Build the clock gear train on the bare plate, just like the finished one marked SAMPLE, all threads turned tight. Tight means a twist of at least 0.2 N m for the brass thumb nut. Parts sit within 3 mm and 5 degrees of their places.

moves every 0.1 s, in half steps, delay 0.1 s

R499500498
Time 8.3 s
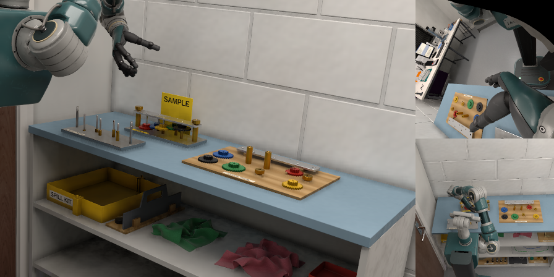C515 R455543635588538472456543421096t515488623i521606624m504606625r487607622l472604602e435475603

hold
Ri501500500r500489501l500498501
Ri502500500m501500500r500458494l502476507
R497498499m502500500r502437467l506446496
Rm502500500r503452448l507440467
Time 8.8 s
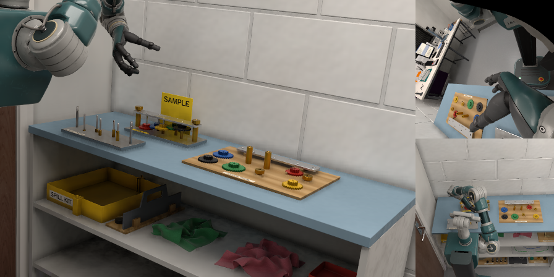C515 R455543635588538472456543421096t515488623i523605624m505606625r487574619l473587608e435475603

Ri501500500l504464455
Rl501491467
Rl500501488
Rr500500495l501501495
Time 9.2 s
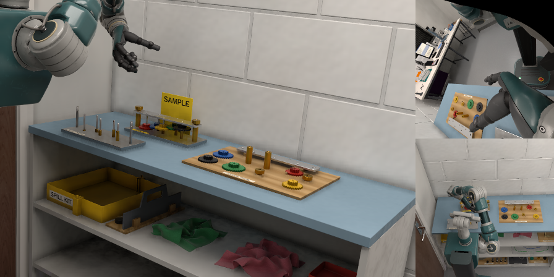C515 R455543635588538472456543421096t515488623i524605624m506606625r490540571l478538565e435475603

R499502498l501501496
R499506498502500504500r500500498l501500498
R500516500508502510500r500500499l500500499
R498526501513504516500
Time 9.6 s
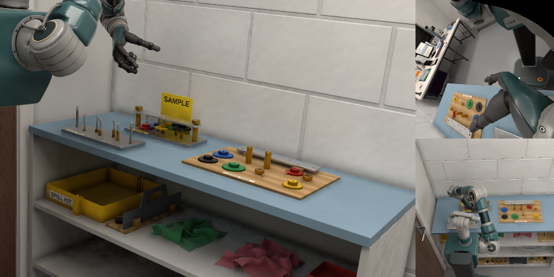C515 R455544635587540472455543421096t515488623i524605624m506606625r490540567l479539560e436475603

R499538503516504521500
R498546505520506528500
R494554510526510534500
R489558513530512538500
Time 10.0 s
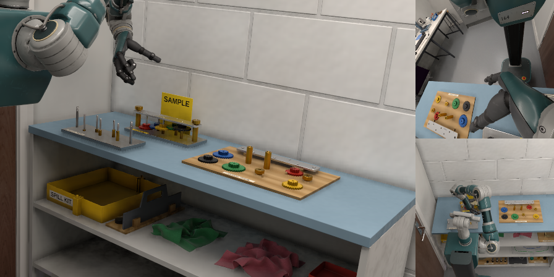C515 R455553636578558475444544429096t515488623i524605624m506606625r490540566l479539560e443476601

R483560519535516542500e566514475
R478558526541522546500e572518469
R475552534545526548500e580526463
R473544542548532549500e586534457
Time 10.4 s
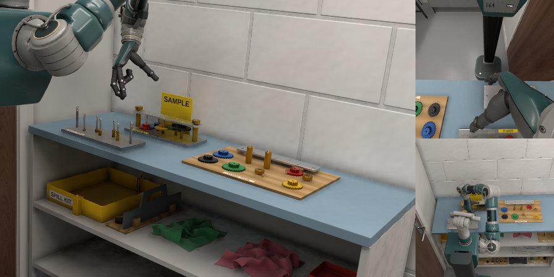C515 R451565640557581483426541447096t515488623i524605624m506606625r490540566l479539560e456479596

R475532550550538550500e588538452
R482520558551546552500e588544445
R496506564553552551500
R513490566552560549500
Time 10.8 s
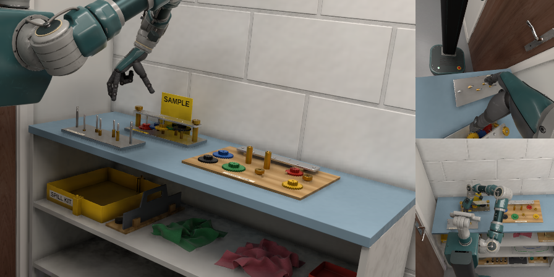C515 R445574654518598508403519488096t515488623i524605624m506606625r490540566l479539560e474486586

R535478568551566547500
R560470563549570544500
R588466552547576540500
R614464538542580539500
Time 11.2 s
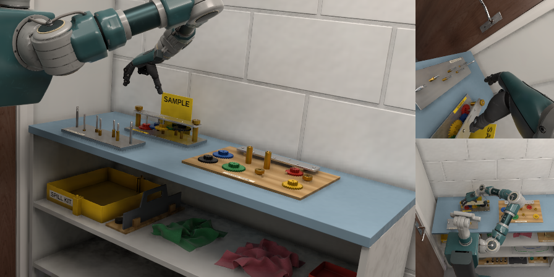C515 R454569668498592539409483537096t515488623i524605624m506606625r490540566l479539560e490498570

R638468518538584536500
R656476497533586532500
R667486472529586528500
R673496448522584524500
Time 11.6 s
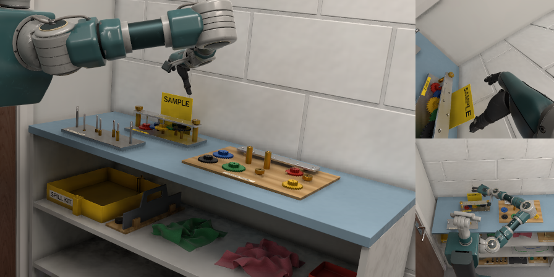C515 R480563672506581559446453570096t515488623i524605624m506606625r490540566l479539560e499511550

R669504425519582522500
R660512405515580519500
R649520389510576518500e492544411
R632526379506572515500e488544420
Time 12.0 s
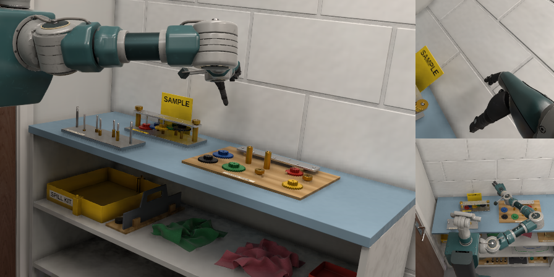C515 R517564657529575559501438578096t515488623i524605624m506606625r490540566l479539560e500521530

R614528376503566514500e484534425
R595526377501560511500
R578526384500554509500
R560522394499546507500
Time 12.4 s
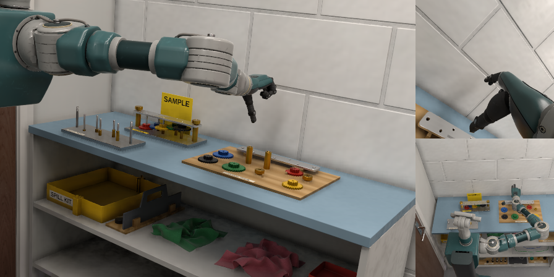C515 R545570627548578541547438563096t515488623i524605624m506606625r490540566l479539560e497528514

R544520410498538505500
R530514426497530504500
R520510445497522504500
R511506466499512503500
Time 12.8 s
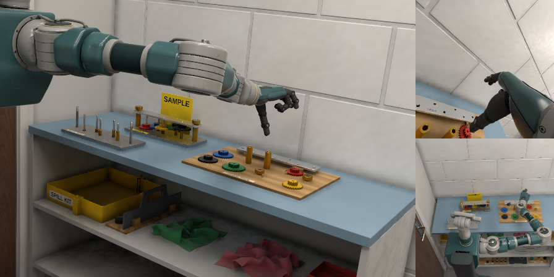C515 R554575609553580527564441549096t515488623i524605624m506606625r490540566l479539560e494530505

R503502485498506501500
hold
hold
R496498502
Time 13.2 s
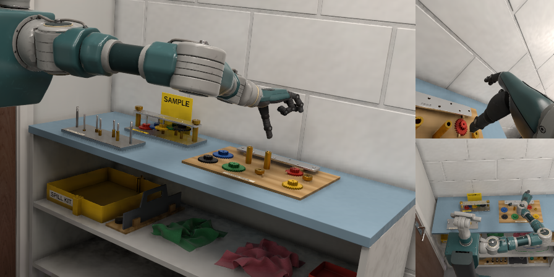C515 R555575605553581524567442547096t515488623i524605624m506606625r490540566l479539560e493530503

hold
hold
R494496501
hold
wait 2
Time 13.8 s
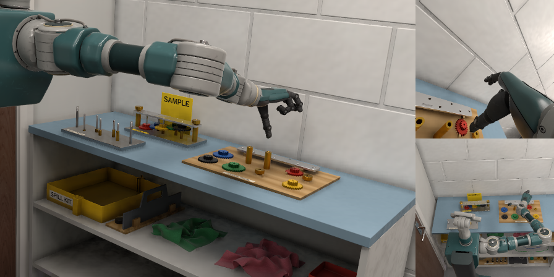C515 R555575606553581524567442547096t515488623i524605624m506606625r490540566l479539560e493530504

R510492497502512508500t500504501i500493501m500496500
R522488495503524514500t500509501i500487501m500491500
R526492497503530519500t500511501i500486500m500488500
R523504496502532520500t500513500i500489500m500488500
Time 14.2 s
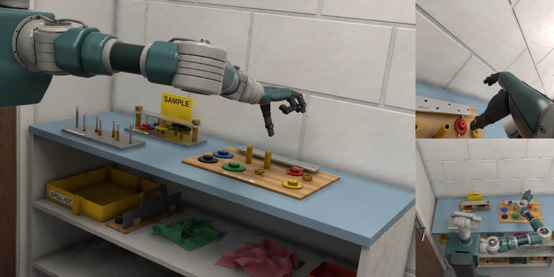C515 R557574605551583521573445540092t515493624i524597626m506602625r490540566l479539560e494530506

R520510496502532520500t500512500i500488500m500488500
R519514497502532520500t500512500i500487500m500488500
R515514499503532519500t500513500i500488500m500488500
R512516498502532517500t500511500i500489500m500488500
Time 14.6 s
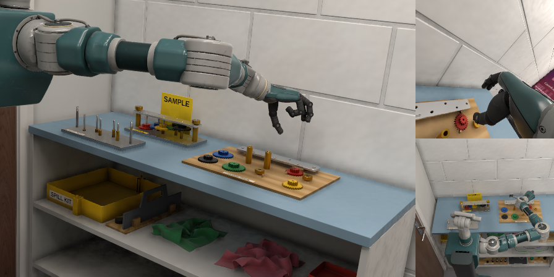C515 R562576604543589513586455523064t515506624i524583625m506588625r490540566l479539560e497528514

R511518499501532518500t500510500i500495500m500488500
R511518499502532520500t500508500i500497500m500495500
R509518500502532520500t500503500m500496500e509492545
R506520499502532520500t500499500m500499500
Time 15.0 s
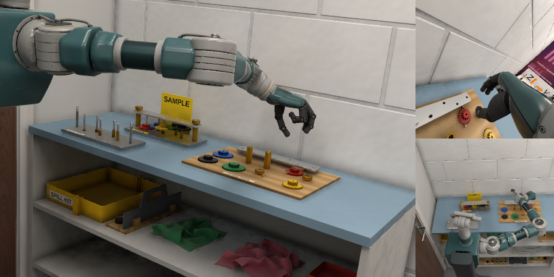C515 R565581603531595505595469498035t515521624i524571625m506572625r490540566l479539560e500528523

R506518499503532519500t500504499i500496499m500496499r500501499l500500499
R506522499503532519500t500502500i500499500m500499500r500501500l500501500
R504522500502532520500t500504500i500498500m500498500l500501500
R504524500502532520500t500499500i500502500m500501500l500500501
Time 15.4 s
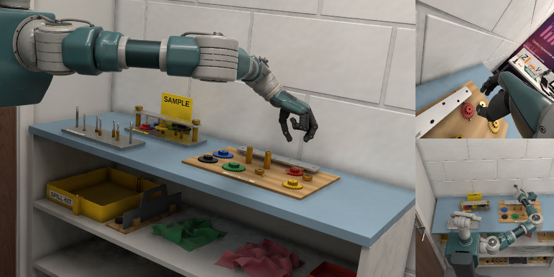C515 R566586603518598501595483475029t515524624i524568625m506569625r490540565l479539559e501528532

R502526499502532520500i500501500
R502530499502530517500
R500536500502522512500
R499536498502514508500
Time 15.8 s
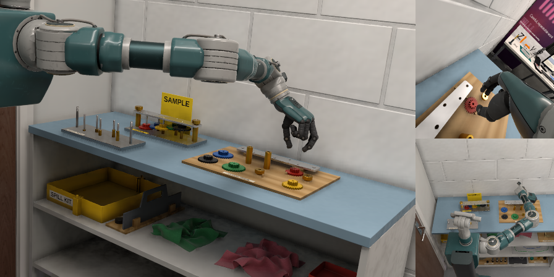C515 R567592603504600500588497453031t515524624i524570625m506570625r490541566l478539560e502530542

R497526499
R497516499
R497508499
hold
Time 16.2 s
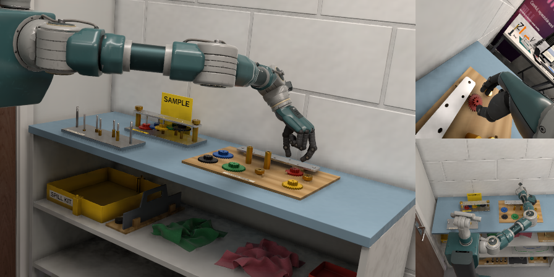C515 R567598603500600501585500448031t515523624i524570625m506570625r490541566l478539560e502533545

R497500499
Re502492508
hold
hold
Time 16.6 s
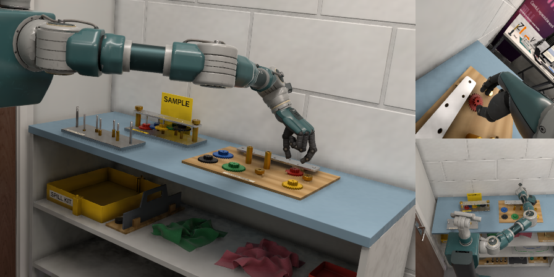C515 R567599603500600501585500448031t515523624i524570625m506570625r490541566l478539560e502532545

hold
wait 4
R496498497
hold
hold
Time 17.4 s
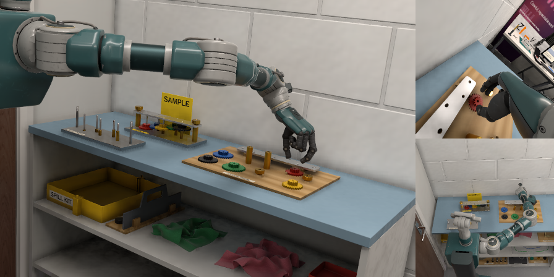C515 R567599603500600501585500448031t515523624i524570625m506570625r490541566l478539560e502532545

hold
R496512497497486499500
R497526495496472497500
R496532493498470496500
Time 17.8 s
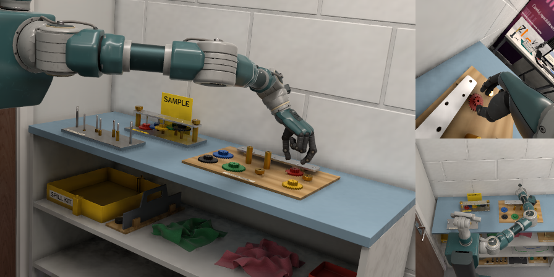C515 R567601602500600500589500454031t515523624i524570625m506570625r490541566l478539560e502532544

R498528496501474497500
R496526497
R497520499500494500500
R497510499
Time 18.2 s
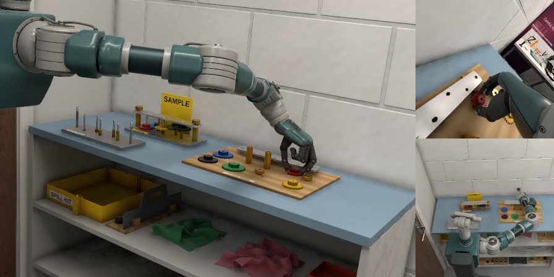C515 R567607601502600500594498467031t515523624i524570625m506570625r490541566l478539560e502534540

hold
hold
R497502499t501500501
R496496502t501502500i500499500m500499500l500500499
Rt501507499i500497499m500497499r500500498l501500498
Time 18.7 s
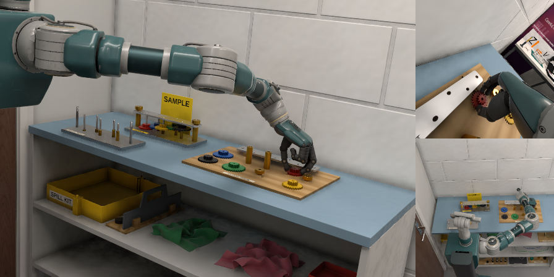C515 R567607602501600500595499468031t515524624i524569625m506570625r490541566l478539560e502535540

Rt501500500i500501500m500500501r500499500l501500500
R496496500t500498501m500501501l500500501
Ri500502501r500500501l500500501
Rt500502500i500498500m500497499
Rt500506500i500495500m500494500
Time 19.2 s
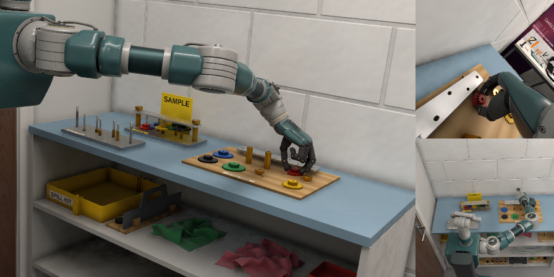C515 R567607602501600500595499468031t515524625i524570625m506569626r490540566l479539560e502535540

Rt500507500i500495500
Ri500495500m500495500
Rt501500500i500495500m500494500
Rt501504499i500499500m500498499
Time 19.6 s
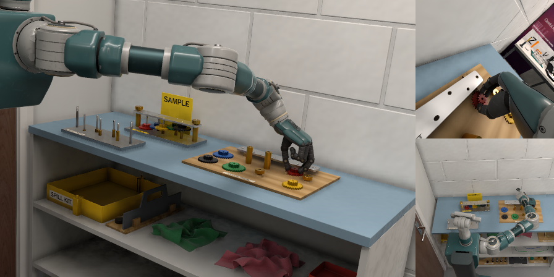C515 R567606602501600500595499468022t514528625i524565625m506564626r490540566l479539560e502535540

Rt501510497i499498499m500497498r500500499l500500499
Rt501516496i499496499m500496498r500500497l500500497
Rt501514497m500495498l501500497
Rt500510498i499496499m500495498r500500497
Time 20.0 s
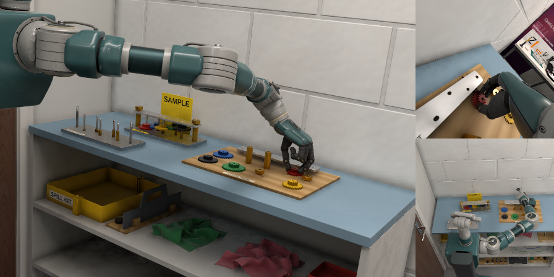C515 R567606602501600500595499468020t515529625i524564625m506563625r490540565l479539559e502535540

Rr500500497l501501498
Rl500500498
Rr500500497l500500498
Rl500500498
R497496499r500500497l500501498
R497490499
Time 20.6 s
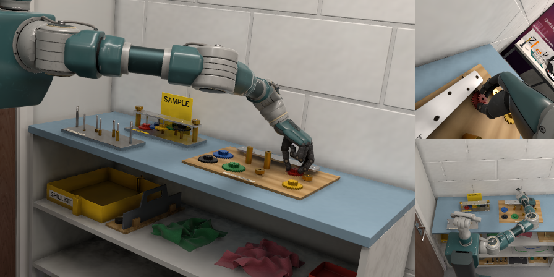C515 R567606602501600500595499468019t515529625i523564626m506563626r491540560l479540554e502535540

R497472499r499501498l500501498
R491452500500498500500
R474436507500492500500
R452432517500484500500r500502499l500501499
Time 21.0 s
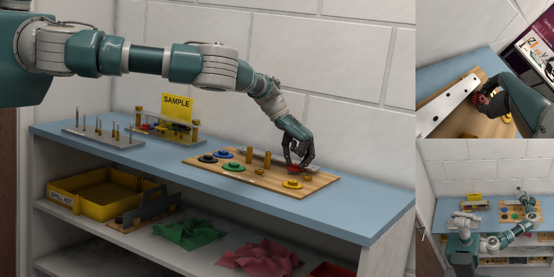C515 R566601602501600500595499468019t515529625i523564626m506563626r490541557l479541552e502533538

R430436527499480498500e497472474
R415444533500478500500t500511497
R406456536500474500500t500512496i500495498m500494497
R401464536500472500500t501514496i499494498m500493497
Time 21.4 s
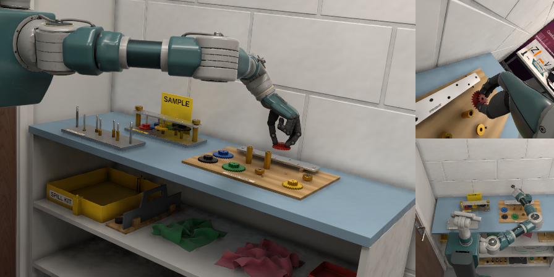C515 R554588607502600500598498481019t515529625i523564626m506563626r490542556l478542551e501527533

R399470537498470501500t501513496
R398472538498470501500e499486498
R397478541501470502500e499484507
R397480541501468502500t501511497i499496499m500494498
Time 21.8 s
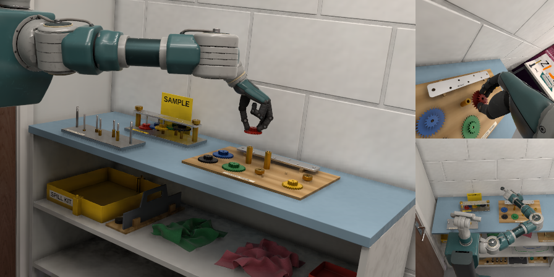C515 R536582614502600500600498500019t514530624i524564625m506563625r490542556l478542551e501525531

R396482539500466500500t501512497i499495499m500493498
R396484539500466500500t501511497m500494498
R396486539498464501500t501512497m499493497
R396488539498464501500t501511497e502490529
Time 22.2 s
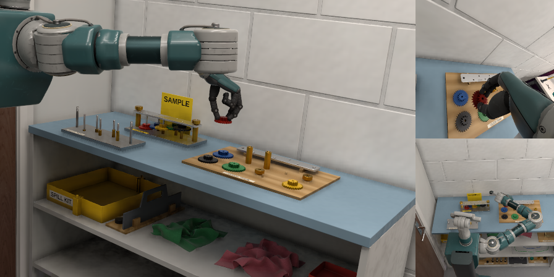C515 R514578622502600501597497523019t514530624i524564625m507564626r490542556l478542551e501523534

R396490539500464500500t500509498i500496499m500494498e500486534
R396490539501464502500e499488539
R396492539501464502500m500495498e497490545
R396492539500464500500
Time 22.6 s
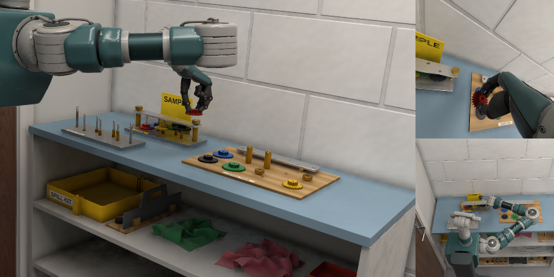C515 R493576631502600501588498548019t514530624i524564625m506563625r490542556l478542551e501521542

R396494539500464500500
R396496539500464500500
R395498537500464500500e487490564
R396498539500466500500
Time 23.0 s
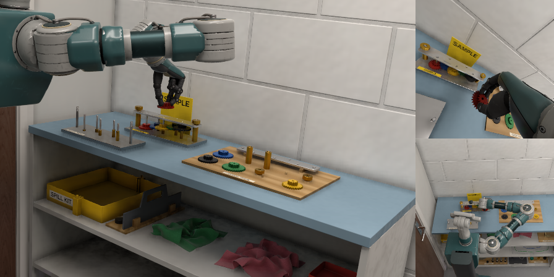C515 R469575640502600501570498571019t514529624i524564625m506563625r490542556l478542551e500520555

R396498539500468500500
R394500540501468502500
R396502539501468502500e472498573
R396502539500468500500e469494572
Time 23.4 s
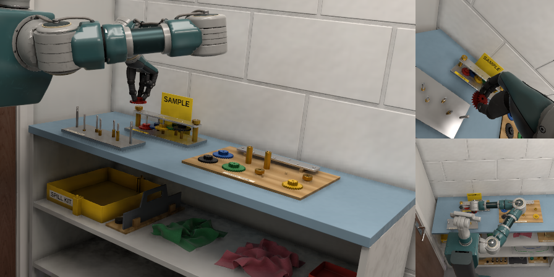C515 R447575649501600501551498586019t514529624i524564625m506563625r490542556l478542551e496518571

R395504537500470500500t501511498m500494498e460500577
R395506537500472500500t501509498m500495498e456508577
R399510537501476502500e453506572
R403514535501478502500
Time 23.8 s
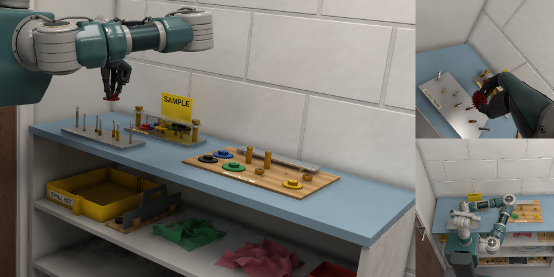C515 R426576657501600501530498595019t514530625i524564625m506563625r490542556l478542551e487518587

R413516532500480500500t501510497m500494498
R426520527500484500500m500495498
R452530517500490500500
R477538508t501509498
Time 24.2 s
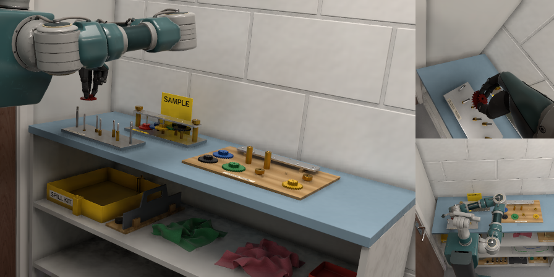C515 R408579664500600501516499599019t515530625i524564625m506563625r490542556l478542551e477520601

R492530502503498501500
R497518499
R499510498
hold
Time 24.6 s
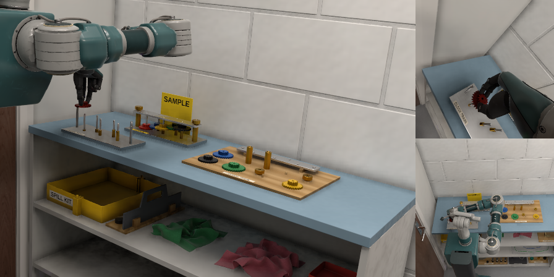C515 R405585665500600502514498599019t515529625i524564625m506563625r490542556l478542551e475525603

hold
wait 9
R497502499
hold
hold
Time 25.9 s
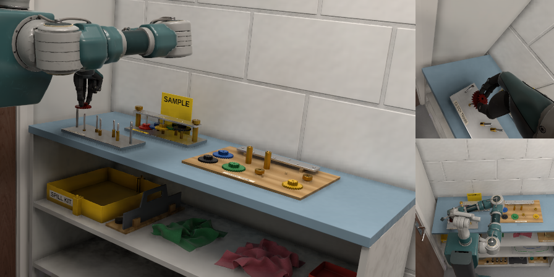C515 R405586665500600502514498599019t515529625i524564625m506563625r490542556l478542551e475525603

hold
R504514500499500503500
R510526501497500506500e512514489
R510524501498500505500
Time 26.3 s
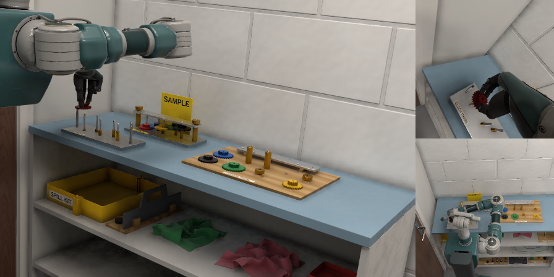C515 R405587665499600502514498599019t515529625i524564625m506563625r490542556l478542551e476526603

R503512501
R496506497
R495508498
R497508499
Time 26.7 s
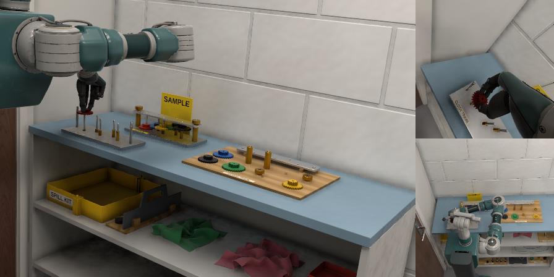C515 R406591665497600501514499599019t515529625i524564625m506563625r490542556l478542551e477528601

R498508501
R498510501
R497510499
R497506499
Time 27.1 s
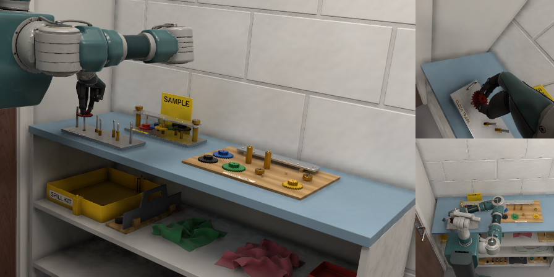C515 R406593666497600501514499599019t515529625i524564625m506563625r490542556l478542551e477529602

hold
hold
R499516498
R499530498i499495498
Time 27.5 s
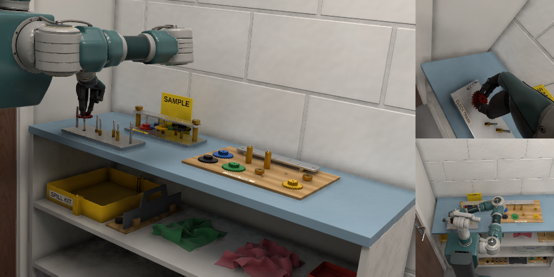C515 R406594666497600501514499599019t515529625i524564625m506563625r490542556l478542551e477530602

R499536498
R497532499
R497526499
R497520499
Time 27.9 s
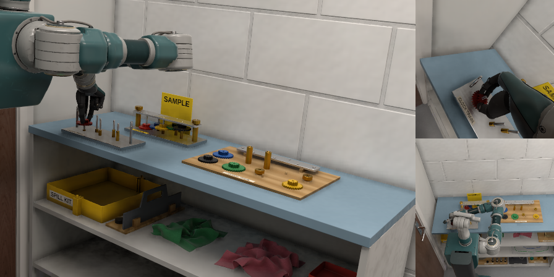C515 R406600666497600501514499599019t515529625i524563625m506563625r490542556l478542551e477535602

R499516498
R500514500
hold
R497502499
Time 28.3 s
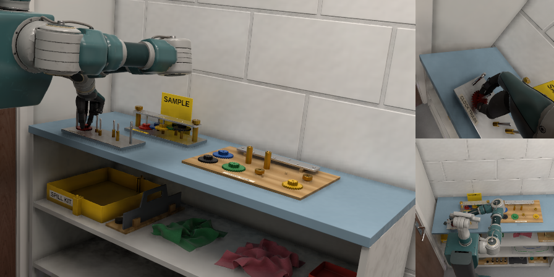C515 R406604666497600501514499599019t515529625i524563625m506563625r490542556l478542551e476537602

Rt501511497
Rt501509498i499496499
Rt500507498i499497499m500497499
Rt500502500i500499500m500499500
Rt500499500i500501500m500501500
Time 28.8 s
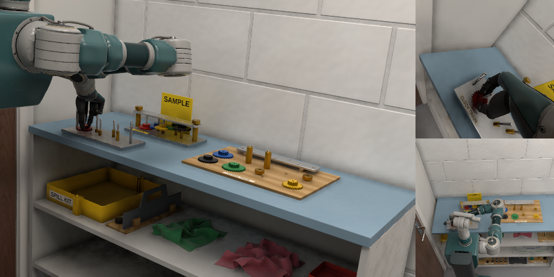C515 R406604666497600501514499599020t515529625i524564625m506564625r490542556l478542551e476537602

Rt500499500i500501500m500501500
Rt500498500i500502500m500502500
Rt500498500i500502500m500503500
Rt500494500i500506500m500506500r500499501l500499501
Rt500492499i500506500m500508500r500497503
Ri500504500m500507500r500499506l501498505
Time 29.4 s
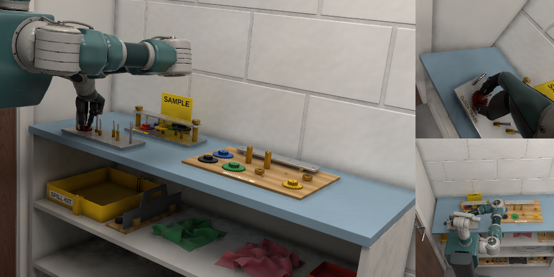C515 R406604665497600501514499599030t515524625i524569625m506569625r490542557l478541551e476537602

Rt500498500m500502500r500499505l501499503
Rt500501500i499500500l501499505
R497498499r500500502l500499504
R497492499m500499500r500500502l500499504
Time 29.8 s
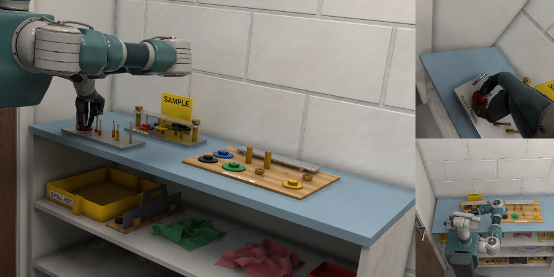C515 R406605665497600501514499599037t515520624i524572625m506573625r490540562l479540556e476537602

R497476499r500500502l500500502e504480498
R502456499r500500502e504464498
R513440495504502500500r500500502
R529438486510504501500
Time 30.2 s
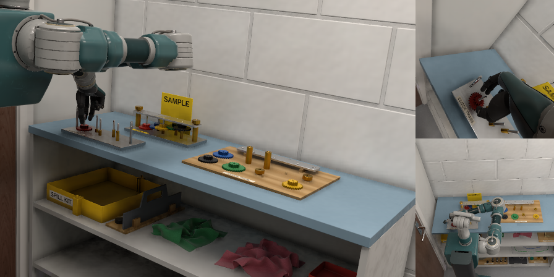C515 R407598665497600502514499599036t515521624i523572625m506572625r490540565l479539559e477533602

R560450476518506499500
R587472468521508497500e564494417
R601488463526510497500e567508402
R601492463529512495500e561520396
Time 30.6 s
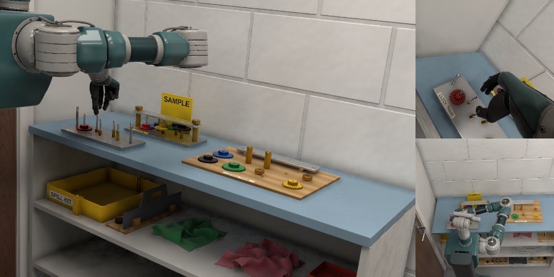C515 R421589661498599515519485597035t515521624i523572625m506572625r490540566l479539559e487529590

R600496461530514493500e551524394
R599498464531516490500
R599498464532516487500
R599500464528516485500e522532394
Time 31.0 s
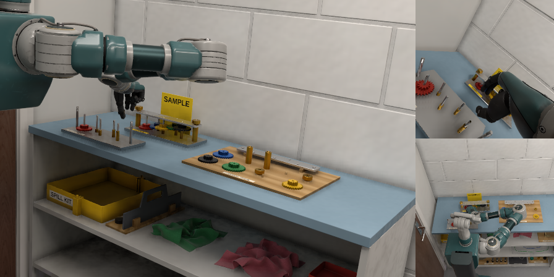C515 R443588654506593537527463589035t515521624i523571625m506572625r490540566l479539560e498534567

R599502464524518485500e515516403
R598502467519518485500
R599504468508518489500
R602502469494518494500e501486427
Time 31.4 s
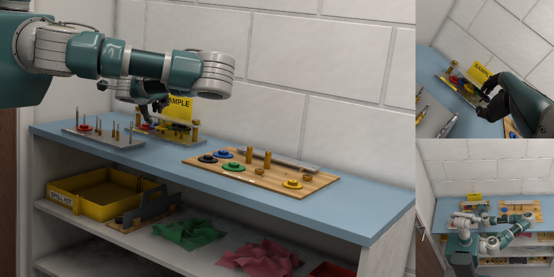C515 R465588647521584549533446578035t515521624i523571625m506572625r490540566l479539560e501539546

R601500472485518501500e501466436
R601498472477516508500e498458446
R604500473472516511500
R604502473471516514500
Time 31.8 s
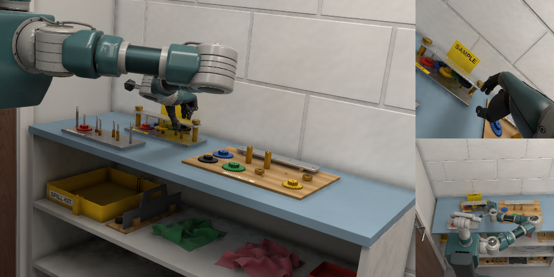C515 R488589640524590536544457579035t515521624i523571625m506572625r490540566l479539560e501533533

R602504474471514518500
R597506474474512519500e496468484
R588510477476510518500
R574516482477508520500
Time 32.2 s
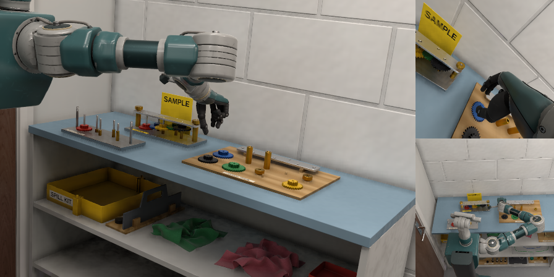C515 R509591633514598514556480581035t515521624i523571625m506572625r490540566l479539560e500527527

R547526490479504521500
R523532496485502518500
R506528499490502510500
R499518498
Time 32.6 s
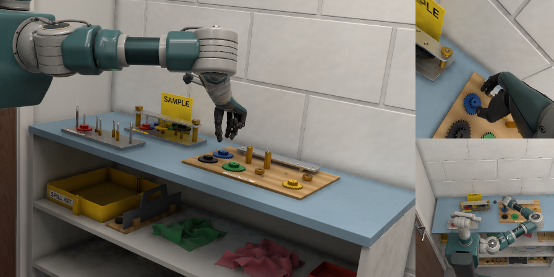C515 R518597631500600501559499581035t515521624i523571625m506572625r490540566l479539560e501524530

hold
R497502499
hold
hold
R496500500
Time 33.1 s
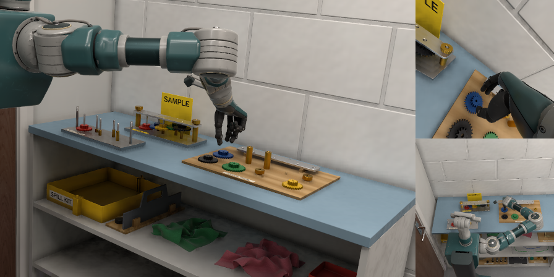C515 R518599631500600500560500580035t515521624i523571625m506572625r490540566l479539560e501525531

hold
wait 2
R497512499502486499500
R497526499504474498500
R498532496501472497500
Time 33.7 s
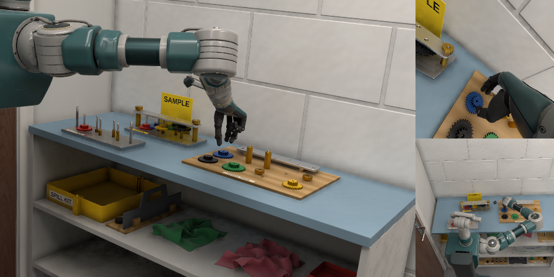C515 R517600631500600500556500583035t515521624i523571625m506572625r490540566l479539560e501525531

R497528499501478497500
R496524500502488499500
R496520500
R497510499
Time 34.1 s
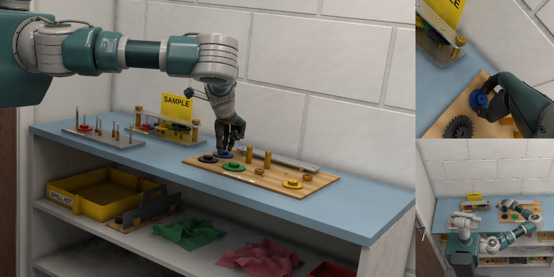C515 R517606631501600501543498590035t515521624i523571625m506572625r490540566l479539560e501528531

R496506497
hold
hold
R497502499t501504500i500496500m500496500e500496504
R496498497
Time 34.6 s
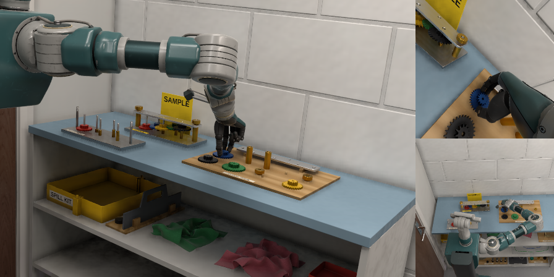C515 R517607631501600502543498590035t514522624i523571625m506572625r490540566l479539560e501528531

Ri500496500m500495500
R497496499t500503500i500496500m500495500
Rt500503500i500499500m500501500
Rt500503500i500502500m500502500
Rt500502500i500499500m500497499
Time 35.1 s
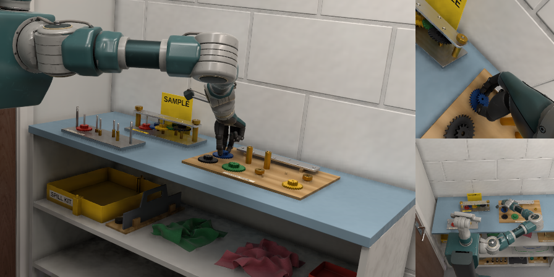C515 R517607631501600502543498590027t515526624i524567625m506568625r490540566l479539560e501527531

Rt500506499i500495499m500494499r500501498l500500498
Rt501510497i499493498m500492497r500500497l501500497
Rt501511497m500494498r500500497
Rt501512497i499494499m500493498r500500497l501501497
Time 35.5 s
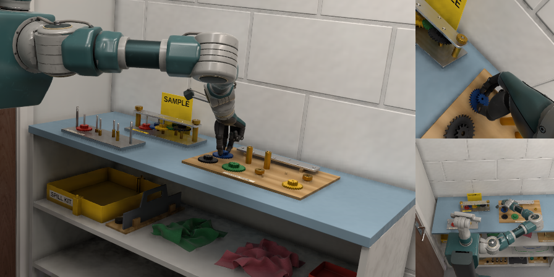C515 R517606631501600502543498590023t515527624i524566625m506565625r490540564l479539557e501527531

R496494500r500500497
R496482500r500500497l500500498
R494464501r500500497l500500498
R480450504
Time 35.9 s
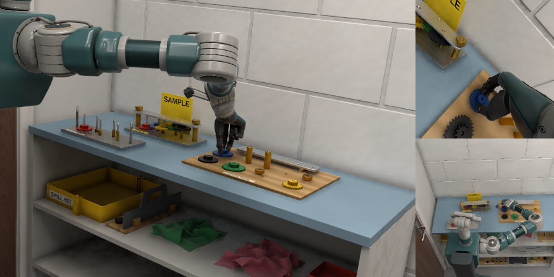C515 R517605631501600502543498590023t515527624i524565625m506565625r490540561l479540555e501527530

R457442512500502500500r500501497l500501498
R432446521498504501500e500476512
R413452529498504501500e501478527
R401462532500504500500r499501499l500501499e501478538
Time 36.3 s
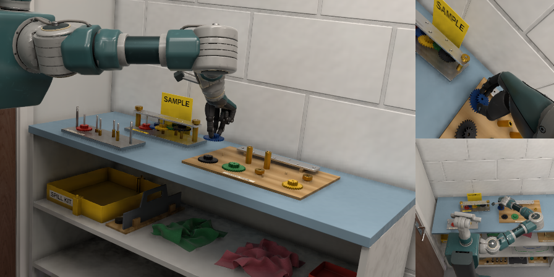C515 R507593634501600501544498590023t515527624i524565625m506565625r491541557l479541552e501523530

R397470532500506500500
R397474532500506500500
R397478534498506501500r500502499
R396480535498506501500e495482574
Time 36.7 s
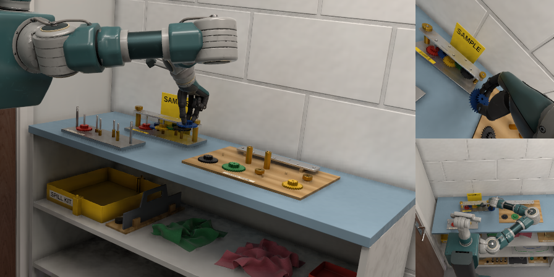C515 R486587641501600502548498588023t515527624i524565625m506565625r490542556l478542551e501519540

R395482533500506500500e488478582
R395484533500506500500e485480584
R395488533500506500500e478482589
R395490533498506501500
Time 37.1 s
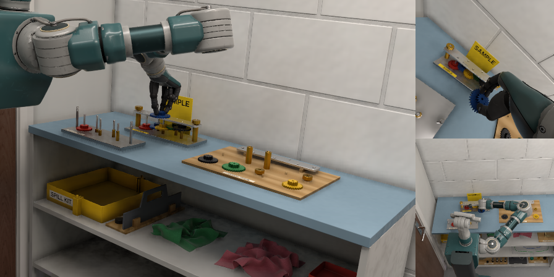C515 R465583648501600501552498585023t515527624i524565625m506565625r490543556l478542551e499515557

R395490533500506500500
R395492533500506500500
R393494534500504500500e448490597
R396498535500504500500e440490595
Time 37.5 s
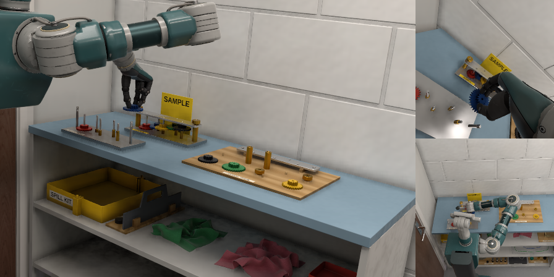C515 R443582655501600501556498583023t515527624i524565625m506565625r490543556l478542551e491513578

R397500534500504500500e435494589
R405504530500504500500
R416508526500504500500
R437518519
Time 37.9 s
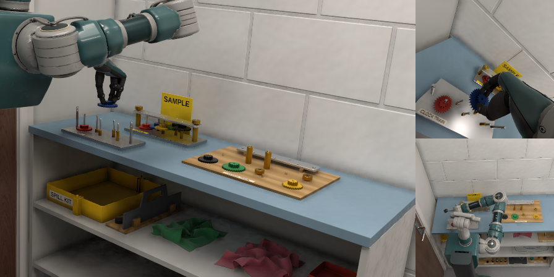C515 R425582662501600501558498581023t515527624i524565625m506565625r490543556l478542551e478511597

R462530510
R486532503
R496522500
R499512498
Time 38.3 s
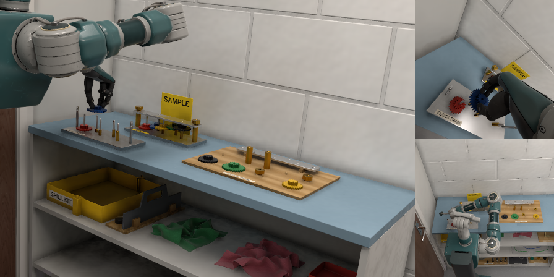C515 R416588664501600501559498581023t515527624i524565625m506565625r490543556l478542551e471515605

R499506498
hold
hold
R497500499500502500500
hold
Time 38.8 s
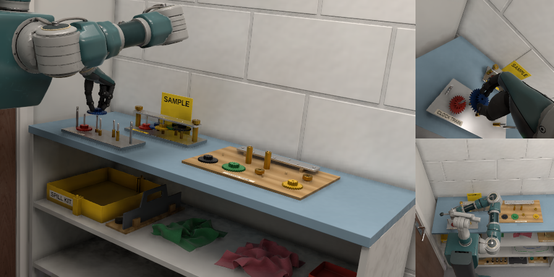C515 R416589664501600501559498581023t515527624i524565625m506565625r490543556l478542551e471517605

hold
hold
R499500498502496499500
R499502498502492499500
R499506498502494499500
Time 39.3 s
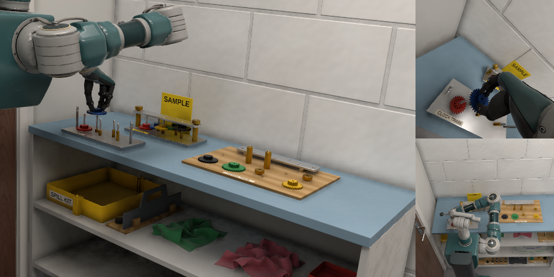C515 R416589664501600502559498581023t515527624i524565625m506565625r490543556l478542551e471517605

R499506498
R497506499
R497506499e498496501
R497508499e498496501
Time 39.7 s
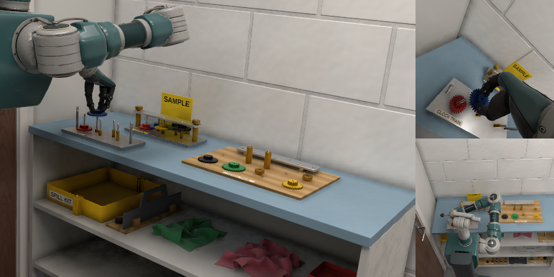C515 R416590664502600503557497582023t515527624i524565625m506565625r490543556l478542551e472518605

R498508501e501506502
R497510499e501510502
R497510499
R497506499
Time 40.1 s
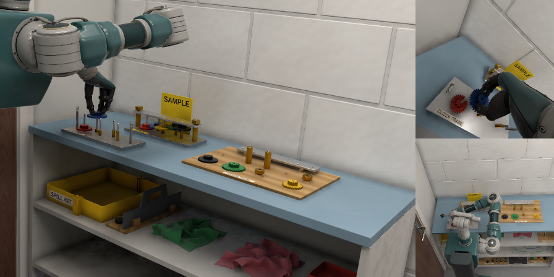C515 R416592664502600502557497582023t515527624i524565625m506565625r490543556l478542551e471518605

hold
hold
R497518499
R497534499
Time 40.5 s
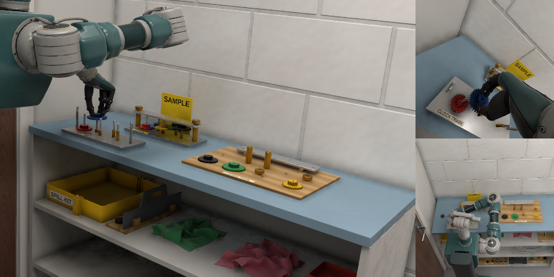C515 R416593664502600503557497582023t515527624i524565625m506565625r490543556l478542551e471518606

R497536499
R497528499
R497522499
R497516499
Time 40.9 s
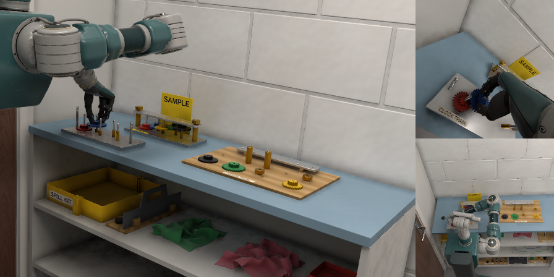C515 R416599664502600502557497582023t515527624i524565625m506565625r490543556l478542551e471523607

R497510499
hold
hold
Rt501509498i500496499m500496499
Rt500503500i500499500m500498500
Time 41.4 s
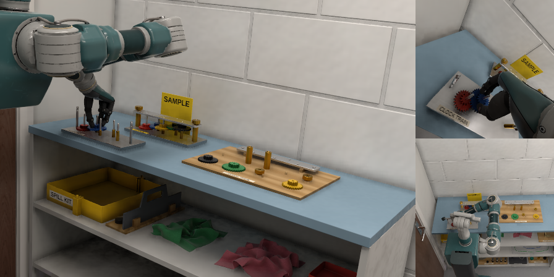C515 R416602664502600503557497582023t515527624i524565625m506565625r490543556l478542551e471525607

Rt500499500i500501500m500501500
Rt500499500i500501500
Rt500498500i500502500m500502500
Rt500498500i500503500m500502500
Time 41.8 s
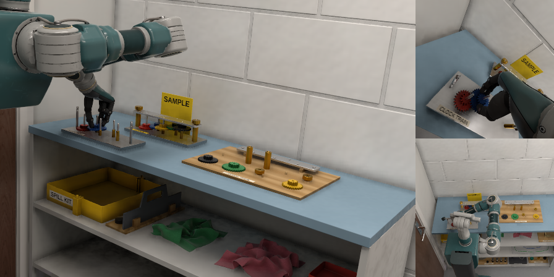C515 R416602664502600503557497582026t515526624i524567625m506567626r490543556l478542551e471525607

Rt500496500i500504500m500504500
Rt500498500
R500498500i500503500m500503500r500499502l500499501
Rt500499500r500498504l501498503
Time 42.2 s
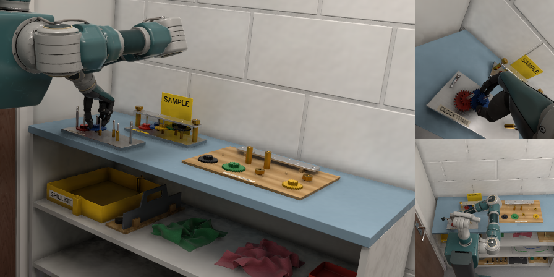C515 R416602664502600503557497582033t515523624i524571626m506571626r490543556l478542551e471525607

Rr500497505l501498506
R497498499r500499506l500500504
R497492499r500499504l500500502
R497476499r500500504l500500502e501480497
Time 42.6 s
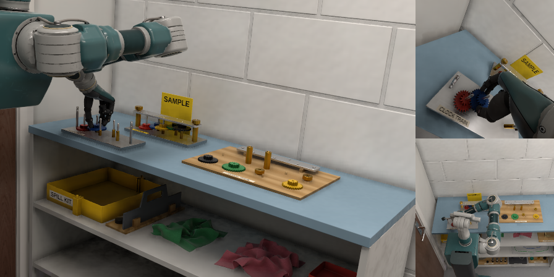C515 R416602664502600503557497582035t515522624i524572626m506572626r490541563l478540556e471525607

R501458497r500500502e504466491
R516446491505500497500r500500502l500500502
R537444484511500494500
R566456475514500492500
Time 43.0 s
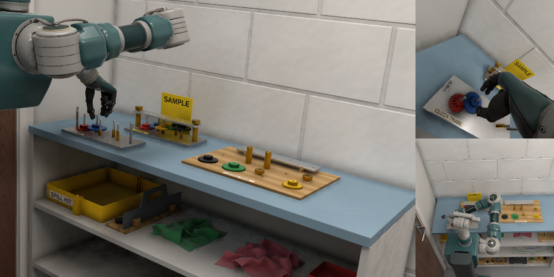C515 R419593663503600505557494582035t515522624i524572626m506572626r490540566l478540559e472519605

R586474466518500490500e560478431
R598484462520500487500l501499501e561484423
R597488460523500483500e555490422
R596492459522502479500e547498424
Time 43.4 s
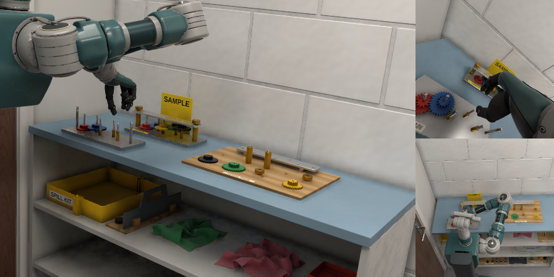C515 R438587657511598519555479580035t515522624i524572626m506572626r490540566l479539560e484514591

R593494458520502475500e540502428
R592496456517504472500e535504431
R592496456516504471500
R591498454514504472500e539534413
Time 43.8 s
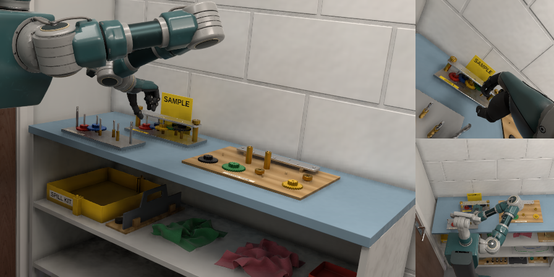C515 R459586648528590532551458575035t515522624i524572626m506572626r490540566l479539560e493513575

R591498454510504472500e541558395
R592500452503506473500e535566385
R589498451500506475500e525558379
R588498449496506480500e512536384
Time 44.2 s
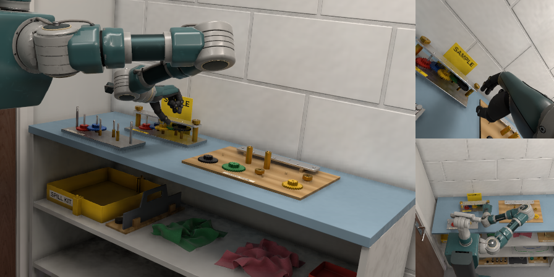C515 R479585638546581535544445571035t515522624i524572626m506572626r490540566l479539560e500523554

R590500448492506486500e501522385
R590498448487506493500e492508390
R588498445484506500500e485498394
R588498445482506508500e480486401
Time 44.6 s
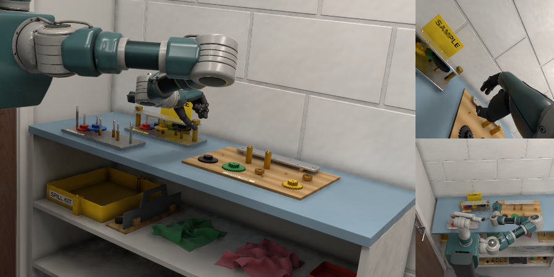C515 R499585627554580527542447573035t515522624i524572626m506572626r490540566l479539560e501529531

R587498443479506516500e475494404
R588496440479504523500e469504407
R589498437480504529500
R588498436484504529500
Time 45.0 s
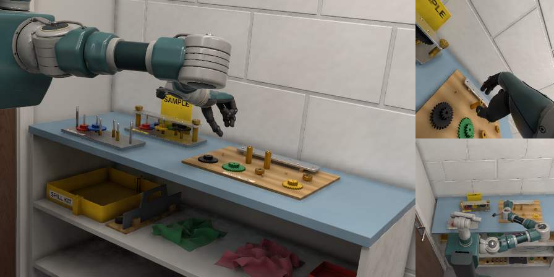C515 R516586616546588514549462578035t515522624i524572626m506572626r490540566l479539560e496528511

R585500435487502530500
R583502431490502531500
R582502430491502530500
R581504428492502527500
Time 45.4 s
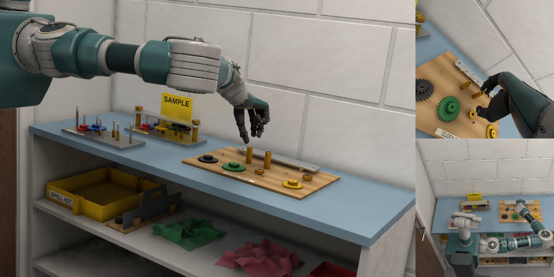C515 R533586601524597504557483580035t515522624i524572626m506572626r490540566l479539560e491529500

R579506427495500523500
R574512427498500517500
R571516429500500512500
R561518437498500508500
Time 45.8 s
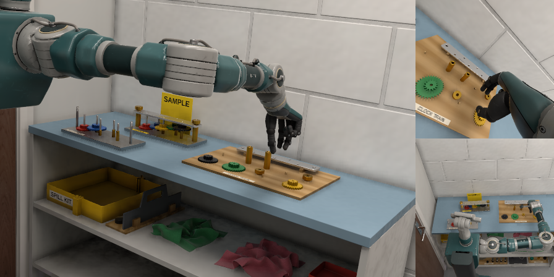C515 R552589584506600500560496580035t515522624i524572626m506572626r490540566l479539560e489530497

R549522448499500507500
R529530466500500504500
R514536483499502503500
R502530495
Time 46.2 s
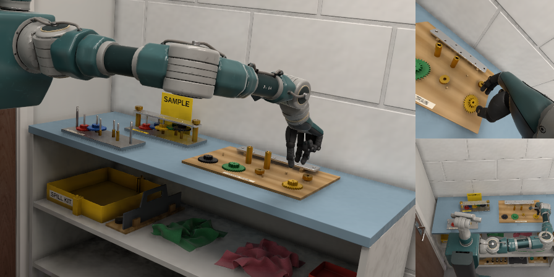C515 R561595574500600500560500580035t515522624i524572626m506572626r490540566l479539560e489531497

R497518499500500500500
R496508500
hold
R496500500
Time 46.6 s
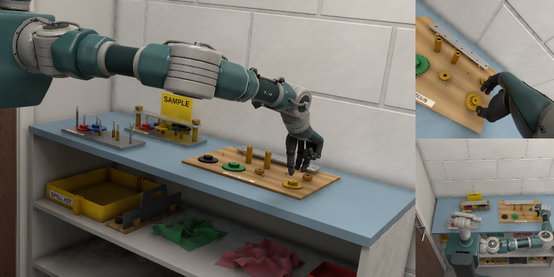C515 R561599574500600500560500580035t515522624i524572626m506572626r490540566l479539560e490531499

hold
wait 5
R496496500
hold
hold
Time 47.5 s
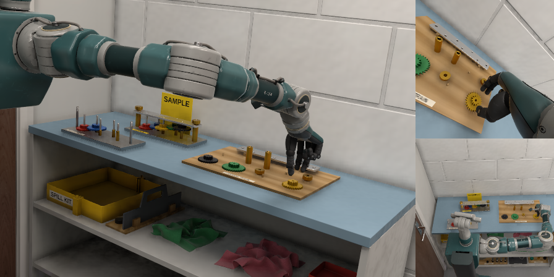C515 R561599574500600500560500580035t515522624i524572626m506572626r490540566l479539560e490531498

hold
R494512501502496499500t500501500i500498500m500498500
R490528503501492497500t501506499i499496499m500496499r500500499l500501499
R492532502501492497500t500501500i500499500m500499500r499500500
R495526503t500505499i500497499m500497499r500500499l500500499
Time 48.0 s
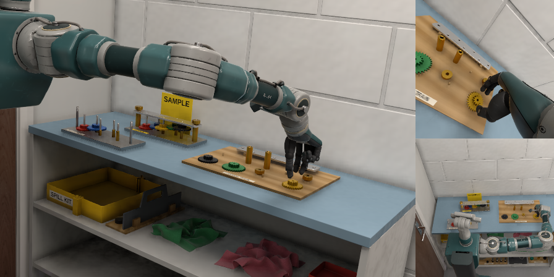C515 R561602574501600500558499582032t515524624i524570625m506570625r490540566l479539560e490531499

R494520501502498499500t500499500i500500501m500501500r500500501l500500501
R494514501
R496508500t500498501i500501500
hold
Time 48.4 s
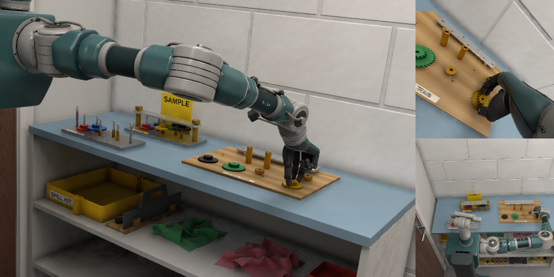C515 R560607575501600501556498583030t515525624i524570626m506570625r490540566l479539560e491532500

Rt500499501
hold
Rt500502500i500498500m500498500
R496500500t500505500i500496500m500495500
R496498500i500496500
R496498500500500500500t500505500i500496500m500495500
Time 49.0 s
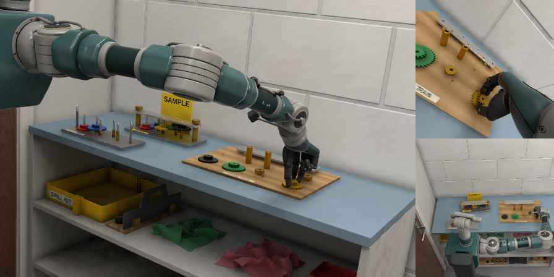C515 R560607575501600501556498583027t515525624i524568625m506568625r490540567l479539560e491532500

Rt500500499i500496500m499500500
Ri500496500m500501500
Ri500496500
Rt500504500i499500500m500498500r500500499
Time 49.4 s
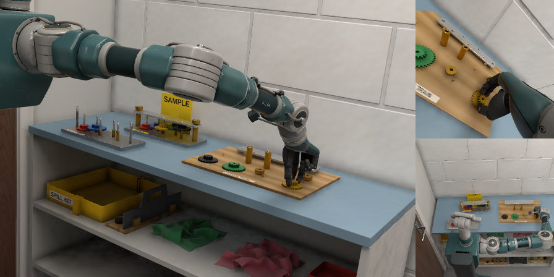C515 R560607575501600501556498583023t515527624i524564625m506566625r490540567l479539560e491532500

Rt501509499i499498499m500495499r500500497l500500498
R497496499t501513497i499496498m500493498
R498494501t501512497i499494498r500500497l501500497
R496488502t501508498i500495499m500496498r500500497
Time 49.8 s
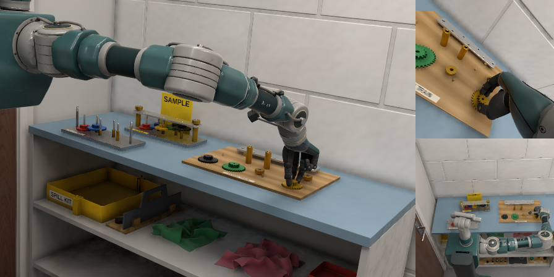C515 R560607575501600501556498583020t515529624i523564625m506565625r490540565l478539559e491532500

R494472501r500500497l501501498
R487454505r500500497l501500498
R464446518r500500497l500500498
R439448534
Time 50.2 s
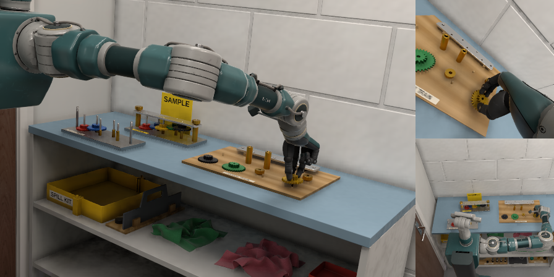C515 R560603575501600501556498583019t515529624i524563625m506564625r490540561l479540556e490532498

R418454545m500497499r500501497l500500498
R407462551t501509498i499494498m500496499l500501498
R403470556501500502500t501511497l500501498
R401476557t501512497i498493498m500495499r500501499
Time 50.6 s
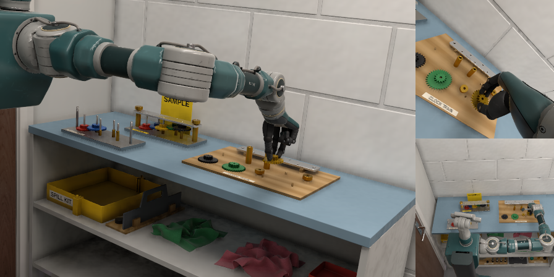C515 R544592584502600501556498583019t515529624i524563625m506564625r490541558l479540553e487532494

R400480555l500501499
R400482555500502500500r499501499l500501499
R398482556r499501499
R399484558
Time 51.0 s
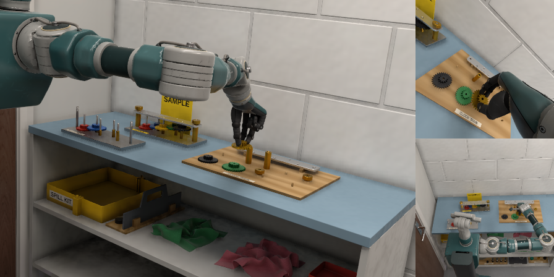C515 R524588595502600501557498582019t515530624i524563625m506564625r490542556l478542551e488531495

R399486558499500503500
R398488556e524470553
R398488556e528464562
R400486555500502500500e527464574
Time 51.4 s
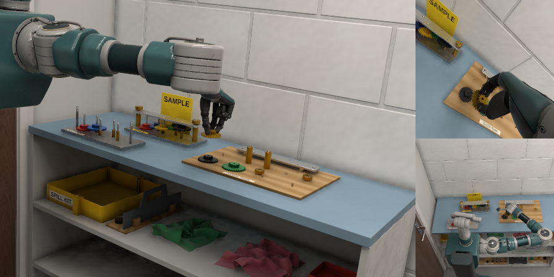C515 R503585607501600501557499582019t515530624i524563625m506564625r490542556l478542551e493528504

R398492556e527472583
R400490555e523470595
R398492556
R398492556501502502500
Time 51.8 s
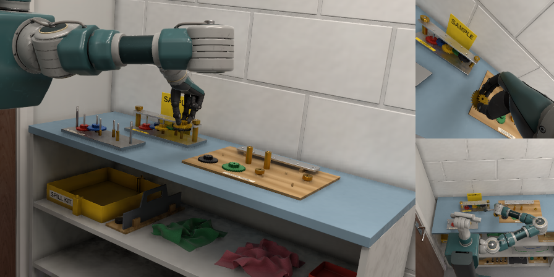C515 R483583619501600501558498581019t515530624i524563625m506564625r490542556l478542551e499521522

R398494556
R400496555e493476625
R398496556e481476631
R398496556e471480630
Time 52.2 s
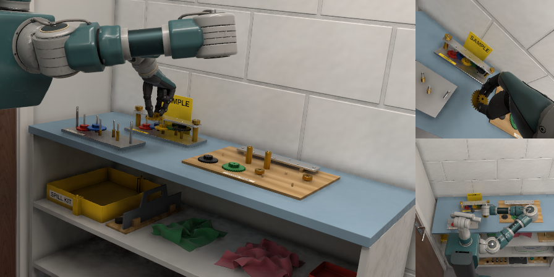C515 R462582631501600501559498581019t515530624i524563625m506564625r490542556l478542551e500516548

R398498556e462488626
R400498555498502501500e453494622
R402500554e445498615
R404502553e441500603
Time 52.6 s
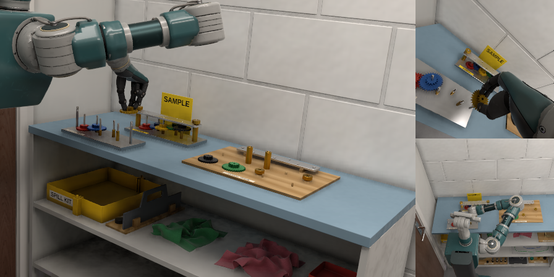C515 R444581642501600501559498581019t515530624i524563625m506564625r490542556l478542551e492512576

R411506546e442506589
R425512539t502508498i499495498m500497498r500501500e446512573
R451524527e463520550
R474532514t501508498m500497499e479520528
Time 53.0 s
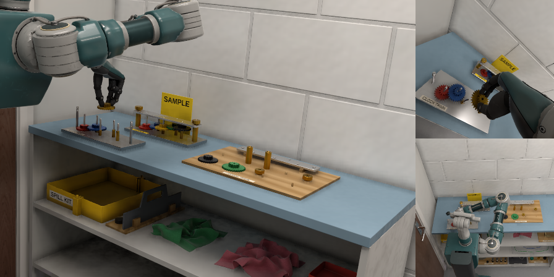C515 R424582654501600501560499580019t515530624i524563625m506564625r490542556l478542551e479513596

R489528504
R496516500503500501500
R499508498
R499504498
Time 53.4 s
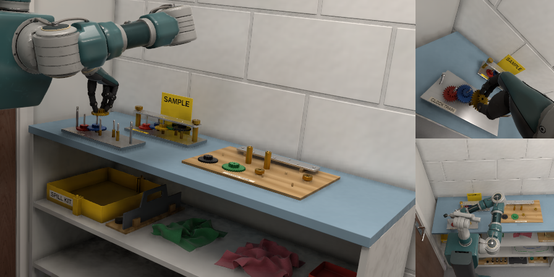C515 R420588656501600501560498580019t515529624i524563625m506564625r490543556l478542551e477516600

hold
hold
hold
R497500499
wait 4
R497502499
hold
hold
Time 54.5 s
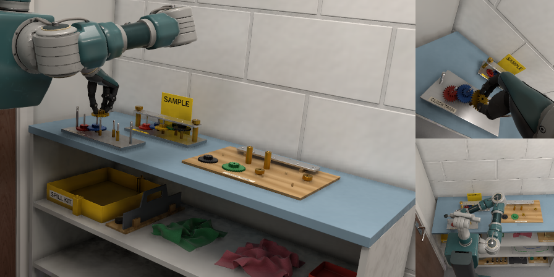C515 R420589655501600502560498580019t515529624i524563625m506564625r490543556l478542551e477517600

hold
R501502502493492499500
R503506501488484502500
R503508501490488503500
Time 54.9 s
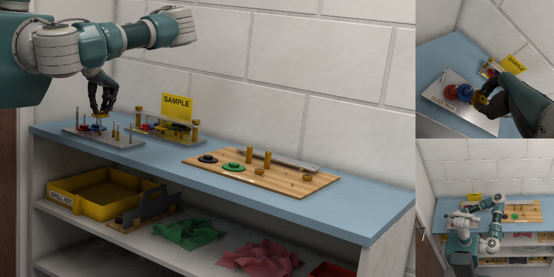C515 R421589656501600498557501582019t515529624i524563625m506564625r490543556l478542551e477517600

R500508500496496500500
R497508499
R496506500
R497506499
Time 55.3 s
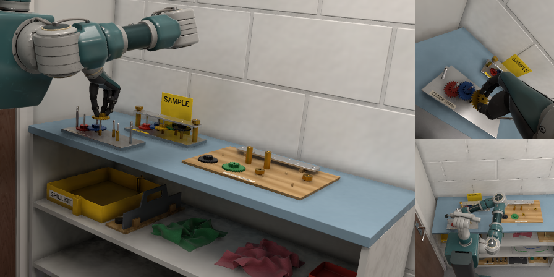C515 R421591655500600495554504584019t515529624i524563625m506564625r490543556l478542551e478518599

R497508499
R497510499
R498510501
R498506501
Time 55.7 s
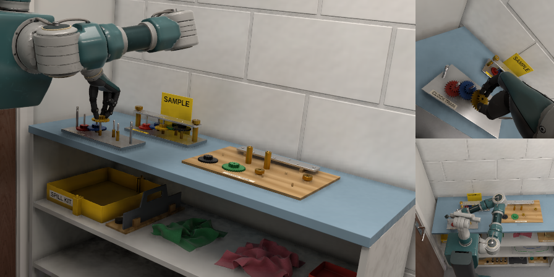C515 R421593655500600495554504584019t515529624i524563625m506564625r490543556l478542551e478519599

hold
hold
R499514498
R497528499
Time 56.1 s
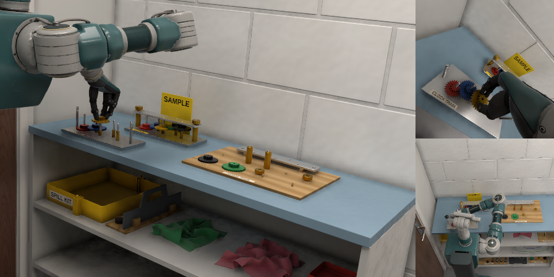C515 R421594655500600495554504584019t515529624i523563625m506564625r490543556l478542551e478520599

R497530499
R498522501e499506503
R497516499t500508498i500496499e499504503
R497512499
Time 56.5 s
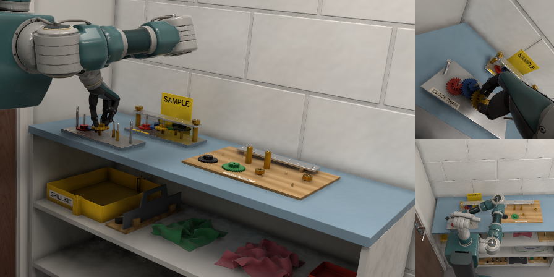C515 R421599655500600495554504584019t515529624i523563625m506564625r490543556l478542551e478523600

R497508499
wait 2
Rt500504499i499498499m500498499
Rt500499500i500499500m500499500
Ri500501500m500501500
Rt500499500i500502500m500502500
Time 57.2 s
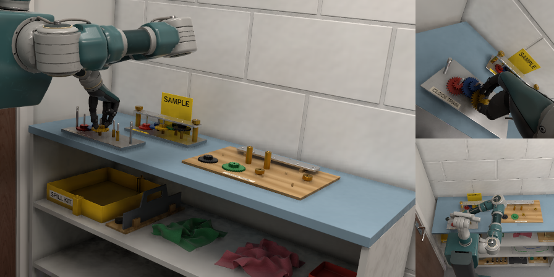C515 R421601655500600495554504584020t515529624i524563625m506564625r490543556l478542551e477524601

Rt500498500i500503500m500503500
Rt500497500i500503500m500503500
Rt500495500i500507500m500506500r500500503l501498502
Ri500508500r500499504l500499503
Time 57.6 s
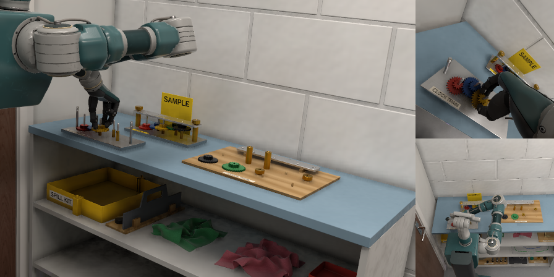C515 R421601655500600495554504584027t515525624i524566625m506567625r490543556l478542551e477524601

Ri499507501r500497505l501498506
Ri499503501r500498505l500500504
R498498501i500500501r500501504l500500502
Ri500498500r500501503l500500502
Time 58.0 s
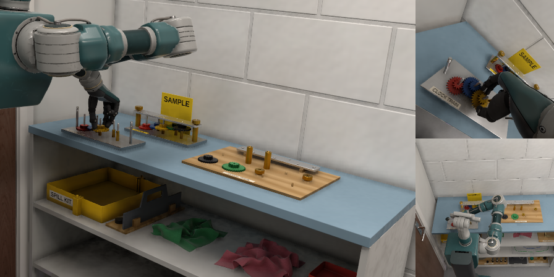C515 R421601655500600495554504584036t515522624i523574626m506572625r490540562l478540557e477524601

R497484499r500500502
R497466499
R511454496504500500500i500499500r500499501l501500501
R540454489513500499500
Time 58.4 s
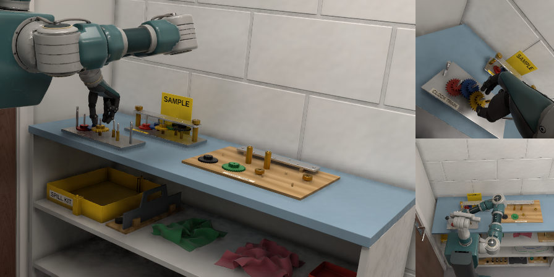C515 R421596655500600495554504584035t515522624i524572626m506572625r490541565l478540558e478522600

R569462485521502497500e553476430
R591476479524502494500e557488416
R599486477526502490500l500499501e560500405
R602492474530502488500e556512398
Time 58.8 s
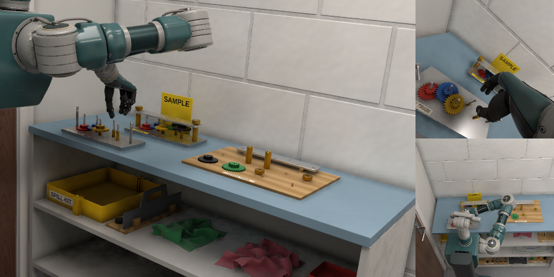C515 R437589653503599511555489583035t515522624i524572626m506572625r490540566l479540559e487517587

R602494469531502485500e549518393
R600496466529502482500e540526394
R596498463530504479500e533526395
R595500461528504476500e526530394
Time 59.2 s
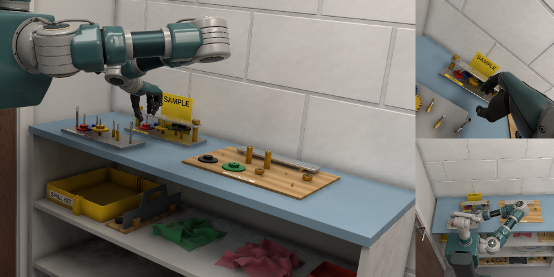C515 R459588647514594532553466577035t515522624i524572626m506572625r490540566l479539560e498521565

R595502457523504476500e516534393
R593502453517506477500e511540387
R591500450506506481500
R590500448493506488500e493512392
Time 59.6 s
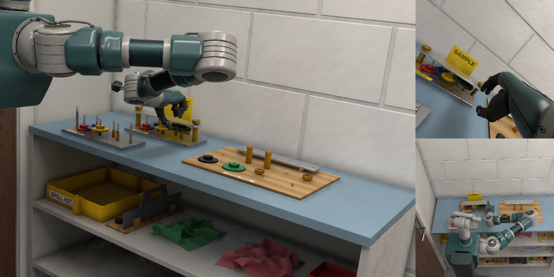C515 R480588638530584544548446569035t515522624i524572626m506572625r490540566l479539560e502528542

R591498445483506498500e485502390
R589500442476506506500e479494400
R585500439472504511500
R583502436472504515500
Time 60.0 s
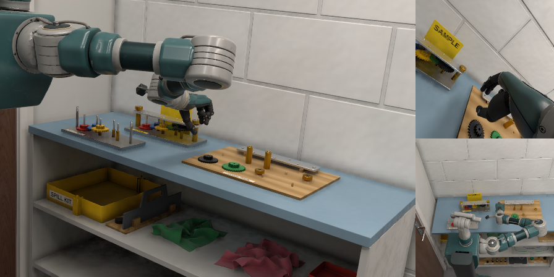C515 R498589627532588533550454573035t515522624i524572626m506572625r490540566l479539560e499529520

R580504433474504519500
R576504431475502521500
R569508435478502521500
R560514439480502522500
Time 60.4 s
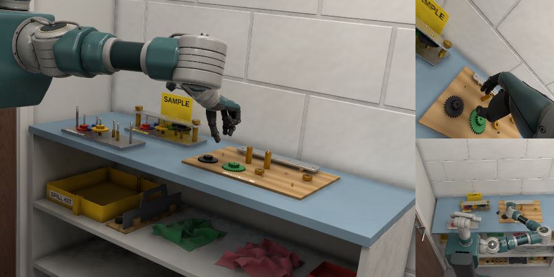C515 R515590612520597514557476579035t515522624i524572626m506572625r490540566l479539560e494527505

R544522455483500523500
R525530475487500521500
R510530492491500516500
R499524498e506508511
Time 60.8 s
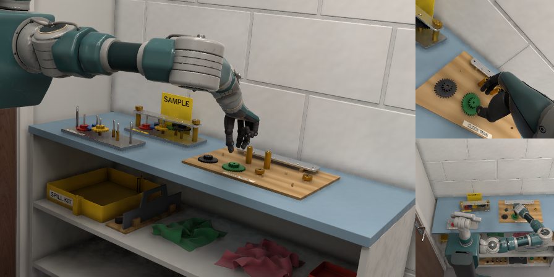C515 R524596602502600502559497580035t515522624i524572626m506572625r490540566l479539560e492528502

R497514499e503512505
hold
R497500499500500500500
hold
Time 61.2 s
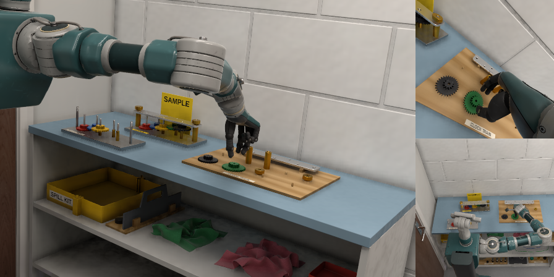C515 R524599602500600500559500580035t515522624i524572626m506572625r490540566l479539560e493529503

hold
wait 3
R496512500499484498500
R496524500501470497500
R496528500502466499500
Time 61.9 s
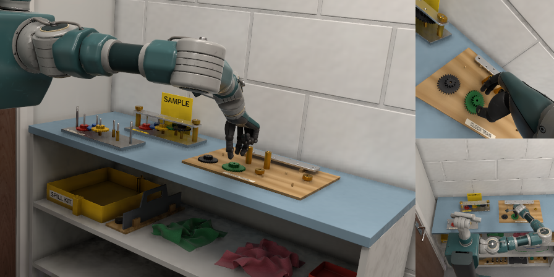C515 R524601602500600500553500585035t515522624i524572626m506572625r490540566l479539560e493529503

R496526502502472499500
R496524502502484499500
R496520500502494499500
R497512499
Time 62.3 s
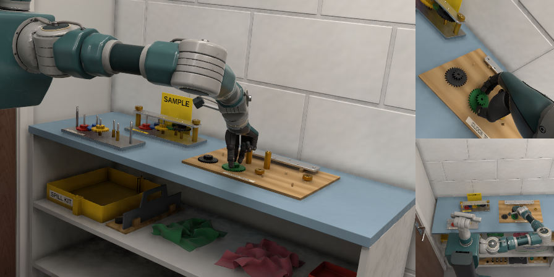C515 R524606602500600501539499592035t515522624i524572626m506572625r490540566l479539560e493530504

hold
hold
R497502499t501502500i500496500m500498500
R497498499t500504500i500494500m500495500
Rt500504500i500494500
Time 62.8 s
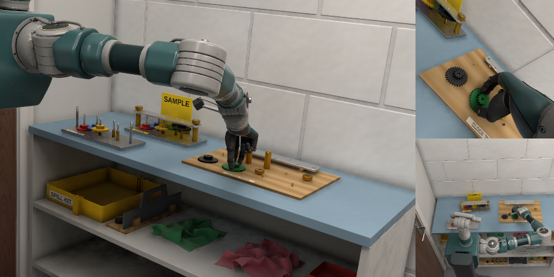C515 R524607602501600502538498592035t515522624i524572626m506572625r490540566l479539560e493530505

Rt500504500i500494500m500495500
Rt500501500i500498499m500495500
Rt500499500i500499499m500495500
Rt501504499i500496499m500500499
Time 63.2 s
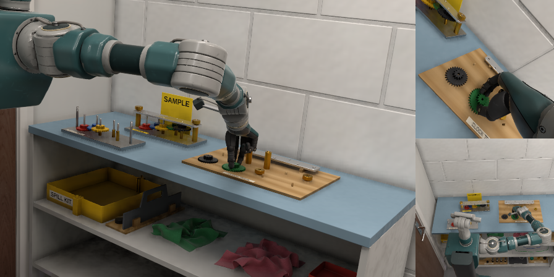C515 R524607602501600501538498592026t515525624i524565626m506565625r490540566l479539560e493530504

Rt501509498i499494499m500498498r500500498l500501498
Rt501510498i499494499r500500497l501500497
R496496500m500497499r500500497l501501497
R496490500r500500497l501501497
R496472500r500500497
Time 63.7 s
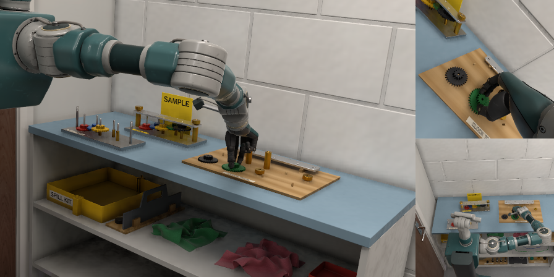C515 R524606602501600502538498592024t515526624i524564626m506565625r490540563l479539557e493530504

R492456502t501509498i499493498m500496499r500500497l500500498
R471444514500502500500r500500497l500500498
R448442526500504500500t501510498l500500498
R428448540500504500500r500501498l500501498
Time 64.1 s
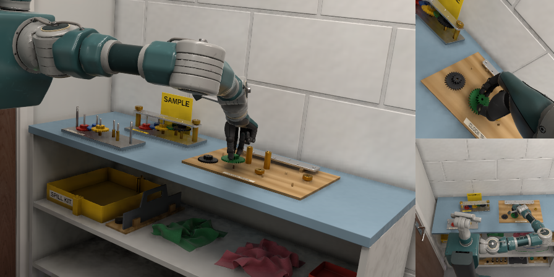C515 R521599603501600502539498592024t515526624i524564625m506565625r490540560l479540554e492529503

R416458546500504500500t501512497i499493498m500496498r500501498l500501498e512480530
R409466550498506501500t501513497m500495498
R405470552498508501500r500501499l500501499
R403476551500508500500i499492498
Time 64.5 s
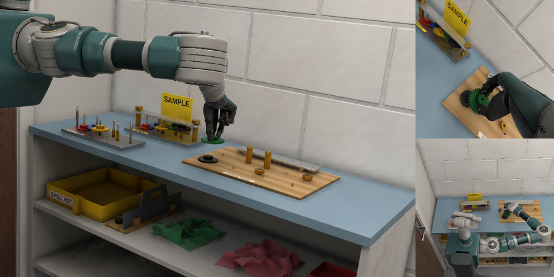C515 R505589612501600501542498591023t515526624i524564625m507565625r490541557l478541552e495526508

R403478551500506500500t502512497r499501499
R404480550501508502500e517470580
R404484553501508502500
R404486553500508500500
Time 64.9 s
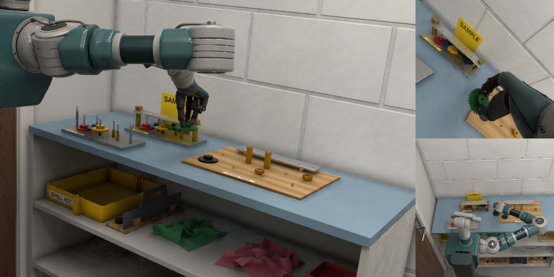C515 R486585623501600501547498588023t515526624i525564626m507564625r490542556l478542551e499521523

R403488551498508501500
R403490551498508501500e496476617
R403492551500508500500e488478619
R404494553500506500500e477480620
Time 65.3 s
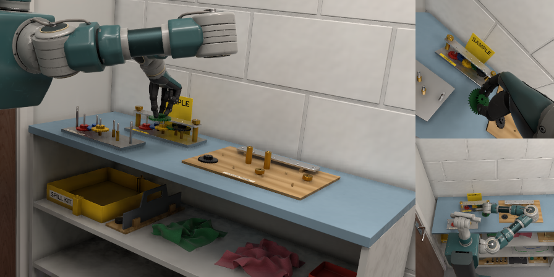C515 R466582634501600501553499585023t515526624i525564626m507564625r490542556l478542551e500515547

R404494553500506500500e469482618
R404496550500506500500e459490616
R408502548500506500500e456496606
R417508544501506502500e454502594
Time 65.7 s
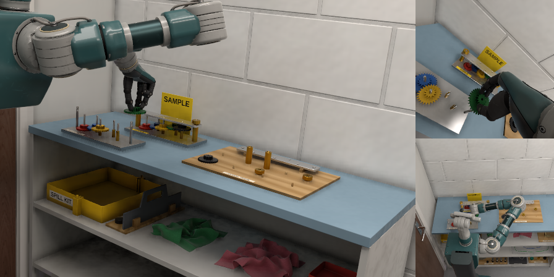C515 R449581644501600501556498583023t515526624i525564626m507564625r490542556l478542551e493511573

R431512536
R455522522500502500500
R476532511
R490528503
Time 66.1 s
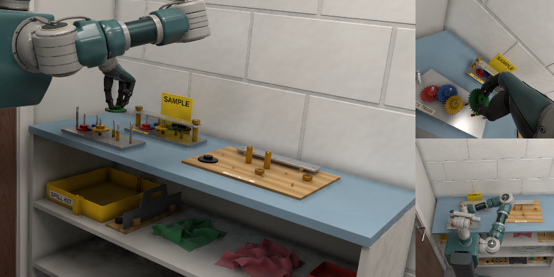C515 R432584653501600501559499581023t515526624i525564626m507564625r490542556l478542551e485513589

R496518502
R500510500
hold
R497500499
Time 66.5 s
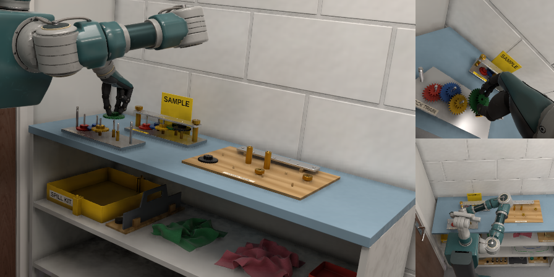C515 R432589654501600501559499580023t515526624i525564626m507564625r490542556l478542551e484516591

hold
Rt503513497m499496499r500501500
hold
hold
R498500501503504501500
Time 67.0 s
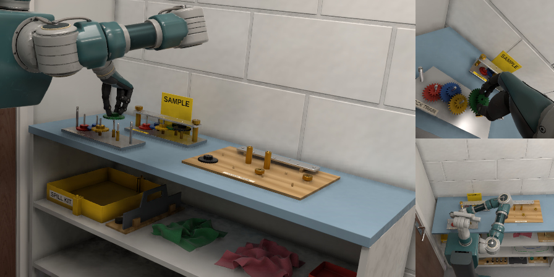C515 R432589654501600501559499581023t515526624i525564626m506564625r490542556l478542551e484516591

R500502500503506501500
R499506498
R497508499500502500500
R497506499
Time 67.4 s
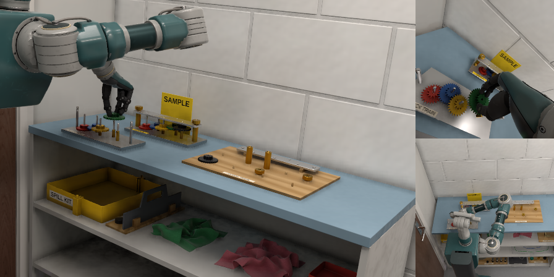C515 R432590654501600502561498579023t516526624i525564626m506564625r490543556l478542551e484517591

R497506499
R497508499
R497508499
R497510499
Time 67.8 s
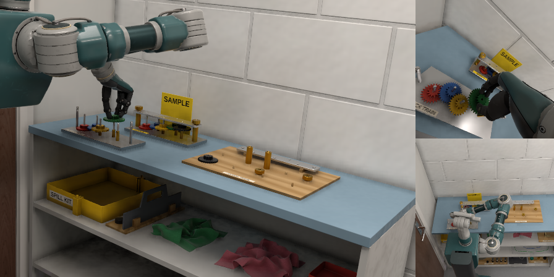C515 R432591654500600502562498579023t516526624i525564626m506564625r490543556l478542551e484518592

R497510499t501512497i498492498
hold
hold
hold
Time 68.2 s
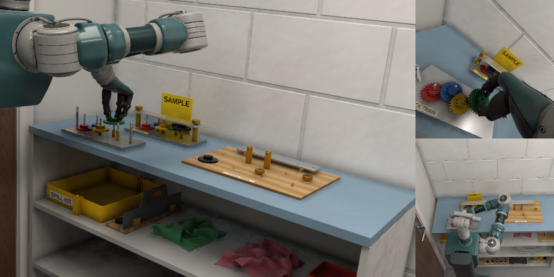C515 R432593654500600502562498579023t516527624i524564626m506564625r490543556l478542551e484519592

R497512499e496504505
R497522499e495508507
R497522499
R497514499
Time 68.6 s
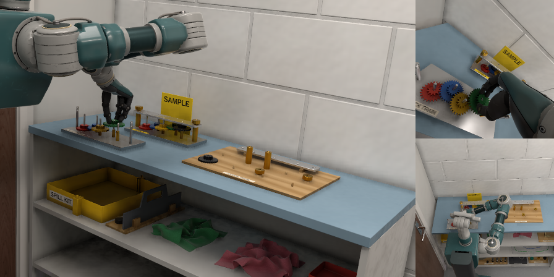C515 R432595654501600502562498579023t515527624i524564626m506564625r490543556l478542551e484520593

R497512499
R497510499
hold
Rt500512497
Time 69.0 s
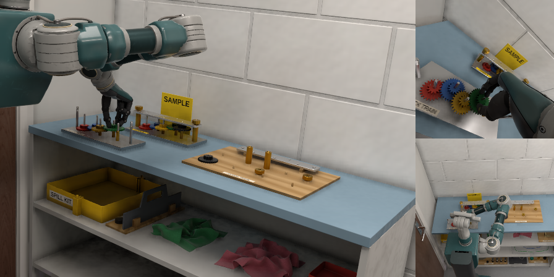C515 R432598654500600502562498579023t515527624i524564626m506564625r490543556l478542551e484522593

hold
hold
Rt500506499i499496499m500498499
Rt501500500i500501500m500499500
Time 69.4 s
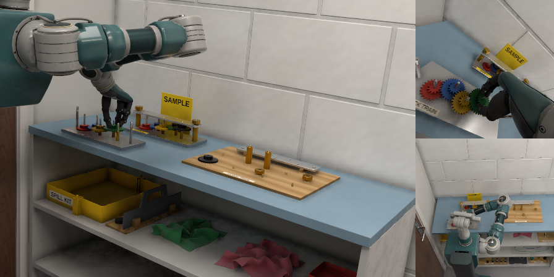C515 R432599654500600502562498579022t515527624i524564626m506564625r490543556l478542551e484522593

Rt501499500m500501500
Rt501499500i500502500m500502500
Rt500498500i500502500m500503500
Rt500497500i500503500m500503500
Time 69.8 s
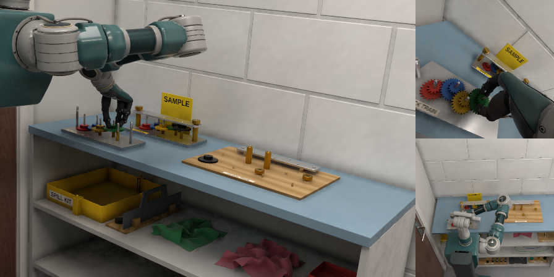C515 R432599654500600502562498579026t515525624i524566626m506566625r490543556l478542551e484522593

Rt500495500i500507500m500505500r500499502l501498502
Rt500498500r500498506l500499503
Ri500503499m500503500l500498506
hold
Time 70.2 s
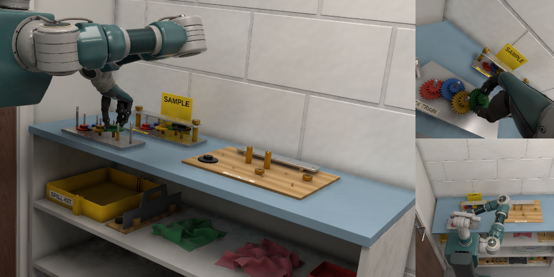C515 R432599654500600502562498579036t515521624i524572626m506571625r490541559l478540553e484522593

Rr500500502l500500503
R496498502r500500502l501500502
R497486499502500499500r500500502
R497466499504500500500r500500502
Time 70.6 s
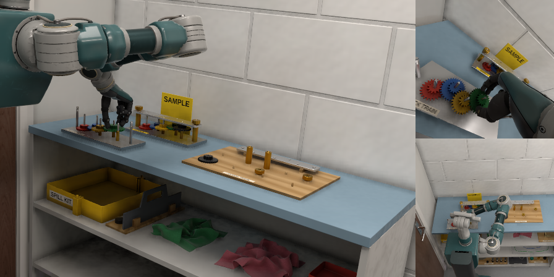C515 R432599654500600502562498579036t515521624i524572625m506572625r490541563l478540558e484522593

R516456496508500498500r500500502l500500501
R549460494514500497500
R579470486521500493500e547482419
R597480481526500490500
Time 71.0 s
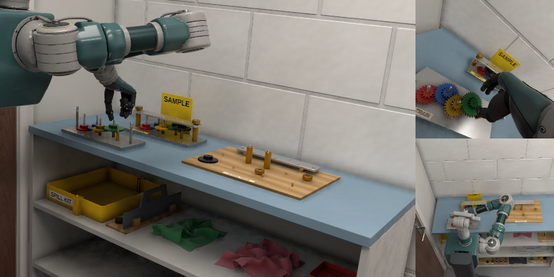C515 R434592654501600507562494579036t515521624i524572625m506572625r490540565l478539559e487519587

R601488476527500487500
R602492474527500483500e542516397
R601496467523500480500e535514394
R597498460521500479500e526516394
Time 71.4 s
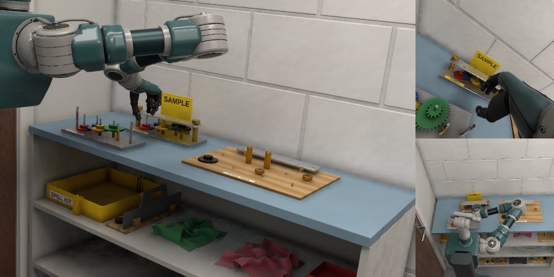C515 R456588650509596525560475576036t515521624i524573625m506572625r490540566l478539560e497519566

R593500453513500482500e518518392
R591502450501502486500e513510390
R590502444491502491500e504514383
R587502438481502499500
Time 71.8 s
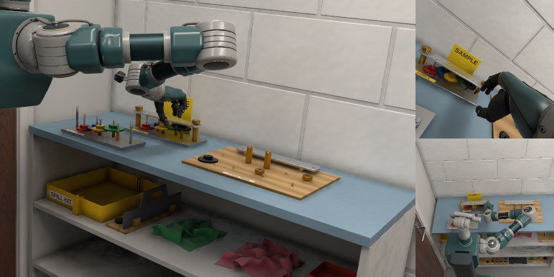C515 R477588642521591536556458572036t515521624i524573625m506572625r490540566l478539560e501522544

R581506432474502507500
R576506431471500514500e482502405
R566512434473500517500e481508417
R556516440474500519500e484512438
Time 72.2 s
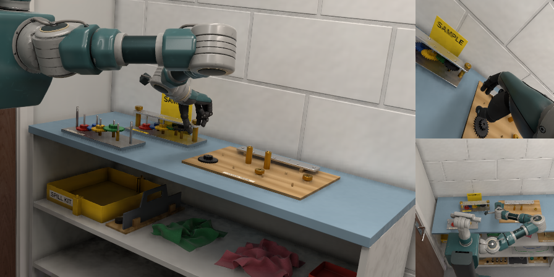C515 R497589626518596519557474578036t515521624i524573625m506572625r490540566l478539560e499523522

R539524455477500520500e491512466
R521532477481500520500
R508534493485500515500
R502524499
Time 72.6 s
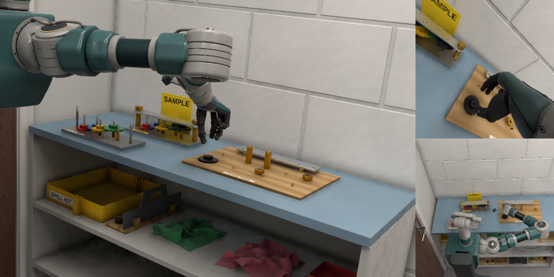C515 R506595615503600503560495580036t515521624i524573625m506572625r490540566l478539560e497525514

R499512498
R497504499
R497502499
R496500500500500500500
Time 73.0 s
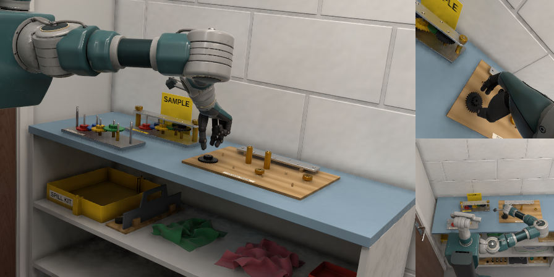C515 R506599615500600500560500580036t515521624i524573625m506572625r490540566l478539560e498525516

R497500499
hold
hold
hold
R496514502502508499500t500501500i500501500
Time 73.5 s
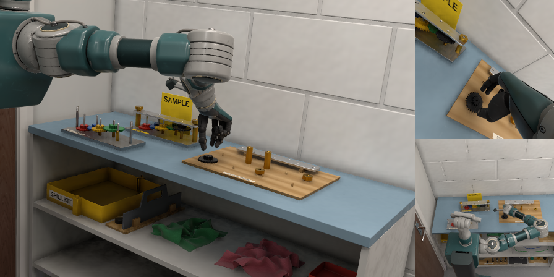C515 R506599615500600500560500580036t515521624i524573625m506572625r490540566l478539560e498525516

R495528503504516498500t500505499i500498500m500498499r500500499l501500499
R495532503502514499500t500502500i500499500m500498500r500499500l501500500
R496526500502508499500t500502500m500499500r500500501
R497520499t500506499i499498500m500497500r500500499l500500499
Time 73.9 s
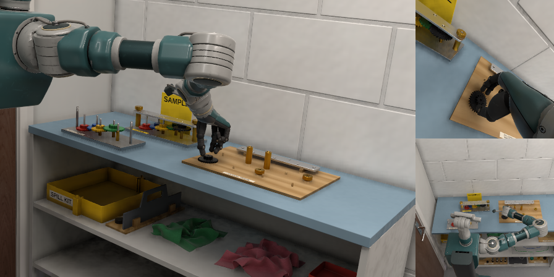C515 R506604616501600501566499575032t515524624i524572625m506571625r490540565l479539559e498527518

R497516499500502500500t500499500i500500501m501500500r500501500l500499500
Rt500504500i500498500m500498500r500500499l500500499
Rt500497501i500499500m500501501r500500501l500500501
Rt500496501
R497504499t500495501
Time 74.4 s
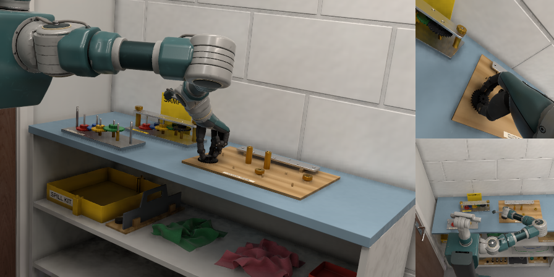C515 R506607616501600501567498574028t515527624i524570625m506570625r490540566l479539559e499528520

Rt500500501i500497500m500497500
R496502497t500503501i500495500m500494500
R497500499t500503500i500495500
R497500499t500505500i500495500
Rt500500499i500495500m500499499
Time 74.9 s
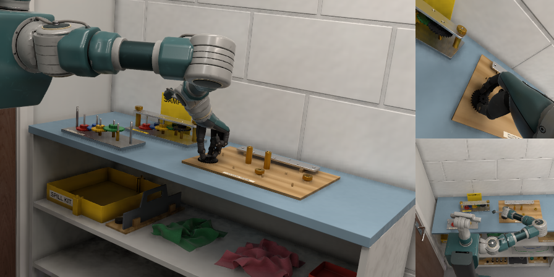C515 R506606616501600501567499574023t515528625i523565625m506566626r490540566l479539560e499528520

Ri500497500
R497500499t501506498i500498499m500495498r500500499l500500499
Rt501512497i499497498m500494498r500500497l501500497
Rt502515497i499495498m500493498
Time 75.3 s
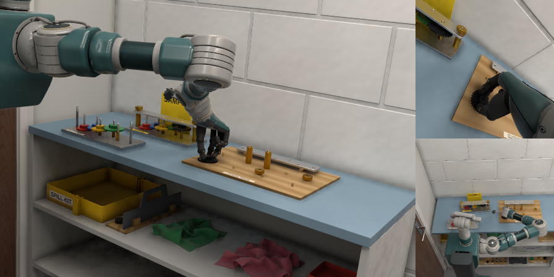C515 R506607616501600501567499574022t515527624i524563626m506565625r490540566l478539560e499528520

Rt501511498r500500497l501501497
R497496499t501508499i499496499m500495499r500500497
R498490501t501508498i499495499r500500497l500500498
R496474502r500500497l500500498
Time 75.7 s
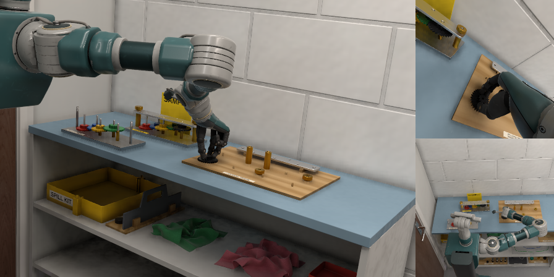C515 R506606615501600501567499574019t515530624i524563625m506564625r490540562l479540556e499528519

R492458502l500500498e497480490
R479444507499498498500r500501497l500501498
R460436515
R438438525500498500500
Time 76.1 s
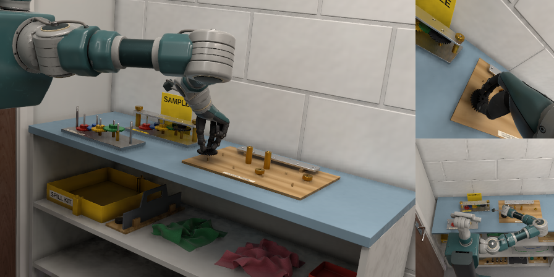C515 R505600616501600501567498574019t515529624i523563625m506564626r490540559l479540554e498525519

R422446532500496500500r500501498l500501498
R412456535500496500500e507472551
R408464537500496500500t501511497i499495498m500495498r500501499e507470562
R406470536500496500500t501512497i499494498r499502499e504470573
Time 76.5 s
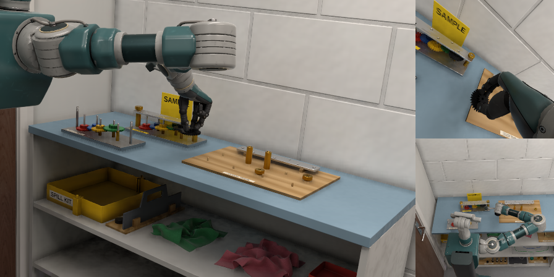C515 R489587622501600501565498576019t515529624i523563625m506564626r490542556l478541551e500520526

R404474537498496501500t501513497m500494498e502470579
R404478537498496501500e495472590
R403482540500496500500e490474594
R403484540500496500500e485478597
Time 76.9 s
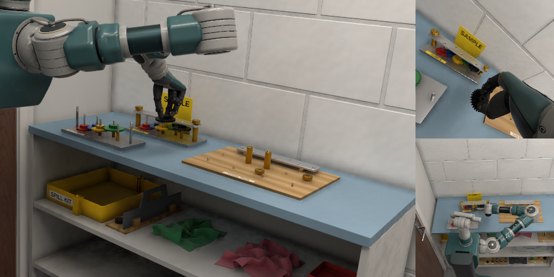C515 R473582629501600501563498577019t515530624i523563625m506564625r490543556l478542551e500513544

R402488538500496500500e479480598
R404492537501496502500e470484599
R407498535501496502500e465488594
R419504531
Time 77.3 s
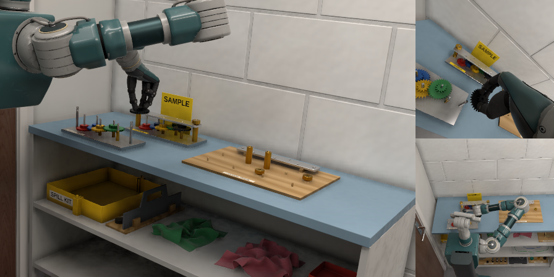C515 R450579639501600502561498579019t515530624i524563625m506564626r490543555l478542551e495508566

R432512526498498501500
R457524517
R479532507
R494528501
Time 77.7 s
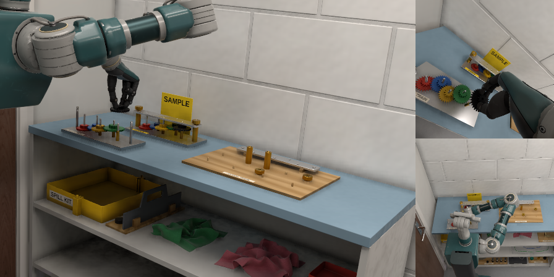C515 R436582644501600501560499580019t515530624i524563625m506564626r490543555l478542551e488509581

R496518500
R497510499
R497504499
hold
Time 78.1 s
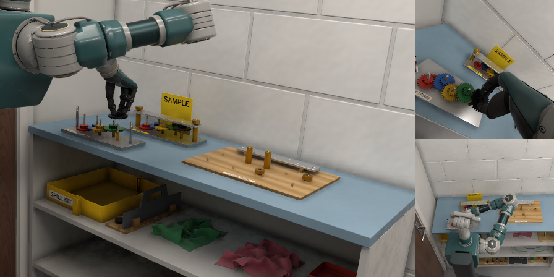C515 R436586645501600501560499580019t515530624i524563625m506564626r490543555l478542551e488512583

hold
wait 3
R500510500494496501500
R501522502489492501500e502502499
R501520502491494500500
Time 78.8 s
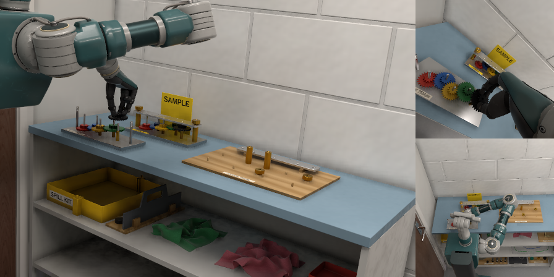C515 R436588644500600498558502581019t515530624i524563625m506564626r490543555l478542551e489513583

R498510501
R497506499
R497506499500500500500
R497508499
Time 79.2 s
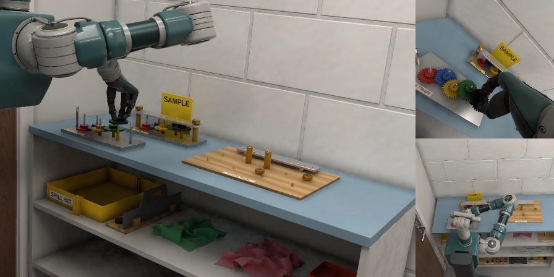C515 R436591644500600496557504582019t515530624i524563625m506564626r490543555l478542551e488513584

R497510499
R497510499
R498510501
hold
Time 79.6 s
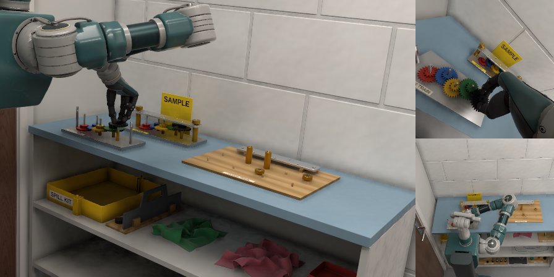C515 R436593644500600495556504582019t515530624i524563625m506564626r490543555l478542551e488515584

hold
hold
R497504499
R497508499
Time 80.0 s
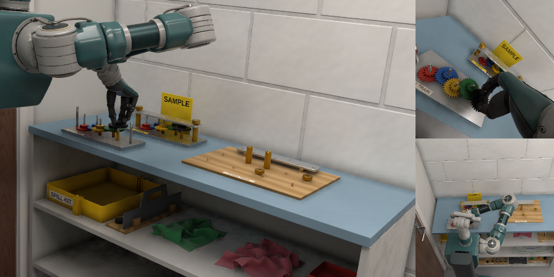C515 R436593644500600495556504582019t515530624i523563625m506564626r490543555l478542551e488515584

R497512499
R497512499
R497512499
R498510501
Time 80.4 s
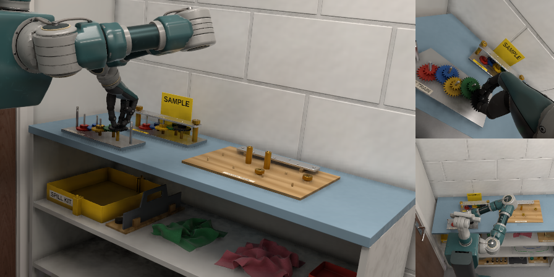C515 R436596644500600495556504582018t515530624i524563625m506564626r490543555l478542551e488517585

R498506501
hold
R497500499
hold
Rt501510498i499495499m500497499
Rt500503499i500498499m500499499
Rt500499500i500501500m500501500
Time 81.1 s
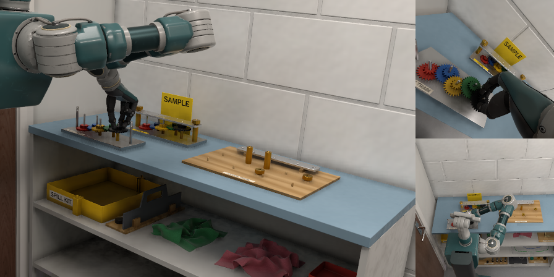C515 R436597644500600495556504582019t515530625i524563625m506564626r490543555l478542551e489518585

Rt500499500i500501500m500501500
Rt500499500i500502500m500502500
Rt500498500i500503500m500502500
Rt500494500i500506500m500506500r500499501l500499501
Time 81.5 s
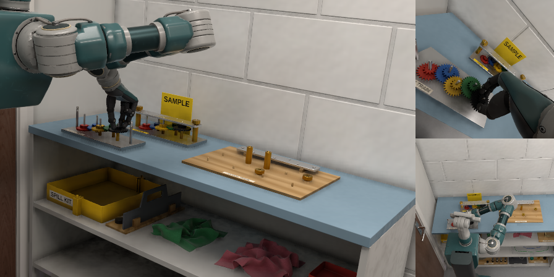C515 R436597644500600495556504582023t515528625i524565625m506566626r490543555l478542551e489518585

Rt500495500m500504500r500499502
Rt500498500r500498506l501498505
Rr500499504l501499504
Rr500499507
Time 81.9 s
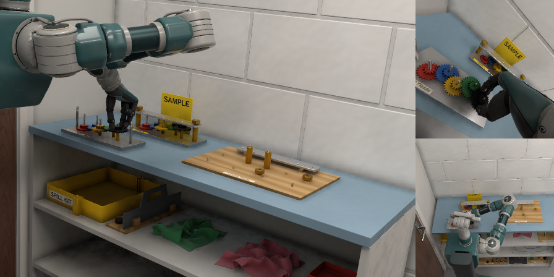C515 R436597644500600495556504582033t514523625i524570625m506570626r490542557l478541552e489518585

R497496499l500500502
R497492499r500499503
R502476499504500500500r500500502l500500502
R509460495510500497500
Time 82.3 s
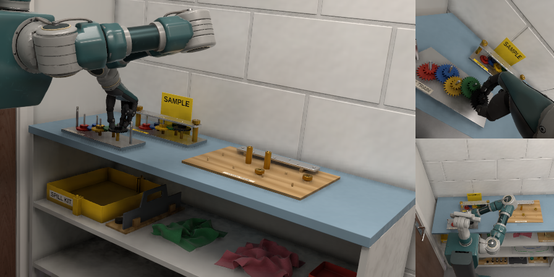C515 R436596644500600495556504582032t514523625i524571625m506570626r490540565l478540557e489518585

R538456486516500496500l501500502e524474444
R567462477521500493500
R590470469525500488500
R598480467528502485500e543514378
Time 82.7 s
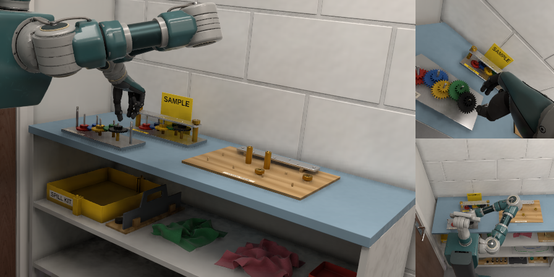C515 R442589643502600504556496582032t514523625i524571625m506570626r490541566l478539558e493513574

R603486466529502482500e529520379
R603488466527502478500e520526379
R601492467525502475500e513532383
R601494467522504474500e506548382
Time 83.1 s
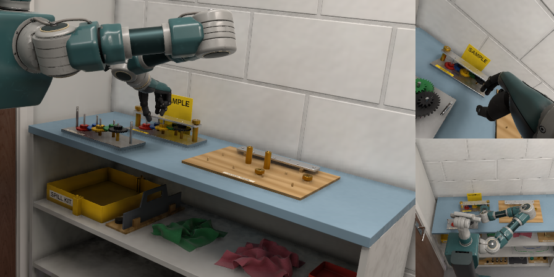C515 R467584636515595526555470578032t514523625i524571625m506570626r490541566l479539559e500517548

R602496469515504478500e497548387
R604494470506504481500
R605494472494504489500
R606496473486504499500
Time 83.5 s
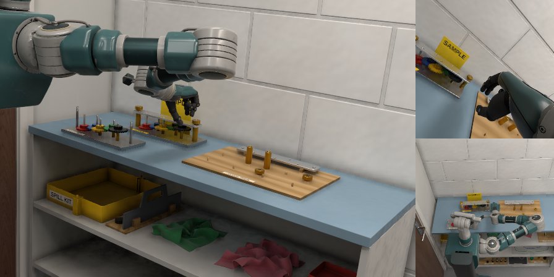C515 R487583630529589536551454573032t514523625i524571625m506570626r490541566l479539559e500525525

R609498474480504509500
R609498474476504515500
R609498474477504520500
R606500476478502521500e497498490
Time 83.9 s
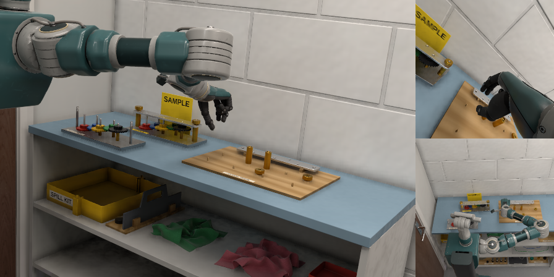C515 R513584623527594522554467577032t514523625i524571625m506570626r490541566l479539559e497524514

R595506477479502523500
R579514482481500524500
R552522490485500522500
R525532495486500519500
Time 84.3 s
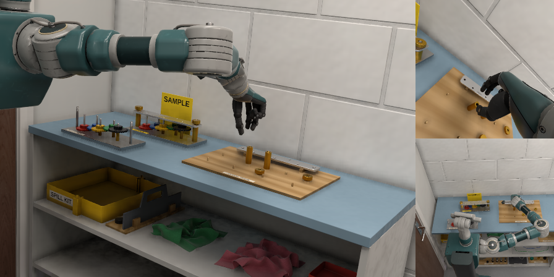C515 R533586618510599506559489580032t514523625i524571625m506570626r490541566l479539559e497522516

R508528498491500512500
R500516500
R496508500
hold
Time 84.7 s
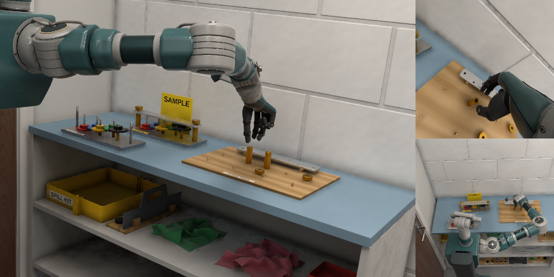C515 R536591617500600500559500580032t514523625i524571625m506570626r490541566l479539559e498522520

hold
hold
hold
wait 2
R493516499t501501500i500499500m500499500
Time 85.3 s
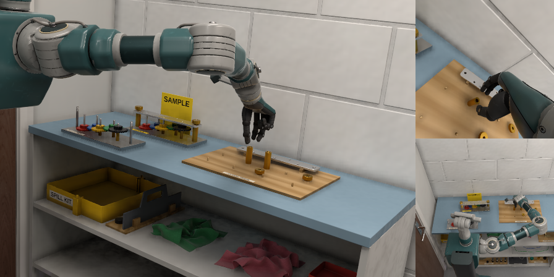C515 R536592617500600500559500580032t514523625i524571625m506570626r490541566l479539559e499522521

R488530500
R489534501i500499500
R494528501
R497516499500500500500
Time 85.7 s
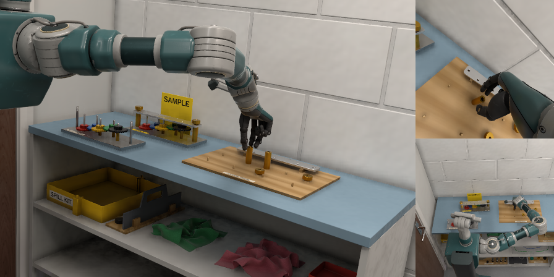C515 R535597617500600500559500580031t515524625i524570625m506570626r490541566l479539559e499523521

hold
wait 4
R498498501
hold
hold
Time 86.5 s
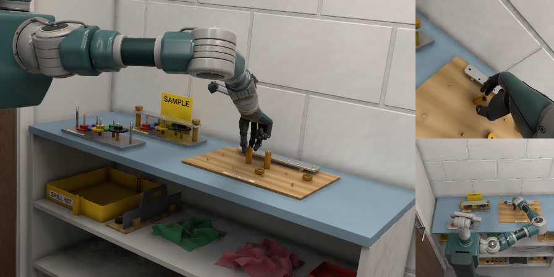C515 R535599617500600500559500580031t515524625i524570625m506570626r490541566l479539559e499524522

R496498500
hold
Rt500506500i500496501m500494500
Ri500496501
Rt500506500i500494500m500494500
Rt500505499i500492499m500494499
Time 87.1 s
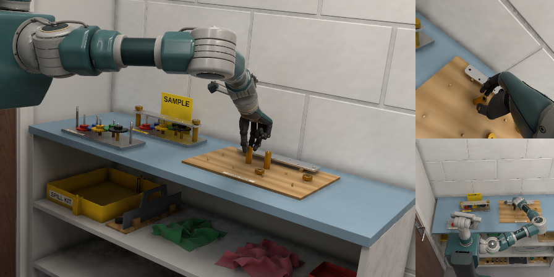C515 R535599618500600500559500580023t515528625i524567626m506565626r490541566l479539559e499524522

R497498499t500505500i500493500m500494500
Rt500505500i500494500m500495500
Rt500499500i500494500m500500499
Ri500493499m500501499
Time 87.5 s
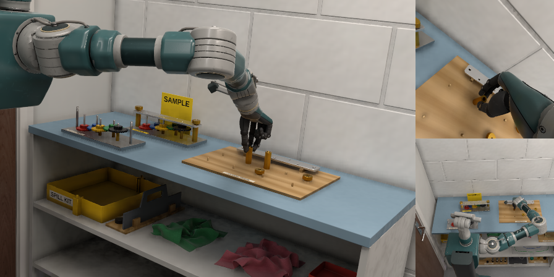C515 R535599618500600500559500580013t515532625i524559626m506560626r490541566l479539559e499524522

Rt500506499i499498499m500496499
Rt501512497i499499499m500494499r500500498l500500499
Rt501511498r500500497l500500497
Rt500510497i499497499r500500497
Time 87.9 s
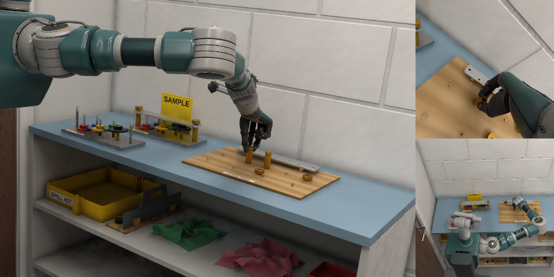C515 R535599617500600500559500580010t515532625i524555625m507560626r490541566l479539559e499524522

Rt500510497m499493497r500500497l501501498
Ri499496499r500500497l501501498
Rr500500497l501501498
Rr500500497l500500498
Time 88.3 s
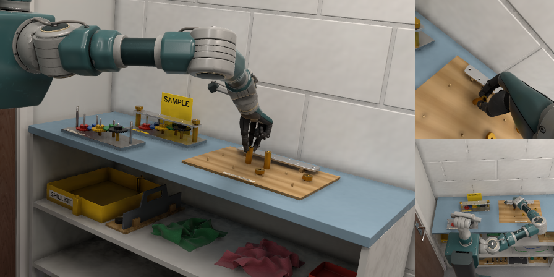C515 R535599617500600500559500580009t516534625i523556626m506560626r490541562l479540555e499524522

Rt499510497r500501497l500500498
R497496499
R497492499m500493497r500501498l500501498
R496480500
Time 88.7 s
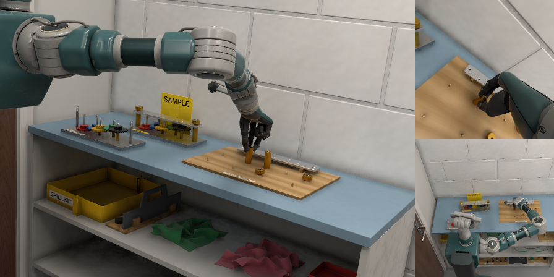C515 R535599617500600500559500580009t516534625i523556626m506560626r490541558l479541553e499524522

R494462501m500492497r500501498
R479446507
R453438519
R427444529t499512496i499496498m500491496r500501499
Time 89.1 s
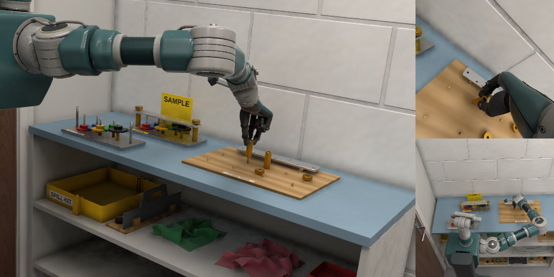C515 R534592618500600500560500580009t516534625i523556626m506560626r490542556l478542551e499523520

R409454538500498500500t499513496i499495498
R400464542t500514495m499490495e503476526
R396468543e503470535
R395472542498498501500t500514496
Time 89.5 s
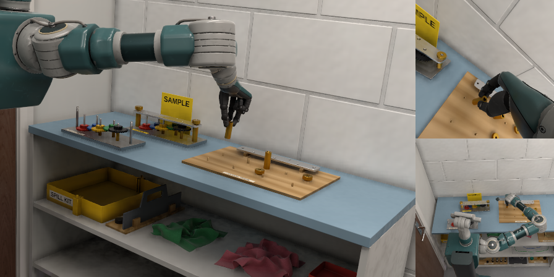C515 R519583624500600500559500581009t515534625i523555625m507560626r490543556l478542551e499519523

R395478542
R393480543
R393482543500498500500e498472567
R393484543e496470571
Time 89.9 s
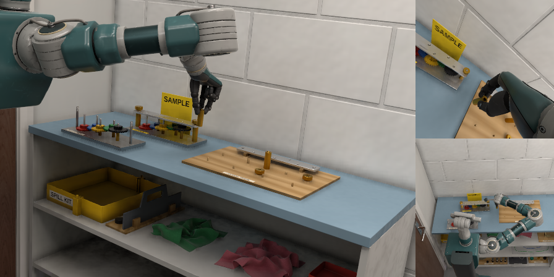C515 R495577634500600500558500581008t516534625i523555625m506560626r490543556l478542551e499513535

R393484543501498502500e491472578
R392486544501496502500e486476583
R394486544e480476589
R393488543498498501500e473478592
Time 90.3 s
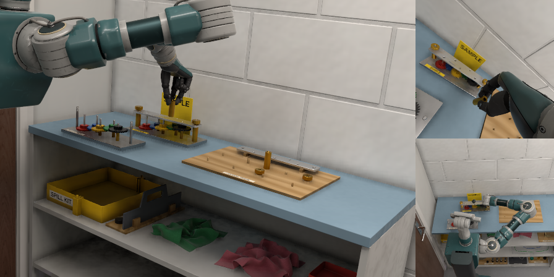C515 R473574644500600500557500582008t516534625i523555625m506560626r490543556l478542551e497507551

R393490543e467478594
R393492543500498500500e461482595
R393490543e454484594
R392492544500498500500e448486592
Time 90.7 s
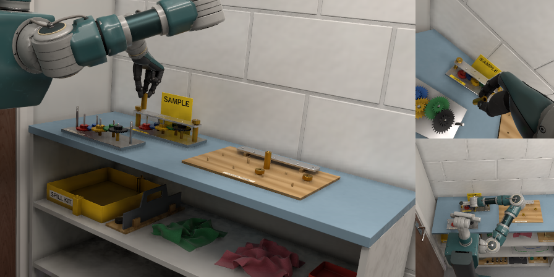C515 R451572653500600500556500583008t516534625i523555625m506560626r490543556l478542551e490502572

R393494543t499513496i500497499m500490495e440490590
R393496543500498500500e435494586
R392498541e431498582
R393498543501498502500e426502577
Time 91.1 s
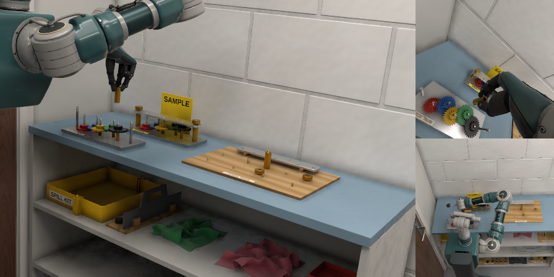C515 R429571662500600500555500583008t515534625i524555625m506560626r490543556l478542551e478500591

R395500542e422504570
R402504538500498500500e428518565
R414508534e442548561
R435516527e463564550
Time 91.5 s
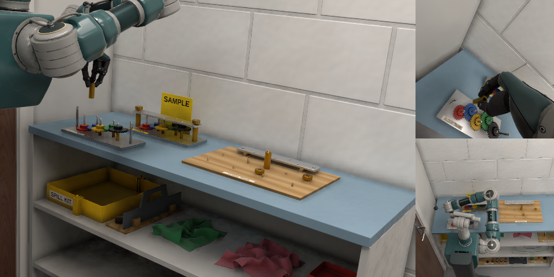C515 R408571671500600500554500584008t515534625i524554625m506560626r490543556l478542551e462501607

R463528516e482566533
R484530504e496556518
R495524498e507544508
R497512499e505530504
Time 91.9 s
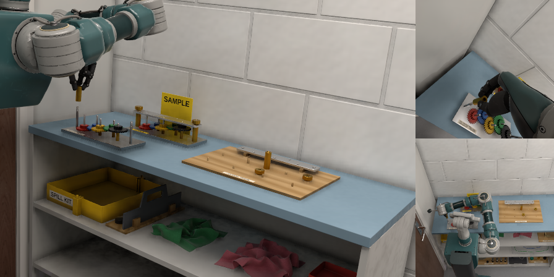C515 R398576676500600499554500584008t515534625i524554625m506560626r490543556l478542551e457513614

R499506498e507522501
R499502498e505520502
Re503510501
hold
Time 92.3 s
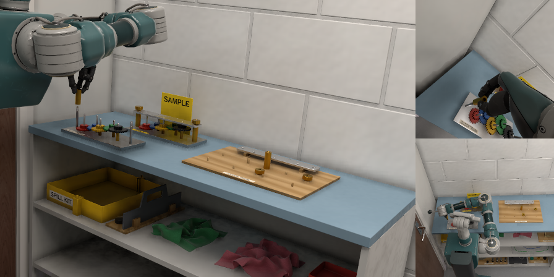C515 R398578675500600500554500584008t515534625i524554625m506560626r490543556l478542551e458519615

hold
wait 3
R499500498
Ri499498499m499489494
R501500497
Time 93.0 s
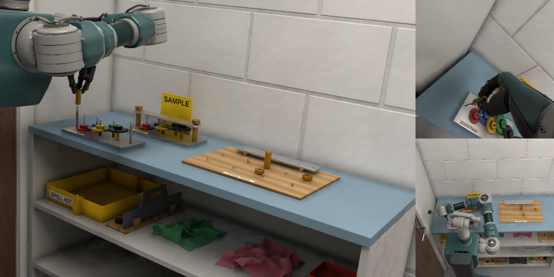C515 R398578675500600500554500584008t515534625i524554625m506560626r490543556l478542551e458519615

hold
R499500498
hold
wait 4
R496500500497500499500
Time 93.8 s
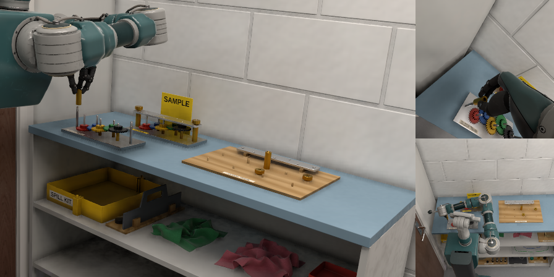C515 R398579675500600500554500584008t516534625i524555625m506559625r490543556l478542551e458519615

R493500499493500499500e494516506
R493502499e498528505
R497506499e501524502
R500508500e503518501
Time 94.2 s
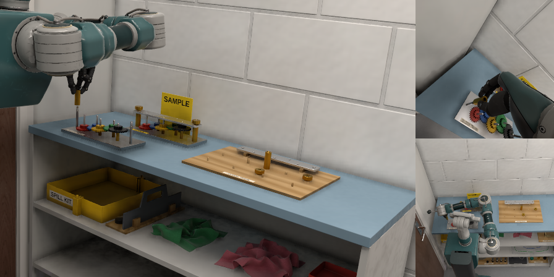C515 R397579675500600496554503584008t516534625i524555625m506559625r490543556l478542551e457522616

R500506500e500508500
R499504498e498502501
R498508496t498513496i500499500m500489496e498506501
R499508498e503516501
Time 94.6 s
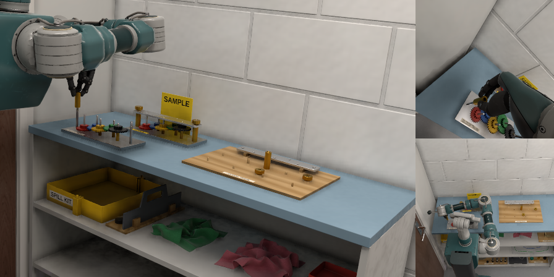C515 R397581675500600496554503584008t516534625i524555625m506559625r490543556l478542551e457524616

R499512498e501522502
Re503518501
hold
hold
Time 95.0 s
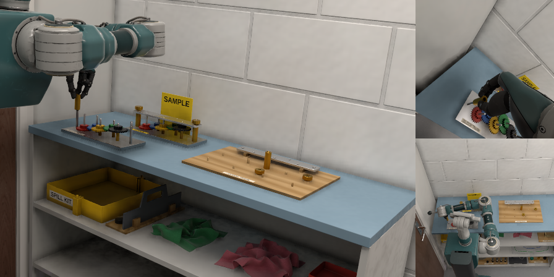C515 R397582675500600497554503584008t515534625i524555625m506560626r490543556l478542551e457527616

hold
R499518498
R500536500e503534501
R500546500e502554499
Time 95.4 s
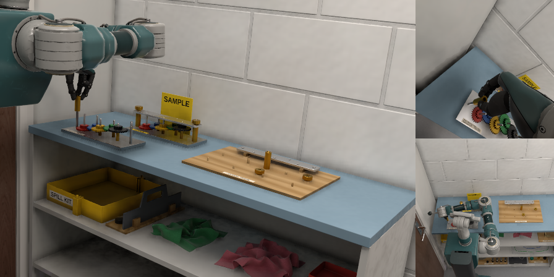C515 R398584675500600497554503584008t515534625i524555625m506560626r490543556l478542551e457528616

R499546498e501564497
R499540498e498560496
R497534499e500542496
R499530498e498534496
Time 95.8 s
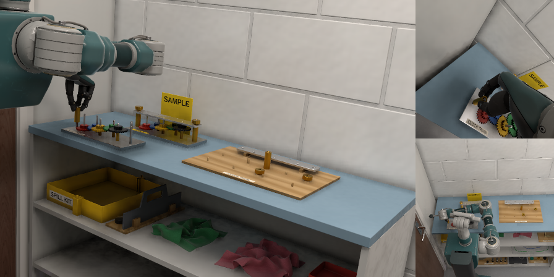C515 R398594676500600496554503584008t515534625i524555625m506560626r490543556l478542551e457540616

R499522498e498528496
Re498520496
R499504498
hold
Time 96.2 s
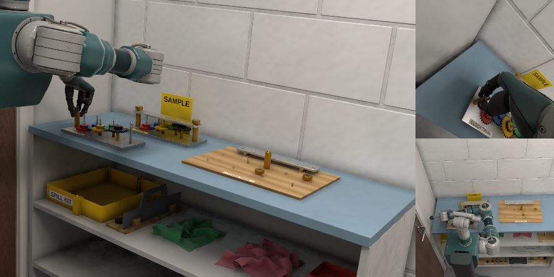C515 R397598675500600497554503584008t515534625i524555625m506560626r490543556l478542551e457546615

hold
Rt498510497m500492496
Rt499503499i500499500m500497499
Rt500499500i500501500m500501500
Rt500499500i500502500
Rt500499500i500503500m500502500
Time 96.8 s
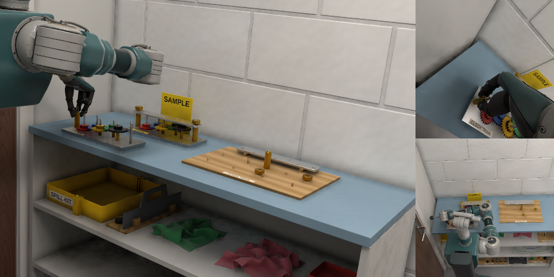C515 R397598675500600497554503584010t515533625i524555625m506560626r490543556l478542551e457546615

Rt500498500i500503500m500502500
Rt500495500i500507500m500506500r500499501l500499501
Rt500492499i500511500m500509500r500499502l500499504
Rt500494499i500510500m500506499r500498506l500499503
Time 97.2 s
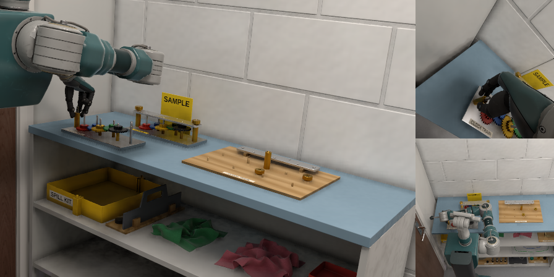C515 R398598675500600497554503584015t515530625i524558625m506562626r490543556l478542551e457546615

Rt500497500m500502500r500499504l501499505
Rr500497504l501499504
Rr500498503l501499504
Rt500501500r500499503l500500502
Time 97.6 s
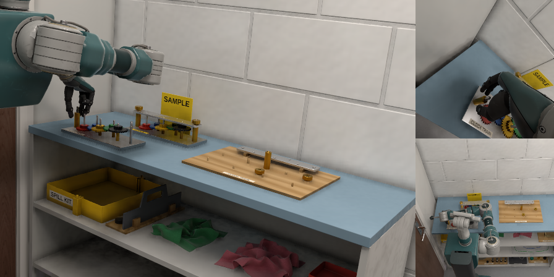C515 R398598675500600497554503584031t515524625i524569625m506569625r490541561l478540556e457546615

R497496499
R497492499r500501501l500500501
R499476498r500501501
R503458496
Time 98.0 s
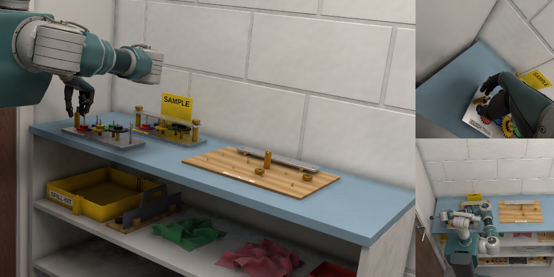C515 R397598676500600497554503584030t515524625i524569625m506569626r490539565l478539559e457546615

R522448490505500502500r500501501
R546450479512500500500e554472473
R574464468518502499500
R591478459522502499500
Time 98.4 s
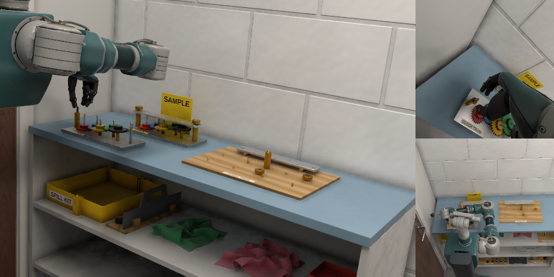C515 R402588674500600501554499584030t515524625i524569625m506569626r490540566l479539560e462541613

R598486455527500499500
R598490455528500496500e590498407
R598494455530502493500e580498401
R598494455531502490500e570502395
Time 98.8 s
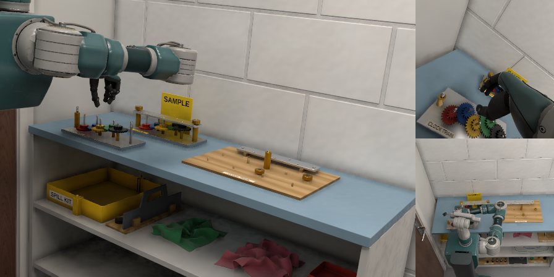C515 R423584666501598519554483582030t515524625i524569625m506569626r490540566l479539560e482541596

R596498454529504486500e562508393
R596498454530504484500e551508390
R594498455526504481500e543510387
R596500454523504480500e533506386
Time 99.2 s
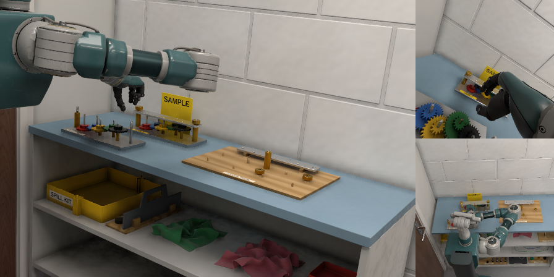C515 R444583657510591541553460575030t515524625i524570625m506569626r490540566l479539560e495542573

R595500457518506479500e528500389
R595500457512506480500e517494395
R592500456506506481500e513488395
R595498457500506484500e506480399
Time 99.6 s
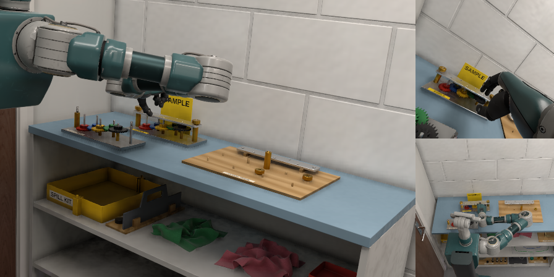C515 R465583648525582552549444567030t515524625i524570625m506569626r490540566l479539560e501542550

R595498457495506487500e498480405
R595498457491508487500e495480412
R597498456488508491500e490476416
R597498456484506495500e486474421
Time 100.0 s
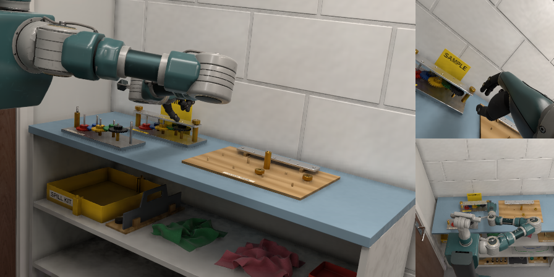C515 R483583640534580549546440566030t515524625i524570625m506569626r490540566l479539560e501538531

R597498456480504502500e484476425
R595498457476504506500e484476438
R597498456475504512500
R597496456475504513500
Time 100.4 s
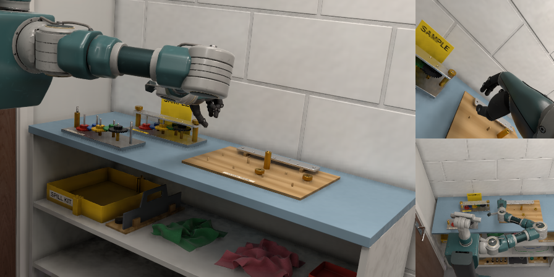C515 R505583630537585537548448571030t515524625i524570625m506569626r490540566l479539560e498533516

R598500453476504518500
R598502453477504520500
R597502456478502521500
R592504456480502522500e500482504
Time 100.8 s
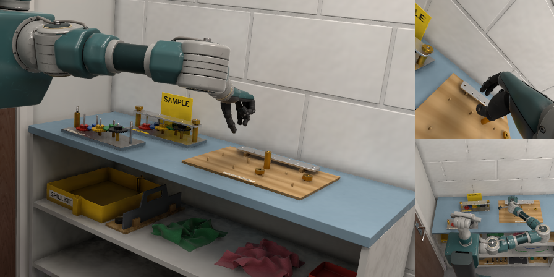C515 R528584618525595517555471578030t515524625i524570625m506569626r490540566l479539560e495529509

R583506461483500523500
R570510466485500522500
R545522478488500520500
R520530491491500516500
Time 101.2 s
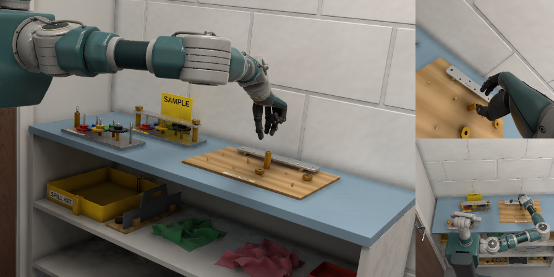C515 R546586609508600504559491580030t515524625i524570625m506569626r490540566l479539560e496526512

R505528497494500510500
R499518498
R496508497
R497502499
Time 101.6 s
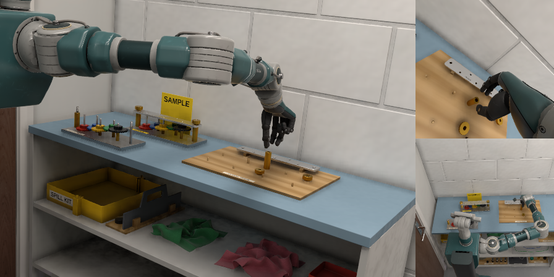C515 R549591608500600500559500581030t515524625i524570625m506569626r490540566l479539560e498527515

hold
hold
hold
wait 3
R496498500
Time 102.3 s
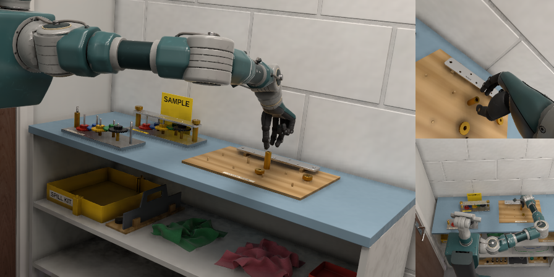C515 R549592608500600500559500581030t515524625i524570625m506569626r490540566l479539560e498527515

hold
R496498500
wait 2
R492512502
R489528504
R489534504
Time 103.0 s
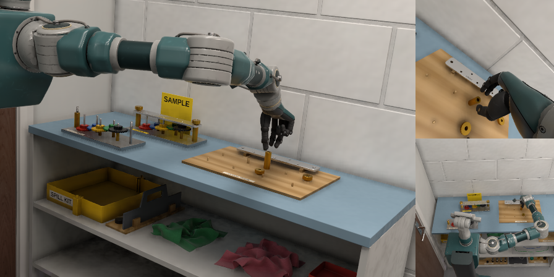C515 R548594608500600500559500581030t515524625i524570625m506569626r490540566l479539560e498527516

R494526501
R496514500
hold
hold
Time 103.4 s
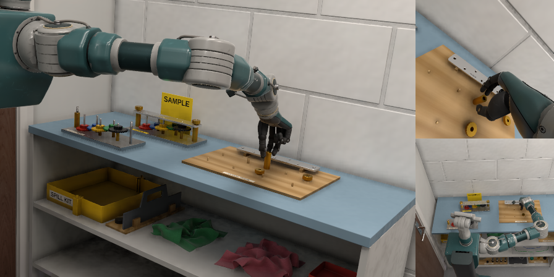C515 R547599608500600500559500581030t515524625i524570625m506569626r490540566l479539560e498529516

hold
Rt500506500i500495500m500494500
hold
Rt500506500i500495500m500494500
Rt500505500i500495500m500494500
Rt500505500i500495500m500494500
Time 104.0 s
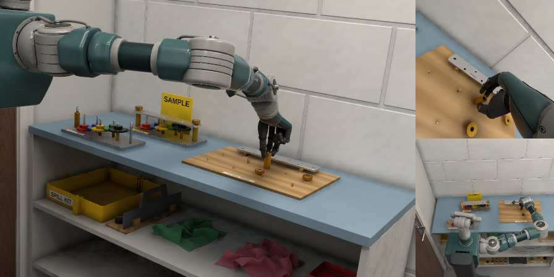C515 R547599608500600500559500581019t515530625i524565625m506563626r490540566l479539560e498529516

Rt500505500i500495500m500496500
Rt500500499i500495500m500499499
Ri500495500
Ri500494500
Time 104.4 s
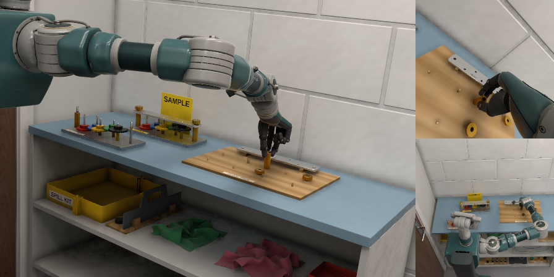C515 R547599608500600500559500581012t515532625i524558626m506561627r490540566l479539560e498529516

hold
Rt500506499i499498499m500496499l500500499
Rt501511497i498498498m500494498r500500497l500500497
Rt501511497l501500497
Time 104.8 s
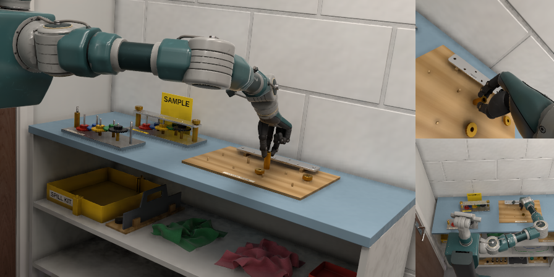C515 R547599608500600500559500581011t515531624i524554626m506560626r490540566l479539560e498529517

Ri499496499r500500497
Ri499495499r499500497l501501498
Ri499495498m499494497l501500498
Rt500510497r500500497l500500498
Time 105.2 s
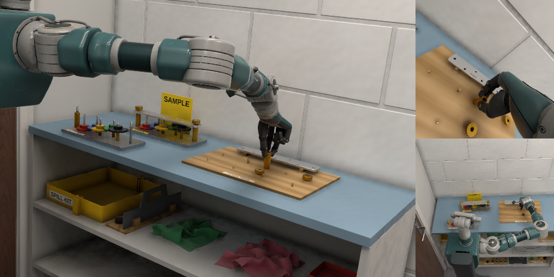C515 R547599608500600500559500581009t516533624i523555626m507560626r490540562l479539556e498529516

Rl500500498
Rr500501497l500500498
R497496499t500511497l500501498
R498492501m500494498r500501498l500501498
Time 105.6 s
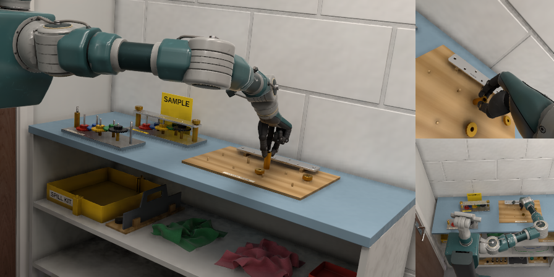C515 R547599608500600500559500581009t515533624i523555625m506559625r490541559l479540553e498529516

R498480501r500501498
R496462500t501512497m500493497l500501499e497488495
R481446503r499501499e496480493
R460436511i499495498m500492496r499501499
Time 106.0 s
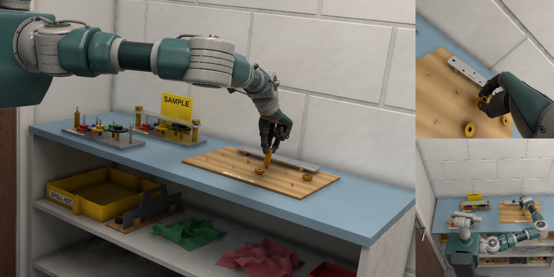C515 R547595608500600500559500581009t515533624i523555625m506560626r490542556l478541551e498528516

R436438517
R417446523t500512496
R404456528t500513496
R398462531
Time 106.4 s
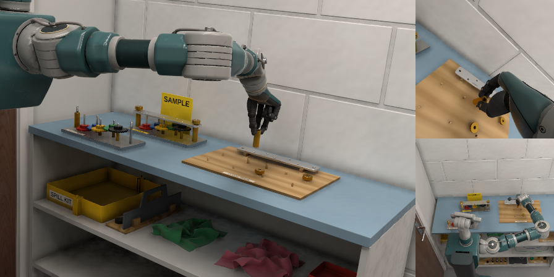C515 R536583612500600500559500580009t515533624i523554625m507559625r490543556l478541551e497524513

R398468531
R397472532e504480520
R396476530
R394480531
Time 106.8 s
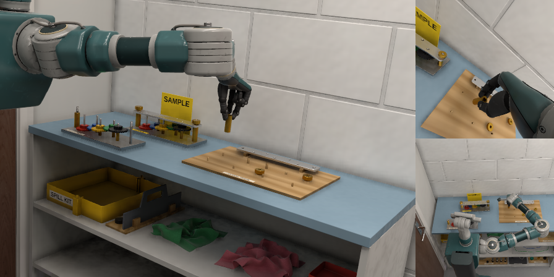C515 R518577617501600500559499580009t515533624i523554625m507560625r490543556l478541551e497522515

R394482531499500503500
R394484531
R394486531e507472558
R392488532e504466566
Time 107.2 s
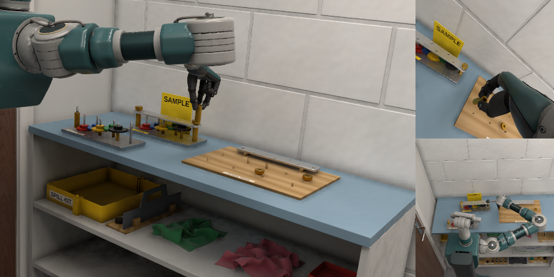C515 R496573624500600500560500580009t515533624i523554625m507560625r490543556l478541551e499517524

R392488532e502468574
R394492531e498472583
R396494530e492472589
R396498530e488474594
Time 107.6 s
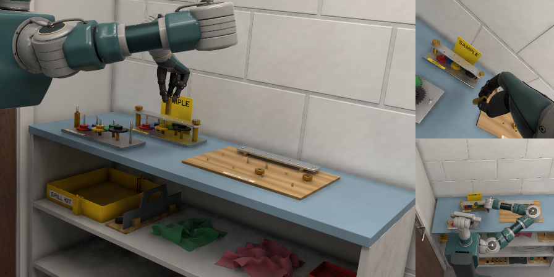C515 R474570631500600500560500580009t515533624i523554625m507560625r490543556l478541551e499510541

R402502529e481478595
R413508525e479484587
R434518518e484496566
R462528510e491510542
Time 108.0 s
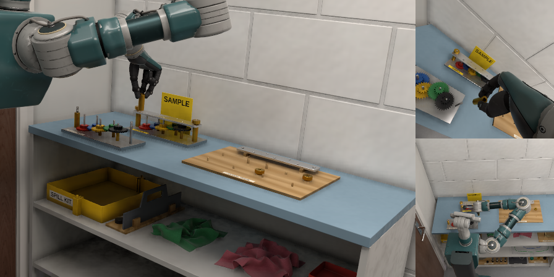C515 R451571638501600500560500580009t515533624i523554625m507560625r490543556l478541551e495505561

R484530504e500518521
R496522500i499496499e502514508
R497514499
hold
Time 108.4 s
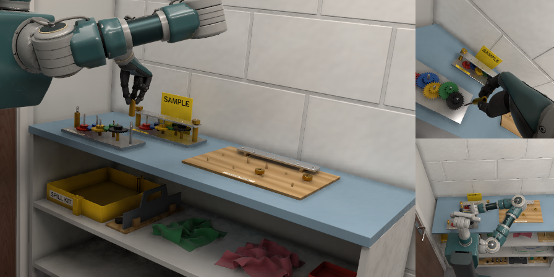C515 R447576639500600500560500580009t515533624i523555625m507560625r490543556l478541551e494507568

R497502499
hold
hold
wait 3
R496506505496500500500
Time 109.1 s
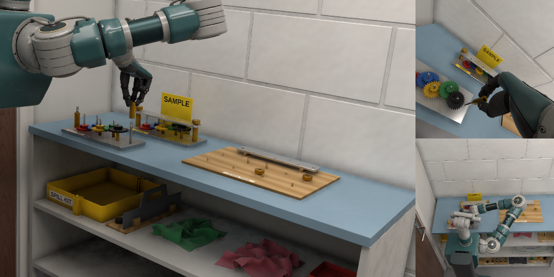C515 R447577639500600500560500580009t515533624i523555625m507560625r490543556l478541551e494508568

R495510507492500498500
R495510507
R496508502
R497506499
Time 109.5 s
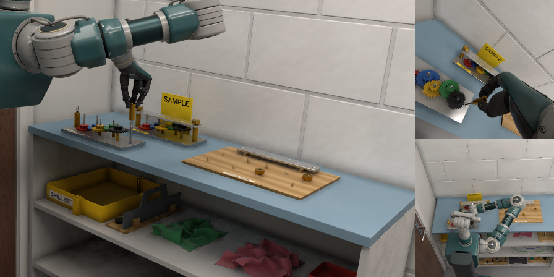C515 R446579640501600496560502580009t515533624i523555625m507560625r490543556l478541551e493508571

R497506499
R496506500
R497508499
R497508499
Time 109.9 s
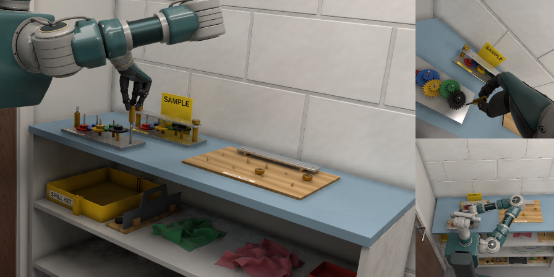C515 R446581640501600497560502580009t515533624i523555625m507560625r490543556l478541551e493509571

R498510501
hold
R497502499
hold
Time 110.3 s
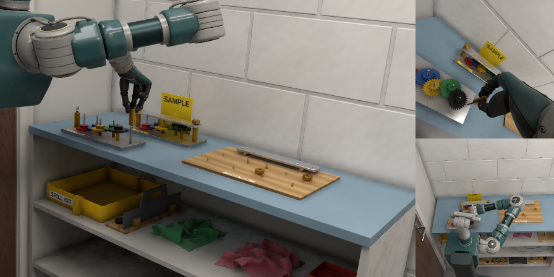C515 R447583640501600497560502580009t515533624i523555625m507560625r490543556l478541551e493511571

hold
R497518499
R497536499
R498546501e501524511
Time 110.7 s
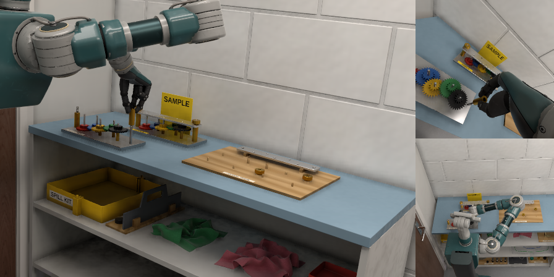C515 R446584640501600497560502580009t515533624i523555625m507560625r490543556l478541551e494511572

R498544501e500522512
R496540500e500524512
R497536499e503524505
R497528499e502520504
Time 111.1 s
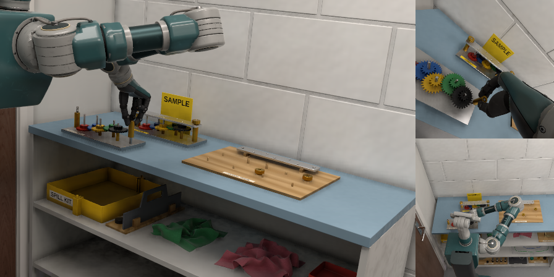C515 R447592640501600496560502580009t515533624i523555625m507560625r490543556l478541551e494516574

R497520499e500514504
R498510501
R498504501
hold
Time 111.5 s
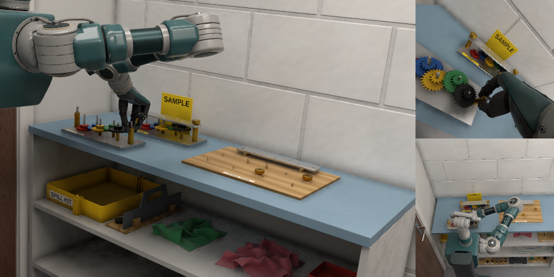C515 R446598640501600497560502580009t515533624i523554625m507559625r490543556l478541551e494519575

hold
Rt500507498i500498499m500496498
Rt500501500i500501500m500500501
Rt500499500m500501500
Rt500499500i500502500m500502500
Rt500498499i500502500m500502499
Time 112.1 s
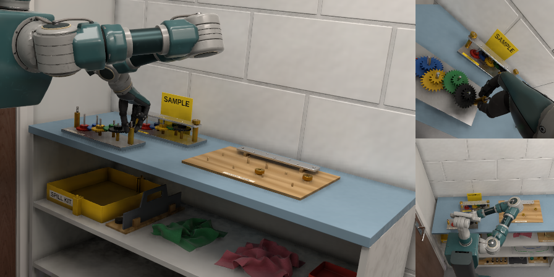C515 R447598640501600497560502580012t515531625i523555625m507561626r490543556l478541551e494519575

Rt500498500i500503500m500503500
Rt500492500i500512500m500508500r500500503l500500502
Rt500488500i500517500m500512500r500499504l500499503
Rt500484500i500519500m500516500r500498507l501497504
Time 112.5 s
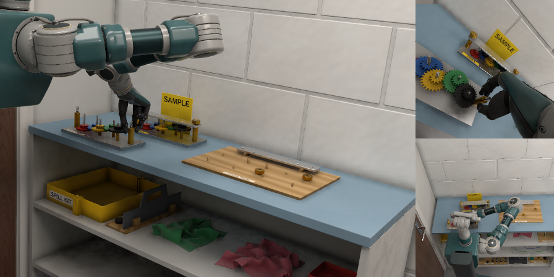C515 R447598640501600497560502580025t515526624i524564625m507567625r490542558l478541552e494520576

Rt500489500i500513500l501498505
Ri500507500r500500503l500500503
Rr500500502l500501503
Rr500500502l501500502
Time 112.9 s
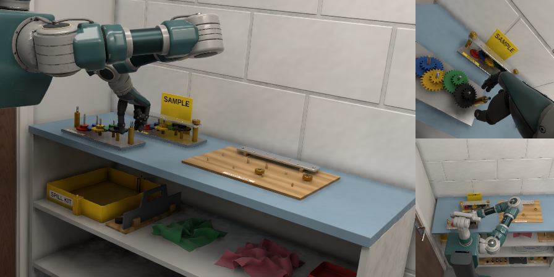C515 R447598640501600497560502580053t515513624i524580625m507581625r490541564l478540558e494520576

Rl501500501
R497498499r500500502l501500501
R497496499
R497486499
R497468499
R509454500504500498500
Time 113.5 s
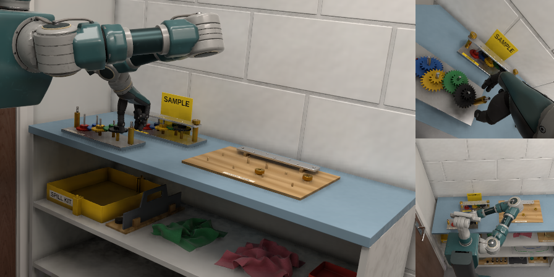C515 R447597640501600497560502580053t515512624i524581625m507581625r490541566l479539560e494519575

R529448502510500497500
R556456506515500494500e518482438
R583472509520500491500e523496421
R598486508525500487500e523516417
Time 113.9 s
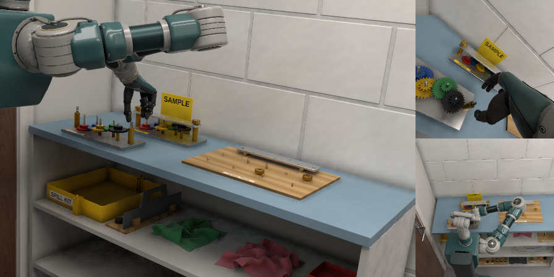C515 R451588641503600501560497580053t515512624i524581625m507581625r490541566l479539560e496514567

R601490506527500483500e522524415
R600494504528500480500e515528423
R600496504527502478500
R600498500525502475500
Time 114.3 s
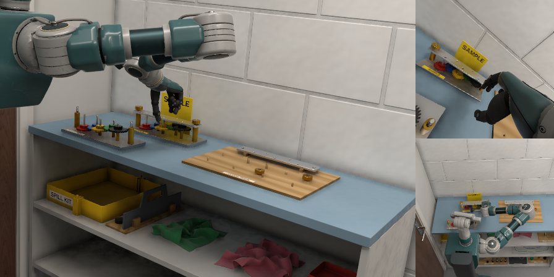C515 R475585643514597521558474577053t515512624i524581625m507581625r490541566l479539560e500518550

R601500497524502473500
R602500494520502475500e501528444
R600500491515502478500e498522451
R599500489506502483500e497510458
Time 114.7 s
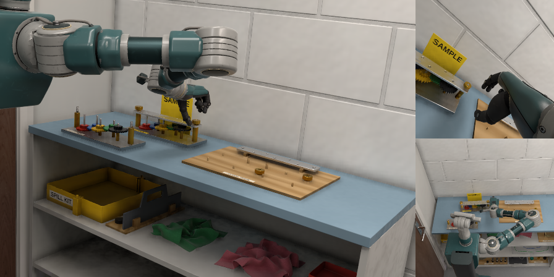C515 R495585644529589535553454571053t515512624i524581625m507581625r490541566l479539560e501525537

R601502485497502490500e496498468
R604500482487502501500
R602502478481504511500
R602502474477504517500e497486486
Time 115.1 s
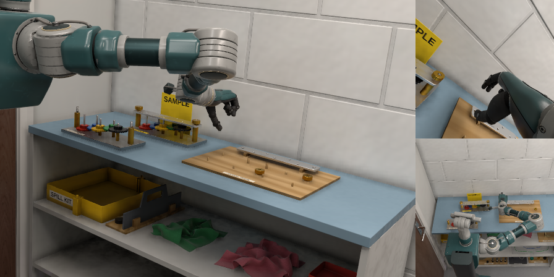C515 R520586640538586534549450571053t515512624i524581625m507581625r490541566l479539560e501525530

R600504470477502520500e498490492
R598506467477500520500e499496498
R593510462478500521500e502502512
R584518463479500523500e503510519
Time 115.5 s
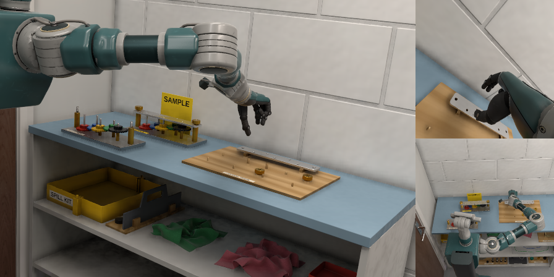C515 R539587634527594520556467576053t515512624i524581625m507581625r490541566l479539560e500522528

R570526466481500524500e506512531
R548532476483500523500e505514538
R525536488487500521500
R507534496491500516500
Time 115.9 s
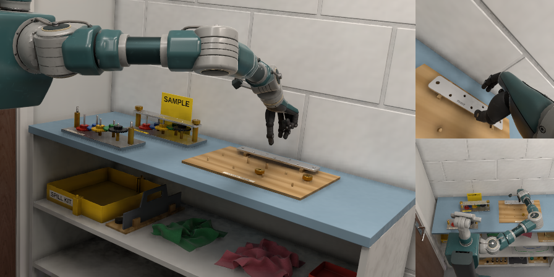C515 R556593626510599506560490580053t515512624i524581625m507581625r490541566l479539560e501524534

R497524499
R496512500
R496504500
R496502500
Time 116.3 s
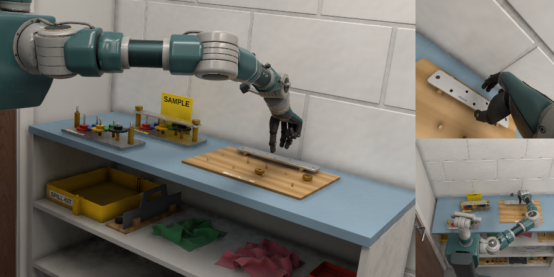C515 R557599625500600500560500580053t515512624i524581625m507581625r490541566l479539560e502527538

hold
hold
hold
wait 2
R495514498e502502508
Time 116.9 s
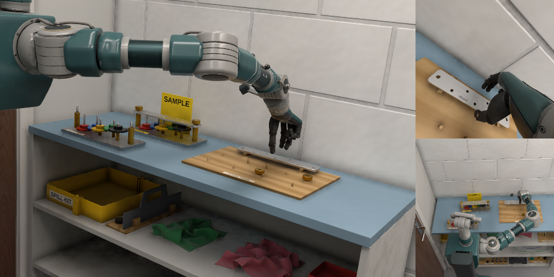C515 R557600626500600500560500580053t515512624i524581625m507581625r490541566l479539560e502527538

R493530499e503508514
R493536499
R495532498
R497514499500502500500
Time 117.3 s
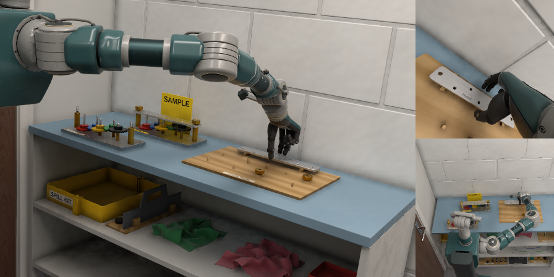C515 R557605625500600500560500580053t515512624i524581625m507581625r490541566l479539560e502528539

hold
hold
hold
R496498500t500503500i500497500m500497500
Rt500505500i500495500m500495500
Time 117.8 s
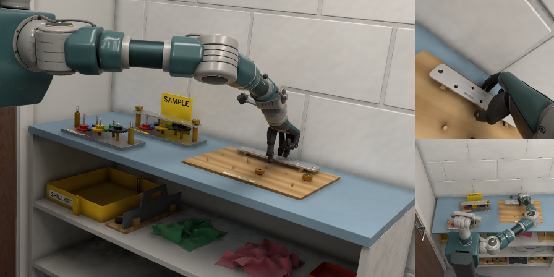C515 R557607625500600500561500580053t515512624i524581625m507581625r490541566l479539560e502529540

Rt500505500i500495500m500495500
Rt500504500i500495500m500495500
Rt500504500i500495500m500495500
Rt500504500i500495500m500495500
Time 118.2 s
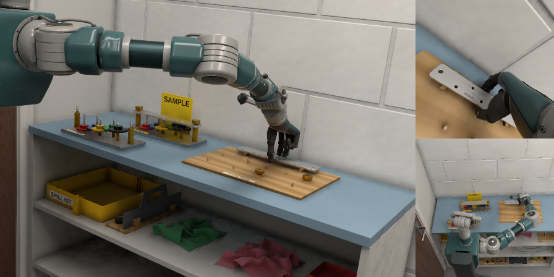C515 R557607626500600500561500580043t515518624i524575625m507575625r490541566l479539560e502529540

Rt500500499i501500500m500499500
Rt500505499i500499500m500498499r500500499l500500499
Rt501509498i499497499m499496498r500500497l500500497
Rt501510499i499496499
Ri499495499m500495499r500500497l501500497
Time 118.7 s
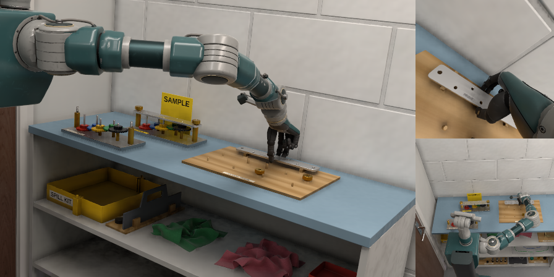C515 R557607625500600500561500580039t515519624i524573625m506573625r490541565l479540558e502529540

Rr500500497
Rl501501498
Rr500500497l500500498
hold
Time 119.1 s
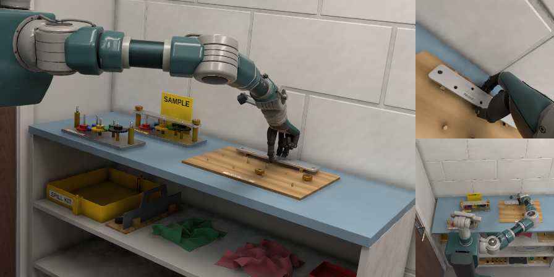C515 R557607625500600500561500580038t515520624i523572625m507573625r490540561l479540555e502529540

Rt500509499r500501497l500500498
R497494499
R496486500
R494468501r500501498l500501499
R487452501
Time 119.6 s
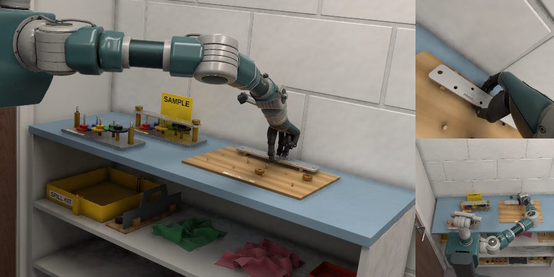C515 R557606625500600500561500580038t515519624i523572625m507573625r490541558l479540553e502528540

R461442508
R433442514r500501499l500501499
R409448521500498500500e496462484
R398458522
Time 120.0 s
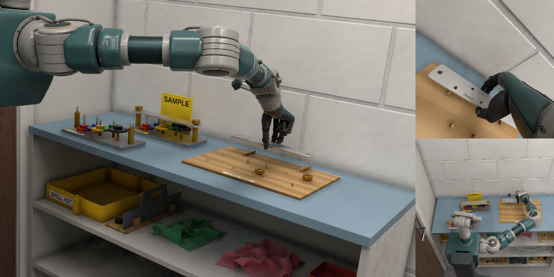C515 R550596627500600500561500579038t515519624i523572625m507573625r490542556l478541551e501523535

R391466526
R388472525
R388476525
R386478526e498480517
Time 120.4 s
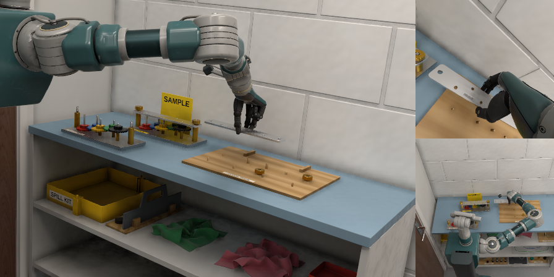C515 R528588632501600500560499580038t515519624i523572625m507573625r490543556l478542551e500517533

R386482526
R386484526
R388484525499498503500
R388486525e497482548
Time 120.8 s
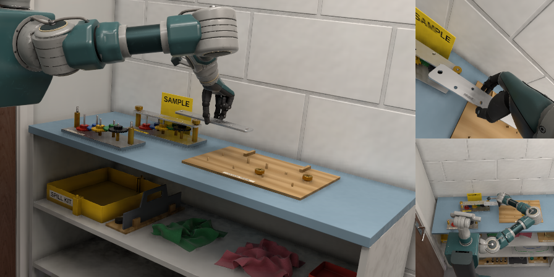C515 R505585638501600501560499580038t515519624i523572625m507573625r490543556l478542551e500514538

R386488526e493478558
R386488526e490478565
R385490524e487482571
R385490524e482480576
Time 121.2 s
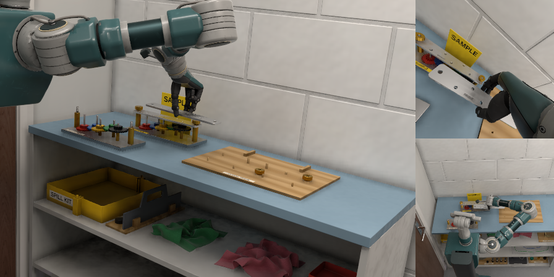C515 R482582643500600500560500580038t515519624i523572625m507573625r490543556l478542551e499510550

R385492524
R386492526
R386496526498498501500e463488591
R388498525e455488593
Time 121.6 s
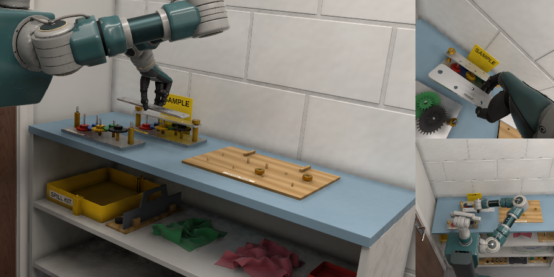C515 R458580649500600501560499580038t515519624i523572625m507573625r490543556l478542551e494506567

R388498525e450492591
R390502524e444498590
R400506521e446502580
R417510519e450506566
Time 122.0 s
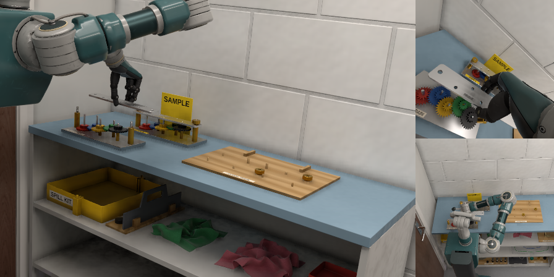C515 R435580654500600500559500581038t515519624i523572625m507573625r490543556l478542551e483504587

R445522512
R471532505
R489528501
R497518499
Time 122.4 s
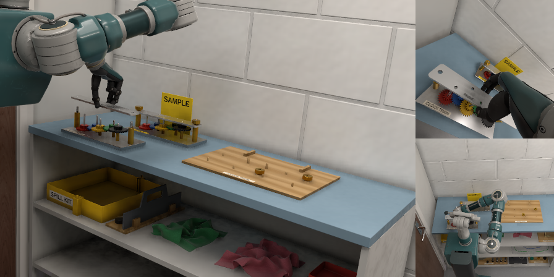C515 R423584657500600500559500580038t515519624i523572625m507573625r490543556l478542551e475507598

R497506499
R497502499
R497500499
R497500499
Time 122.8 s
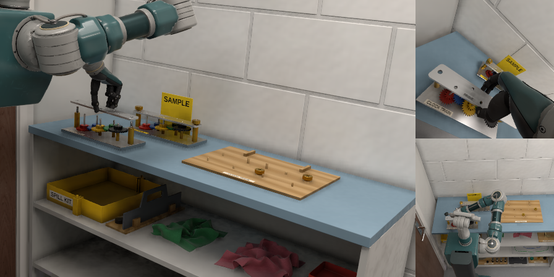C515 R423587657500600500559500581038t515519624i523572625m507573625r490543556l478542551e475509599

hold
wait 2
R498504501
R501508502498500501500
R500510500
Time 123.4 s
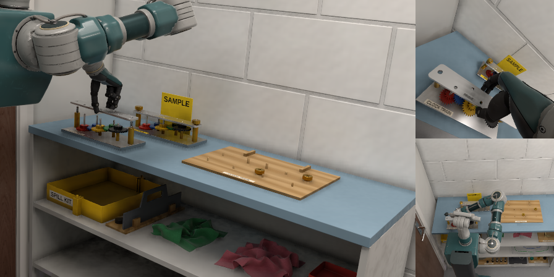C515 R423588657500600500559500581038t515519624i523572625m507573625r490543556l478542551e475509599

R500508500
R497506499
R497504499
R497506499
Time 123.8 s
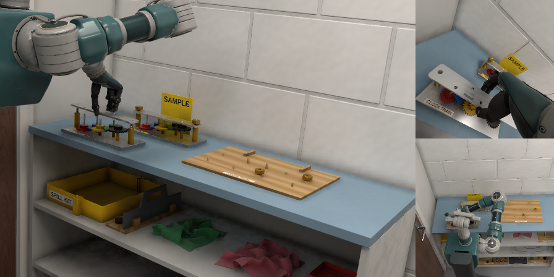C515 R423590657499600499559501581038t515519624i523572625m507573625r490543556l478542551e476510599

R498508501
hold
R497500499
hold
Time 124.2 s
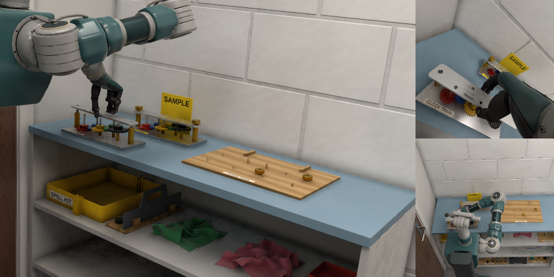C515 R423592658499600499559501581038t515519625i523572625m507573625r490543556l478542551e476511600

hold
R497504499
R497512499
R497512499
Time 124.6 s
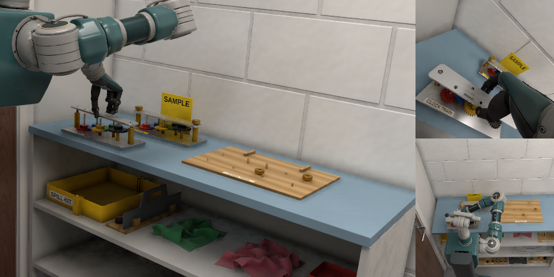C515 R423592657499600499559501581038t515519624i523572625m507573625r490543556l478542551e476512600

R498506501e495496503
R498504501e495494503
R497504499i500496500e497504504
hold
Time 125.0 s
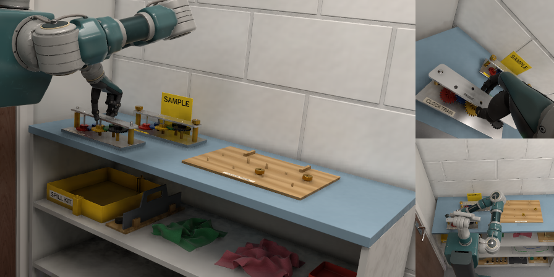C515 R423594657500600499559501581038t515519625i523572625m507573625r490543556l478542551e475512601

hold
hold
hold
hold
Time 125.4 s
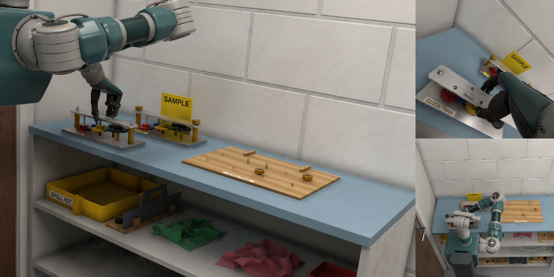C515 R423595657500600499559501581038t515520625i524573626m507573625r490543556l478542551e475513601

R497502499
R498504501
R498504501
hold
hold
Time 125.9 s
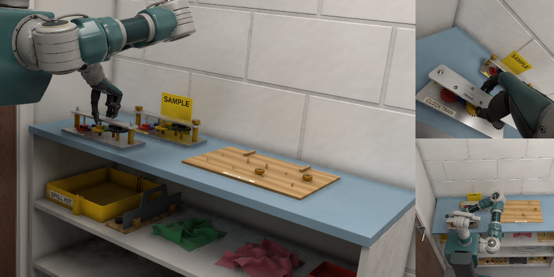C515 R423595658499600499559501581038t515519625i524572626m507573625r490543556l478542551e475513601

R497502499t501505499i500498499m500498499
Rt500499500i500499500m500499500
R497500499i500501500m500501500
R497500499499500498500t500499500i500502500m500502500
Rt500498500i500503500m500503500
Rt500497500i500503500m500503500
Rt500494500i500507500m500507500r500500503l501498502
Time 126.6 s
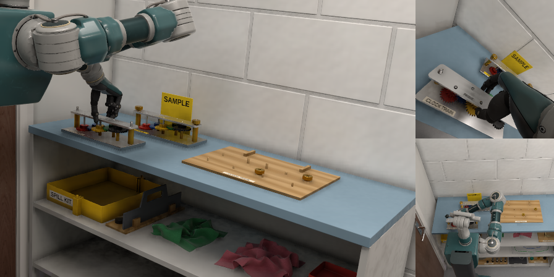C515 R423596657500600499559501581042t515517625i524575625m507575625r490543556l478542551e475513601

Rt500496500r500499504l500499503
Rr500497504l500498506
Rr500498505l500499504
R497498499r500499505
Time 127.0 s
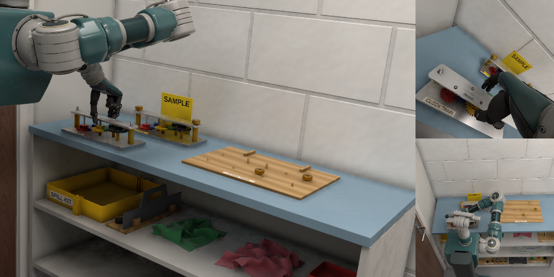C515 R423596658500600499559501581054t515512625i524581625m507581625r490541560l478540555e475513601

R497496499r500501503l501500502
R501486497503500501500r500500502
R507470496507500501500r500500502l500500502
R529460491512500498500
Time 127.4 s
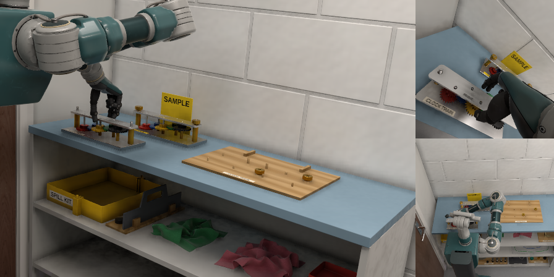C515 R423594657500600500559500581054t515512625i524581625m507582625r490540565l479539558e475513601

R559464483516498496500l500500501e542476440
R585474476519498494500e558484418
R599482473525498491500e564496405
R602486469528498489500e562508397
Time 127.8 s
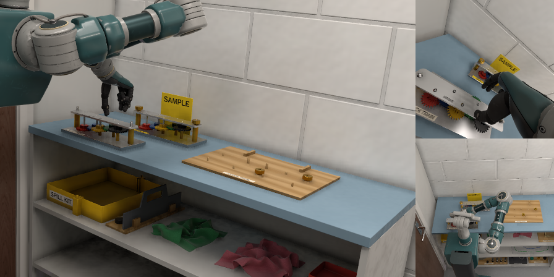C515 R435587655502599511558490581054t515512625i524581625m507582625r490540566l478539559e484508589

R603490466528496485500e556516394
R602494465528498480500e549522393
R601496463526498477500e545542386
R599498459523498476500e536560380
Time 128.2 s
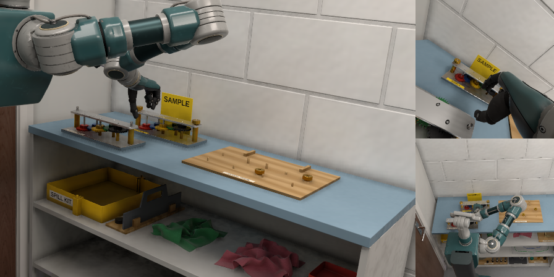C515 R457585649512594531554468577054t515512625i524581625m507582625r490540566l478539559e495511567

R598498458521500472500e530572372
R598498453517500472500e515572366
R597500451511500474500
R596500450502502478500e491530384
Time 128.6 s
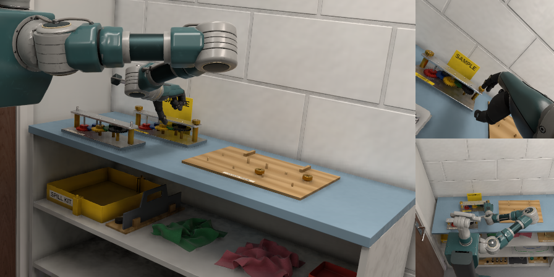C515 R479584640528585544546447572054t515512625i524581625m507582625r490540566l478539559e502524540

R593502449493502483500e483516395
R594500446485500490500e476504399
R592500443478500498500e472498408
R590500439473500506500e469502419
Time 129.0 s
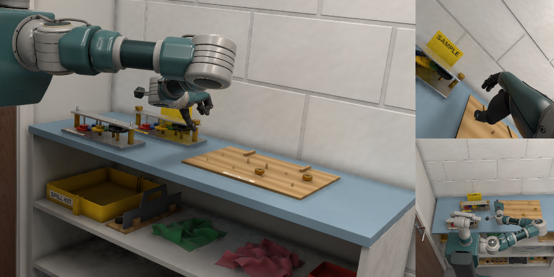C515 R500585629539583541539445574054t515512625i524581625m507582625r490540566l478539559e498528518

R589502437472500511500
R588504436472500515500
R586506432473498517500
R582508430475498521500
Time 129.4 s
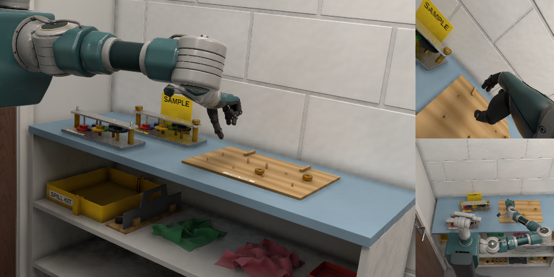C515 R519586615532592523543464583054t515512625i524581625m507582625r490540566l478539559e493528503

R580514429479498523500
R571520434481498524500
R561526441483498523500
R543532458487498521500
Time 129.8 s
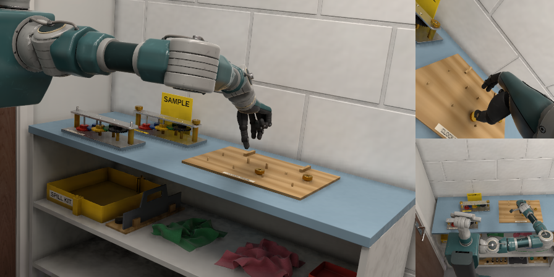C515 R534589601518598510545483588054t515512625i524581625m507582625r490540566l478539559e490528498

R522538479488498520500
R506536494493500516500
R500524500e509506511
R496514497498500501500
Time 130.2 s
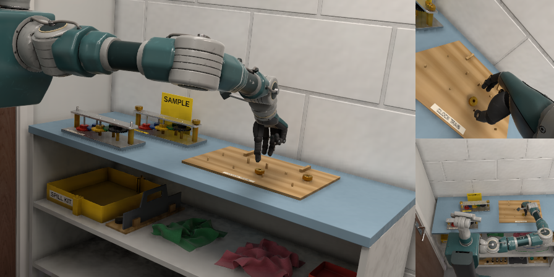C515 R542597593501600500545499589054t515512625i524581625m507582625r490540566l478539559e492527502

hold
R496502500
R496500502
hold
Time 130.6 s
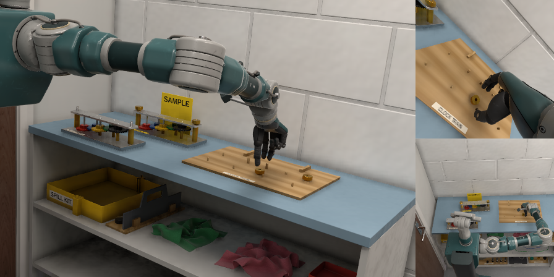C515 R542600593500600500545500589054t515512625i524581625m507582625r490540566l478539559e492528503

hold
hold
hold
R492514502t500505500i500495500m500495500
R489530504
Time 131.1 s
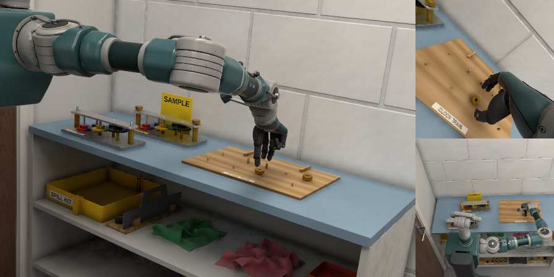C515 R542600593500600500545500589054t515512625i524581625m507582625r490540566l478539559e492528503

R490536503t500505500i500495500m500495500
R494530501t500504500i500495500m500495500
R496516500t500501500i500499500m500499500
Rt500504499i500498499m500498499r500500499
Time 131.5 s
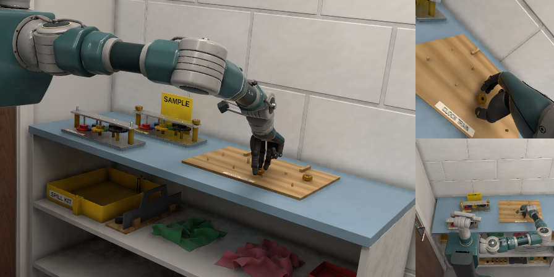C515 R540606594500600500545500589042t515518625i524575626m507575625r490540566l478539559e493529504

Rt500502500i500499500m500499500r499500500
Rt500502500i500498500m500498500
R498498501
Rt500504500i500495500m500495500
Rt500504500r501500500
Rt500504500i500495500m500495500
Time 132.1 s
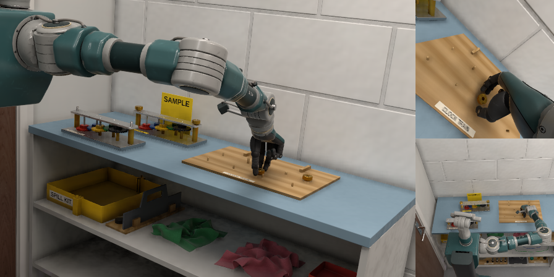C515 R541607594500600500545500589035t515522624i524571625m507572625r489540566l478539559e493529505

Rt500504500i500495500m500495500
Rt500504500i500495500m500495500
Rt500504500i500495500m500495500
Rt500505500i500495500m499500500
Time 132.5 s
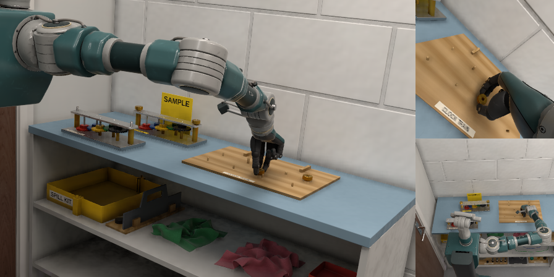C515 R541607594500600500545500589023t515527624i524565625m507565625r490540566l478539559e493529505

Rt499500500i500497500m500501500
Rt500505499m500497499
Rt501510497i499496498m500494498r500500497l501500497
Rt501507498i499498499m500496499
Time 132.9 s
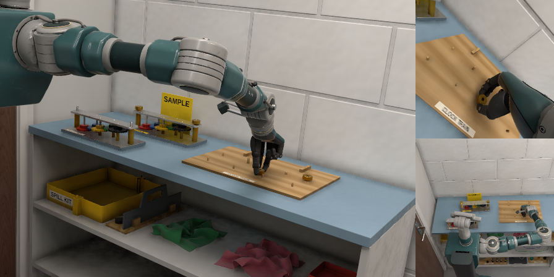C515 R541607594500600500545500589021t515527625i524562626m506565625r490540566l478539559e493529505

Rt501507498i499497499r500500497
Rt501508498i499496499m500496499r500500497l500500498
Rt501509498l500500498
Rr499500497l500501498
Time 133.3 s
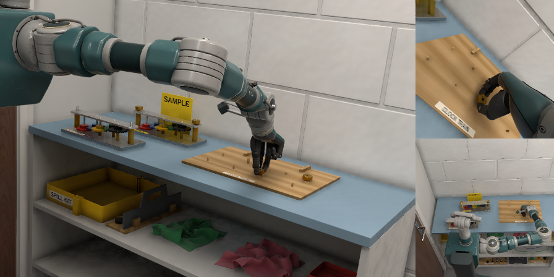C515 R541607594500600500545500589020t515528624i524563625m506564625r491540563l479539557e493529505

Rr499500497l501501498
Rl500501498
R497494499r500501498l500501498
R496488500
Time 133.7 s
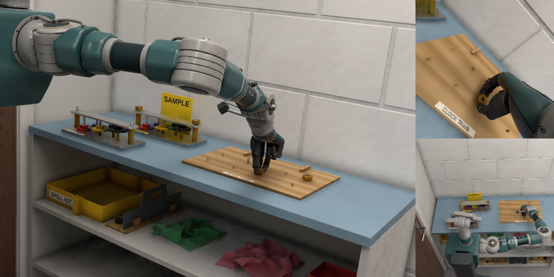C515 R541607594500600500545500589020t515529624i523563625m506564626r490540559l479541553e493529505

R496470500
R490456503500498500500r500501498l500501499
R471446514500494500500
R447446529500490500500
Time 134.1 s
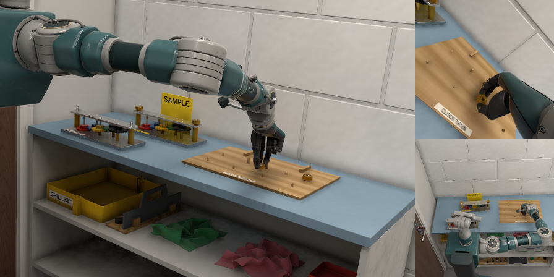C515 R540602594500600500545500589020t515529624i523563626m506564626r490541557l478542552e493529503

R426452540500486500500m500495498r500502499
R412460548500484500500
R407468551500482500500
R405472552501480502500t501510498i499495498e509486520
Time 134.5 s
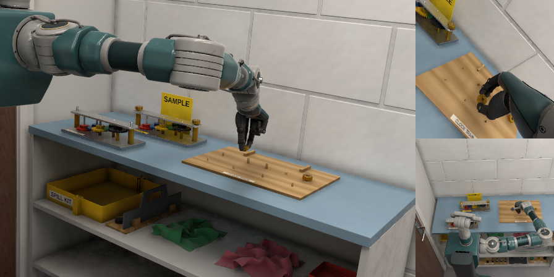C515 R527592602500600500537500593020t515529624i523563625m507564625r490543556l478542551e492528503

R405478552501478502500t501511497i499494498m499494498e512478530
R405478552500478500500e514482533
R405482552500478500500t501509498i500496499m500495498e515486540
R404484553500478500500t500508498m500496498e516484546
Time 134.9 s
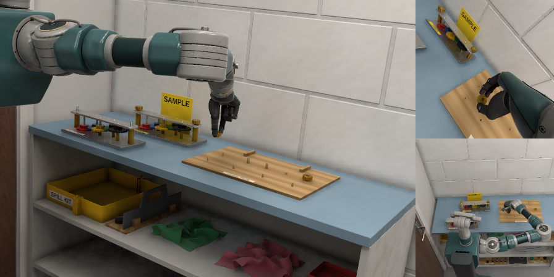C515 R510588612500600500524500597019t515529624i523562625m506563625r490543556l478542551e495524508

R404484553500476500500e516480553
R404484553500476500500e515480560
R404486553501476502500e513482566
R404488553501474502500e511478569
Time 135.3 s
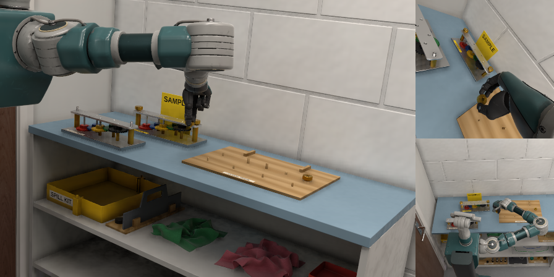C515 R490584623501600500507500600019t515529624i524562625m506563625r490543556l478542551e498520520

R404488553500474500500
R403488551500474500500
R403490551500476500500
R405492552500476500500e497482586
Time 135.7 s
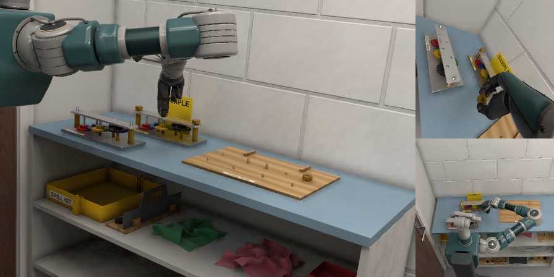C515 R468581636500600500486500599019t515529624i524562625m506563625r490543556l478542551e500515536

R404492553501476502500e489482593
R404492553501476502500e486486590
R403494551500476500500e481490590
R403494551500476500500t501510498i499495499e477494590
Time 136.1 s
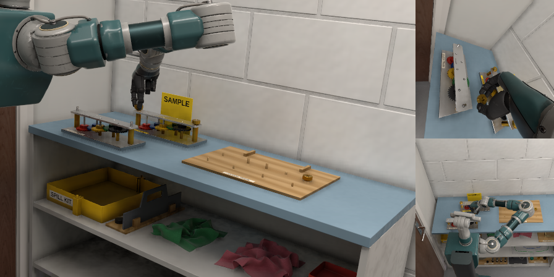C515 R448580647500600500469500595019t515529624i524562625m506563625r490543556l478542551e498511556

R404494553502478499500e469496593
R405496552502478499500t501510497i499495498m500495498e463500591
R405496552501480502500e459502587
R405498552501482502500t501511497e455506584
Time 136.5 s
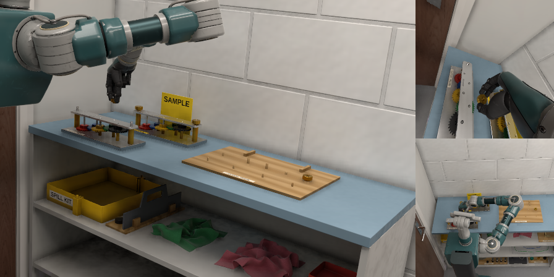C515 R429579658501600500454501589019t515529624i524562625m506563625r490543556l478542551e492510576

R404500550500482500500t500508498i499496499m500496499e450508583
R408504548500484500500t500509498e447510577
R418506545503486501500t501510498i499495499m500495499e448514567
R432512538503490501500t501511497i499494498m500494498e455516555
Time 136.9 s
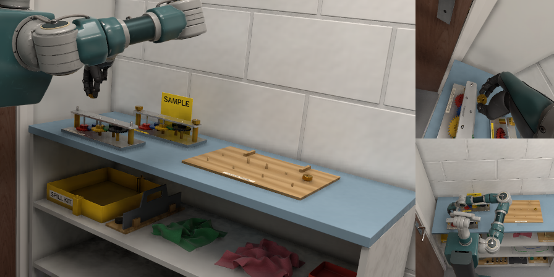C515 R409579669500600499442501582019t515529624i524563625m506564625r490543556l478542551e481511594

R455522522500494500500t501512497i499493498
R476530511500496500500
R490526503t501510498i499495499m500495498
R497518499t501508498i499496499m500496498
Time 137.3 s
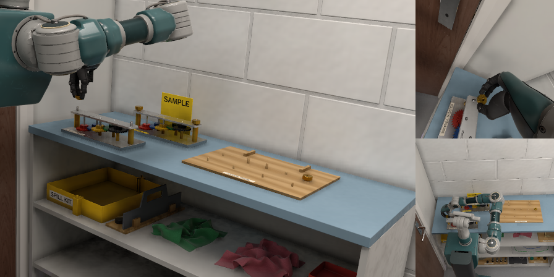C515 R399583675500600499438501579019t515529624i524562625m506563625r490543556l478542551e474515603

R499510498
hold
hold
hold
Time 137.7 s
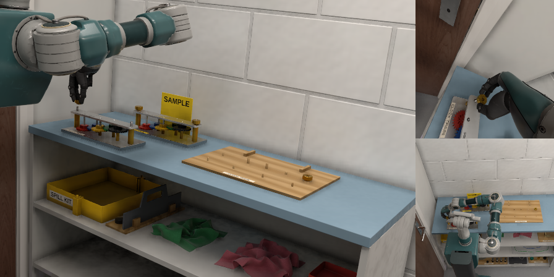C515 R399586675500600500438500578019t515528624i524562625m506563625r490543556l478542551e473516603

hold
hold
hold
hold
hold
R500500500
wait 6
R493504495502500499500
R488506495
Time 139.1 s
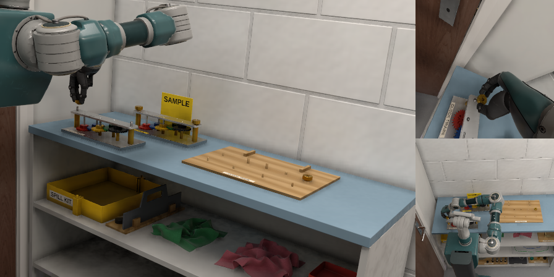C515 R399586675500600500438500578019t515528624i524562625m506563625r490543556l478542551e474516603

R489506497
R495506498
R497508499
R499508498
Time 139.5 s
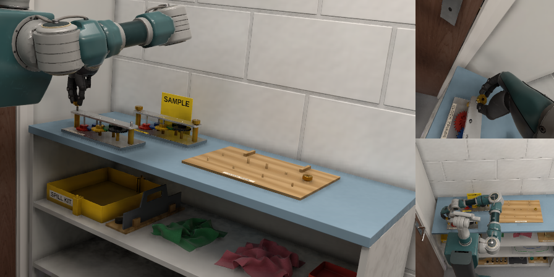C515 R398588675500600500438500578019t515528624i524562625m506563625r490543556l478542551e473517604

R498508496
R498508496
R497504499
hold
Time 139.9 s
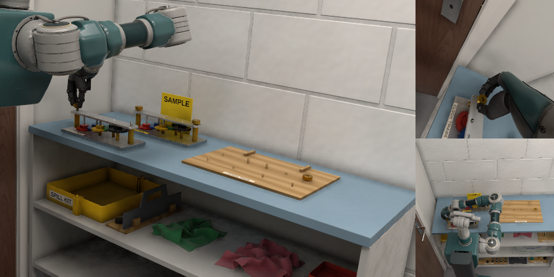C515 R398590674500600500438500578019t515528624i524562625m506563625r490543556l478542551e473518604

hold
hold
R497504499
R497508499
R497508499500506500500
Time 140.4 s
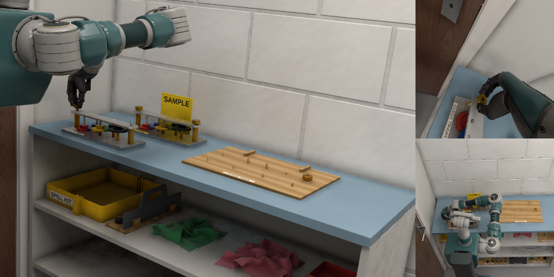C515 R398590675500600501438500578019t515528624i524562625m506563625r490543556l478542551e473518604

R497504499500516500500
R496504497498538501500e500524504
R498504496498560501500e503548505
R499504498498576501500t502511497i499495498m500495498
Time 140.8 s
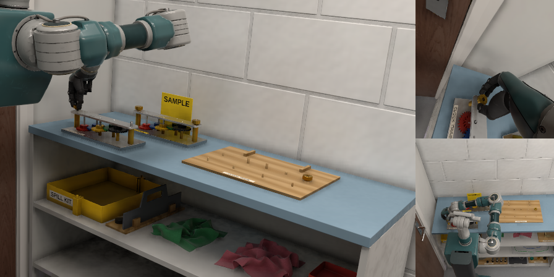C515 R398591675500600500454500589019t514528624i524562625m506564625r490543556l478542551e473519604

R497504499500588500500t502512497i499494498m500493498
R496504497500596500500e455526538
R496504497500600500500
R497504499497600499500t503511497m499493498
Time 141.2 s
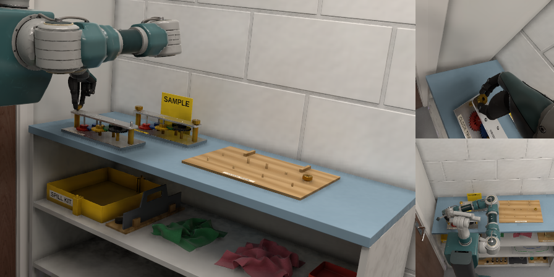C515 R398591675499600501516500599019t514529624i524562625m507564625r490543556l478542551e468526609

R498504496497598499500e426558543
R498504496497598499500
R498504496498598501500e419542535
R498504496499580498500
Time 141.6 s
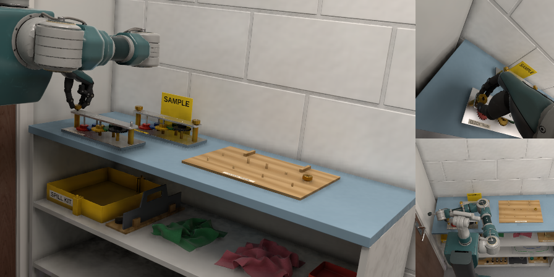C515 R398591675499600500571500570019t515529624i524563625m506564625r490543556l478542551e454535618

R497504495499544498500
hold
hold
Rt501509498m500495498
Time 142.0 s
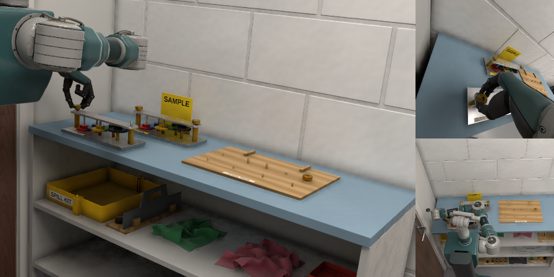C515 R398591675500600501592499540019t516530624i524563625m506564625r490543556l478542551e445538621

R498504496498498501500t500503499i500498499m500498499
R498504496498492501500t500499500i500501500m500501500
R498504496498482501500t500499500i500501500m500501500
R498502496498464501500t500498500i500502500m500502500
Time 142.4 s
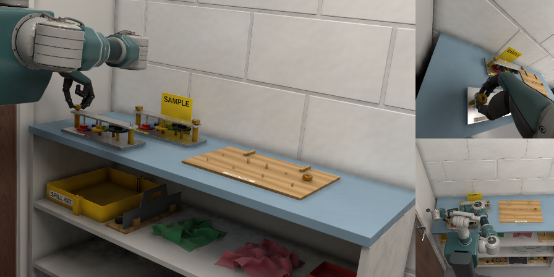C515 R398591675500600501590500543021t516529624i524564625m506565625r490543556l478542551e446538621

R498500496499446498500t500497500i500502500m500502500e542480486
R498498496500438500500t500495500i500505500m500505500r500499501l500500501e550492479
R499494498500442500500t500495500i499507500m500507500r500498504l500498503e548512476
R500494500500464500500i499505500m500505500l501497505
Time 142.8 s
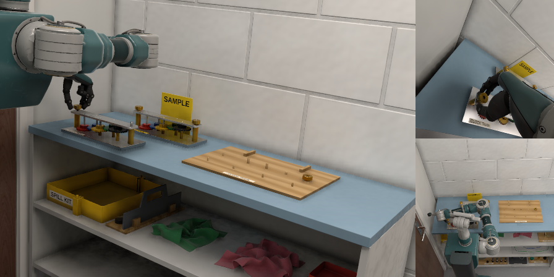C515 R398591675500600500568500574030t516524624i524569625m506570625r490543556l478542552e453536618

R499502498i500502500m500502500r500499506l500499504
Rl500500503
Rt500499501m500499500r500500503
Rr500500502l500500502
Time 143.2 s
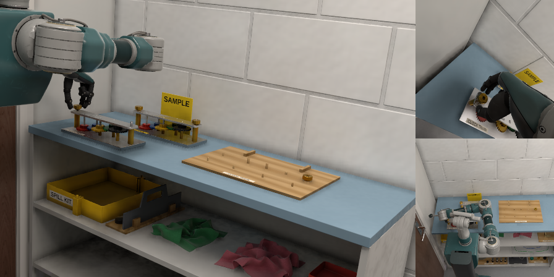C515 R398591675500600500559500580036t515522624i524573625m506573625r490541562l478540557e457538616

Rr500500502
Rl501500501
Rr500499502l501499501
R498498501
R501496513
R502494529
R503496530
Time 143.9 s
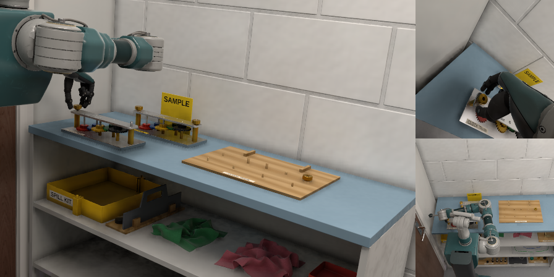C515 R398591675500600500560500580036t515521625i524573625m506572625r490540566l479539559e456537617

R504496523
R505498518t500504499
R508498518
R511500517t499508498
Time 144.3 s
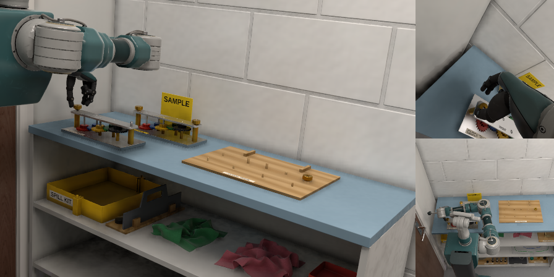C515 R398590681500600499560501580041t516516625i524573625m506572625r490540566l479539559e455537617

R516498512502500499500t498508498
R518498508t497508499
R521498505t496506499
R520500498t494503500
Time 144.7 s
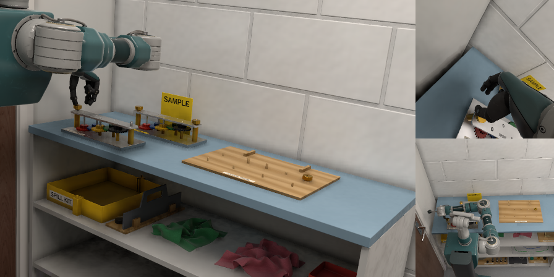C515 R401590684500600500560500580035t518523624i524573625m506572625r490540566l479539559e455537617

R517500493
R512500489t500497501
R511500487t502496501
R507500484
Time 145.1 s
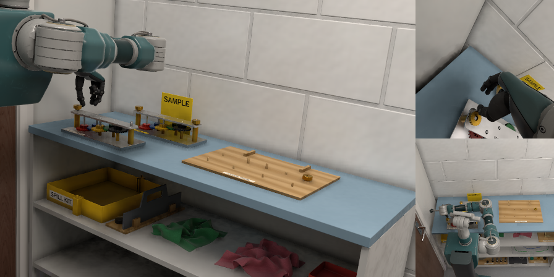C515 R405590684500600500560500580032t513525624i524573625m506572625r490540566l479539559e458537616

R504500482t500495500
R497498479t499494500
R493498479t499492501
R487498480t499490501
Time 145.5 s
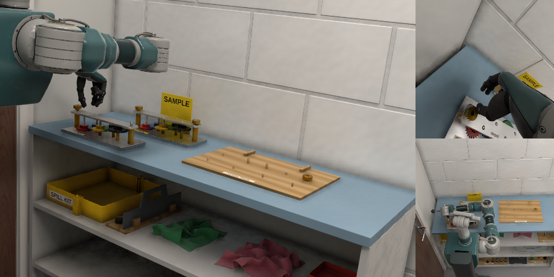C515 R406590681500600500560500580030t516527623i524573625m506572625r490540566l479539559e461537614

R481500483t500489502e498498501
R477502487t501489502e495498503
R476502493t503490501e489500506
R476502497t505494501e488504507
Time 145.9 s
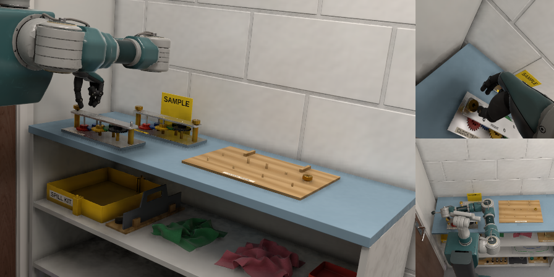C515 R404590677500600500560500580037t511521624i524573625m506572625r490540566l479539559e461537614

R479500503t505498500e486502508
R483500507t504502500e486502508
R486500508t501505500e486502508
R488500511t500506500e488502507
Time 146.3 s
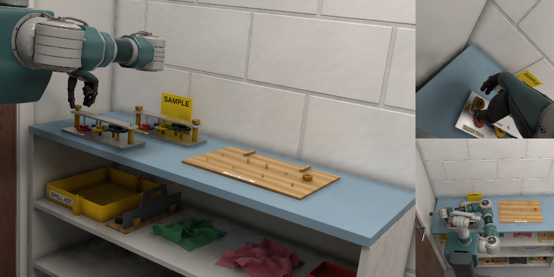C515 R400590677500600500559500580043t516514625i524573625m506572625r490540566l479539559e457537616

R493498516t500506499e489500506
R498498517t500507499e493498504
R502498517t499507499e498498501
R509500516t498507499e502500499
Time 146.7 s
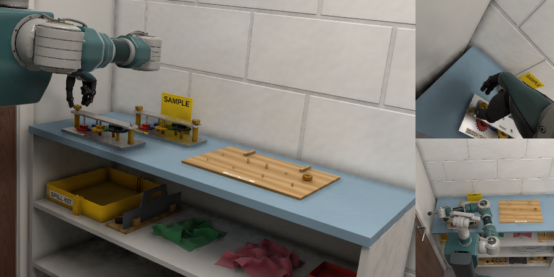C515 R398590681500600500559500580040t517517625i524573625m506572625r490540566l479539559e455537617

R513500516t498508499e505500497
R517498511t497508499e507500496
R519498506t496507499e512498493
R519500501e516500491
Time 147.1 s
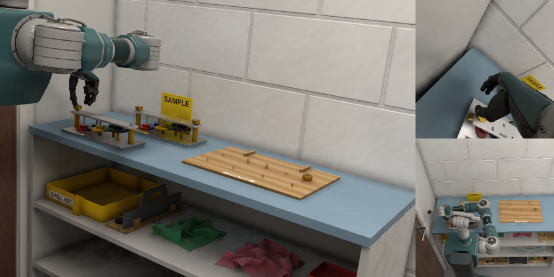C515 R400590684500600500560500580035t518523624i524573625m506572625r490540566l479539559e455537617

R519500497t495502500e518500490
R516498491t499497500e518500490
R513498491t501495501e518500490
R508500486e518498490
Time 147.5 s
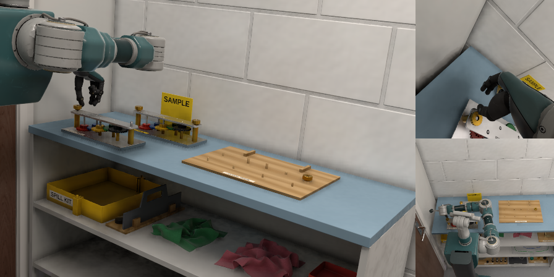C515 R404590684500600500560500580032t514525624i524573625m506572625r490540566l479539559e458537616

R505500484t501496501
R503500480
R497500479t498493501
R490500478t497491501
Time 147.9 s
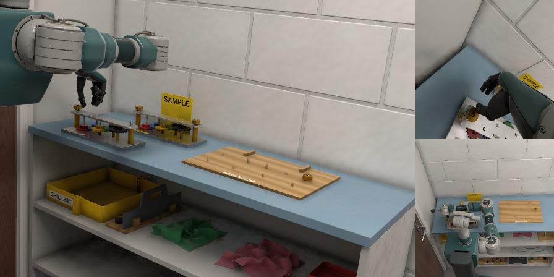C515 R406590681500600500560500580030t517527624i524573625m506572625r490540566l479539559e460537614

R484500479t498489501
R481500483t500488501
R477502487t502488501
R476502493
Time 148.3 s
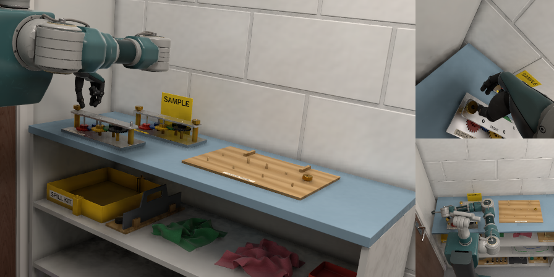C515 R405590678501600500560499580032t512525624i524573625m506572625r490540566l479539559e461537614

R476502497t505494500
R479502503t504499500
R483500507t502503500
R487500509t500506500
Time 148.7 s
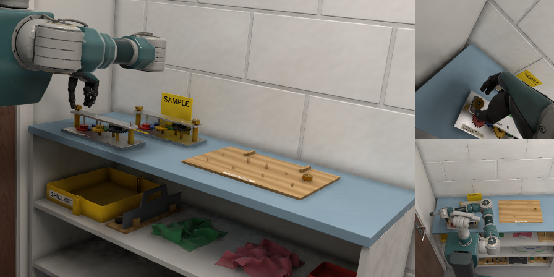C515 R401590677500600500559500581043t515514624i524573625m506572625r490540566l479539559e458538616

R491500512t500507500
R495500516t500507500
R499498519t500508499
R503498519t500509499
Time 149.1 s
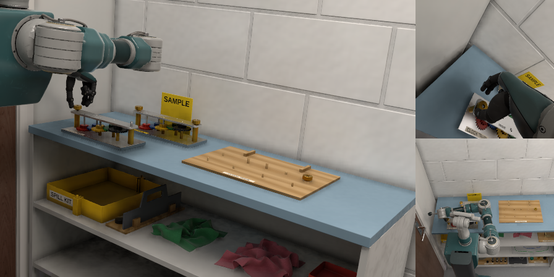C515 R399591679500600500559500580042t515516625i524573625m506572625r490540566l479539559e455538617

R510500518t500510499
R515500515t499510499
R519500510t497509499
R520498503
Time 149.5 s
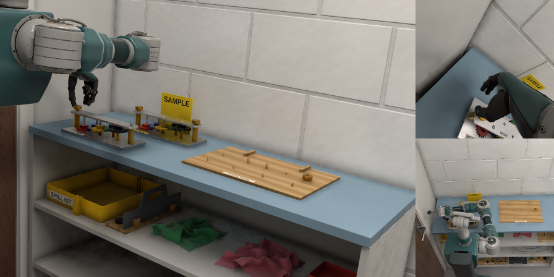C515 R399591683500600500559500580037t517521625i524573625m506572625r490540566l479539559e455538618

R518498499t496501499
R513498495t499496500e516496491
R512500493t501494501e518496490
R512500489e518498490
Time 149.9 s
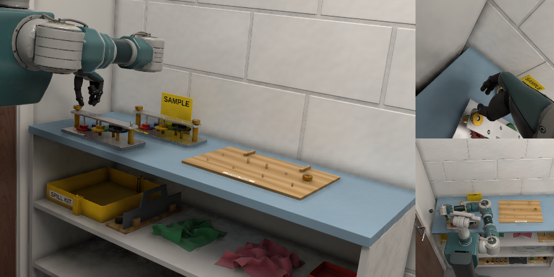C515 R404590684500600500559500580031t514526623i524573625m506572625r490540566l479539559e457538616

R509500484e514500492
R506500481t498495501e512498493
R500500479
R493500479t497492501
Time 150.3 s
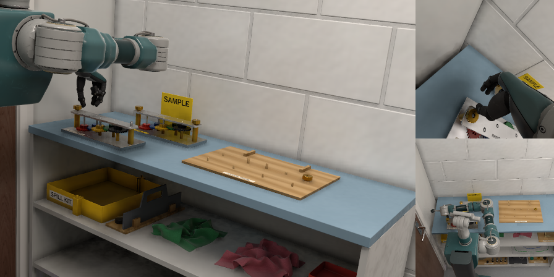C515 R406590682500600500560500580031t517527624i524573625m506572625r490540566l479539559e460537615

R488500479t497490501
R483500482t499489501
R480502484t501489501
R475502488t503490501
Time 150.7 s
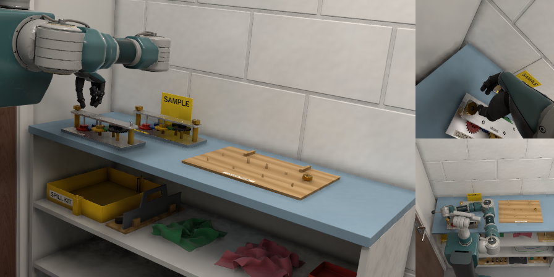C515 R406590678500600500560499580033t512524624i524573625m506572625r490540566l479539559e461537614

R477502495t504492500
R478500501t505497500
R484500504t504501500
R490500503t501506500
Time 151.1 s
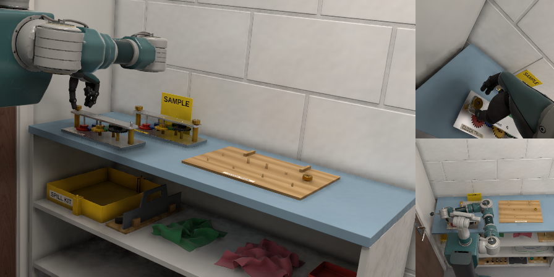C515 R401590677500600500559500581044t515514624i524573625m506572625r490540566l479539559e459538615

Rt500507500
Rt499507500
Rt499507499
R498500501t499508499
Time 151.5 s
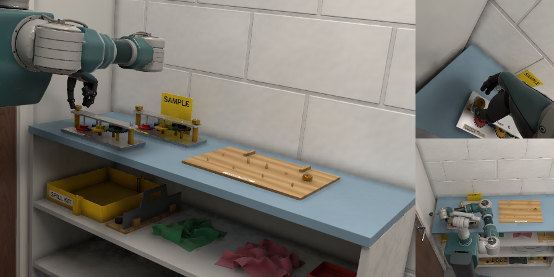C515 R400591677500600500559500580041t515517625i524573625m506572625r490540566l479539559e457538616

R496500505
R492500511t500509499
R494498517
R497498520t502510499
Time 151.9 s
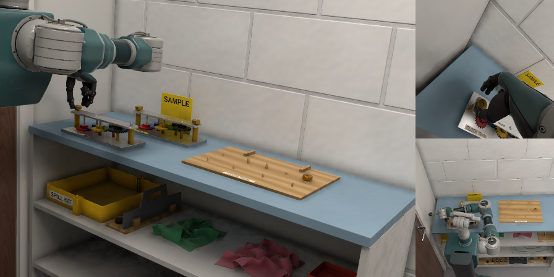C515 R399591678500600500559500581040t513517625i524573625m506572625r490540566l479539559e456538617

R502500520t502511499
R508500518t501512498
R513498516
R516498512
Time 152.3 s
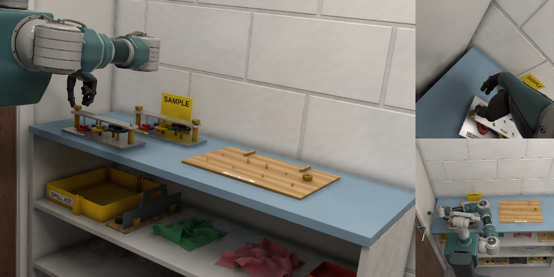C515 R398591682500600500559500580035t517522624i524573625m506572625r490540566l479539559e454538618

R516498507t497503500
R516498505t497500500
R516498500t499494501
R515500494t500493501e518496490
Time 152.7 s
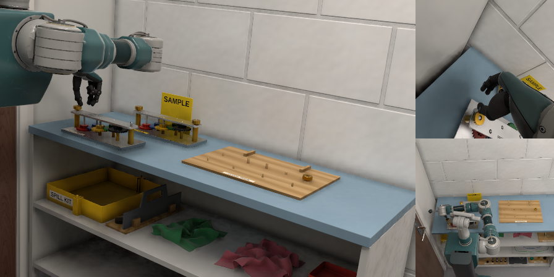C515 R402591684500600500560500580028t515529623i524573625m506572625r490540566l479539559e456538617

R513500491t500494501e518496490
R511500487e516496491
R506500483t499496501
R503500480t498495501
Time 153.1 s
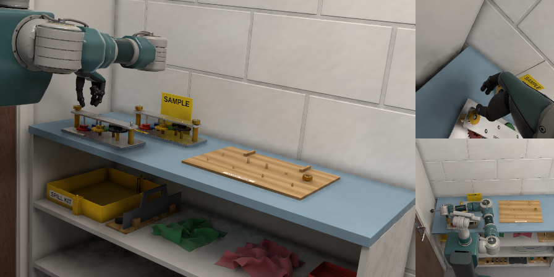C515 R405591683500600500560500580032t516525624i524573625m506572625r490540566l479539559e459537615

R497500479t498493501
R493502479t497490501
R486502478t498488501
R482500480t500487501
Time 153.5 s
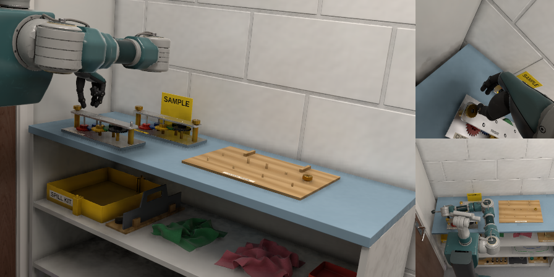C515 R406591680500600500560499580030t514528624i524573625m506572625r490540566l479539559e461537614

R479500487t502488501
R476502493t504491501
R476502497
R480500502t504500500
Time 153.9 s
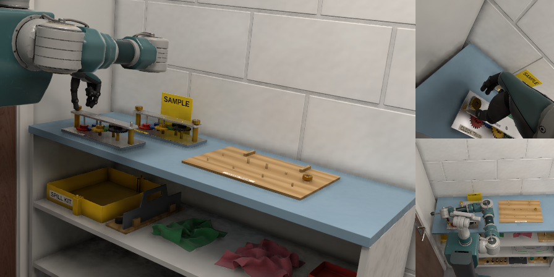C515 R402591677500600500559500581043t513514625i524573625m506572625r490540566l479539559e460538615

R485500506t502504500
R486500508t500507500
R488500511t500507500
R493498516t500507499
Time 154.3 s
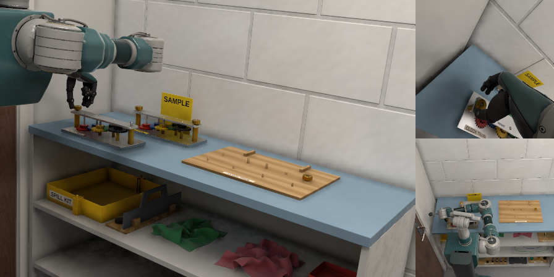C515 R399591678500600500559500581041t515516625i524573625m506572625r490540566l479539559e457538616

R498498517t500508499
R502500517t500508499
R509500516t500509499
R513500516t499509499
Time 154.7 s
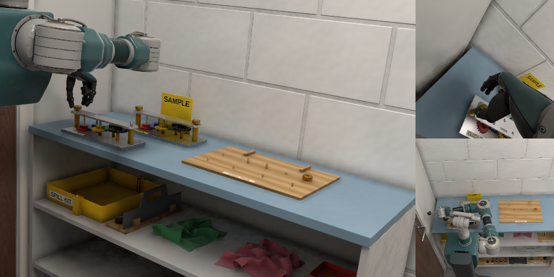C515 R398591682500600500559500580039t516518625i524573625m506572625r490540566l479539559e454538618

R517498511t498508499
R519498506t497505499e511490496
R519498501t496502499e514494492
R517498498t498498500e516498491
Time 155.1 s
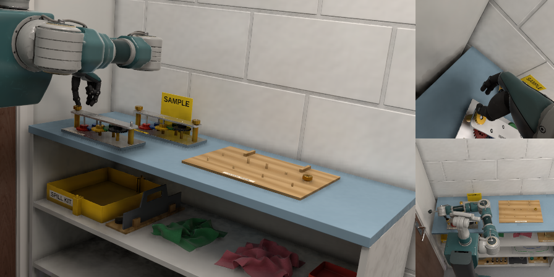C515 R402591684500600500560500580031t516527624i524573625m506572625r490540566l479539559e455537617

R514500492t500495501
R512502489t501495501
R508498486
R506500483t499495501
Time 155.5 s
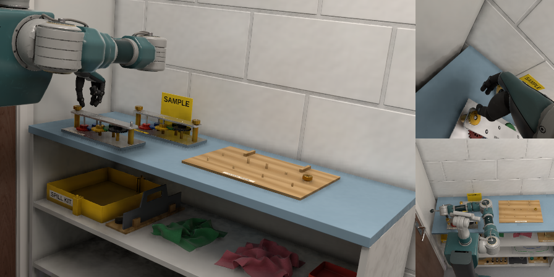C515 R405591683500600500560500580032t516525624i524573625m506572625r490540566l479539559e458537616

R503500480t498494501
R496500477t497492501
R490500478t496490501
R484500479t498488501
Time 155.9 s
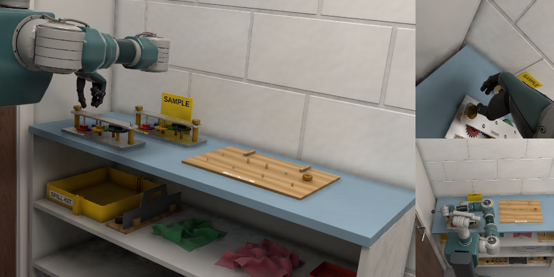C515 R406591680500600500560500580030t514527624i524573625m506572625r490540566l479539559e461537614

R480502484t500488501
R478502489t502490501
R477502495t504493501
R477500499t505498500
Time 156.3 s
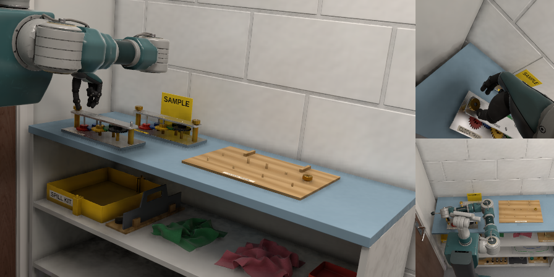C515 R403591677500600500559500580042t512515625i524573625m506572625r490540566l479539559e460538614

R481500503t504501500
R485500506t502504500
R487500509t501506500
R489500513t500506500
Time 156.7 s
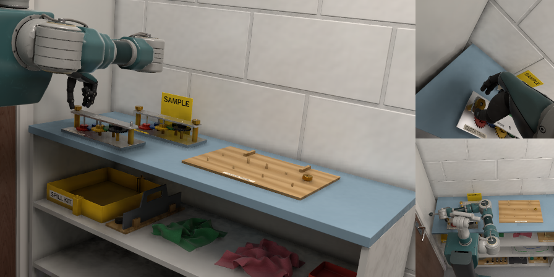C515 R399591678500600500559500580042t516516625i524573625m506572625r490540566l479539559e457538616

R495498516t500506499
R500498516t500507499
R505500518t500507499e500494500
R510500518t499508499e502494499
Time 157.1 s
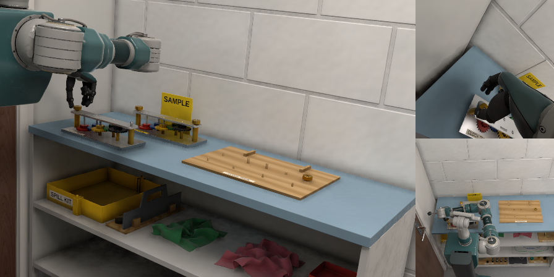C515 R398591681500600500559500580040t516517625i524573625m506572625r490540566l479539559e455538617

R514498513t498509499e507496496
R516500509e511500494
R518500504e511496496
R518500499t496501500e514500492
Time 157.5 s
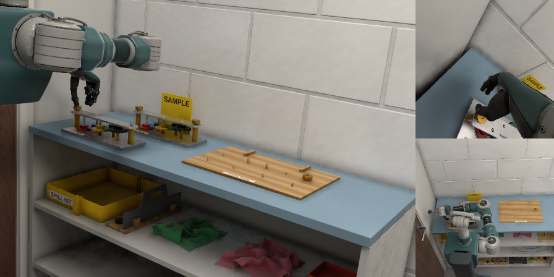C515 R401591684500600500560500580032t516525624i524573625m506572625r490540566l479539559e455538617

R516498496t498497500e516500491
R514498492t499496500
R511502487t501496500
R509498484t500495501
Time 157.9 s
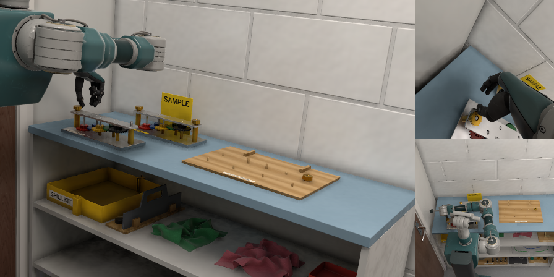C515 R405591684500600500560500580032t515525624i524573625m506572625r490540566l479539559e458537616

R504500482
R500500479t497493501
R495500478t497491501
R489500476t497489502
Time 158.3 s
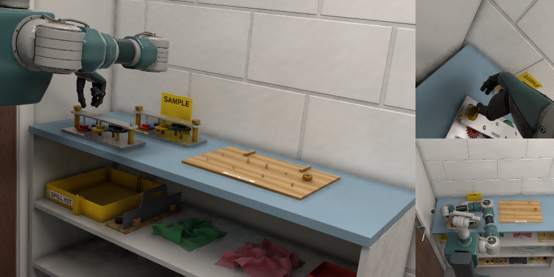C515 R406591681500600500560500580029t516528623i524573625m506572625r490540566l479539559e460537614

R482500480t499488502
R479500487t501488501
R477502492t503490501
R477502495
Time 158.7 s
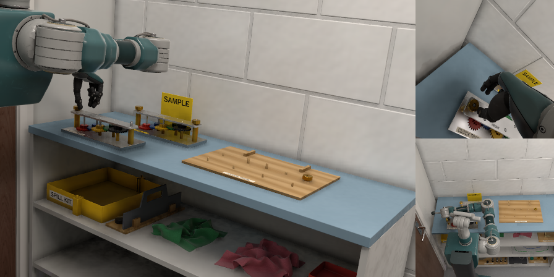C515 R405591677500600500560500580037t511520624i524573625m506572625r490540566l479539559e461538614

R478500501t505498500
R481500503t503503500
Rt501506499
R496500500t500507499
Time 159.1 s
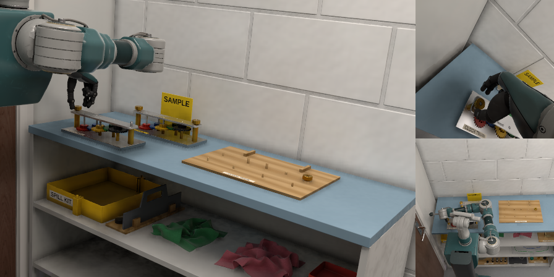C515 R400591677500600500559500580042t516515625i524573625m506572625r490540566l479539559e458538616

hold
Rt499506500
Rt499506500
R497498504t499507500
R496498505t499508499
R495500507t500508499
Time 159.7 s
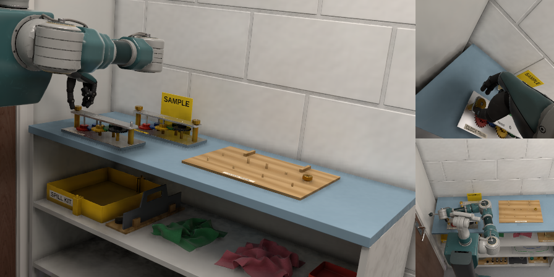C515 R399591678500600500559500581040t514517625i524573625m506572625r490540566l479539559e457538616

R494500510t501509499
R495498512t502510498
R498498513t503510498
R502500512t502511498
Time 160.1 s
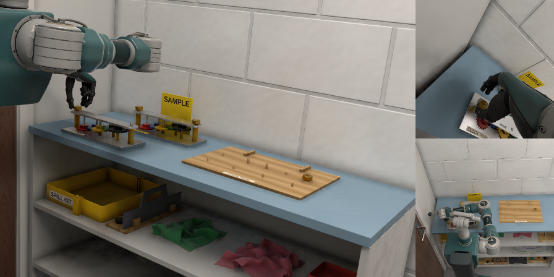C515 R398591679500600500559500581039t514519625i524573625m506572625r490540566l479539559e455538617

R504500511
R506498511
R508498510t498507499
R509498509t497505499
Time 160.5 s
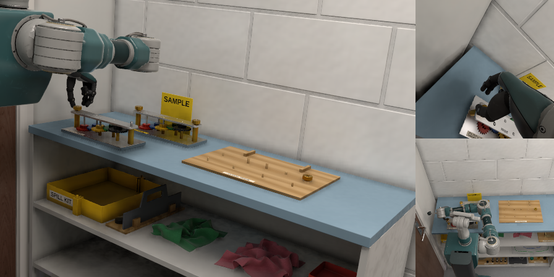C515 R398591682500600500559500580033t518524624i524573625m506572625r490540566l479539559e454538618

R508500507t496502500e505494497
R507498505t496499500e507494496
R509498504t497497501e507498496
R510500501t496496501e509502495
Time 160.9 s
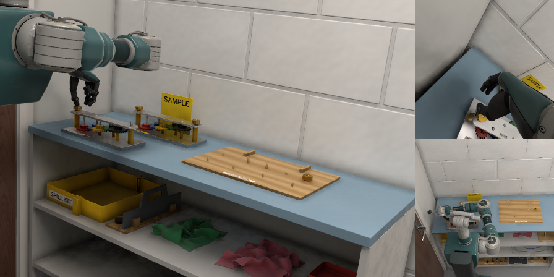C515 R400591684500600500560500580030t517527623i524573625m506572625r490540566l479539559e455538617

R510500501t496496500e509500495
R511500499t495496500e511500494
R512500498t495496500e512500493
R511500494t495496500e512500493
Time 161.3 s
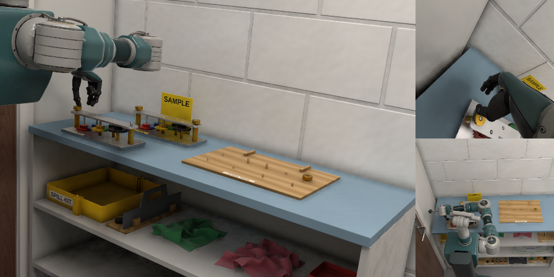C515 R402591685500600500560500580033t515525624i524573625m506572625r490540566l479539559e456538617

R508500493t497495500e511500494
R508500493e512502493
R507500492t498494501e512502493
R506500490t498494501e512498493
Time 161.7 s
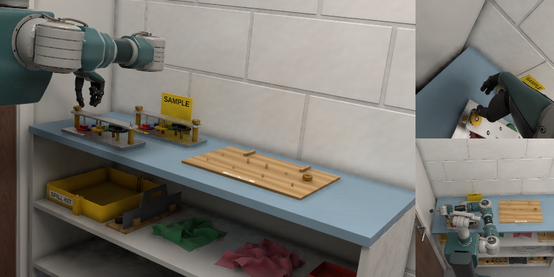C515 R405591684500600500560500580034t514524624i524573625m506572625r490540566l479539559e458537616

R503500489t498494501
R501500486t498493501
R500500484
R499500485t498491501
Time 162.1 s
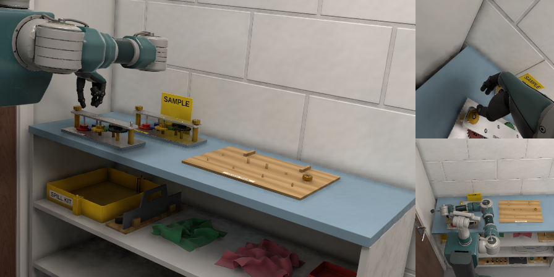C515 R406591682500600500560500580032t515525624i524573625m506572625r490540566l479539559e459537615

R496500484t498490501
R494500485t500490501
R492500486
R489502488t502492500
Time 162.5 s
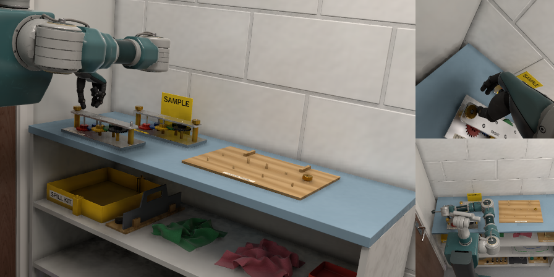C515 R406591680500600500560500580036t512522624i524573625m506572625r490540566l479539559e461537614

R487502489t503493500
R485500490t504494500
R485500490t505496501
R484500493t506498501
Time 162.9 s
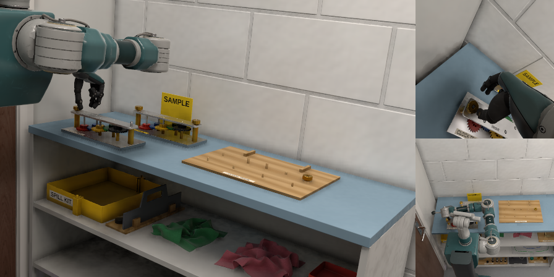C515 R405591678500600500560500580041t511517624i524573625m506572625r490540566l479539559e461538614

R484500495t506500501
R485500497t506502500
R485500497t505504500
R485500497t505505500
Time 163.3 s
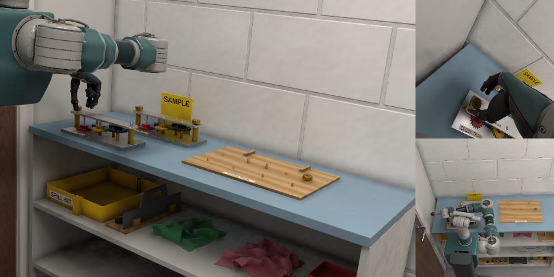C515 R403591677500600500559500581043t514515625i524573625m506572625r490540566l479539559e460538615

R485498497t503507499
R483498494t502507499
R479500491t501506499
R484500493500494500500t500505499
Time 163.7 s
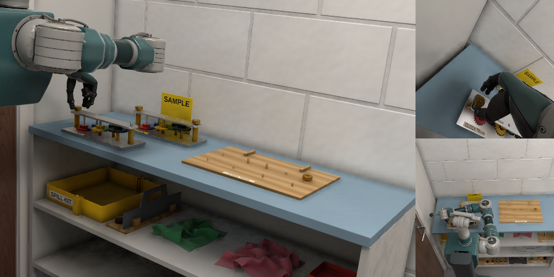C515 R399591676500600500559500580037t518521624i524573625m506572625r490540566l479539559e458538616

R493500495500482500500t498500500
R498500496500446500500t497499500e544518471
R501500497500410500500
R503500496500392500500
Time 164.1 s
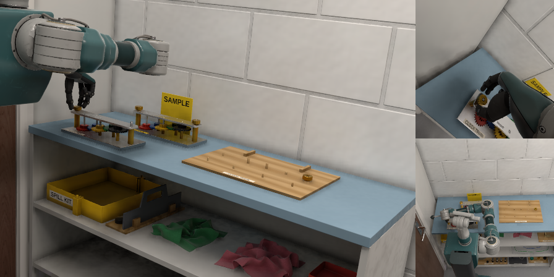C515 R398591675500600500544500590035t516522624i524573625m506572625r490540566l479539559e461540614

R501498497502390499500
R497498499503398501500
R498498501503408501500
R498498501503414501500
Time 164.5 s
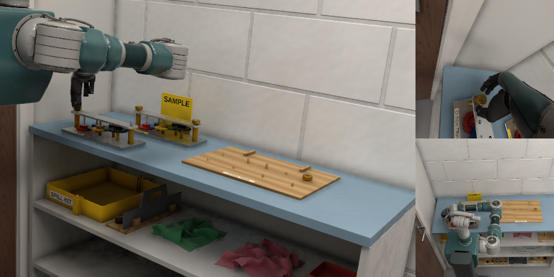C515 R398592675501600499469501595035t515522624i524573625m506572625r490540566l479539559e473540604

R500498500501418502500
R498498501500420500500
R498500501500416500500
R497500499500412500500
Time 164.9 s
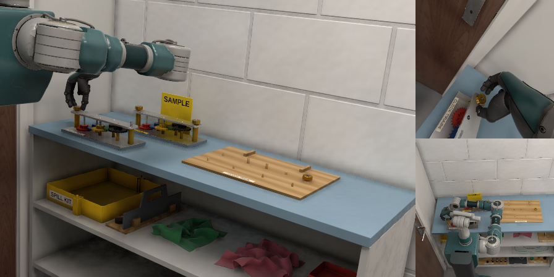C515 R398592675501600500420501561035t515522624i524573625m506572625r490540566l479539559e475540603

R497500499500420500500
R496500500500450500500
R497500499
hold
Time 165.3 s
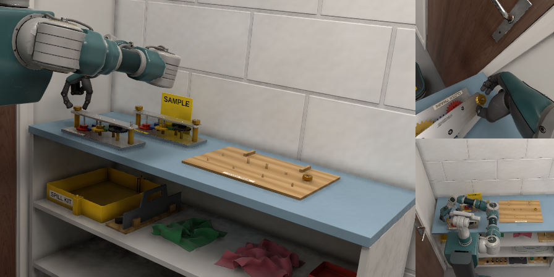C515 R398592675500600500401500511035t515522624i524573625m506572625r490540566l479539559e468546608

hold
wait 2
R501500497t500503500i500496500m500496500
R504500495502502499500t500504500i500495500m500495500
Ri500495500m500495500
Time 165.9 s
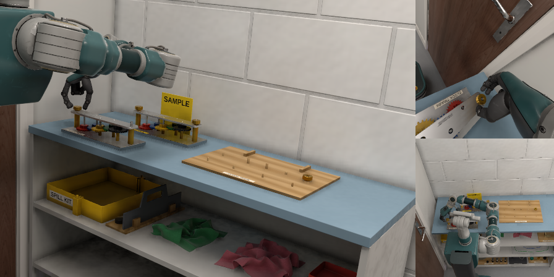C515 R398592675500600500401500511034t515523624i524571625m506571625r490540566l479539559e467546608

R502500499500504500500t500503500i500495500m500495500
R497500499500508500500t500503501i500495500m501500500
R497500499500516500500i499500500
R500500500500542500500t500504500e526472486
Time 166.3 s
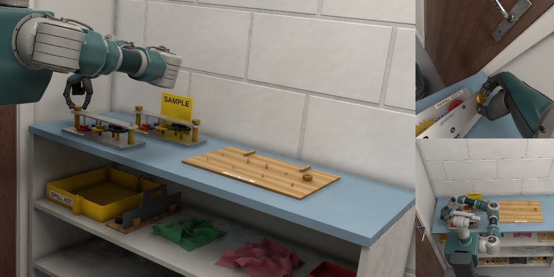C515 R398592674500600500401500515024t515527624i524566626m506567626r490540566l479539559e469546607

R500500500500570500500t500506500i500501500
R499498498501582502500
R495498496501580502500t500501500m499499500e523468483
R494500497499578503500t501505498i499495499m499497499r500500499e509508491
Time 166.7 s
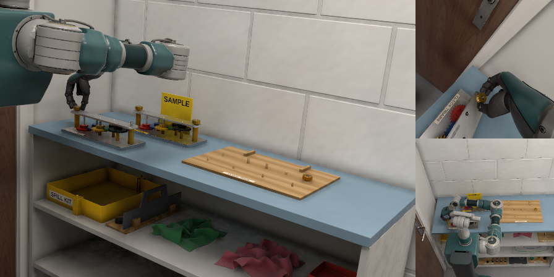C515 R399592675501600500412501548022t515530625i524568626m507568625r490540566l479539559e475539603

R493500499499580503500t502510496i499493498m499494498r500500497l500500497e494558497
R496500500498590501500t502513496i499493498m500494498l501500497e481566506
R496500502500598500500t503513496r500500497
R495500503500606500500r500500497l501501498
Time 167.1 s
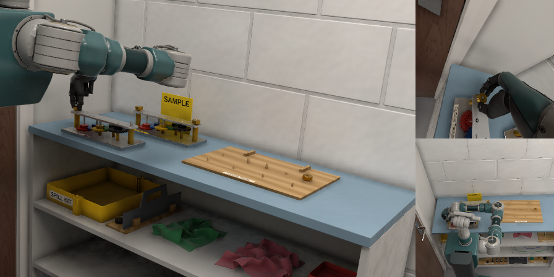C515 R398592674500600500461500592019t514531624i524566625m506566625r490540564l479539557e475545602

R495500503500614500500r500500497l500500498e430512552
R495500503498620501500r500500497l500500498e414506559
R495500503497622499500r500500497l500500498e406486561
R495502503497620499500e400464559
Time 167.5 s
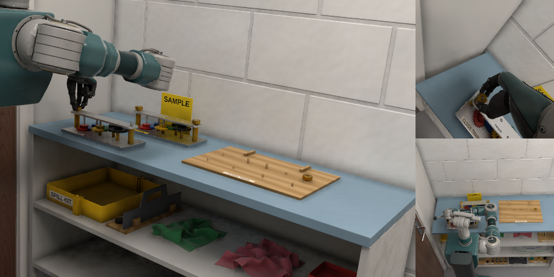C515 R398592675499600500540500592019t514531624i524565625m506565625r491540560l479539554e462549612

R495502503499616498500i499496499r500501498l500501498e405448552
R496500502499582498500
R497500499497536499500t506513497e467488514
R499500498497508499500t507514496r499501499l500501499
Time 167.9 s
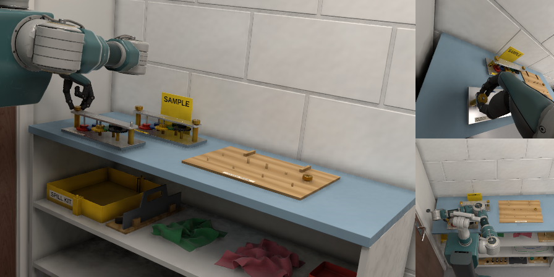C515 R398592675500600501592499539019t513531624i524564625m506566625r491540558l479540552e445542621

hold
Rt504511497m500496499
R498500501t501505499i500498500m500498500
Rt499500500i500501500m500501500r501499501l500499501
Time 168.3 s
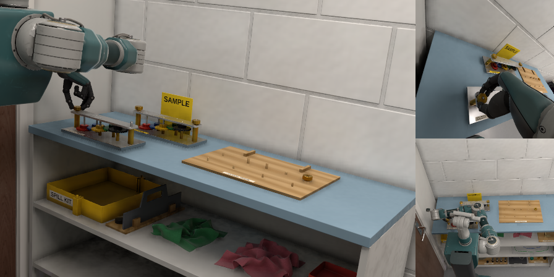C515 R398592675500600501593499536019t514531624i524565625m506566625r490541557l478541551e444541622

R498500501498494501500t500499500
R497500499498484501500t500498500i500502500m500502500
R499500498499454498500t501498500i500503500m500502500
R501500497499418498500t500497500i500503500m500503500
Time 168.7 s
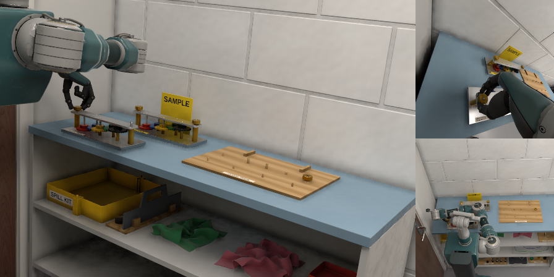C515 R397592675500600501590500544024t513529624i524567625m506568625r491540558l478540552e445540621

R502498495500396500500i500501500e590496460
R503498494500392500500t501497500i500501500m500501500r500500502l500500502e592528447
R503498496500392500500m500499500
R501498497500392500500t501498500m500499500r499501504
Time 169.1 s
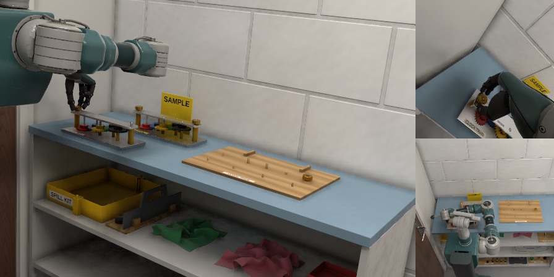C515 R398592675500600500538500593029t514525624i524569625m506570625r491540559l478540553e460541614

R501500497502394499500r499500504l500500502
R501500497502398499500r500499503
R502498499501404502500r500499503l501498503
R501498502501414502500r500500502l501498503
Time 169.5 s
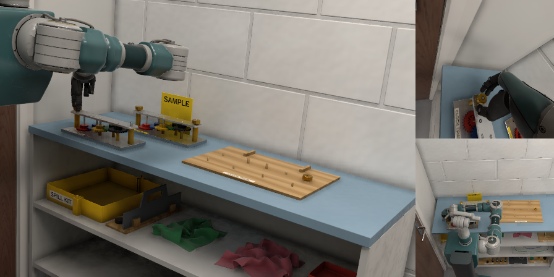C515 R398592674501600500464500593030t514524624i524569625m506569625r490540563l478540556e474540604

R501498502501420502500r500500502l501499503
R500500500500420500500
R500500500500418500500r500500501
R497500499500428500500
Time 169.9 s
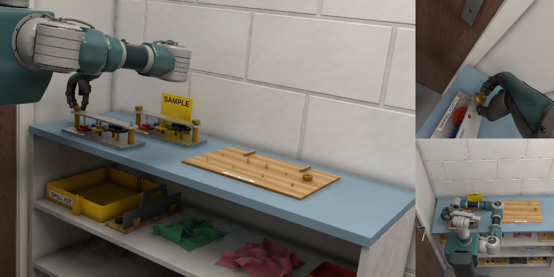C515 R399592674501600500422500562030t514524624i524569625m506569625r490540565l479539559e475541602

R497500499500458500500
hold
hold
hold
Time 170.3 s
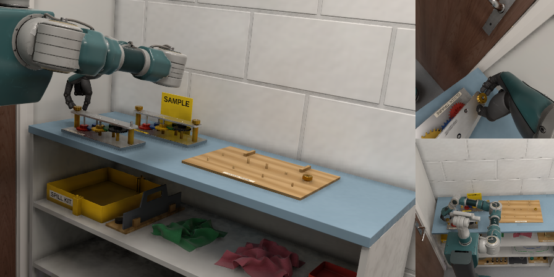C515 R399592674500600500406500533030t514524624i524569625m506569625r490540566l479539559e472544605

hold
R498498501500502500500t501505500i500496500m500496500
R496498500i500495500m500495500
R497498499500502500500t500505500i500495500m500495500
R497500499500504500500t500504500i500501500m501500500
R499500498500508500500t500501500i500499500m500499500
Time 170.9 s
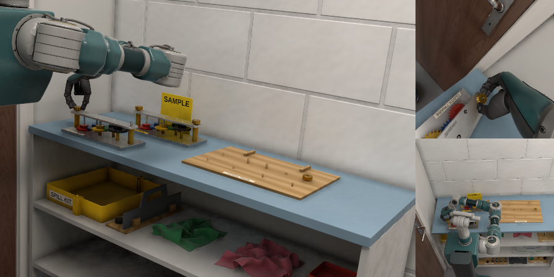C515 R398592674500600500406500534023t515528624i524566626m506566626r490540566l479539559e472544605

R499500498500516500500t501506498i499496499m500496498r500501499l500501499
R497500499500542500500t501510497i499493498m500493497r500500497l500500498
R497500499500566500500t501511496i499493498m500492497l501500497
R496498497500580500500t502512497r500500497l501500497e515510485
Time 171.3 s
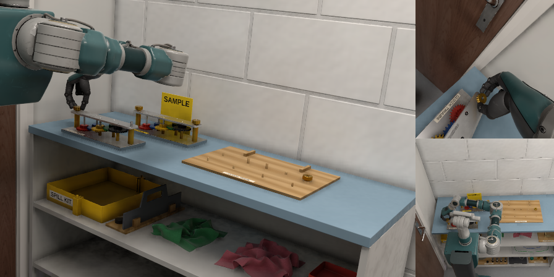C515 R398592675500600500410500543021t515530624i524566625m506566625r490540565l479539558e474543603

R496498497500586500500t502511497r500500497e498550492
R497498499501590502500r500500497l500500498e485554501
R496500500501594502500r500500497l500500498
R496500500500598500500
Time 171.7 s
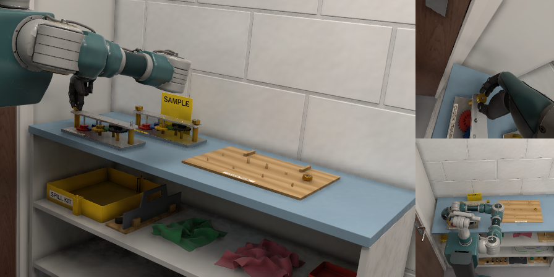C515 R398592674500600500456500590019t514530624i524565625m507565625r491540561l479539555e474548602

R496500502498600501500t503511497r500501497l500501498e447510541
R496498502500582500500
R496498502500544500500
Rt505512497m499495498r499501499l500501499
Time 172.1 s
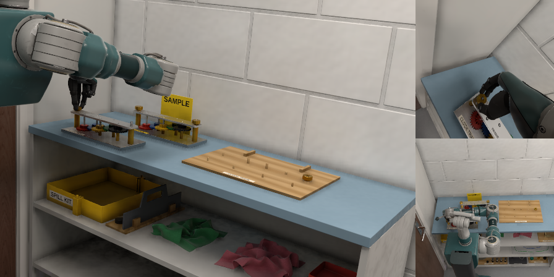C515 R398592675499600500516500599019t513530624i524564625m507564625r491540558l479540553e465551608

hold
R497500499499500498500
Rt507513496r500501499l500501499
hold
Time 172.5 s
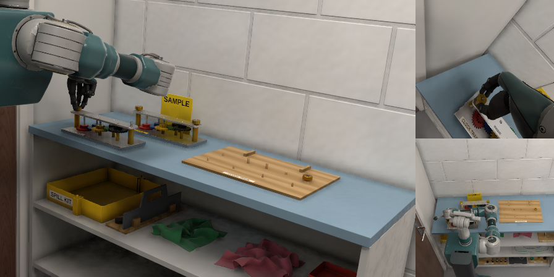C515 R398592675500600501527499596019t513530624i524563625m506564625r490541557l478541551e464552609

Rt504507498i499498499m500497499
Rt500501500i500499500m500499500r500499501l500499501
R498500501500496500500t499499500i500501500m500501500
R497500499500488500500t499499500i500502500m500502500
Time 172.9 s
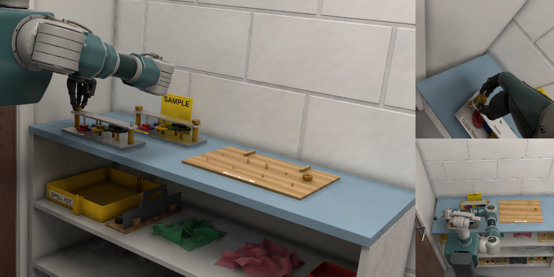C515 R398592675500600500527500596020t513529624i524564625m506564625r490542556l478542551e464552609

R499500498500474500500t500499500i500503500m500503500
R499500498500454500500t500498500i500503500m500503500
R501498497500450500500t500497500e535490476
R502498499502470499500
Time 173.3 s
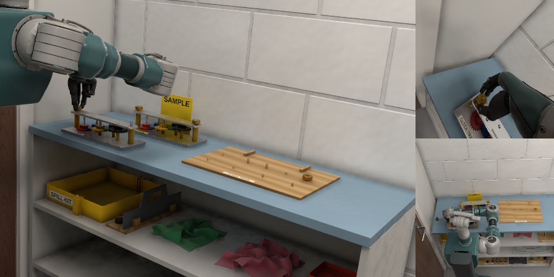C515 R398592675500600500513500599025t512527624i524566625m506567625r490541557l478541552e467551607

Rt501498500i500501500m500501500r500500502l501500502
Rt502499500i500502500m500501500r500498503l501499504
Rm500501500r500499505l500499503
Rt502500500l501498503
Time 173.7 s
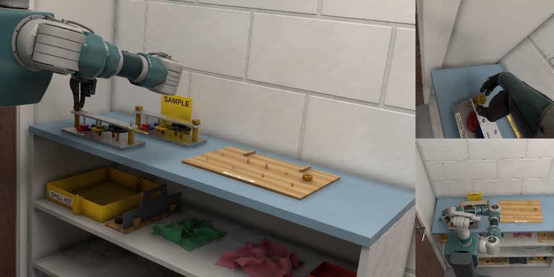C515 R398592675500600501494499600029t513524624i524568625m506569625r490540559l479540554e470550605

Rm500501500l501498503
Rr500500502
Rr500500502l500500502
R496500497t500504500i500497500m500496500r500501503l500501502
hold
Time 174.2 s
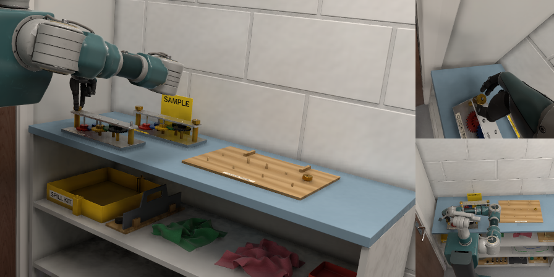C515 R398592675500600501494499600031t515524624i524569625m506570625r490539564l479538558e470550605

R496500497i500497500m500496500
R498500496498502501500t500503500i500496500m501496500
Rt500503500m501496500
Rt500503500i500501500m500501500
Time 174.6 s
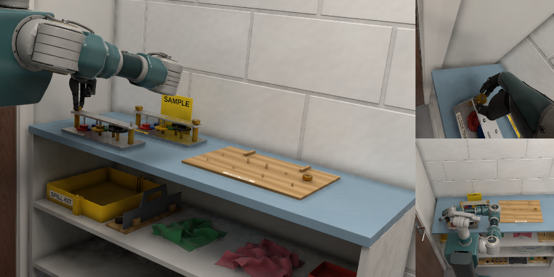C515 R398592674500600500495500600023t515528624i524566625m506566625r490541566l479539560e470550605

Rt500504499i499498500m499497499
R497500499500502500500t501516495i498492498m499491496r500500498l500500498
R497500499500512500500t503526490i498485496m499485494r500500497
R497500499500528500500t503529488i498484494m500484493r500500497l501500497
R497500499499542498500t503529488m500484493r500500497
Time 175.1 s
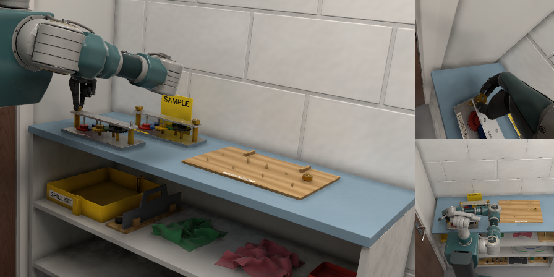C515 R398592674499600500497500600019t515530624i523565625m506565625r490541565l479539558e469550606

R497500499499548498500t503524491i498487496m500486495r500500497l501501497
R497500499500550500500t505524491r500500497e465502524
R499500498500548500500t507527489i497487496m499484493r500500497l500500498e469482526
R499500498500548500500t509529488i497487495m499483492r500501497l500500498e467474527
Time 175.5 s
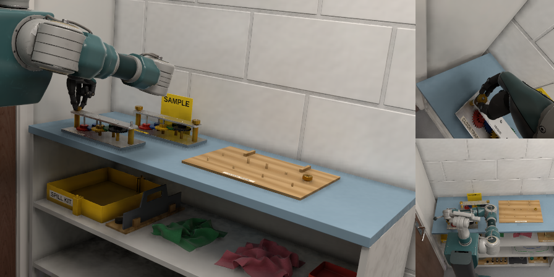C515 R398592675500600500527500596017t511531623i524563625m506565625r490540561l479540555e463552610

R499500498499550498500l500500498e464480526
R499500498498550501500r499501498l500501498e462480526
R501500497498550501500e465476524
R501500497500548500500t511529488r500501499l500501499e462474523
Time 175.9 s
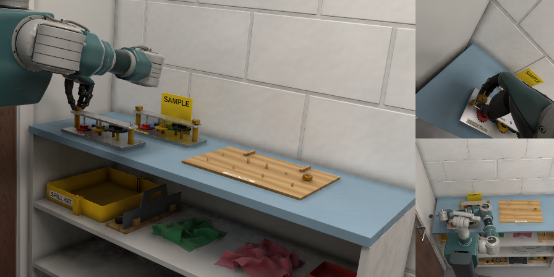C515 R398592675500600500562500578017t510532623i524562625m506565625r490541557l479540552e456547616

R498500496499548498500e463480520
R500500496500550500500t513529488r500501499l500501499e460486519
R500500496498550501500e461488517
R500500496498542501500t514529488i497487495m499482492
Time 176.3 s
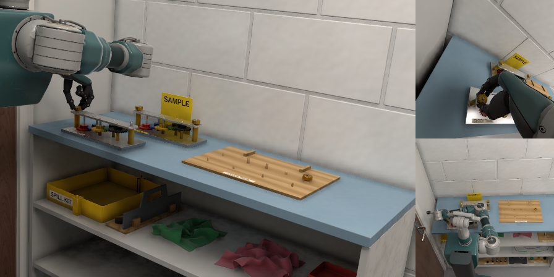C515 R398592675500600501585500552016t509532623i524562625m506565625r490542556l478541551e448542620

hold
Rt516529487
R499500498500502500500t516529488i496484495m499484493
Ri496483494m500487494
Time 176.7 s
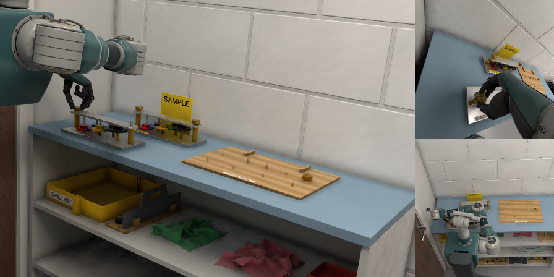C515 R398592674500600500593500536016t510532623i525564625m506562625r490543556l478542551e444542621

R496500502
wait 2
Rt511524491i497485495m499490496
R496500505501496502500t505509498i499494499m500496499
R495500503501490502500t500499500i500501500m500501500
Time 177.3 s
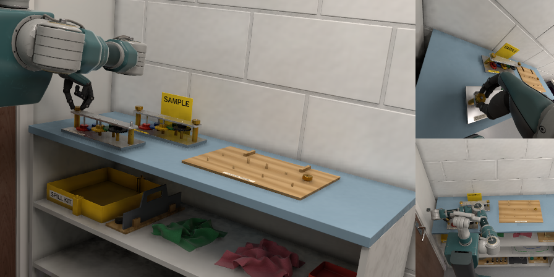C515 R398592674501600500594500535016t512532623i524565625m506561624r490543556l478542551e444542621

R496500502500482500500i500501500
R496500502500456500500t501499500i500502500m500501500e535480490
R496500502500430500500t501498500i500502500m500502500
R498498501501418502500t501495500i500505500m500505500r500500501l500500501
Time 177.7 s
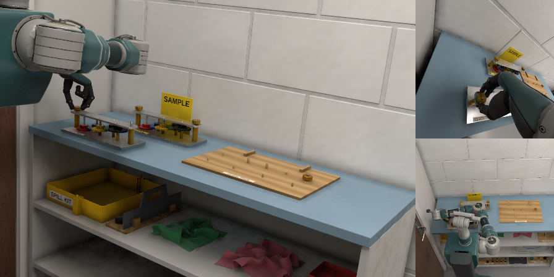C515 R398592674501600500587500549020t511530624i524567626m506564625r490543556l478542551e447540621

R497498499500416500500t502494500i500503499m500505499r500500503l500499504e569504464
R499498498502416499500t503496501i500501500m500505500r500499504l501497504
R499500498503422501500m500502500r500498507l500499504
R501500497503450501500l500500503
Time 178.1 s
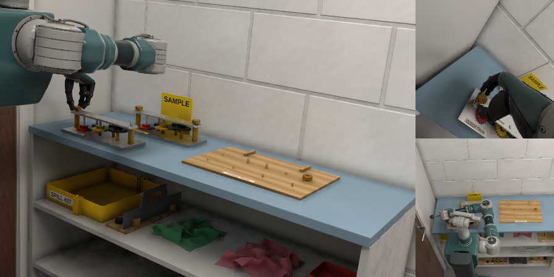C515 R398592675500600499551500586030t513524624i524570625m506569625r490542558l478541553e461539614

Rr500501503l500500503
R497500499500496500500r500500502
hold
Rl501500501
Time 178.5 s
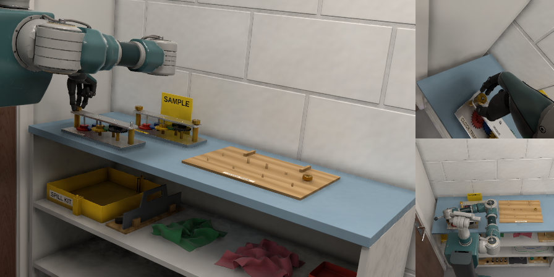C515 R398592675500600500523500597032t515523625i524570626m506570625r490541564l478540558e466539611

Rr500500501l501500501
hold
Rl500500501
Rt500504500i500496500m500498501
R497498499t500506500i500494500m500496501
R497498499500502500500t500506500i500494500m500495500
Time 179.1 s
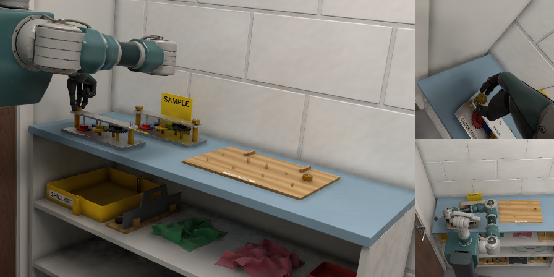C515 R398592675500600500523500597028t515526625i524568626m506569625r490541566l479539559e466539611

Rt500505500i500494500m500494500
Rt500500499i499498500m500494500
R499498498500502500500t500503499i499497499m500499499
Rt501515496i498492497m500495497r500500499l500500499
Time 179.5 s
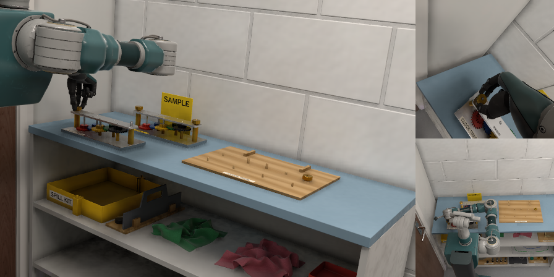C515 R398592675500600500524500597021t515528625i524564626m506564626r490541566l479539559e466539611

Rt503527491i498486495m500490495r500500497l500500497
R499500498500504500500t504533486i497483493m499485493l501500497
R499498498500522500500i497483494r500500497
R497498499500542500500t504531487i497482494r500500497l501501498
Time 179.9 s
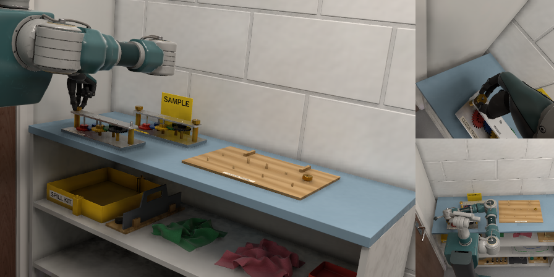C515 R398592675500600500527500596017t514531624i524563625m505564625r490541563l479539557e465539611

R500500500500552500500l500500498
R500498500500554500500t507531487r500500497l500500498
R501500497499556498500t510531487i497484494l500500498
R503500496499556498500t512531487i497485494m500484493r500501497l500501498e457506521
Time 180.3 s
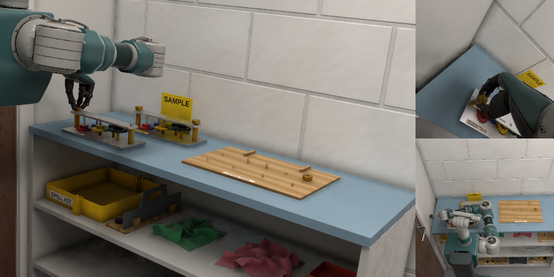C515 R397592675499600500560500580016t508532623i524561625m505565625r490540560l479540554e458541615

R503500496500554500500
R503500496498550501500t516530487r499501498l500501498e460500518
R501498497498534501500
Rt518530487i496483493r500501499l500501499
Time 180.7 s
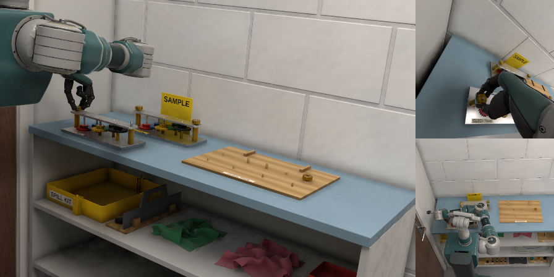C515 R398592675500600500585500553014t506533623i525562626m505562624r490541557l478541552e449543619

R497498499
Rt520530487i496482492r500501499
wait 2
R497498499500500500500t511516495i497490497m500494497
R496498502500498500500t499500500i499500500m500501500
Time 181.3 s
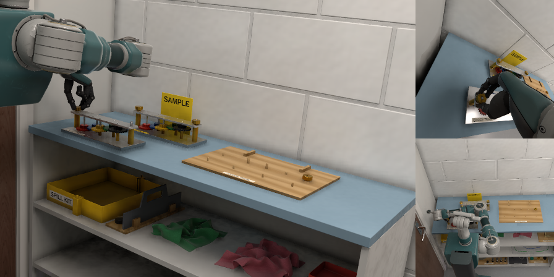C515 R398592674500600500586500551013t507533623i526562625m505561624r490543556l478542551e448542620

R496498502500492500500t499499500i499501500m500502500
R497498499500482500500t500499500i499501500m500502500
R497498499502450499500t501498500i500502500m500502500e541482484
R497500499502418499500t501497500i500502500m500502500
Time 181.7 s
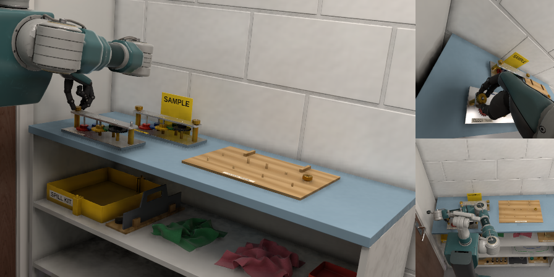C515 R398592675500600500582500557018t505531623i526564626m505565625r490543556l478542551e449542619

R499500498500402500500t505492501i499506500m501506500r500499504l501498502e579506457
R501498497500406500500t507493501m501508500l500499503
R501498497502440499500t507496501i498503500m501505501r500497504l500498506
Rm501499501r500499505l500499504
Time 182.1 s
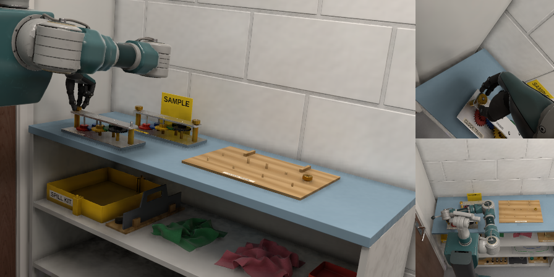C515 R398592675500600499533500594031t510524624i525569626m505571625r490542559l478540553e463541612

Rt502501500l500500502
Rt501501500r500501503l501500502
Rr500500502
Rt501500500r500500502
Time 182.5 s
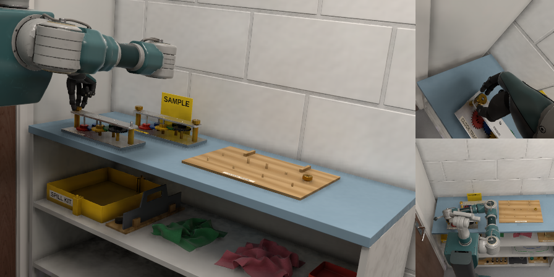C515 R398592675501600500523500597031t514524624i524570626m506570626r490541564l479540558e466541611

Rl500500501
hold
Rt500502500i500497500m500497500
R499500498t500504500i500494500m500494500
R501502497498500501500t500504500
Rt500504500i500494500m500494500
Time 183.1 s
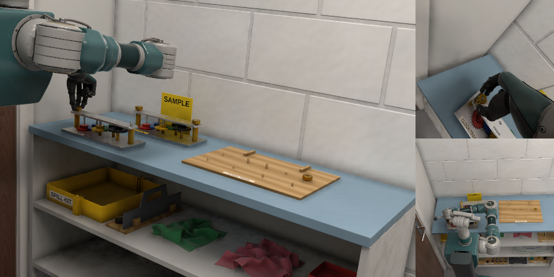C515 R398592675500600500524500597028t515525624i524568626m506568626r490540566l479539559e466541611

R499500498500502500500t500504500i500499499m500499499
Rt500501500i500500499m500500499
Rt501511497i499493498m500493497r500500499
R499500498500502500500t502522492i498486496m499486495r500500497l500500498
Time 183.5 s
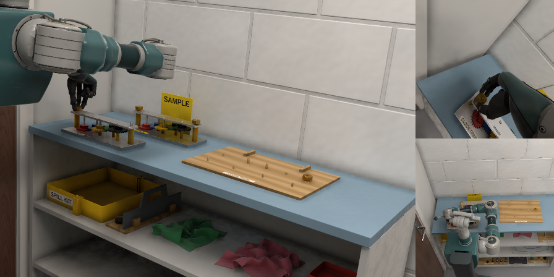C515 R398592675500600500524500597022t515528624i524565625m506565625r490540566l479539559e466541610

R497500499500506500500t503530487i497482494m499482492l501500497
R497498499500522500500t503529488m499484493r500500497
R499498498500540500500t504529488r500500497l501501498
R499500498500552500500m499484493r500500497l500500498
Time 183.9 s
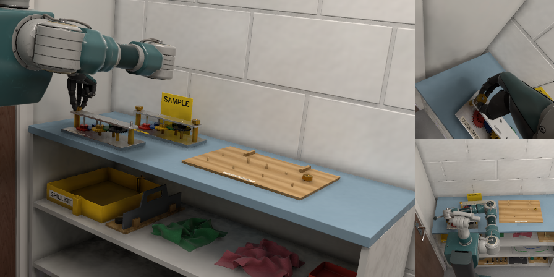C515 R398592675500600500531500595017t514531624i524563625m506563625r490540563l479539556e464542611

R499500498500554500500r500500497l500500498
R501500497500554500500
R501500497500556500500t512529488i497486495m499482492r500501497l500501498
R503500496497556499500e457498521
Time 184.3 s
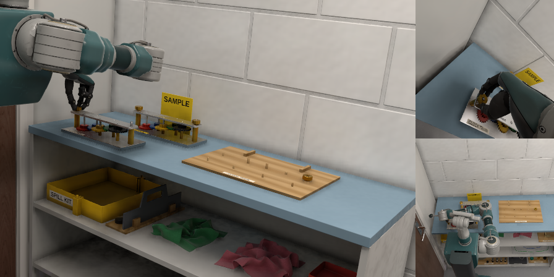C515 R398592675500600500564500577016t507531623i524561625m506564626r490540559l479540554e456544616

R499500498498550501500t515529488i496485494l500501498e461478521
R497498499500532500500t516529488i496484494m501486493r499501499
hold
R496498500t517528488i497482493m500488494r500501499l500501499
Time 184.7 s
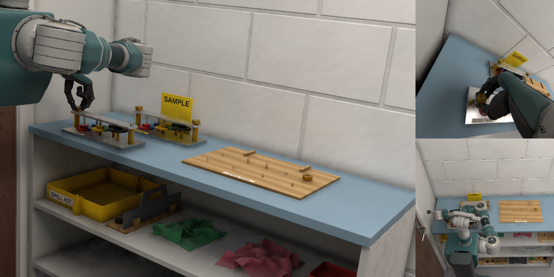C515 R398592675500600500585500553014t507532623i524562625m505560624r490541557l478541552e449543620

R495498503500500500500
hold
R493498504t516528488i496481493m500491496r499501499
hold
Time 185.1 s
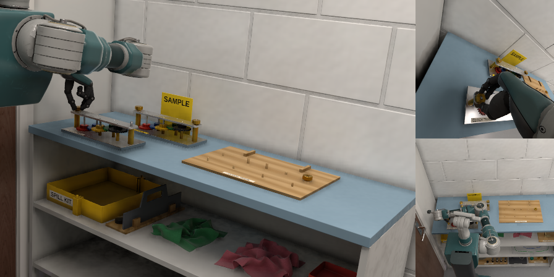C515 R399592674500600500586500551012t509533623i525563625m505558623r490542556l478542551e448543620

Rt517529487i496480492m500492496
Rt513522492i497485494m500494497
Rt505508498i499495498m500498499
Rt500499500i499500500m500501500
Rt500499500i500501500m500501500
Rt501499500i500502500m500501500
Rt502498500i500502500m500502500
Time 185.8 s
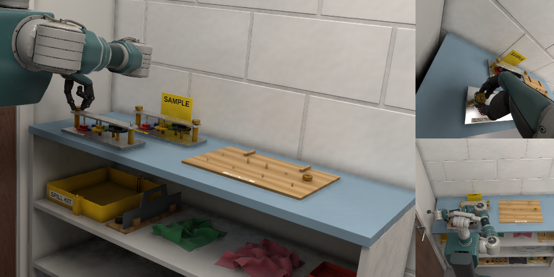C515 R399592674500600500586500551017t507531623i525565626m505560624r489543556l478542551e448543620

Rt503495500i500505500m500506500r500499501l500499501
Rt505490501i499507500m501512500r500499502
Rt505492501m501513500r500500505l500499504
Rt504496501m501507501r500499504l501497505
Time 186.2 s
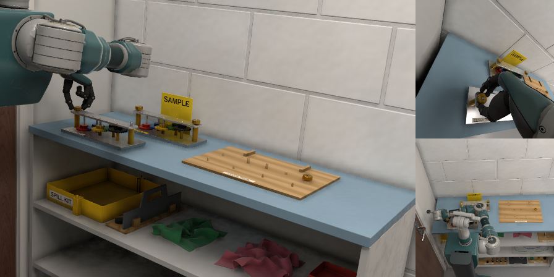C515 R398592675500600500586500551029t511525623i525570626m506567624r490542557l478541552e448543620

R499498498m500501501r500498506l501498505
Rr500499505l501499504
R501494497r500500504
R509480495504500500500l501500502e512478498
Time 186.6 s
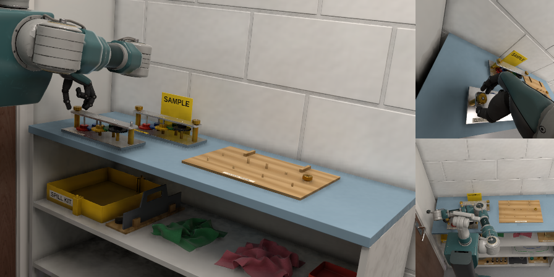C515 R398592675500600500586500551038t515521624i524573626m506574625r490540563l478539557e448543620

R521468488510500501500e532456492
R547472478514498501500e562462475
R574482468519496501500e588480456
R592488461524496498500e600474441
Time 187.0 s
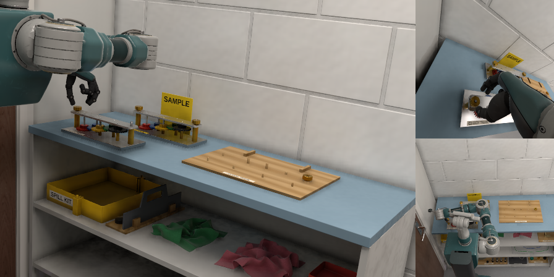C515 R403587673500600506586497551037t515521624i524573626m506573625r490541566l479539559e455536618

R601490456528496496500e601462431
R602492453530494493500e596468422
R599498452530494488500
R598496455529496486500e578492414
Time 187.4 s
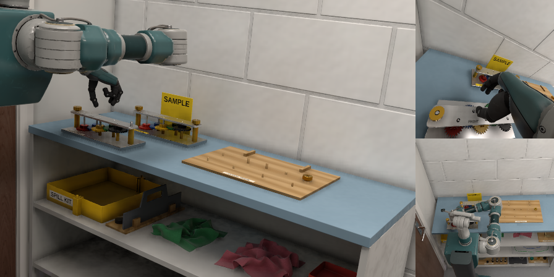C515 R424585665502597526583485553037t515521624i524573626m506573625r490541566l479539559e475530603

R598498455528496485500e568490408
R598498453528496480500e559488408
R595500452523498476500e554506407
R594498455518498474500
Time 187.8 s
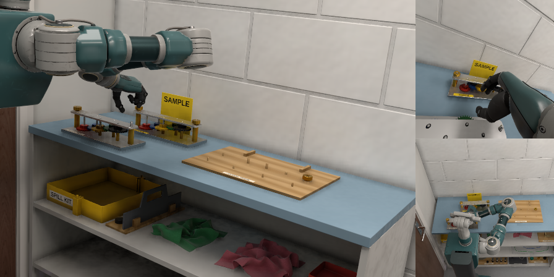C515 R443584657509590544580467551037t515521624i524573626m506573625r490541566l479539559e490528584

R596504454512498475500
R597502456504500475500e533488402
R597500456499500478500e524478402
R595498457495500478500e519492394
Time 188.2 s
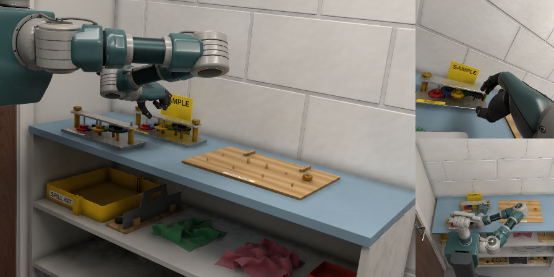C515 R467584646525580554570446547037t515521624i524573626m506573625r490541566l479539559e499528563

R596498454491500480500e514508380
R595500452488500482500e508510377
R595500452488498482500e496516381
R595502452489498483500
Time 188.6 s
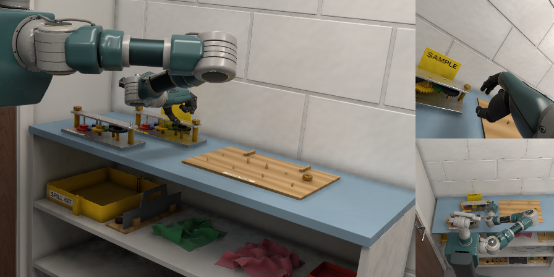C515 R488584637536579549561440551037t515521624i524573626m506573625r490541566l479539559e502528540

R597504451487500484500
R594500451485500485500
R594502451484498488500
R593500449483498494500
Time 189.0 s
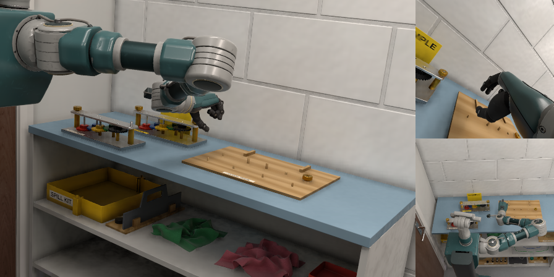C515 R509585626545579541554439558037t515521624i524573626m506573625r490541566l479539559e499529519

R595502448480498497500
R596500450479498503500
R596504450475498509500
R595502448475498513500
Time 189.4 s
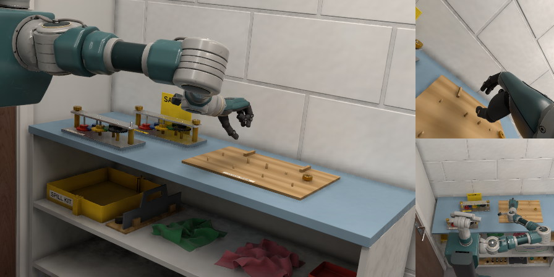C515 R530586615546584530552447567037t515521624i524573626m506573625r490541566l479539559e494529505

R593504449476496518500
R588502452479496521500
R581504456482496521500
R576506456484498520500e510496518
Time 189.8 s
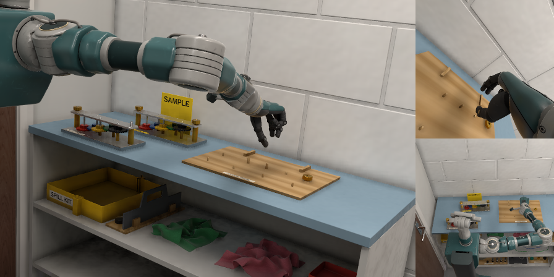C515 R549588603533593516555467576037t515521624i524573626m506573625r490541566l479539560e492527502

R576508456486498519500e511502524
R573514455487496521500e517506534
R571516459487496523500e520512544
R559526465490496524500e520512553
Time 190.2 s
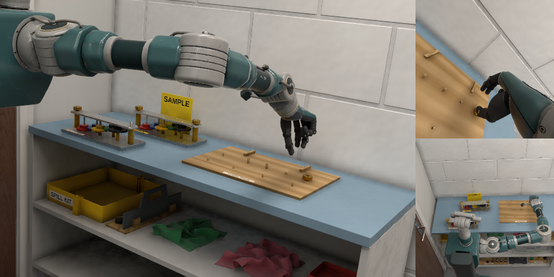C515 R564590595520598507558482580037t515521624i524573626m506573625r490541566l479539559e494527507

R536536478492498523500e518512554
R516534491494498517500
R502526499497500511500
R497516499499500503500
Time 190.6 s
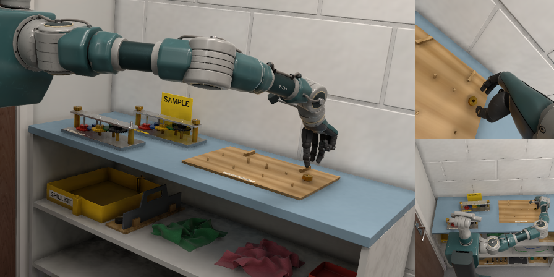C515 R574598588501600500557499582037t515521624i524573626m506573625r490541566l479539560e498529518

R496508497
hold
hold
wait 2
R496498500
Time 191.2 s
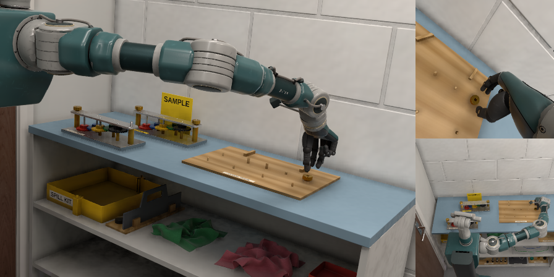C515 R574600588500600500557500582037t515521624i524573626m506573625r490541566l479539559e499530519

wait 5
R494496501
hold
hold
R495500498
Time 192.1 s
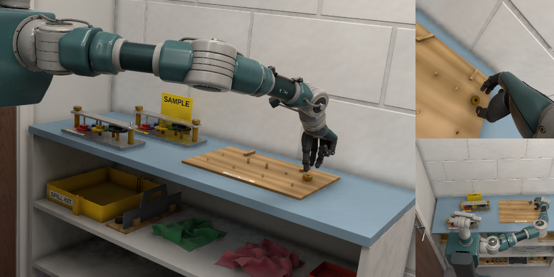C515 R574600589500600500557500582037t515521624i524573626m506573625r490541566l479539560e499530519

R490514503
R487528505
R489532506
R493526504
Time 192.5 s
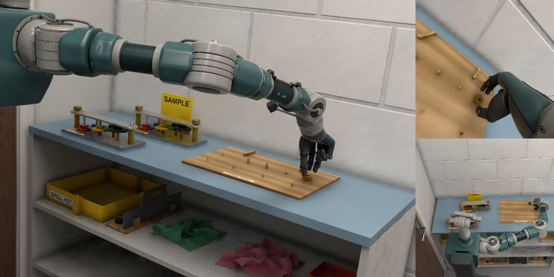C515 R573604589500600500557500582037t515521624i524573626m506573625r490541566l479539560e499531519

R494514501
R496504500
hold
hold
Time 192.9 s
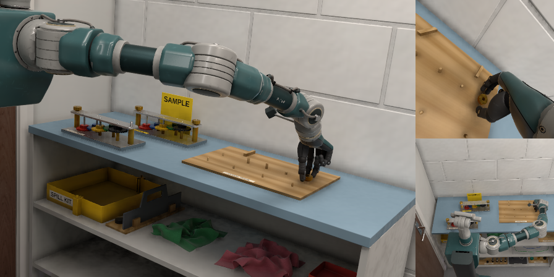C515 R572607589500600500557500582037t515521624i524573626m506573625r490541566l479539560e499532520

Rt500503500i500496500m500497500
Rt500505500i500494500m500495500
Ri500494500m500495500
Rt500504500i500494500m500495500
Rt500504500i500494500m500495500
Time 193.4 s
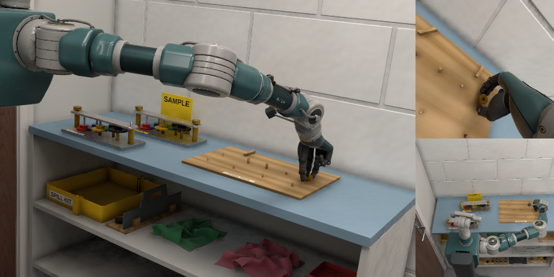C515 R572607589500600500557500582028t515525624i524568626m506569625r490541566l479539560e499533520

Rt500504500i500494500m500495500
Rt500504500i500494500m500495500
Rt500501500i499498500m500499500
Rt501506498i499497498m500497498l500500499
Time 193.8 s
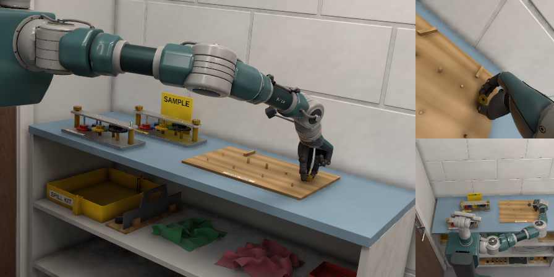C515 R572607590500600500557500582020t515527625i524561626m506564626r490541566l479539560e499532520

Rt501511497i499495498m500495497r500500497l500500498
Rt501514496i499494498m500494497l501500497
Rr500500497
Ri499494498m500493498r500500497l501501497
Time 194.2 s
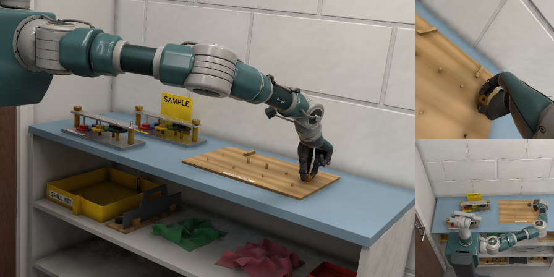C515 R572607590500600500557500582019t515529624i524561625m506564625r490541563l479539557e499533520

hold
Rr500500497l500500498
Rr500501497l500500498
R496492500
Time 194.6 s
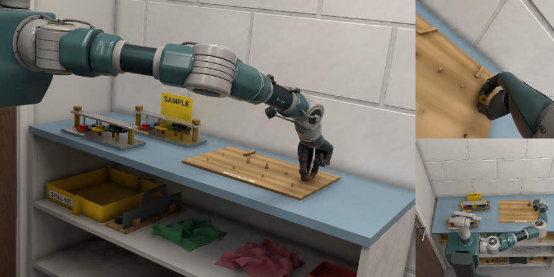C515 R572607589500600500557500582018t515529624i524560625m506564625r490541560l479539554e499533520

R496486500
R495470498r500501498l500501498
R489452501500496500500
R467440511500490500500
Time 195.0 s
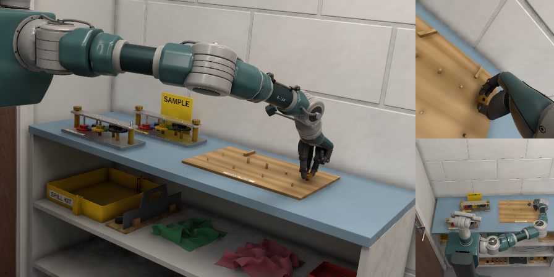C515 R572605589500600500557500582018t515529624i524560625m506564626r490542558l479540552e499532519

R444438522500486500500
R419444531500480500500r500501499l500501500e491482471
R406454536500476500500e488484470
R398464538500474500500e492492477
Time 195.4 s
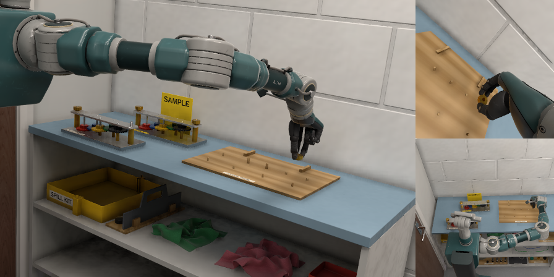C515 R562593593500600500549500587018t515529624i524560625m506564626r490542556l478541551e497528513

R396470539498472501500e492498482
R396472539500470500500e495498487
R394476540501468502500e497496495
R394480540501466502500e499496498
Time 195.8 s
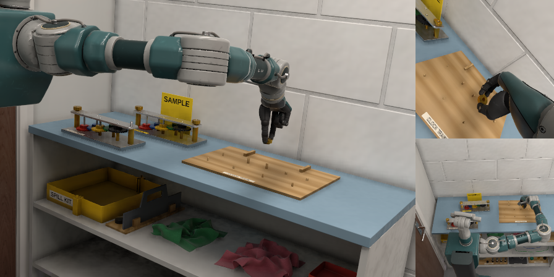C515 R541586602501600500530500595018t515529624i524560625m506564626r490543556l478541551e495526508

R392482541498464501500e503494510
R392484541498464501500
R394484540500466500500
R394484540501466502500
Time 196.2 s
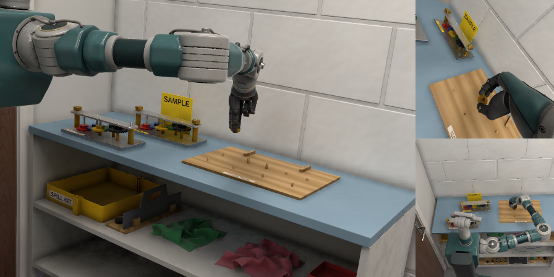C515 R519582610500600499505501600018t515529624i524560625m506564626r490543556l478541551e495525509

R392488541501464502500
R392488541500464500500e512488539
R394490540500466500500e512486543
R392490541501468502500e512482546
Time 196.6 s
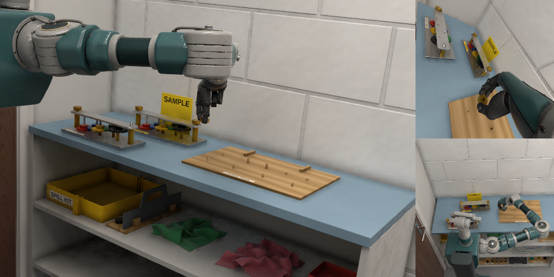C515 R497580619501600500479500598018t515529624i524560625m506564626r490543556l478541551e497523515

R392492541501468502500
R394494540500470500500
R394496540500472500500
R394498540500474500500e507486574
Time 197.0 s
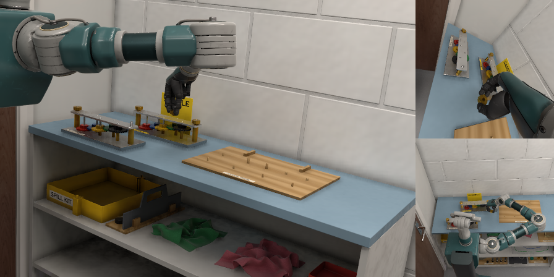C515 R476578627500600500457500590018t515529624i524560625m506564626r490543556l478541551e500520527

R396502539500474500500e504486578
R405506534501478502500e499488573
R420510528501484502500
R448520517500490500500
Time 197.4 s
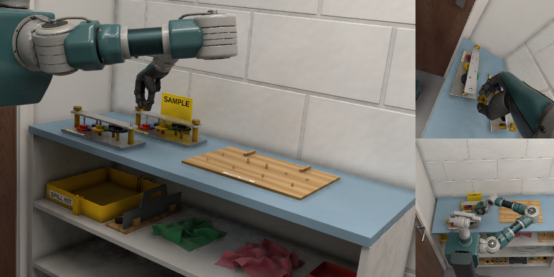C515 R455579636500600500441500581018t515529624i524560625m506564626r490543556l478541551e501516543

R473530508
R490528503
R496518500
R498510501
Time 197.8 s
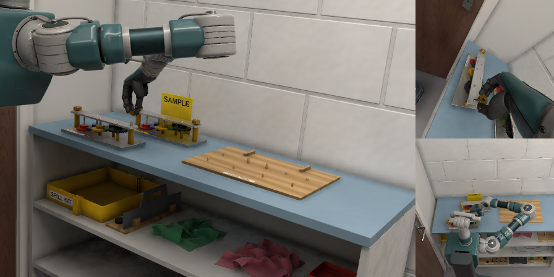C515 R448584638500600499438500578018t515529624i524560625m506564626r490543556l478541551e500518550

hold
hold
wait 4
Rt501512497m499492497
hold
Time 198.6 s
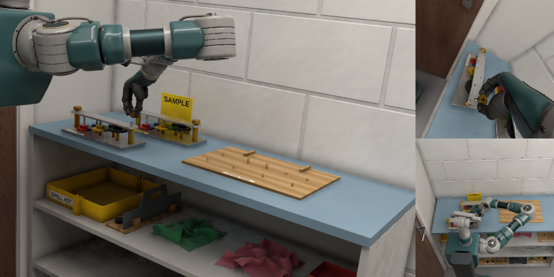C515 R448585638500600500438500578018t515529624i524560625m506564626r490543556l478541551e500518550

R497500499
hold
hold
hold
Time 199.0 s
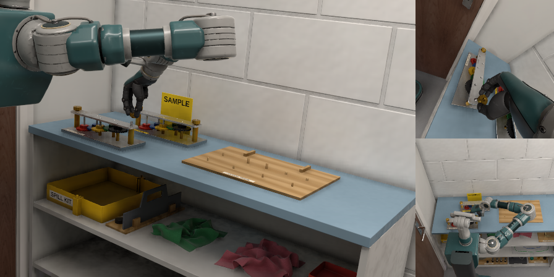C515 R448585638500600500438500578018t515529624i524560625m506564625r490543556l478541551e500518550

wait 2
R491506500504500498500
R484512500504500495500
R486512499
R493508499
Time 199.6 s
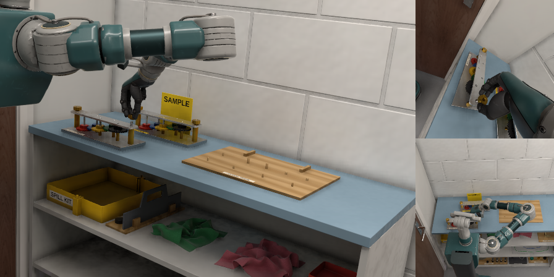C515 R447587639501600501438500579018t515529624i524560625m506564625r490543556l478541551e500518551

R497506499
R497506499
R497508499
R498508501
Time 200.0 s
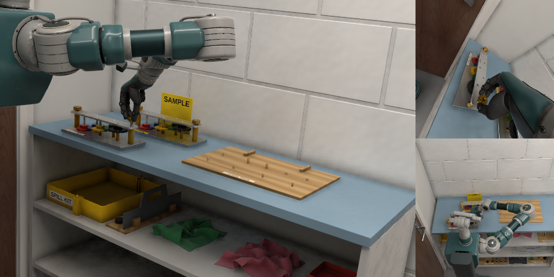C515 R446589638502600502438500578018t515529624i524560625m506564625r490543556l478541551e500519551

hold
hold
hold
R496504500
R496506500
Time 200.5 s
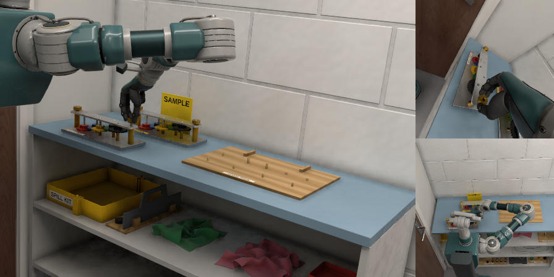C515 R446590639502600502438500578018t515529624i524560625m506564625r490543556l478541551e500520552

R497506499499504503500
R497504499497514504500
R497502499497534504500
R496502497496552502500t501512497i499496499e502508492
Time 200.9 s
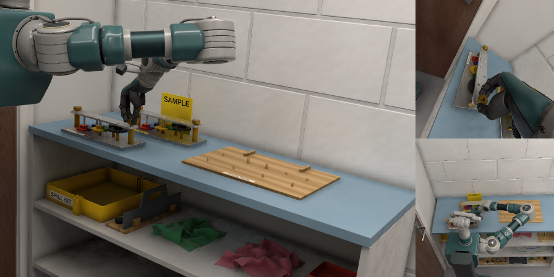C515 R446591639500600501442499581018t515529624i524560625m505564625r490543556l478541551e501520552

R496502497498564501500e503530496
R496504497500572500500
R496502497500578500500
R496502497498586501500
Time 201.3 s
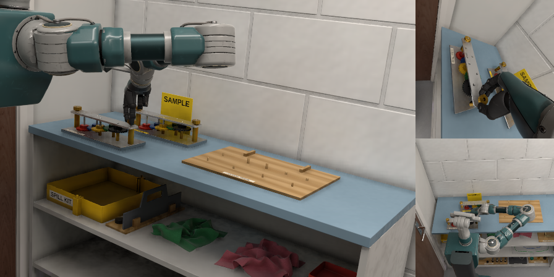C515 R446591639500600500481500598018t514530624i524560625m505565626r490543556l478541551e501524552

R496504497498592501500m500490496
R495504496498596501500e482516583
R495504496497598499500
R495504496497600499500e465516602
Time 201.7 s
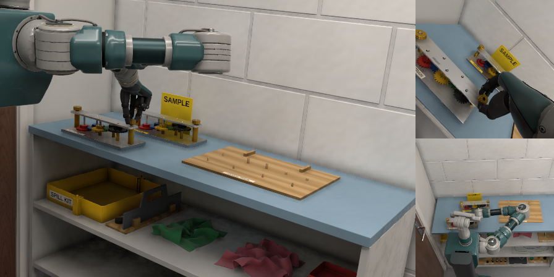C515 R446591639499600501545500589018t514531624i524561626m506565626r490543556l478541551e499528564

R494504494496600500500i498493498
R493504492496574500500
R493504492497534499500
R493504492497508499500
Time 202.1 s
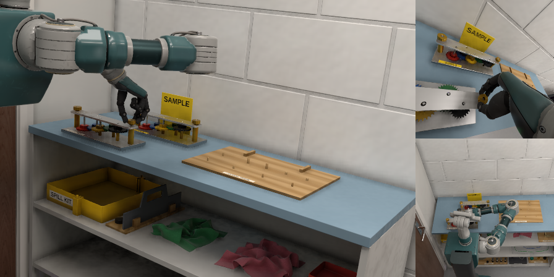C515 R446591640500600501590500543018t515531624i524562626m506566626r490543556l478541551e492532582

hold
R493504492t499508497
Rt500504499i499496499m500495498
Rt500499500i500501500m500500501
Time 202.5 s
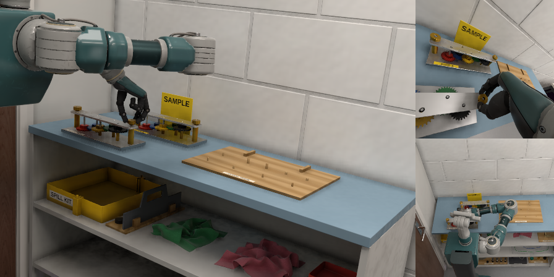C515 R446591640500600502592499540018t516531624i524562626m506566626r490543556l478541551e491532583

R493504492496494500500m500501500
R494504494496486500500t500498500i500501500m500501500e499444498
R495504496498472501500t500497500i499500499m500501499e510438481
R495500496498452501500t500496500i499501499m500502499
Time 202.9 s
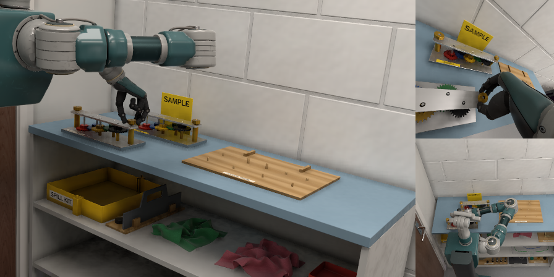C515 R446591639500600501590499544023t516530624i525566627m506568626r490543556l478541551e491528583

R498498496498440501500t499493500i499508499m500506499r500499502l500499503
R496498497499436498500i499507499m500506499r500498506
R497498499501452497500m501503500r500499504l501497504e520490450
R497498499500478500500i500499500m501499500l501499504
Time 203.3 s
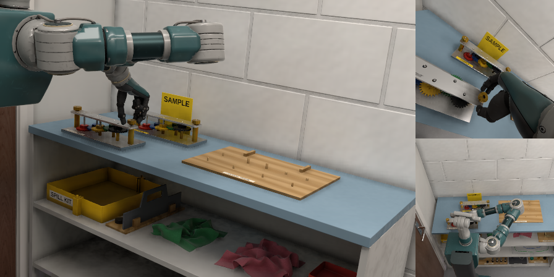C515 R446591638500600500563500578037t515522624i524574625m506575625r490541560l478540554e495524573

R496498500500494500500i500498500r500498504l501500504
Rm500498500
Rl500500502
Rr500500502
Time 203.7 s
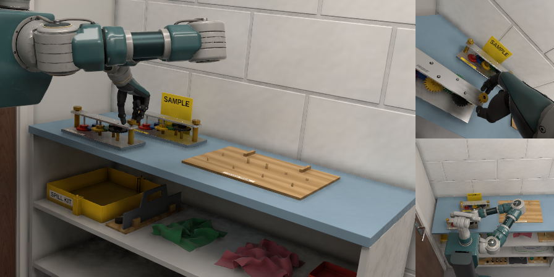C515 R446591639500600500559500581036t515522624i524573625m507572625r490539564l479539559e496522570

hold
Rr500501501
hold
R501498511
R506496527
R505496534
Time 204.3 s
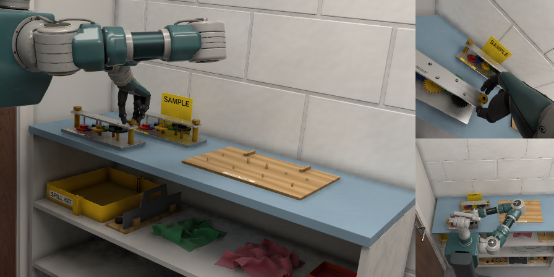C515 R446591640500600500559500581036t515522624i524573625m507572625r490540566l478539559e496522571

R502498529
R504498523t500502500
R506498519t501505500
R510498518t500508500
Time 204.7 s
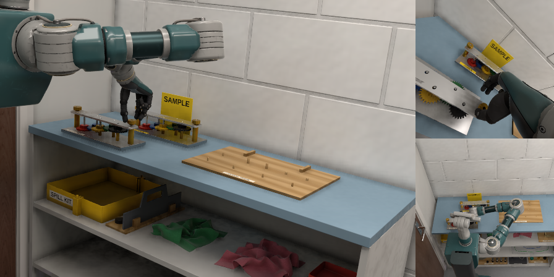C515 R447590646500600500559500581042t516515625i524573625m507572625r490540566l478539559e495523573

R511500517t499510500
R516500512t497510499
R516500505500500500500t496507499
R518500499t495505499
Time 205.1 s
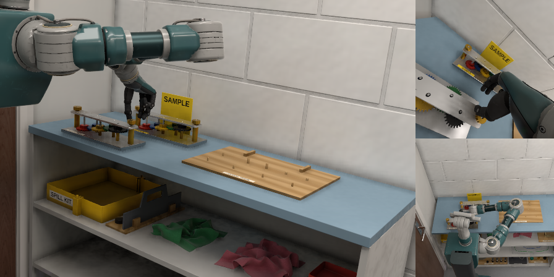C515 R450590649500600500559500581035t519522625i524573625m507572625r490540566l478539559e495523574

R517500498t493503499e506494485
R512500493t496499500
R509498491t499496500
R506500485t502495500
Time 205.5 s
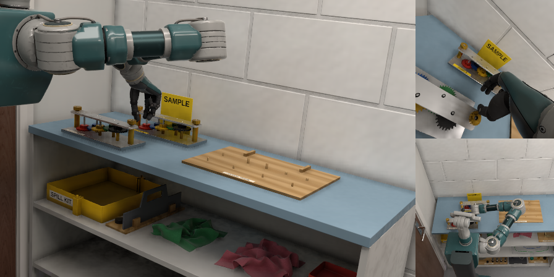C515 R453590648500600500559500581031t513526624i524573625m507572625r490540566l478539559e496522571

R505500484
R499500482t500494501
R495498478t499492501
R488498479t499490502
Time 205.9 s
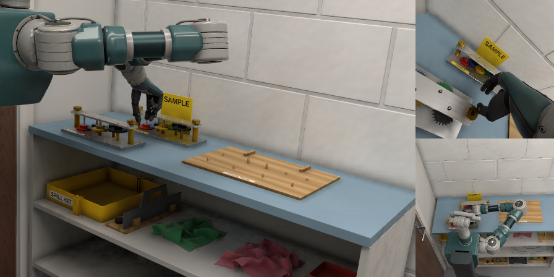C515 R455590645500600500559500581029t516528623i524573625m507572625r490540566l478539559e497522567

R483498482t500488502
R479500487t501488502
R476502490t503489501
R475502496t504492501
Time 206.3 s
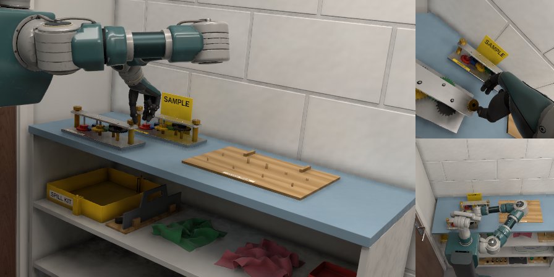C515 R453590641500600500559500581038t511519624i524573625m507572625r490540566l478539559e498522566

R478500501t505497500
R481500506t503501500
R484500509t500506500
R486500512t499507499
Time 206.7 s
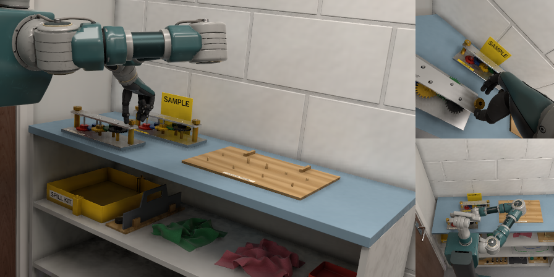C515 R449590642500600500559500581043t516514625i524573625m507572625r490540566l478539559e497523569

R490498515t499507499e494494515
R494498517t500507499
R499498519t500508499
R504498520t500509499
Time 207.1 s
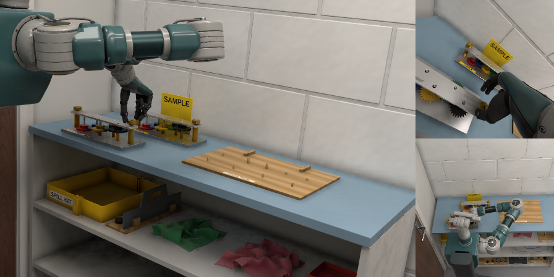C515 R447590645500600500559500581042t515516625i524573625m507572625r490540566l478539559e495522573

R510498518t500510499
R515498515t498511499
R516500509t497509499
R518500504
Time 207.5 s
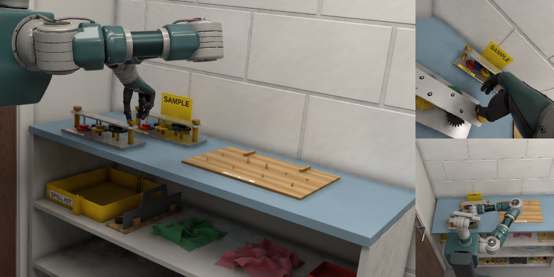C515 R449590648500600500559500581034t518524624i524573625m507572625r490540566l478539559e495523574

R518500499t495503499
R516500496t497498500
R512500493t500495501
R508498489t501495501
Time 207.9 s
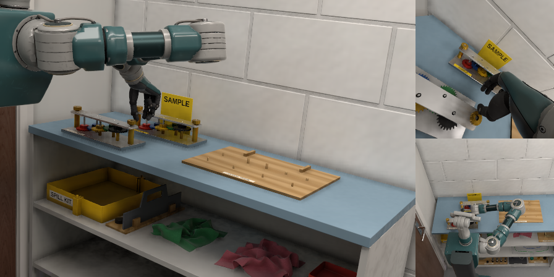C515 R453591648500600500559500581031t514526624i524573625m507572625r490540566l478539559e496523571

R506498485
R502500483t500495500
R498500480t499493501
R493500479t498491501e501494490
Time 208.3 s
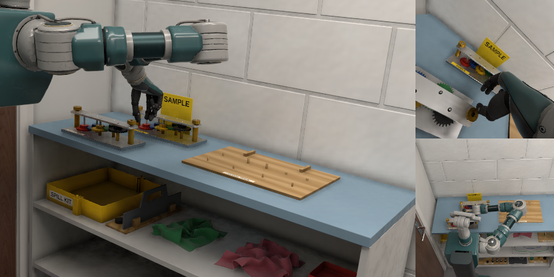C515 R455590646500600500559500581030t517528623i524573625m507572625r490540566l478539559e497523568

R487500480t498489501
R481500483t499489501
R479502487t501489501
R477502492t503490502
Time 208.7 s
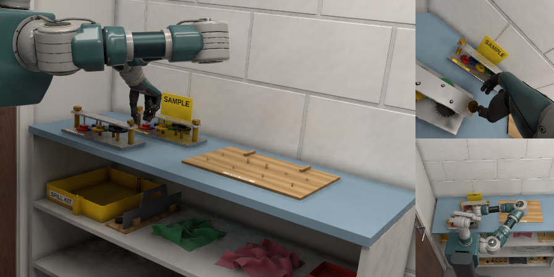C515 R454590642500600500559500581035t511522624i524573625m507572625r490540566l478539559e498522566

R476500497t505493501
R479500503t504498501
R481500506t503502500
R484500509t500506500
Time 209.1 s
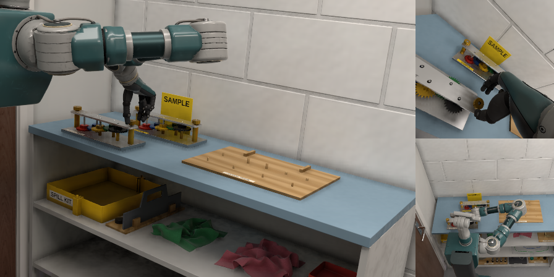C515 R449591642500600500559500581044t516514625i524573625m507572625r490540566l478539559e497522569

R486500512t499507499
R493500516t499506499
R496498518t500507499
R500498521t501508499
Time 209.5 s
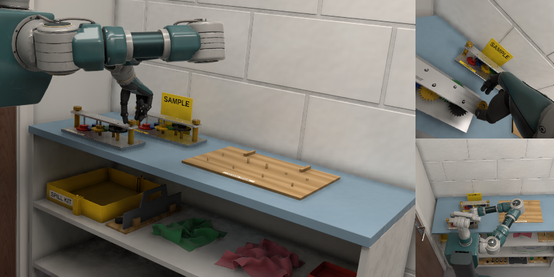C515 R447591644500600500559500581042t514515625i524573625m507572625r490540566l478539559e496523572

R506498519t501510499
R511498517t500511499
R514498513t498511499
R518498508
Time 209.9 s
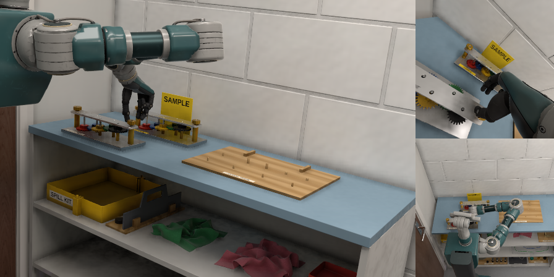C515 R449591648500600500559500581036t518522624i524573625m507572625r490540566l478539559e495523574

R518500504t496505499
R518500499t495503499e506494485
R515500494t495501499
R511498491t500495501
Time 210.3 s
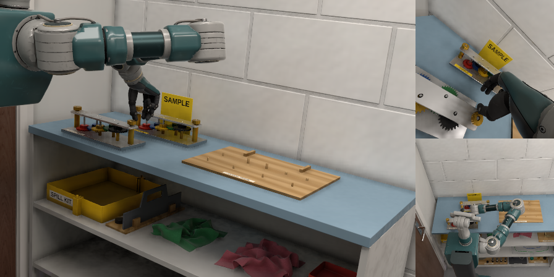C515 R453591649500600500559500581030t514528623i524573625m507572625r490540566l478539559e496523572

R508500486t501494501
R505500484
R499500482t500495500
R494500481t499493501
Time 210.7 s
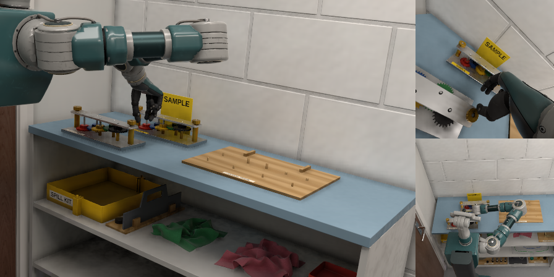C515 R455591646500600500559500581031t516526624i524573625m507572625r490540566l478539559e497523568

R491500480t499491501
R485500481t500490502
R480500484t501489502
R478500489t503489502
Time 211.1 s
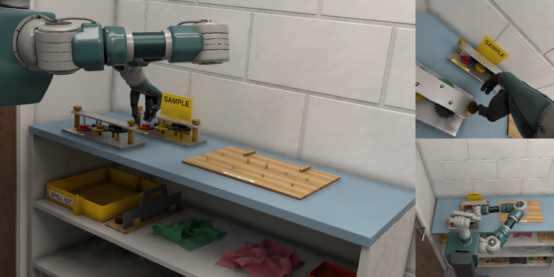C515 R454590642500600500559500581033t512525624i524573625m507572625r490540566l478539559e498523566

R476502493t504491501
R477502499t506495500
R480500504
R484498504t503502500
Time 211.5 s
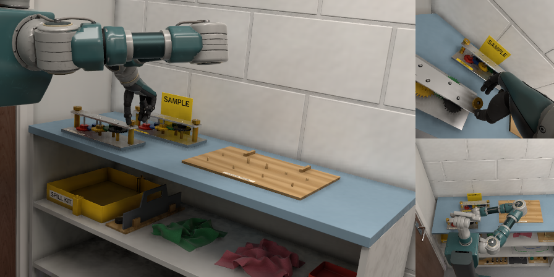C515 R450591641500600500559500581043t516514625i524573625m507572625r490540566l478539559e497523568

Rt501504500
Rt500505500
Rt498505499
R498500501t498506499
R496500505t498506499
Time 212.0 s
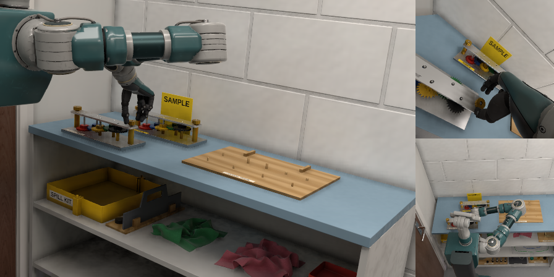C515 R449591642500600500559500581041t517517625i524573625m507572625r490540566l478539559e497523570

R491500509t498506499e493494513
R490500515t498507499
R493498520t500508499
R497498520
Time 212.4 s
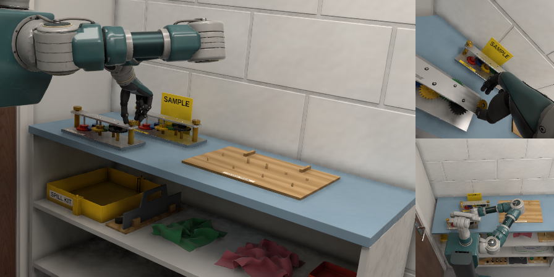C515 R447591643500600500559500581040t513517624i524573625m507572625r490540566l478539559e496523572

R504498520t501510499
R508500518t500511499
R511500517t499511499
R516500512t497509499
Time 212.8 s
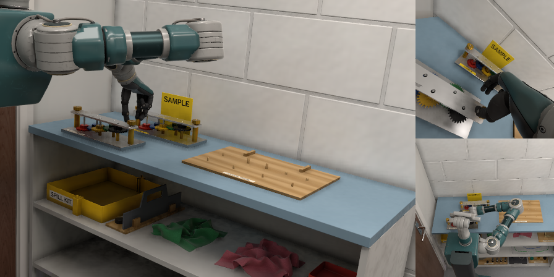C515 R448591647500600500559500581035t517522624i524573625m507572625r490540566l478539559e495523574

R516498505
R514498501t497501500
R513498499t500495500
R511500496t501493501
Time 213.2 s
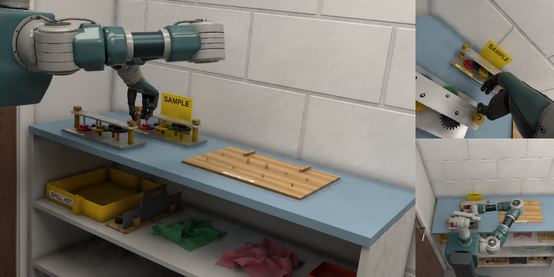C515 R452591649500600500559500581029t514528624i524573625m507572625r490540566l478539559e496523572

R510500490
R508500486
R505500484t499495500
R499500482t498494500
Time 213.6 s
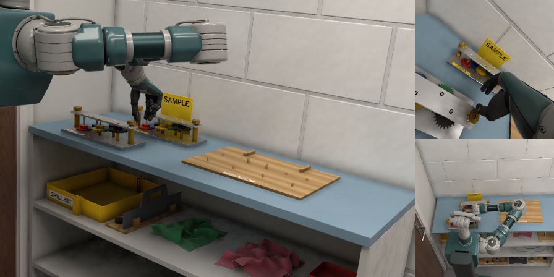C515 R455591647500600500559500581031t517526624i524573625m507572625r490540566l478539559e497523569

R496500480t497492501
R488500479t496489501e502494492
R484500479t498487502
R481500486t500488502
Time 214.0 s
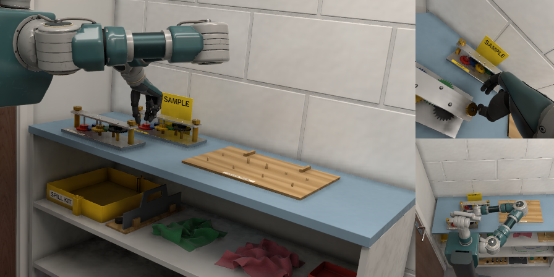C515 R454591643500600500559500581031t512526623i524573625m507572625r490540566l478539559e498523566

R478502489t503489502
R477502495t504493501
R477502499t504498500
R481500503t503502500
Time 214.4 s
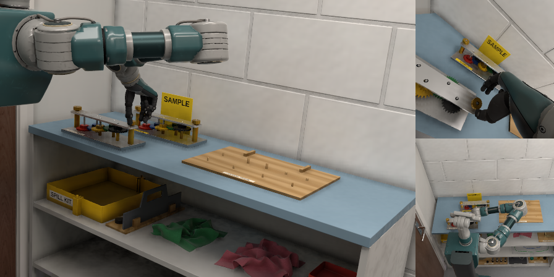C515 R451591641500600500559500581044t514514625i524573625m507572625r490540566l478539559e497523567

R483500507t501506499
R485500510t500506499
R487498514t500506499
R494498517t500506499
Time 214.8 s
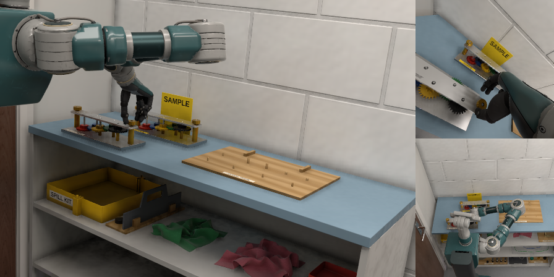C515 R448591643500600500559500581040t515517625i524573625m507572625r490540566l478539559e496523571

R499498519t500507499
R503498519
R508498518t499509499
R511498517
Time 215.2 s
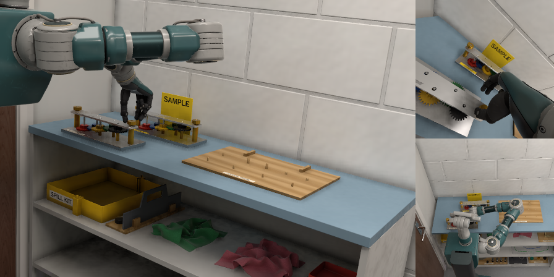C515 R447591646500600500559500581040t517517624i524573625m507572625r490540566l478539559e495523574

R516500512t497509499
R517500506
R517500502t496504500e503494489
R517500498t495502500
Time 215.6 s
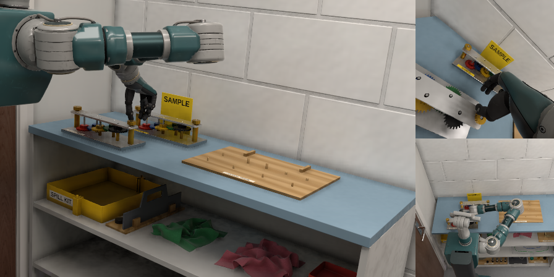C515 R450591649500600500559500581032t517525624i524573625m507572625r490540566l478539559e495524573

R515498494t497499500
R510498490t500495500
R507500487t501495500
R505500484t501495501
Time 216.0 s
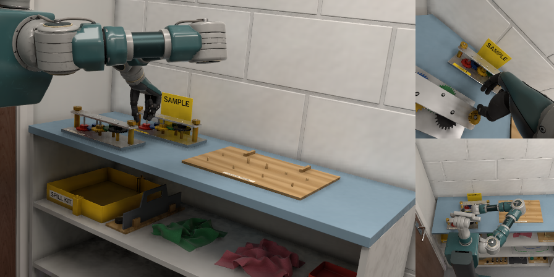C515 R454591648500600500559500581032t514526624i524573625m507572625r490540566l478539559e496523570

R501500481t500494501
R496500480t499492501
R488500479t498490501
R483500482t499489501
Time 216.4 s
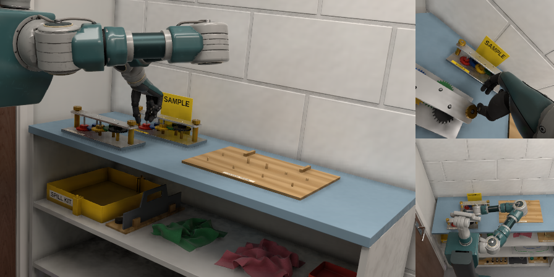C515 R455591644500600500559500581030t514527623i524573625m507572625r490540566l478539559e498523567

R480502484t501488502
R478502489t503488502
R476502493t505491501
R477500499t506496501
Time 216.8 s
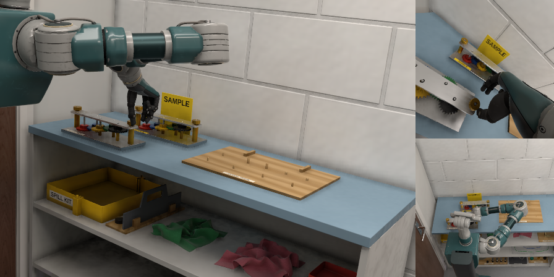C515 R453591641500600500559500581040t511518625i524573625m507572625r490540566l478539559e498523566

R480500504t504500500
R487500505t500505500
R492500502t499507499
hold
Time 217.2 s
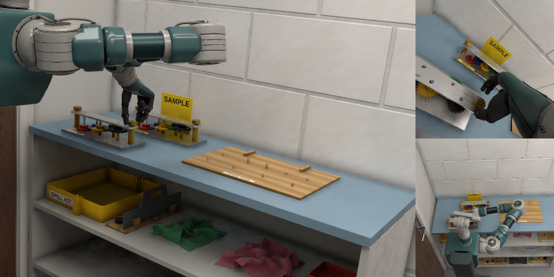C515 R449591642500600500559500581042t516516625i524573625m507572625r490540566l478539559e497524570

Rt499506499
Rt499506499
R497498504t499506499
R494498506t499507499e497492506
R493498508
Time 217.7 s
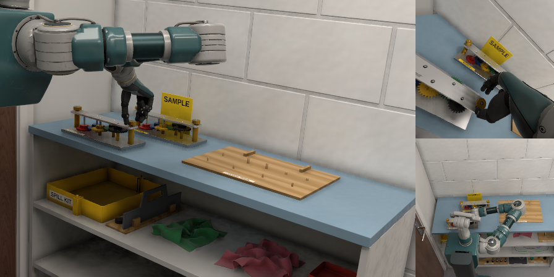C515 R448591642500600500559500581039t515518624i524573625m507572625r490540566l478539559e497524570

R492498511t500508499
R495498512
R496498514t502509499
R499498514t502510499
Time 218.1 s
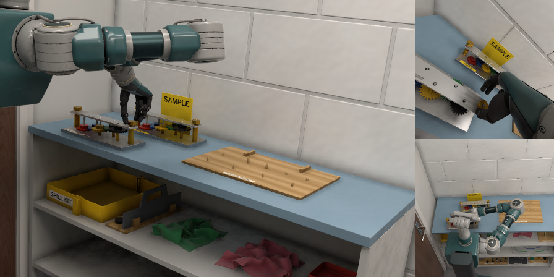C515 R447591643500600500559500581040t513518624i524573625m507572625r490540566l478539559e496523572

R501500513t501511499
R502500512t500511499
R504498511
R506498511
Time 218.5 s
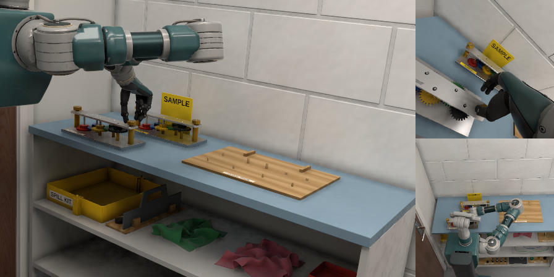C515 R447591646500600500559500581034t518524625i524573625m507572625r490540566l478539559e495523574

R507498508t497505499
R506500506t496501499
R506500506t496498500
R507500505t496496500
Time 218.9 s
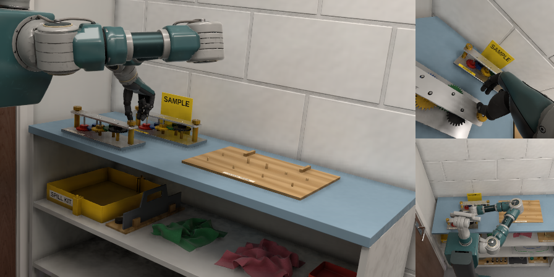C515 R449591648500600500559500581028t517529624i524573625m507572625r490540566l478539559e495523574

R508500502t496496500
R510500501t496496500
R509500500t496495500
R510500497t496495500
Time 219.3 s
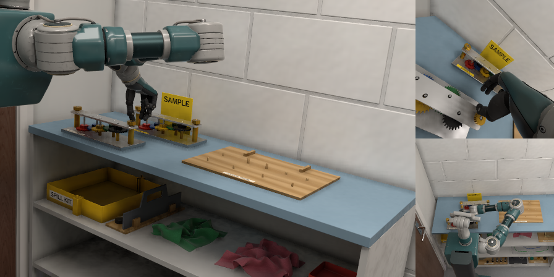C515 R451591649500600500559500581032t516525624i524573625m507572625r490540566l478539559e495523573

R509500495t495495501
R508498493t495494501
R505500493
R504500491t496493500
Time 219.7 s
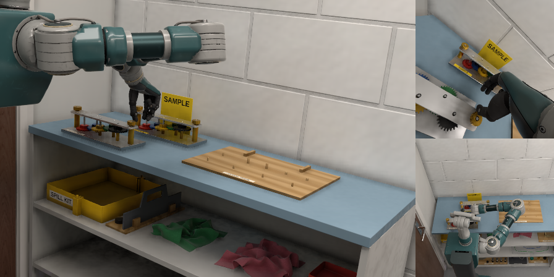C515 R453591649500600500559500581033t515524624i524573625m507572625r490540566l478539559e496523571

R503502489
R502502487t497492501
R499502487t497491501
R499500485t497490501
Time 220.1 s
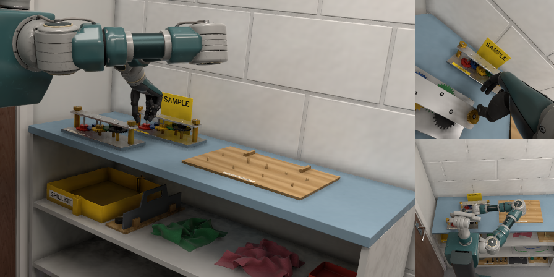C515 R454591647500600500559500581032t514525624i524573625m507572625r490540566l478539559e497524569

R497500486t498489501
R493500488t500489501
R491502489t502491501e502494495
R489502488t503492501
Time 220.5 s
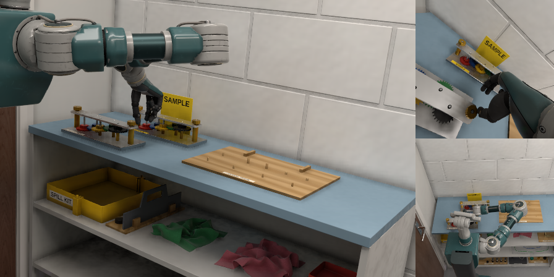C515 R455591645500600500559500581037t510521624i524573625m507572625r490540566l478539559e498524567

R489500488t505493501
R487500489t506495501
R486500492t506497501
R484500493t506499500
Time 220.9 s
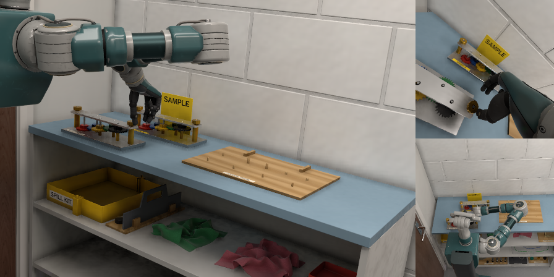C515 R454591642500600500559500581041t511516625i524573625m507572625r490540566l478539559e498523566

R484500495t507501500
R484500495t507502500
R483500498t507503500
R483500498t506504500
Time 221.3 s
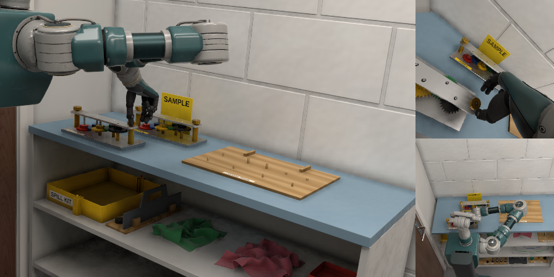C515 R452591641500600500559500581042t514516625i524573625m507572625r490540566l478539559e498523567

R483500498t505505500
R481500494t504506499
R477500492t502506499
R480500493500496500500t500505499
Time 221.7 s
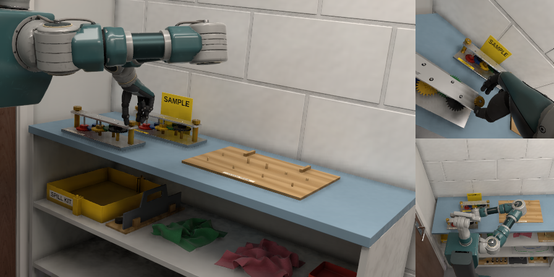C515 R448591640500600500559500581037t519520624i524573625m507572625r490540566l478539559e497523569

R488500495500490500500t497501500
R496500497500464500500t496499500
R499500498500424500500e520488425
R499498498502404499500
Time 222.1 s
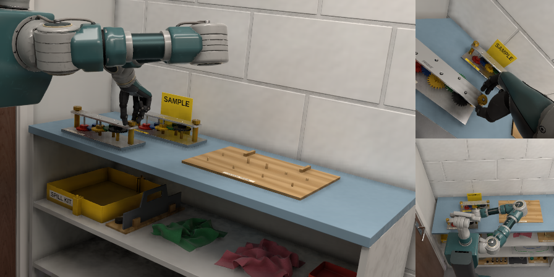C515 R447592640500600500542501591036t516522624i524573625m507572625r490540566l478539559e498524567

R499498498502406499500e508464436
R497498499502414499500
R496496502502426499500
R499496503503434501500
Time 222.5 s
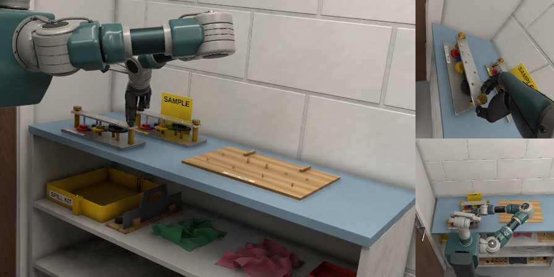C515 R447592639500600499478501598036t515521624i524573625m507572625r490540566l478539559e500517554

R501498502502440499500
R501498502502440499500e504528500
R498500501500434500500e509572504
R497500499500428500500e510594506
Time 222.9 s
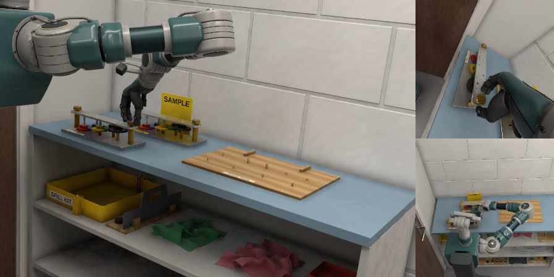C515 R447592639501600500442501582036t515521624i524573625m507572625r490540566l478539559e500516553

R496500500500420500500
R496502500499406498500
R496502500500408500500e485544563
R496500500500444500500
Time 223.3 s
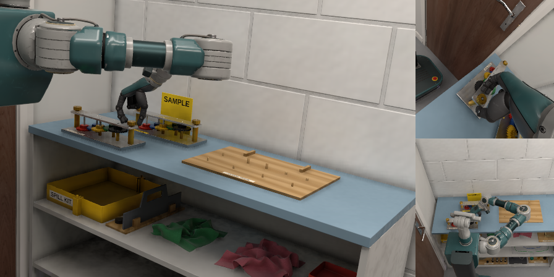C515 R447592639500600500404500527036t515521624i524573625m507572625r490540566l478539559e500531560

R497500499502480499500
hold
hold
hold
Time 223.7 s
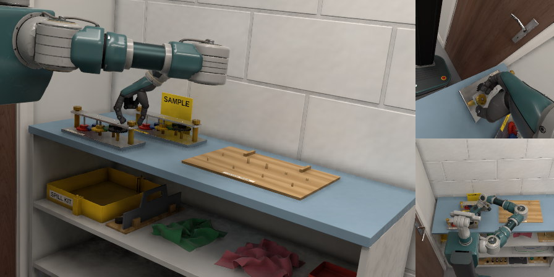C515 R447592639499600500401499511036t515521624i524573625m507572625r490540566l478539559e499535564

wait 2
R501498497t500503500i500497500m500496500
R503498496499502498500t500504500i500496500m500495500
Ri500496500m500495500
R500500500500504500500t499503500i500496500m500495500
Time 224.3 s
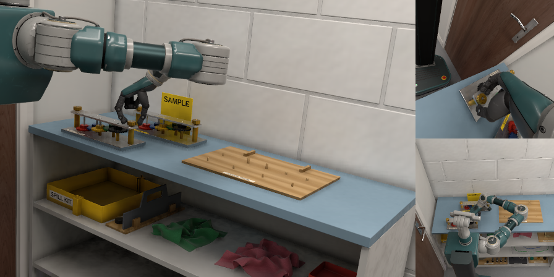C515 R447592639500600500401500512031t516524624i524570625m506569625r490540566l478539559e499534564

R498500501500508500500t499503500i500496500m500495500
R497500499500518500500t500503500i500496500m499500500
R497500499500550500500t500504500i500501500m500501500
R499500498500582500500e513478440
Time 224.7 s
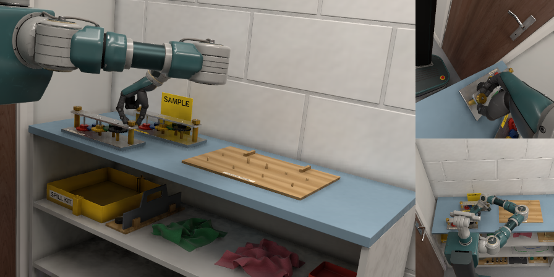C515 R447592639500600500402500518023t515527624i524566625m506566626r490540566l478539559e499534563

R497498499501590502500t500501500e513460445
R496496500501582502500t500503499i500496499m500497499
R494498501501574502500t501507498i499493499m500494498r500500497l501500498
R496498500501570502500t501511497i499492499m499493498e500462484
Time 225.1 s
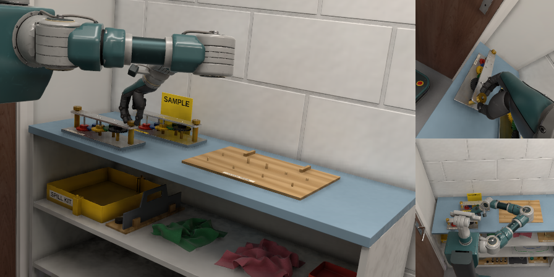C515 R447592639500600499429501570022t515530624i524567625m507567625r490540566l478539559e501528552

R495498498500566500500t502511497i499494499r500500497l501500497
R492500498500566500500t503512497i499494499m500496499r500500497
R493500499498574501500i499493498r500500497l500500498
R493500499498582501500r500500497l500500498
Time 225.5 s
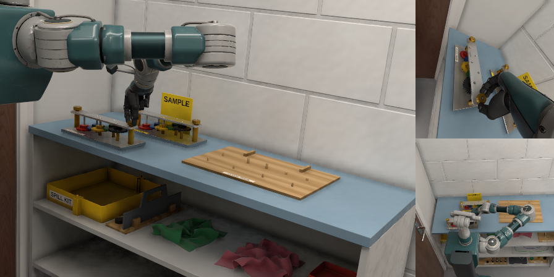C515 R447592639500600500471500596019t513530624i524565626m506564625r490540562l479539556e501523551

R491500500500588500500t504512497m500495498r500500497l500501498e495520549
R491500500500598500500e488520573
R492500502500604500500r499501498l500501498e476522598
R492500502498606501500e468520604
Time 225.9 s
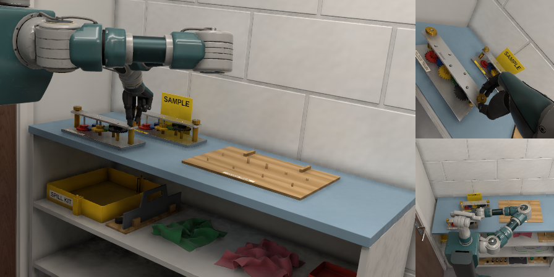C515 R447592639500600500534500594019t513530624i524565625m506564625r491540559l479540553e500528561

R492502502498606501500e459520605
R492502502497606499500t506513497r500501499l500501499
R491500500497584499500
R493500499497544499500
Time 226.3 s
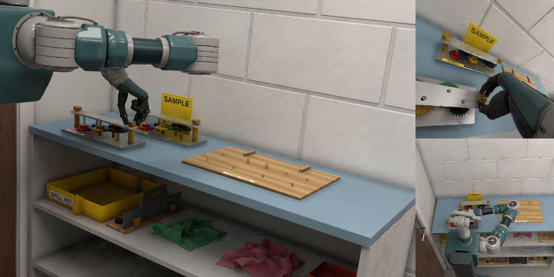C515 R447592639499600501589500545019t513530624i524564625m506565625r490541557l478541552e492532582

Rt505511497m500492498r500502499
Re494430510
hold
Rt502506499i499497500m500496499
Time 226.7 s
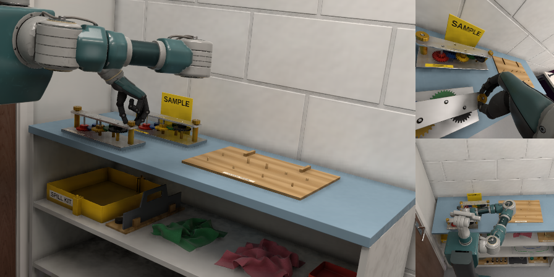C515 R447591639500600501596500527019t514531624i524564625m506566626r490543556l478542551e489535586

R495502498498498501500t499500500i499500500m500500499r500499500
R495502498498494501500t500499500i500501500m500501500
R495502498498488501500t500499500i500501500m500501500
R497500499497468499500t501498500i500502500m500502500
R497500499499438498500t500497500i500502500m500502500e517384465
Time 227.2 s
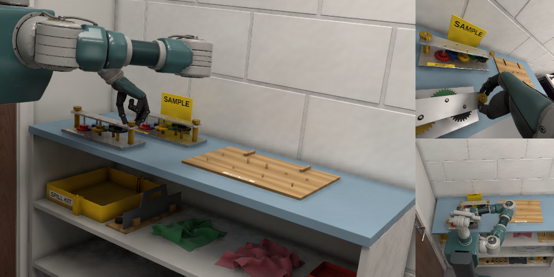C515 R446592639500600501596500529022t514530624i524566626m506568626r490542556l478542551e490534585

R499500498500416500500t500496500i500503500m500503500
R500496496500408500500i500502500r500500501
R500498496500406500500t501497500m500500499r500499504l500500503
R502498499502406499500l500499504
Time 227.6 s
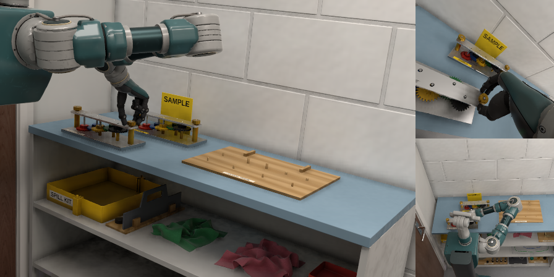C515 R446592639500600500566500575029t514526624i524570626m506571626r490542556l478542551e495519574

R500498500502408499500m500499500r500499506l501497504e522486415
R498498501500408500500l501498504
R498496501500428500500r500500504l501499504
R501498502503464501500l500500502
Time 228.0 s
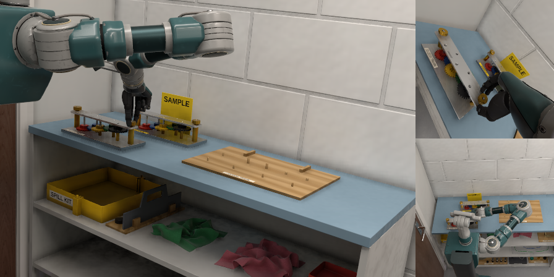C515 R446592639500600499504501600031t515524624i524570626m506570625r490540563l479539557e499516558

R500498500503490501500r500500502l500500502
R497500499l500500501
hold
hold
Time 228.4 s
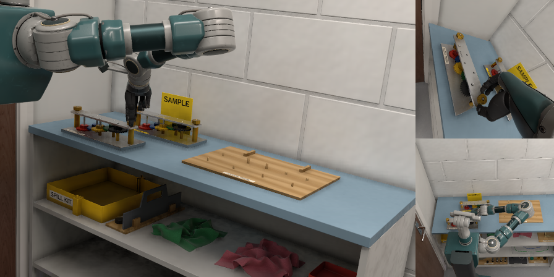C515 R447592639500600500488500599031t515524624i524570626m506570626r490541565l479539559e500515555

Rt500504500i500494500m500495500
R499500498
R501500497500502500500t500504500i500493499m500494499
R499500498t500504500i500493499m500494499
Rt500504500i500498500m500499500
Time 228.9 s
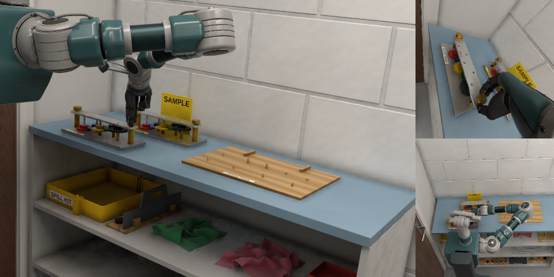C515 R447592639500600500488500599022t515528624i524564626m506566626r490541566l479539560e500515554

R497500499499502498500t501506499i499496499m500497499
Rt502518494i498491497m499491496r500500498l500500498
R497500499500506500500t503528489i497484494m499485493r500500497l501500497
R497500499500522500500t503530488i497483494m499484493
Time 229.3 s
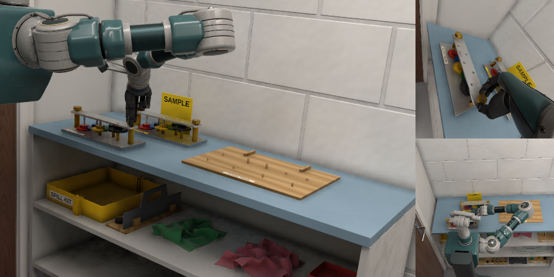C515 R447592639500600500490500599019t515530624i524563626m506565625r490541565l479539558e500515555

R498500501500540500500t503530488i497482494m500483493r500500497l501501497
R500500500500550500500i497483494r500500497e497510527
R500500500500552500500l500500498
R499500498500552500500t504530487r500500497l500500498
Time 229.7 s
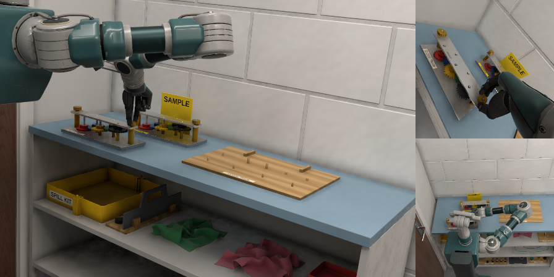C515 R447592639500600500518500598017t515531624i524562626m507565625r490541561l479540555e499518558

R499500498498552501500
R499500498497552499500r500501497l500501498e485502552
R499500498499552498500
R499500498499552498500
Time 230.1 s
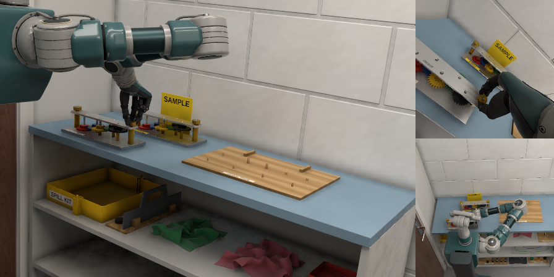C515 R446592639499600500549500587017t514531624i524562625m507565626r491541558l479540553e497520567

R501500497498552501500t507530487m498482492r499501499l500501499e478506551
R501502497498552501500
R500502496497554499500
R500502496497554499500
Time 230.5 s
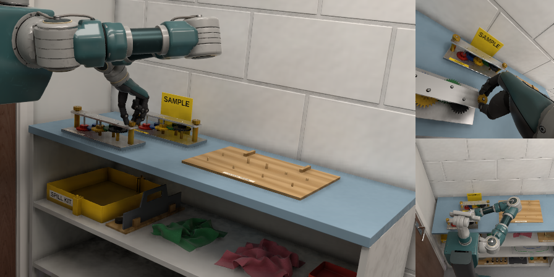C515 R447592640500600501580500560017t512531624i524561625m507565626r490542557l478541551e493521577

R498500496498552501500e474508544
R498500496498552501500t511530487r500501499e471486543
R498502496497550499500e472470540
R497500495497532499500t514530487
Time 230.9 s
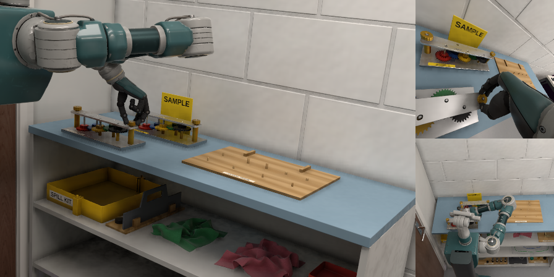C515 R447592640500600501596500527016t509532623i524561625m507565625r490542556l478542551e489522586

R497500495
R497500495498504501500
Rt516530487
hold
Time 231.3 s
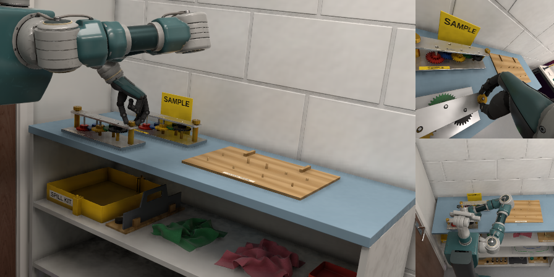C515 R447591640500600501598500518016t509532623i525561625m507565625r490543556l478542551e486519590

hold
Rt509516495i498491497m499490496
R498502496498498501500t499500500i500499500m500499500
R498502496498492501500t500499500i500501500m500501500
R497500495500482500500t500499500i499502500m500502500
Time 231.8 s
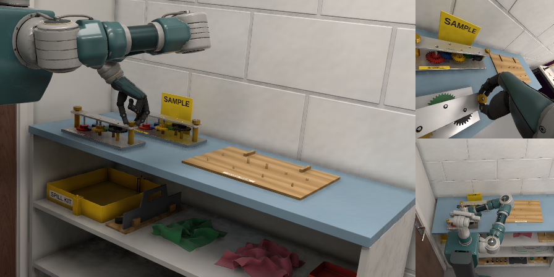C515 R447592639500600500598500519019t509530624i525562626m507566626r490543556l478542551e486519590

R496500497500450500500t501499500i499502500m500502500e518482467
R497500499500418500500t500498500i499502500m500502500
R499500498499402498500t502493500i499506499m500505500r500500503l500499502e542478418
R499500498499398498500t504494500i499505499m499502499r500499504l500498505
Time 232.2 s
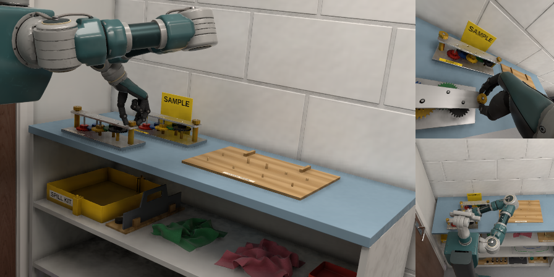C515 R447592639500600500582500557024t510528624i524566626m507568626r490543556l478542551e490517583

R496498502500398500500t504497501r500498507l500499504e536486403
R496498502502404499500
R497496499503438501500t502501500i500499500r500501503l501500502
R497498499503474501500r500500502
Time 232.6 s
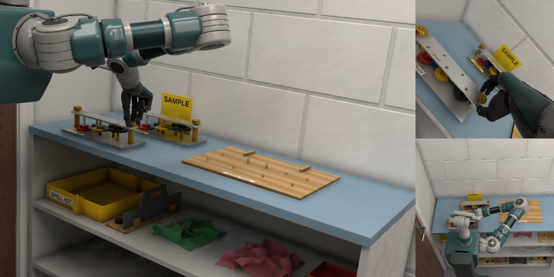C515 R447592639500600499534501594032t514523624i524570625m506570625r490541563l478540556e497514565

Rt501500500r500500502l500500502
Rl500500502
Rr500499501
Rr500499501
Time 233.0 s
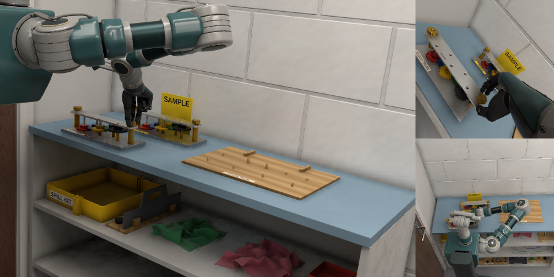C515 R447592639500600500523500597031t515524624i524569625m506570625r490541565l478540558e498514561

Rl500499501
hold
Rt500503500i500498500m500498500
R497498499t500505500i500496500m500496500l501500500
R497498499500502500500t500505500m500496500
Rt500505500i500496500m500496500
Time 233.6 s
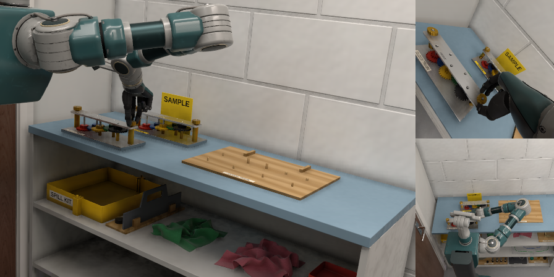C515 R447592639500600500523500597025t515527624i524567625m506567625r490540566l479539560e498514561

R496498500t500502500i500496500m500496500
R496498500499502498500t500499499i500501500m500498500
Rt501512496i499496498m500496498r500500499l500500499
Rt503525492i498490497m500491496r500500497l500500497
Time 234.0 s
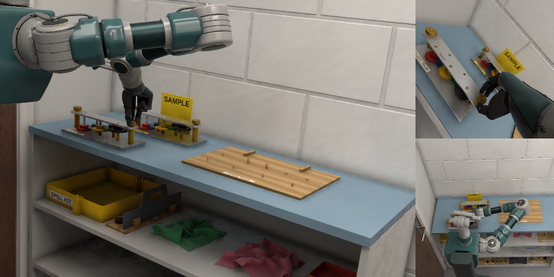C515 R447592639500600500525500597022t515528624i524566625m506565625r490540566l479539559e498514562

R497500499500504500500t504532487i498485495m499486493
R497498499500522500500r500500497l501500497e495498516
R498498501500542500500i498485495m499485493r500500497
R496500502500552500500m500485494r500500497l501501498
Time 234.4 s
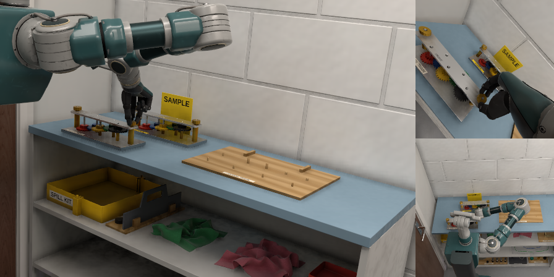C515 R447592639500600500531500595018t513531623i524564625m505564625r490540563l479539556e497513563

R496500502500554500500r500500497l500500498e482504554
R498500501500554500500
R498500501500554500500t509529488r500501497l500500498
R500502500500554500500
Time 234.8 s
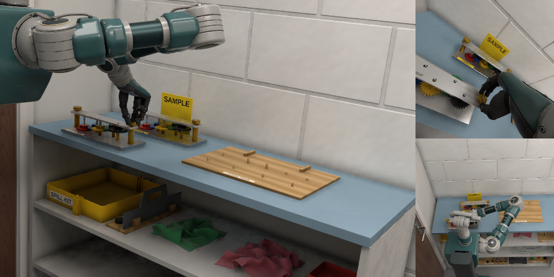C515 R447591639500600500568500574016t509533623i525562624m506565625r490540559l479539554e494514574

R499502498497552499500t513528489i497488496m499483492l500501498e479508546
R498508496497534499500t507523491m499486494r499501499
Rt509524490i498491497m499485494l500501499
hold
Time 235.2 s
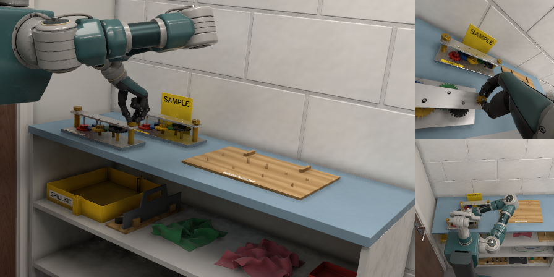C515 R447590640500600501586499551007t508538622i524558624m506563625r490541557l478540551e490516582

Rr500502499l500501499
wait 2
Rt509521491i498493497m500487494l500500501
R500508496498498501500t507507498i498500500m500495498r500498504l501498502
R500508496498492501500t506491502i500509501m500503500r500497508l501498505
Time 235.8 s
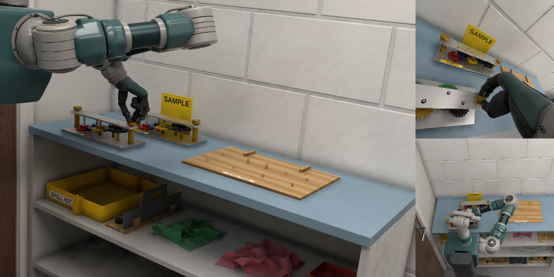C515 R447590640500600501586499551007t509538622i524558624m506563625r490543556l478541551e490516583

R500508496498480501500t506486503i500512502m500506501r500499505l501498507
R498510496497450499500t506484503i500513502m500508501r500500503l500499506e523494455
R495510498497418499500t505483503m500504501r500500502e533490427
R494510497500402500500t504482503i500501500r500499503e536492407
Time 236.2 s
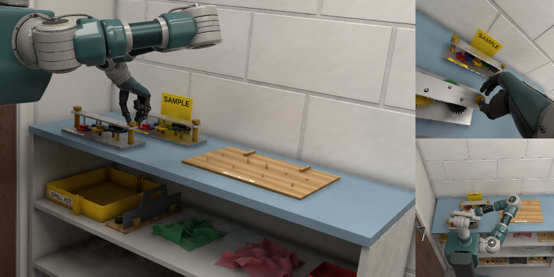C515 R448590640500600500571500571021t514534622i524570625m506570625r490541563l478539558e492515578

R494510494500404500500t503481503i500499500r500500502e529496411
R494510494500436500500t502480503r500500502
Rt499490501r500500501
R496500500502494499500t498505500
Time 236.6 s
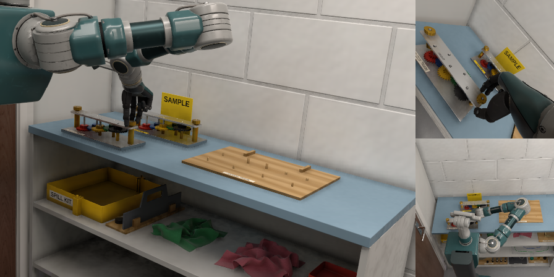C515 R447592639500600499525501597040t518515625i524570625m506570626r490540566l478539559e497513563

Rt497509499
hold
hold
Rt500503500i500497500m500496500
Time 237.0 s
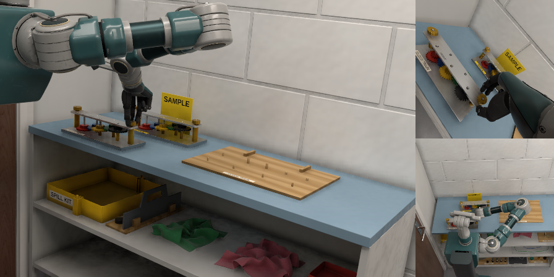C515 R447592639500600500524500597032t515523624i524570626m506570626r490540566l478539559e498513562

R499500498t500505500i500495500m500494500
R499500498500502500500i500494500m500494500
Rt500505500i500494500m500494500
Rt500504500i500499500m500499499
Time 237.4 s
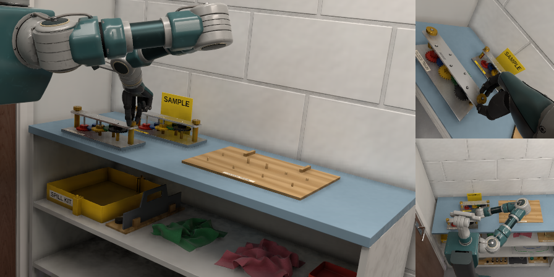C515 R447592639500600500524500597023t515527624i524565626m506565626r490540566l478539559e498513562

R496500497500502500500t500501500i500498500m500498499
Rt501512497i499493498m500492497r500500499l501501499
R496500500500504500500t502523491i498486495m500486494r500500497l501501498
R496500500500522500500t504531487i497482493m499482492l501500497
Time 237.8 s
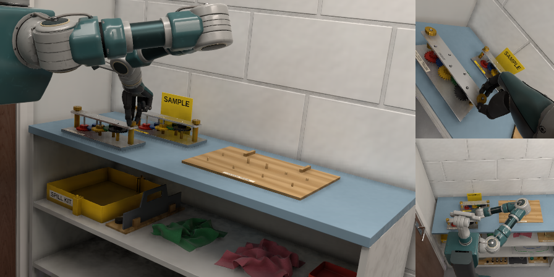C515 R447592639500600500525500597019t515530624i524564626m506564626r490540565l479539559e498513562

R496498500500542500500r500500497l501500497
R497498499500552500500m499482492r500500497e485504547
R497498499500554500500t508530488r500500497l500500498
R497498499500554500500r500500497l500500498
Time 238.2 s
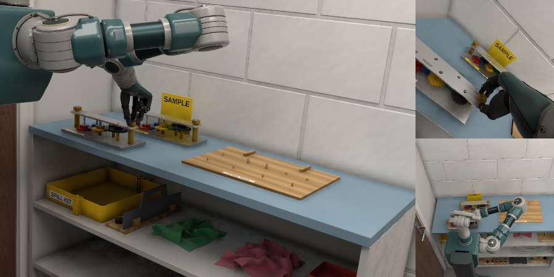C515 R447592639500600500553500585017t511531624i525563625m505563625r490540561l479539555e496515568

R497500499498554501500e480506550
R497500499498554501500t511530487r500501497l500501498
R497500499499550498500
R496500497499532498500t515530488l500501498
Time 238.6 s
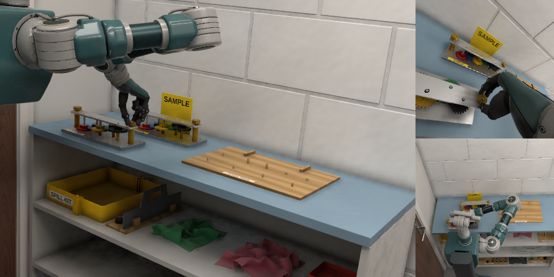C515 R447592639499600500578500563016t508531623i525561625m506564626r490540559l479540553e492516579

Rt516530488r500501499l500501499
R497500499498504501500
Rt518529487i495484494m499482491r499501499l500501499
R497500499
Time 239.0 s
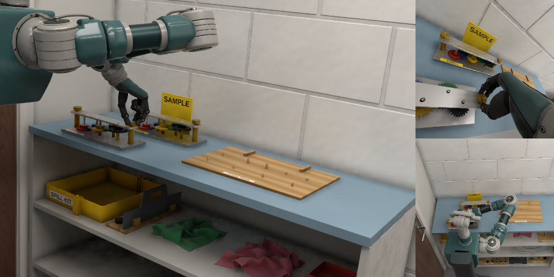C515 R447592639500600500586500551015t507532623i525562625m506563626r490541557l478541551e490517582

hold
Rt516529487i497480492m501488494r500501499
R493498504m502491496
Rt512522491i497484494m501493497
Rt503508498i498494499m500497499
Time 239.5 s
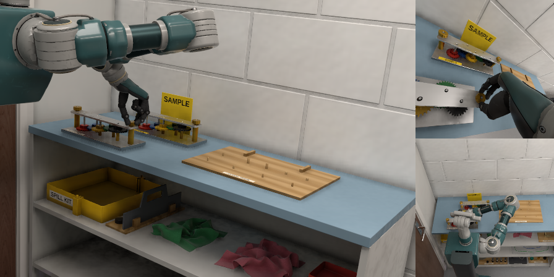C515 R448592638500600499586500550014t512533623i525565626m505558624r490543556l478542551e490517582

Rt499499500i499500500m499500500r500499500
Rt500499500i499501500m499501500
Rt501498500i499502500m499501500
Rt501498500i499502500m500501499
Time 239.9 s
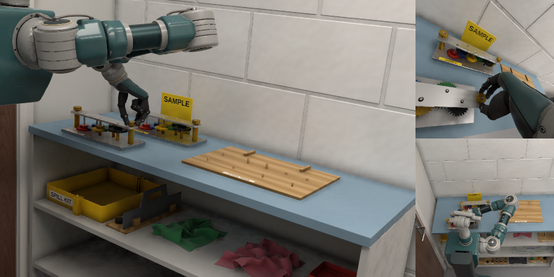C515 R447592639500600499586500550018t510531623i524567626m503561624r490542556l478542551e490517583

Rt502494500i499505499m500505499r500500502l500499501
Rt503488500i500509499m502513500r500501504l500499503
Rt503489501i500509500m502517501r500499505l501497504
Ri500505500m503511501r500499503l501498505
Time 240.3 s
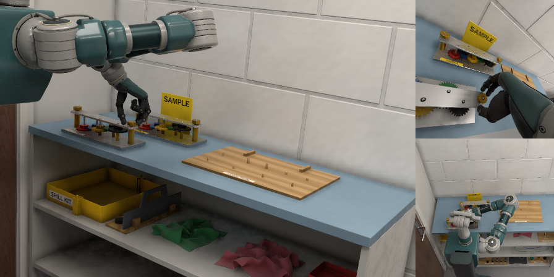C515 R447592639500600500586500551036t513522623i524574625m504571624r490542559l478541553e490517583

Rt501497501m502503501r500498504l500499503
Rt501499500l500500502
R498498501r500499503l501500502
Rm500499500r500500502l501500502
R498492501
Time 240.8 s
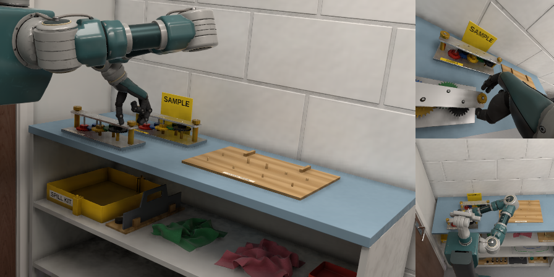C515 R447592639500600500586500551045t515517624i524577625m507577626r490539564l478539557e490517583

R497474499r500501501l500500502
R500454496e503470485
R506434485r500500501e508456468
R515420473e513452449
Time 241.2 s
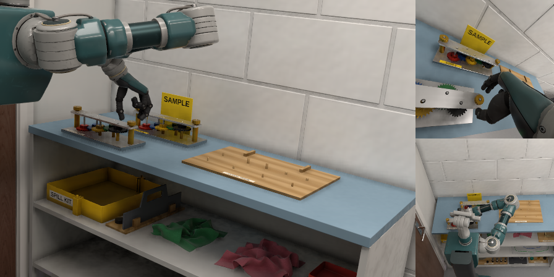C515 R447587639500600500586500551045t515517624i524577625m506577626r490540565l479539560e490514581

R529418457e522458424
R542426443e525466404
R546444438
R543464442
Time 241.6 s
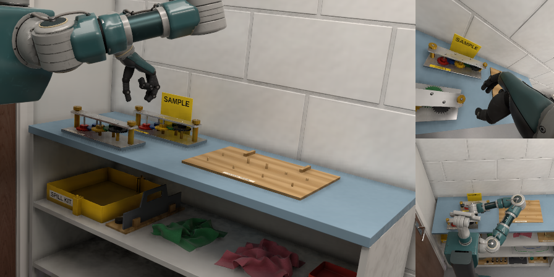C515 R453570631500600500586500551045t515517624i524577625m506577626r490540566l479539560e494505566

R534490454
R523508467
R509518484
R502516495
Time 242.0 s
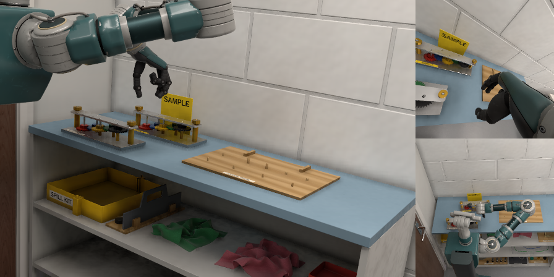C515 R461567620499600500586501551045t515517624i524577625m506577626r490540566l479539560e498506550

R497510499
hold
hold
hold
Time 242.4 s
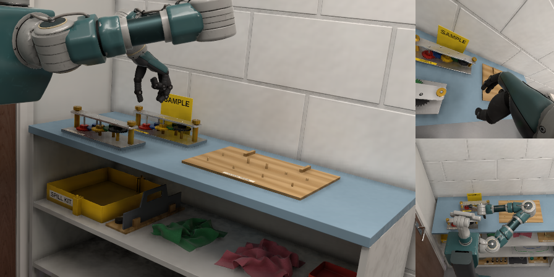C515 R462569620499600500586501551045t515517624i524577625m506577626r490540566l479539560e498507549

hold
hold
hold
hold
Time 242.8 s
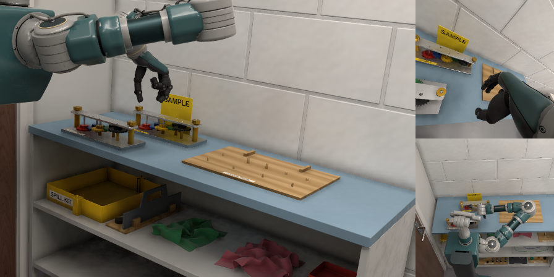C515 R462569620500600500586501551045t515517624i524577625m506577626r490540566l479539560e498507549

hold
hold
hold
hold
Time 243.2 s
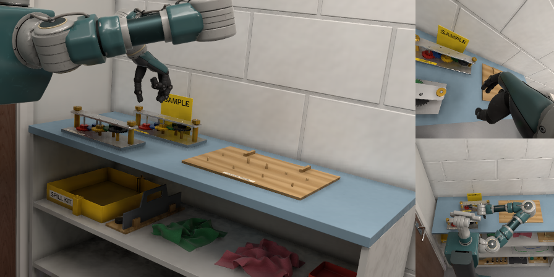C515 R462569620500600500586501551045t515517624i524577625m506577626r490540566l479539560e498507549

done
